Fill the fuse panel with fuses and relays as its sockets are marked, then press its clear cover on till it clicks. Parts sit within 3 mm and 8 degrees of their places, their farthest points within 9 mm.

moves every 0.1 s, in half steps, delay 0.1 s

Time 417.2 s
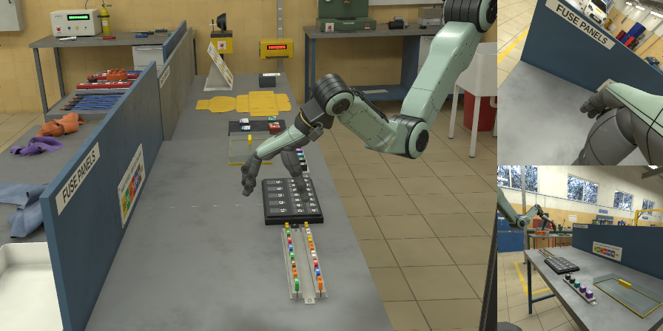C520 R514621543500600500406500535115t519487648i527625649m505626650r484626645e599605588

hold
B498500497
B491500489
B482500478
R504498501 B474501467
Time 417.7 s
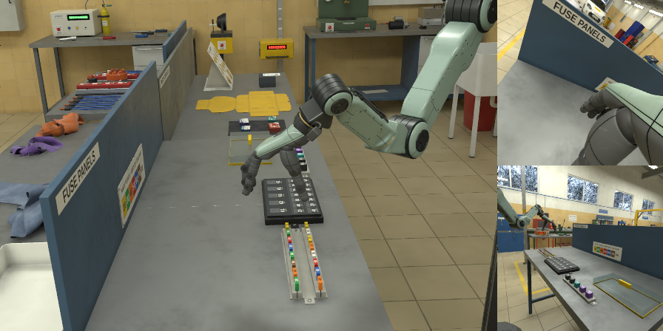C520 R514621545500600500407500537115t519487648i527625649m505626650r484626645e599605589

R506496501 B467501457
B460502451
B455502445
R500500500 B452503441
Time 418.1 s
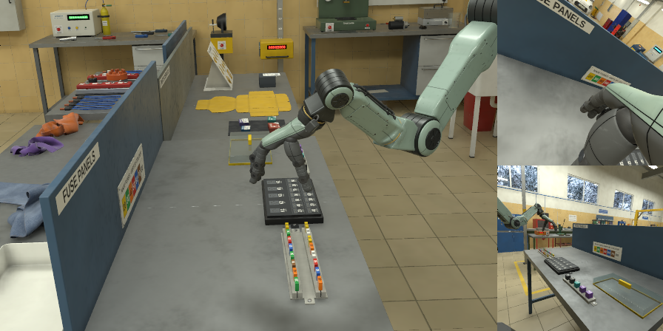C520 R519621561500600500413500549115t519487648i527625649m505626650r484626645e608605592

B451503439
B451503440
R500500500 B453503443
B456502446
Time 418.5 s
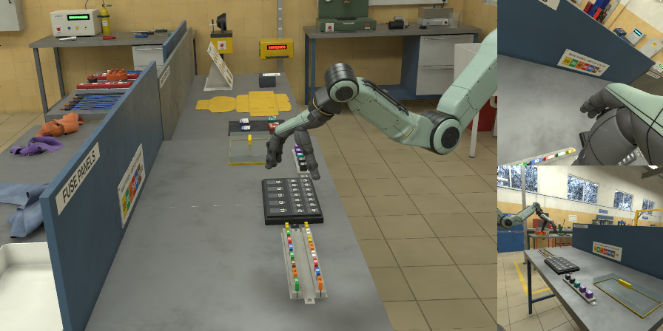C520 R528620581500600500424500565115t519487648i527625649m505626650r484626645e621605595

B460502452
B466502458
B474501467
R498502500 B482501479
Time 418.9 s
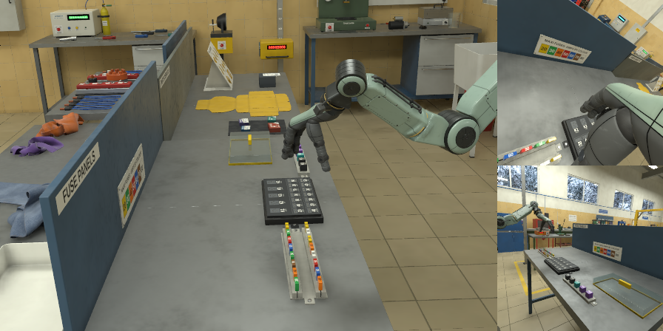C520 R538620596500600500435500576115t519487648i527625649m505626650r484626645e633605595

B490501489
R498502498 B500500496
B510500500
B519500500
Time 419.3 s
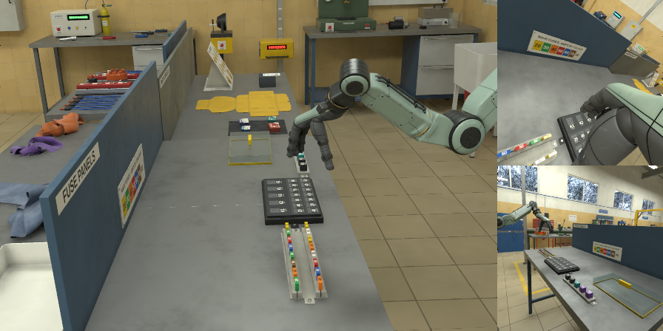C520 R539620597500600500436500577115t519487648i527625649m505626650r484626645e635605595

B528500498
B537500497
B544500498
B550500498
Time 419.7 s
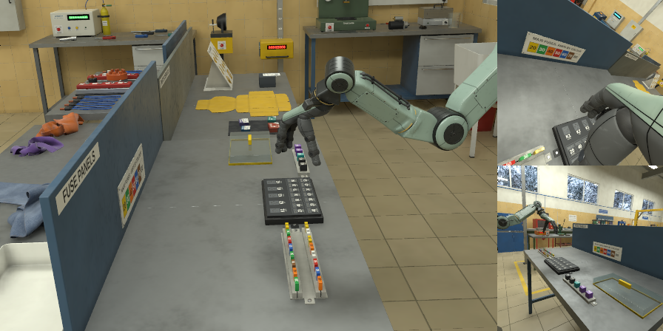C520 R530620607500600500436500577115t519487648i527625649m505626650r484626645e627605604

B554500498
R498500502 B558500499
B559500500
B559500500
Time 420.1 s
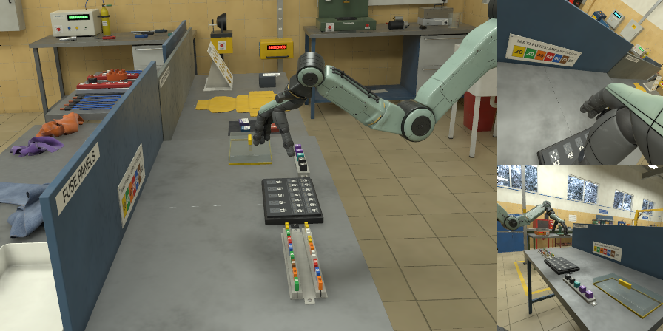C520 R514620627500600500436500577115t519487648i527625649m505626650r484626645e612605622

B557500500
B554500500
B548500500
B542500500
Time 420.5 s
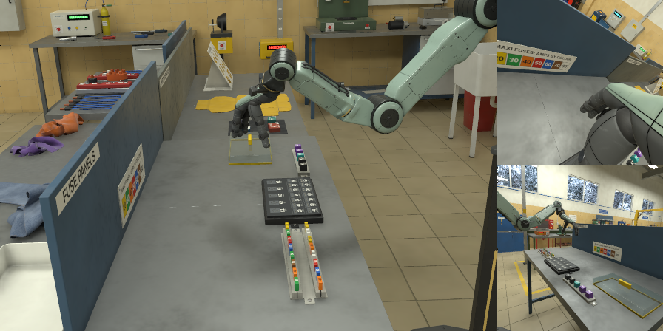C520 R498621646500600500436500577115t519487648i527625649m505626650r484626645e596605642

B535500500
B526500500
B516500500
B507500501
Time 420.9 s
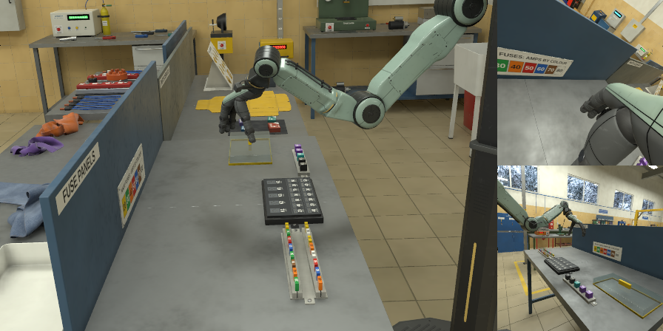C520 R489621658501600500436501577115t519487648i527625649m505626650r484626645e585605655

hold
hold
hold
hold
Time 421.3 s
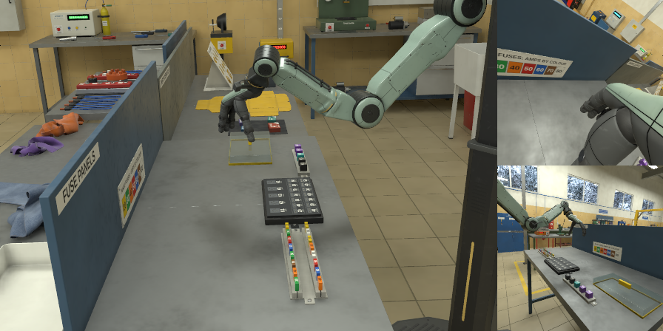C520 R489620657500600500436500577115t519487648i527625649m505626650r484626645e585605655

hold
hold
hold
hold
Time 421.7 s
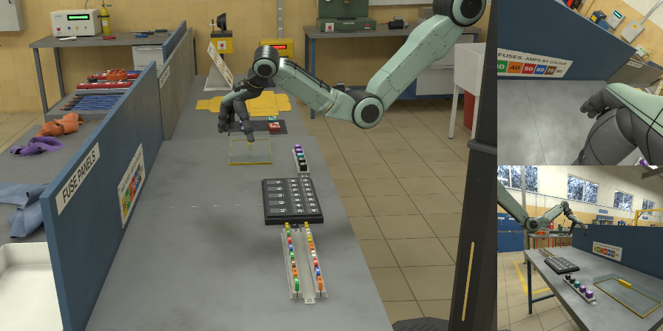C520 R489621657500600500436500577115t519487648i527625649m505626650r484626645e585605655

Ri499500500m500494500r500499500
Ri496500500m500466495r500479501
Ri494500500m501437471r500444487
Ri494500499m502439450r502427452
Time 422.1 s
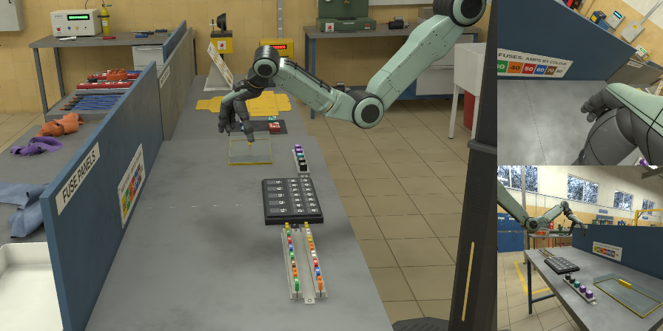C520 R489621657500600500436500577101t519487648i524625649m505589643r483601645e585605655

Rm503464448r503448440
Rm502488468r503479453
hold
Rm500499496r500499492
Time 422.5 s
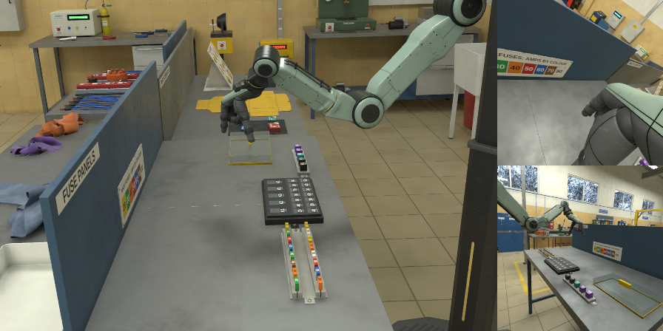C520 R489621657500600500436500577080t520487648i520620650m508553591r487548585e585605655

Rr500500495
R500506500e500506500
R500518500e500520500
R500534500e500534500
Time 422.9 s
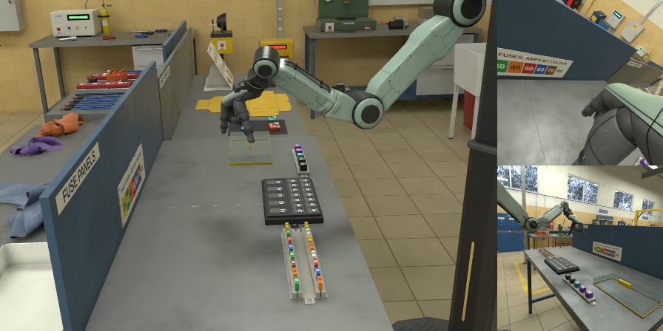C520 R489622657500600500436500577080t519487647i520620650m508553590r487548580e585605655

R500544500e502542500
R500554500e504546501
R500548500e502544502
R502542500e502542500
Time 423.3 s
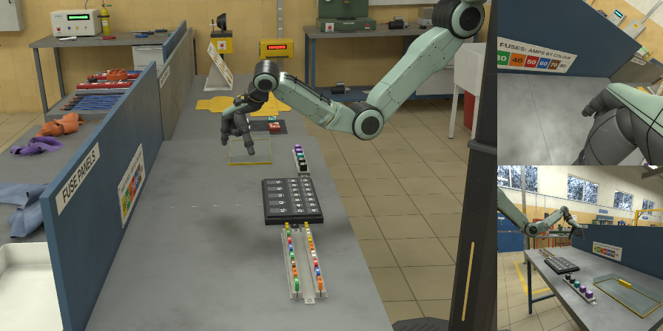C520 R489632657500600500436500577080t519487647i520620650m508553590r487548580e585614655

R502538500e500540500
R500538500e500540500
R500538502e500540500
R500540502e500540500
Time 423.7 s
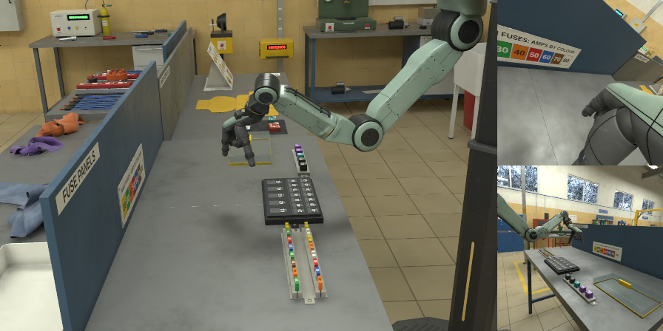C520 R489641657500600500436500577080t519487647i520620650m508553590r487548580e585623655

R500540500e500540500
R500536500e498540500
R500530500e496538499
R500518500e496526499
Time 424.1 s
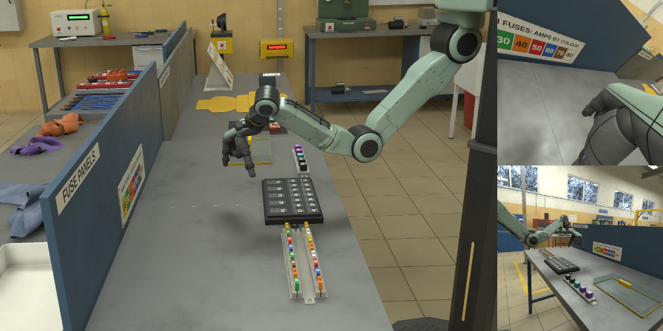C520 R489650657500600500436500577080t519487647i520620650m508553590r487548580e585634655

hold
hold
hold
hold
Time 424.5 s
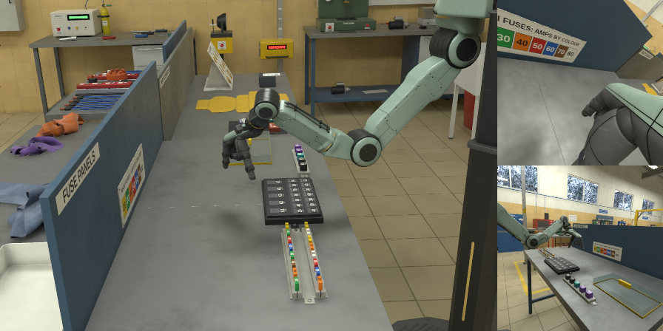C520 R489651657500600500436500577080t519487647i520620650m508553590r487548580e585635655

hold
R511502504500494500500t500503501i499499500
R526502507500488500500t500506501i499495500
R545504512500478502500t500509501i500493500
R560504517500470502500t500510501i500494499
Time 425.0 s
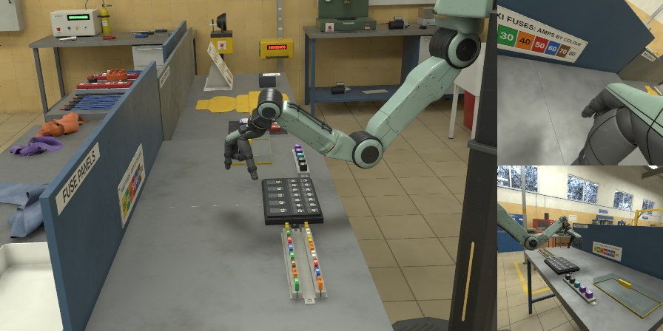C520 R492651658500600500433500574075t520490648i519615651m508553590r487548580e587638656

R569506520500466502500t500511500
R571506522500464502500t500511500i500496499
R571506522500464502500t500510500i500494500
R571506522500466502500t500509500i500491500
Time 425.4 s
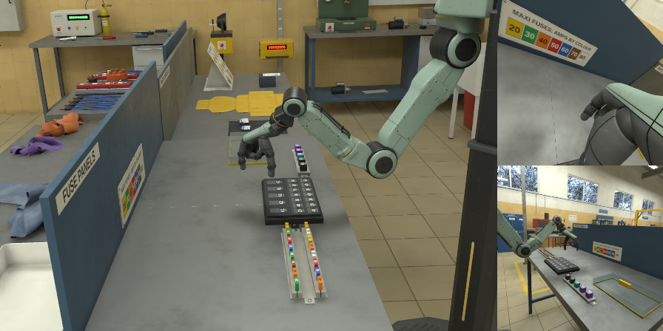C520 R506652662498600500416498554058t520503649i520609650m508553590r487548580e601649662

R571508522500466502500t500510500i500489500
R569508520502464500500t500509500i500490500
R567506520502464500500t500509500i500490500
R564506519500468500500t500509500i500490500
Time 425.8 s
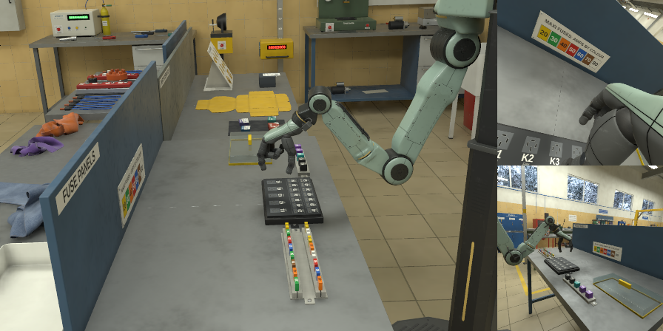C520 R521654666495600501405495530040t520515649i520596650m508553590r487548580e616657668

R550506515500476500500t500509500i500489500
R530504509500484500500t500510500i501489500
R513502504t500510500i501489500
Rt500511500i501493500
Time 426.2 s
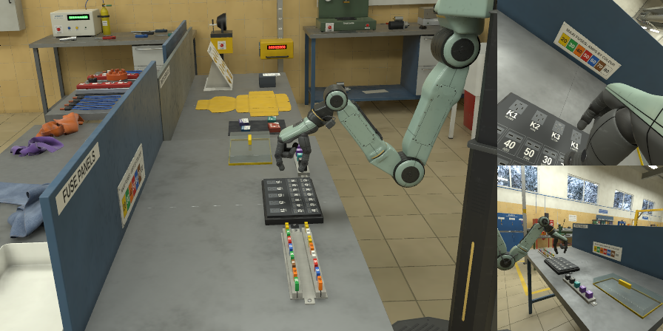C520 R532655670494600500401494511023t520526649i520584650m508552589r487548580e626661672

Rt500503499i500497499
Rt501511497i502487497m500500499r500500499
R500500498t500501500i500498500m500500501r500501500
R499502484t500502501
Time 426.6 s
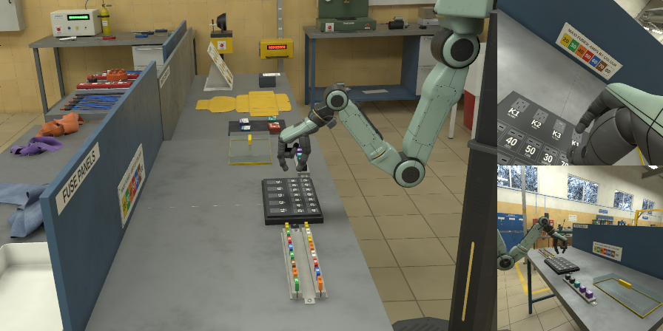C520 R532655670495600500401495510010t520535648i521575649m508552589r487548579e626661672

R497506464t500503499i500497499m500500499
R494510432t501518494i502482494m500500496r500500497
R493514406t499500500i499502500m500500499r500499500
R493516394t499495502m500500502
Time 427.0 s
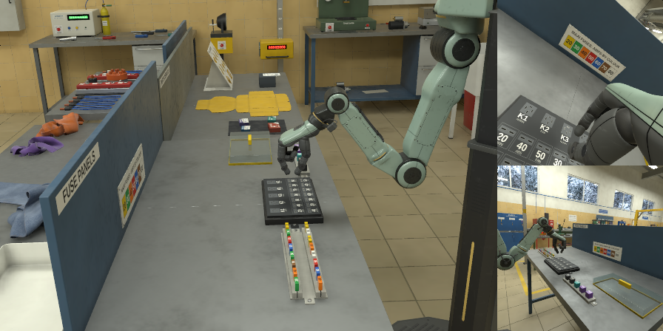C520 R532656662495600500401495511000t520543647i522567648m508552588r487549579e626661670

R492516392m500500502
R490514390m500500501
R490516392
R492516392
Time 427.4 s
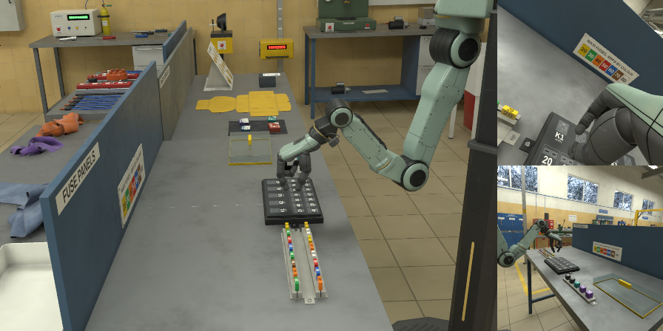C520 R530659638495600501401495511006t519538649i521574650m508553590r487548579e624660661

R492516392
R490514392
R490516392
R492516392
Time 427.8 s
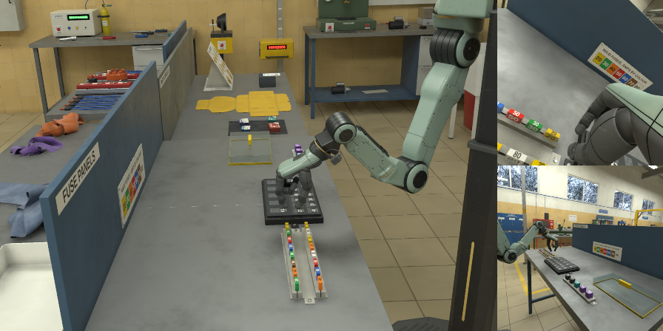C520 R528663613495600501401495511007t519538649i521575650m508553590r487548580e621657651

R492514392
R491514394
R492514400
R494510424
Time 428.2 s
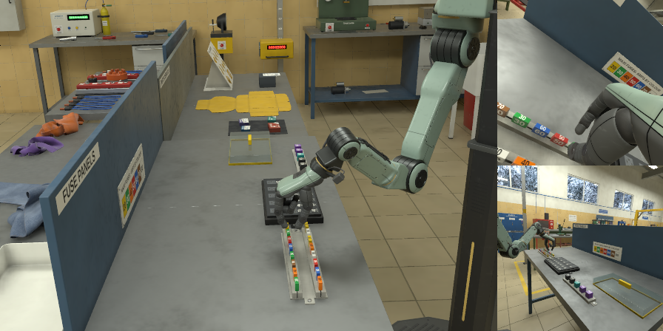C520 R526667589495600501401495511007t519538649i521575650m508553590r487548580e617652640

R497506452
R498502480
hold
hold
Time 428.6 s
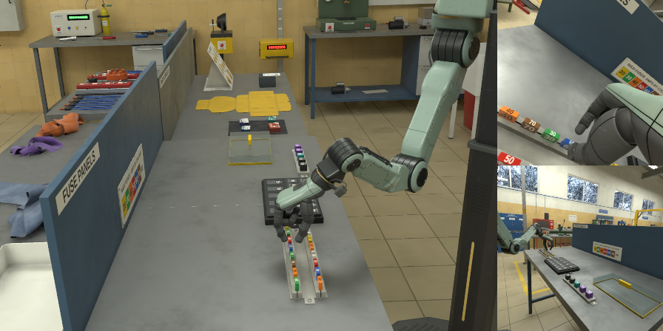C520 R526668577495600501401495511007t519538649i521575650m508553590r487548580e615648633

hold
R498516502
R497530505
R497534505
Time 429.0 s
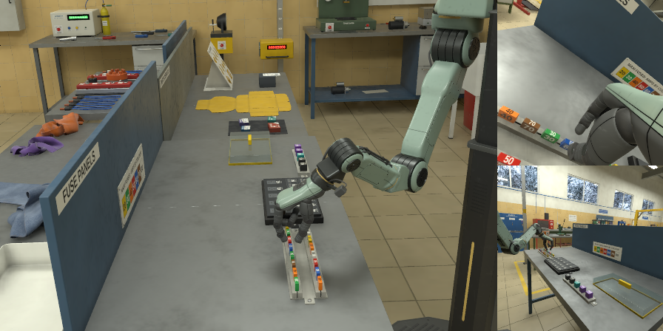C520 R525669577495600500401495511007t519538649i521575650m508553590r487548580e615649634

R498530502
R500520500
hold
hold
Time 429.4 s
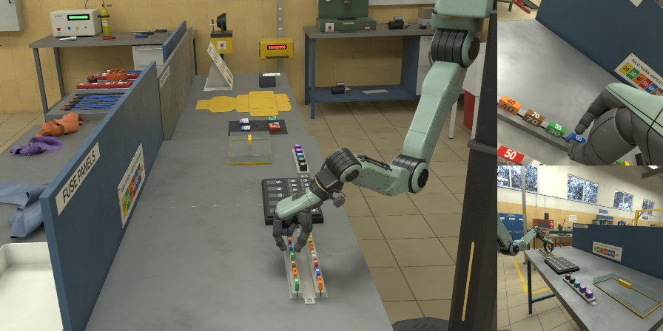C520 R525676578495600500401495511007t519538649i521575650m508553590r487548580e616650635

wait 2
Rt500502500
Rt500505500i500497500
Rt500505500
Rt500505500i500497500
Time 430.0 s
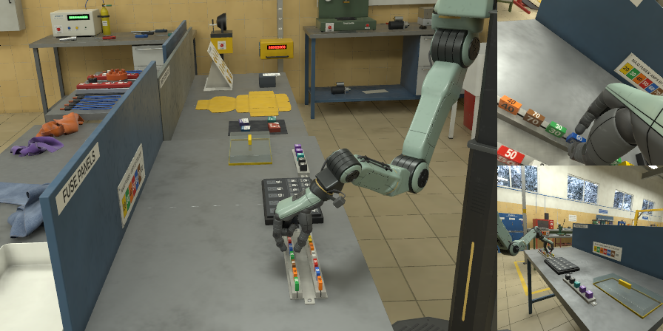C520 R525676578495600500401495511005t519539649i521574650m508553590r487548580e616650635

Rt500504500i500496500
Rt500504500
Rt500504500i500496500
Rt500503499i500498499
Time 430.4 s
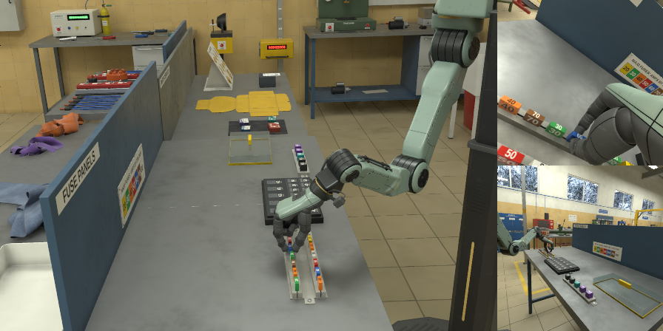C520 R525676578495600500401495511000t519544649i521570650m508552590r487548580e616650635

Rt501508497i501493497m500500497r500501498
Rt501513495i502488495m500500496r500500496
Rt501513495i502488496
Rm500500496r500500496
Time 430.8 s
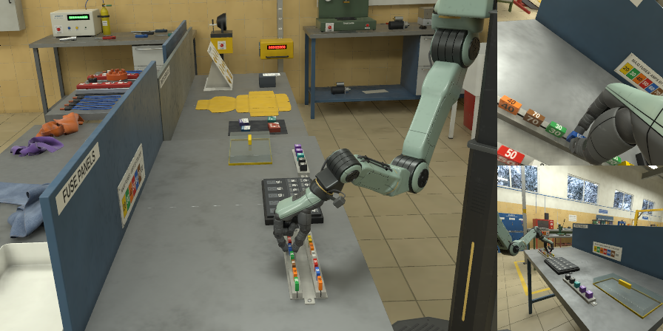C520 R525676578495600500401495511000t520546648i522569649m508553587r487548577e616650635

R500496502m500500496r500500497
R500482500m500500496r500500497
R500466500m500500496r500501497
R501454504
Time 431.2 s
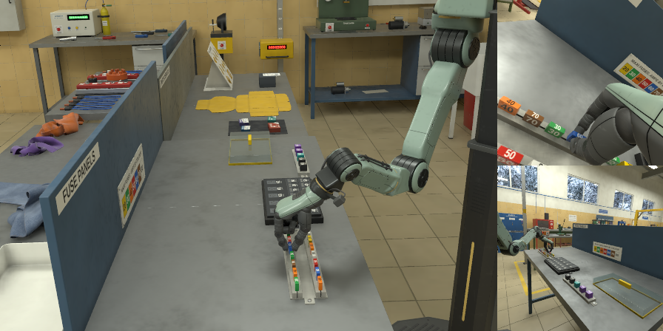C520 R525673578495600500401495511000t519546648i522569649m508553582r487548573e616649634

R502452512m500500496r500501497
R503462540
R503476571t502512496m500500497r500501497
R505488595m500501498
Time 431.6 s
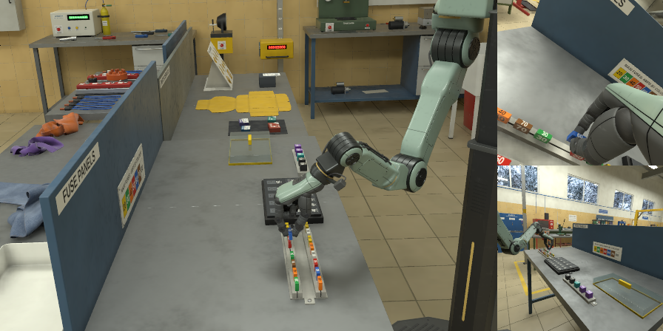C520 R525665582494600500401494511000t519546648i522569649m508553578r487549570e615649635

R505496607
R506500611m500501499r499502499
R508502608
R506502609
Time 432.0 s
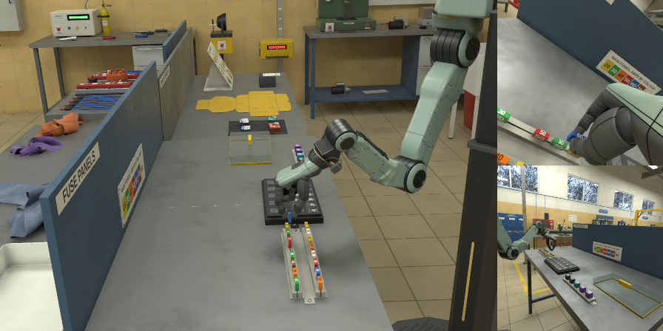C520 R526663604494600500401494511000t520546648i522569649m508554576r487551568e619655647

R506500611
R506500611
R506500611
R506500611
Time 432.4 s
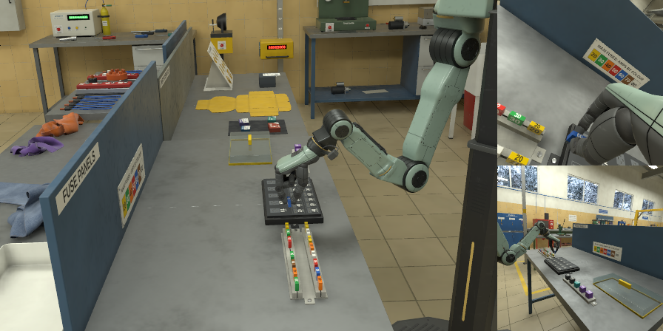C520 R528663629495600499401495510000t520546648i522569649m508554576r486552567e624659659

R506500609
R506500609
R506500611
R506500611
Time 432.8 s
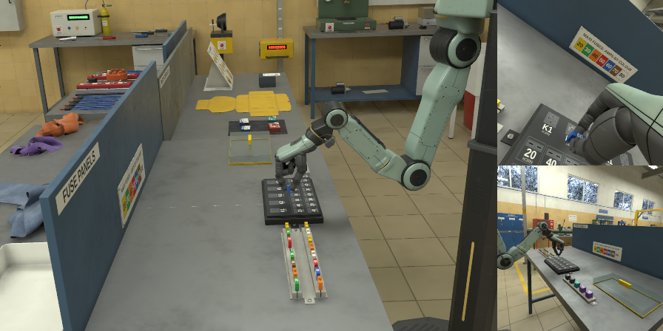C520 R529663656495600499401495510000t520546648i522569649m508554576r486552567e629662670

R506500609
R508502608
R508504608
R506510601
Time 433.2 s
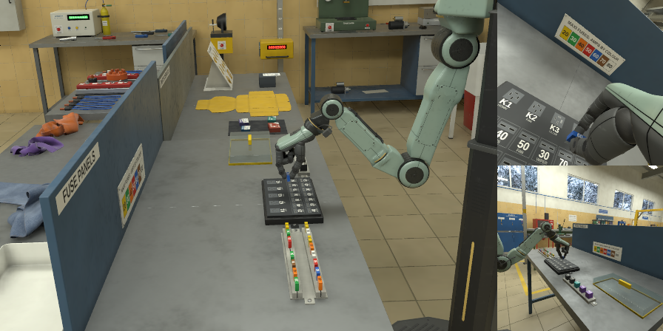C520 R530663677495600499401495510000t520546648i522569649m508554576r486552567e630662675

R504516587
R502524555
R502526524
R501516506504502499500
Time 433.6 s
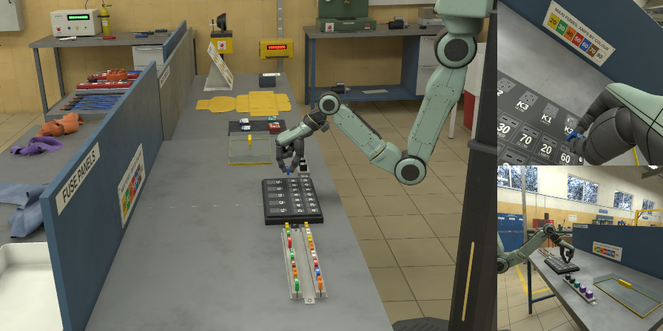C520 R531667696495600499401495510000t520546648i522569649m508554576r486552567e631662679

hold
hold
hold
R502500500
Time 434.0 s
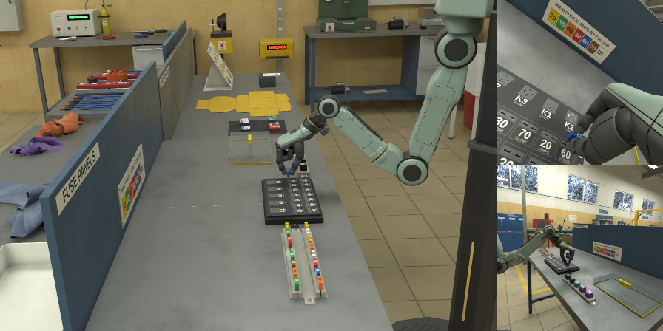C520 R531669697495600501401495511000t520546648i522569649m508554576r486552567e632663679

R506502499
hold
R502504500
R500506500
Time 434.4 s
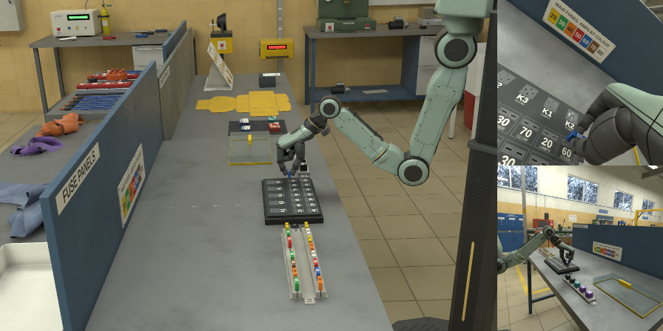C520 R532669696495600501401495511000t520546648i522569649m508554576r486552567e633663679

R500508500
R500510500
R502510500
R502510500
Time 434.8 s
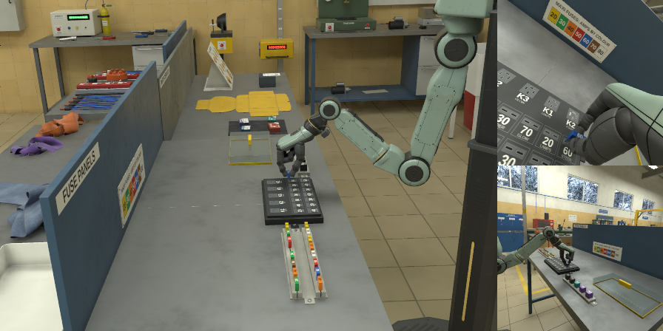C520 R532671696495600501401495511000t520546648i522569649m508554576r486552567e634663679

R500506500
hold
hold
R500506500t503521492i504480492m500499501r500499501
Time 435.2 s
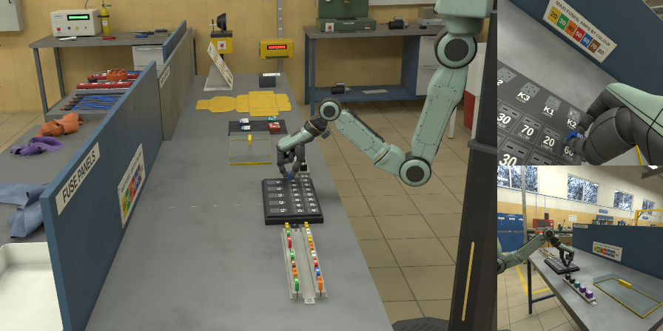C520 R532671696495600501401495511000t520546648i522569649m508554576r486552567e634663678

R500508500t505532485i506469485
R502516500t505534484i506467483
R500524500m500500499
R500526500m500501499r500500499
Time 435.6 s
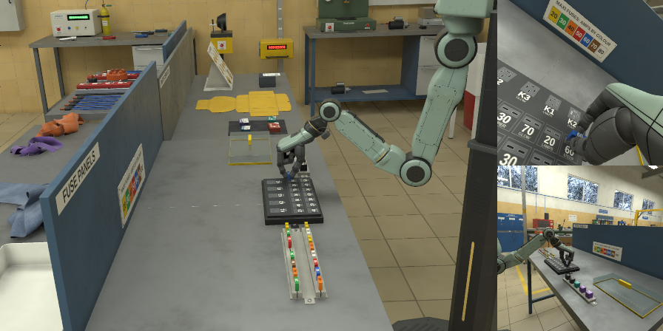C520 R532672696495600501401494511000t520547648i522568649m508553577r486551568e635663678

R500532500
R500530500
R500522500
R500516500
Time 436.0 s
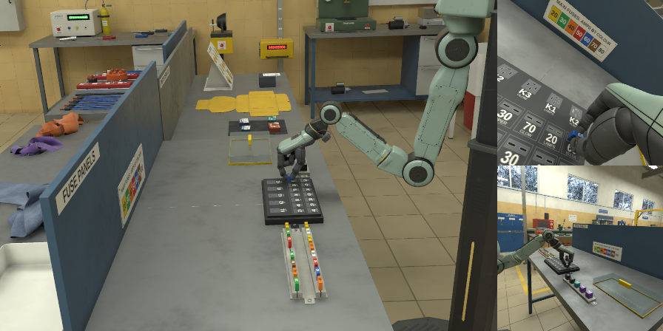C520 R532674696494600501401493511000t519547648i522568649m508554576r486551567e636663678

R500508500
R500502500
R500496500
R500494498
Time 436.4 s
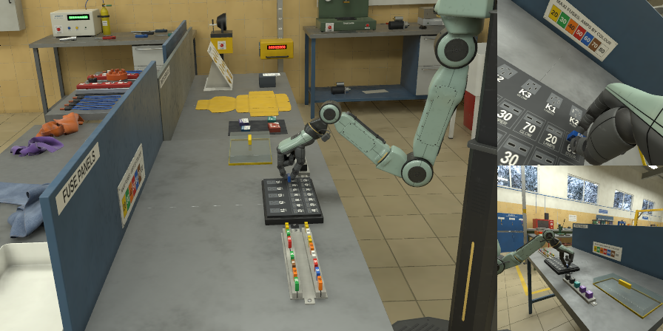C520 R532674696495600501401495511000t520547648i522568649m508554576r486551567e636663678

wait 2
R500496500t502518493i503483493
R500498500t500501500i500499500
Rt500499500i500501500
R500494498
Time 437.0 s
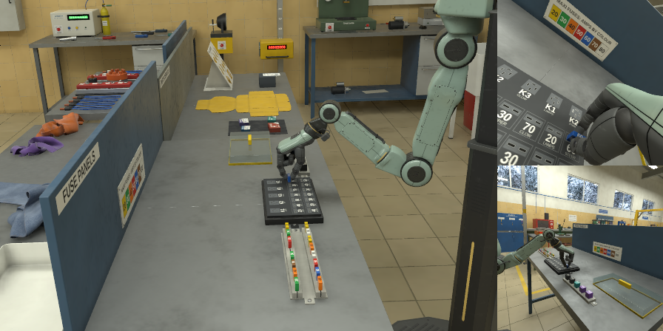C520 R532673696495600501401495511000t519545648i522570650m508554576r486551567e636663678

R499484496t500500499i500500499
R500474490i500501499
R497470464t500497500i499504500
R496474434i499504500m500500501r500500501
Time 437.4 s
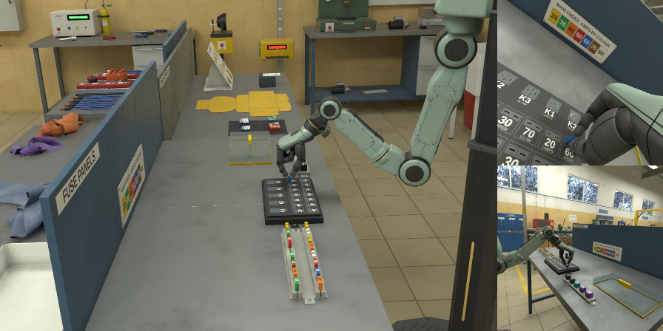C520 R532669694495600501401495511000t519545648i522570649m508554576r486551567e634663678

R494484412t500494501i499503501m500501504r500498506
R493494398m500498508r500499506
R493498394498498500500m500498509r501499506
R493500394m500499507r501499506
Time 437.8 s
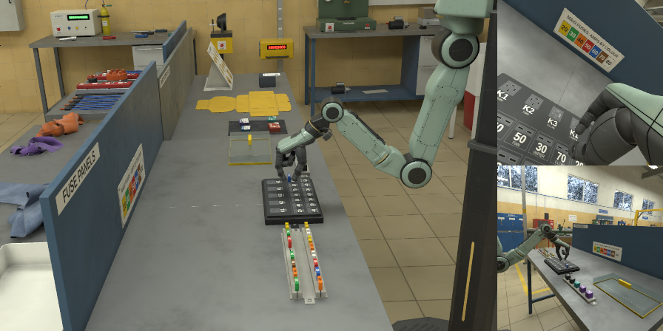C520 R530666674495600501401495511006t519539649i521574650m508553582r486550573e632663674

R493500394m500501504r500499506
R493500394i500501500m500500503
R493500394r500500502
R493500394m500500502
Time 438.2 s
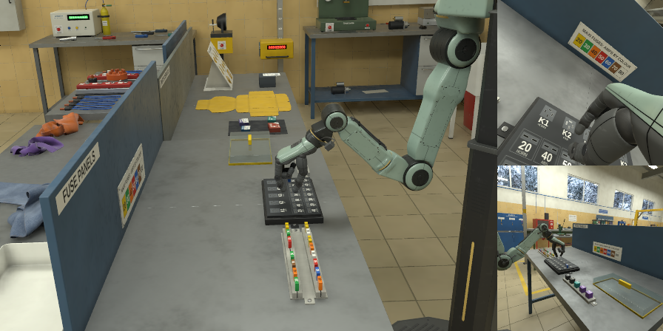C520 R529666650495600501401495511006t519538649i521575650m508553588r486549579e630662668

R493500394t500499500
R493500394498500500500
R493500396
R493500396
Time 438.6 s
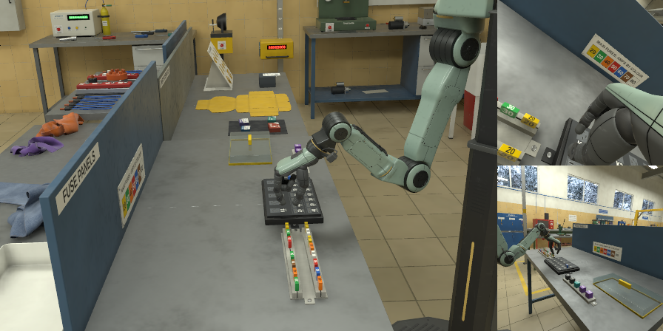C520 R527666627495600501401495511007t519538649i521575650m508553589r487549579e625660659

R493498394
R493500394
R493504396
R492510400
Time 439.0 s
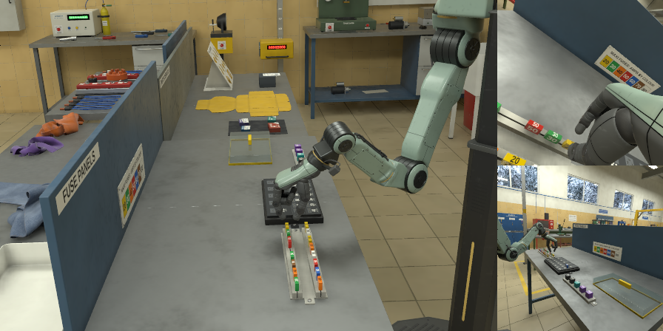C520 R526667603495600501401495511008t519537649i521575650m508553589r487549579e620656648

R494522424
R497532452
R500536480
R501534496
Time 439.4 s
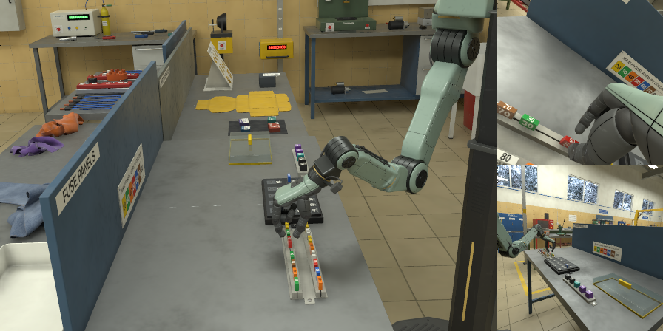C520 R525672588495600501401495511008t519537649i521575650m508553589r487549579e617652640

R500522502
hold
hold
hold
Rt501504500i500498500
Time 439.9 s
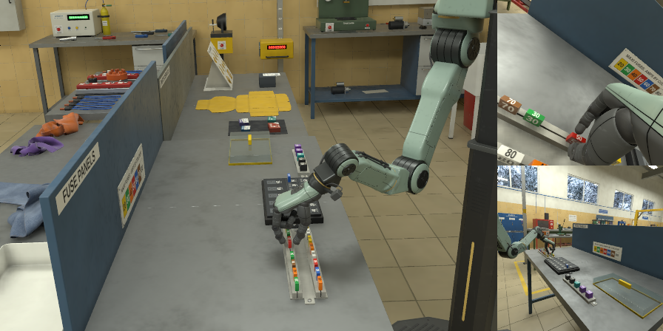C520 R525676588495600500401495511008t519537649i521575650m508553589r487549579e619653641

Rt501505500i500497500
Rt500505500i500497500
Rt500505500i500496500
Rt500504500i500496500
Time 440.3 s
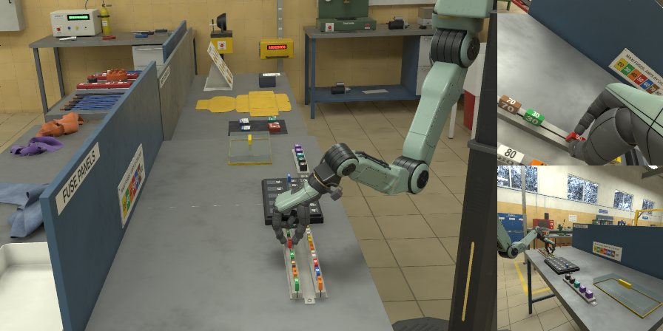C520 R525676588495600500401495511001t519543649i521572650m508553589r487549579e619653641

Rt500504500
Rt500500499i500499500
Rt501505498i501496498m500499499
Rt501510497i502491497m500500496r500500497
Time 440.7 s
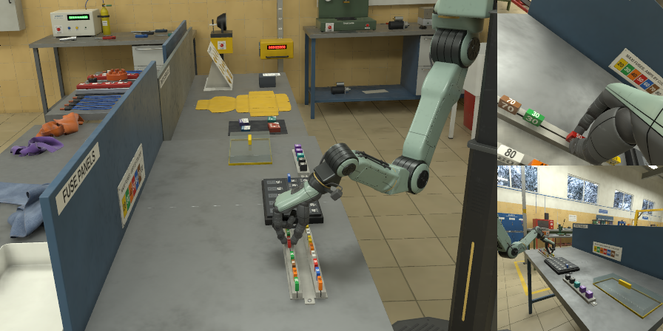C520 R525676588495600500401495511000t520544648i521570650m508553589r487549579e619653641

Rt501514496i502488496
Rm500500496r500500496
Ri502488496m500500496r500500497
R500492500i502488496m500500496r500500497
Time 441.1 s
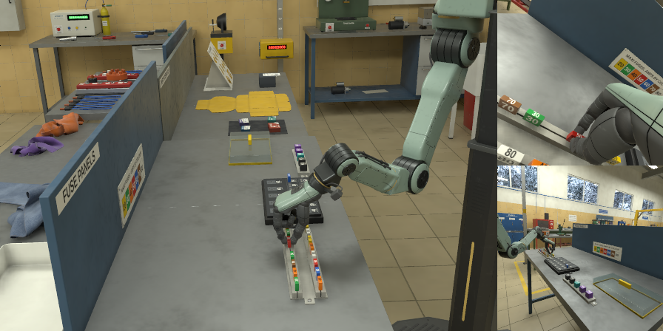C520 R525676588495600500401495511000t520546648i522569650m508553585r487549576e619653641

R500476500m500500496r500500497
R500462500m500500496r500501497
R500452502
R503454518m500500497r500501497
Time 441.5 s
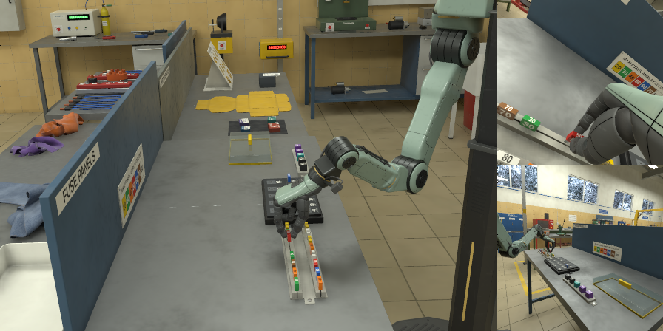C520 R525670588495600500401495511000t520546648i522569650m508553579r487549572e617652640

R508466545m500501497r500501497
R511482573
R515492591t502512496r500501498
R518498600
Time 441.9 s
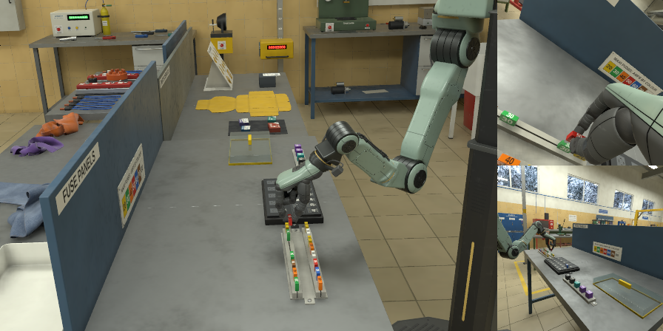C520 R527663600494600500401494511000t520546648i522569650m508554576r487551569e618654644

R517500603
R517500603
R517500603
R517500603
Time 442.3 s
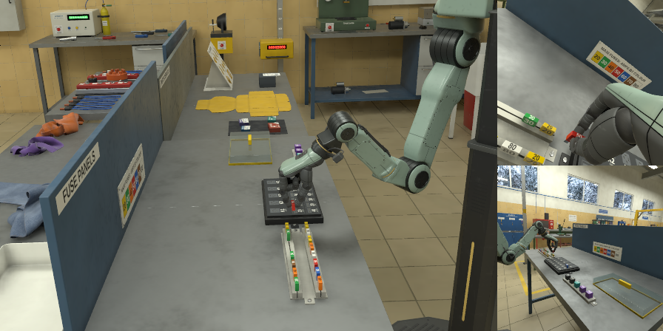C520 R531663625494600500401495510000t520546648i522569650m508554576r487551568e626660658

R517500603
R519502602502500502500
R519502602
R517500603
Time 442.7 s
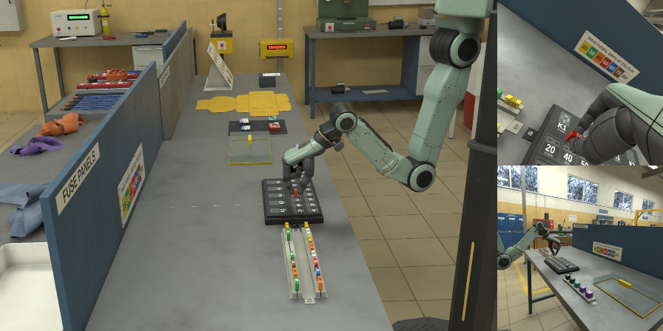C520 R535663648494600500401494510000t520546648i522569650m508554576r487551568e633663667

R515498603
R517500603
R517500603
R517502603
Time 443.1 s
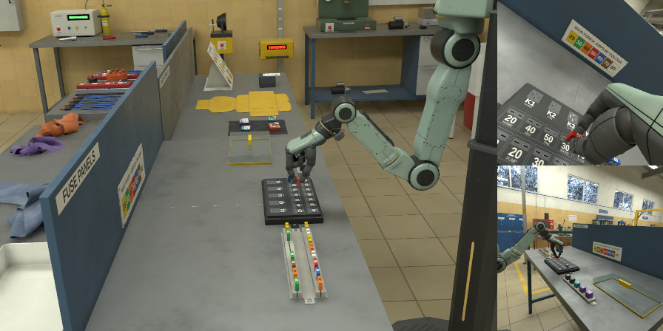C520 R538663668494600500401494510000t520546648i522569650m508554576r487551568e637664672

R517502603
R518506596
R516514587502502502500
R512522563
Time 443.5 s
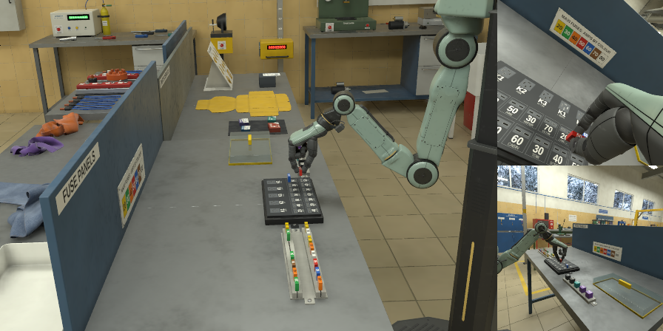C520 R541664690493600500401493510000t520546648i522569650m508554576r487551568e639664676

R506526531
R502520510
R500510502
hold
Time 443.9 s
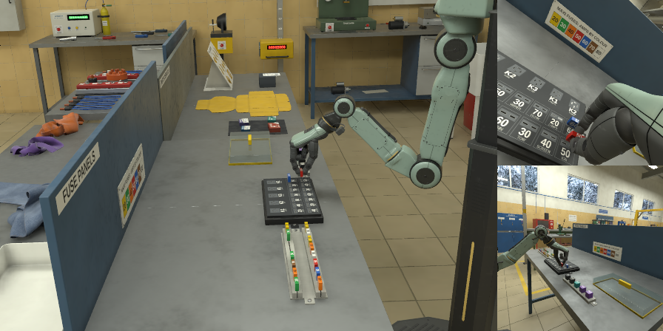C520 R543669697493600500401493511000t520546648i522569650m508554576r487551568e643664677

hold
hold
R500500498
R500504498
R500506498
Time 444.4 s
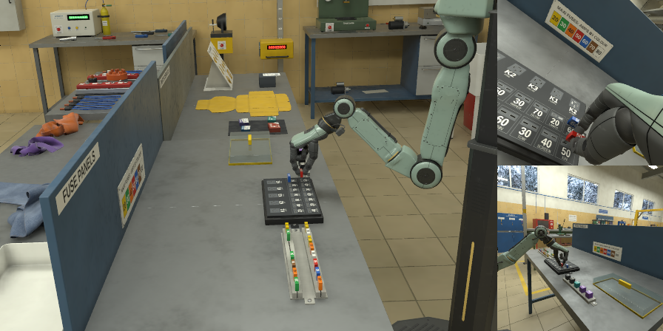C520 R543669697493600501401493511000t520546648i522569650m508554576r487551568e643665677

R500508500
R500510500
R500510500
R500508500
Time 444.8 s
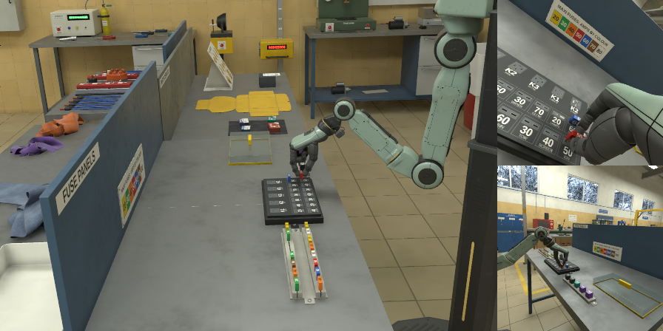C520 R543671697493600501401493511000t520546648i522569650m508554576r487551568e644665676

hold
hold
R500506500t503521492i503479492m500500501r500500501
R500510500t505532485i506468485
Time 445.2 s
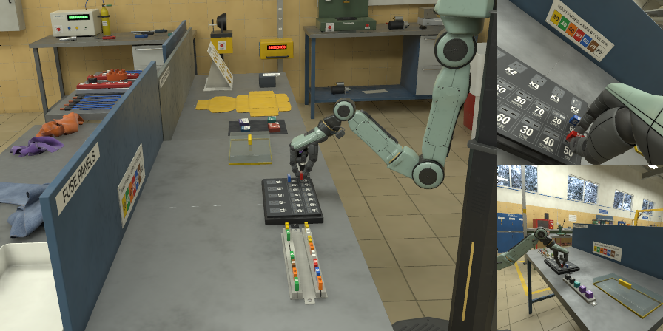C520 R543671697493600501401492511000t520547648i522569650m508554576r487551568e645665676

R500516500t506534484i507467484
R500524500i507467483m500500499r500501499
R500528500
R500532500
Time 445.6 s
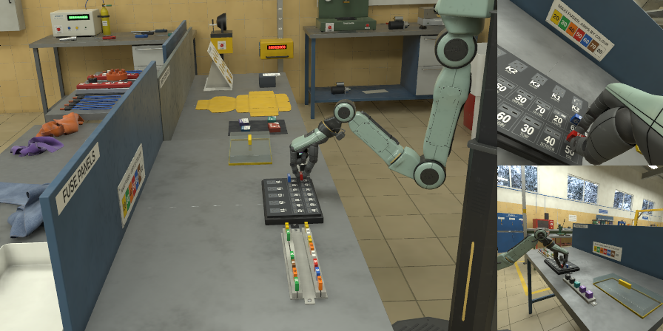C520 R543672697492600501401492511000t520547648i522568649m508554576r487552568e646665676

R500532500t505534483
R498522500
R498516500
R498510500
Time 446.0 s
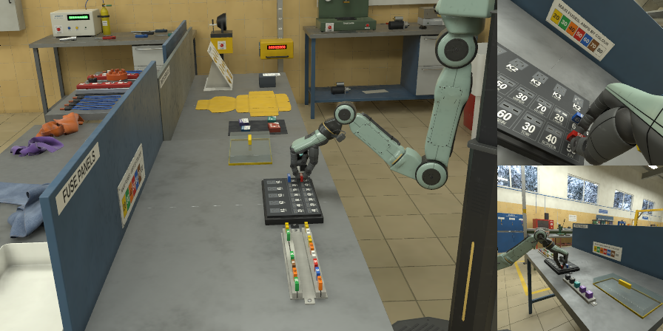C520 R543674697492600501401492511000t519547648i522568649m508554576r487552567e647665676

R498502500
R498496500
R500496500
R500496500
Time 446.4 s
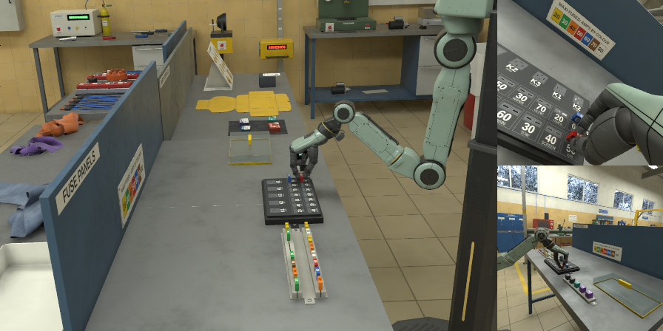C520 R543673697493600501401493511000t520547648i522568649m508554576r487552567e646665676

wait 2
Rt502518493i503483493
R500498500t500501500i500499500
Rt500499500i500501500
R500494498
R499484496t500500499i500501499
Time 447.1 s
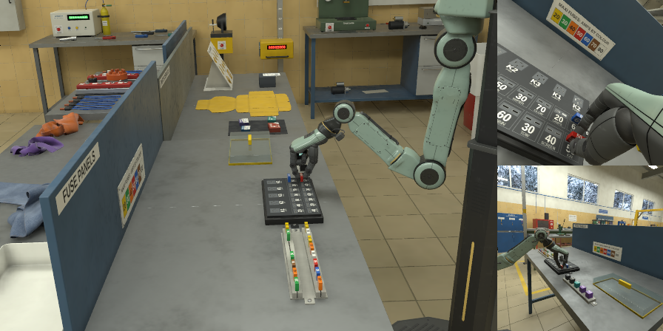C520 R543673697493600501401493511000t519544649i522570650m508554576r487552567e646665676

R500474488
R497470460t500497499i499504500
R495474430t500496500m500500501r500499501
R495484407500500498500t500494501m500499506r500498506
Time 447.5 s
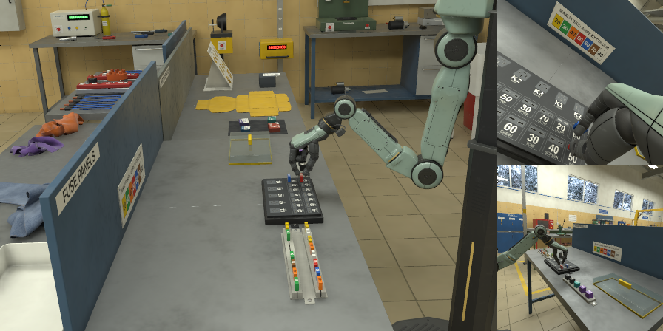C520 R542667691493600501401492511001t519543647i521572649m508554576r487552567e644665676

R495494393i500501501m500499505r500497508
R494500389i500501501m499499508r500497508
R494502391m499500505r500499506
R494500391m500501505r500500504
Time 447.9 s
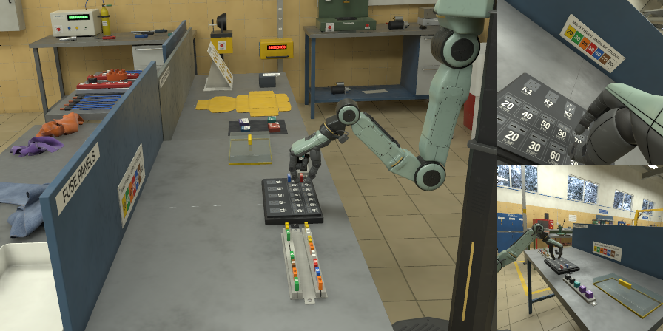C520 R541666664494600501401493511006t519538649i521575650m508553584r487548577e642664672

R494500391498498498500m500500503
R494500391m500500503
R494500391r500500501
R494500391m500500502
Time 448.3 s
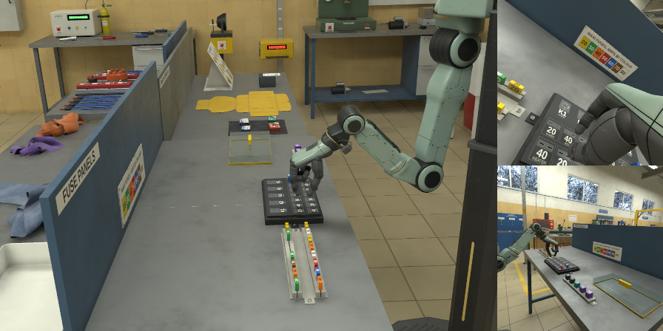C520 R540666643494600501401494511007t519538649i521575650m508553588r487549579e638664668

R494500391498500498500m500500502
R494502391
R493508396
R495522420
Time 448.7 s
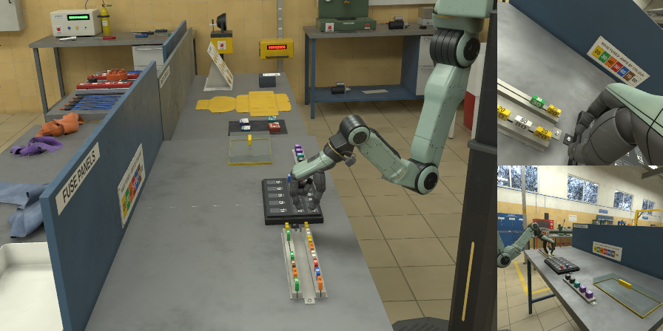C520 R539667619495600501401495511007t519538649i521575650m508553590r487549580e632661659

R498534447
R500538476
R499534494
R500522502
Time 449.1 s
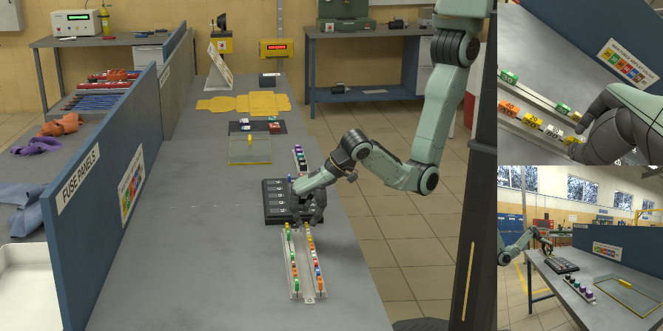C520 R538674609495600501401495511007t519538649i521575650m508553590r487549580e631661654

hold
hold
hold
Rt500501500i500497500
Rt500505500i500494500
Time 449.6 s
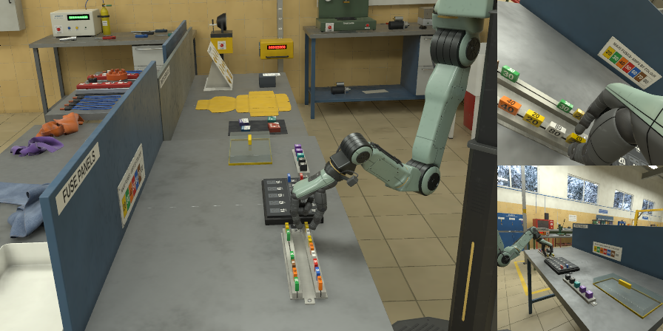C520 R538676609495600500401495511006t519538649i521574650m508553590r487549580e632661655

hold
Rt500505500i501494500
Rt500504500i501494500
Rt500499500
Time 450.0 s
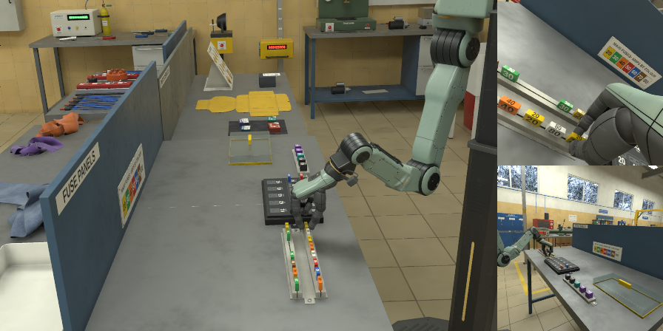C520 R538676609495600500401495511000t519543649i522569651m508553590r487549580e632661656

Rt501505499i501494498m500500499r500500499
Rt501511496i501490495m500499496r500500496
Rt502516495i502487495
Rm500500496r500500496
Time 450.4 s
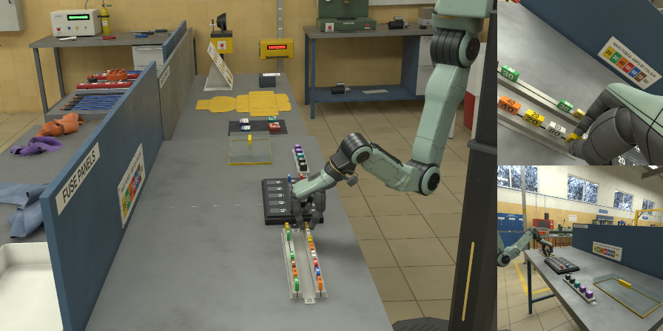C520 R538676609495600500401495511000t519543649i522566650m508552587r487549577e632661655

R500496500i503486495m500500496r500500497
R500484500m500500496r500500497
R500468500i502486495m500500496r500500497
R500456502m500500496r500501497
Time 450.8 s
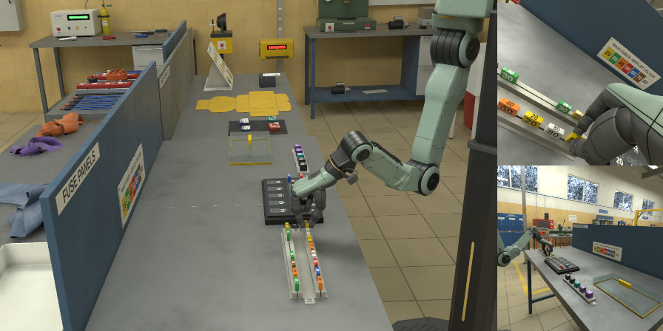C520 R538673609495600500401495511000t519544648i523566650m508552582r487549573e632661655

R499450508
R496460535m500500496r500501497
R493474564500500500500
R494488587
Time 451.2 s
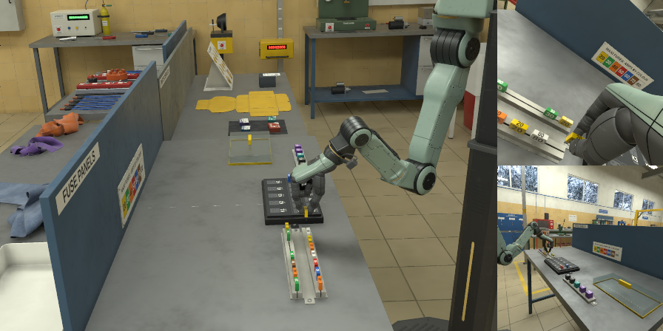C520 R538664614495600500401495511000t519544648i522566650m508552578r487550570e628660654

R494496601m500502498r500501498
R493500607500500502500
R491500607
R491500605
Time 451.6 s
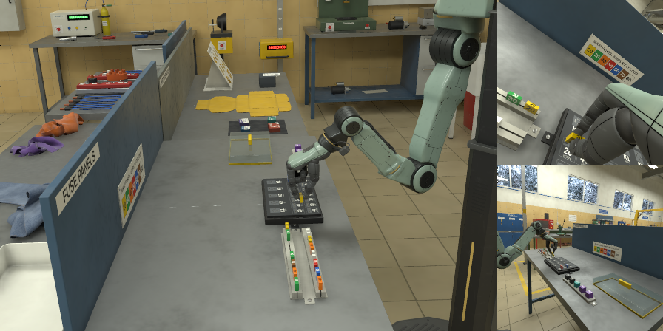C520 R536663636494600499401494510000t519544648i522566650m508554575r487551568e631662662

R493500605
R493500605502500502500
R493502605
R491502605
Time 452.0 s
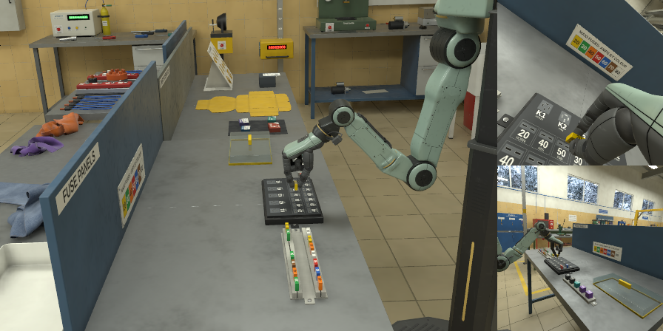C520 R534663660493600500401494510000t519544648i522566650m508554575r487551567e634663669

R490502603
R491510597502502502500
R495518582
R499524551
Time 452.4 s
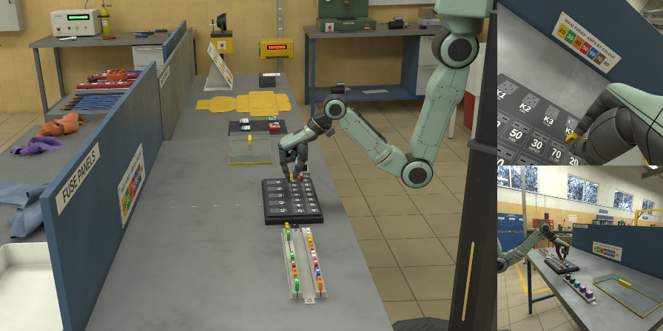C520 R532666684493600500401493511000t519544648i522566650m508554575r487551567e634663676

R500522520
R499516504
hold
hold
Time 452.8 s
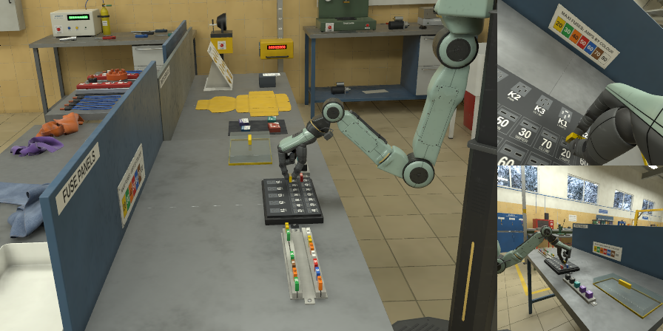C520 R532669687493600501401493511000t519544648i522566650m508554575r487551567e636663676

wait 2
R500502498
R500506498
R500508500
R500510500
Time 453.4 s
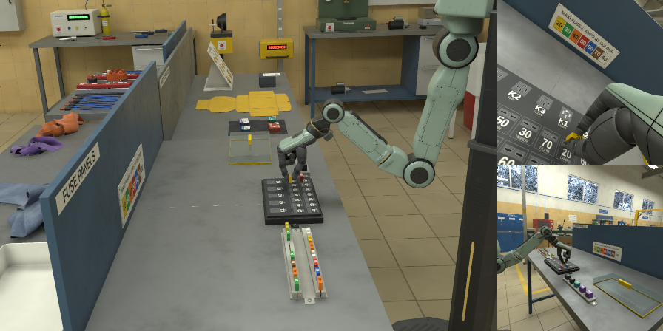C520 R532670686493600501401493511000t519544648i522566650m508554575r487551567e636663676

R500510500
hold
hold
R500504500
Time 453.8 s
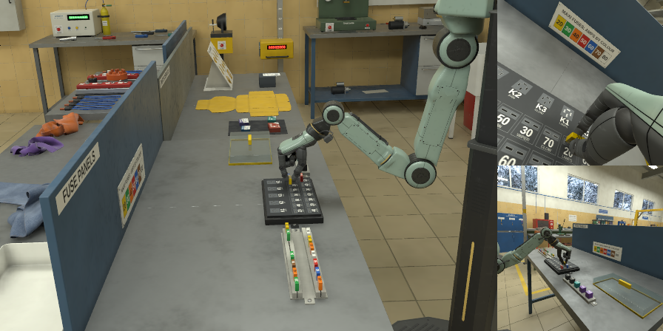C520 R532671686493600501401492511000t519544648i522566650m508554575r487551567e637664676

hold
R500504500t503517494i503483493m500499501
R500506500t505529488i506472487m500499502r500500501
R500508500t506535484i507465482m500500501
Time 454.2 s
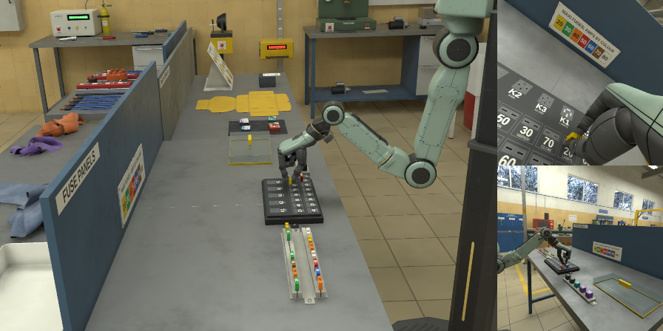C520 R532671686492600501401492511000t519544648i522566650m508554576r487551568e637664676

R500516500t506535483r500501500
R500522500t506536483i507465481
R500526500m500500499
R500530500
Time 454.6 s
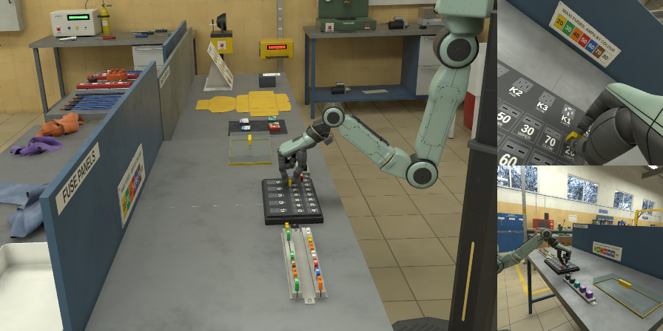C520 R532673686492600501401492511000t519546648i522566650m508554577r487552568e638664676

Rt505535484i507464481
hold
R500516500
R500510500
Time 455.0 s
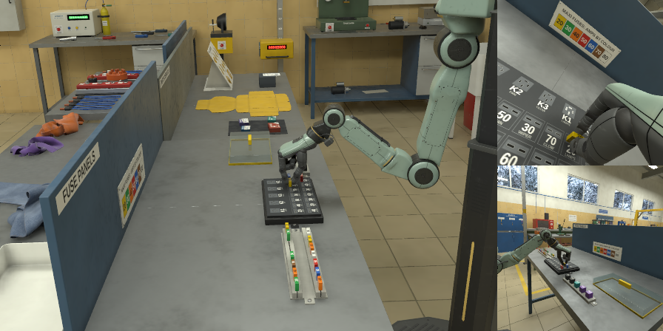C520 R532673686491600501401491511000t519546648i522566650m508554576r487552568e639664676

R500502500
R500496500
R500496500
hold
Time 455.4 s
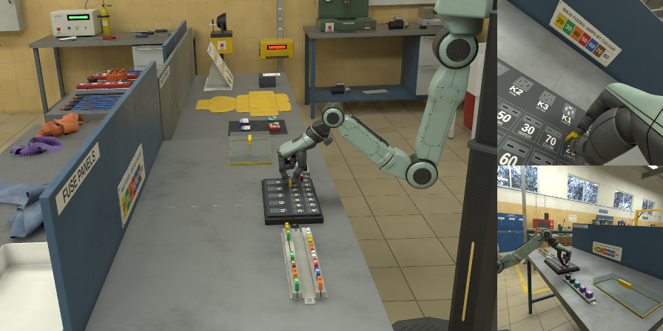C520 R532673687493600501401493511000t519545648i522566650m508554576r487552568e638664676

hold
Rt502518493i503481492
R500498500t500499500i500499500
Ri500501500
R500494498
R501484496t500500499i500500499
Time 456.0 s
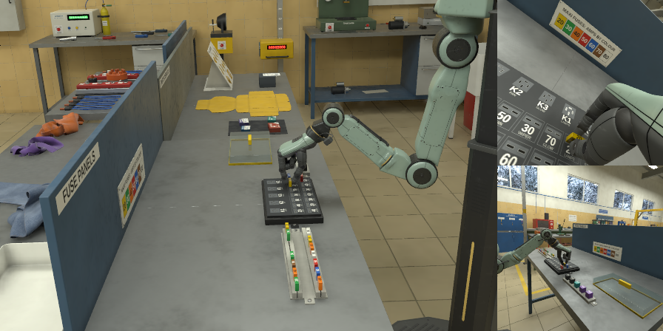C520 R532673686493600501401493511000t519543648i522568651m508554576r487552568e638664676

R502474489i500501500
R501472461t501496500i500505500m500500501r500500501
R503474430t500494501i499507500m500500502r500498505
R506484409t500495501m500499508r500497508
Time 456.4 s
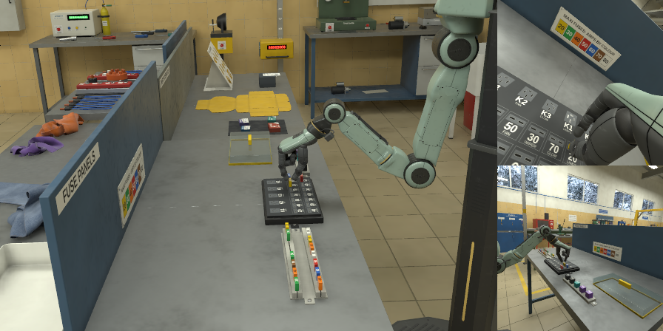C520 R532667678493600501401493511004t519540648i522572650m508554577r487551569e636663674

R508494399m500499505r500497508
R507500395m500499508r500499506
R507500393m500500506r500500504
R507500393498498498500m500500506r500500503
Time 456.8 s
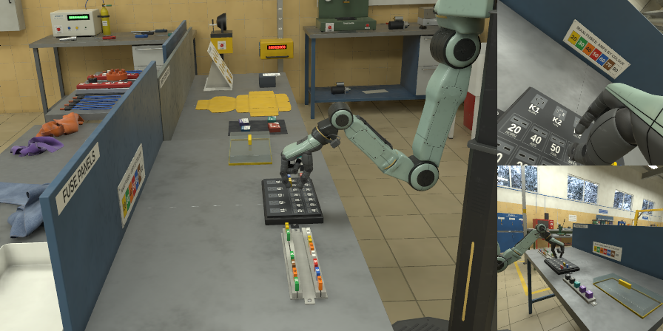C520 R534666658493600501401493511007t519537649i521575650m508552584r487549577e636663670

R507500393
R505500395m500500502
R507500395
R507500393498500498500
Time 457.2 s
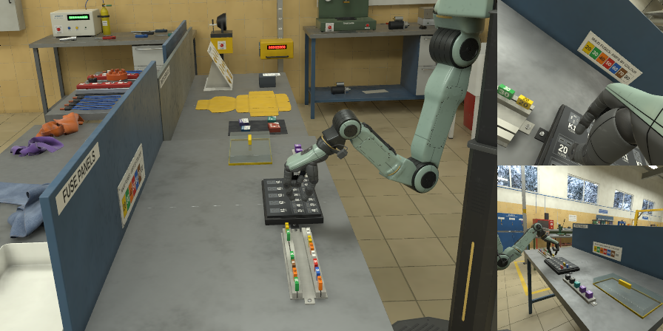C520 R535666634493600501401493511008t519537649i521575650m508553589r487549580e633662664

R507500393
R505500395
R507500395
R507500395
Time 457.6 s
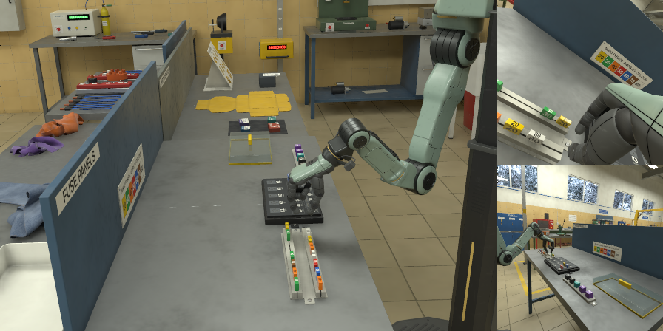C520 R537666611494600501401494511008t519537649i521575650m508553589r487549580e629660655

R507500393
R507504395498500498500
R506510401
R504522424
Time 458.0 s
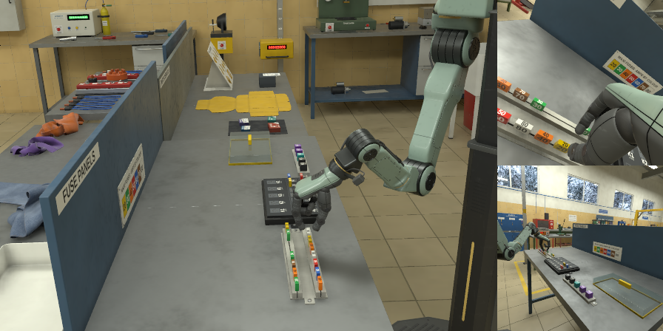C520 R539667587495600500401495511008t519537649i521575650m508553589r487549580e624656643

R504532453
R500536480
R501534496
R500522502
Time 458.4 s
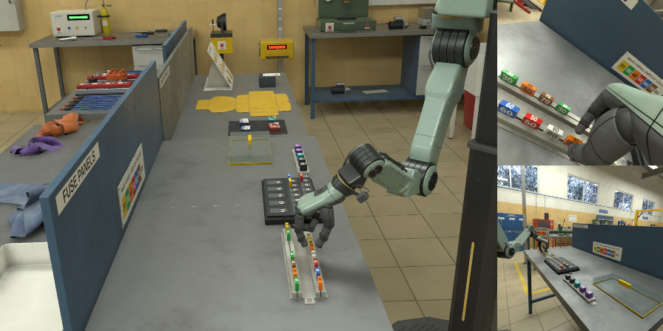C520 R539675578495600500401495511008t519537649i521575650m508553589r487549580e625654638

hold
hold
R500498500
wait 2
Rt500503500i500496500
Rt501505500i501495500
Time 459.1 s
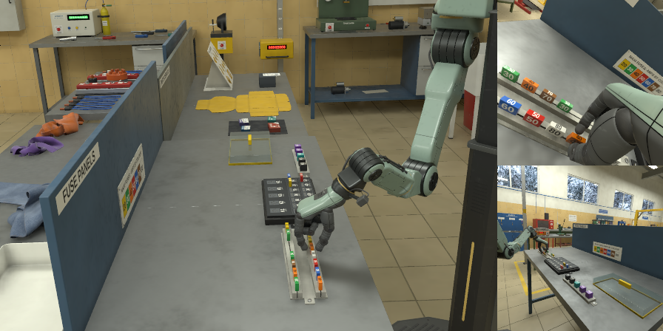C520 R539676578495600500401495511008t519537649i521575650m508553589r487549580e625654638

Ri501494500
Rt500504500i501494500
Rt500504500i501495500
Rt500504500i501494500
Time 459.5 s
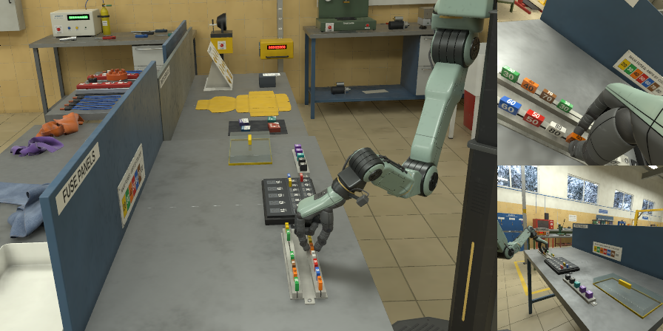C520 R539676578495600500401495511000t520542649i522569650m508553589r487549580e625654638

Rt500503499i500496499
Rt501508497i501491496m500500497r500500497
Rt501513495i502487494m500500496r500500496
Rt501514495
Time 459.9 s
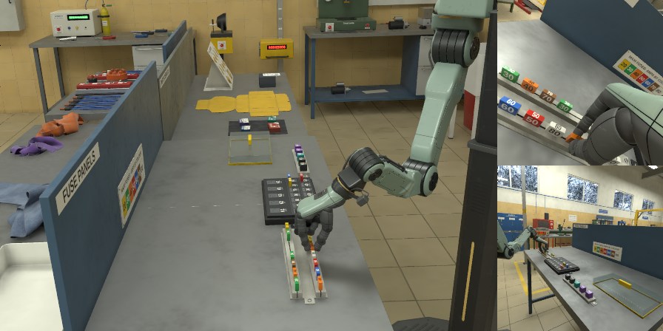C520 R539676578495600500401495511000t519543649i522567651m508553589r487549579e625654638

Ri502486495m500500496r500500497
Rt502513496m500500496r500500497
R500492500m500500496r500500497
R500478500m500500496r500500497
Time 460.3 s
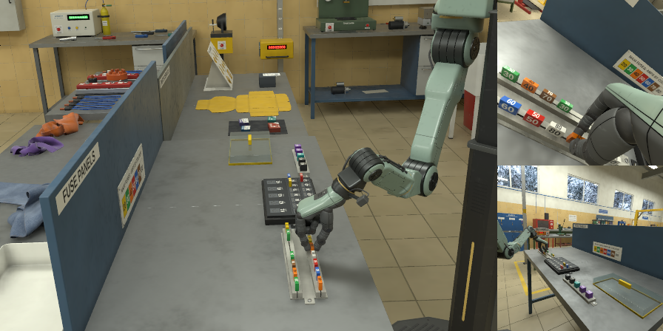C520 R539676578495600500401495511000t519544648i522567650m508553583r487549574e625654638

R500462500m500500496r500501497
R500452502
R501454518m500500497r500501497
R502466544
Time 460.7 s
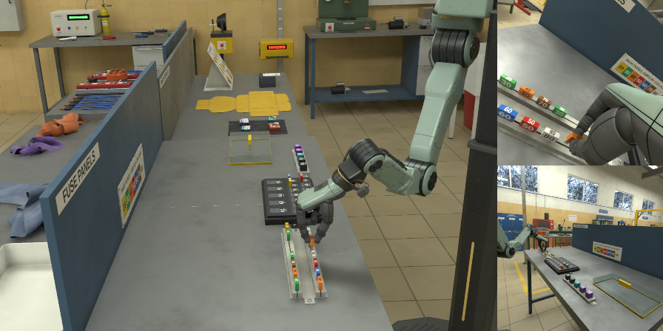C520 R539667579494600500401494511000t519544648i522566650m508553578r487550571e623653637

R503482571m500501498r500501498
R502492591
R505498603r500502499
R505500603
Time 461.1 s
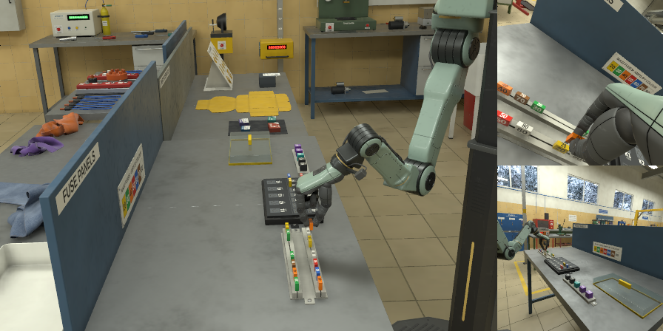C520 R540663592494600499401495511000t519544648i522566650m508554576r487550568e624656643

R505500603502500502500
R505500603
R505502603
R505502603
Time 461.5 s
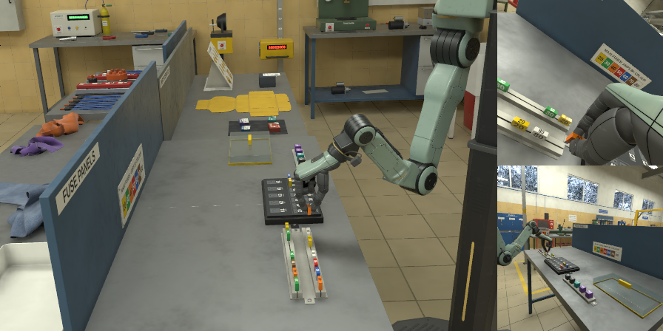C520 R540663615494600500401494511000t519544648i522566650m508554576r487552568e630661656

R505500603
R505500603
R505500603502500502500
R503500603
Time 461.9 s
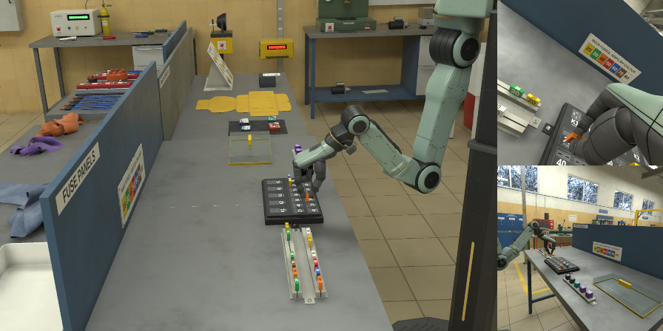C520 R541663638494600500401494511000t519544648i522566650m508554576r487552568e636663665

R505500603
R505500603
R505500603502502502500
R503500603
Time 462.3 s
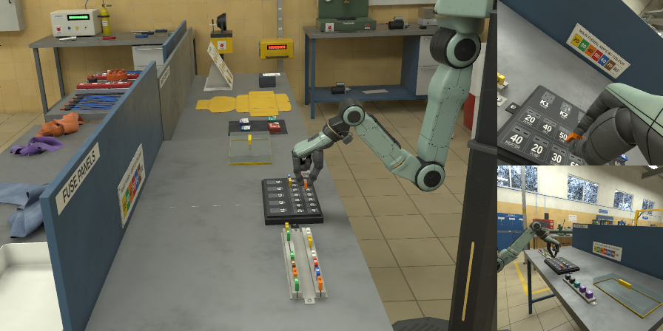C520 R542663661493600500401493510000t519544648i522566650m508554576r487552568e641664671

R504508597
R503516585
R503522562
R502524532
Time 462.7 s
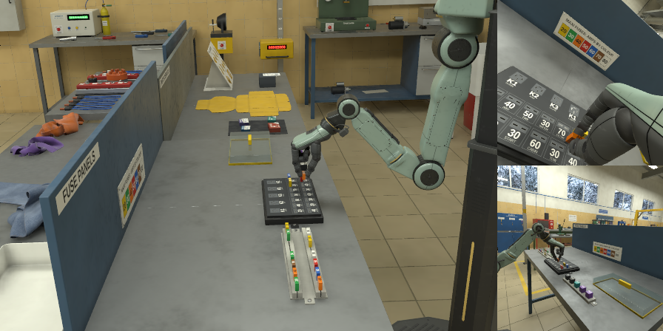C520 R543665682492600500401492511000t519544648i522566650m508554576r487552568e643665675

R500520510
hold
hold
hold
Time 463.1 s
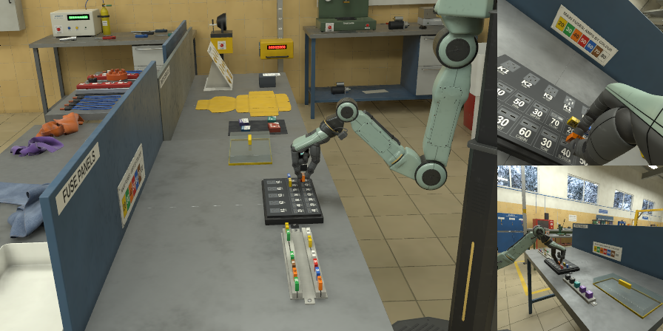C520 R543669687492600501401492511000t519544648i522566650m508554576r487552568e646665675

R500502500
R500504498
R500508498
R500510500
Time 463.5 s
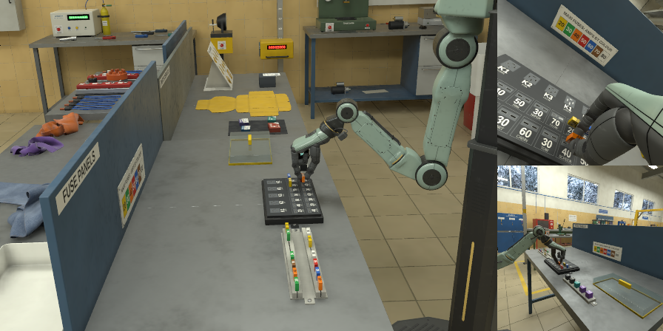C520 R543670687492600501401492511000t519544648i522566650m508554576r487552568e646665675

R500510500
R500510500
hold
hold
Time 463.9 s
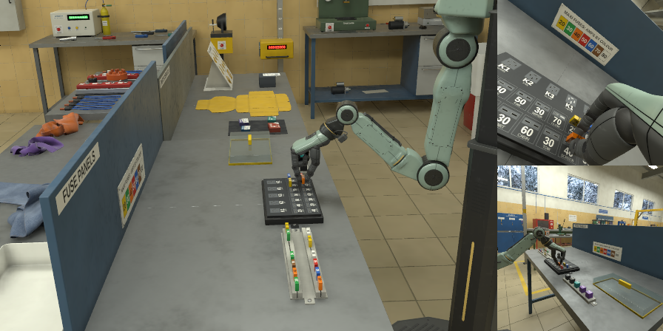C520 R543671687492600501401492511000t519544648i522566650m508554576r487552568e647665674

R500506500500500500500
hold
hold
Rt503517494i503483493
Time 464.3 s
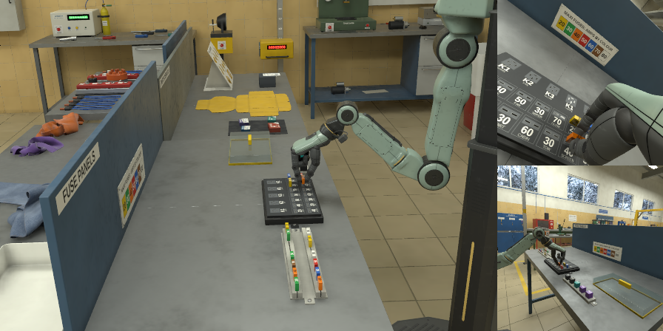C520 R543671687492600501401492511000t519544648i522566650m508554576r487552568e648665674

R500510500t504528488i505472487m500500501r500499501
R500518500t505535484i507466482
R500522500i507465482m499500500
R500526500m500500499r500501499
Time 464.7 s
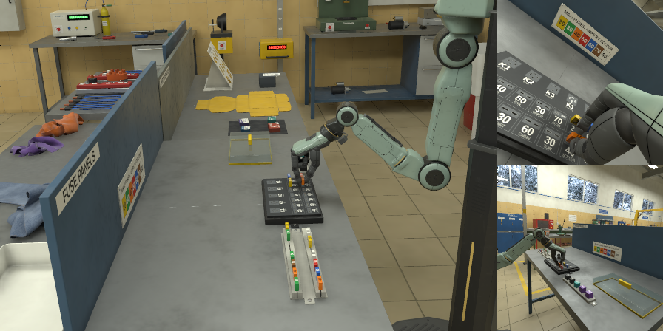C520 R543672687491600501401491511000t520545648i522566650m508554577r487551568e648665674

R500532500
R500526502
hold
R500518500
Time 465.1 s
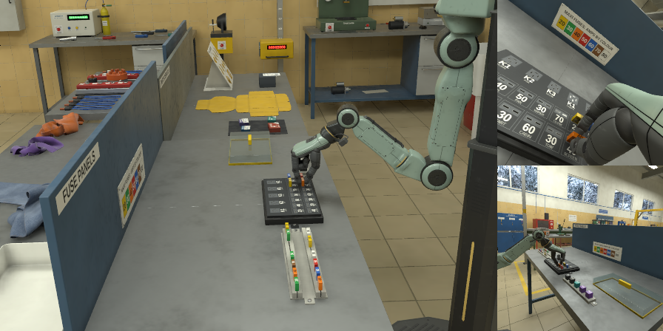C520 R543673687491600501401491511000t519546647i522566650m508554576r487552567e650665674

R500510500
R500504500
R500498500
R500496500
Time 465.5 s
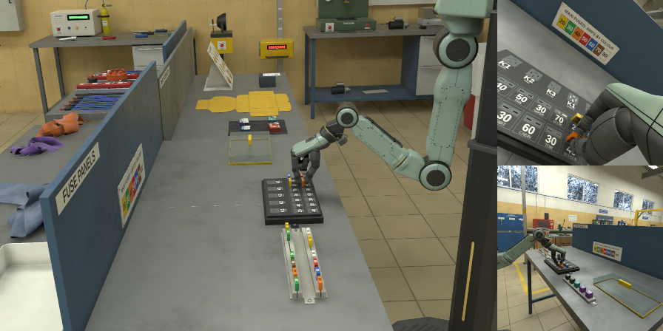C520 R543673687492600501401492511000t519545648i522566650m508554576r487552567e649665674

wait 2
R502498500t502518493i503481492
R500500500t499500500i500499500
Rt500499500i500501500
R502496500
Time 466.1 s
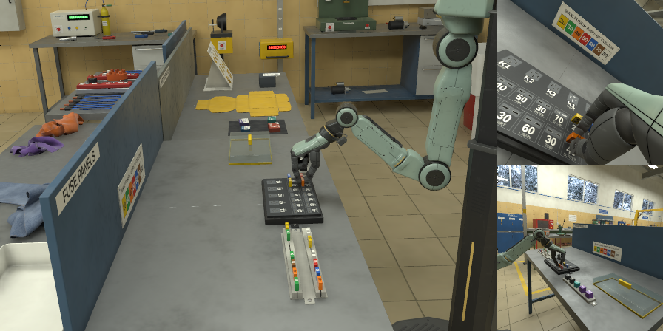C520 R542673686492600501401492511000t519543648i522567651m508554576r487552567e649665674

R502486498t500500499i500500499
R498474490t500499500i500500499
R495470462t500495500i499504499m500500501r500500501
R490474433t501494501i499507500m500501504r500498505
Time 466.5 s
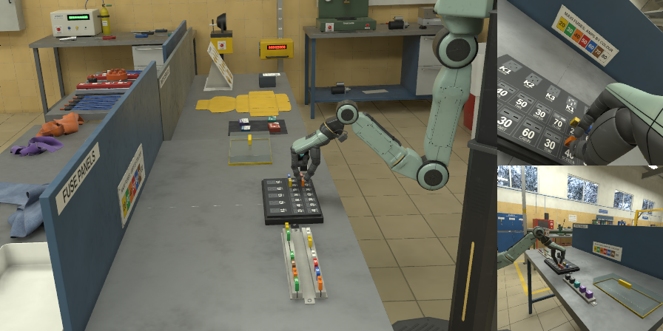C520 R542669685492600501401492511000t519543648i522568650m508554576r487552567e647665674

R488484411t501496501m500500506r500499506
R486494399m500498509r500499506
R485500395498500498500m500499505r500499506
R485500397r500498505
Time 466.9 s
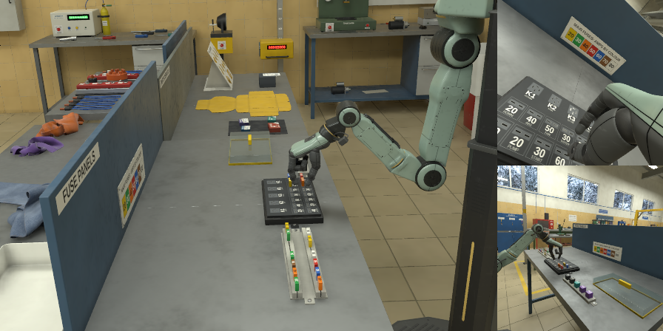C520 R540666664492600501401492511007t519538649i521575650m508553584r487551574e643664672

R485500397m499500503r500498504
R485498397m499500503r500499503
R485500397
R487500395m500500502
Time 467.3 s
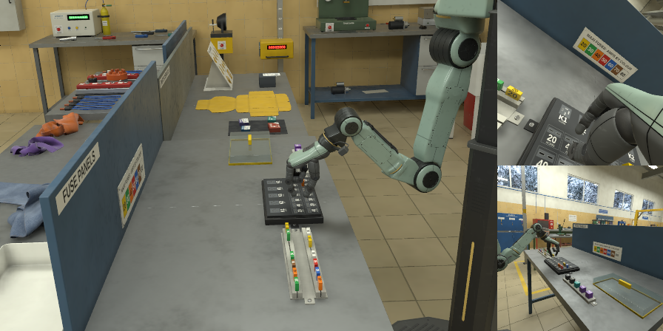C520 R537666641493600501401493511007t520538649i521575650m508553587r487548579e636663667

R487500395498498498500m500500502
R485500395
R485500397m500500501
R485500397
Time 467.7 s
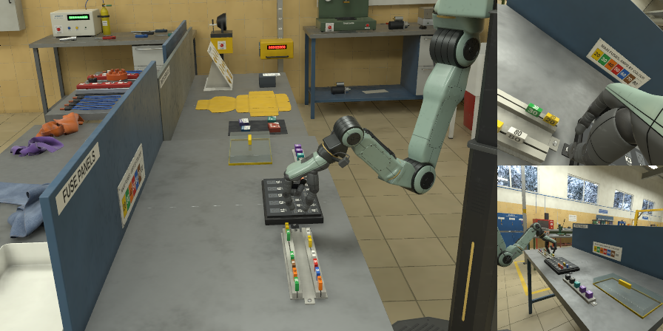C520 R533666618494600501401494511007t520538649i521575650m508553589r487548580e629661657

R485500397
R487498397
R487498397
R485498397
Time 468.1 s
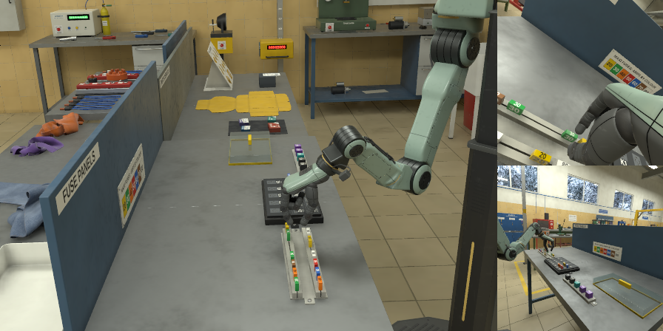C520 R530666592494600501401494511007t520538649i521575650m508552589r487548580e620654642

R485500395498500498500
R485500397
R486504399
R486510403
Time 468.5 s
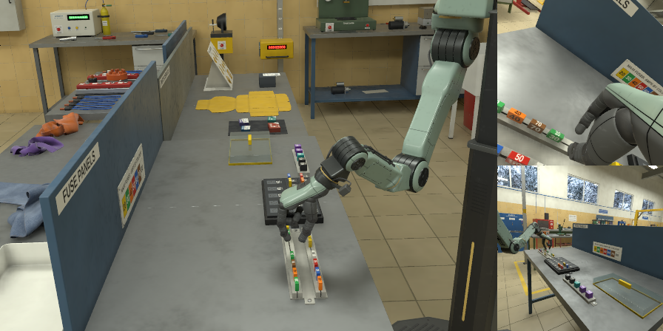C520 R527667572495600500401495511007t520538649i521575650m508552589r487548580e615648631

R491522426
R494532454
R496536480
R499532496
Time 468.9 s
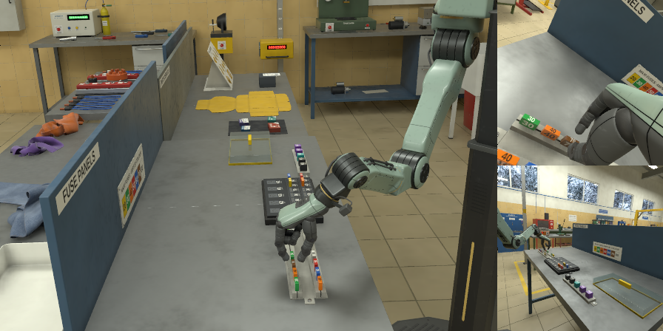C520 R526672557495600501401495511007t520538649i521575650m508552589r487548580e612640622

R500522502
hold
hold
hold
Rt500504500i500497500
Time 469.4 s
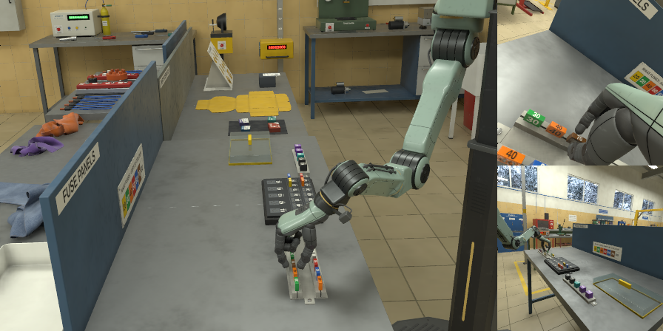C520 R525676557495600500401495511007t520538649i521575650m508552589r487548580e613641622

Rt500506500i501496500
Ri501496500
Rt500505500i501496500
Rt500505500i500496500
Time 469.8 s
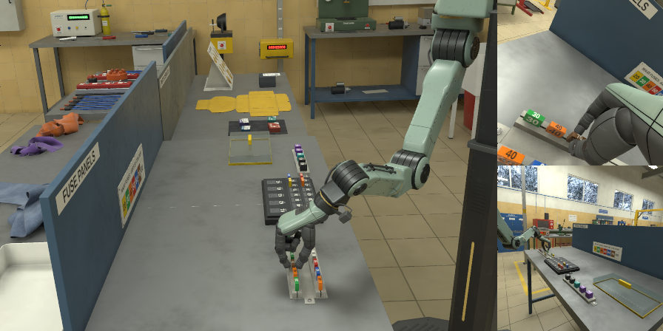C520 R525676557494600500401495511000t520544649i522571650m508553589r487548580e613641622

Rt500505500i500496500
Rt500503499i500498499
Rt501508497i501493497m500500498r500500497
Rt501513495i502488495m500500496r500500496
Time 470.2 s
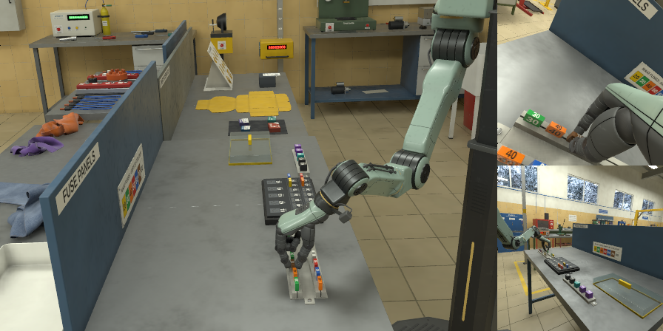C520 R526676557494600500401495511000t520545649i522570650m508553589r487548580e613641622

Rt501514495i502487496
Rm500500496r500500496
Rm500500496
R500492500m500500496r500500497
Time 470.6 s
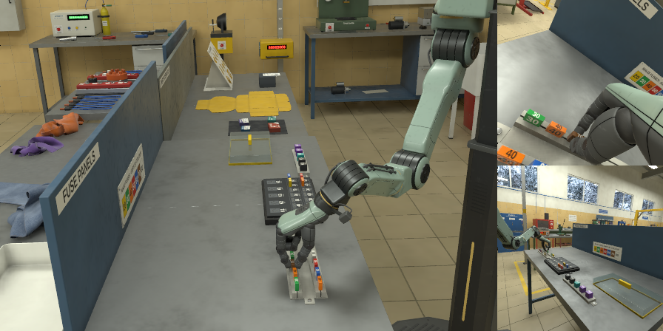C520 R525676557495600500401495511000t519546649i522569650m508553585r487549575e613641622

R500476500m500500496r500501497
R500462500
R500452502m500500496r500501497
R501454518
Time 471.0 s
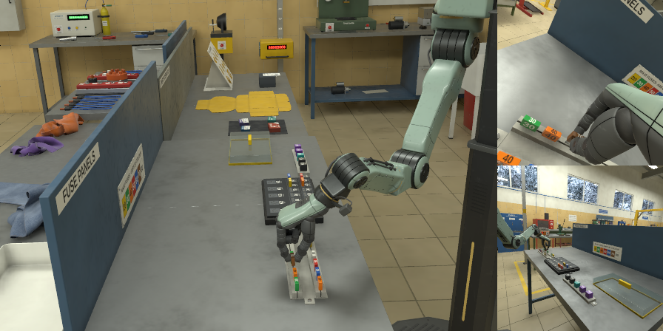C520 R525670557494600500401494511000t519546649i522569650m508553580r487549571e612640622

R504466542m500500497r500501497
R504482568m500501498
R504490591
R507498602m500501499r499501499
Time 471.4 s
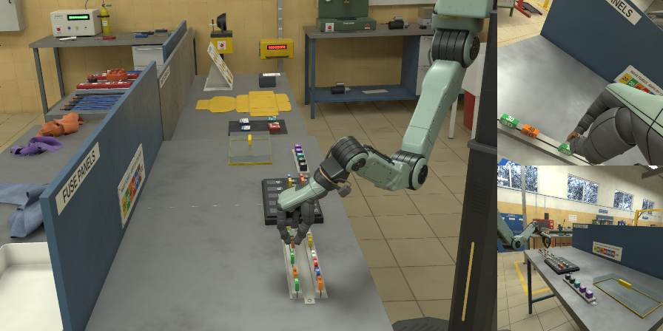C520 R526663571494600499401494511000t519546649i522569650m508554576r487551568e613645629

R507500604502500500500
R507502602
R505502603
R505502603
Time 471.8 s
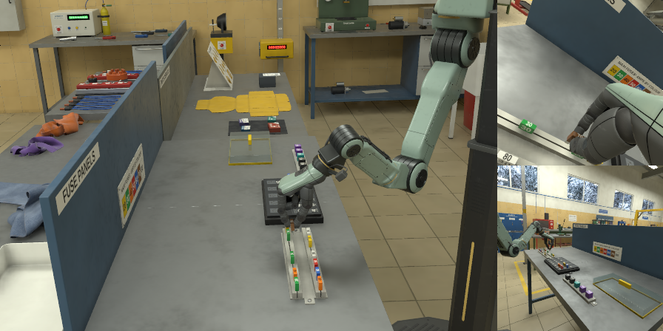C520 R527663591494600500401494511000t519546649i522569650m508554576r486551567e617651639

R507500602
R507500602
R507500602
R507500602502500502500
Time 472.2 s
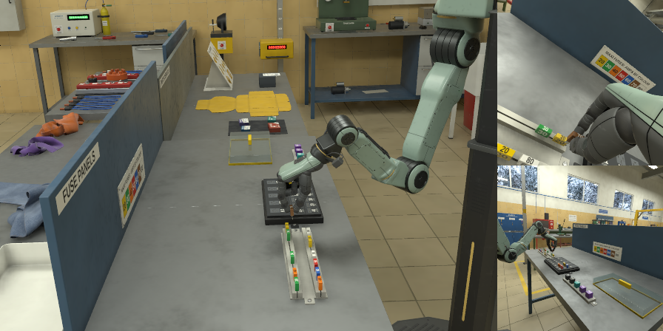C520 R529663614494600500401494511000t519546649i522569650m508554576r486551567e621657651

R507500602
R507500602
R507500602
R506502601
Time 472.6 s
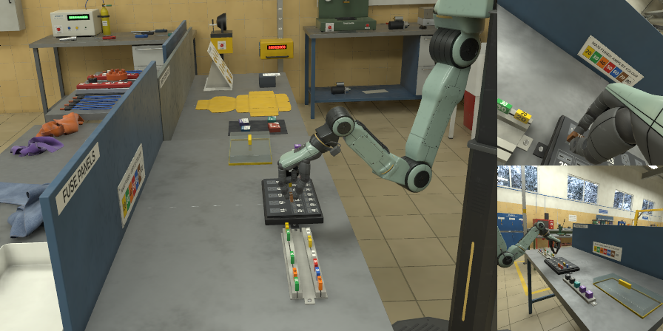C520 R530663637493600500401493510000t519546649i522569650m508554576r486551567e627661661

R507502602
R507500602
R507502602
R505508595
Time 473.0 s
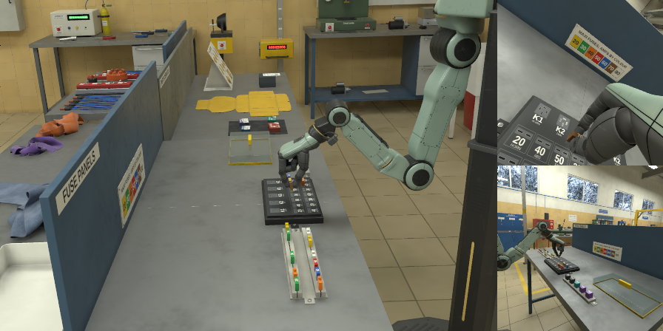C520 R531663660493600500401493510000t519546649i522569650m508554576r486551567e631662669

R503514585
R503522562
R504526532
R502518510
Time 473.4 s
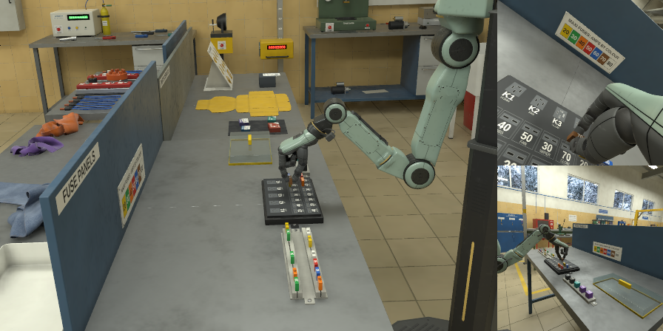C520 R532667676494600500401494511000t519546649i522569650m508554576r486551567e635663674

R500508500
hold
R500502500500500502500
R500500500
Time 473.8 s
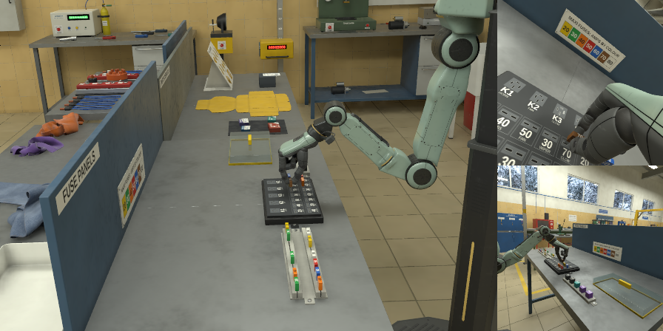C520 R532669676493600500401493511000t519546649i522569650m508554576r486551567e637664674

hold
hold
R500502500
R500506500
R500508500
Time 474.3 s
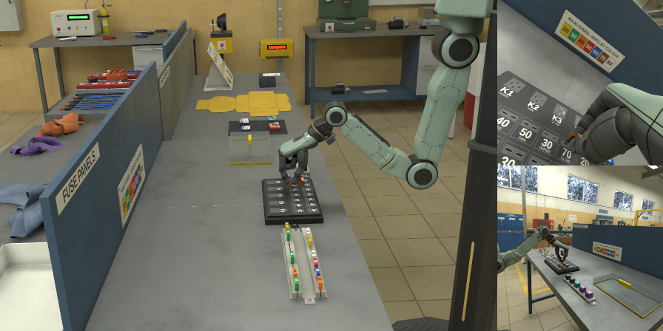C520 R532669676493600500401493511000t519546649i522569650m508554576r486551567e637664674

R500508500
R500508500
R500510500
hold
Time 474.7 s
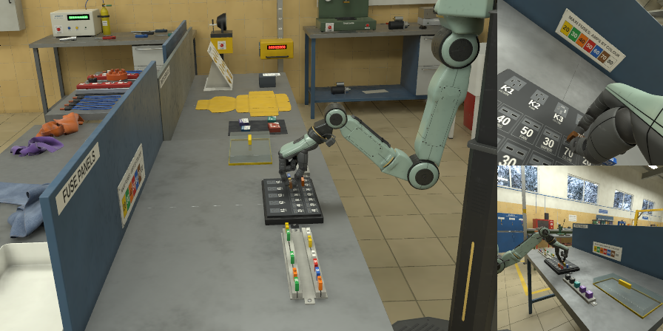C520 R532671676492600500401492511000t519546648i522569650m508554576r486551567e638664674

hold
hold
R500508500t503521492i504478491m500499501r501500501
R500510500t505533484i507467483
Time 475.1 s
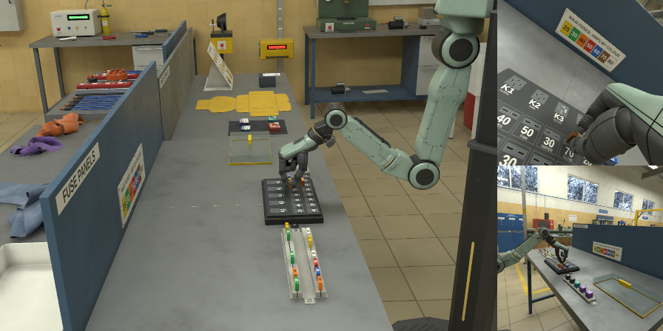C520 R532671676492600500401492511000t519546648i522569650m508554576r486551567e638664674

R502518500t505534483i507466482
R500524500t505535483i507466482m500500499
R500528500m500501499r500500499
R500534502
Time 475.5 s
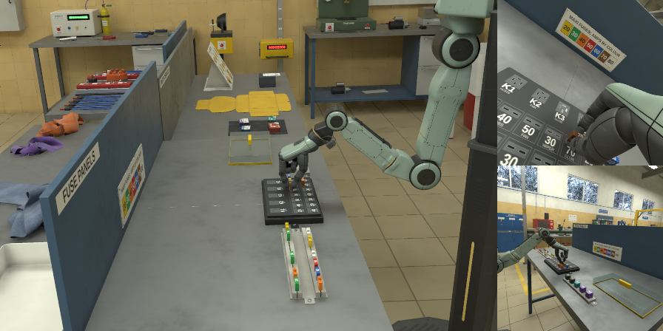C520 R532672676491600500401491511000t519547648i522568649m508554577r487551568e640664674

R500532502
hold
R498518500
R498510500
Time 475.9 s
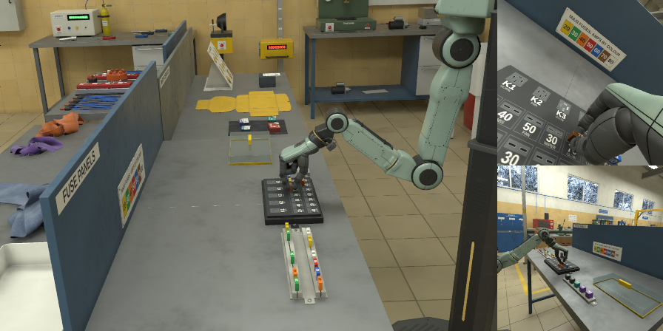C520 R532674676491600500401491511000t519547648i522568649m508554576r487551567e641664674

R498504500
R498498500
R500496500
hold
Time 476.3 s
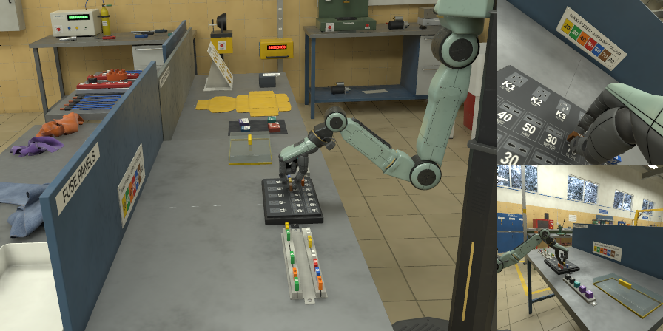C520 R532673676492600500401493511000t519547648i522567649m508554576r487551567e640664674

hold
R500498500t502519493i503483493
Rt500501500i500499500
Rt500499500i500501500
R500496500
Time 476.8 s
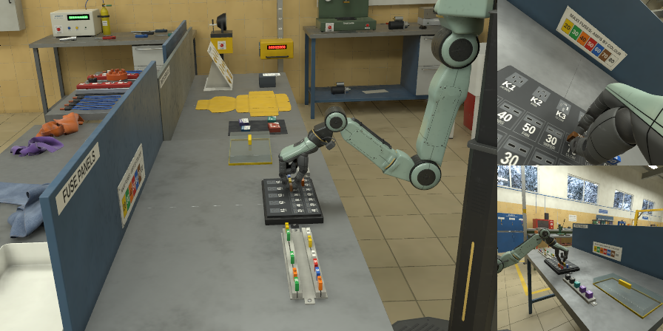C520 R532673676492600500401492511000t519544649i522569650m508554576r487551567e640664674

R500486498t500500499i500500499
R498476490i500501499
R496472468t500496500i499505500m500500501r500500501
R493472442500500498500t501493500i499506501m500501504r500498506
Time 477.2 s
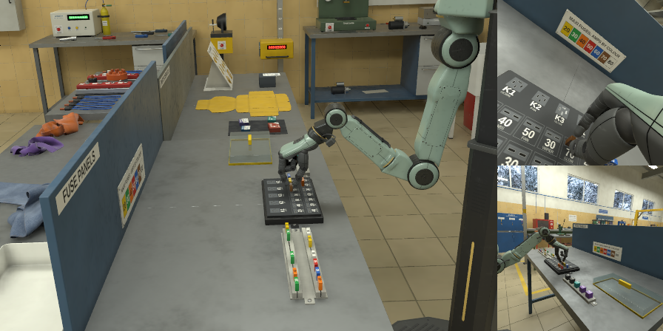C520 R532669673492600500401492511000t519543648i522571649m508554576r487551568e637664673

R491482418t500494500m500498508
R491492404m500496507r500499506
R490498400m500499507r500499506
R490500400m500500506r500499506
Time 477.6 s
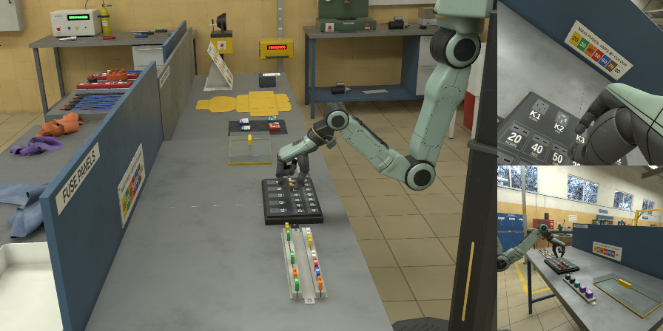C520 R530666656493600501401493511007t519538648i521575650m508551584r487549574e633663670

R490500400m500502504
R490500400498500498500m500500503
R490500400
R490500400
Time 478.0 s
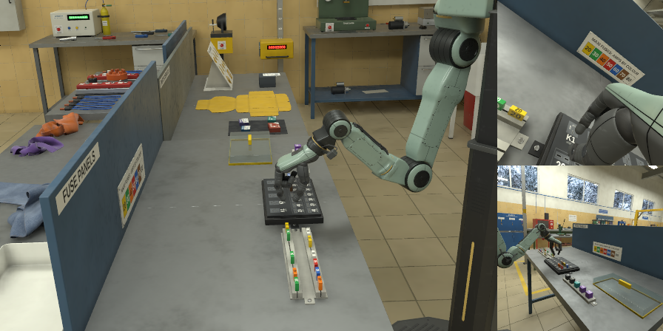C520 R528666634494600500401494511007t519537648i521575650m508552589r487548579e628661662

R490500400
R490500400
R490504402
R491512408498500498500
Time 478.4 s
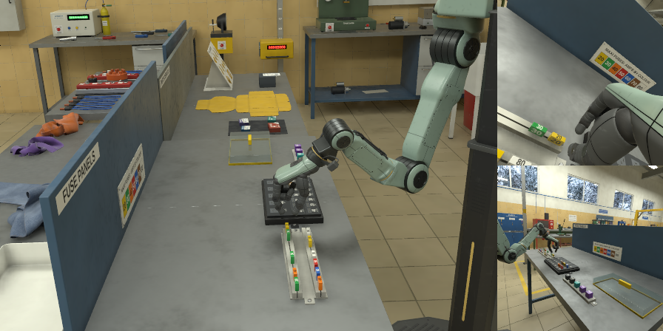C520 R526667611494600500401494511007t519537648i521575650m508552589r487548579e622657653

R494524432
R497532460
R499536484
R500532498
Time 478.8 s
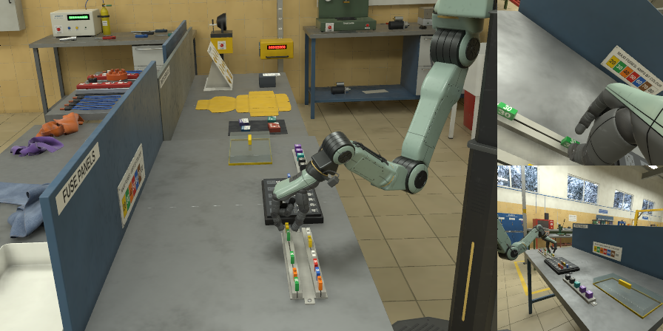C520 R525672598495600500401495511007t519537648i521575650m508552589r487548579e619655646

R500518502
hold
hold
hold
hold
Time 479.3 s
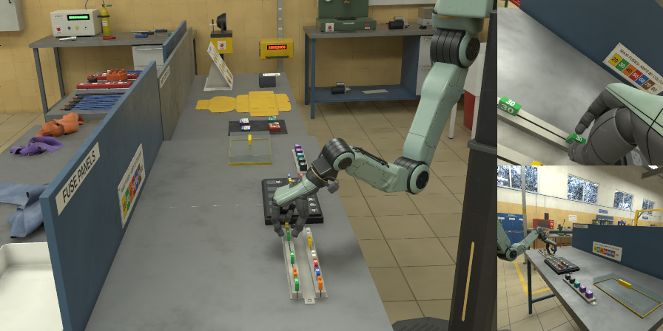C520 R525676598495600499401495511007t519537648i521575650m508552589r487548579e620656647

Ri500499500
Rt500503500i500496500
hold
Ri500496500
Rt500503500i500496500
Ri500496500
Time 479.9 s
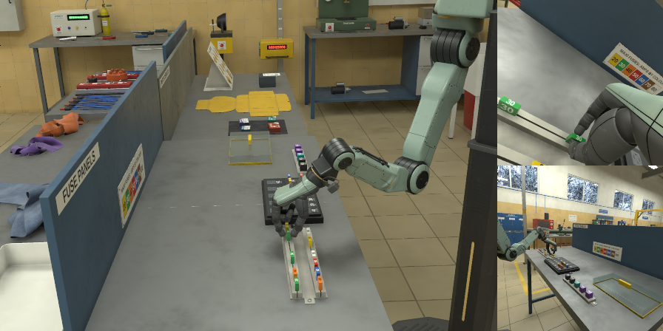C520 R525676598495600499401495511002t519540648i521571650m508552589r487548579e621656647

Rt500503500i500495500
Rt500503500i501495500
Rt500499500i500499499
Rt501505499i501495498m500500499r500500499
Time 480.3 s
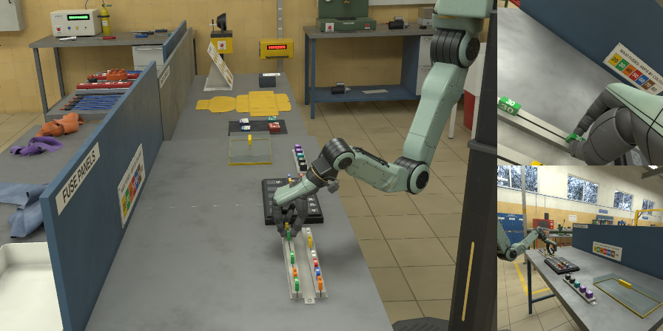C520 R525676598495600499401495511000t519542648i522567651m508552589r487548579e621656647

Rt501510497i501490496m500500496r500500496
Rt501514496i502488496
Rm500500496r500500496
Ri502487496m500500496r500500497
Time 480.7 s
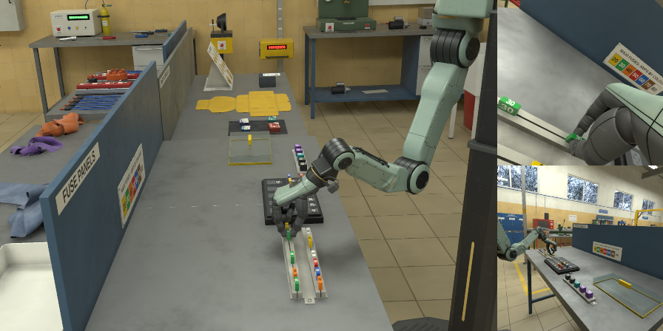C520 R525676598495600499401495511000t519543648i522566650m508552586r487549576e621656647

R500498500t502512496m500500496r500500497
R500484500m500500496r500501497
R500466500t502513496m500500496r500501497
R500454502
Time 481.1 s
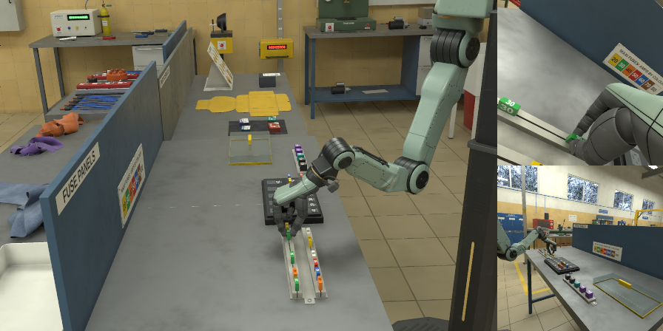C520 R525674598495600499401495511000t519543648i522566650m508552582r487549572e620655647

R504452509m500500496r500501497
R509462537
R515476568502500500500
R521488590m500502499r499501498
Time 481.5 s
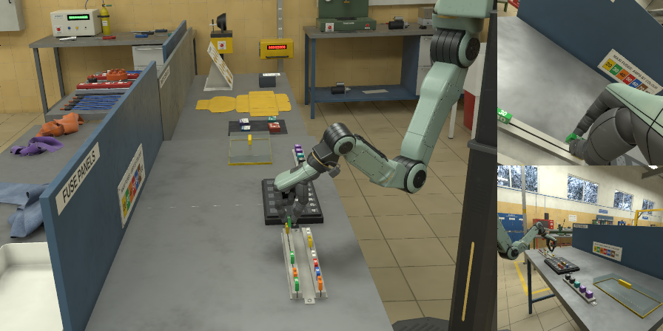C520 R525665602495600499401495511000t519543648i522566650m508552577r487550569e618655646

R525496601500500502500
R525500605
R526500607
R525500605502500500500
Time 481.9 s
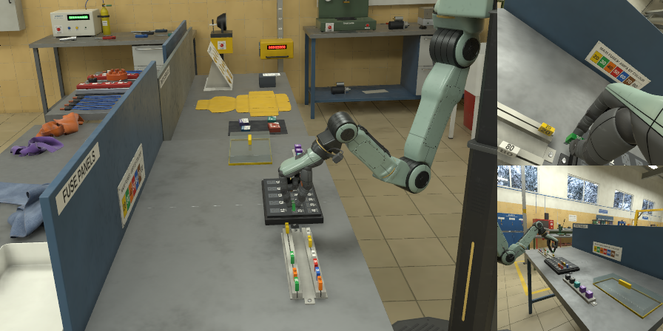C520 R530663623493600499401493511000t519543648i522566650m508554576r486551567e625660657

R525502605
R525500605502500502500
R525500605
R525502605
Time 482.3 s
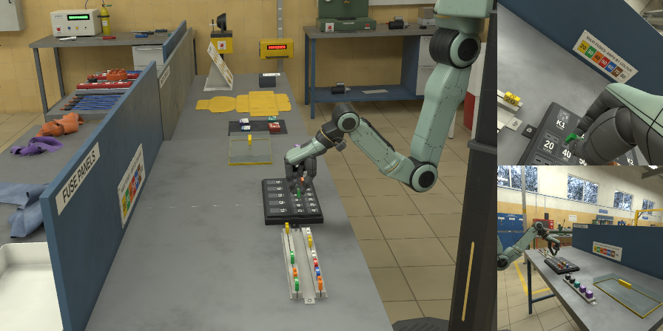C520 R536663647493600500401493511000t519543648i522566650m508554576r486551567e634663667

R523504604
R522510596
R519518582502500502500
R514524552
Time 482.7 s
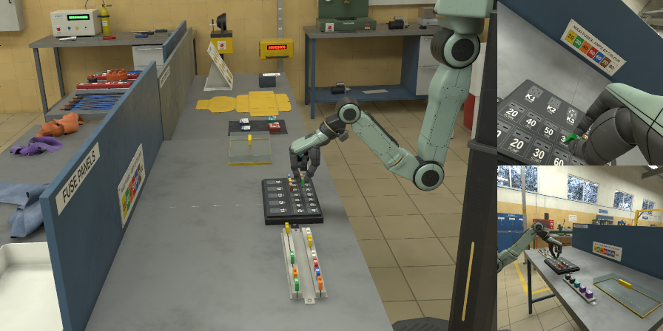C520 R541665672492600500401492510000t519543648i522566650m508554576r486551567e644665673

R506524523
R501516506
hold
hold
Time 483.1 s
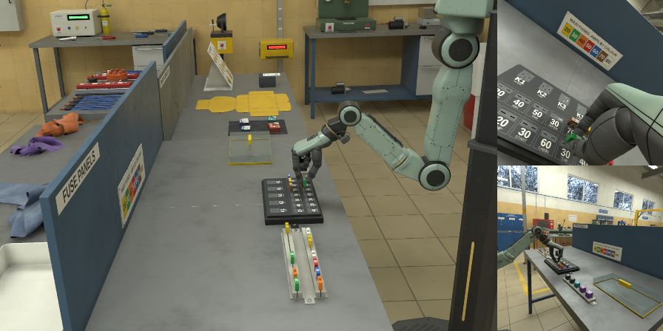C520 R543669677492600501401492510000t519543648i522566650m508554576r486551567e647665673

hold
R500500498
R500502498
R500506498
R500508500
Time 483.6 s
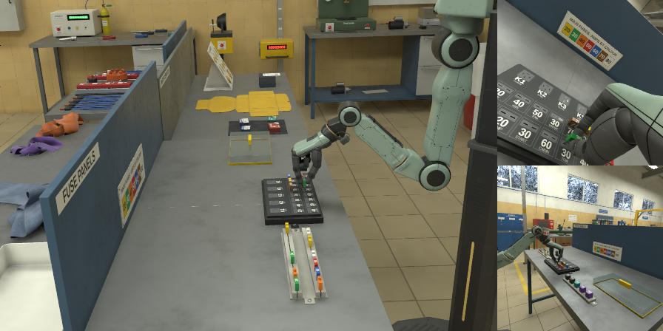C520 R543669677492600501401492510000t519543648i522566650m508554576r486551567e647665673

R500510500
R500510500
R500508500
hold
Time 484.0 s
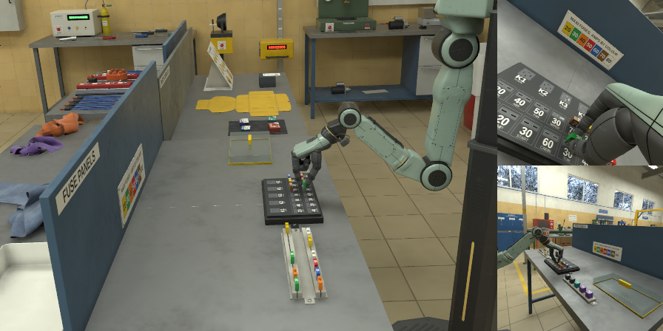C520 R543671677491600501401491510000t519543648i522566650m508554576r486551567e648665673

hold
R500508500t504522492i504479491m500499501r500500501
R500512500t505533485i506468483
R502518500t506534484i507466482
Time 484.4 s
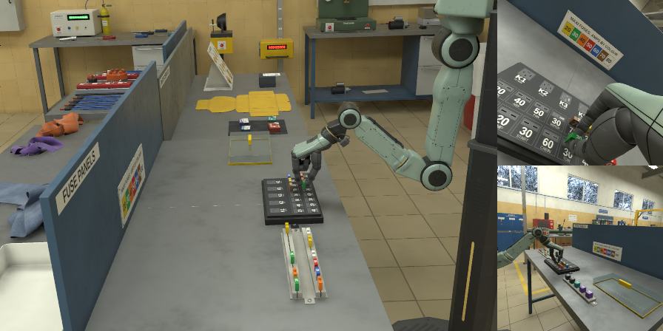C520 R542671677491600501401491510000t520544648i522566650m508554576r486551567e648665673

R502524500t505535484i506465481m500500499
R502528500
R500532500
R500528502
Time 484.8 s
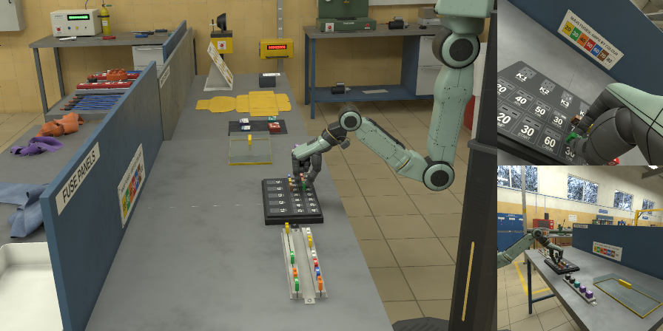C520 R543673676491600501401491510000t519545648i522566650m508554576r486551568e650665673

R500524500
R500518500
R500510500
R500504500
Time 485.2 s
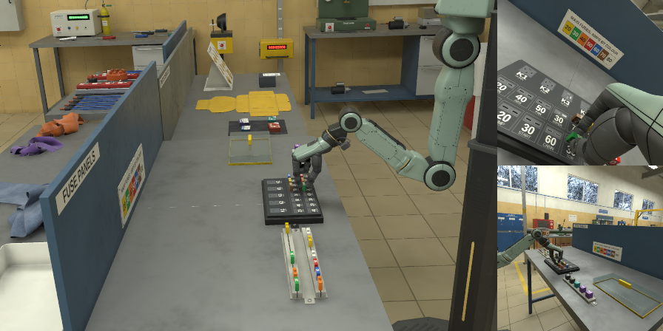C520 R543673677490600501401490511000t519545648i522565650m508554576r486551568e651665673

R500498500500500498500
R500496500
hold
hold
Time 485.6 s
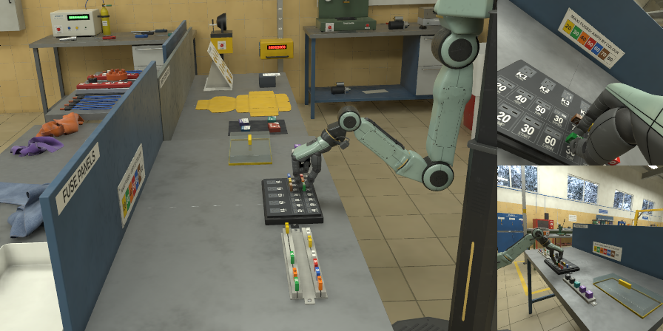C520 R543673677492600500401492511000t519544648i522565650m508554576r486551568e650665673

R500498500t502518493i503481492
R500500500t500501500i500499500
Rt500499500i500501500
R500496498
R499486496t500500499i500500499
R498474488t500500499i500500499
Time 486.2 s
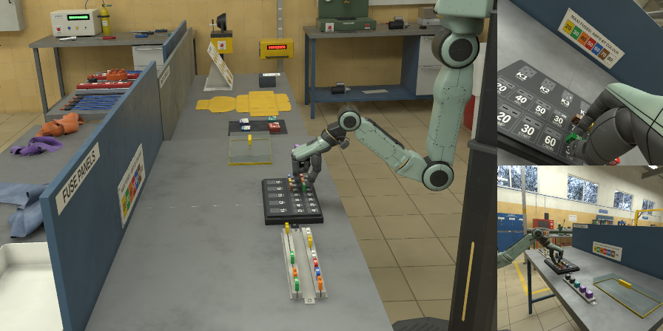C520 R543673677492600501401492511000t519542648i522568650m508554576r486551568e649665673

R495470460t500496500i499505500m500500501
R489474429t501494500i499508500m500500502r500498505
R485484407500500498500t501496501m500499508r500499506
R483496397m500499506r501499506
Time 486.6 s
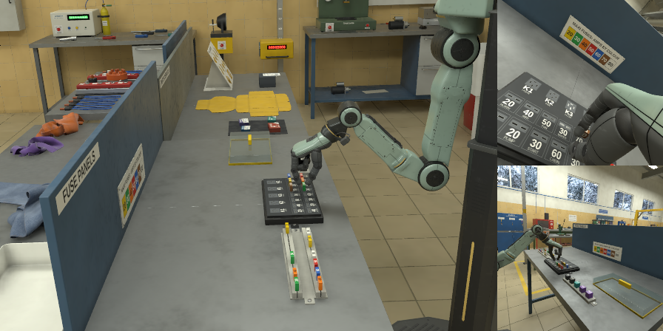C520 R541667668491600501401491511004t519539648i521571650m508554577r486551569e644665672

R481500394m500497506r501499506
R482500393m500498505r501499506
R483500395
R482500393498500498500
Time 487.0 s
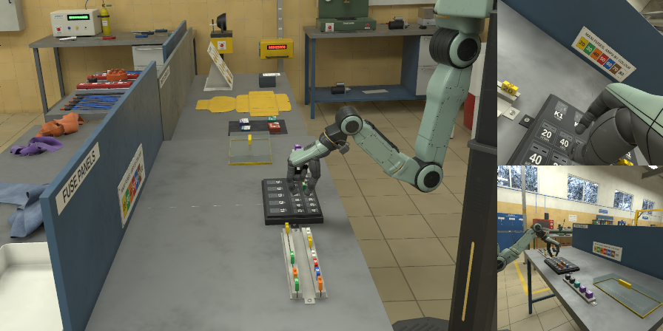C520 R537666645492600501401492511006t520537649i521575650m509551585r487549577e637663667

R482498393m499501502
R483498395
R483500395
R482500393m500501502
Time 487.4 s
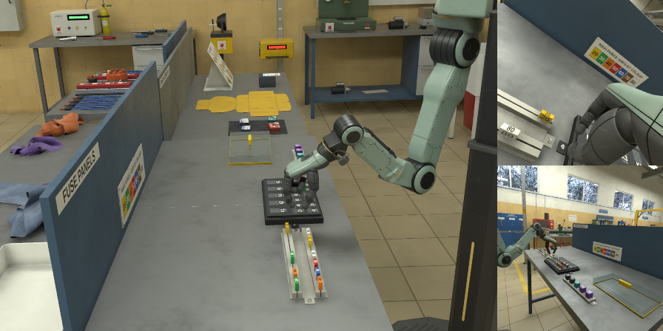C520 R534666621493600501401493511007t520537649i521575650m508551588r487549579e629661657

R482500393
R483500395498500498500m500501501
R483498395
R483498395
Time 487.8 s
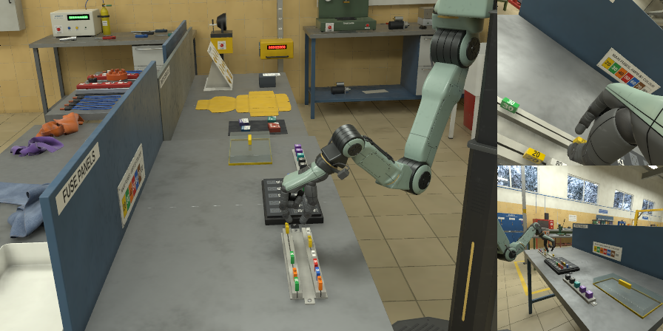C520 R530666595494600500401494511007t520537649i521575650m508552589r487549579e619653641

R483504395500498500500
R484510399
R488522423498500500500
R491532451
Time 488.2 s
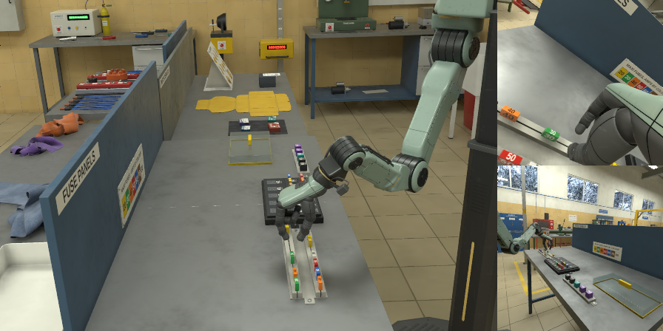C520 R526668572495600501401495511007t520537649i521575650m508552589r487549579e614646629

R496538478
R499534496
R501522504
hold
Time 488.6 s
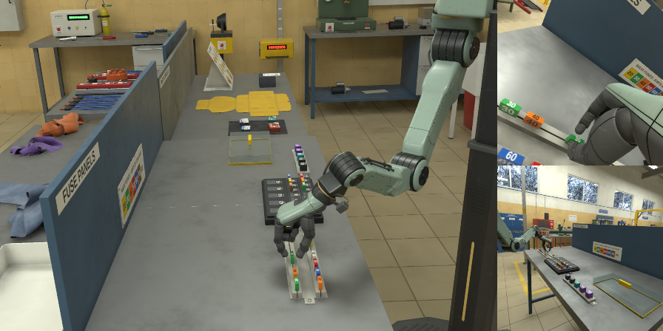C520 R525675567495600500401495511007t520537649i521575650m508552589r487549579e615646629

hold
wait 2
Rt500502500
Rt500505500i500497500
hold
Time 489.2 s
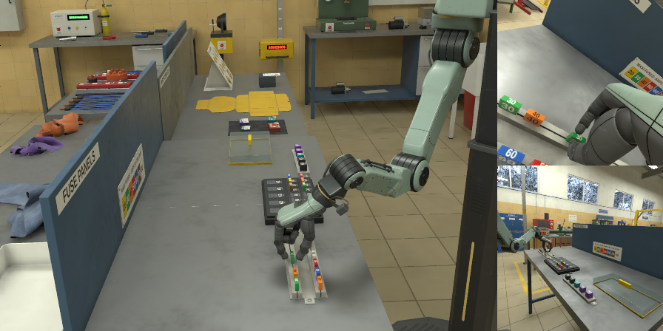C520 R525676568495600500401495511007t520538649i521575650m508552589r487549579e615646629

Rt500505500i500497500
Rt500504500i501497500
Rt499504500i500497500
Rt499504500i500497500
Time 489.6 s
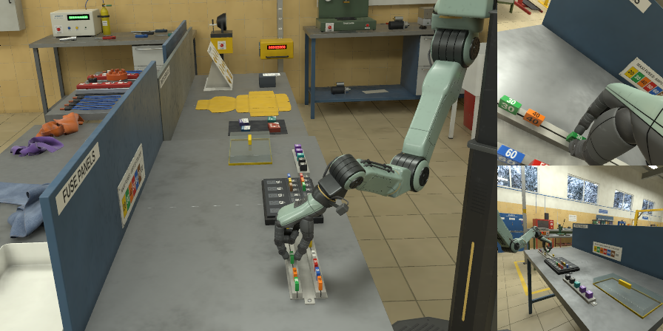C520 R525676568495600500401495511000t520544649i522571650m508552589r487549579e615646629

Rt500500499i500501500
Rt501505498i501496499m500500499r500500499
Rt501510497i501491497m500500496r500500496
Rt501513496i502487496
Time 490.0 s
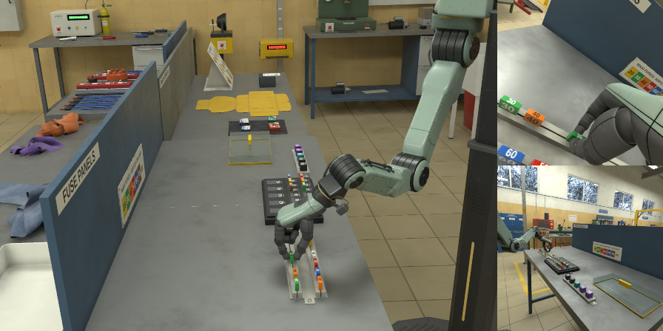C520 R525676568495600500401495511000t520545648i522571650m508552589r487549579e615646629

Rm500500496r500500496
R500496500t501512496i502488496m500500496r500500497
R500484500i502488496m500500496r500500497
R500468500m500500496r500500497
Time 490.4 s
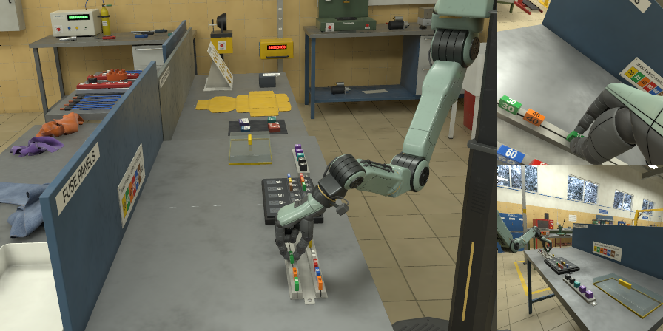C520 R525676568495600500401495511000t520546648i522569650m508553584r487549574e615646629

R500456502m500500496r500501497
R499450508t502512496m500500496r499501497
R502460532
R505474558m500501497r500501497
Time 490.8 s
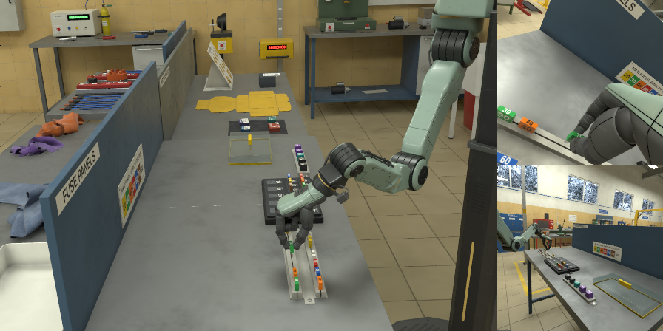C520 R525667568495600500401495511000t520546648i522569650m508553579r487550571e613645628

R507488584
R508496600
R509500604
R507500604
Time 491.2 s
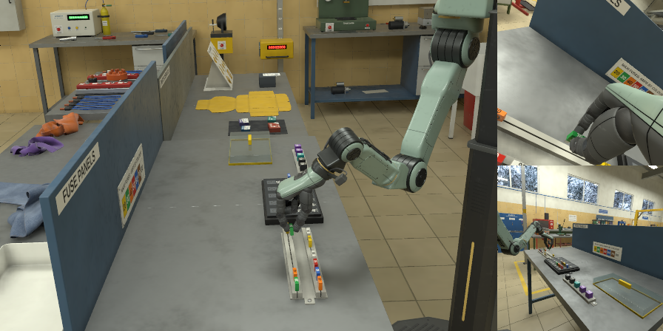C520 R527663585494600500401494511000t520546648i522569650m508554576r487551568e616650637

R507500604502500500500
R509500604
R509500606
R507502604
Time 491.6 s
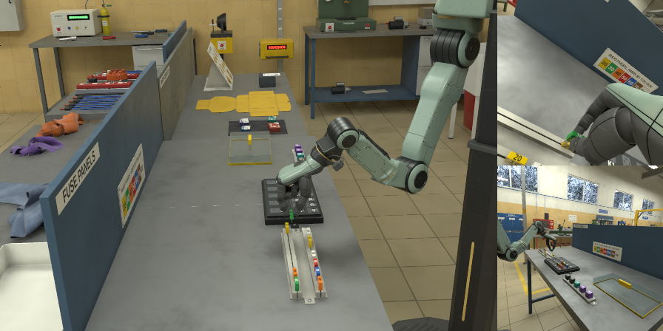C520 R528663611494600500401494511000t520546648i522569650m508554576r487551568e622658653

R507502604502500502500
R509500604
R509500604
R507500604
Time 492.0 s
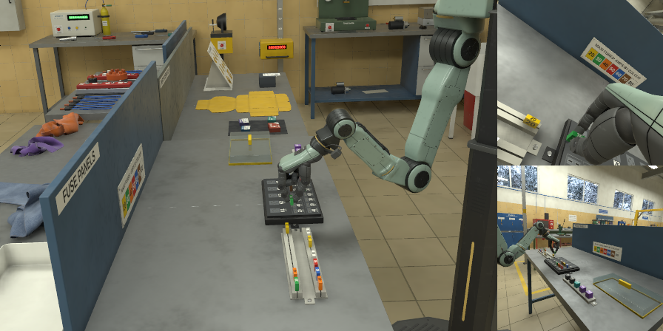C520 R530663632493600500401493510000t520546648i522569650m508554576r487551568e627660660

R507502604
R509504602
R507510592
R506518578500500502500
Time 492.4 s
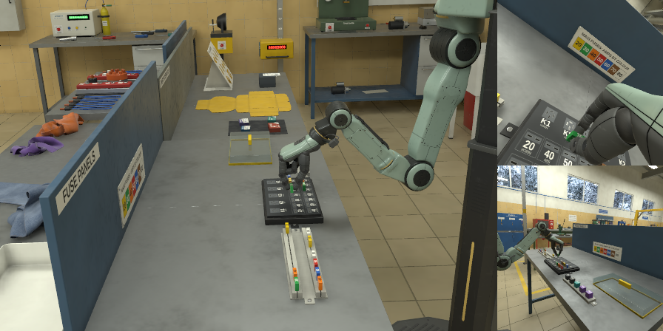C520 R531664655493600500401493510000t520546648i522569650m508554576r487551568e631662669

R505524548
R502524520
R501516504
R500506500502502500500
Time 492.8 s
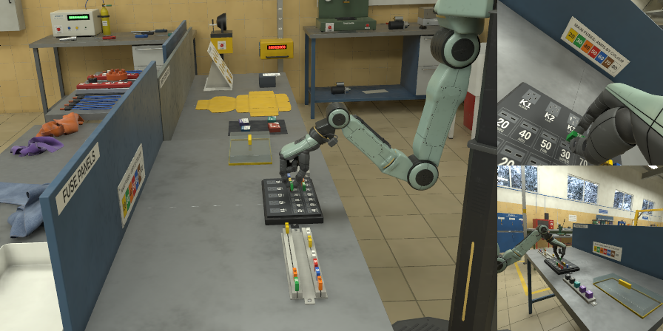C520 R532669667493600500401493510000t520546648i522569650m508554576r487551568e637664672

hold
hold
hold
R502504500
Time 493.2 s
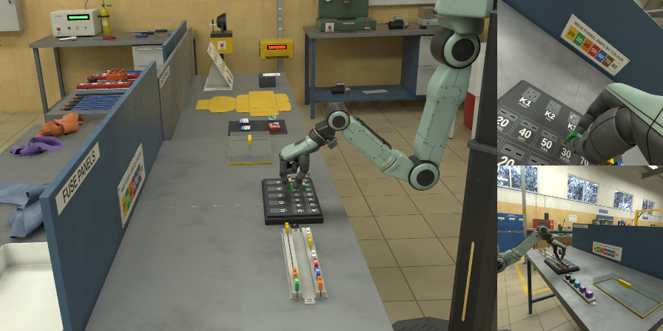C520 R532669667493600501401493511000t520546648i522569650m508554576r487551568e637664672

R502508500
R500508500
R500508500
R500510500
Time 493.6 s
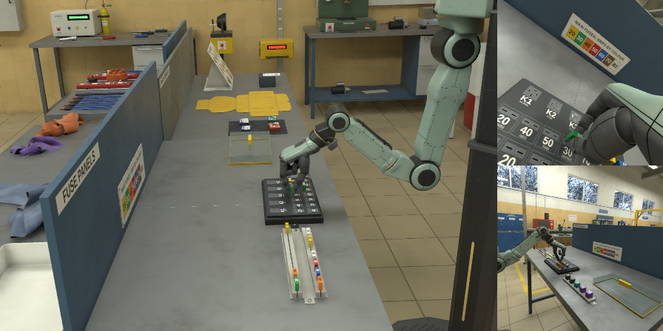C520 R532670667493600501401493511000t520546648i522569650m508554576r487551568e638664672

hold
hold
R500508500t502515495i502484494r499501500
R500510500t504526489i505473488m500500501r499500501
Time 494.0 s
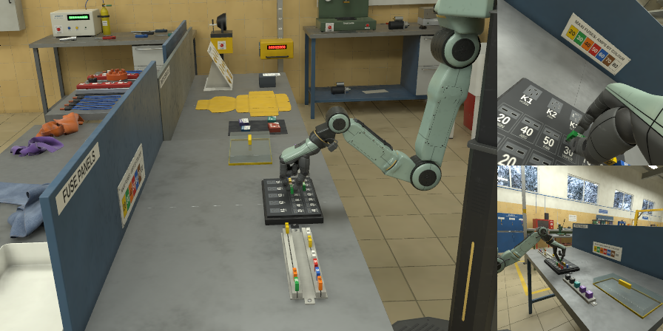C520 R532671666492600501401492511000t520547648i522569650m508554576r487551568e638664672

R502516500t505533484i507467483
R502524500t505534484i507467483m500501500
R500528500m500500499r500501499
R500532500
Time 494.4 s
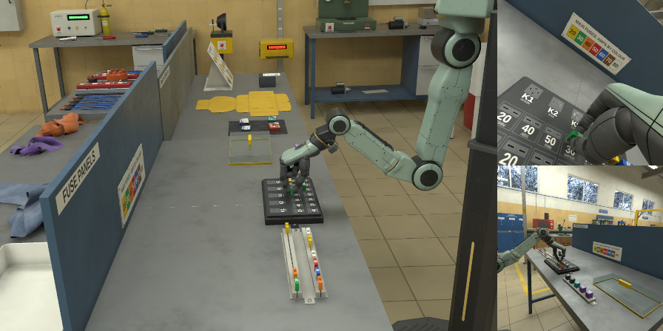C520 R532672666492600501401492511000t519548648i522568649m508554577r486551568e639664672

R500532500t505534484
R498522500
R498516500
R498510500
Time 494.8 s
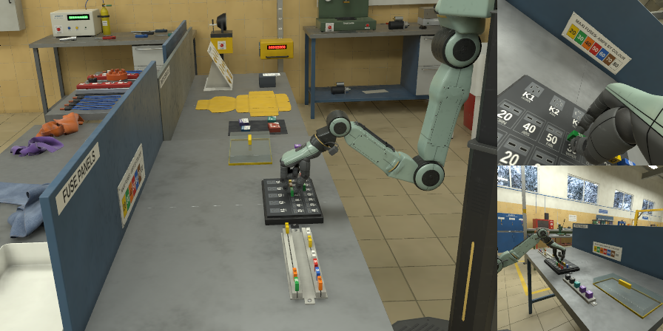C520 R533674666492600501401492511000t519548648i522568649m508554576r486552567e641664672

R498502500
R500496500
R500496500
R500496500
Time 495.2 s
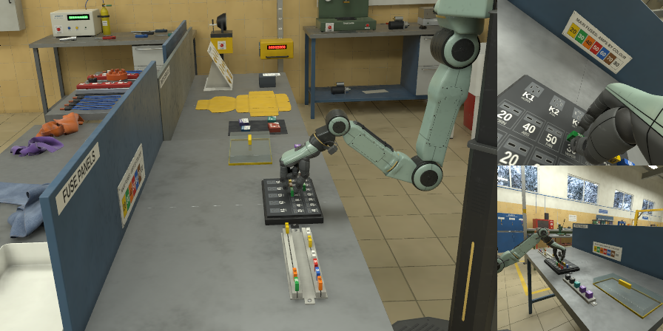C520 R533673666493600501401493511000t519547648i522568649m508554576r486552567e640664672

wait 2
Rt502518493i503483493
R500498500t500501500i500500501
Rt500499500i500501500
R500494500
R500486498t500500499i500500499
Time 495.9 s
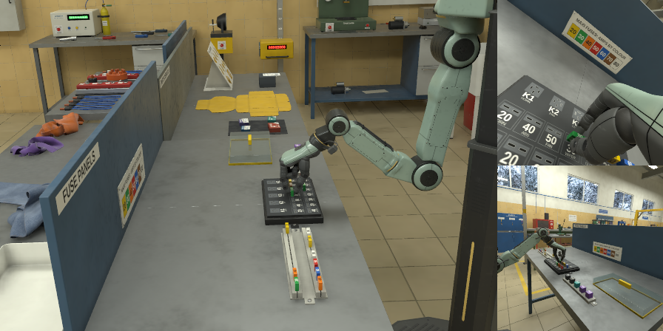C520 R533673666493600501401493511000t519545649i522570650m508554576r486552567e639664672

R500474490i500501499
R503470463t500497500i499504500
R504474434t500496500m500500501r500499501
R504484412t500494501m500499506r500498506
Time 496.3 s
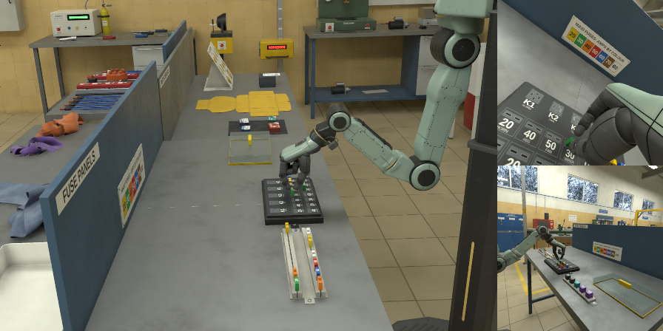C520 R533668663493600501401493511000t519545648i522571649m508554576r486552567e637664671

R506494397t501495500m500499505r501497508
R505498393m500499509r501497508
R505500395498498498500m500500505r500499506
R507500395m500501505r500500504
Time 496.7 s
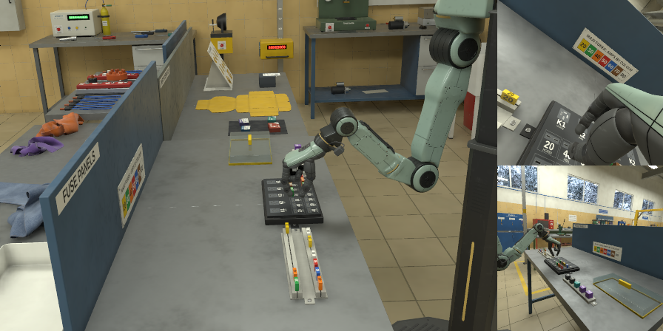C520 R534666641493600501401493511006t519538648i521574650m508552582r487549575e633663665

R505500393i500500501m500500503
R505500393m500500503
R507500395r500500501
R507500395500500498500t500500501m500500502
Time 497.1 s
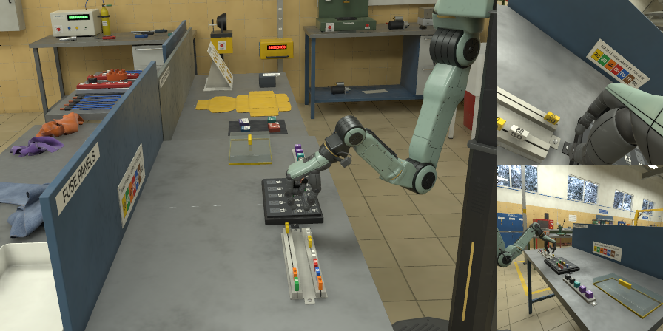C520 R535666618493600501401493511007t520538648i521575650m508552588r487549579e629660656

R505500395
R505500395
R505500395
R505498395498500500500
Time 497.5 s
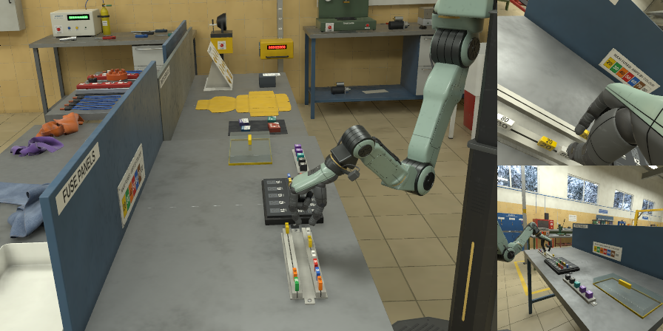C520 R537666594494600501401494511007t520538649i521575651m508552589r487548580e624656644

R507498395
R507500395
R505500393498500498500
R505502395
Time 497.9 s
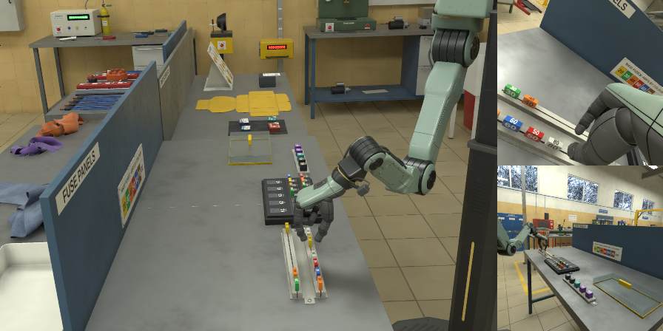C520 R538666571494600501401494511007t520538649i521575651m508552589r487548580e621650631

R506510401
R505522426
R502532453
R500538480
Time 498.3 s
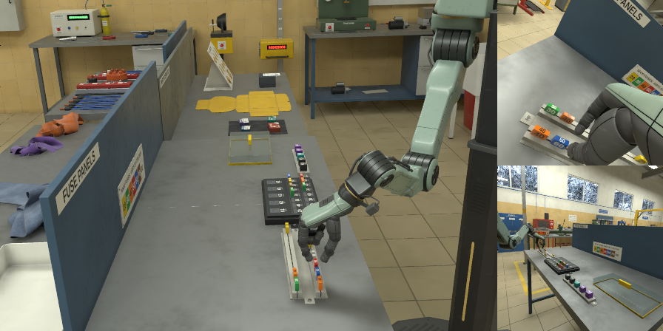C520 R540669550495600501401495511007t520538649i521574651m508552589r487548580e618641618

R499534496
R500520502
R500506502
hold
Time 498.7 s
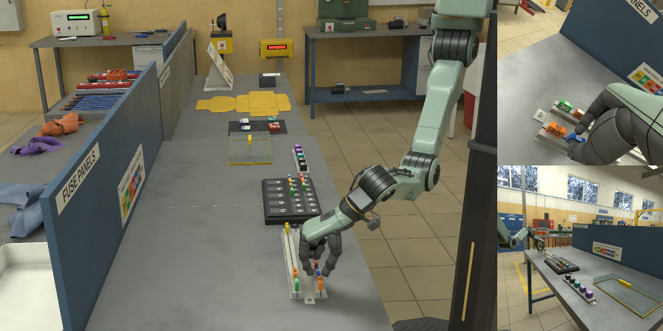C520 R540676547495600500401495511007t520538649i521574651m508552589r487548580e619641618

hold
Rt500505500i501495500
Rt500506500i501494500
Rt500506500i501493500
Rt500506500i501493500
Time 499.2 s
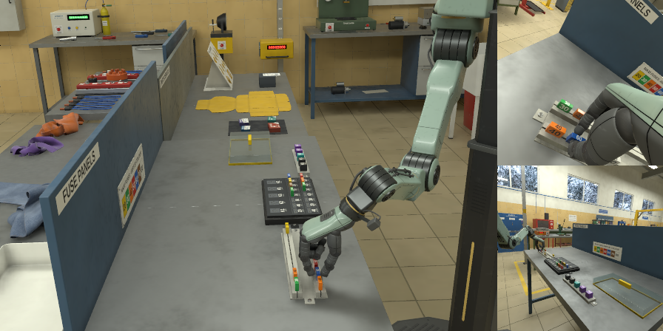C520 R540676547495600500401495511000t520542649i522570651m508552589r487548580e619641618

Rt500501500i500496500
Rt500506498i500493498m500500499r500500499
Rt501511496i502489495m500500496r500500496
Rt502516494i503486494
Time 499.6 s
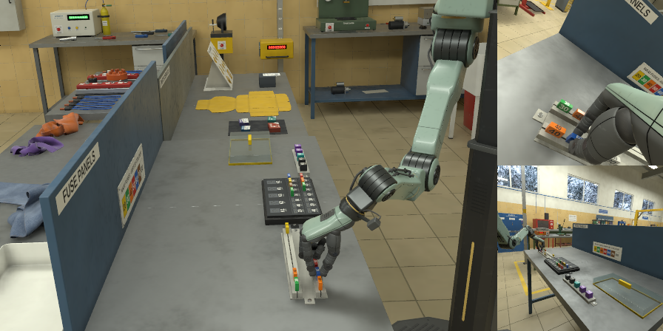C520 R540675547495600500401495511000t519543649i522567651m508552589r487548579e619641618

Rm500500496r500500496
Rt501515495i502485495m500500496r500500497
R500490500m500500496r500500497
R500474500m500500496r500501497
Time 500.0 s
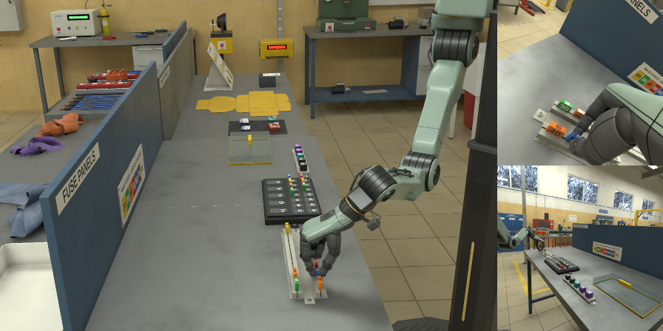C520 R540675547495600500401495511000t519545648i522567651m508552583r487549574e619641618

R500460502
R501452506m500500496r500501497
R501454526
R503468558t502515495m500500497r500501497
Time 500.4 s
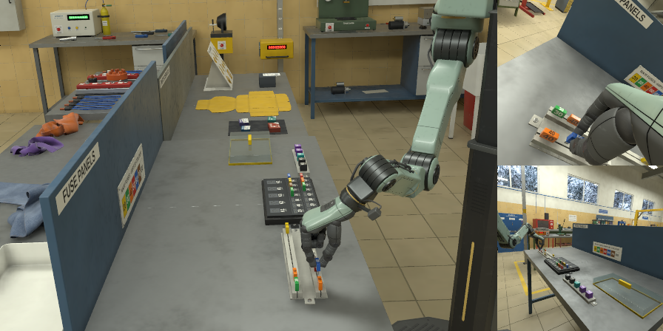C520 R540668548495600500401495511000t519545648i522567651m508553580r487550571e618640617

R504484587m500501498
R505496603
R504500611m500501499r500501499
R504502611502500502500
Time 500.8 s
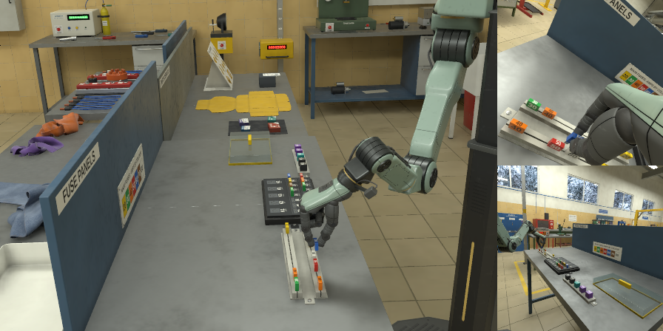C520 R540663565494600499401495511000t519545648i522567651m508553576r487551568e620647627

R504502611
R504502613
R504502613
R504500611
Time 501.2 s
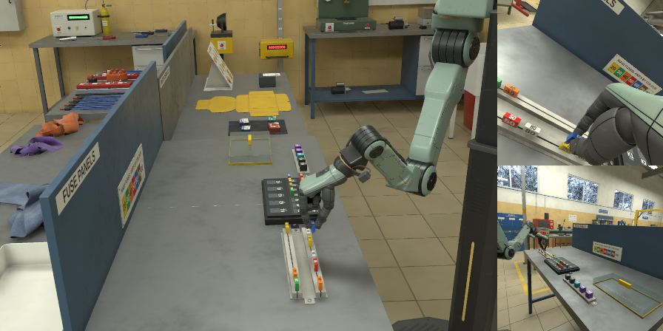C520 R541663589493600500401494511000t519545648i522567651m508554576r487551568e625656642

R504500611502500502500
R504502611
R504502611
R504500609
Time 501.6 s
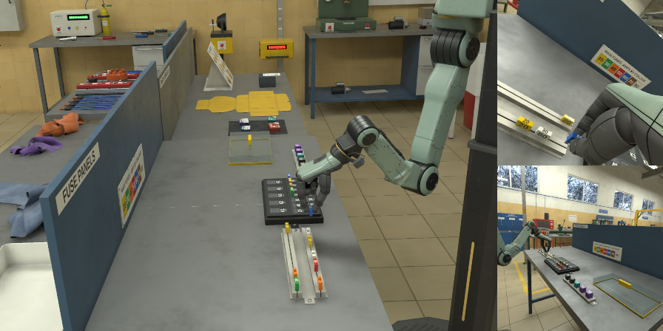C520 R542663614493600500401493511000t519545648i522567651m508554576r487551568e631661655

R504500609
R504500611
R504500611502500502500
R504502609
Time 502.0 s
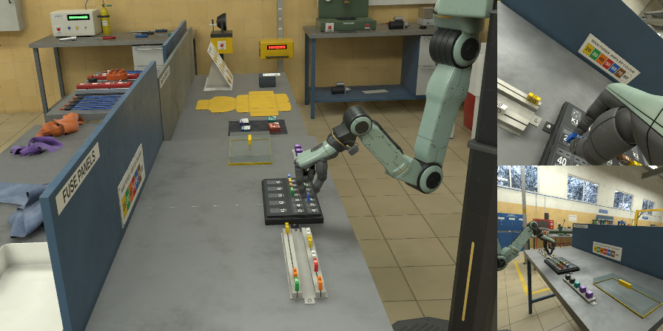C520 R542663639493600500401493511000t519545648i522567651m508554576r487551568e638663666

R505506605
R504514597t503515495
R503520573
R501526538500500502500
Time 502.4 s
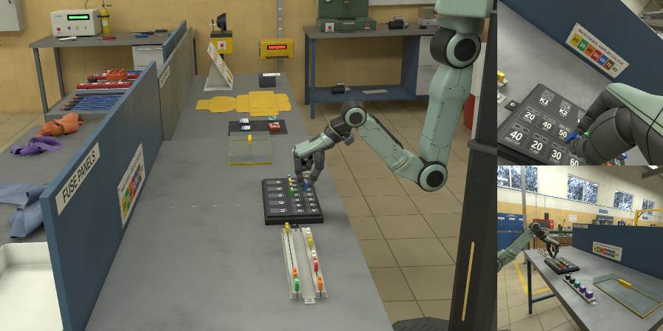C520 R543665662492600500401492510000t519545648i522567651m508554576r487551568e644665671

R500522512
R500510502
hold
hold
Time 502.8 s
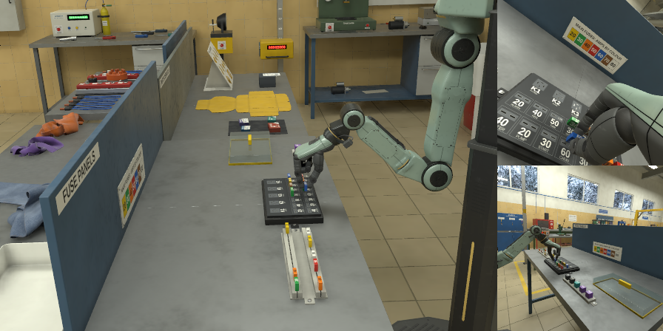C520 R543669667491600500401491510000t520545648i522567651m508554576r487551568e648665672

R500502498
R501506496
R502508498
R500508500
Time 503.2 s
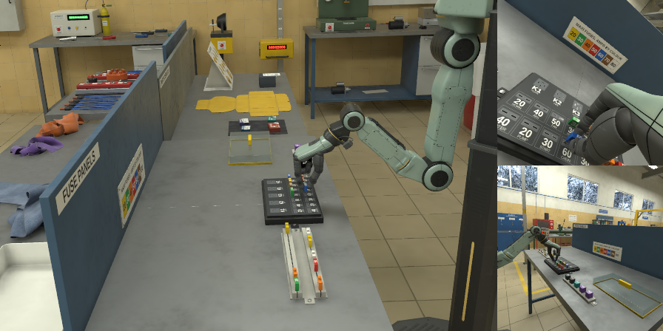C520 R543670666491600500401491510000t520545648i522567651m508554576r487551568e649665672

R500510500
R500510500
hold
R500504500
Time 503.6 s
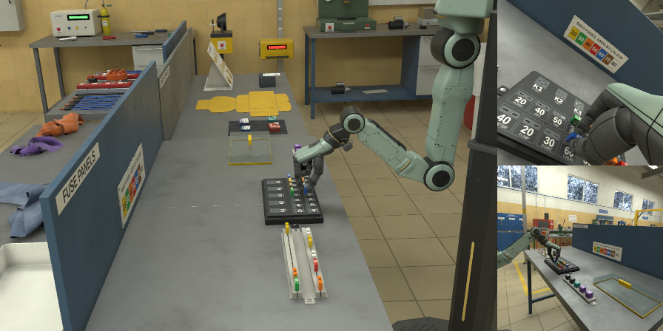C520 R543671666491600500401491510000t520545648i522567651m508554576r487551568e649665673

hold
hold
R500504500t503518494i503481492
R500508500t505529488i506470486m500500501r500500501
R500514500t506536483i508463480
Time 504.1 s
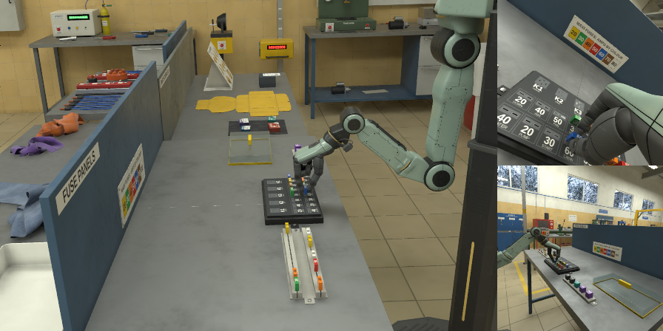C520 R543671666491600500401491510000t520545648i522567651m508554576r487551568e650665673

R502520500t506537483m499500500r499500500
R502526502m500500499r500500499
R500528502
R500526500t505536483
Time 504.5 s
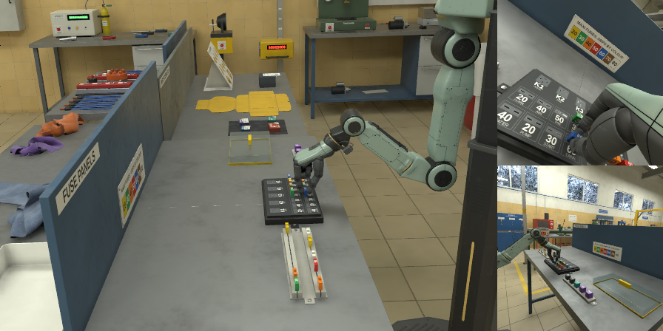C520 R543673667490600500401490510000t519546648i522566650m508554576r486551568e651665673

hold
R500518500
R500512500
R500504500
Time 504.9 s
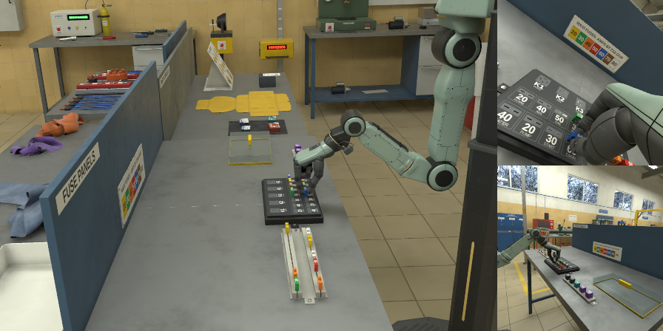C520 R543673666490600500401490511000t519546648i522567650m508554576r486551568e651665673

R500498500
R500498500
R502498500
hold
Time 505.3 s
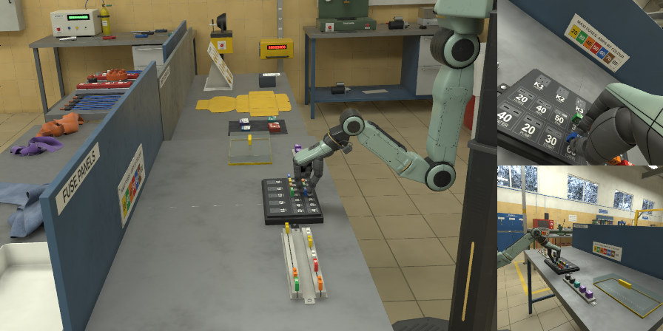C520 R543673666491600500401491510000t519546648i522567650m508554576r486551568e650665673

hold
Rt502519493i503480492
R500500500t500501500i500499500
Rt500499500i500501500
R500496500
R500486498t500500499i500500499
R500474488t500499499i500500499
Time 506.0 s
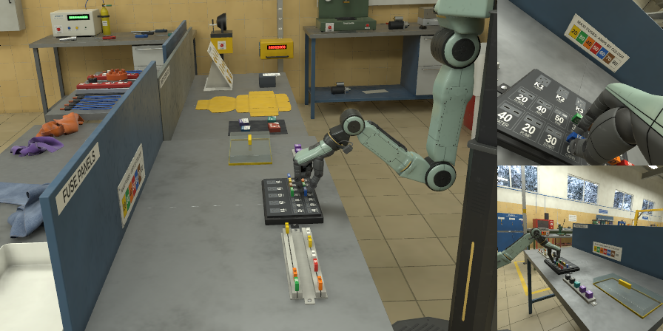C520 R543673666491600500401491510000t519544649i521569651m508554576r486551568e650665673

R499470460t500496499i499504499m500500501r500500501
R498474431t500493500i499507500m500501504r500498506
R496484409t500495501i499506500m500500506r500499506
R495494397500500498500m500499509r500499506
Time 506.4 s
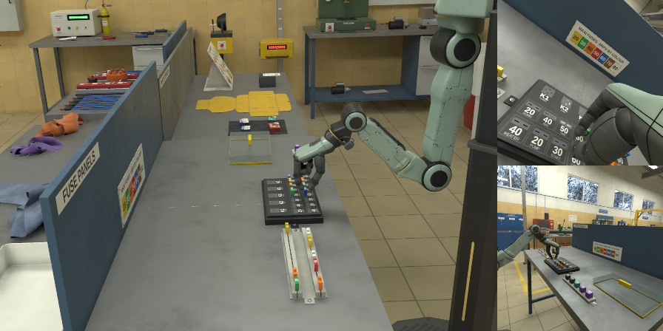C520 R543667658491600500401491510004t519540648i521572650m508554577r487551569e646665671

R495498393r500499506
R497500393500500498500t501500500m499501504r500499505
R497500393i500499500m499500503r500499504
R495500393498500498500
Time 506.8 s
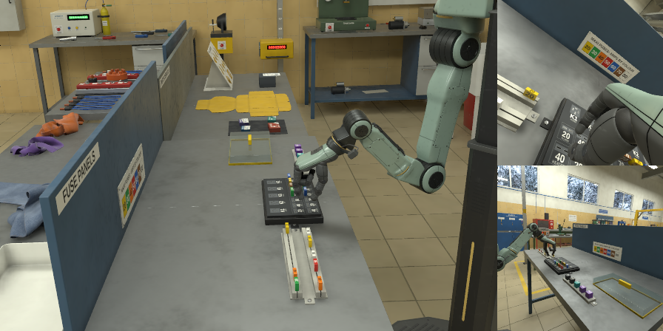C520 R542666635492600501401492511008t519538649i521576650m508553586r487549578e639664665

R495500393
R495500395m500500502
R497500395m500500502
R497500395498500498500
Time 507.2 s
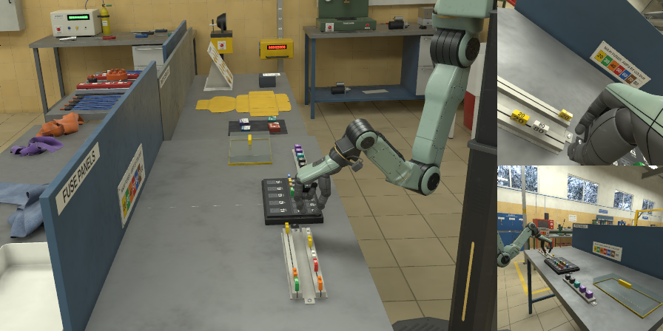C520 R541666611493600501401493511007t520538649i521575650m508553588r487548579e631661655

R497500393
R495498393
R495498393500498498500
R495500395
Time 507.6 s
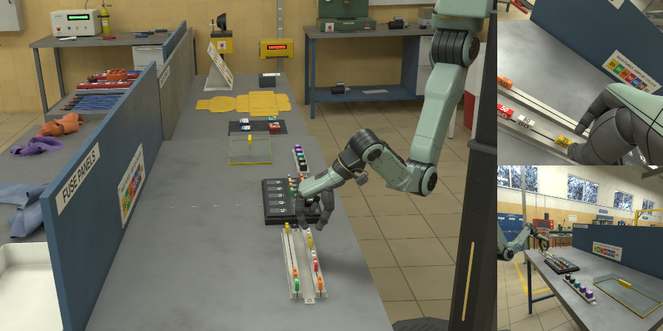C520 R540666584494600501401494511007t520538648i521575650m508553590r487548579e624654638

R497504395
R496510401498500500500
R496522425
R497532452
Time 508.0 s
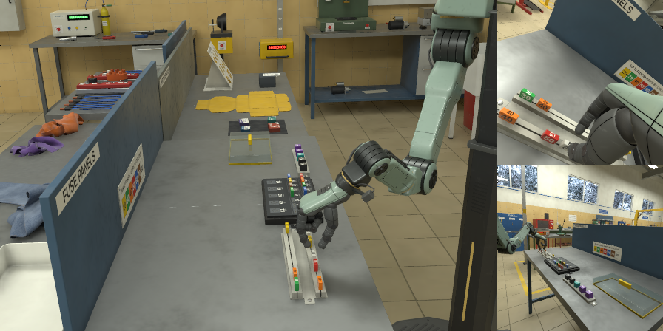C520 R540668562495600501401495511007t520538649i521575650m508553590r487548579e620646625

R500536478
R501534496
R501522504
R498508502
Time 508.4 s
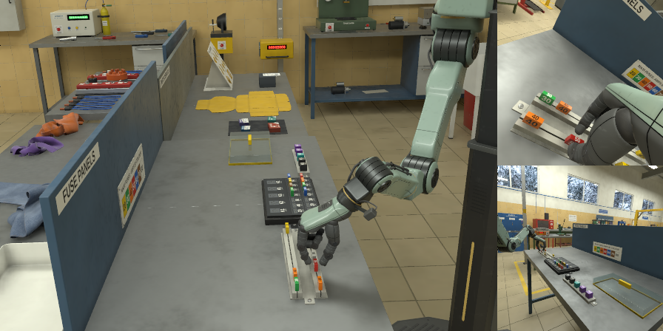C520 R540675557495600501401495511007t520538649i521575650m508553590r487548579e621646624

hold
hold
Rt500501500i500499500
Rt500504500i501496500
hold
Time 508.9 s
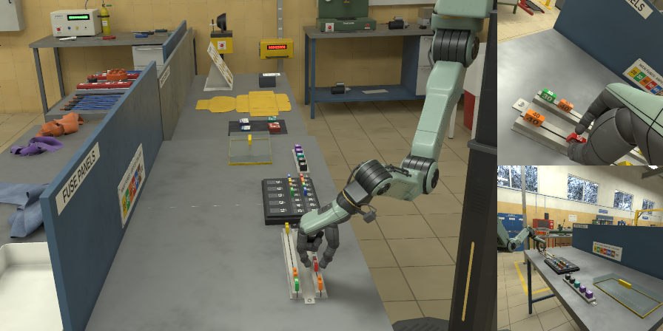C520 R539676558495600500401495511006t520538648i521574650m508553590r487548579e621647625

Rt500504500i501496500
Rt500504500i500496500
Rt500504500i500496500
Rt500504500i500496500
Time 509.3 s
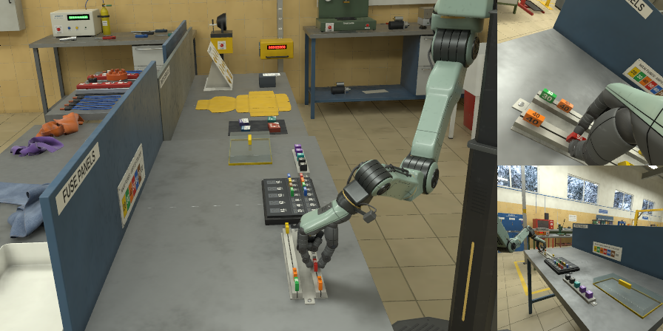C520 R539676558495600500401495511000t520542649i522570650m508553590r487548579e621647625

Rt500502499i500498499
Rt500507497i501493497m500500497r500500498
Rt501512495i502488495m500500496r500500496
Rt501513496i502487496
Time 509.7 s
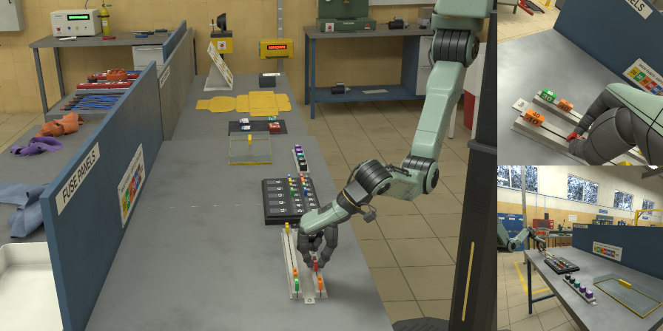C520 R539676558495600500401495511000t520544648i522568650m508553589r487549579e621647625

Ri502488496m500500496r500500496
R502496502m500500496r500500497
R500484500r500500497
R500468500m500500496r500501497
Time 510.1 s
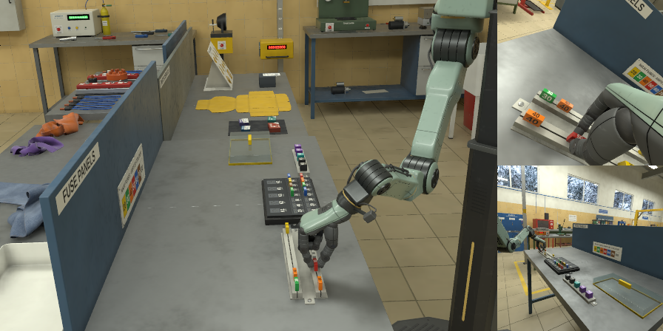C520 R539676558495600500401495511000t520544648i522567650m508553584r487549574e621647625

R500454502
R499452508m500500496r500501497
R498460531
R497474560m500500497r500501497
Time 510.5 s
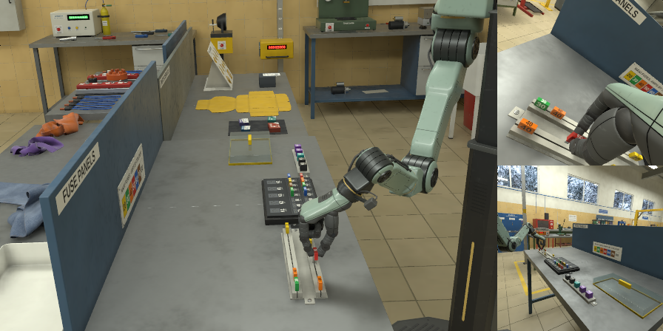C520 R539666559494600500401494511000t520544648i522567650m508553579r487550570e619646624

R495488584m500501497
R494496601
R493500605
R493500605
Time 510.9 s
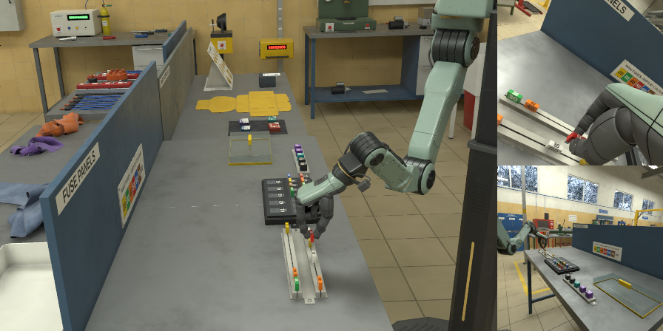C520 R538663575494600500401494511000t520544648i522567650m508554576r487551568e621651633

R493500605
R495500605
R493500605502500502500r500501500
R492500603
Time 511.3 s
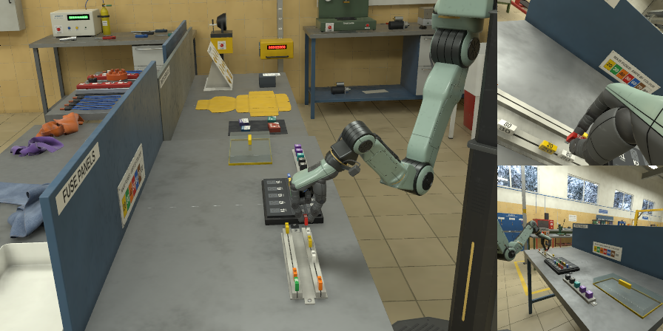C520 R537663599494600500401495511000t520544648i522567650m508554576r487551568e624657646

R493500605
R493500605
R495502605
R495502605
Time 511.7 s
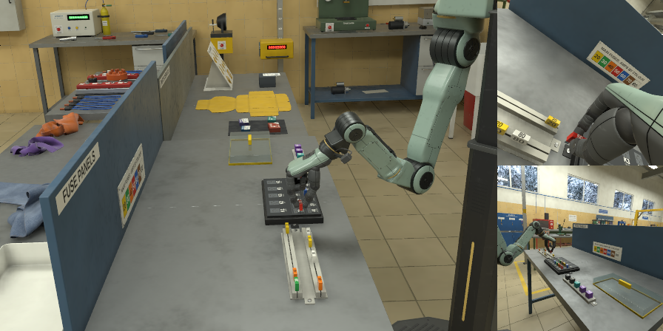C520 R535663622494600500401494510000t520544648i522567650m508554576r487551568e628660657

R493502605500500502500
R492504603
R495510592
R496518578
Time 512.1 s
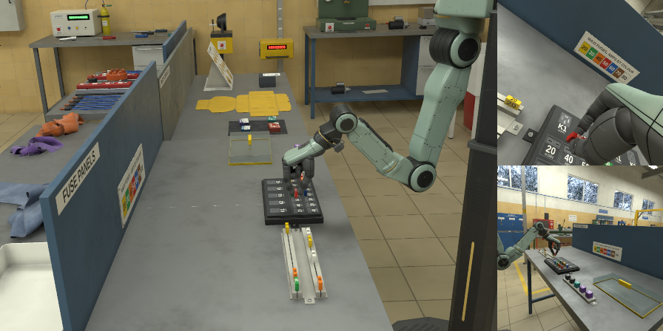C520 R533664645493600500401493510000t520544648i522567650m508554576r487551568e632662666

R496524547502502502500
R500524520
R501514504
R500506500
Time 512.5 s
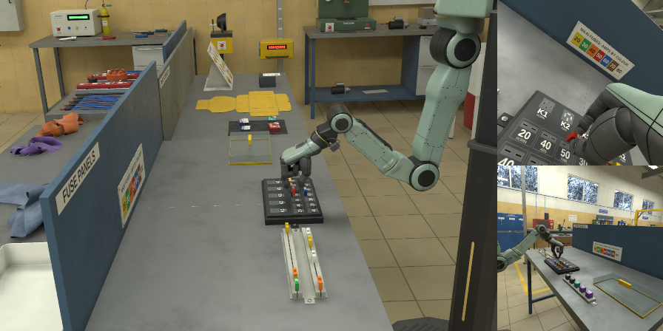C520 R533669657493600500401493511000t519544648i522567650m508554576r487552568e637664670

hold
hold
R500500498
R500504498
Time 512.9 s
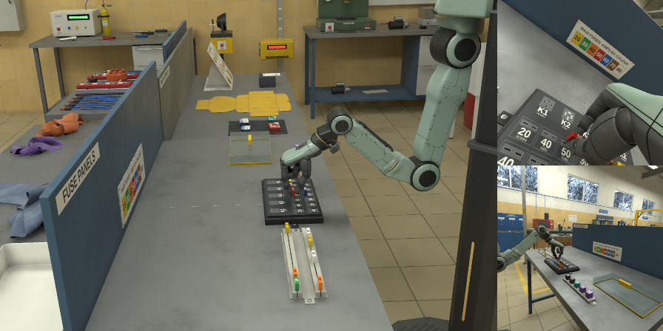C520 R532669657492600501401492511000t519544648i522567650m508554576r487551568e637664670

R500506498
R500508500
R500510500
R500510500
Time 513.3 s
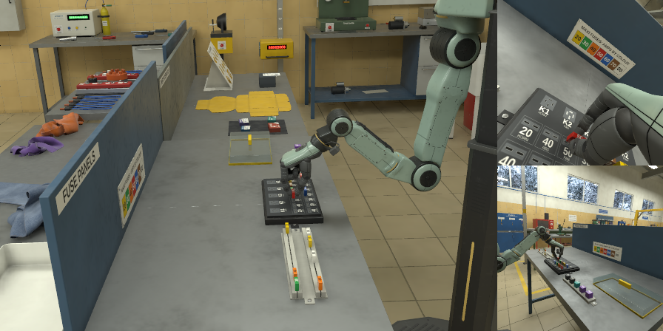C520 R532671656492600501401492511000t520544648i522567650m508554576r487551568e638664670

hold
hold
R500508500t503516494i503485494
R500510500t504527489i505474488m500499501r500500501
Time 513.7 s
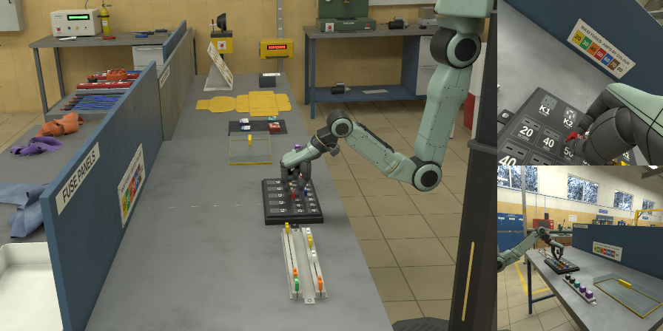C520 R532671656492600500401492511000t520544648i522567650m508554576r487551568e638664670

R500516500t505534484i506468483
R500524500i506467483r499500500
R500528500t505534484m500500499r500500499
R500532500
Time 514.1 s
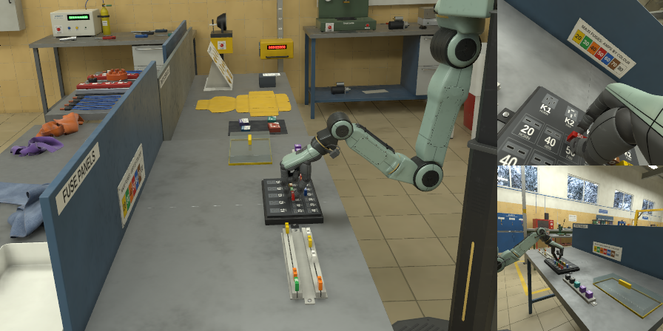C520 R532673656492600500401492511000t520546647i522567649m508553577r486552568e639664670

R500532500t504533484m500501499
R500522500
R500516500
R500508500
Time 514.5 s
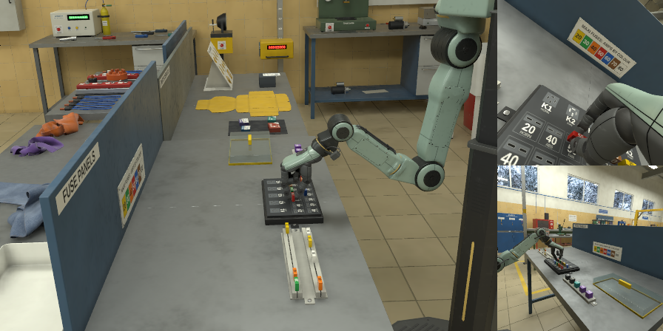C520 R532674656491600500401491511000t519546647i522567650m508554576r486551567e640664670

R500502500
R500496500
R500494500
hold
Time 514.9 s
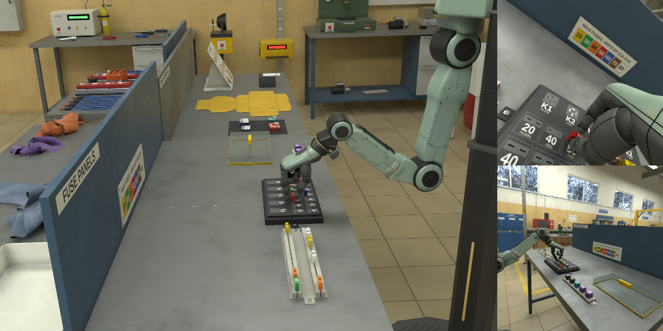C520 R532673656493600500401493511000t519546647i522567650m508554576r486551567e639664670

hold
R500496500t502518494i503482493
R500498500t500501500i500499500
Rt500499500i500501500
R500494500
R500484498t500500499i500500499
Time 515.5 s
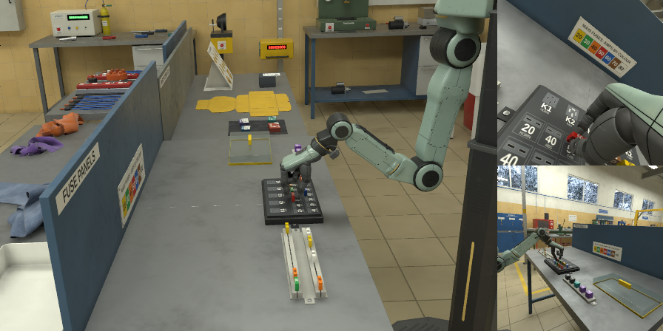C520 R532673656492600500401492511000t519544648i522568650m508554576r486551567e639664670

R500474490t500500499i500501499
R499472462t500496500i499505500m500500501r500500501
R496474432t500495500m500501504r500498505
R494484412500500498500t500495501i499504501m500498508r500499506
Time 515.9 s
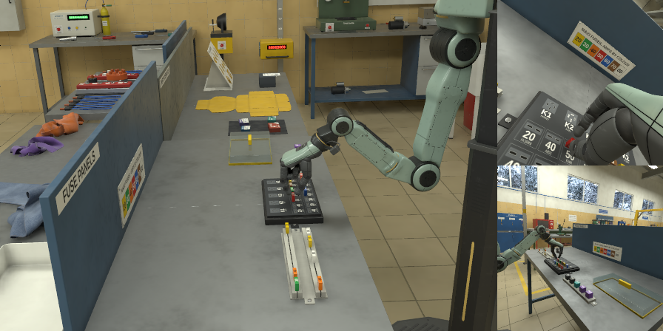C520 R532668653492600500401492511000t519543647i522570649m508554576r486551568e636663669

R494492399m500498510r500499506
R493498394i500501500m500499505r500499506
R495500393m500501504r500499506
R495500393m500500503r500499504
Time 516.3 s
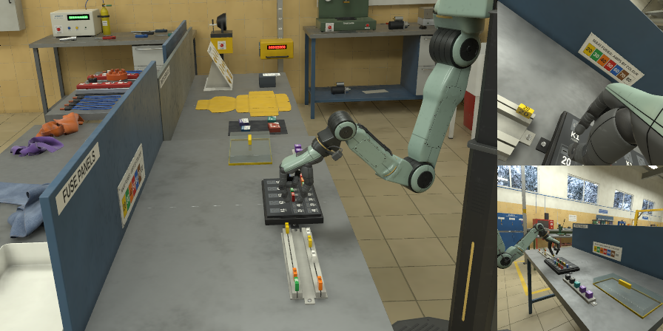C520 R531666631493600501401493511007t519538648i521574650m508552585r487550575e629661661

R493500394m500500503r500499502
R493500394m500500502
R495500395m500500502r500500501
R495498395498500498500
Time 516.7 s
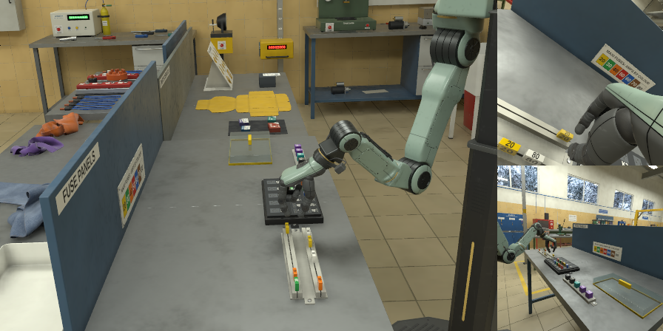C520 R530666607493600501401493511007t519537648i521575650m508553588r487548579e623657650

R493498396
R493500396
R495500393
R495498393
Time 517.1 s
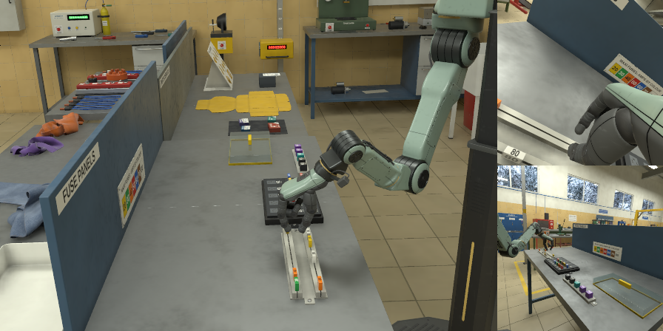C520 R528666581494600500401494511007t519537648i521575650m508553590r487549580e616649633

R495498395
R493500396
R493500396498498498500
R494502399
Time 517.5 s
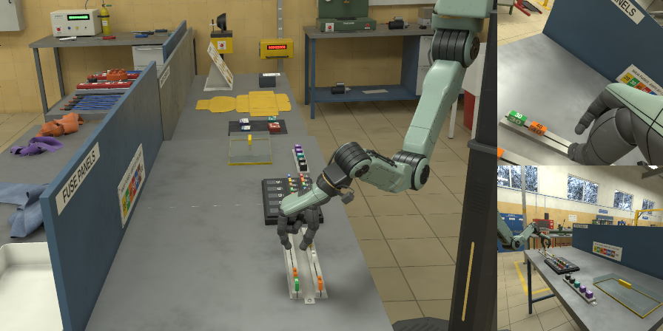C520 R527666557495600501401495511007t519537648i521575650m508553590r487549580e612638619

R495506405
R496518425
R495532450
R497538474
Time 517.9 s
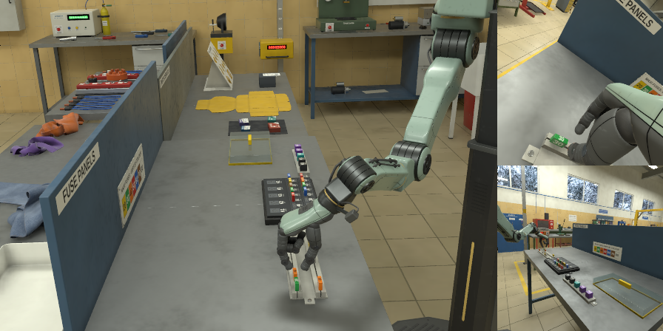C520 R526668540495600501401495511007t519537648i521575650m508553590r487549580e609629609

R499536494
R498524502
hold
hold
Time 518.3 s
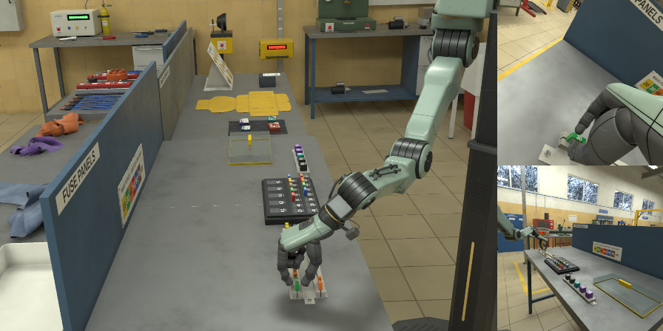C520 R526676537495600500401495511007t519537648i521575650m508553590r487549580e609627608

hold
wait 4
Rt501502500i500498500
Rt500505500i500496500
hold
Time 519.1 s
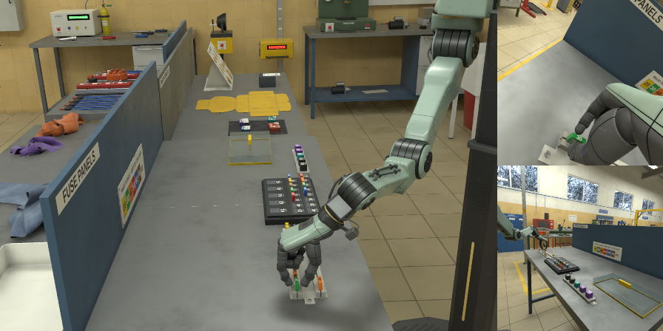C520 R526676537495600500401495511007t519538648i521574650m508553590r487549580e609627608

Rt500504500i500496500
Rt500504500i500496500
Rt500504500i500496500
Rt500502500
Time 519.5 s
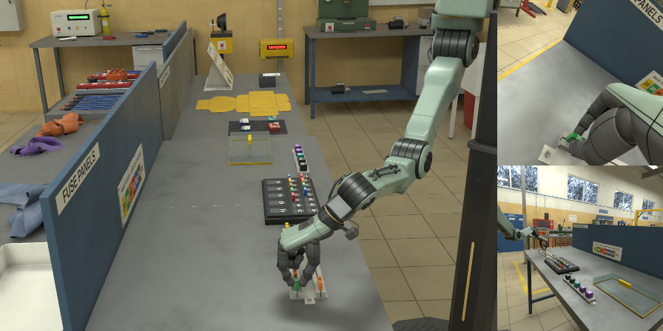C520 R526676537495600500401495511000t519543649i521570650m508553590r487549580e609627608

Rt501503499i501496499m500500499r500500499
Rt501509497i502491497m500500496r500500496
Rt501513495i502487495
Rm500500496r500500496
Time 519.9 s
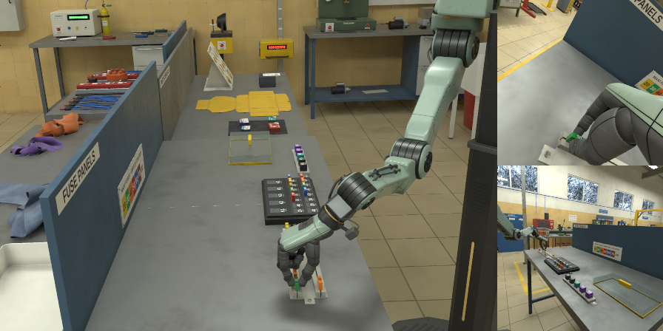C520 R526676537495600500401495511000t520544649i522568650m508553588r487549579e609627608

Rt501513496i502486495m500500496r500500497
R500494502m500500496r500500497
R498480502m500500496r500500497
R498464502m500500496r500501497
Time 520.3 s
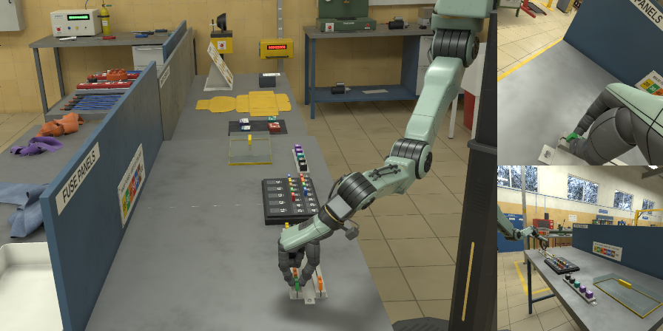C520 R526675537495600500401495511000t519545648i522567650m508553582r487549573e609627608

R500454502
R503454514t502514496m500500497r500501497
R507464539m500500497r500501497
R510478567
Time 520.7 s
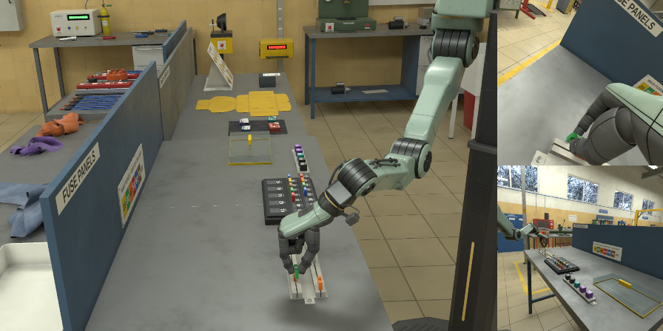C520 R526665539495600499401495511000t519545648i522567650m508553578r487550570e609629610

R514492589m500501498r500501498
R514498601
R515502605502500500500
R517502603
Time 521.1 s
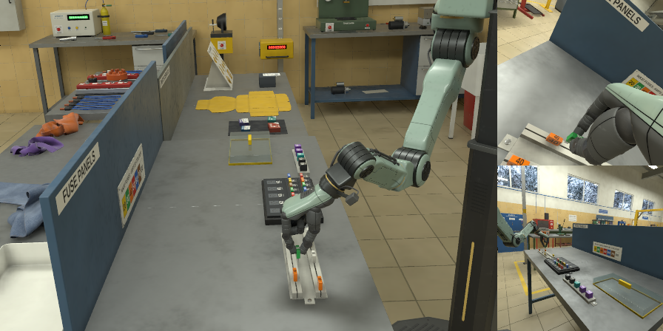C520 R528663556495600499401495511000t519545649i522568650m508554576r487551568e612639620

R517502603
R515502605502502500500
R515502605
R515502605502500500500
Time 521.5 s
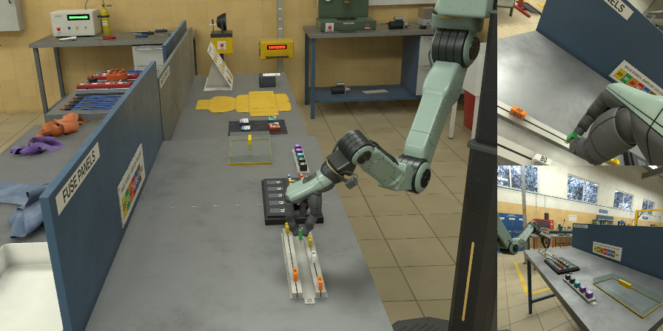C520 R532663581494600499401494511000t519545649i522568650m508554576r487551567e619652638

R515502605
R515502605
R517502603502500502500
R517500603
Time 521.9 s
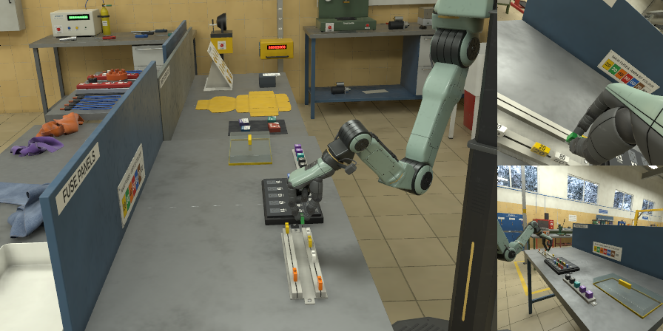C520 R535663602494600499401494511000t519545649i522568650m508554576r487551567e624657648

R515500603
R515502603
R515502603
R514500601
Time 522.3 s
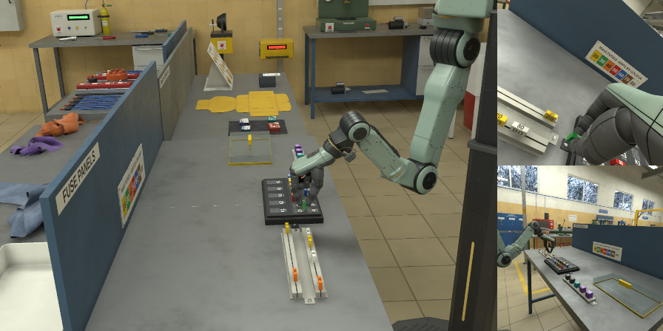C520 R538663624493600499401493510000t519545649i522568650m508554576r487551567e632662660

R516502601
R516506599
R512514589502502502500
R511520569
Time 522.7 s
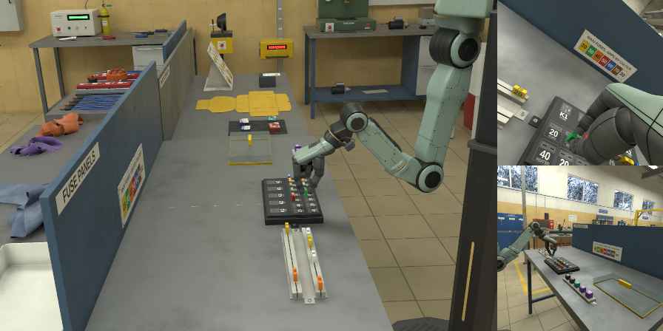C520 R542664647493600499401493510000t519545649i522568650m508554576r487551567e639664668

R507524539
R503522514
R500512502
hold
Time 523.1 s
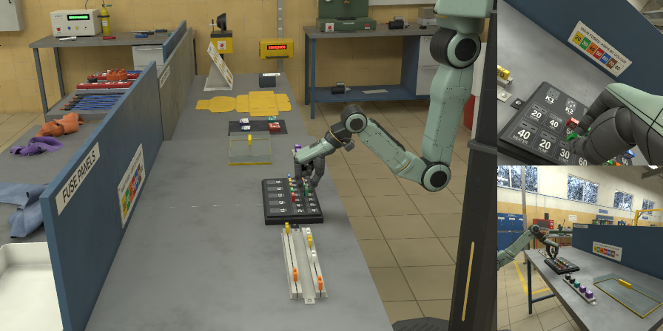C520 R543669657492600500401492511000t519545649i522568650m508554576r487551567e646665671

hold
R500502498
R499504496
R500506498
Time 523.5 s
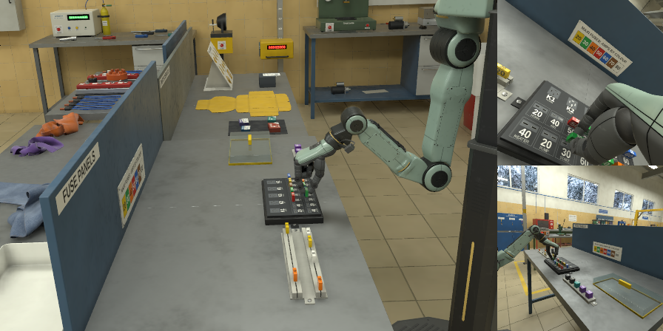C520 R543669657492600500401492511000t519545649i522568650m508554576r487551567e646665671

R500508500
R500510500
R500510500
hold
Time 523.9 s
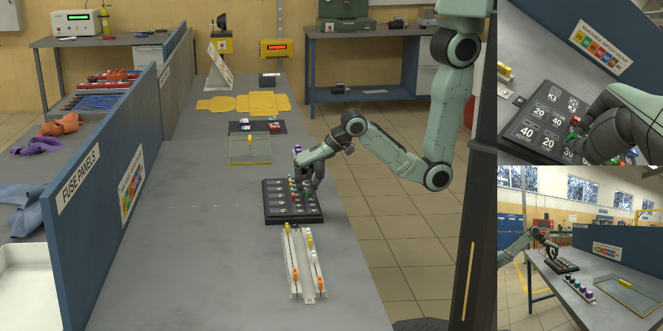C520 R543671656492600500401492511000t519545649i522568650m508554576r487551567e647665671

hold
R498504500
hold
Rt503517494i503483494
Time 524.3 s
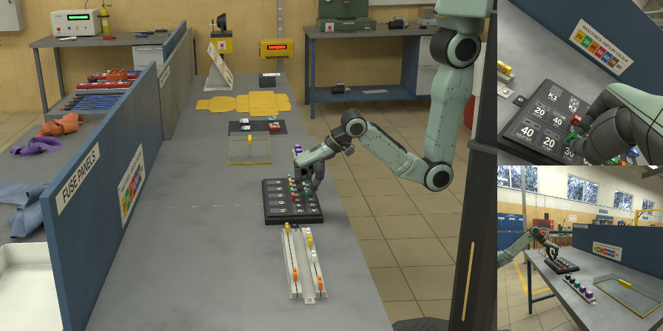C520 R543671656492600501401492511000t519545649i522568650m508554576r487551567e648665671

R500504502t504528488i505473488m500500501r500500501
R500508500t506535483i507466482
R500514500i507465482m500499500
R500522500t506535483i507464481m500500499r500501499
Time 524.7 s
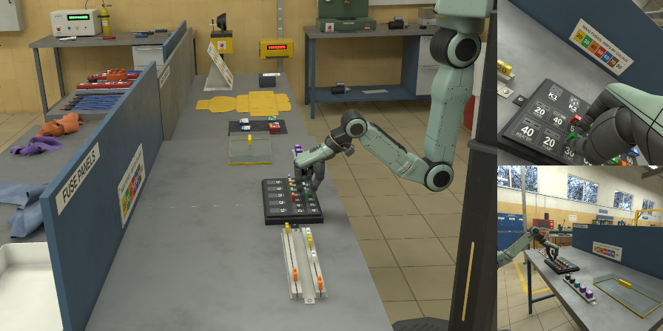C520 R543672656492600500401492511000t519547648i522567650m508554577r486551568e648665671

R500528500
R498530502i507465482
R498528500t505535483
R498526500
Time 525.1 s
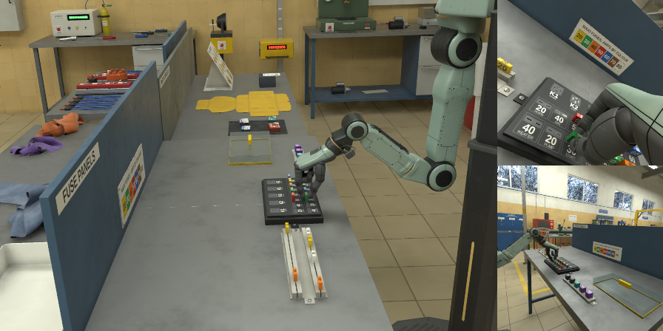C520 R543673656491600500401491511000t519547648i522567650m508554576r486552567e650665672

R498520500
R498512500
R498504500
R498500500
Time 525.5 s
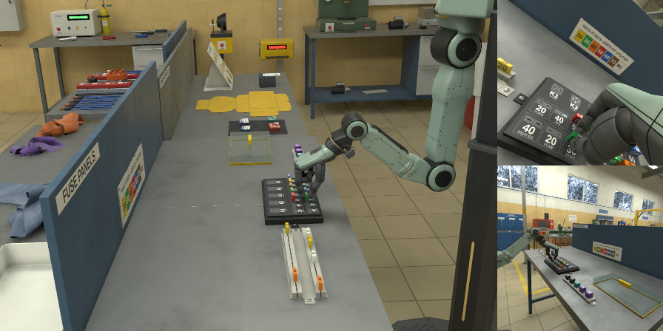C520 R543673656492600500401492511000t519547648i522567650m508554576r486552567e649665672

R498498500
hold
hold
R500500500t502518493i503481492
Rt500501500i500499500
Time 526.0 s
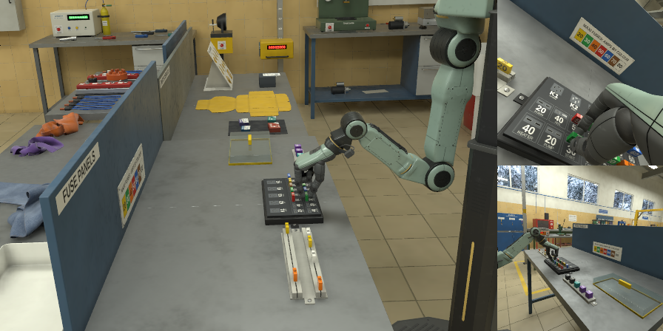C520 R543673656492600500401492511000t519546648i522567650m508554576r486552567e649665672

Rt500499500i500501500
R498498500
R500486498t500500499i500501499
R498474488t500500499
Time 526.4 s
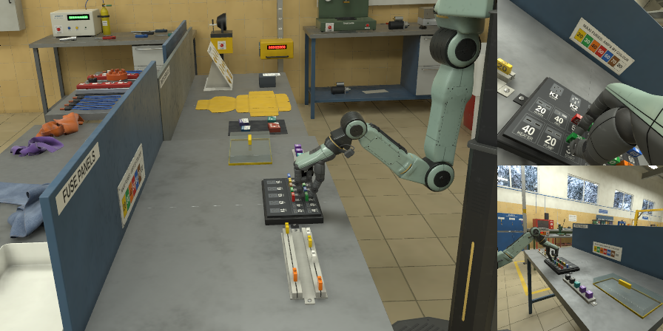C520 R543672656492600500401492511000t519543648i522569650m508554576r486552567e648665671

R493470461t500496500i499505500m500500501r500500501
R487474429t500494500m500501504r500498505
R485486407t501495501m500499508r500499506
R483496395500500498500i500502500m500496507r500499506
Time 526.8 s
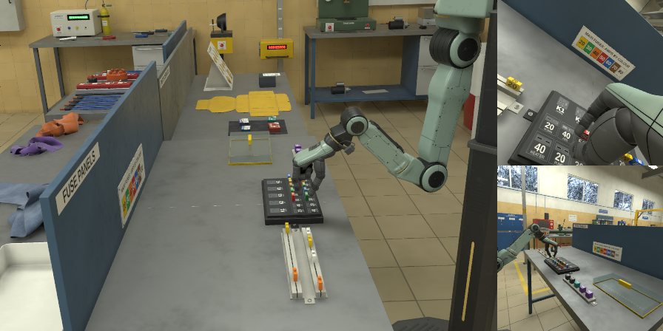C520 R541666643492600501401492511006t519539648i521574650m508554580r487550571e640664667

R482498393m500499507r500499506
R482498393m500500506r500499505
R482500393r500498505
R482500393498498498500
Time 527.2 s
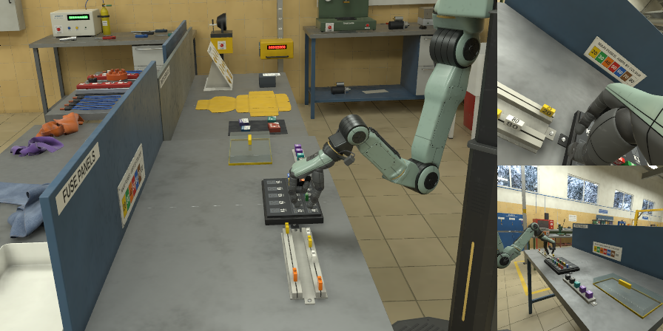C520 R537666622493600501401493511007t519538649i521575650m508552588r487549577e633662660

R482500393
R482500393m500500501
R483500395
R481498396
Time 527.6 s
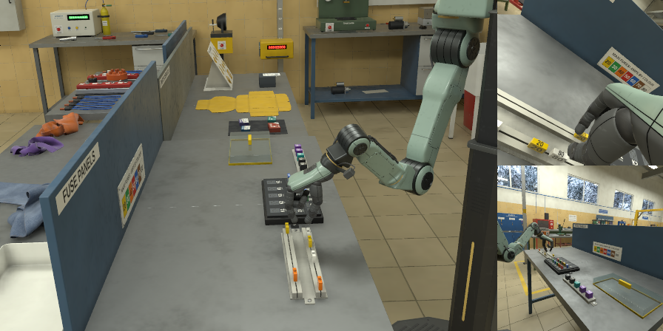C520 R534666598494600501401494511007t519538649i521575650m508552589r487548580e624657648

R482498393
R482500393
R482500393498500498500
R481500396
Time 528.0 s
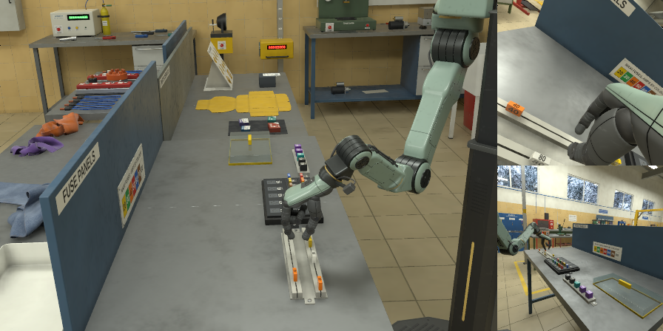C520 R529666571495600501401495511007t519538649i521575650m508552590r487548580e616647630

R481502396
R484508399
R488522423
R491534451498500500500
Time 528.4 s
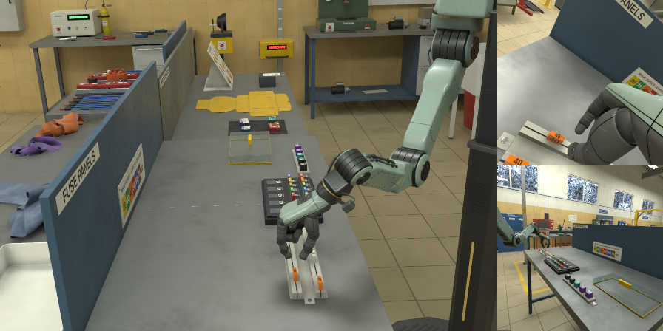C520 R526668552495600501401495511007t520538649i521575650m508552590r487548580e611638618

R494538479
R497534496
R499522504
hold
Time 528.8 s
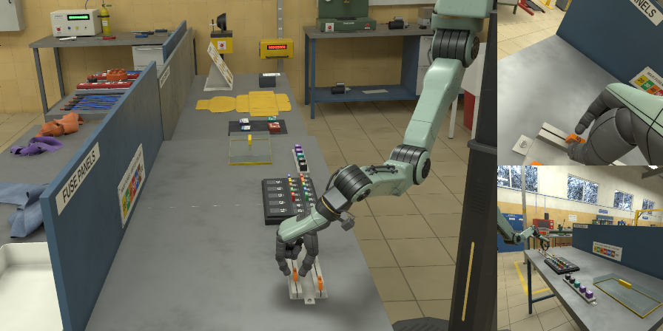C520 R526676547495600500401495511007t520538649i521575650m508552590r487548580e610634615

hold
R500500500
Rt500502500i500499500
Rt500505500i500496500
Rt500505500
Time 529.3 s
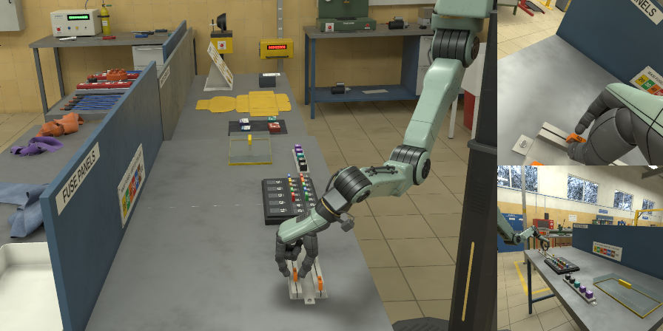C520 R525676547495600500401495511006t520539649i521574650m508552590r487548580e611635615

Rt500505500i501495500
Rt500505500i501495500
Rt500505500i501495500
Rt500502499i500498499
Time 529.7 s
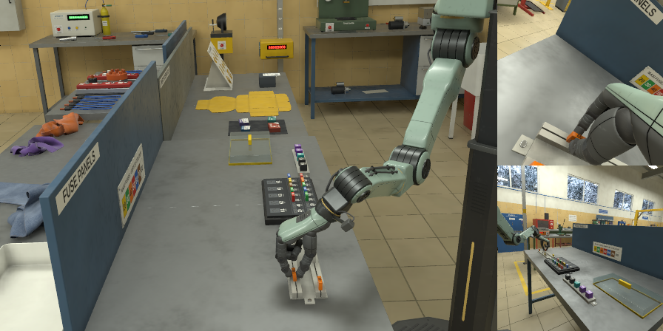C520 R525676547495600500401495511000t520544649i522570651m508552590r487548580e611635615

Rt501507497i501493497m500500498r500500498
Rt501512495i502489495m500499496r500500496
Rt501514495i502487495
Ri502488496m500500496r500500496
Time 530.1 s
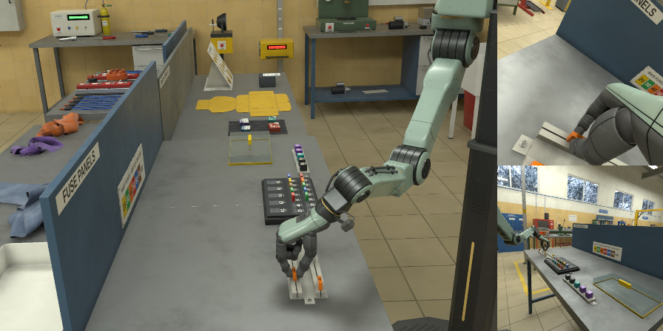C520 R525676547495600500401495511000t520545648i522568649m508552586r487548576e611635615

Rm500500496r500500497
R500496500m500500496r500500497
R500484500m500500496r500501497
R500468502
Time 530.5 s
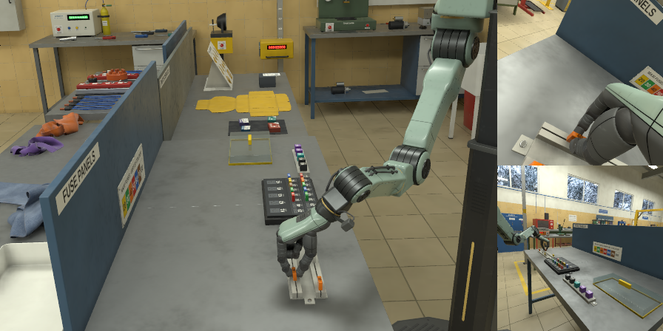C520 R525675547495600500401495511000t520545648i522568650m508552582r487548573e611635615

R500456502m500500496r500501497
R501452508
R502460532t502513496m500501497r500501497
R505474560
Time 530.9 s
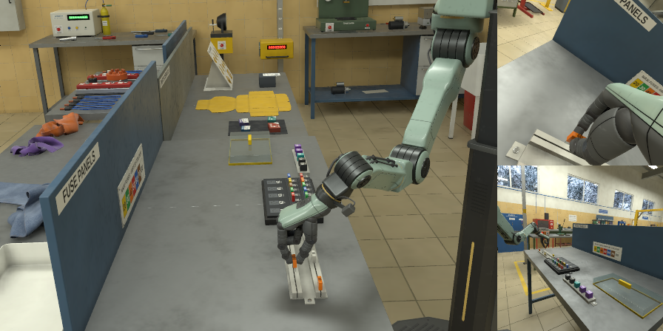C520 R526666549495600500401495511000t520545648i522568650m508552578r487549570e610634615

R508488586
R507496602m500501499r500502499
R507500606
R507502606502500502500
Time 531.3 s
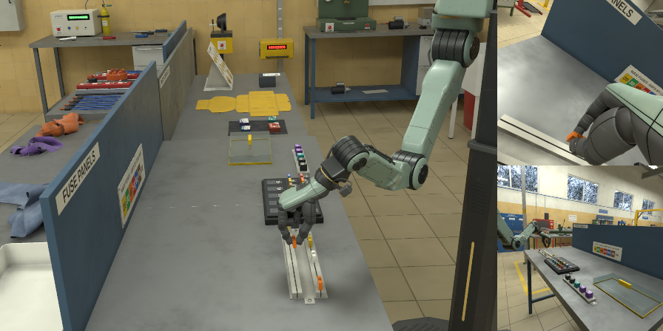C520 R527663571495600499401495511000t520545648i522568650m508554576r487552567e614645629

R509502606
R509502606
R507502606
R507502606
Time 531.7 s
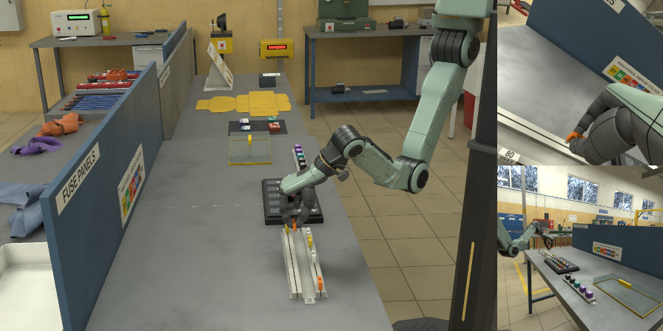C520 R529663591494600500401494511000t520545648i522568650m508554576r487552567e617652639

R507502604
R507500604
R507500604
R509500604
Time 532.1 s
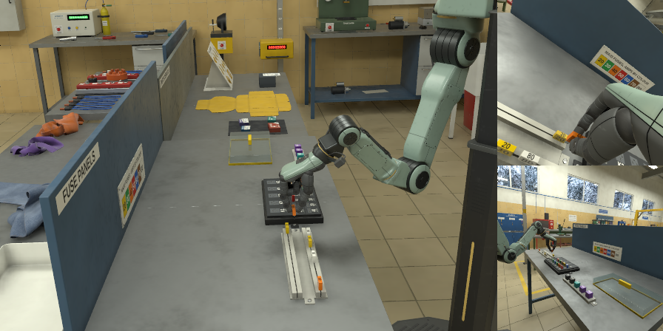C520 R530663617494600500401494511000t520545648i522568650m508554576r487552567e624659654

R509502604502500502500
R507504602
R507512594
R507518580
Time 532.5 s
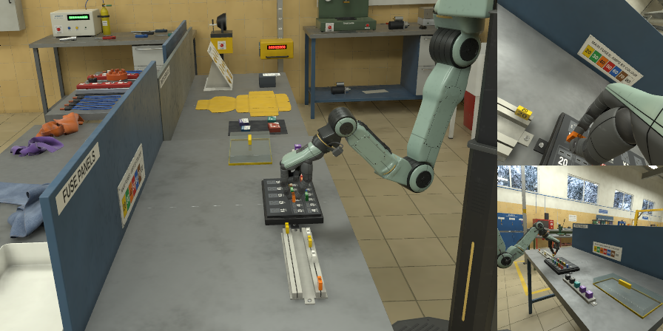C520 R531664637493600500401493511000t520545648i522568650m508554576r487552567e629661662

R503524550
R502524520
R501516504
hold
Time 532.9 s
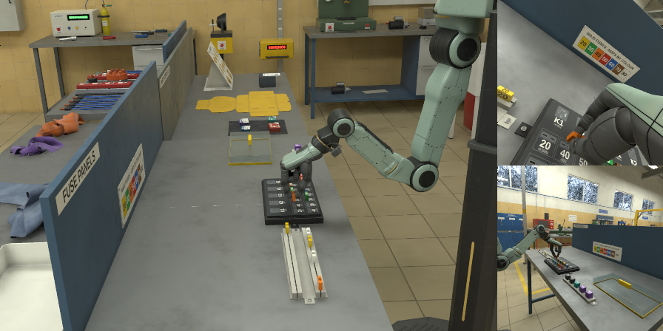C520 R532669647493600500401493511000t520545648i522568650m508554576r487552567e635663667

hold
hold
R502500498
R501502496
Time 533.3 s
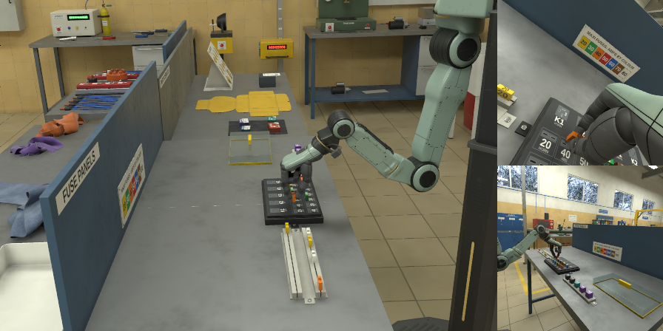C520 R532669647493600501401493511000t520545648i522568650m508554576r487552567e635663667

R500506498
R500508500
R500510500
R500510500
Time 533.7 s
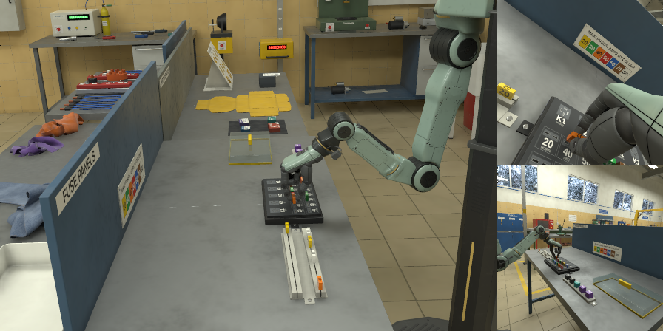C520 R532671646493600501401493511000t520545648i522568650m508554576r487552567e635663667

hold
hold
hold
R500506500t503522492i503479492m500500501r500499501
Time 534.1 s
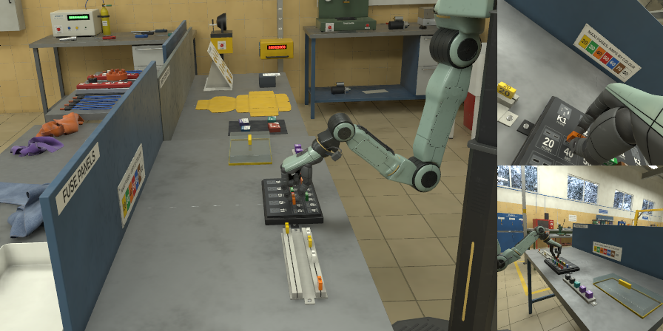C520 R532671646493600501401493511000t520546648i522568650m508554576r487552567e636663667

R500510500t505533484i506468484
R502516500t506534483i507467483
R502524502t506535484i507467483m500500499
R500530502t506534484i507466483r500501499
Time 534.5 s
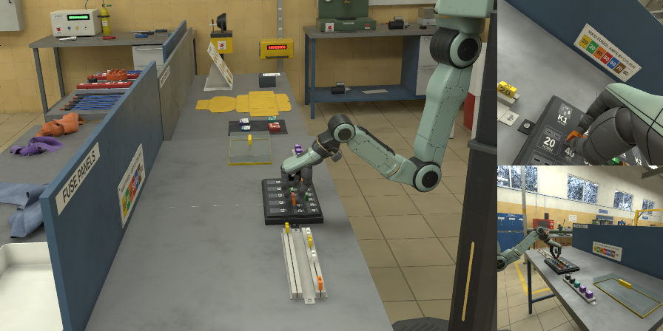C520 R532672646492600501401492511000t520547648i522568650m508554577r487551568e636663667

R500534500t505534484
R500534500
R498530502
R498516500
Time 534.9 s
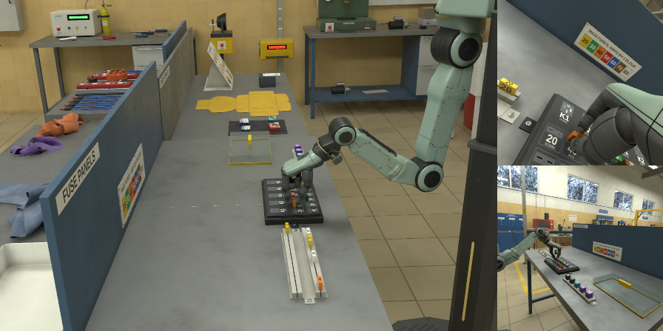C520 R533674646492600500401492511000t519547648i522567649m509554576r487552567e638664668

R498508500
R498502500
R498496500
R498494500
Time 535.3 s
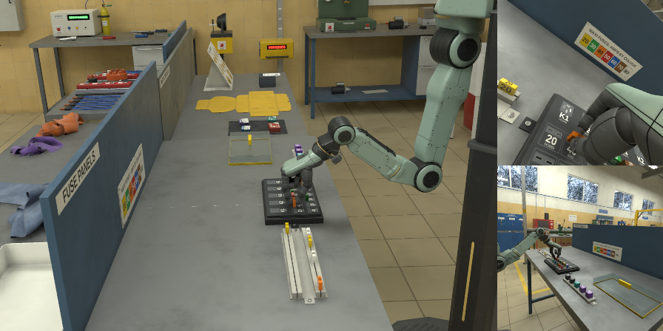C520 R533673646493600501401493511000t519546648i522567650m509554576r487552567e637664668

hold
R500496500
hold
Rt503527488i505474488
Rt501510497i502491497
R500498500t500499500i500501500
hold
R500496500
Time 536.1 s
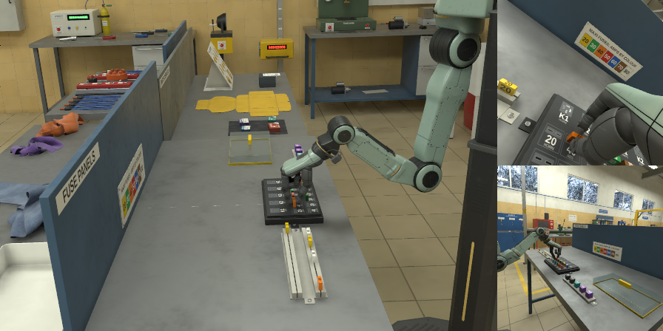C520 R532673646493600501401493511000t519544649i522568650m509554576r487552567e637664668

R500484498t500500499i499500500
R498474488t500498500i499503500
R491470461t500494500i499506500m500499503r500498503
R483474432500500498500m500500505r500497507
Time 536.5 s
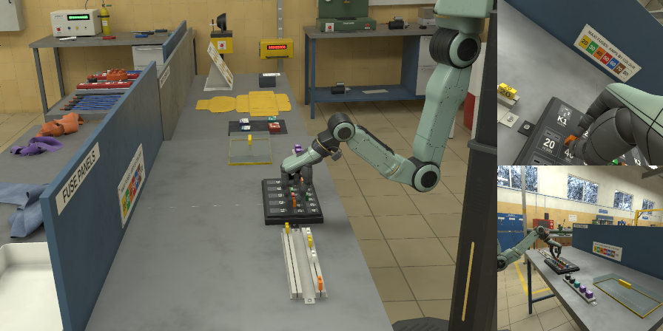C520 R532669644493600500401493511001t519542648i521570650m509554576r487552567e633663666

R481484410m499499509r500497508
R477494398500500498500t501499500i500501500r500498508
R477504394m499501505
R480510400m500500503r500500504
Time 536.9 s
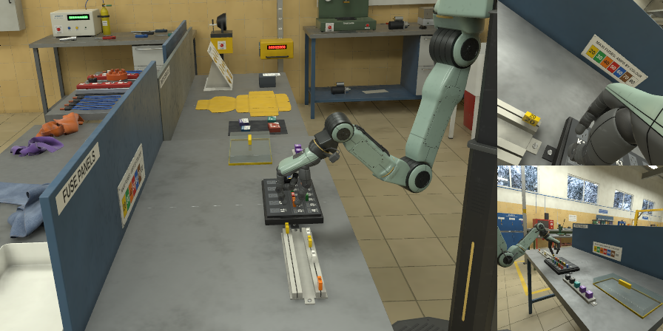C520 R528666627494600501401494511007t519537648i521575650m508553584r487548576e625660659

R484522424m500500503
R489532449498500498500m500500502
R496538476m500500502
R499536494m500500502
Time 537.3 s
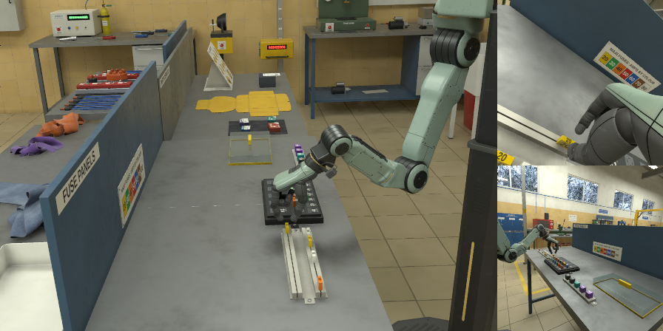C520 R524672608495600500401495511007t520537648i521575650m508553588r487548580e621657651

R500522502
hold
hold
hold
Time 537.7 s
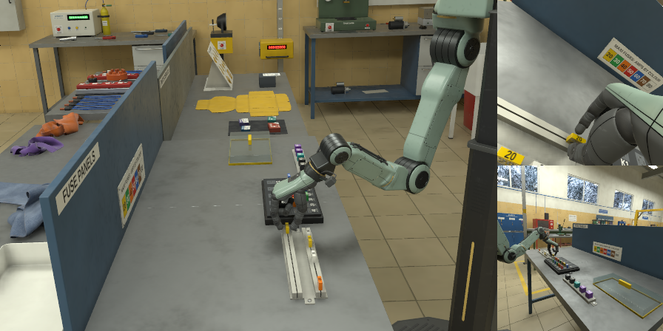C520 R524676608495600500401495511007t520537648i521575650m508553589r487548580e622658652

Rt500501500i500499500
Rt500504500i500496500
hold
Rt499504500i500496500
Rt500504500i501496500
Ri501496500
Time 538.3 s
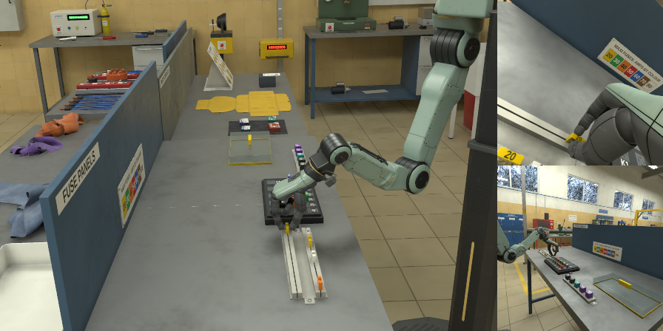C520 R524676608495600500401495511002t520541648i521571650m508553589r487548580e622658652

Rt500504500i500495500
Rt500501499i500498499
Rt501506498i501494498m500500498r500500498
Rt501512496i502489496m500500496r500500496
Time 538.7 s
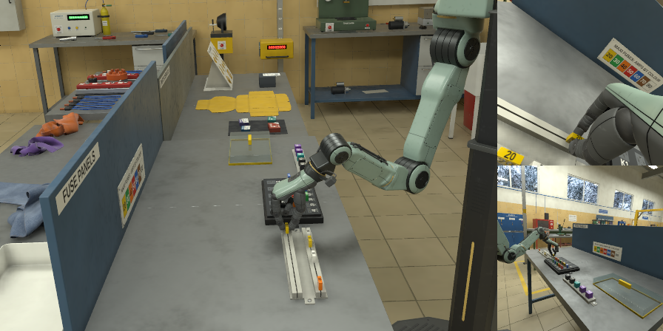C520 R524675608495600500401495511000t519543649i522568651m508553589r487548580e622658652

Rt501514496i502488496
Ri502488496m500500496r500500496
R500498500i502487495m500500496r500500497
R500484500m500500496r500500497
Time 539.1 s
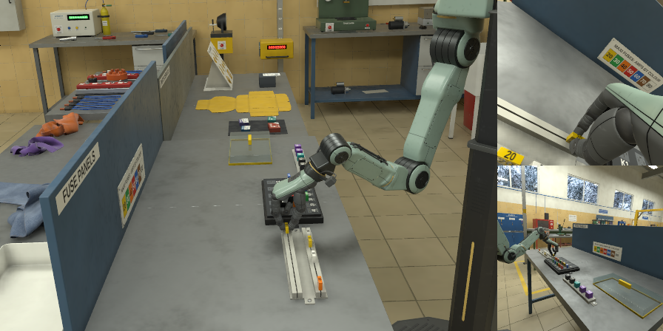C520 R524676608495600500401495511000t519545648i522567650m508553585r487548575e622658652

R500468500m500500496r500501497
R502456502
R506452509t502513496m500500496r500501497
R516460532
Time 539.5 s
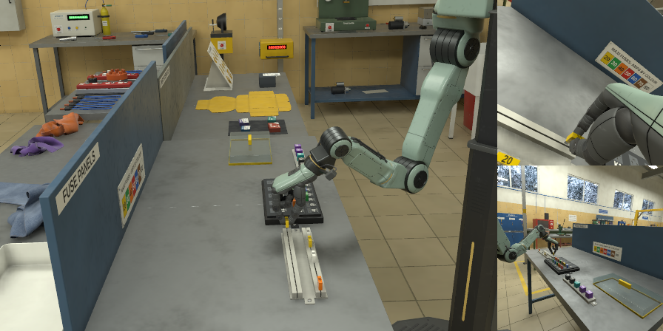C520 R524670609495600500401495511000t519544648i522567650m508553580r487549572e621657650

R529474558500500502500m500500497r500501497
R539488578m500501497
R545496591502500502500
R548502595r500501499
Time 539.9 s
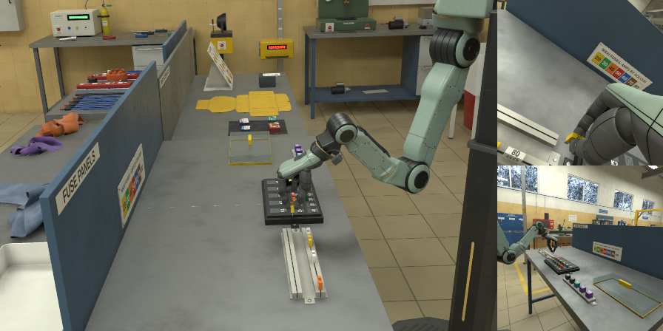C520 R530663620494600500401494511000t519544648i522567650m508553577r487550568e624659655

R548504593
R543512588502500500500
R536520575502500502500
R523524547
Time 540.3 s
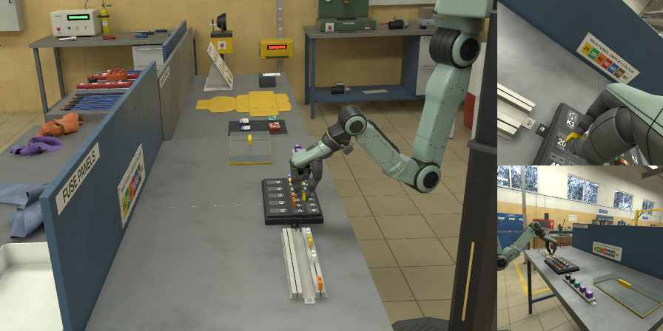C520 R541665642492600500401492510000t519544648i522567650m508554575r487551567e640664668

R510524521
R503516504
hold
hold
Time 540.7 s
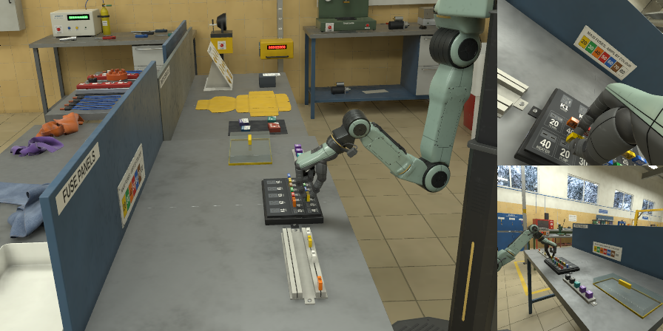C520 R543669647492600501401492511000t519544648i522567650m508554575r487551567e644665669

hold
R500502500
R498504500
R498506500
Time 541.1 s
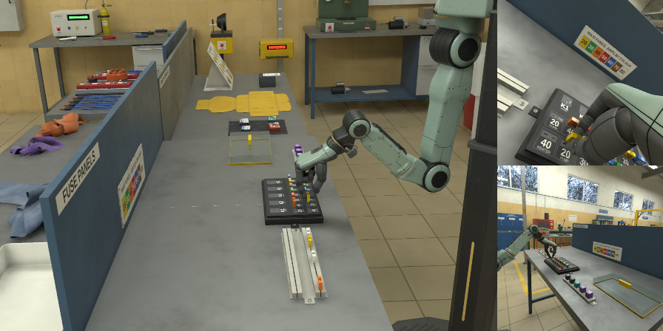C520 R543669647492600501401492511000t519544648i522567650m508554575r487551567e644665669

R500508500
R502510500
R502510500
R500508500
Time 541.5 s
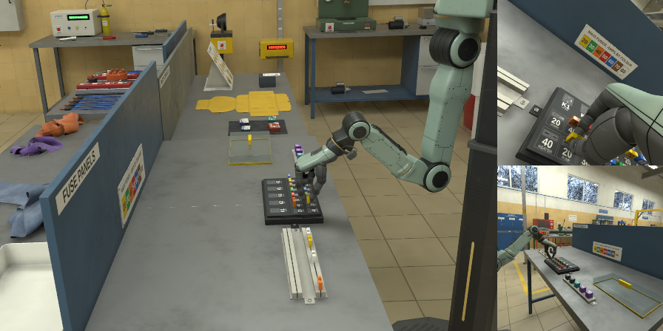C520 R543670647492600501401492511000t520544648i522567650m508554575r487551567e645665670

hold
hold
R500508500t503522491i504479491m500500501r500500501
R500510500t504533485i506468484
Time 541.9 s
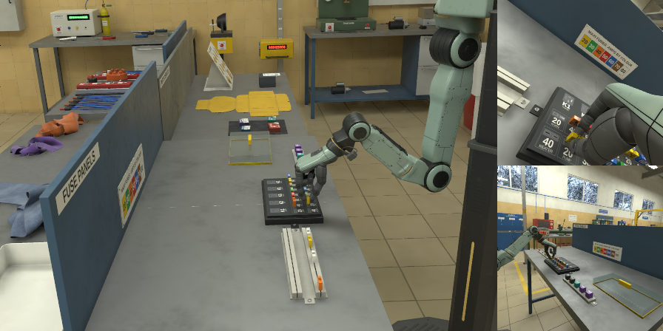C520 R543671647492600501401492511000t520545648i522567650m508554575r487551567e645665670

R500518500t505535484i507467483
R500524502i506466482
R500528502r500500499
R500532502
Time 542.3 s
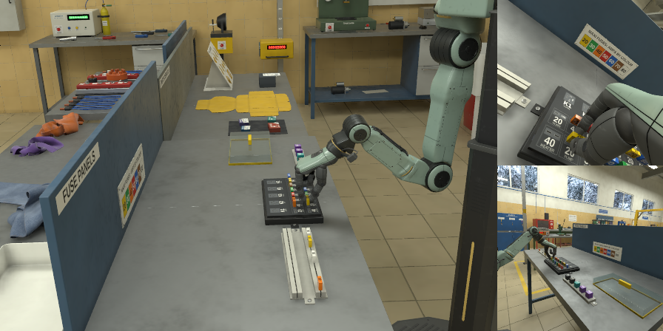C520 R543672647491600501401491511000t519546648i522567650m508554576r487551568e647665670

R498528500
R498524500
R498518500
R498510500
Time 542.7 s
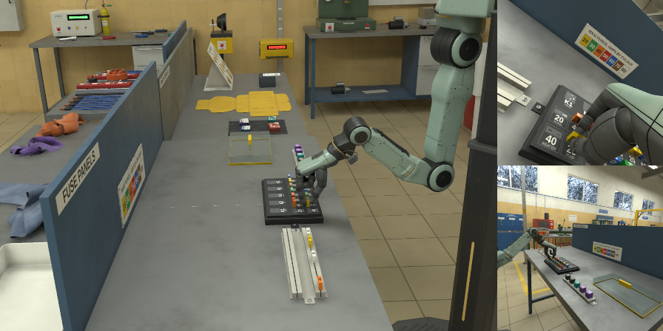C520 R543673647491600501401491511000t519546648i522567650m508554576r487551567e648665670

R498504500
R498498500
R498496500
hold
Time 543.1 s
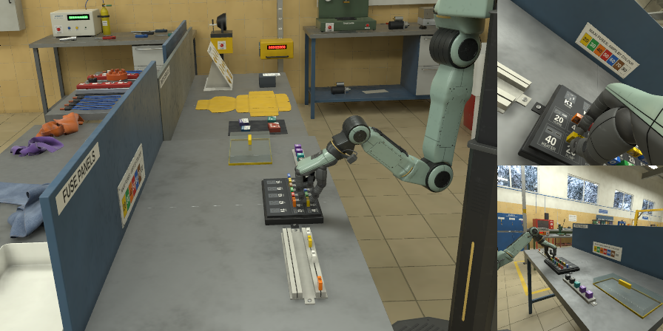C520 R543673647492600501401492511000t519546648i522567650m508554576r487551567e647665670

hold
R500498500t502518493i503482493
Rt500501500i500499500
Rt500499500i500501500
R500496500
R500486498t500500499i500500499
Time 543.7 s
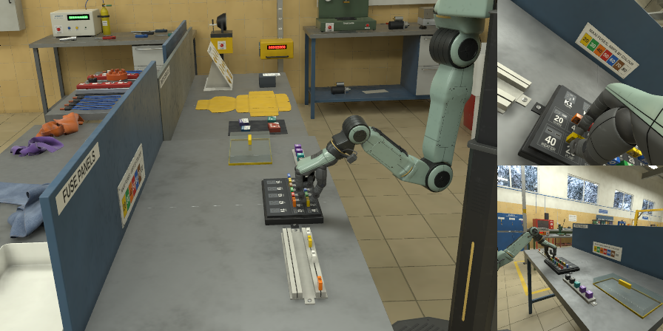C520 R543673647492600501401492511000t519543649i522568650m508554576r487551567e646665670

R498476490t500500499i500501499
R498472466t500496500i499505500r500500501
R495474438500500498500t501495500m500500502r500498506
R492484414i499505501m500497506r500499506
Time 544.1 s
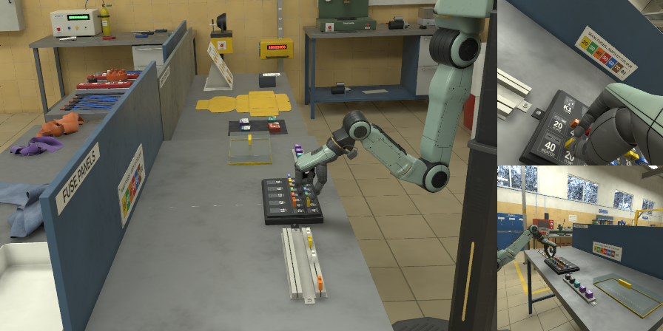C520 R543668643492600501401492511001t519542648i522569649m508554576r487551568e643664668

R492494400500500498500m500498510r500499506
R493498396m500500506r500499506
R491498398498500498500t500500501m500500504r500499506
R491500398m500500503r500499504
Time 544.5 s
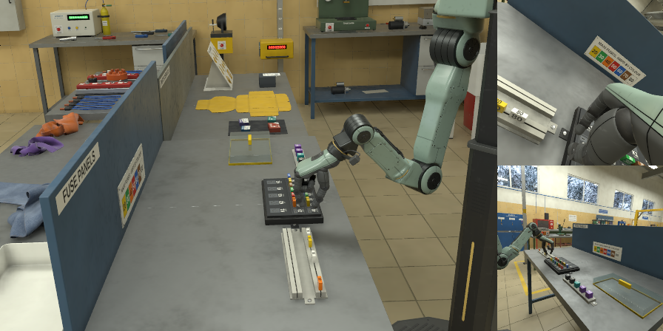C520 R541666619493600501401493511006t520538648i521574650m508553585r487549577e632661657

R491502398m500500503
R492504400m500500503
R493510406498500498500
R495524428m500500502
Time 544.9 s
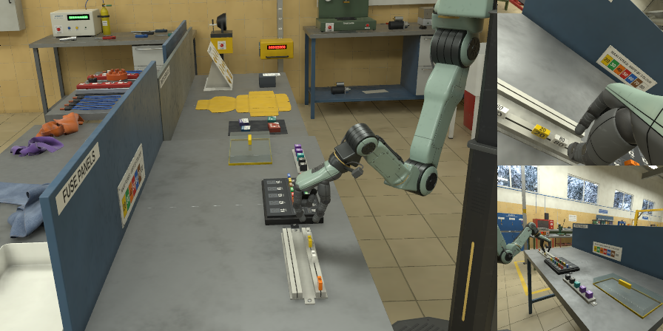C520 R540667600494600501401494511006t520538649i521574650m508552588r487549579e627658648

R498534456
R499536482
R499532496
R500520502
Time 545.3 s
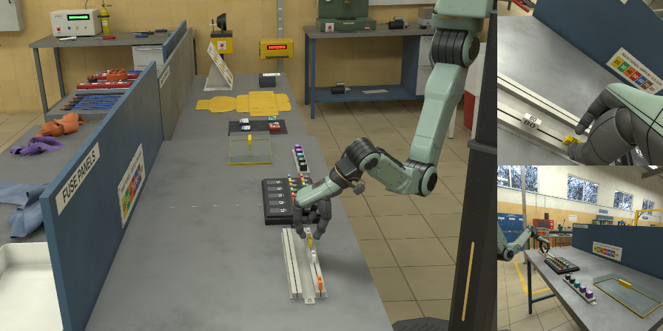C520 R539674588495600500401495511006t520538649i521574650m508552590r487549579e627657644

hold
hold
hold
Rt500504500i501497500
R500500500t500506500i501495500
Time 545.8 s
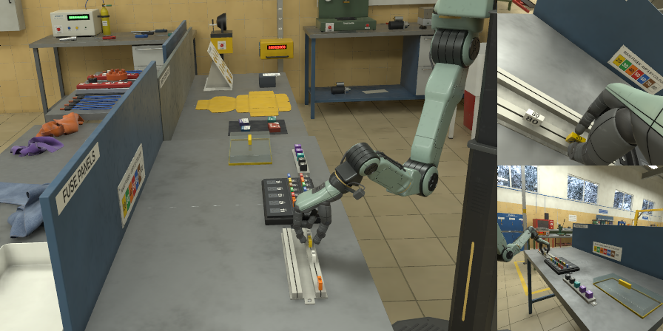C520 R539676588495600500401495511006t520538649i521574650m508552590r487549579e627657645

hold
Rt500505500i500495500
Rt500505500i500495500
Rt500501500i500499500
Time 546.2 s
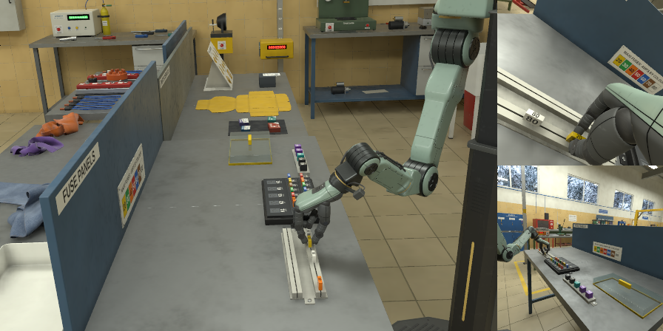C520 R539676588495600500401495511000t520544649i522569651m508552590r487549579e627657645

Rt500506498i501495498m500500499r500500499
Rt501511496i502490496m500499496r500500496
Rt501515495i502486495
Rm500500496r500500496
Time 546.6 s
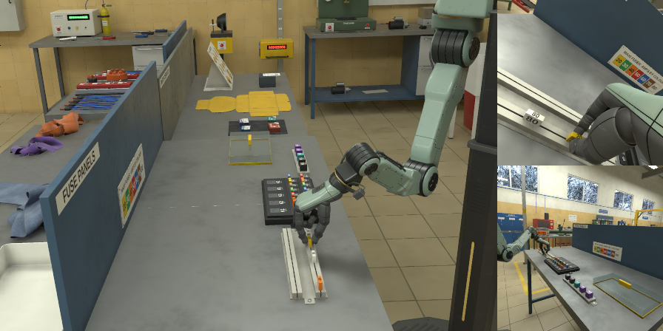C520 R539676588495600500401495511000t520545649i522568650m508552589r487549578e627657645

Ri502486495m500500496r500500497
Rm500500496r500500497
R500492500t502514495m500500496r500501497
R500478500
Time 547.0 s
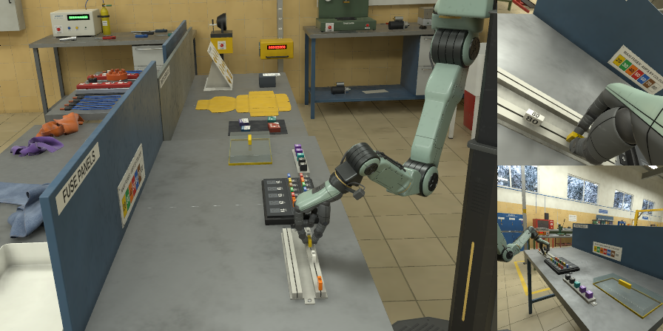C520 R539676588495600500401495511000t519545649i522568650m508552583r487549573e627657645

R500464500m500500496r500501497
R500454502
R499454514m500500497r500501497
R495466538m500501498
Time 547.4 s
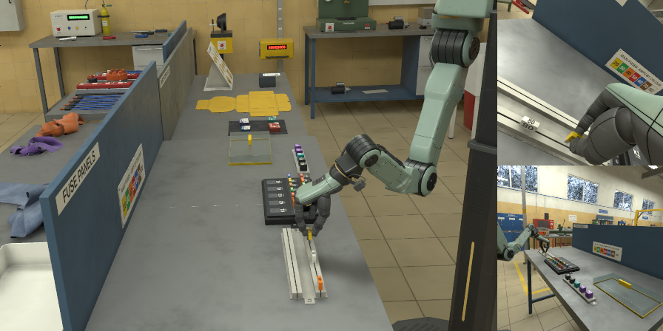C520 R539669589495600500401495511000t519545648i522568650m508552579r487550570e625656643

R493480564
R489490585502500502500m500501498r500501499
R487496596
R488500600
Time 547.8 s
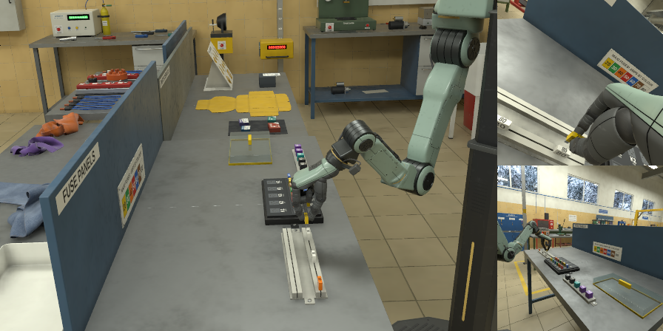C520 R537663604494600500401494511000t519545648i522568650m508553576r487551568e626658650

R490502599500500502500
R488502600
R489506594
R491516583
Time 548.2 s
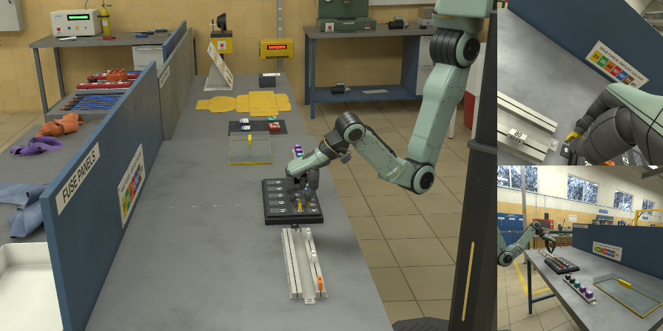C520 R534663623493600500401493511000t519545648i522568650m508553576r487551567e628661658

R492522558502500502500
R497524529
R499518508
R500510500
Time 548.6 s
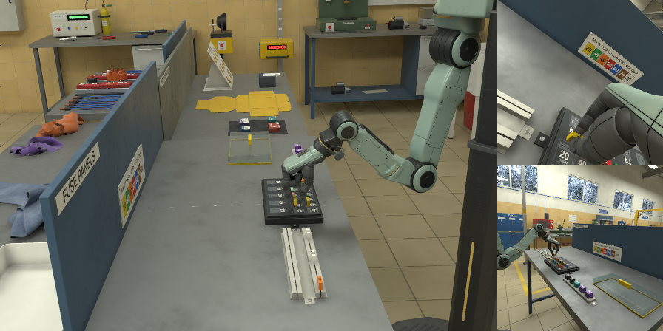C520 R533668637493600501401493510000t519545648i522568650m508553576r487551567e633662664

hold
hold
hold
R502500500
R502504500
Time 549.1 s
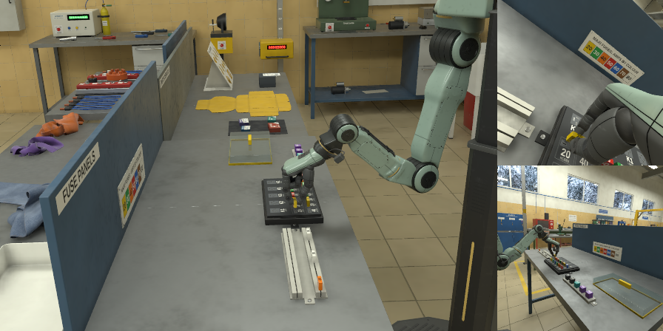C520 R533669637492600501401492510000t519545648i522568650m508553576r487551567e633663664

R500506500
R500508500
R500510500
R500510500
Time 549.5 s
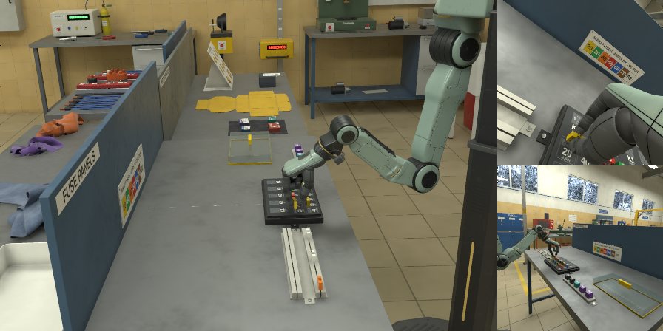C520 R533670637493600501401492511000t519545648i522568650m508553576r487551567e634663664

hold
R502506500
hold
R500504500
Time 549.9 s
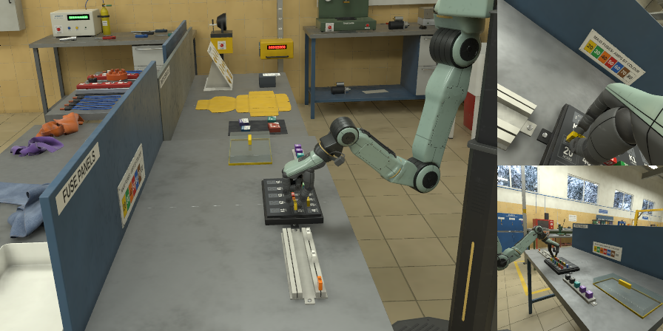C520 R533671636492600501401492511000t520546648i522568650m508553576r487551567e635663665

Rt502517494i503483493
R500506502t504528488i506472487m500500501r500500501
R500510502t505535483i507465482
R500516500t505536483m500501500
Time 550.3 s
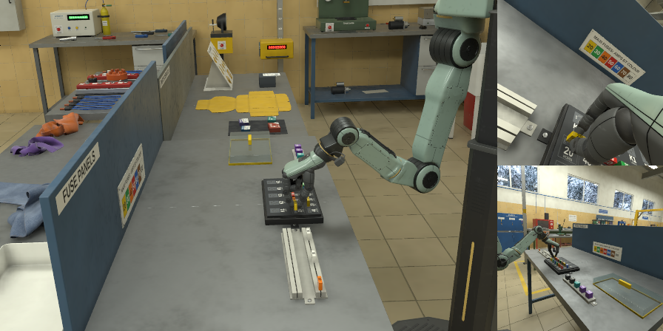C520 R533671636492600501401492511000t519546648i522567650m508553576r487551567e635663665

R500522500t505535483
R500526500r500500499
R500532500
hold
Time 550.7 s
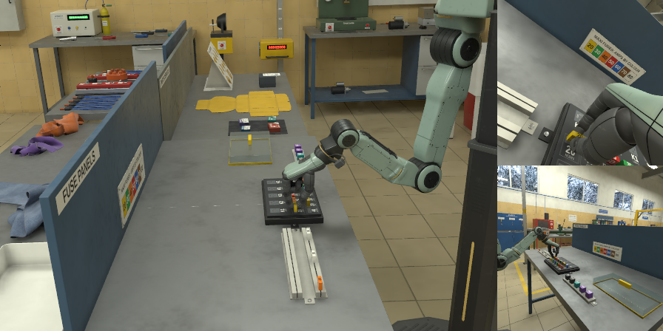C520 R533674636492600501401492511000t519547648i522567650m508554576r487551568e636663665

hold
R498516500
R498510500
R500502500
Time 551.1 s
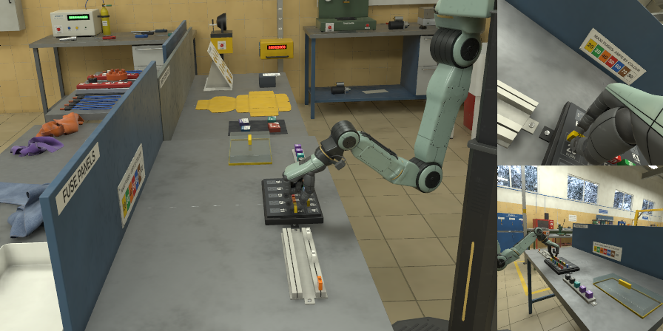C520 R533674636491600500401491511000t519547648i522567650m508554576r487551567e636663665

R500496500
R500496500
R500496500
hold
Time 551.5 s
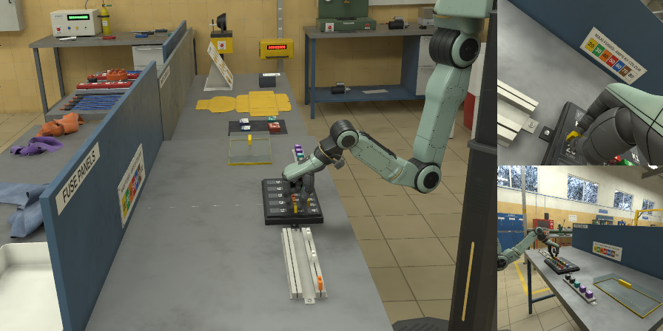C520 R533673637493600501401492511000t519547648i522568650m508554576r487551567e636663665

hold
Rt502519493i503481493
R500498500t500501500i500500501
Rt500499500i500501500
R500496500
R500484498t500500499i500500499
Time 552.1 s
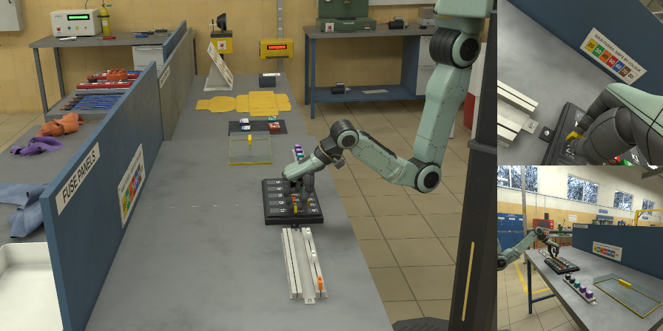C520 R533673636492600501401492511000t519544649i522570651m508554576r487551567e636663665

R500472488t500500499i500501499
R503470459t501496499i500505499m500500501r500500501
R505474430t500493500i499506500m500501504r500498506
R507484407t500494501i499504501m500498508r500497508
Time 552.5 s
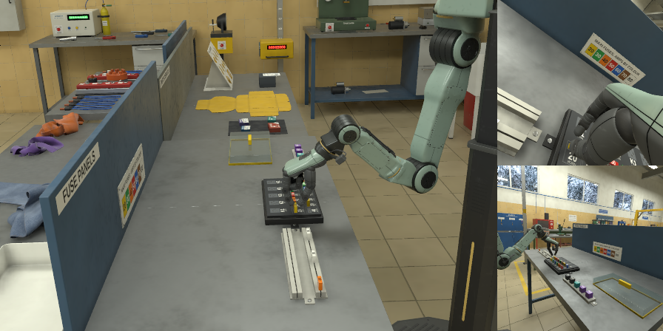C520 R533667628492600501401492511004t519541648i522573649m508554577r487551569e631662661

R507496395500500498500t500497501m500498509r500497508
R506500391r500499506
R506500391m499501504r500500504
R508500391m499500503
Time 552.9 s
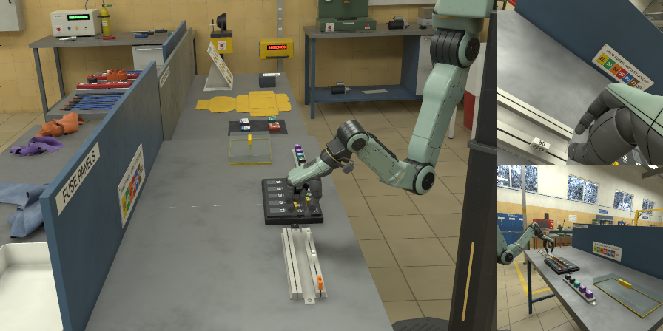C520 R535666607493600501401493511007t519538649i521575650m508552586r487548577e627659653

R508500391498500498500m500500503r500500502
R506498391m500500502r500500501
R507498393
R507500393m500500501
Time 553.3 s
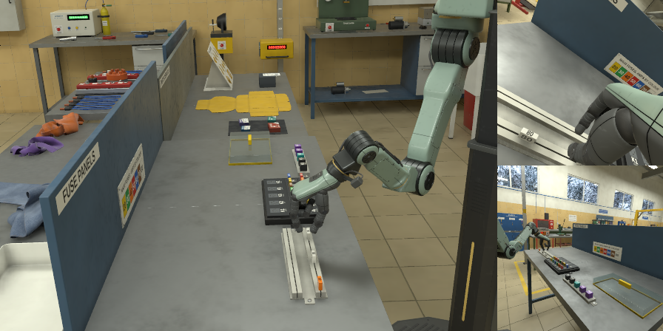C520 R537666580494600501401494511007t519538649i521575650m508553589r487548580e622652636

R506500391
R506500391
R509500393498500498500
R509502393
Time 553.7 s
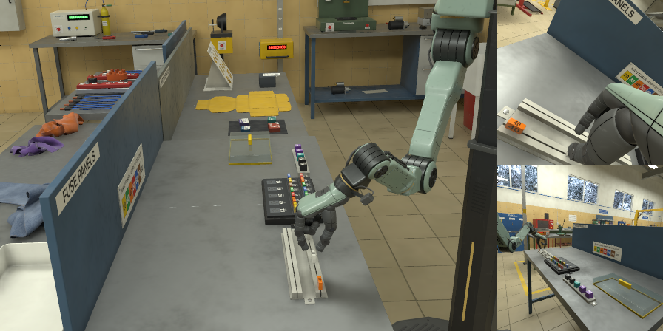C520 R538666559494600501401494511007t519538649i521575650m508552590r487548580e619646625

R506508397
R504522420
R503532449
R502538477
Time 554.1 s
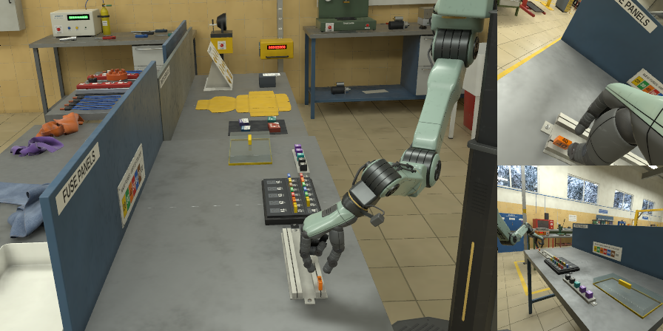C520 R540670539495600501401495511007t519538649i521575650m508552590r487548580e617635611

R499536496
R500522502
hold
hold
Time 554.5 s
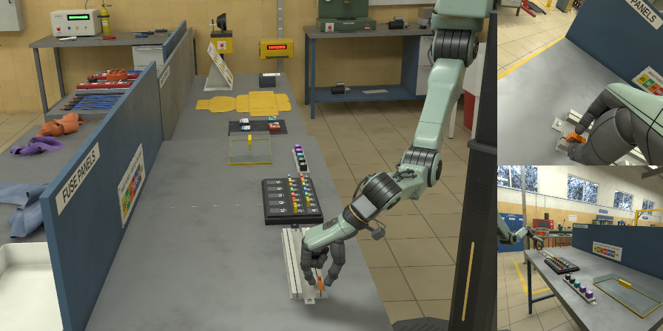C520 R540676537495600500401495511007t519538649i521575650m508552590r487548580e617635610

hold
Rt500503500i500496500
Rt500505500i500494500
Ri501494500
Rt500505500i501494500
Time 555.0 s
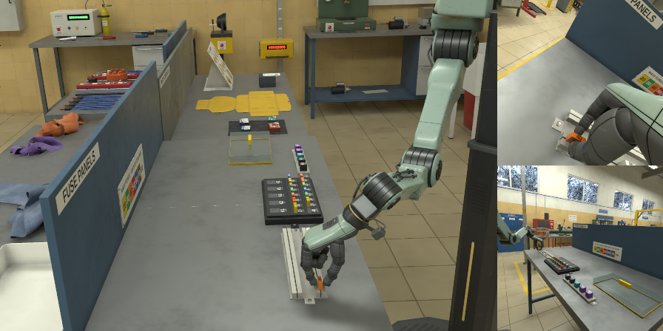C520 R540676537495600500401495511001t519541649i521571651m508552590r487548580e618635611

Rt500504500i501494500
Rt500501500i500497500
Rt501505498i501493497m500500499r500500499
Rt501511496i502489495m500499496r500500496
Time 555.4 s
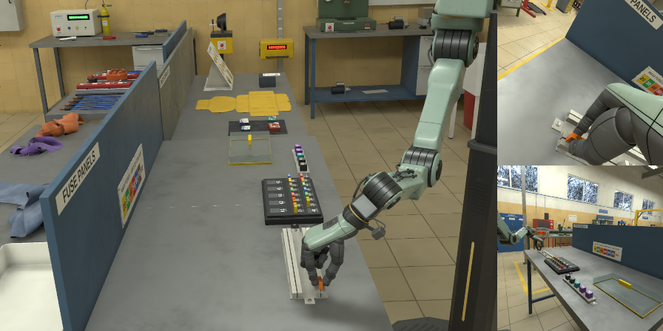C520 R540676537495600500401495511000t519542649i522567651m508552590r487548579e618635611

Rt502514495i503486494
R500500500i502487495m500500496r500500496
Rt501513496i502486495m500500496r500500497
Rm500500496r500500497
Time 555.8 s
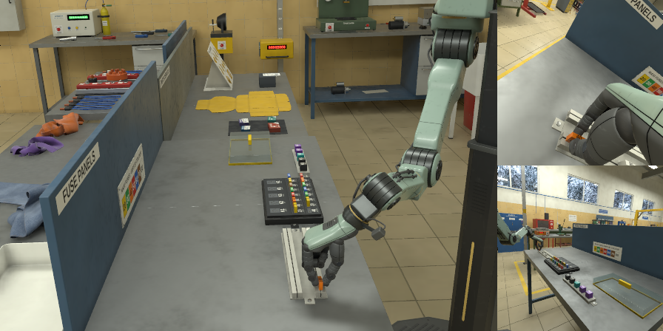C520 R540676537495600500401495511000t520544648i522566650m508552585r487548575e618635611

R500490500m500500496r500501497
R500476500m500500496r500501497
R500462502
R501452504m500500496r500501497
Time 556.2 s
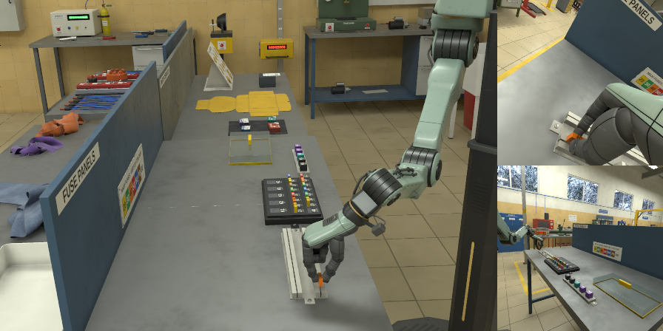C520 R540672537495600500401495511000t519544648i522566650m508552580r487549571e617635610

R502454520
R500466547
R502482575t502513496m500502499r500501498
R503492595
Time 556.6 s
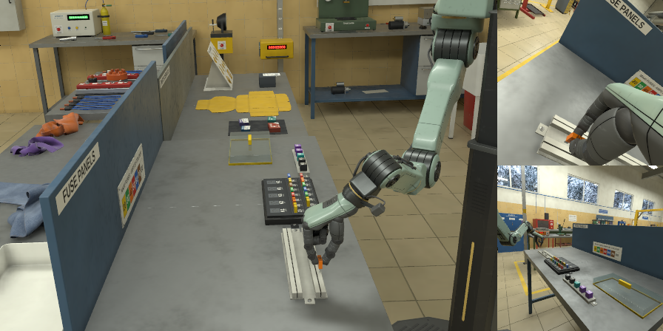C520 R540664544494600500401494511000t519544648i522566650m508552577r487550569e617636612

R505498603502500500500
R505502607
R505502607
R505502605502500502500
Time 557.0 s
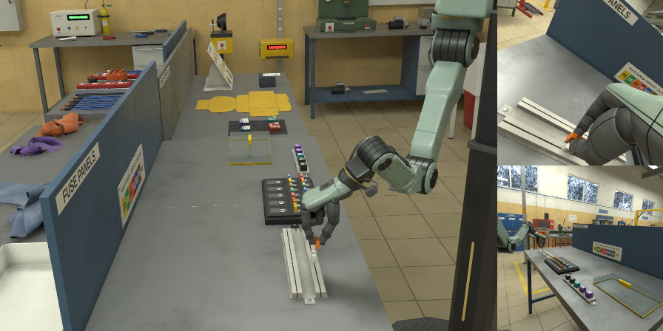C520 R541663567494600500401494511000t519544648i522566650m508554576r487551567e620647626

R505500605
R505502607
R503502607
R503502607
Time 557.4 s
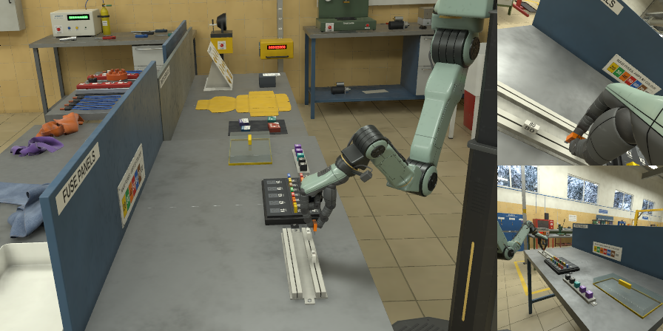C520 R542663593493600500401493511000t519544648i522566650m508554576r487551567e626657644

R505500607
R505500605
R505500605502500502500
R503502605
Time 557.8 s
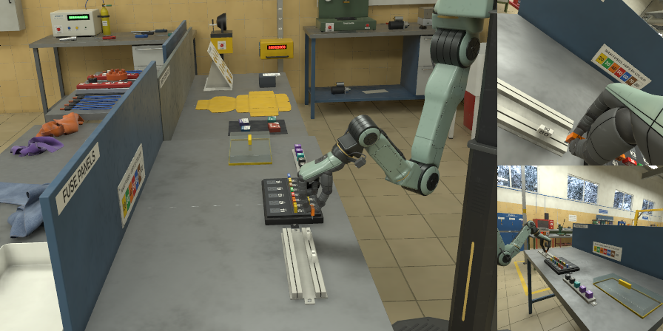C520 R543663614493600500401493511000t519544648i522566650m508554576r487551567e631660654

R504508599
R504516589
R504520564
R502524534
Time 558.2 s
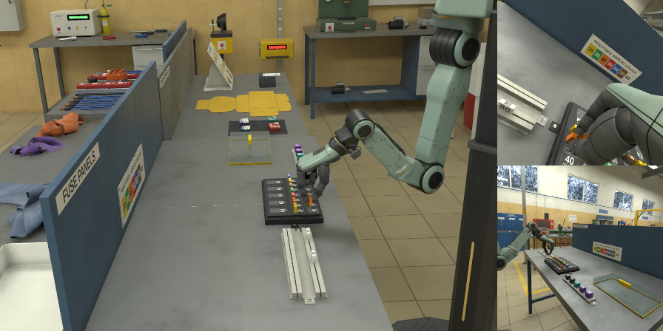C520 R543665634493600500401493510000t519544648i522566650m508554576r487551567e638663664

R500520510
R500512502
hold
hold
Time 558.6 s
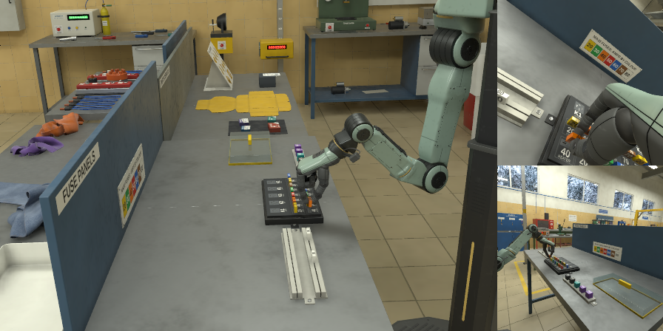C520 R544669637493600501401493511000t519544648i522566650m508554576r487551567e642664667

hold
R500500498
R499502496
R499506496
R500508498
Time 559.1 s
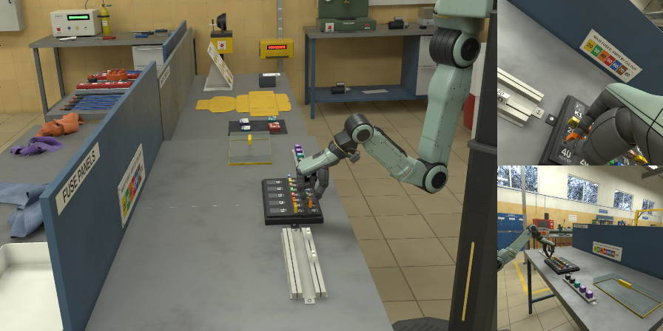C520 R544669637493600501401493511000t519544648i522566650m508554576r487551567e642664667

R500510500
R500510500
hold
R500506500
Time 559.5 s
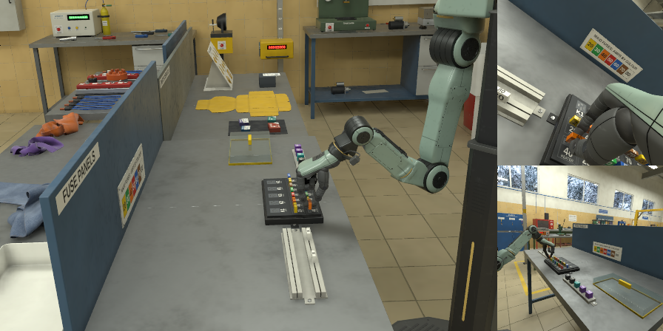C520 R544671637492600501401492511000t519544648i522566650m508554576r487551567e643664667

hold
R500504500500500500500
Rt503517494i503483494
R500506500t504528488i505472487m500500501r500500501
R500510500t505535484i507466482
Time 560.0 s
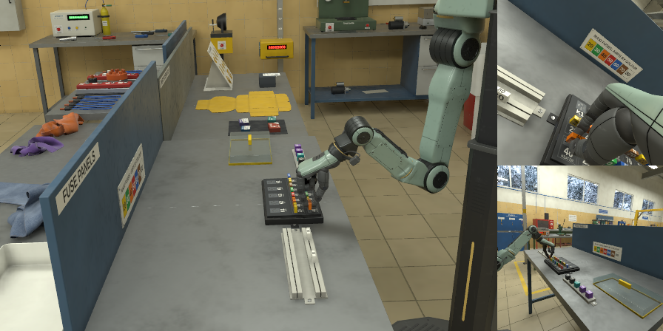C520 R543671637492600501401492511000t519544648i522566650m508554576r487551567e643664667

R500516500i507465481m500500499
R502524500t505534484m500500499r500501500
R502526500
R502530502t506534484
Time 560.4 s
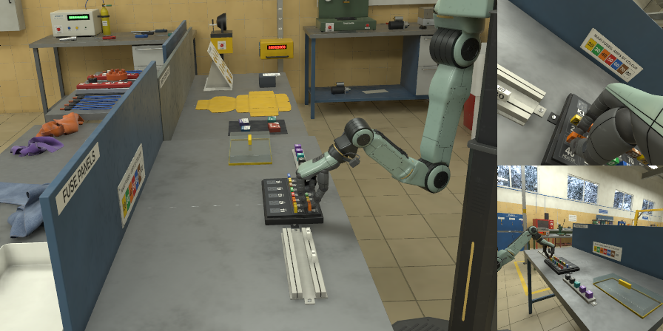C520 R543672636492600501401492511000t519545648i522566650m508554576r487551568e644664668

R500530502
hold
R500516500
R500508500
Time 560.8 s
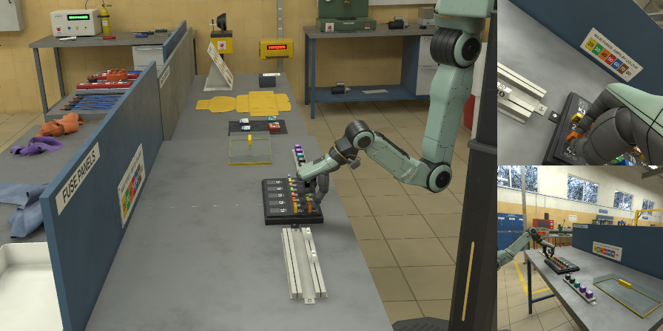C520 R543674637491600500401491511000t519546647i522566650m508554576r487552568e645665668

R500502500
R500496500
R500494500
hold
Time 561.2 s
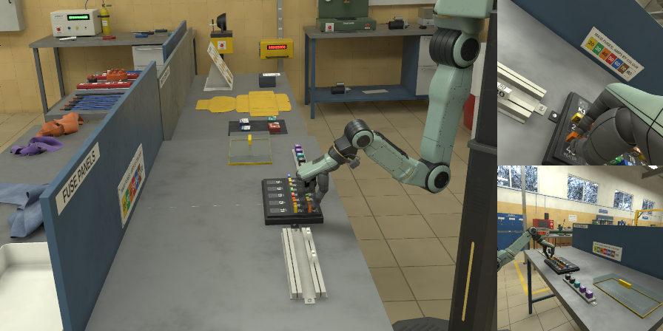C520 R543673637492600501401492511000t519545648i522566650m508554576r487552568e644665668

hold
R502496500t502518493i503481492
Rt500501500i500499500
Rt500499500i500501500
R500494500
R501484504t500500499i500500499
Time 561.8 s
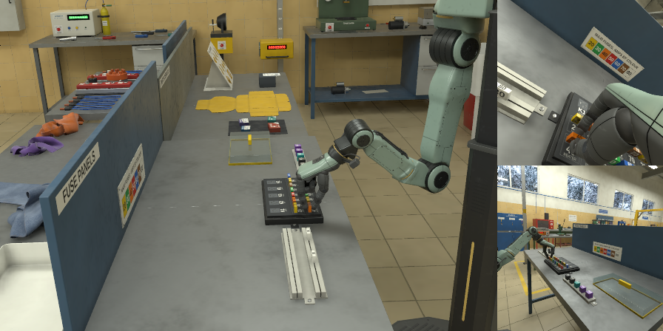C520 R543673637492600501401492511000t519543648i522568651m508554576r487552568e644665668

R500474512t500500499i500500499
R501472540t500496500i499505500m500500501r500500501
R503474571t501492501i499509500m500501504r500498505
R503484595500500498500t500489501i498512500m500498508r500497508
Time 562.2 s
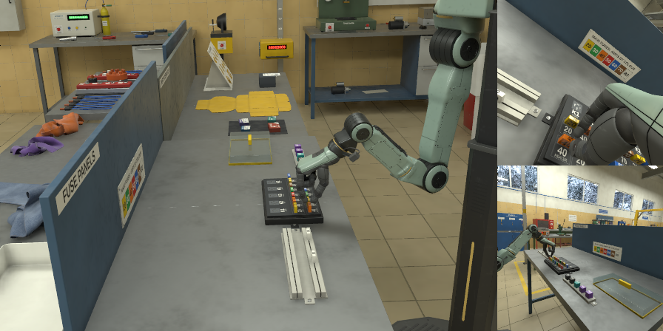C520 R543668641492600501401492511000t519542647i522569650m508554576r487552568e642664668

R503494605t500489501i498511500m500499505r500497508
R503500607i499508500m500499507r500499506
R503500607502498498500m500500506r500500504
R504500609m500499505
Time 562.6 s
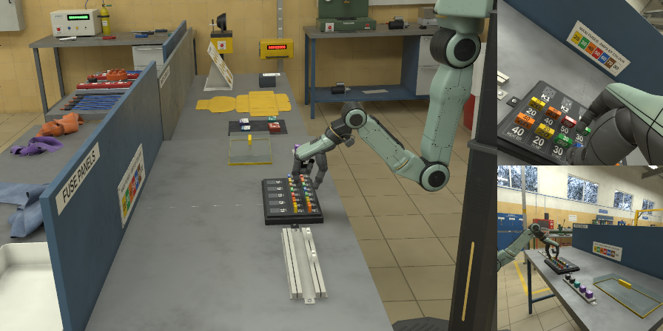C520 R544666663493600500401493510018t519530649i520582650m508553584r487549577e645665672

R502500609m499500503
R501500608502500498500
R501500608
R502500609m500500501
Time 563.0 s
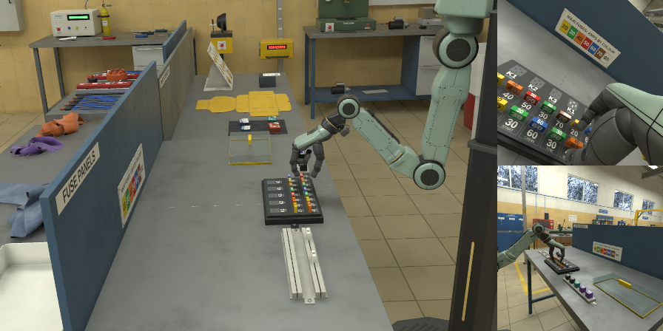C520 R545666687495600500401495509021t519529649i520584650m508552589r487549579e643665675

R504500609502500498500
R503500607
R503500607
R503500607502498498500
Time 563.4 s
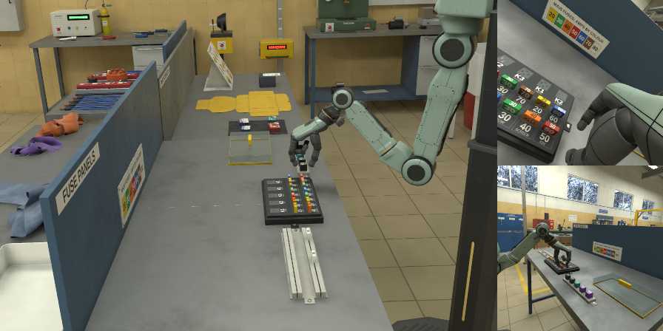C520 R545666711496600500400496509021t519528649i520584650m508552589r487549579e638663682

R501498608
R501498608
R501500608
R503500607502500498500
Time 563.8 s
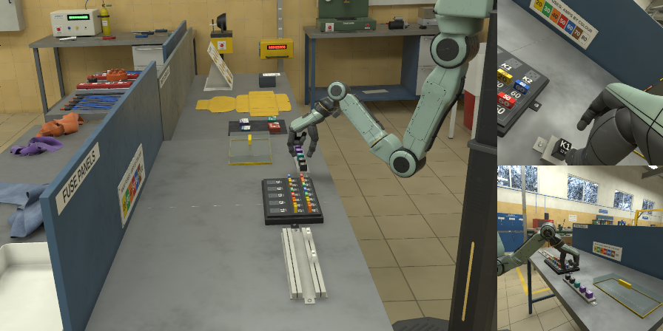C520 R546666735497600500400497507021t519528649i520584650m508552589r487549579e631660693

R503498607
R503500607
R502504599502500500500
R501508573
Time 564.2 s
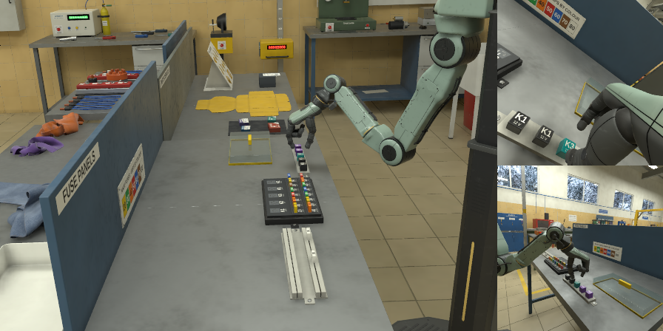C520 R546666762498600500400498507021t519528649i520584650m508552589r487549579e625653710

R502510542
R501508516502500500500
R498502502
hold
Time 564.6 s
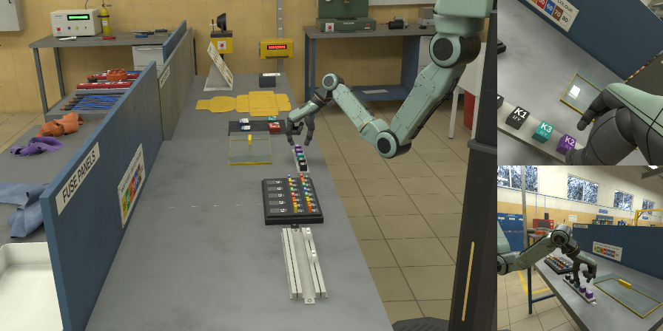C520 R546668770498600500400498507021t519528649i520584650m508552589r487549579e624652713

hold
hold
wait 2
R502500498
hold
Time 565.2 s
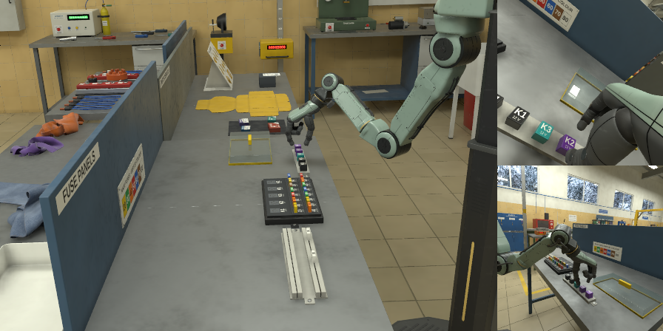C520 R546668770498600500400498507021t519528649i520584650m508552589r487549579e624652713

hold
hold
R500508500
R500518500500498500500
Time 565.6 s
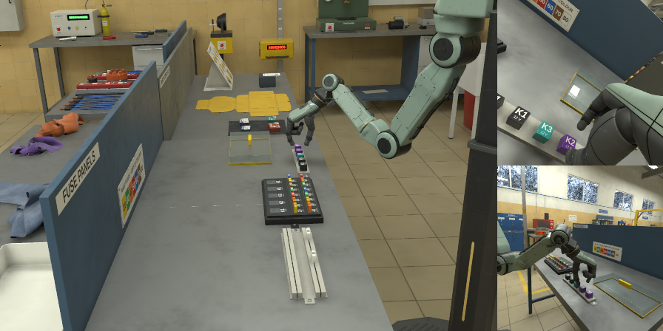C520 R546668770498600500400498507021t519528649i520584650m508552589r487549579e624652713

R500530500
R500536500
R500532498
R500522498
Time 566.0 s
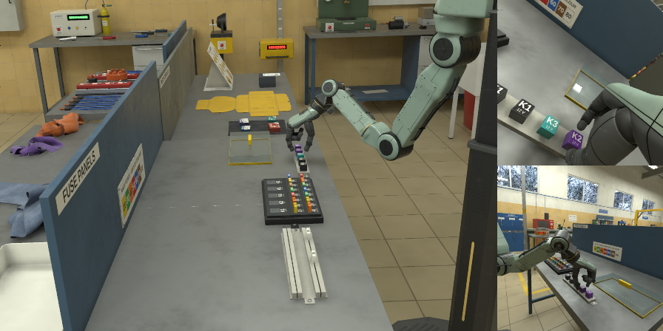C520 R546675770498600500400498506021t519528649i520584650m508552589r487549579e626653711

R500512500
hold
hold
hold
Rt500504500i500497500
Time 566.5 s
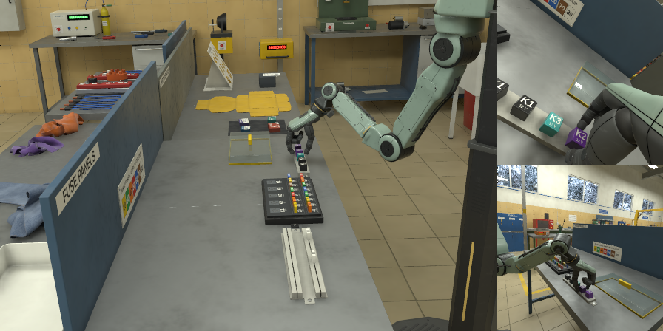C520 R546677770498600500400498506021t519528649i520584650m508552589r487549579e626654710

Rt500506500i500496500
Ri500496500
Rt500505500i500495500
Rt500505500i500495500
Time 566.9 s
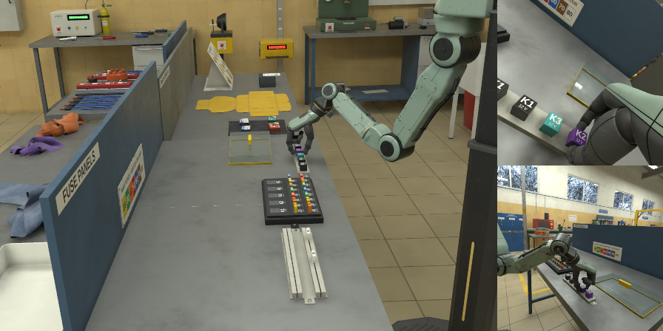C520 R546677770498600500400498506013t519534649i520581650m508552589r487549579e626654710

Ri500495500
Rt500501500i500499500
Rt501507498i501493498m500500498r500500499
Rt501514496i502486496m500500496r500500496
Rt502518494i503483494
Ri503483495m500500496r500500496
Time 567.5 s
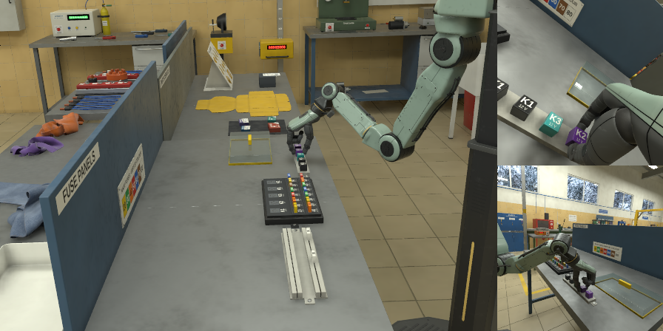C520 R546677770498600500400498506009t519537649i521577650m508552588r487549578e626654710

Rt502518495i503482495m500500496r500500497
R500492500m500500496r500500497
R500478500m500500496r500501497
R500462500
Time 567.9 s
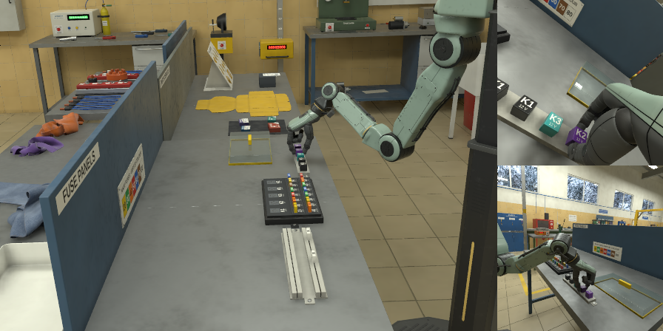C520 R546676770498600500400498506008t519538649i521577650m508553582r487549573e626653711

R500448500m500500496r500501497
R496450489
R488464468m500500497r500501497
R478478445m500501498
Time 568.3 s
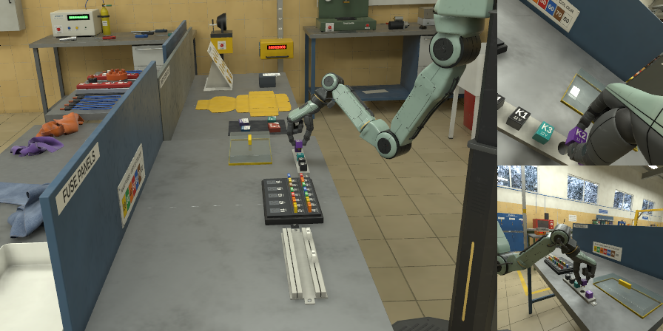C520 R546667769498600501400498506008t519538649i521577650m508553578r487550570e624652713

R468488423
R463496409
R460500406
R460500406
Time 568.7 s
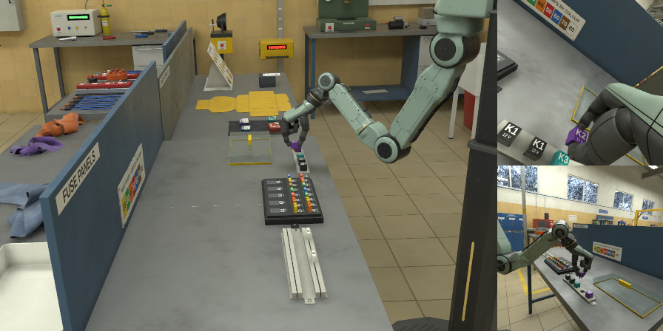C520 R540664753498600501400498506008t519538649i521577650m508554576r487551568e622654706

R463500407
R463500407
R463500407
R463498407
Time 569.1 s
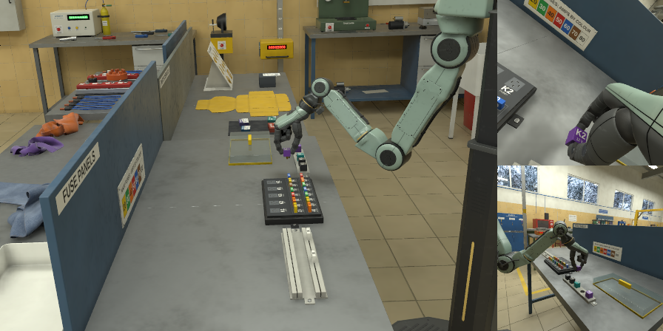C520 R531664732499600501400499506008t519538649i521577650m508554576r487551568e621656696

R462500405
R460500406
R461500408
R464504415
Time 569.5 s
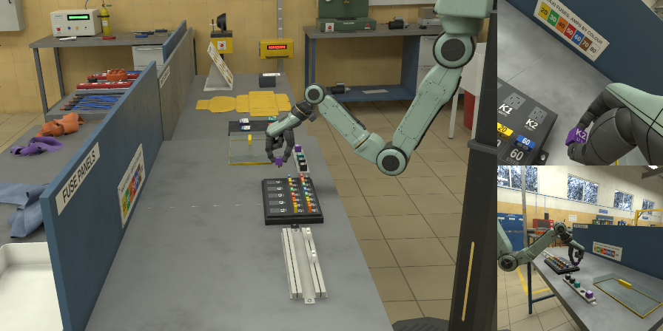C520 R522664709499600501400499506008t519538649i521577650m508554576r487551568e617657686

R470514426
R478522447
R491526473
R499520492
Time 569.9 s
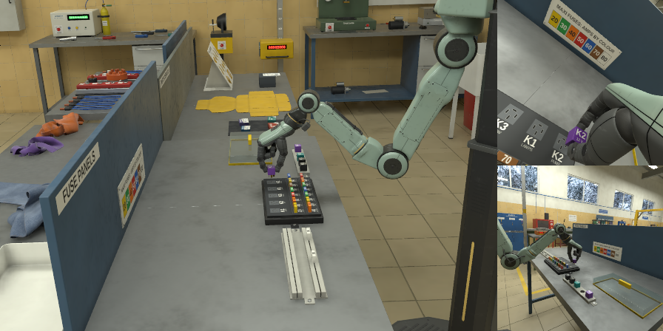C520 R516667695499600501400499506008t519538649i521577650m508554576r487551568e617657682

R500510500
hold
hold
hold
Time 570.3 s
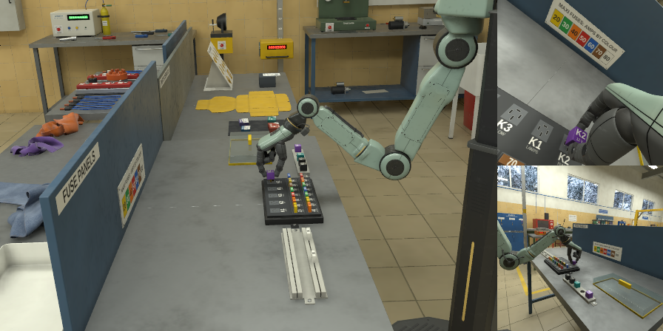C520 R516669694498600501400498506008t519538649i521577650m508554576r487551568e618658681

R502502502
R504506501
R504508501
R502508500
R500508500
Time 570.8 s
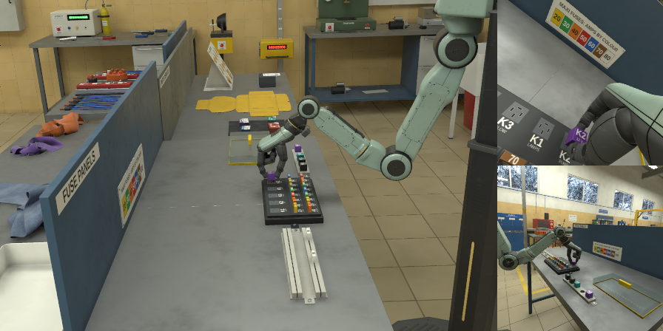C520 R516670694498600500400498506008t519538649i521577650m508554576r487551568e619658681

R500510500
R500510500
Rt503517495m500500499r500501499
hold
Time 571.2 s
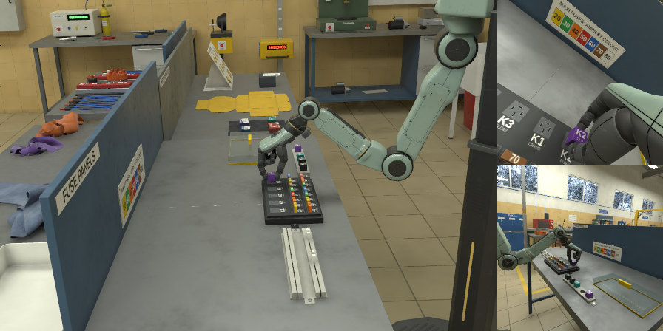C520 R516671694498600501400498506008t519538649i521577650m508554576r487551568e620659681

hold
R500510500t504528489i504472489m500500501r500500501
R500512500t506540481i507460481
R500520500t506541481
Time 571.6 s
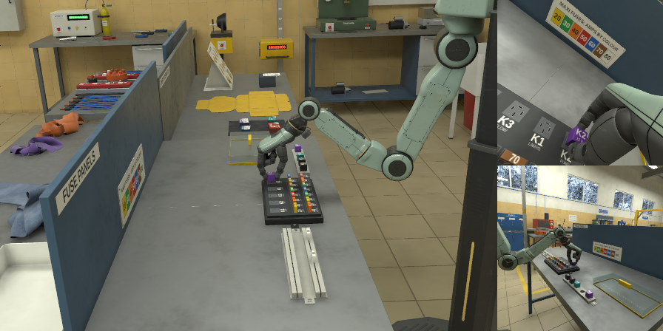C520 R516671694498600501400498506008t520538649i521577650m508554576r487552567e620659681

R500528500t506541481i508459480
R500534500m500500499r500500499
R500540500t505541481
hold
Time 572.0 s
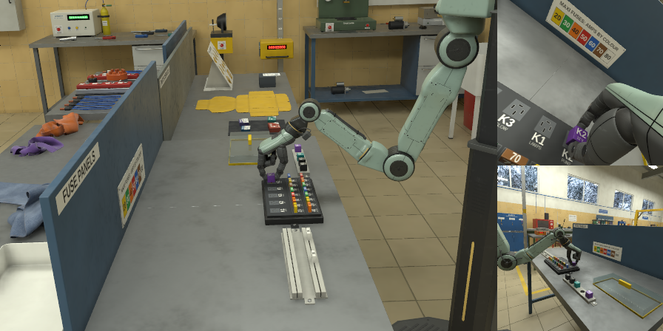C520 R516673694497600501400497506007t520539648i521577650m508554576r487552568e621659681

hold
R498524500
R498514500
R498506500
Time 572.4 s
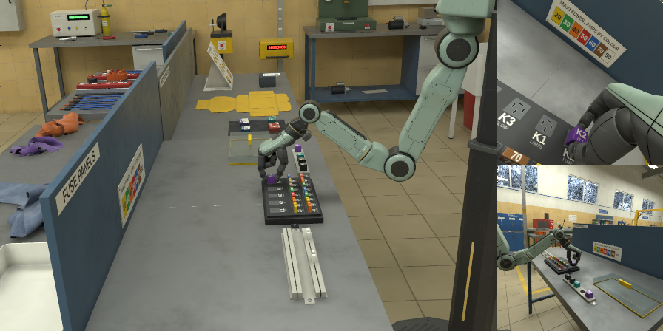C520 R516673694497600501400497506007t520539648i521576650m508554575r487552567e621659681

R500498500
R500498500
R500498500
hold
hold
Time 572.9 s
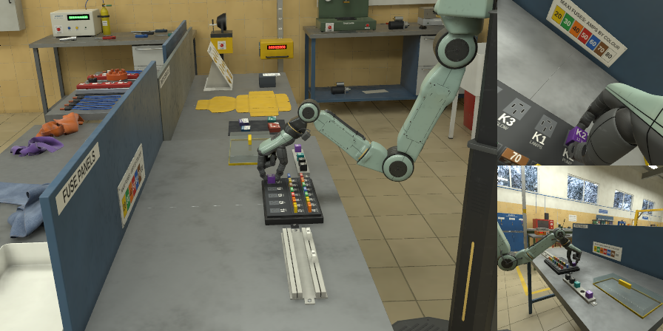C520 R516673694498600500400498506007t520538648i521576650m508554575r487552567e621659681

Rt502522493i503478493
R500500500t500501500i500500501
Rt500499500i500501500
R500498502
R500488502t500500499i500500499
R503474504t500500499i500500499
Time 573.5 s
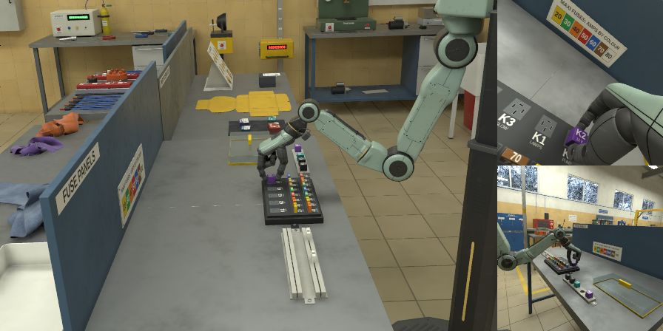C520 R516673694498600500400498506011t519536649i521579650m508554575r487552567e620659681

R513468516t500496500i499504500m500500501r500500501
R528468531t500491500i499507500m500499506r500498505
R546478553t500493501i499507500m500498509r500497508
R557490569i499503500m500498509r500497508
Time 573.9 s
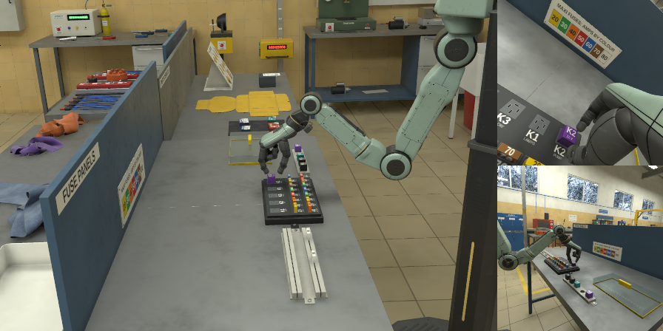C520 R519667698498600501400498506016t519532648i520582650m508553577r487551569e620658682

R563496576i500499500m500500507r500499506
R565500576500498498500i500497500m500500503r500500504
R562500574m500500503r500500503
R562502572m500501502
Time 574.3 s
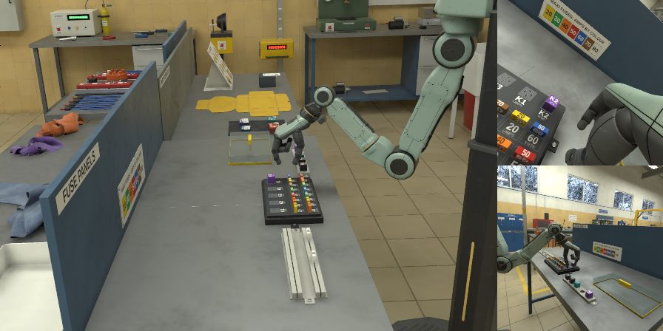C520 R535665716498600500400498505021t519528649i520585650m508551587r487549578e628660688

R557512567
R549522558m500501502
R531534537
R513544516
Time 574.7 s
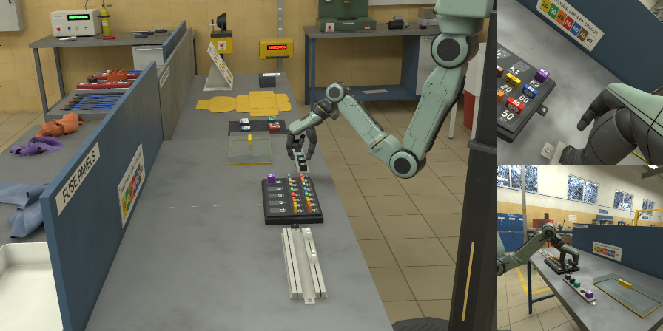C520 R546668730498600500400498505021t519528649i520584650m508552589r487548579e634662690

R503542504
R500532502
R500518500
hold
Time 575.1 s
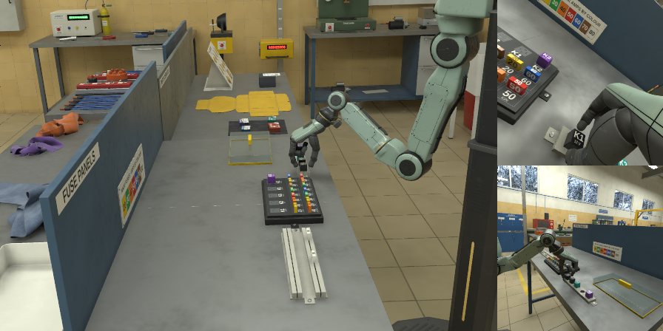C520 R547676731499600500400499505021t519528649i520584650m508552590r487548579e636662688

R500500500
hold
Rt500503500i500499500
Rt500506500i500496500
Rt500506500
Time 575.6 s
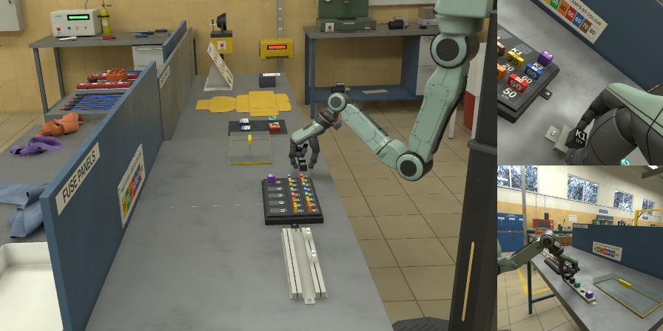C520 R547677731499600500400499505018t519531649i520583650m508552590r487548579e637662688

Rt500506500i500495500
Rt500505500i500495500
Rt500505500
Rt500501500i500499500
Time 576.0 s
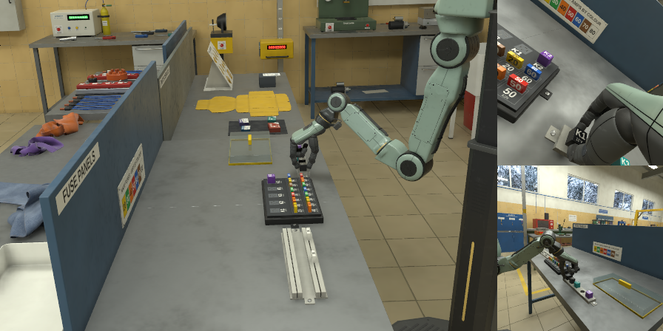C520 R547677731499600500400499505010t519536649i520579650m508552590r487548579e637662688

Rt501507498i501493498m500500498r500500499
Rt501514496i502486496m500499496r500500496
Rt502518494i503482495
Ri503483495m500500496r500500496
Rt502518495i503482495m500500496r500500497
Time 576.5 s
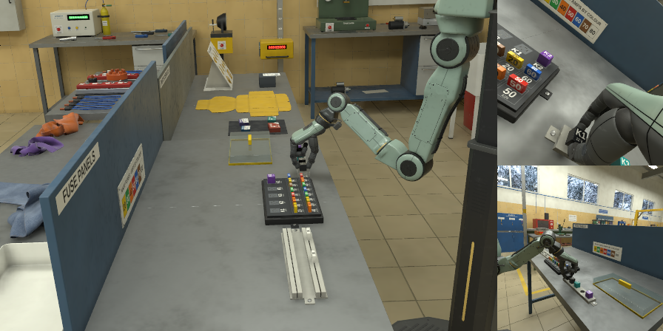C520 R547677731499600500400499505007t520538649i521577650m508552586r487548576e637662688

R500496500m500500496r500500497
R500484500m500500496r500501497
R500468500
R500448498m500500496r500501497
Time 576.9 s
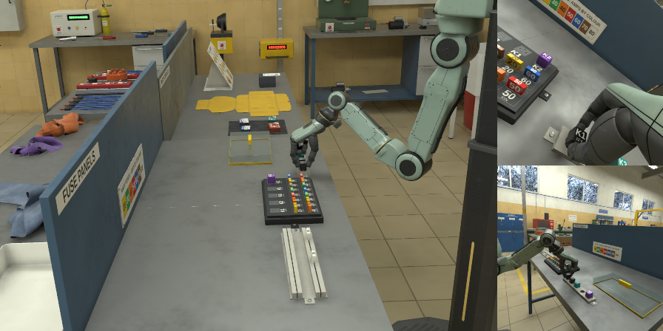C520 R547674731498600500400498505007t520538649i521577650m508552581r487549572e636662688

R497438492
R483446475m500501497r500501497
R471464452
R457480431
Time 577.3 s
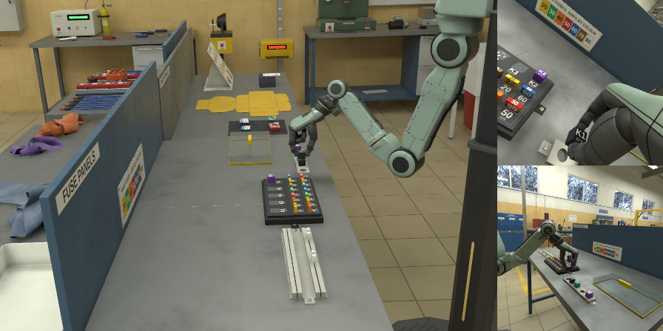C520 R545663727498600500400498505008t520538649i521577650m508553577r487550569e631661691

R448492416m500501498r500501499
R445498408
R445500408500500502500
R445500410
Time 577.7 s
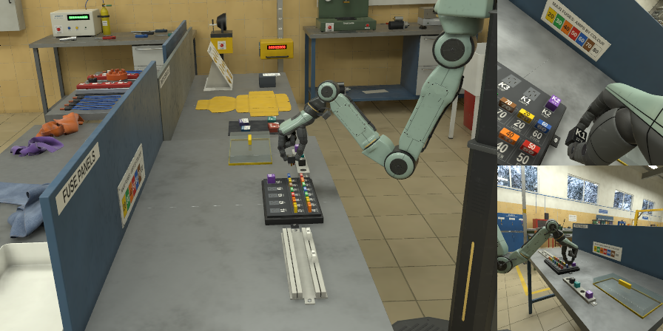C520 R532661706499600501400499505008t520538649i521577650m508554575r487551567e624660685

R445500410
R445502410
R448506416
R459516434
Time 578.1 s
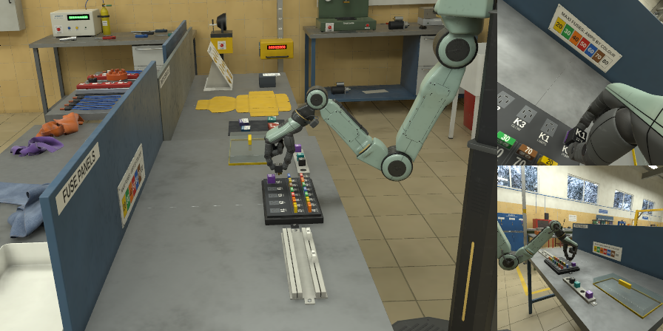C520 R521662688499600501400499505008t520538649i521577650m508554575r487551567e619659680

R474528456
R490534479
R499532496498502502500
R500520502
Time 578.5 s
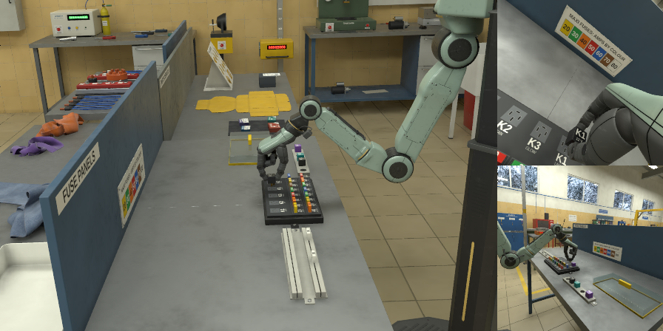C520 R516669680498600501400498506008t520538649i521577650m508554575r487551567e619659676

hold
hold
hold
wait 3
R502500502
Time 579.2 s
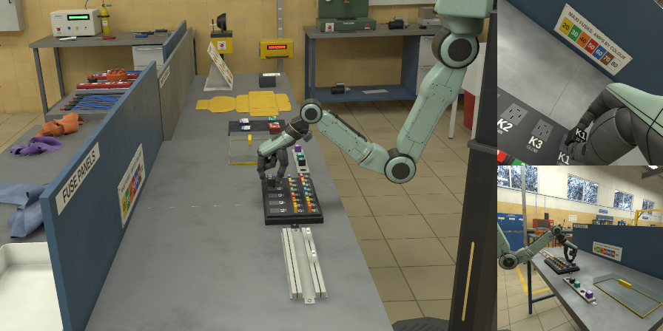C520 R516669680498600500400498506008t520538649i521577650m508554575r487551567e620659676

hold
hold
hold
R500500500500496502500
R502500500501494504500
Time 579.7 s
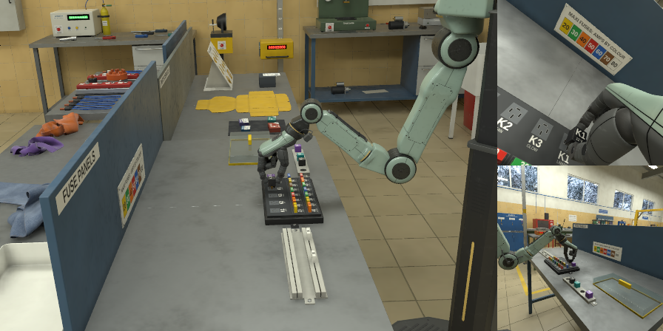C520 R517669681498600500400498506008t520538649i521577650m508554575r487551567e620659676

hold
R502502500
R500506500
R500508500
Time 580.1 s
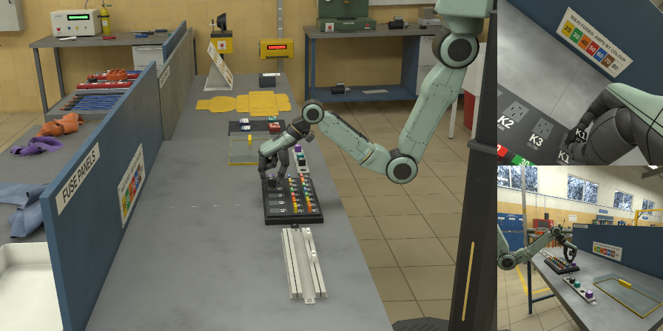C520 R517670681496600501400496503008t520538649i521577650m508554575r487551567e622660676

R500508500
R500510500
hold
hold
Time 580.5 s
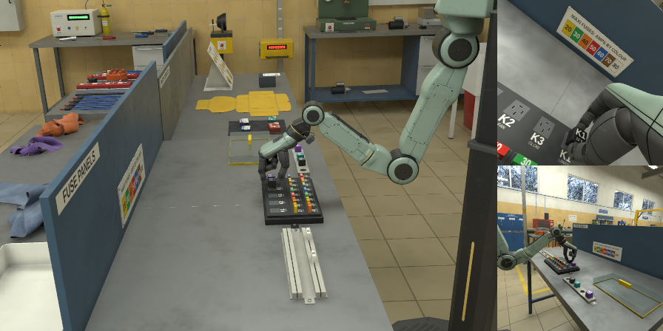C520 R517671680496600501400496503008t520538649i521577650m508554575r487551567e622660676

hold
R498510500t504528489i505472489m500500501r500500501
R498512500t506541481i508460481
R500520500i507460480
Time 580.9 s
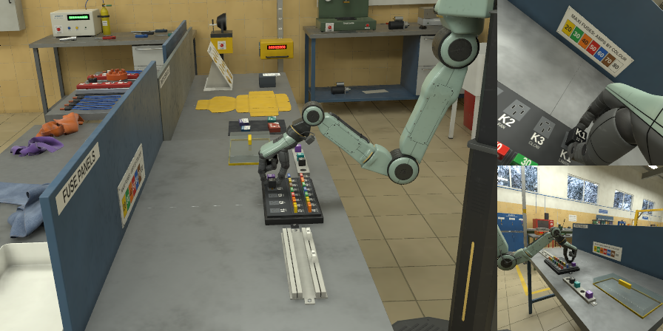C520 R517671680496600501400496503008t520538649i522577650m508554576r487551568e623660676

R500528500t506541481i507459480r500500499
R500532500
R498538500t505542480
R498538500
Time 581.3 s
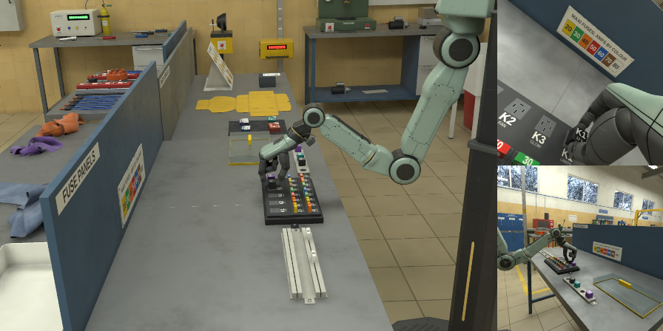C520 R517672680495600501400495503007t520539648i521577650m508554576r487551567e624660676

hold
R498522500
R498514500
R498504500
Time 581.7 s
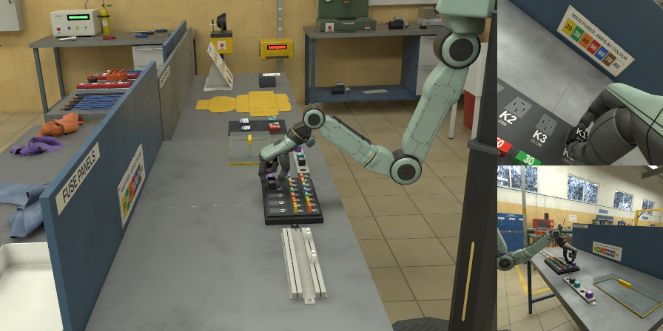C520 R517673680495600501400495503007t520539648i521577650m508554576r487551567e624660676

R498498500
R500496500
hold
hold
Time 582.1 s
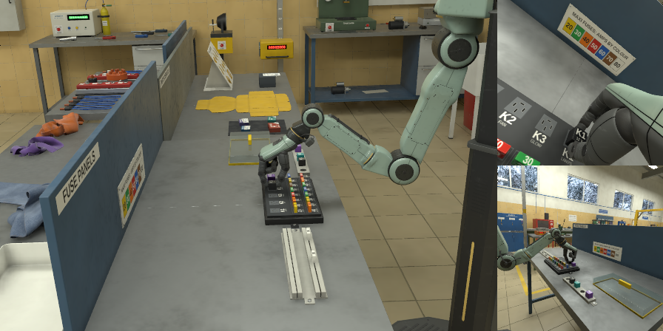C520 R517673680496600501400496503007t520539648i521576650m508554576r487551567e623660676

R500498500t502522493i504478493
Rt500501500i500499500
Rt500499500i500501500
R500496500
R500484502t500500499i500500499
R503472508i500500499
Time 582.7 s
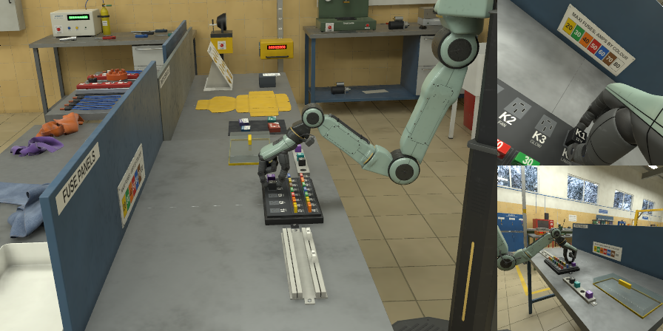C520 R517673680496600501400496503011t520536649i521579650m508554576r487551567e623660676

R512468530t500496500i499504500m500500501r500500501
R523470557t500491500i499508500m500499506r500498506
R531480580500502498500t500492500i499506500m500500507
R538492595t500496500i500502500m500500507r500499506
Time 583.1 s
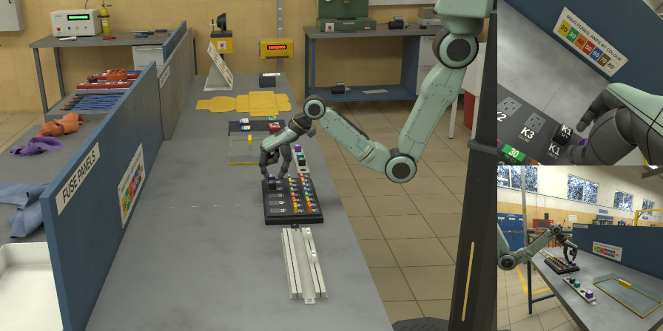C520 R519666687496600501400496503016t520533648i520583650m508553578r487551569e622659679

R541498600i500498500m499500507r500499507
R541500602500502498500m499498505
R539500603m500499504r500499504
R539500601r500500502
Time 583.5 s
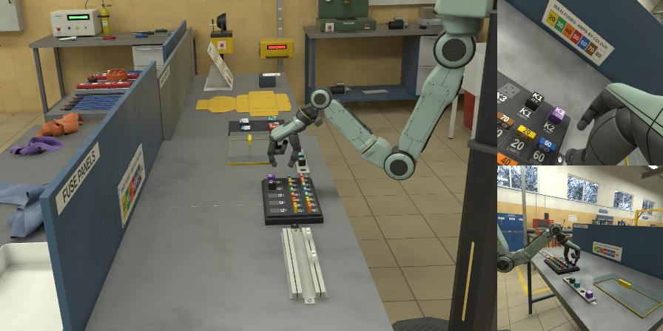C520 R528665709496600500400496505021t520528648i520584650m508552587r487549578e624660686

R539500601502502498500
R541500600500504498500m500501501
R541500602
R539502601502502498500
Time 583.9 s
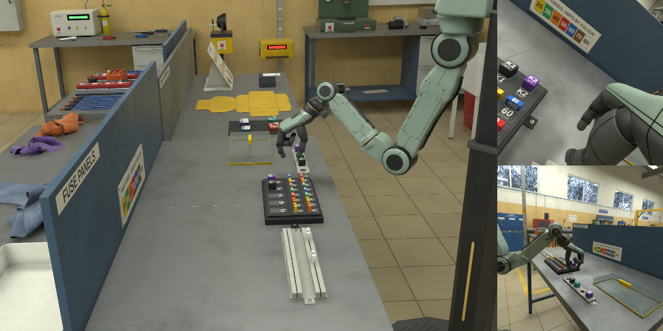C520 R537665731497600500400497506020t520528648i520584650m508552589r487548580e626659694

R538508597502502498500
R535516589
R523530561
R514542530
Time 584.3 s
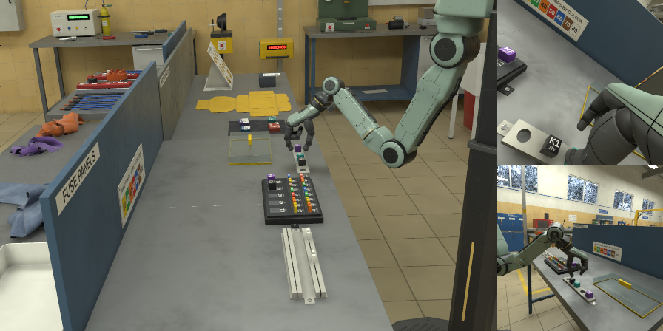C520 R545667753498600500400498507021t520528648i520584650m508553589r487549580e626656703

R506544511502502500500
R500538502
R500524498
hold
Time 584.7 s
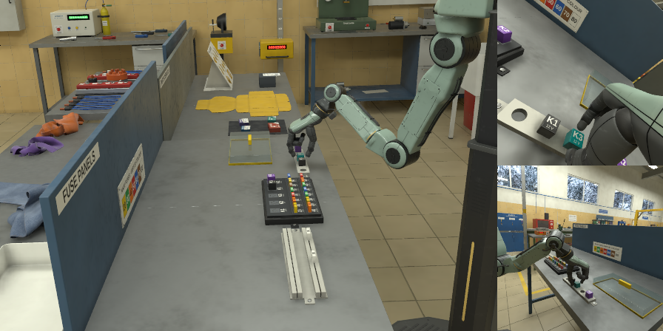C520 R547676757498600500400498508021t520528648i520584650m508553589r487549580e629657702

hold
hold
hold
hold
R498500500500498498500t500503500i500497500
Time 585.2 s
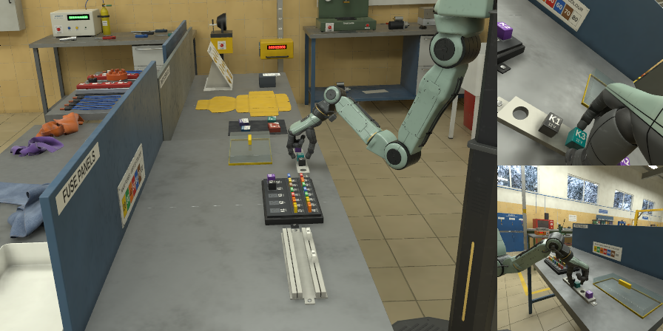C520 R547677757498600500400498508021t520528648i520584650m508553589r487549580e630658702

R498500500500496498500t500504500i501496500
R498500498500496500500
Rt500503500i501496500
R500500500500498500500t500503500i500496500
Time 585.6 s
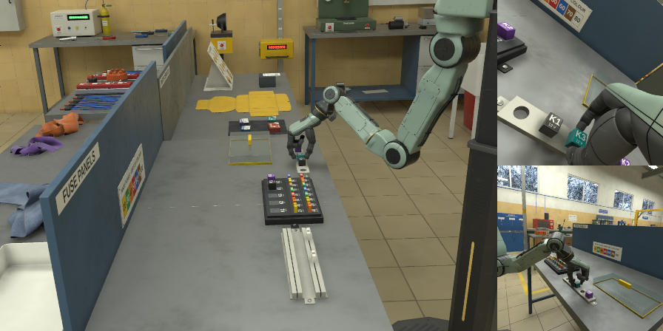C520 R546677757499600500400499506015t520532648i521580650m508553589r487549580e629657702

Rt500503500i500496500
Rt500503500i500496500
Rt500499500i499500500
Rt500506499i501494499m500500499r500500499
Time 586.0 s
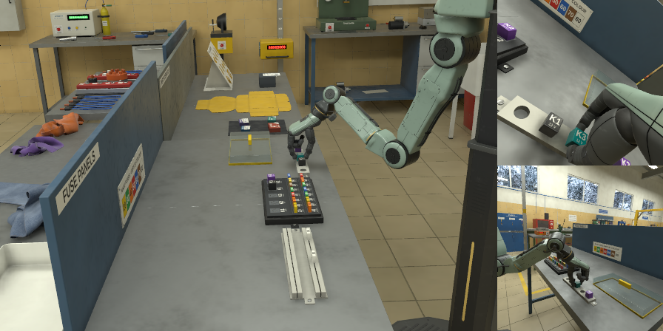C520 R546677757499600500400499505011t520534649i521577650m508553589r487549580e629657702

Rt501513496i502488496m500499496r500500496
Rt501517495i503484495
Rm500500496r500500496
Rt501517496i502484495m500500496r500500497
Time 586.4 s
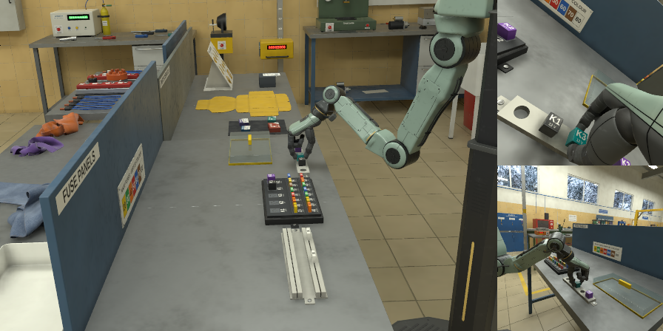C520 R546677757499600500400499505009t520536648i521576650m508552586r487549576e629657702

R500496500m500500496r500500497
R500482500m500500496r500500497
R500466500m500500496r500501497
R500448498
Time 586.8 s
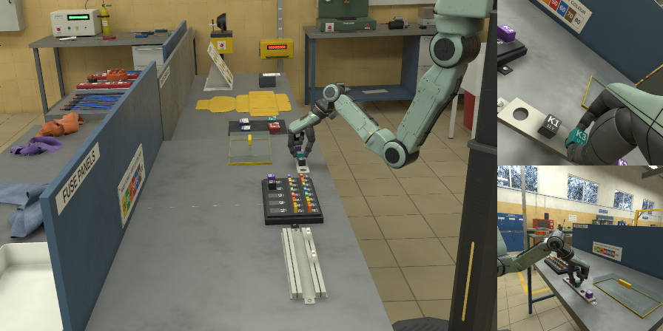C520 R546674757499600500400499505009t520536648i521576650m508552581r487549572e628657703

R499438492m500500496r500501497
R491446471
R482464446
R473480422m500502499r500501498
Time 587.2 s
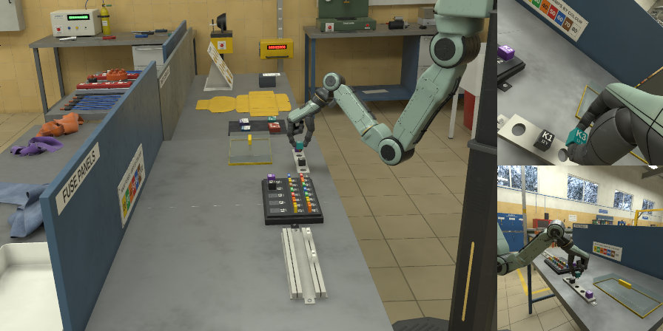C520 R545663752498600500400498505009t520536648i521576650m509552577r487550569e625655705

R468492404
R467500400
R466500401498500502500
R465500399
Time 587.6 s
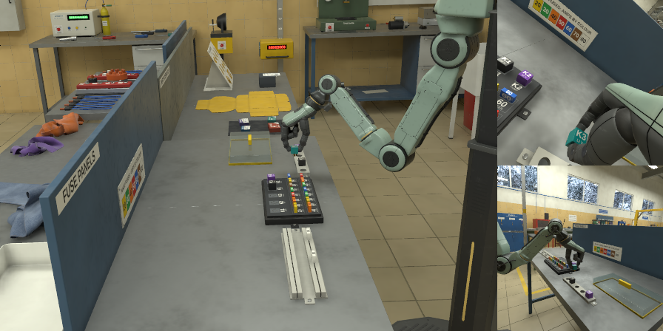C520 R538661732499600501400499505009t520536648i521576650m509554576r487551567e624657697

R467500398
R467500398
R466498401
R467500400500500500500
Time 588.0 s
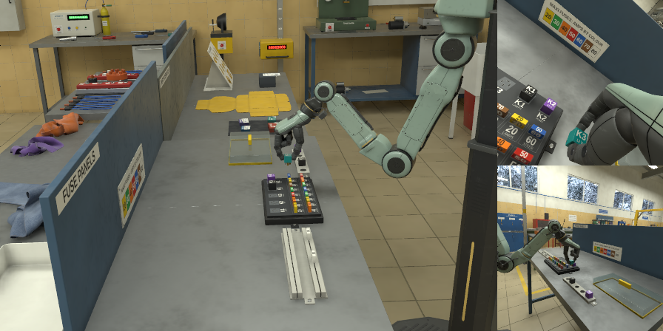C520 R531661709498600500400498505009t520536648i521576650m509554576r487551567e623659688

R467500398
R467500398
R466500401498500502500
R466502401
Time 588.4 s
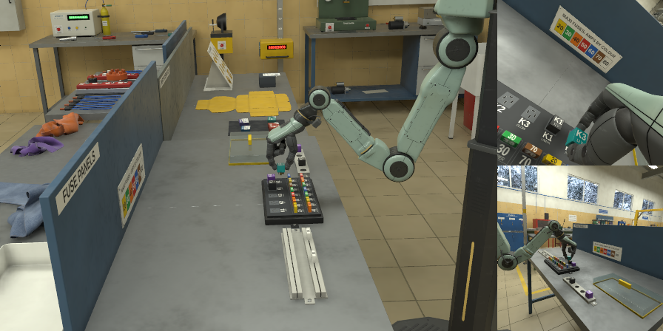C520 R523661687498600501400498505009t520536648i521576650m509554576r487551567e621659680

R468504404
R476514425
R485528452
R494536477
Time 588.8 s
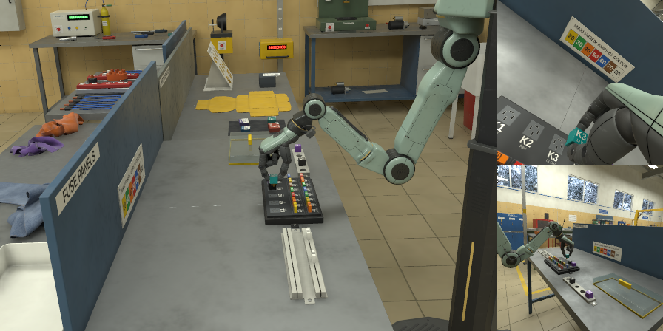C520 R517664668498600501400498505009t520536648i521576650m509554576r487551567e618658673

R499532494
R500518502
R500506502
hold
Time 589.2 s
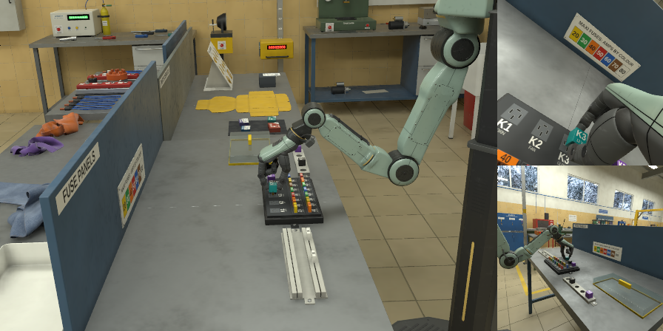C520 R517669666497600500400497505009t520536648i521576650m509554576r487551567e621659672

hold
R502502500
R502504500
R502506500
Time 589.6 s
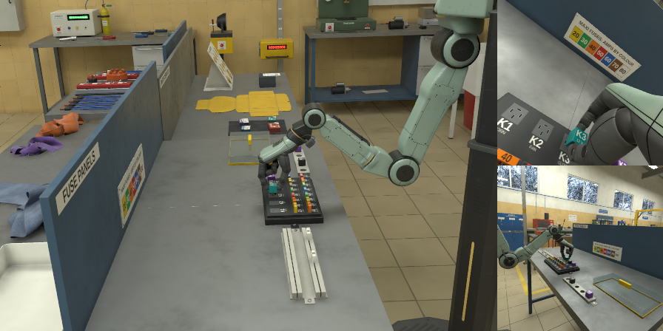C520 R517670666497600500400497505009t520536648i521576650m509554576r487551567e621659672

R500508500
R500508500
R500508500
R500508500
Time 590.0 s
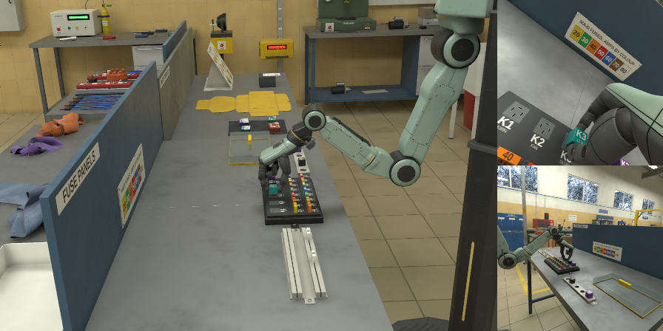C520 R517671666497600500400497505009t520536648i521576650m509554576r487551567e622660672

hold
hold
R500508500t504527490i505474490m500500501r500501501
R500512500t506540482i508462482
R500518500i508461481r500501500
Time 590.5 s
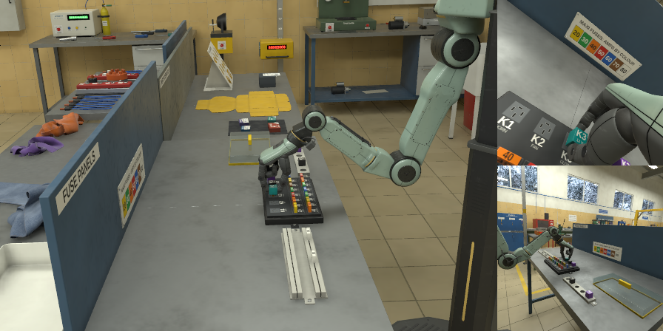C520 R517671666497600500400497505009t520537648i522576650m509554576r487551568e622660672

R500526500t506540482i507460481m500500499
R500532502
R500538502t505540482
R500538502
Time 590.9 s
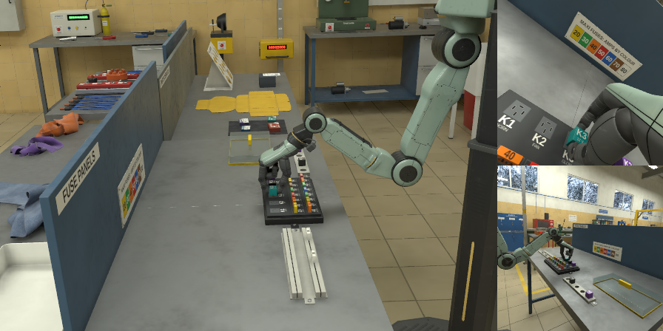C520 R517672666496600500400496505008t520538648i521576650m509554576r487552568e623660672

R500528500
R500522500
R500514500
R500504500
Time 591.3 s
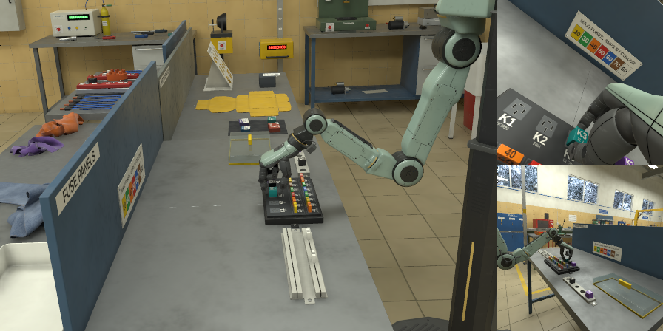C520 R517673666496600500400496505008t520538648i521576650m509554576r487552568e623660672

R500498500
R500496500
hold
hold
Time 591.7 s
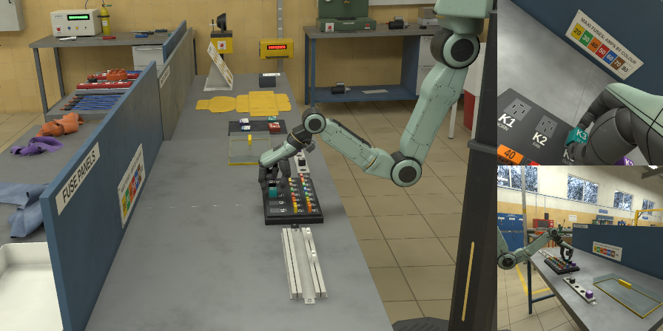C520 R517673666497600500400497505008t520538648i521576650m509554576r487552568e623660672

R500498500t502521493i504478493
Rt500501500i500499500
Rt500499500i500501500
R500496500
R500484502t500500499i500500499
R502470510i500500499
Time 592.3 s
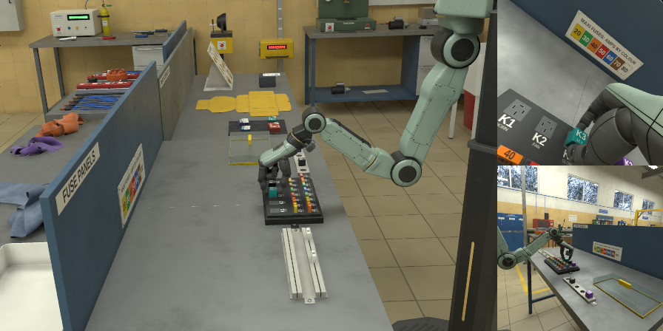C520 R517672666497600500400497505012t519535648i521578650m509554576r487552568e623660672

R510466533t500496500i499504500m500500501r500500501
R517470560t500492500i499507500m500499506r500498505
R522482585t500493501i499506501m500499507r500497508
R525492603i500502500m499500507r500497508
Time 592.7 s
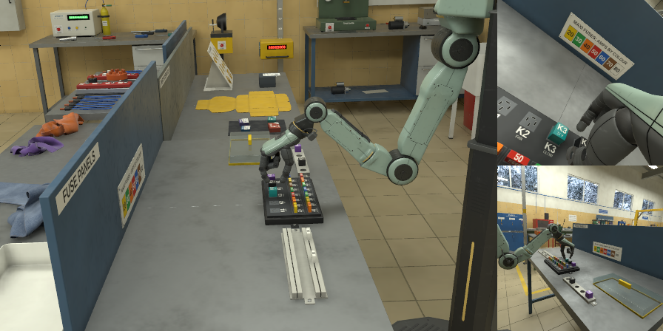C520 R519666675497600500400497505019t519530648i520583650m509553579r487551571e621659674

R528500609m499500507r500499506
R528500607m500499506r500500504
R527500605t500501500
R526500607m500500502r500500502
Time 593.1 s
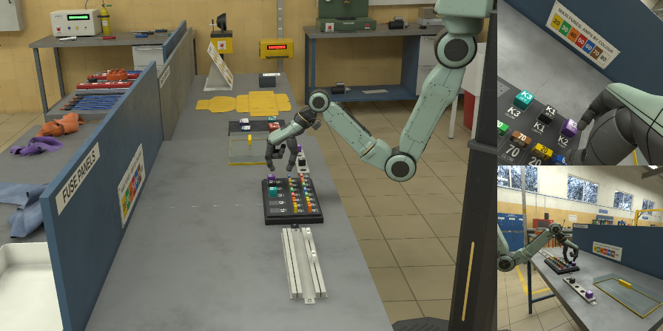C520 R525665699497600500400497505021t519528649i520584650m508552587r487549578e623660682

R526502609m500500502
R528500607
R528500607
R528500607
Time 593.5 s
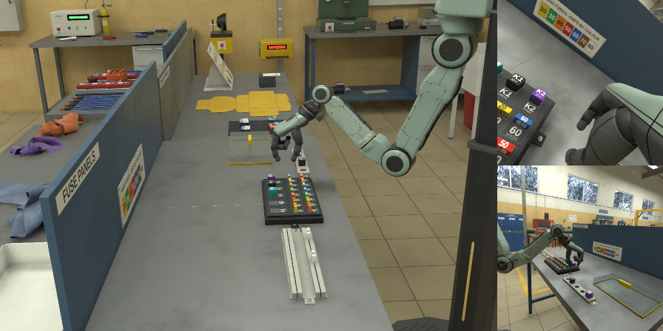C520 R531665723497600499400497505020t519529649i520584650m508552589r487549580e624659690

R528500607
R528500607502500498500
R526500607
R525500605
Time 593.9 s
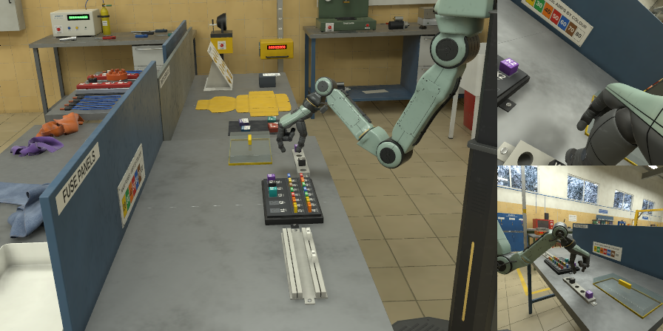C520 R538665750498600500400498505020t519529649i520584650m508552590r487549580e622655704

R527500605
R528500607
R527506603
R523516593
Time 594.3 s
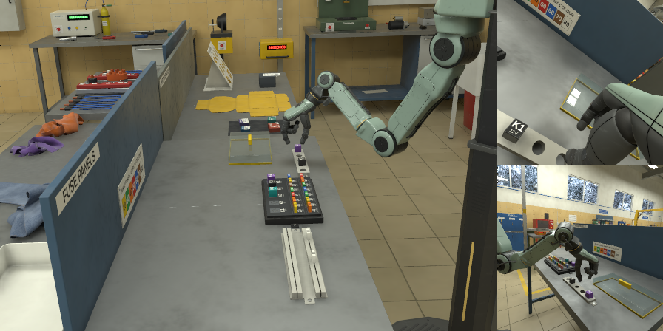C520 R543666770498600500400498505020t519529649i520584650m508552590r487549580e621651714

R516532564
R508542535
R504544511
R500538500
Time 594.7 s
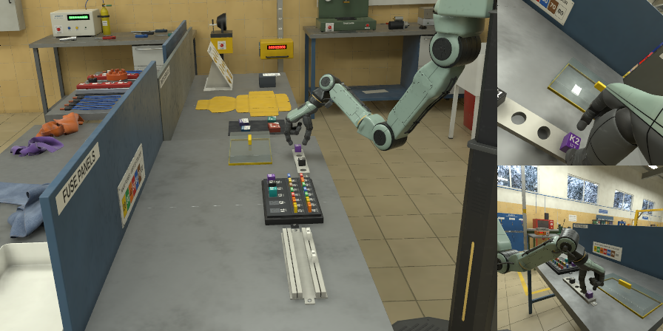C520 R546673783498600499400498505020t519529649i520584650m508552590r487549580e622647721

R500524498
hold
hold
hold
hold
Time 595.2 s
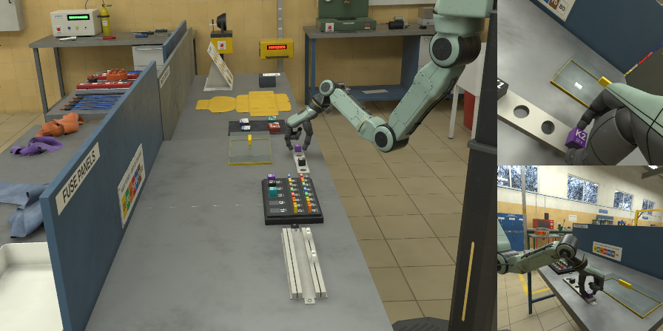C520 R546677783498600500400498505020t519529649i520584650m508552590r487549580e623648719

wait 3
Rt500503500i500497500
Rt500505500i500496500
Ri500496500
Rt500504500i500496500
Rt500504500i500496500
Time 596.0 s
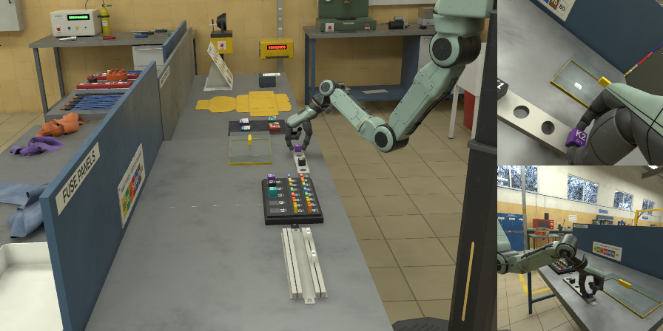C520 R546677783498600500400498505014t519533649i520581650m508552590r487549580e623648719

Rt500504500i500495500
Rt500504500i501495500
Rt500503499i500496499m500500499r500500499
R500500498t501510497i502490497m500500497r500500497
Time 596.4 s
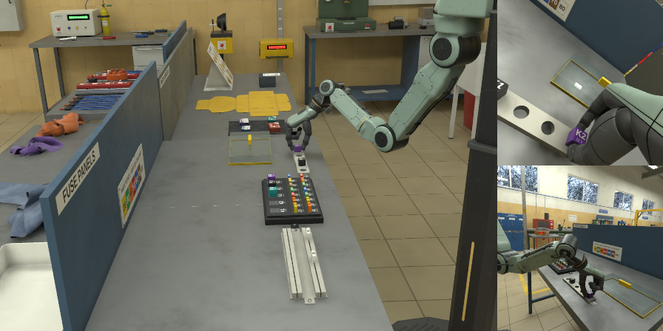C520 R546677783498600500400498505010t519535649i521577651m508552590r487549580e623648719

Rt502516495i503484495m500499496r500500496
Rt502517495i503484495m500500496
Rt501518495i502483495m500500496r500500497
R500490500m500500496r500500497
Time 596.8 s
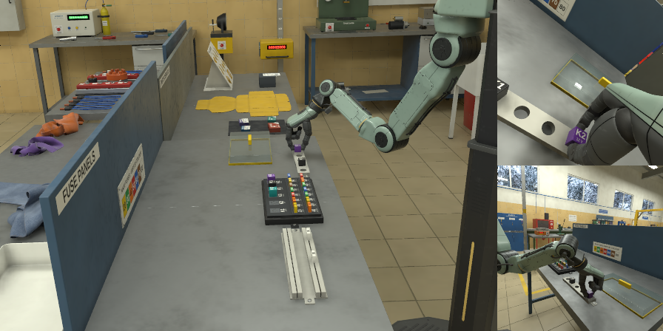C520 R546677783498600500400498505008t520537648i521576650m508552585r487549576e623649719

R500474500m500500496r500500497
R500454500t502517495m500500496r500500497
R500438498m500500496r500501497
R495440483
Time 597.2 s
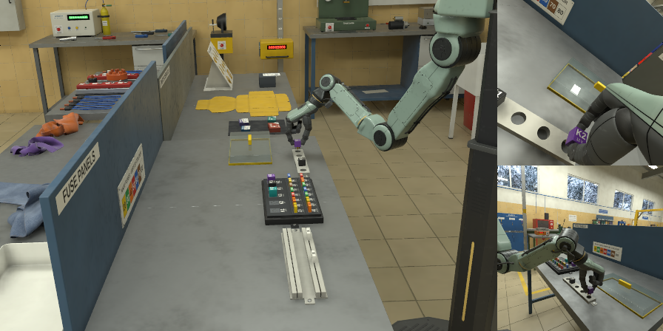C520 R546668783498600500400498505008t519537648i521576650m508552580r487549572e622647721

R490454457m500501497r500501497
R485472430
R479488406
R475498395m500501499r500501498
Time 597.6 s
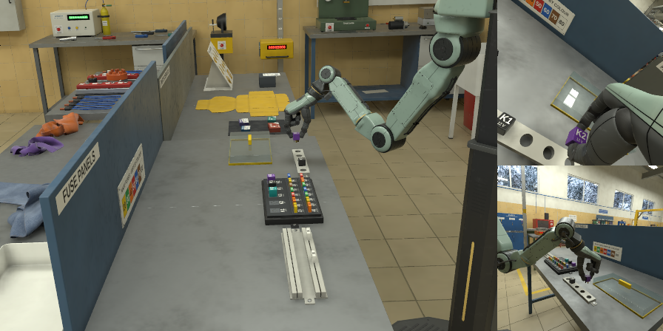C520 R543661771498600501400498505009t519537648i521576650m509553577r487550569e621648718

R474500393
R477500394
R477500394
R477500394
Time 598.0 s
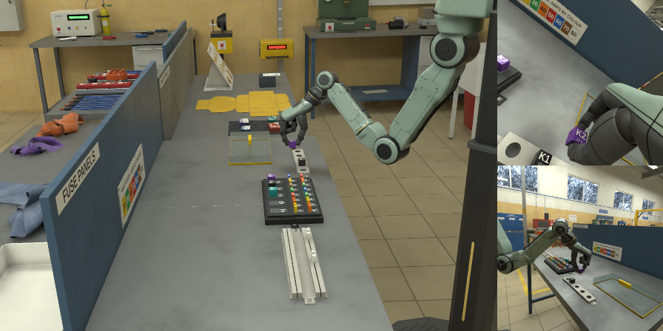C520 R537661745498600501400498505009t519537648i521576650m509554576r487551567e621655702

R477500394
R475500395
R475500395
R477500394
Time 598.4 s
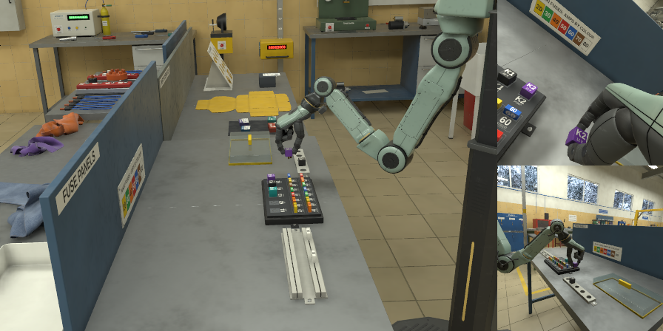C520 R533661724498600501400498505009t519537648i521576650m509554576r487551567e622657694

R477500394
R477500394
R475500395
R475500395
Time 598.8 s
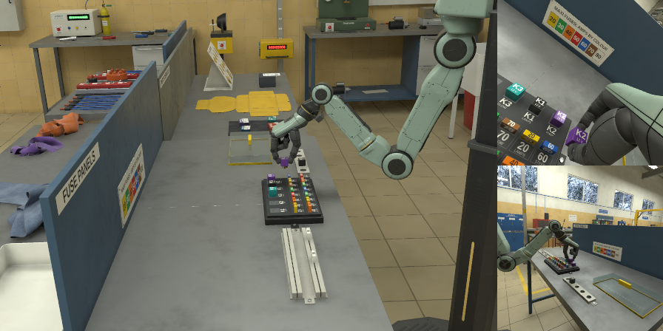C520 R527661700498600501400498505009t519537648i521576650m509554576r487551567e622659684

R477500394
R477500394
R477500394498500502500
R477500394
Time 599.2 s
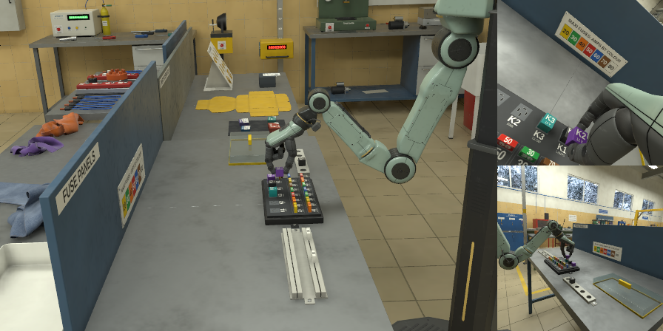C520 R522661677498600501400498505009t519537648i521576650m509554576r487551567e620659676

R477502394
R479508410
R484522436500500500500
R491532463
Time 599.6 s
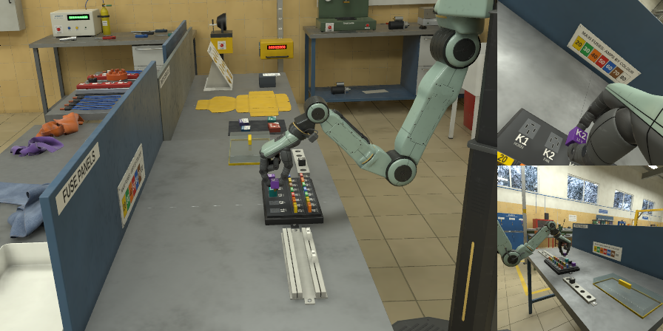C520 R517663656498600501400498506009t519537648i521576650m509554576r487551567e617658668

R497536486
R502528498
R500512502
hold
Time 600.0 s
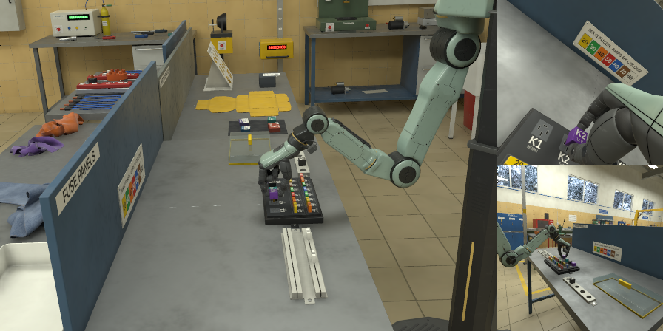C520 R517669652498600501400498506009t519537648i521576650m509554576r487551567e620659667

hold
hold
R502502502
R504506501
R502508500
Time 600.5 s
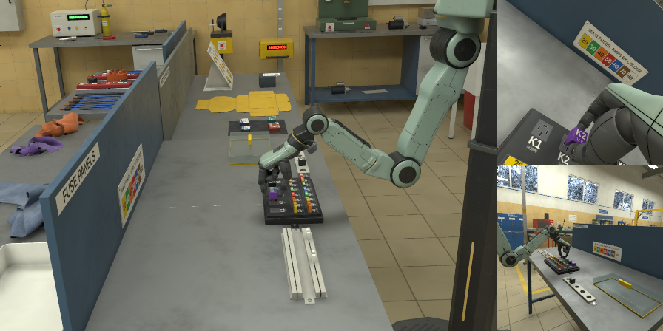C520 R517669653498600501400498506009t519537648i521576650m509554576r487551567e620659667

R502510500
R500510500
R500510500
hold
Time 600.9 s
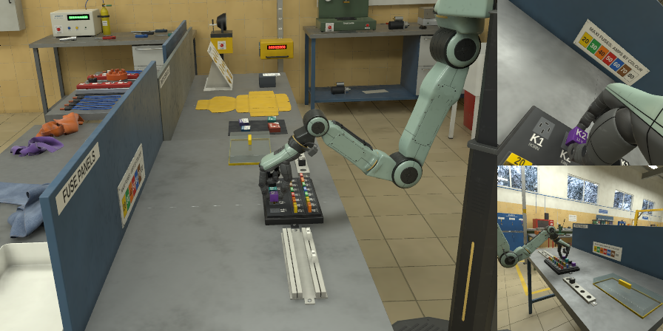C520 R517671652497600501400497506009t519537648i521576650m509554576r487551567e621659667

hold
hold
R500508500t504527490i505473489m500500501r500500501
R500512500t506540482i508461481
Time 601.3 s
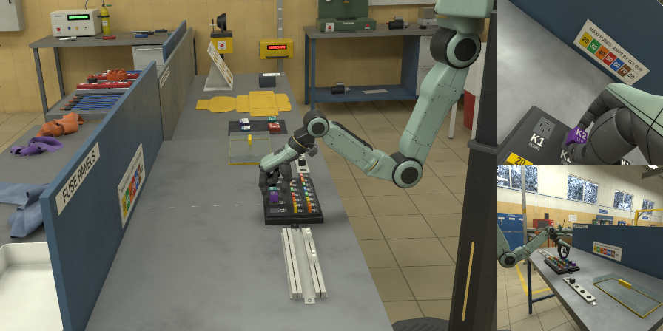C520 R517671652497600501400497506008t520537648i521576650m509554576r487551567e621659667

R500520500t506541482i508460481
R502526500i508460481m500500499r500501500
R500532502
R500538502t505540481
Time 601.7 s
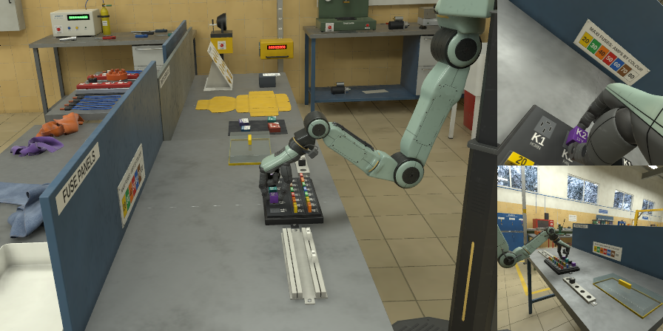C520 R517672652496600500400496506008t520538648i521576650m509554576r487551568e622660667

R500538500
hold
R500522500
R500512500
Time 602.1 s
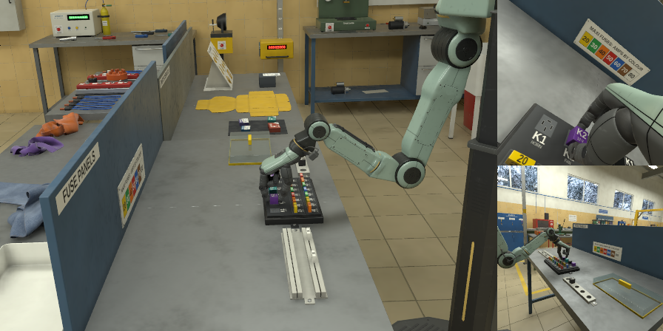C520 R517674652496600500400496506007t519538648i521576650m509554576r487552568e623660668

R500504500
R500496500
hold
hold
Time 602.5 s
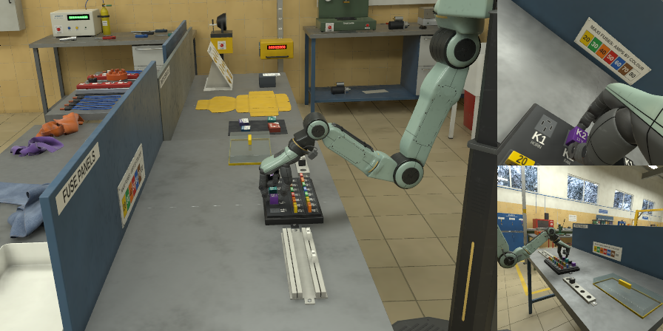C520 R517673652498600501400497506008t519538648i521576650m509554576r487552568e622660667

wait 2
Rt502522493i503478493
Rt500501500i500499500
Rt500499500i500501500
R500496500
R500486502t500500499i500500499
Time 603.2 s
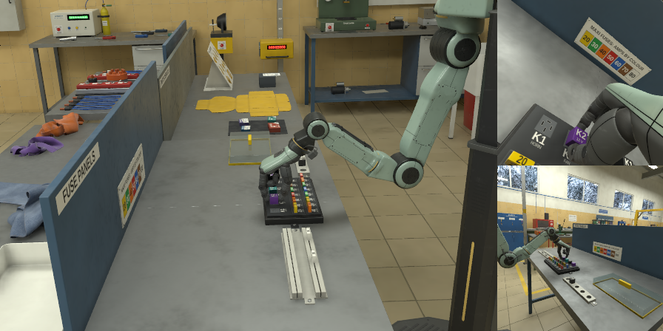C520 R517673652498600501400497506011t519536648i520578650m509554576r487552568e622660667

R503474506
R508466523t500496500i499504500m500500501r500500501
R515468546t500492500i499507500m500499506r500498505
R523480571t500493501i499506500m500499507r500497508
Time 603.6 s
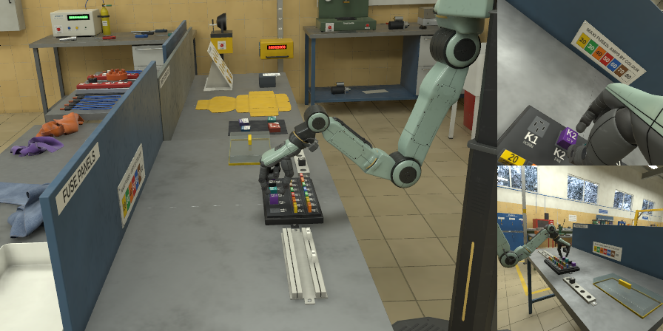C520 R519666658497600501400497506016t519532648i520582650m509553578r487551569e621659669

R531492590i500502500m499500507r500497508
R532496596m499500507r500499506
R532498596m500500503r500500504
R532502596m500500503
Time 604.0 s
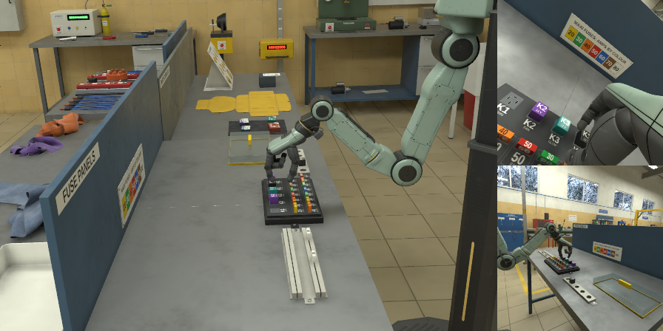C520 R525665678497600500400497505021t519528649i520585650m508552586r487549578e625661675

R532500596m500500503
R532500596
R532500598500500498500
R532500598m500500501
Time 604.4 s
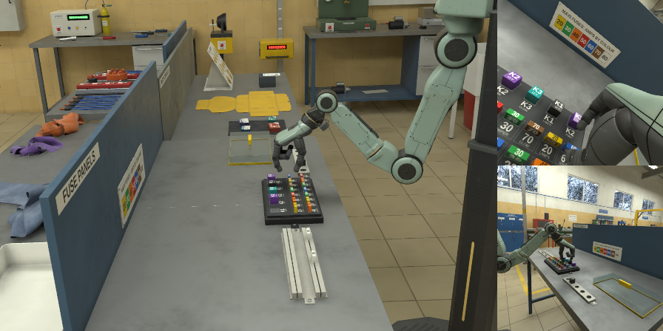C520 R532665697497600500400497505021t519528649i520584650m508552589r487549579e628661680

R530500596
R530500596
R532500596
R532502596
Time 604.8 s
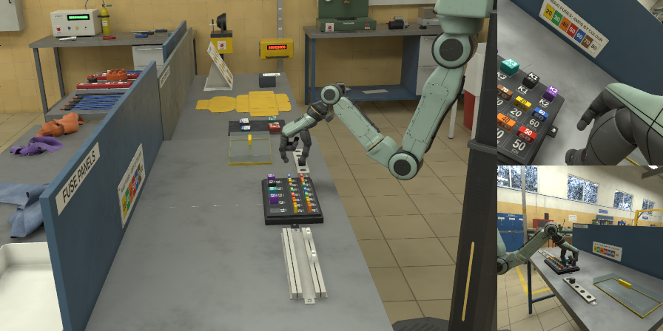C520 R538665718498600499400498505021t519528649i520584650m508552589r487549579e629661687

R532502596
R529510590502498498500
R525520579
R517532550
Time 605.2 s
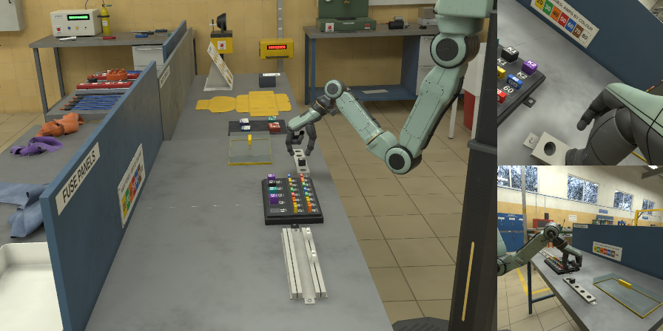C520 R546668741498600500400499504021t519528649i520584650m508552589r487549579e629659697

R508542523
R503542508
R500534502
R500518500
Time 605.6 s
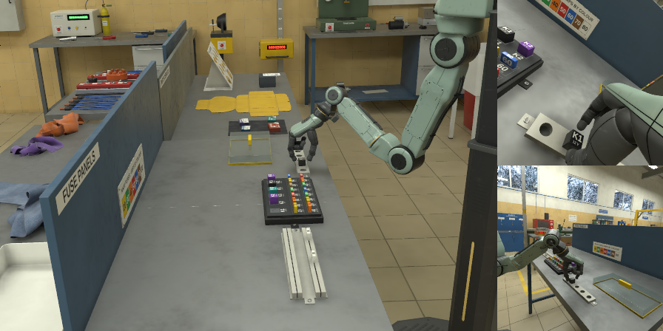C520 R547675744499600500400499504021t519528649i520584650m508552589r487549579e631660696

hold
hold
R500500498
hold
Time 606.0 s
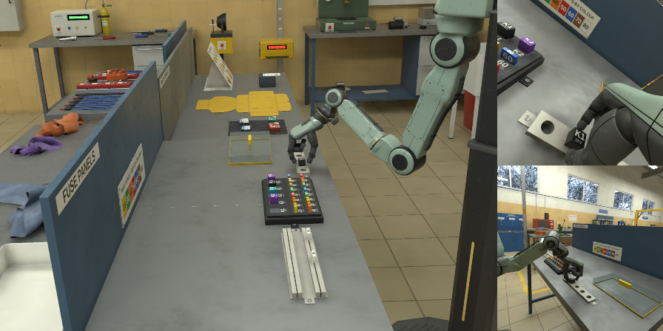C520 R547677744499600500400499504021t519528649i520584650m508552589r487549579e632660695

hold
Rt500503500i500497500
Rt500505500i500496500
Ri500495500
Rt500504500i500495500
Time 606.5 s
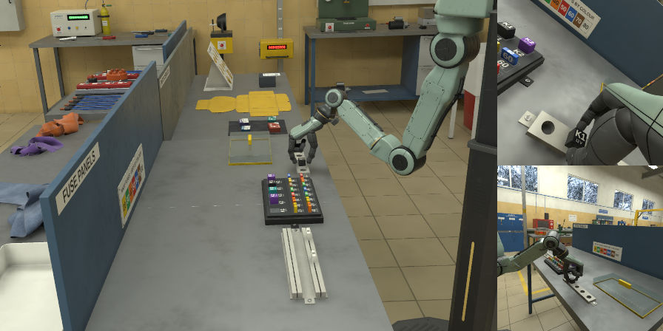C520 R547677744499600500400499504016t519531649i520582650m508552589r487549579e632660695

Rt500504500i500495500
Rt500504500i500495500
Rt500504500i501495500
Rt501503499i501496499
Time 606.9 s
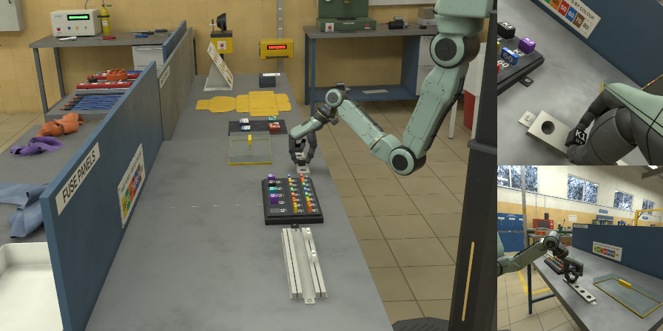C520 R547677744499600500400499504011t519535649i520577651m508552589r487549579e632660695

Rt501510497i502490497m500500497r500500497
Rt501516495i502484495m500500496
Rt501517495i502484495r500500496
Rt502517495i503483494m500500496r500500497
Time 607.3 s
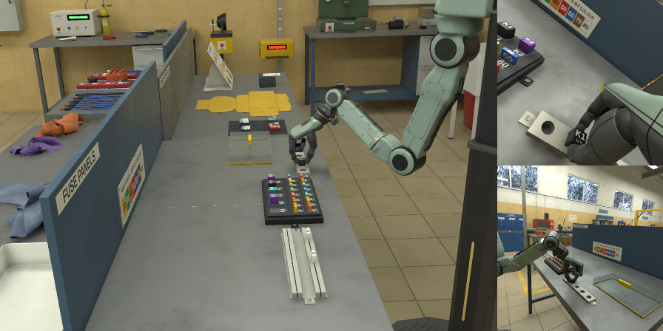C520 R547677744499600500400499504009t519536648i521576650m508552586r487549576e632660695

R500490500m500500496r500500497
R500476500m500500496r500500497
R500456500t502517495i502483495m500500496r500501497
R500440498
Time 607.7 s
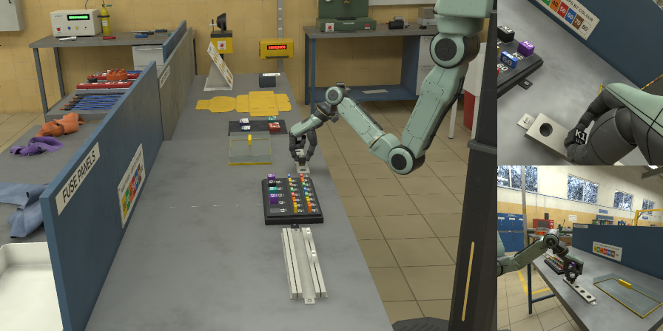C520 R547672744499600500400499504009t519536648i522575650m508553581r487549572e631659696

R495440483m500500496r500501497
R488456455
R479472429m500501497r500501497
R473488407
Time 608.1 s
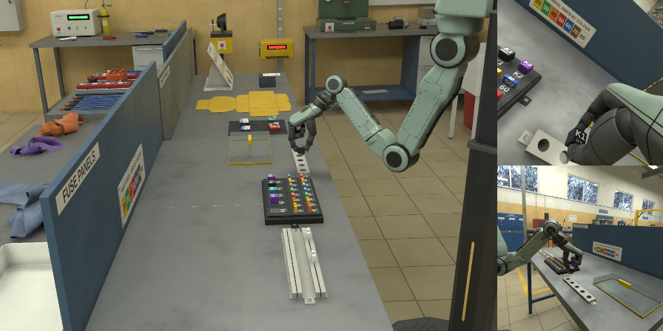C520 R545662737499600500400499505009t519536648i521575650m508553577r487550569e627658698

R471496398
R470500394498502502500
R471500396
R471500396
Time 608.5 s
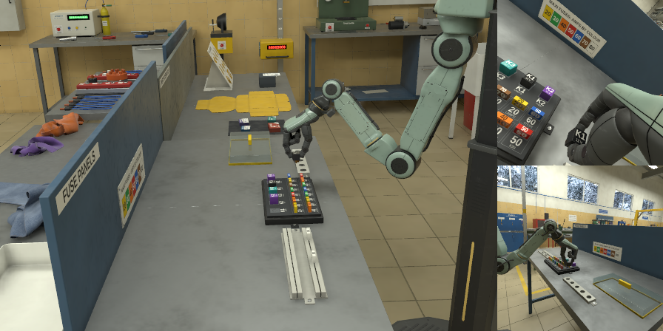C520 R538661712498600500400498506009t519536648i521575650m508554576r487551568e628661686

R471500396
R469500396
R471500398
R471500398
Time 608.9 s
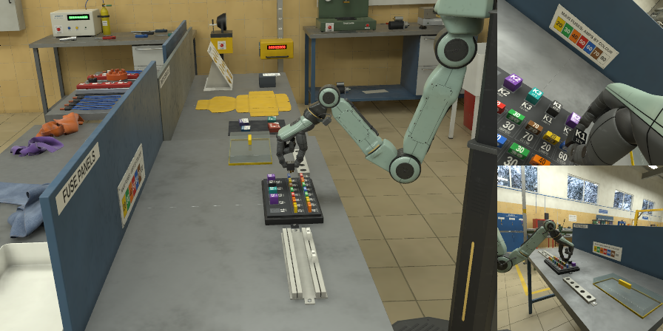C520 R531661689498600500400498505009t519536648i521575650m508554576r487551568e626661679

R471500396
R471498396500500502500
R471498396
R471500396
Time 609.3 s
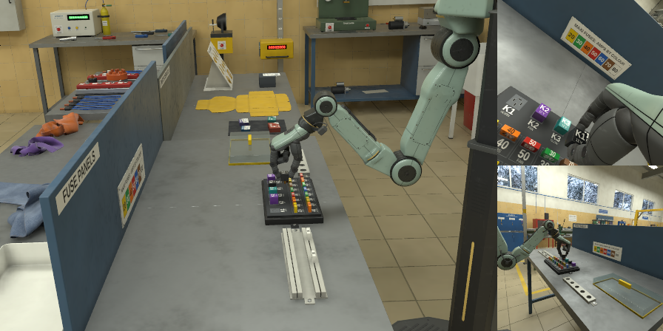C520 R526661668498600501400498506009t519536648i521575650m508554576r487551568e623660673

R471500398
R471502398
R476510411
R482522436
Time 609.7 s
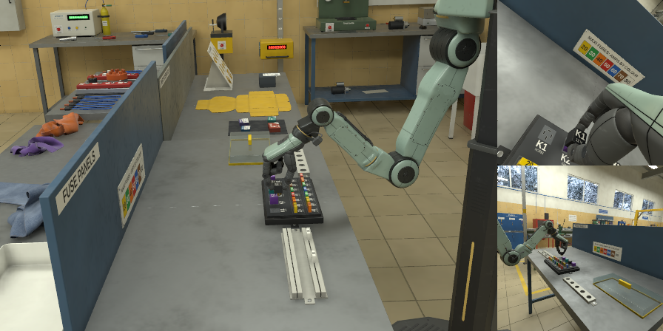C520 R519662645498600501400498506009t519536648i521575650m508554576r487551568e618658665

R489530463
R496534487
R500528498
R500512502t503517495r500501499
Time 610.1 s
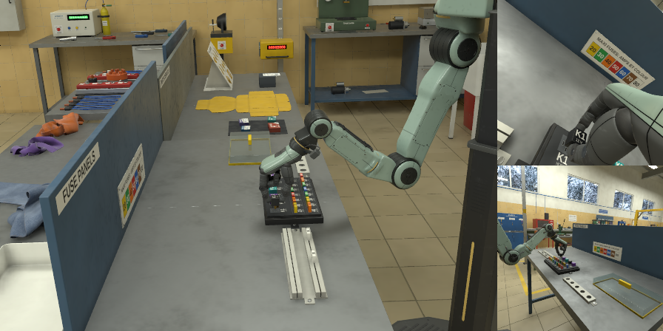C520 R517668638498600501400498506009t519536648i521575650m508554576r487551568e618658662

hold
hold
R500502502
R500504502
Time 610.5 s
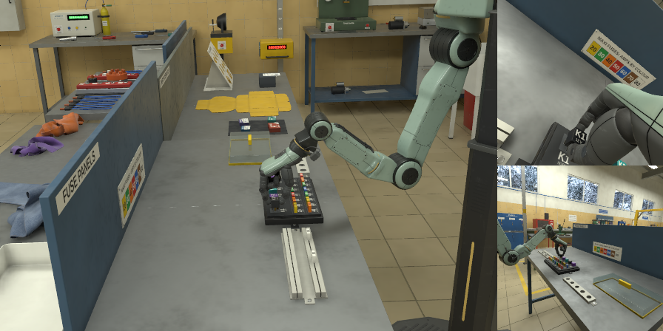C520 R517669639497600501400497506009t520536648i521575650m508554576r487552567e619658662

R500508500
R500508500
R500510500
R500510500
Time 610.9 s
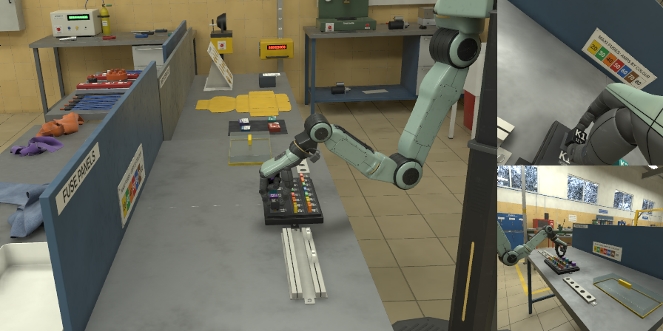C520 R517671639497600501400497505009t520536648i521575650m508554576r487552567e620658662

hold
hold
R500508500t504527490i505473489r500499501
R500512500t505540483i507461481
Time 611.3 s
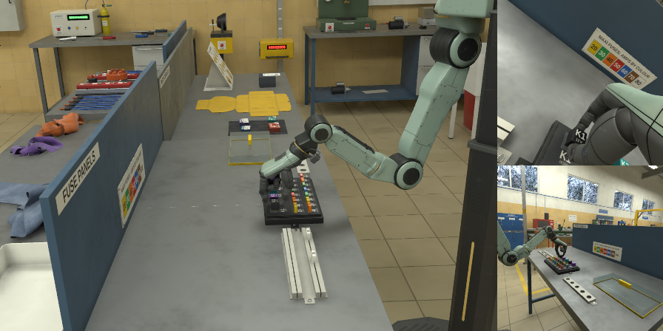C520 R517671639497600501400497505009t520537648i522575650m508554576r487552567e620658662

R500520500t506540482i507460480r500500501
R500528500
R500532500t506540482r500501500
R500538502t505540482
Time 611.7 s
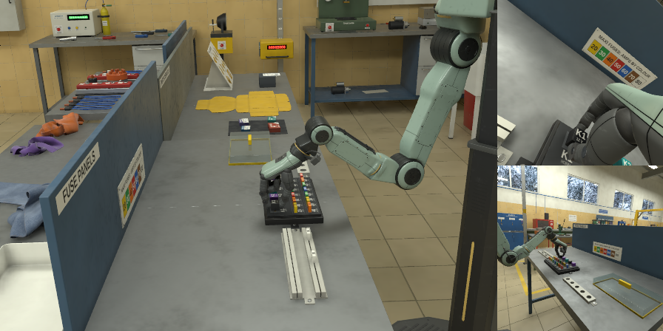C520 R517672638496600500400496505008t520537648i521575650m508554576r487552568e621659663

R500538502
hold
R500522502
R500514502
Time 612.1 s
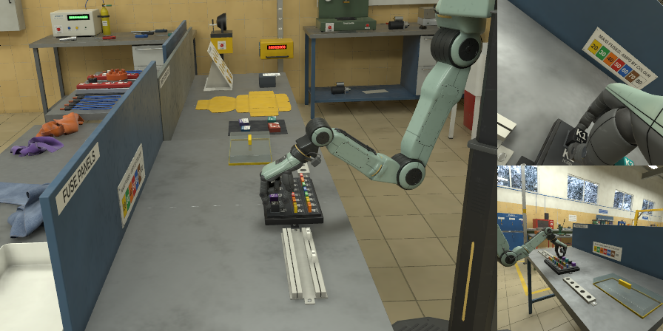C520 R517673638496600500400496505008t520538648i521575650m508554576r487552568e622659663

R500506502
R500498502
R500496502
hold
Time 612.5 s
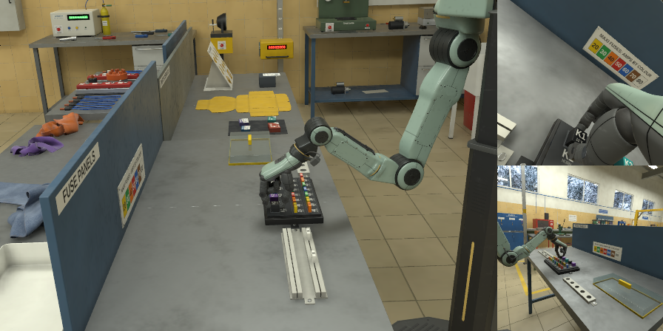C520 R517673638497600500400497505008t520537648i521575650m508554576r487552568e621659663

hold
R500498502t502522493i504479492
R500500502t500499500i500499500
Ri500501500
R500496500
R500484500t500500499i500500499
R500470502i500500499
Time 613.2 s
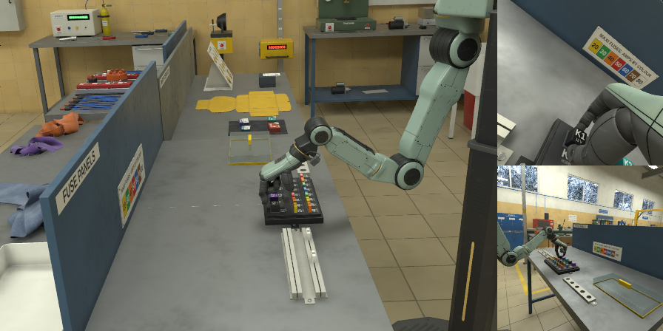C520 R517673639497600501400497506012t520535648i521577650m508554576r487552568e621659663

R499464514t500496500i499504500m500500501r500500501
R498466531t500493500i499507500m500499506r500498505
R493474560t500494501i499506501m500498509r500497508
R488482588500502500500m500499509r500497508
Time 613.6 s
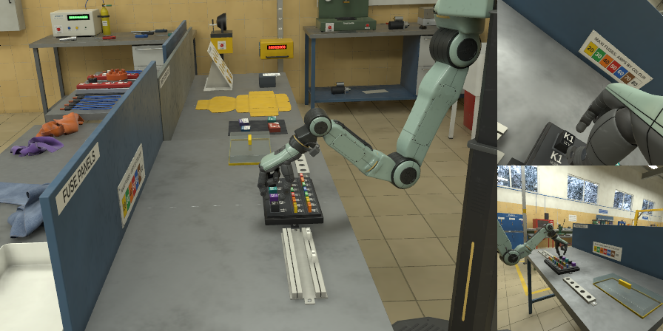C520 R517665644497600501400497505018t520530648i520582650m508553580r487551571e617657664

R488488600m500500503r500499506
R489492604i500499500m500500503r500500504
R487496604m500500503
R487500604500502502500r500500501
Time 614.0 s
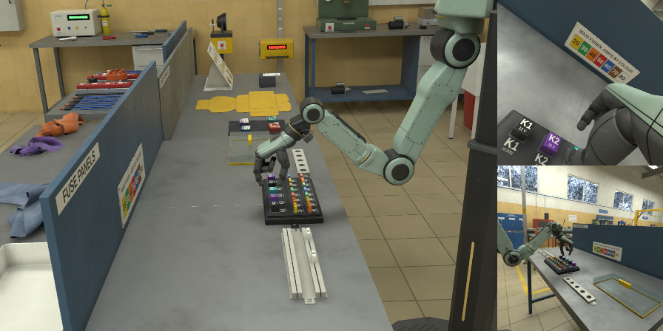C520 R514663663497600500400497506021t520528648i520584650m508552585r487549578e615657670

R487502604m500501502
R489502604m499501502
R489500604
R487498604
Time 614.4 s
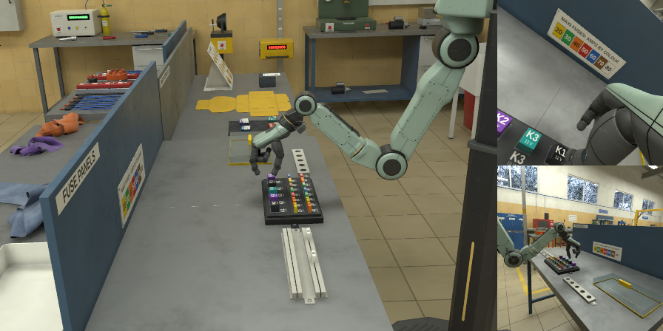C520 R511663686496600500400496507021t520528648i520584650m508552589r487549579e613656679

R487500604
R487500604500502502500
R489500604
R489498604
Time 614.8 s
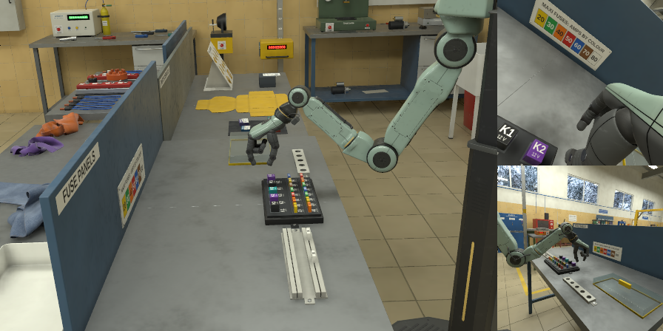C520 R508663709496600500400496507021t520528648i520584650m508552590r487549579e609653689

R487500604502502500500
R486500602
R488500602500502502500
R489498604
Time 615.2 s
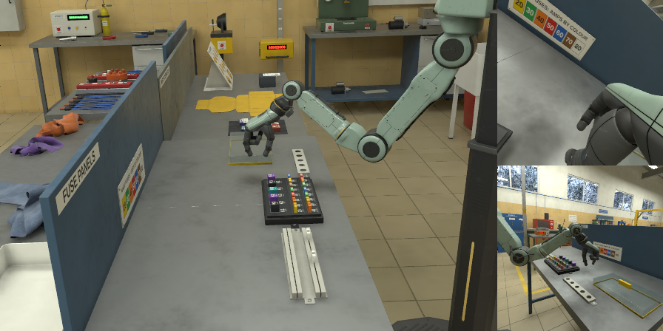C520 R505663732497600500400497508021t520528648i520584650m508552590r487549579e604648700

R489498604
R487498604
R486500602502502502500
R487500604
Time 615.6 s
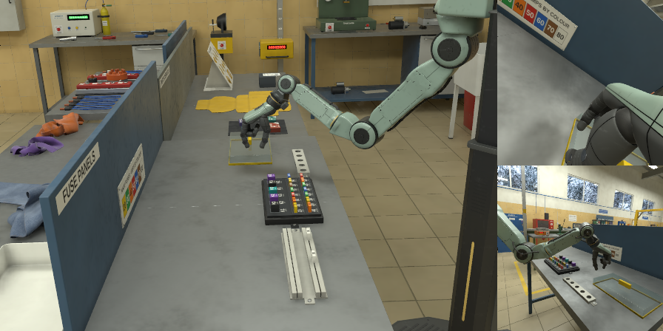C520 R502663755496600499400496509021t520528648i520584650m508552590r487549579e600640712

R487500604500502502500
R488498602
R488498592
R488498581502502502500
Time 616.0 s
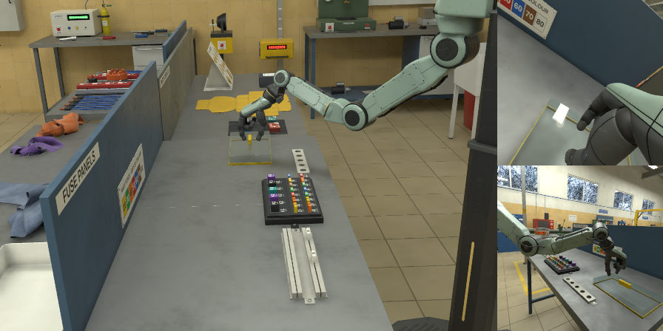C520 R499663781495600499401496510021t520528648i520584650m508552590r487549579e594623729

R490498567
R493500550
R495500529
hold
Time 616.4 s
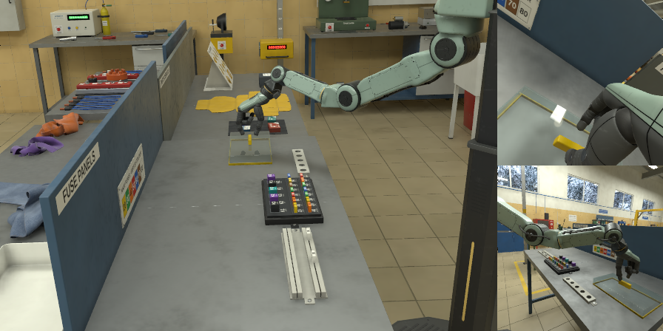C520 R497663793495600499401495510021t520528648i520584650m508552590r487549579e592613736

hold
hold
hold
R502514500
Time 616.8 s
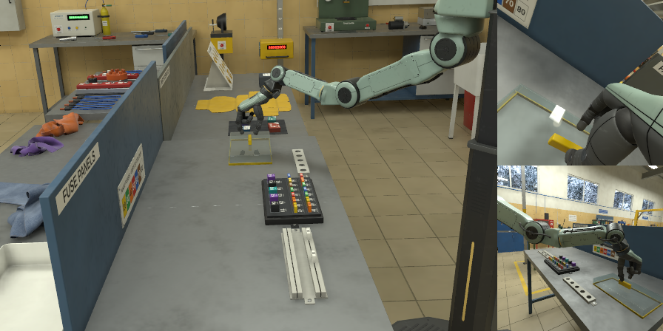C520 R497663795495600500401495510021t520528648i520584650m508552590r487549579e591612736

R504528497
R504532497
R502528498
R500518500
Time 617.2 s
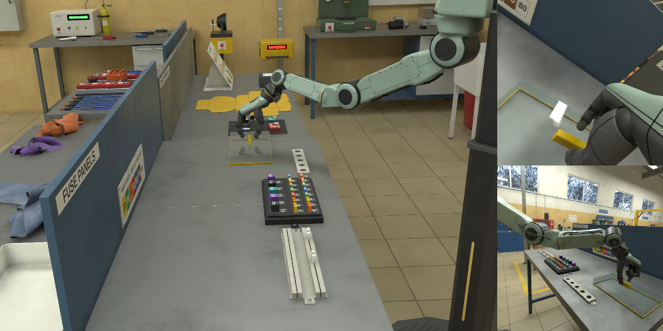C520 R497668794495600500401495510021t520528648i520584650m508552590r487549579e592613736

hold
hold
hold
Rt500501500i500497500
Rt500504500i501494500
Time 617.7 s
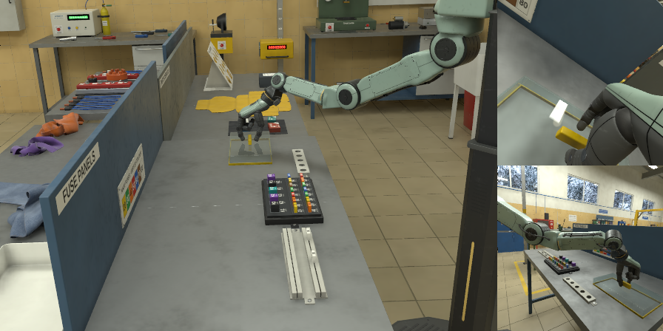C520 R497670794495600500401495510021t520528648i520584650m508552590r487549579e592613736

hold
Rt500504500i501494500
Rt500504500i500494500
Ri500494500
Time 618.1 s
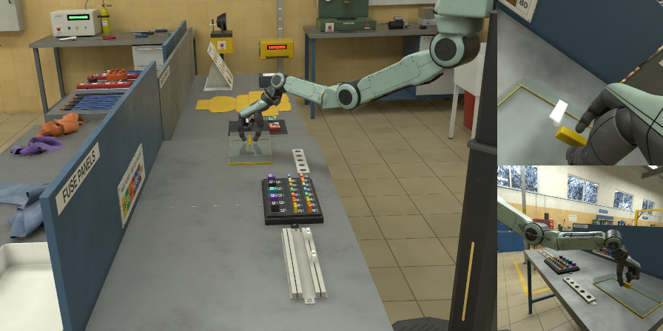C520 R497670794495600500401495510013t520532648i521577650m507552590r487549579e592613736

Rt499504500i500494500
Rt500504500i501494500
Rt500504500i501494500
Rt500504500i501494500
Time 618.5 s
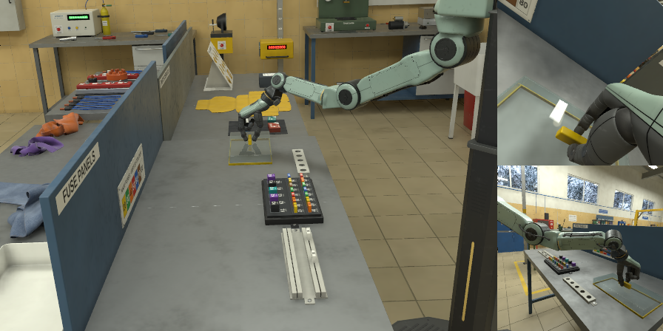C520 R497670794495600500401495510005t520537648i522570651m507553590r487549579e592613736

Rt500504500i500499499
Rt500501500i500496499
Rt500507498i501490497m501500498r500500499
Rt501513496i503483494m501500496r500500496
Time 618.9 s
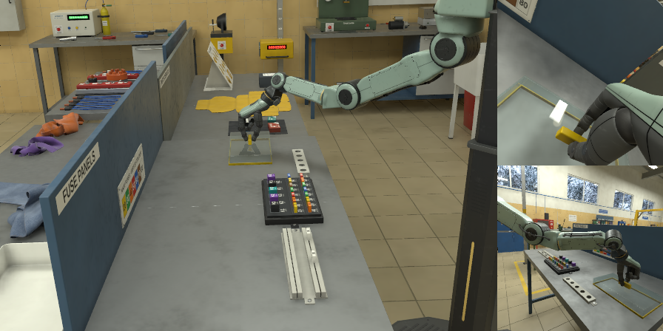C520 R497670794495600500401495510003t520539649i521569651m507553590r487549579e592613736

Rt502517494i504480492
Rm500500496r500500496
R500498500t502518494i503481493m500500496r500500497
R500488500m500500496r500500497
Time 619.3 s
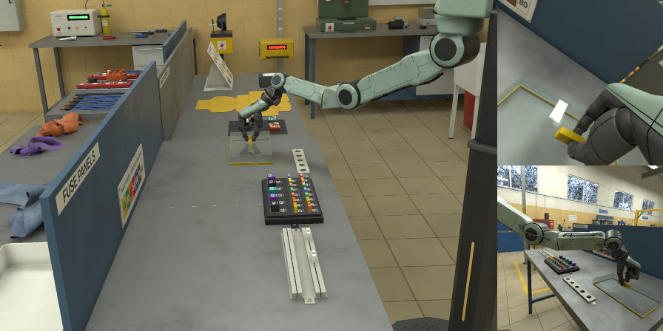C520 R497670794495600500401495511001t520539648i523566650m508553584r487549574e592613736

R500472500m500500496r500501497
R502448498
R503430493m500500496r500501497
R506432479
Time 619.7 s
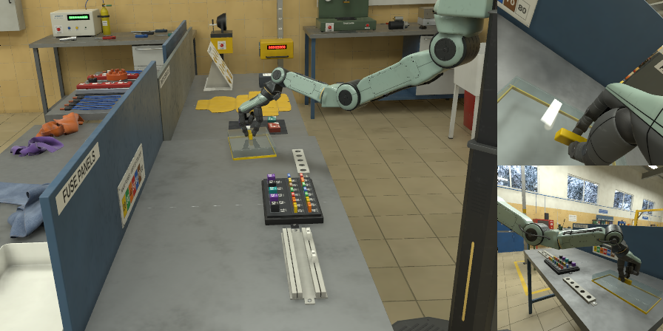C520 R497662794495600500401495511001t519539648i524566651m508553580r487550571e592614736

R509444462m500500497r500501497
R514464443m500501498
R518478430
R521490415
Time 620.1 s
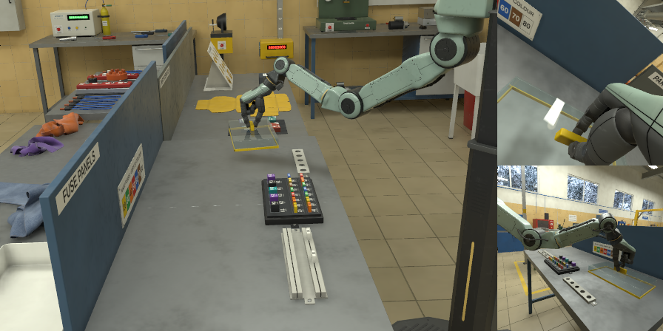C520 R500652785494600500401494511001t519539648i524566651m508553577r487551568e593620731

R525494404
R528498397
R527500393498498498500
R527502391t504518495m500500499r500501499
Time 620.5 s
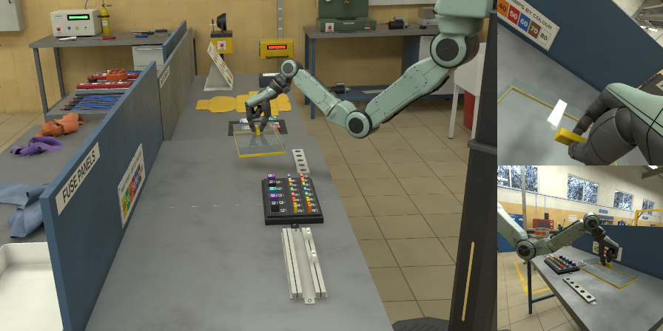C520 R505651764494600501401494511001t519539648i524566651m508554576r487551568e598634719

R527500391
R527500391
R527500391
R527500391
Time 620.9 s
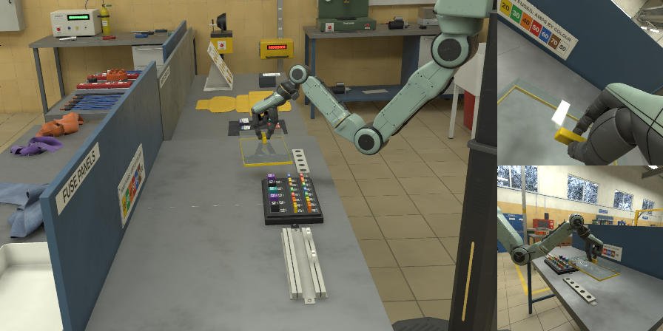C520 R512651737494600501401494510001t520540649i524566651m508554576r487552567e605647703

R527500391
R529500391
R529500391
R527500391
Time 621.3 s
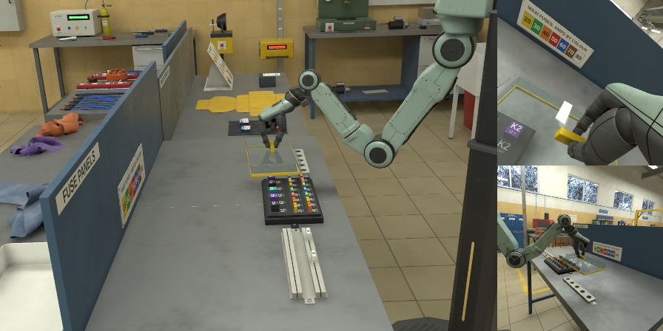C520 R519651713494600500401494510001t520540649i524566651m508554576r487552567e611654691

R527500391
R527500391
R527498391
R527498393
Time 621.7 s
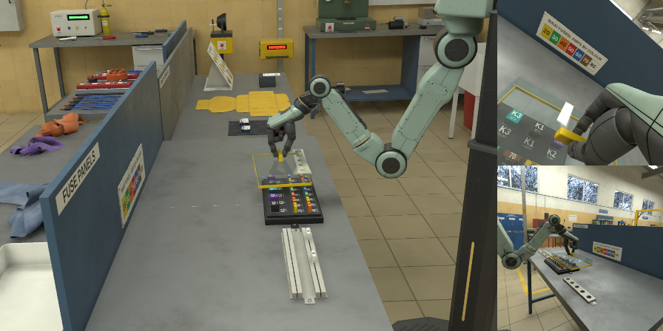C520 R524651692494600500401494510001t520540649i524566651m508554576r487552567e615657683

R526498398500498500500
R524502410
R518508430t504518494
R512518455
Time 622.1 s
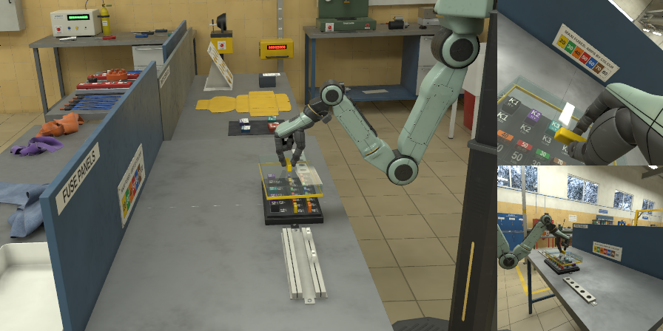C520 R529652671494600501401494509001t520539649i524566651m508554576r487552567e621659674

R506528479
R501532494
R500528500
R500518502
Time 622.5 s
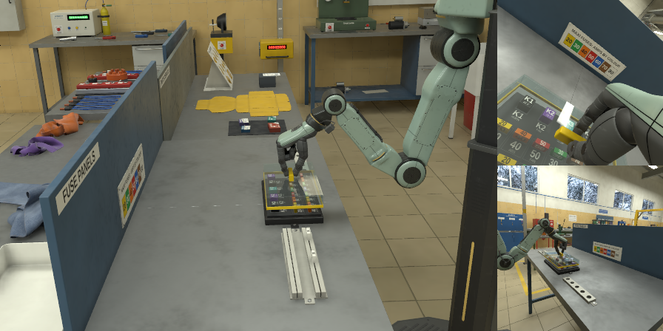C520 R530658667495600501401495509001t521540649i524567651m508554576r487552567e626661671

R502508500
hold
hold
hold
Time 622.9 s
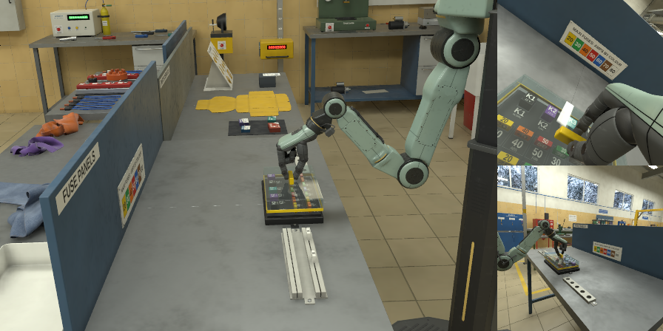C520 R531660667495600500401495509001t521540649i524567651m508554576r487552567e628662672

R498498502
R497500505500498500500
R497502505
R497504505
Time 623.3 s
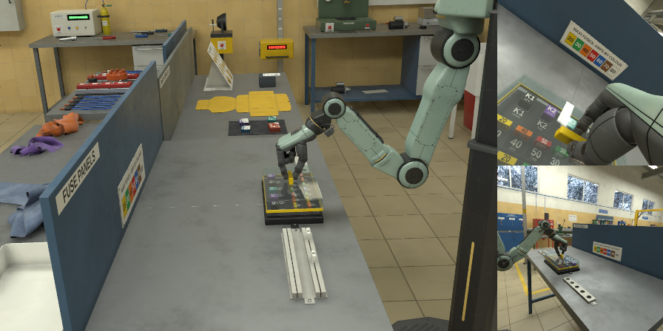C520 R530661667495600500400495508001t521540649i524567651m508554576r487552567e628662672

R498504502
R500504500
R500504500
R500508500
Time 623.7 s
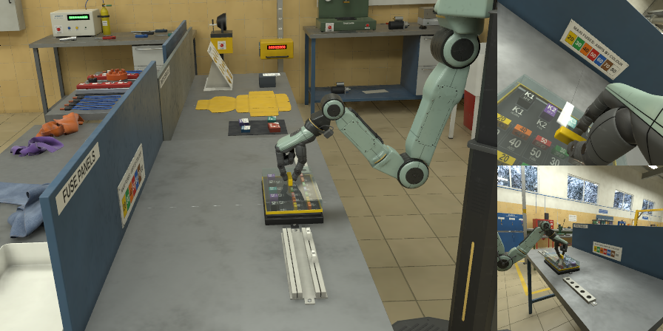C520 R530662668495600500400495508001t521540649i524567651m508554576r487552567e629662672

R502510500
R502510500
hold
R500504502
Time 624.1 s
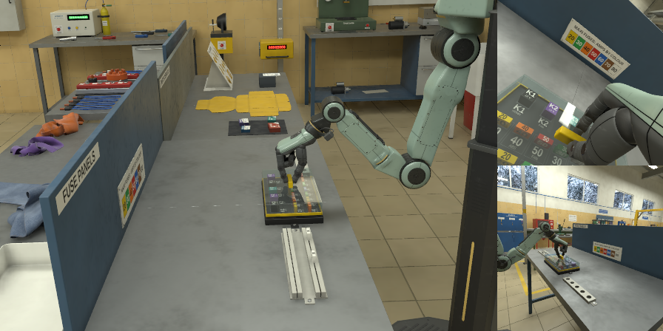C520 R530664667495600500400495508002t522539649i524566651m508554576r487552567e630662672

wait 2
R498502502t504530488i504471486m500500501r500499501
R498506502t506543479i507458476
R500512502t506544478i508458475r500500501
R501520504
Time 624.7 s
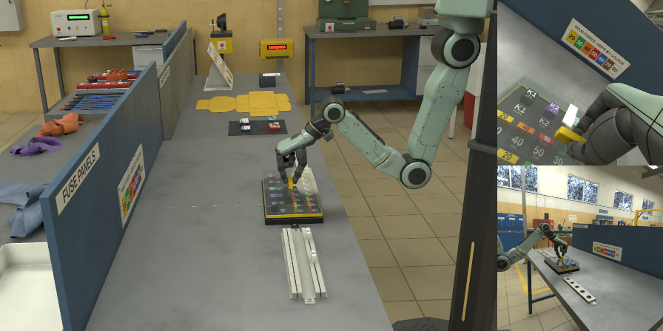C520 R530664667494600500401494508001t521540648i522566650m508554576r487551568e631662672

R499528504500500498500i509458475r500501500
R499536504t504543479i509456474m500500499
R499538504
R497534505
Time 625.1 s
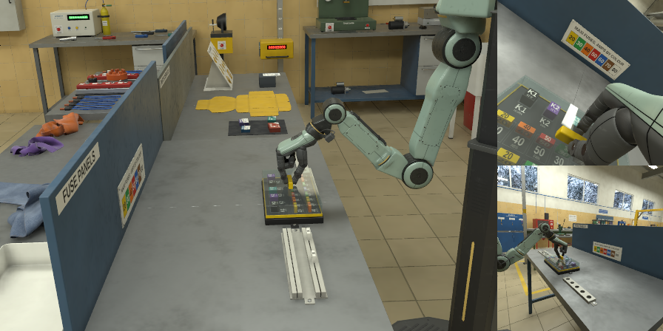C520 R530665667493600500401493508000t521541648i522566650m508554576r487552568e632662672

R497524507
R497514507
R497506507
R499498506
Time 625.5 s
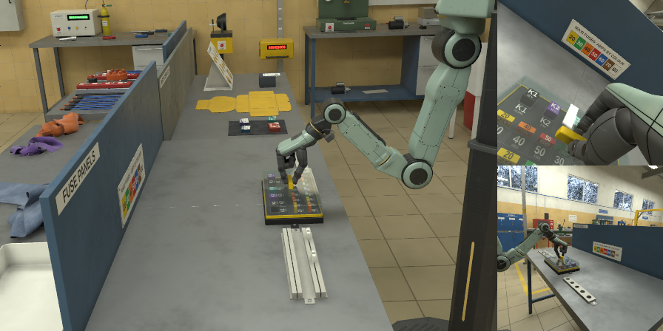C520 R530665667494600500401494508000t521540648i522566650m508554576r487552568e631662672

R499494506
R499492506
hold
hold
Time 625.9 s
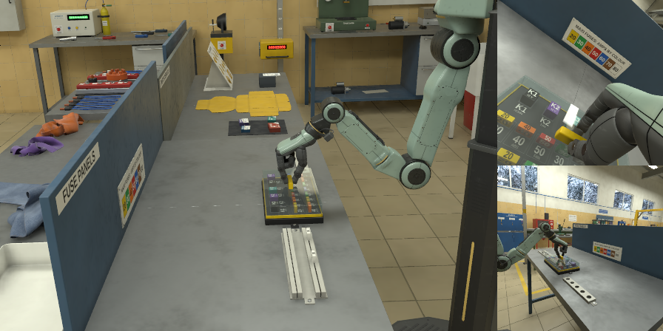C520 R530664667495600500400495508000t521540648i522566651m508554576r487552568e630662672

R499496506t502523492i504476490
R499498506t500499500i500499500
Ri500501500
R499494506
R499484504t499501499i500501499
R500472502t500500499
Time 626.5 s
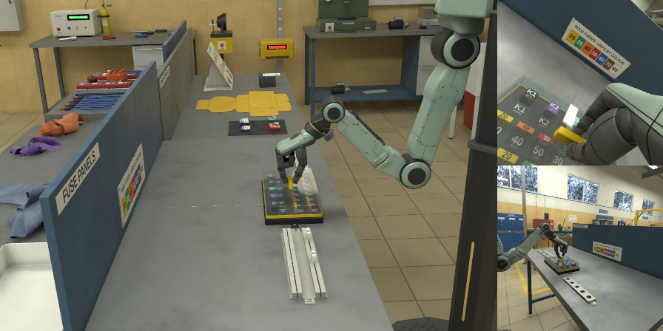C520 R530663668495600500400495508005t521537649i522568651m508554576r487552568e629662672

R504456499t500497499i500505499m500500501r500500501
R508442499t499494500i498510500m500500502r500498505
R524448498t499492501i498512500m500499509r500497508
R544462498t499491501i498512500m500499506r500497508
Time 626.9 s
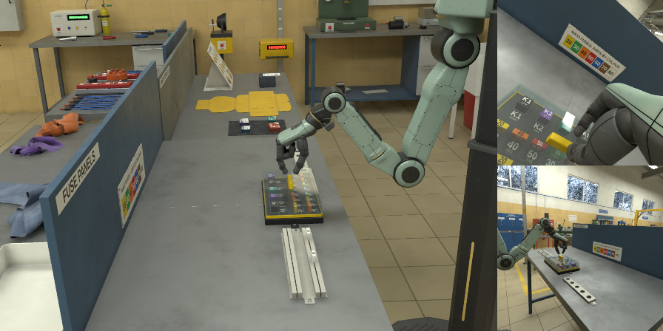C520 R531655668494600500400494508009t520535648i522572650m508554576r487551569e624660672

R563474499t500495500i499507500m500499509r500499506
R573478497t500498500m499500506r500500504
R558484497t500501500m499500506
R536492499r500500501
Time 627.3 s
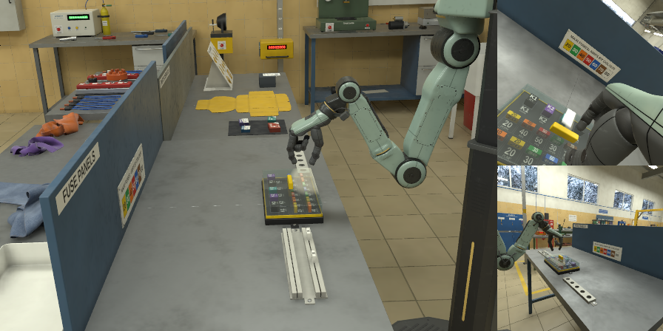C520 R543647667494600500401494508021t520527648i520584650m508552586r487549578e627661672

R514498499
hold
R500500500
hold
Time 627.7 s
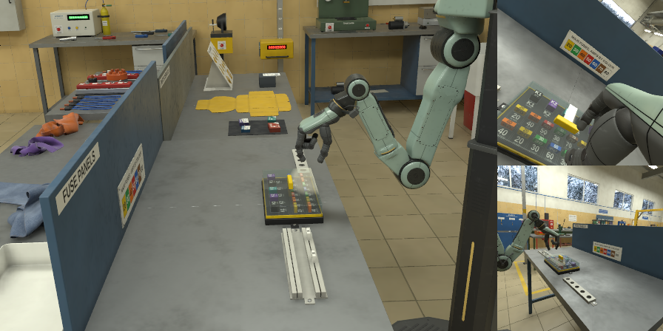C520 R548646667494600500400495508021t520528649i520584650m508552589r487549579e629662672

hold
hold
hold
hold
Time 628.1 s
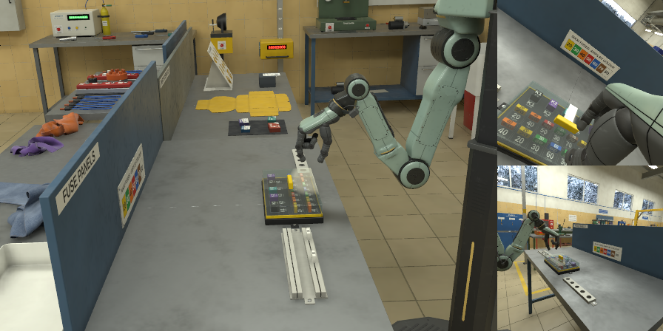C520 R548646667495600500400495508021t520528649i520584650m508552589r487549579e629662672

hold
hold
hold
hold
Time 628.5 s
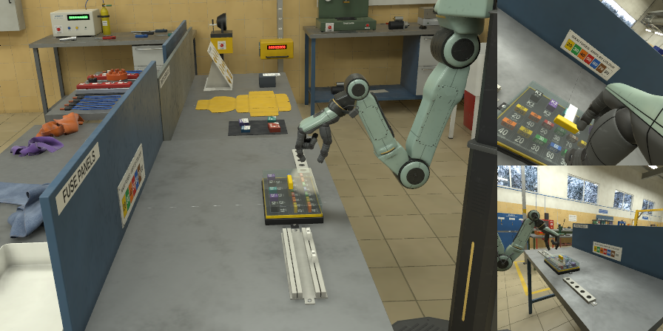C520 R548646667495600500400495508021t520528649i520584650m508552589r487549579e629662672

done
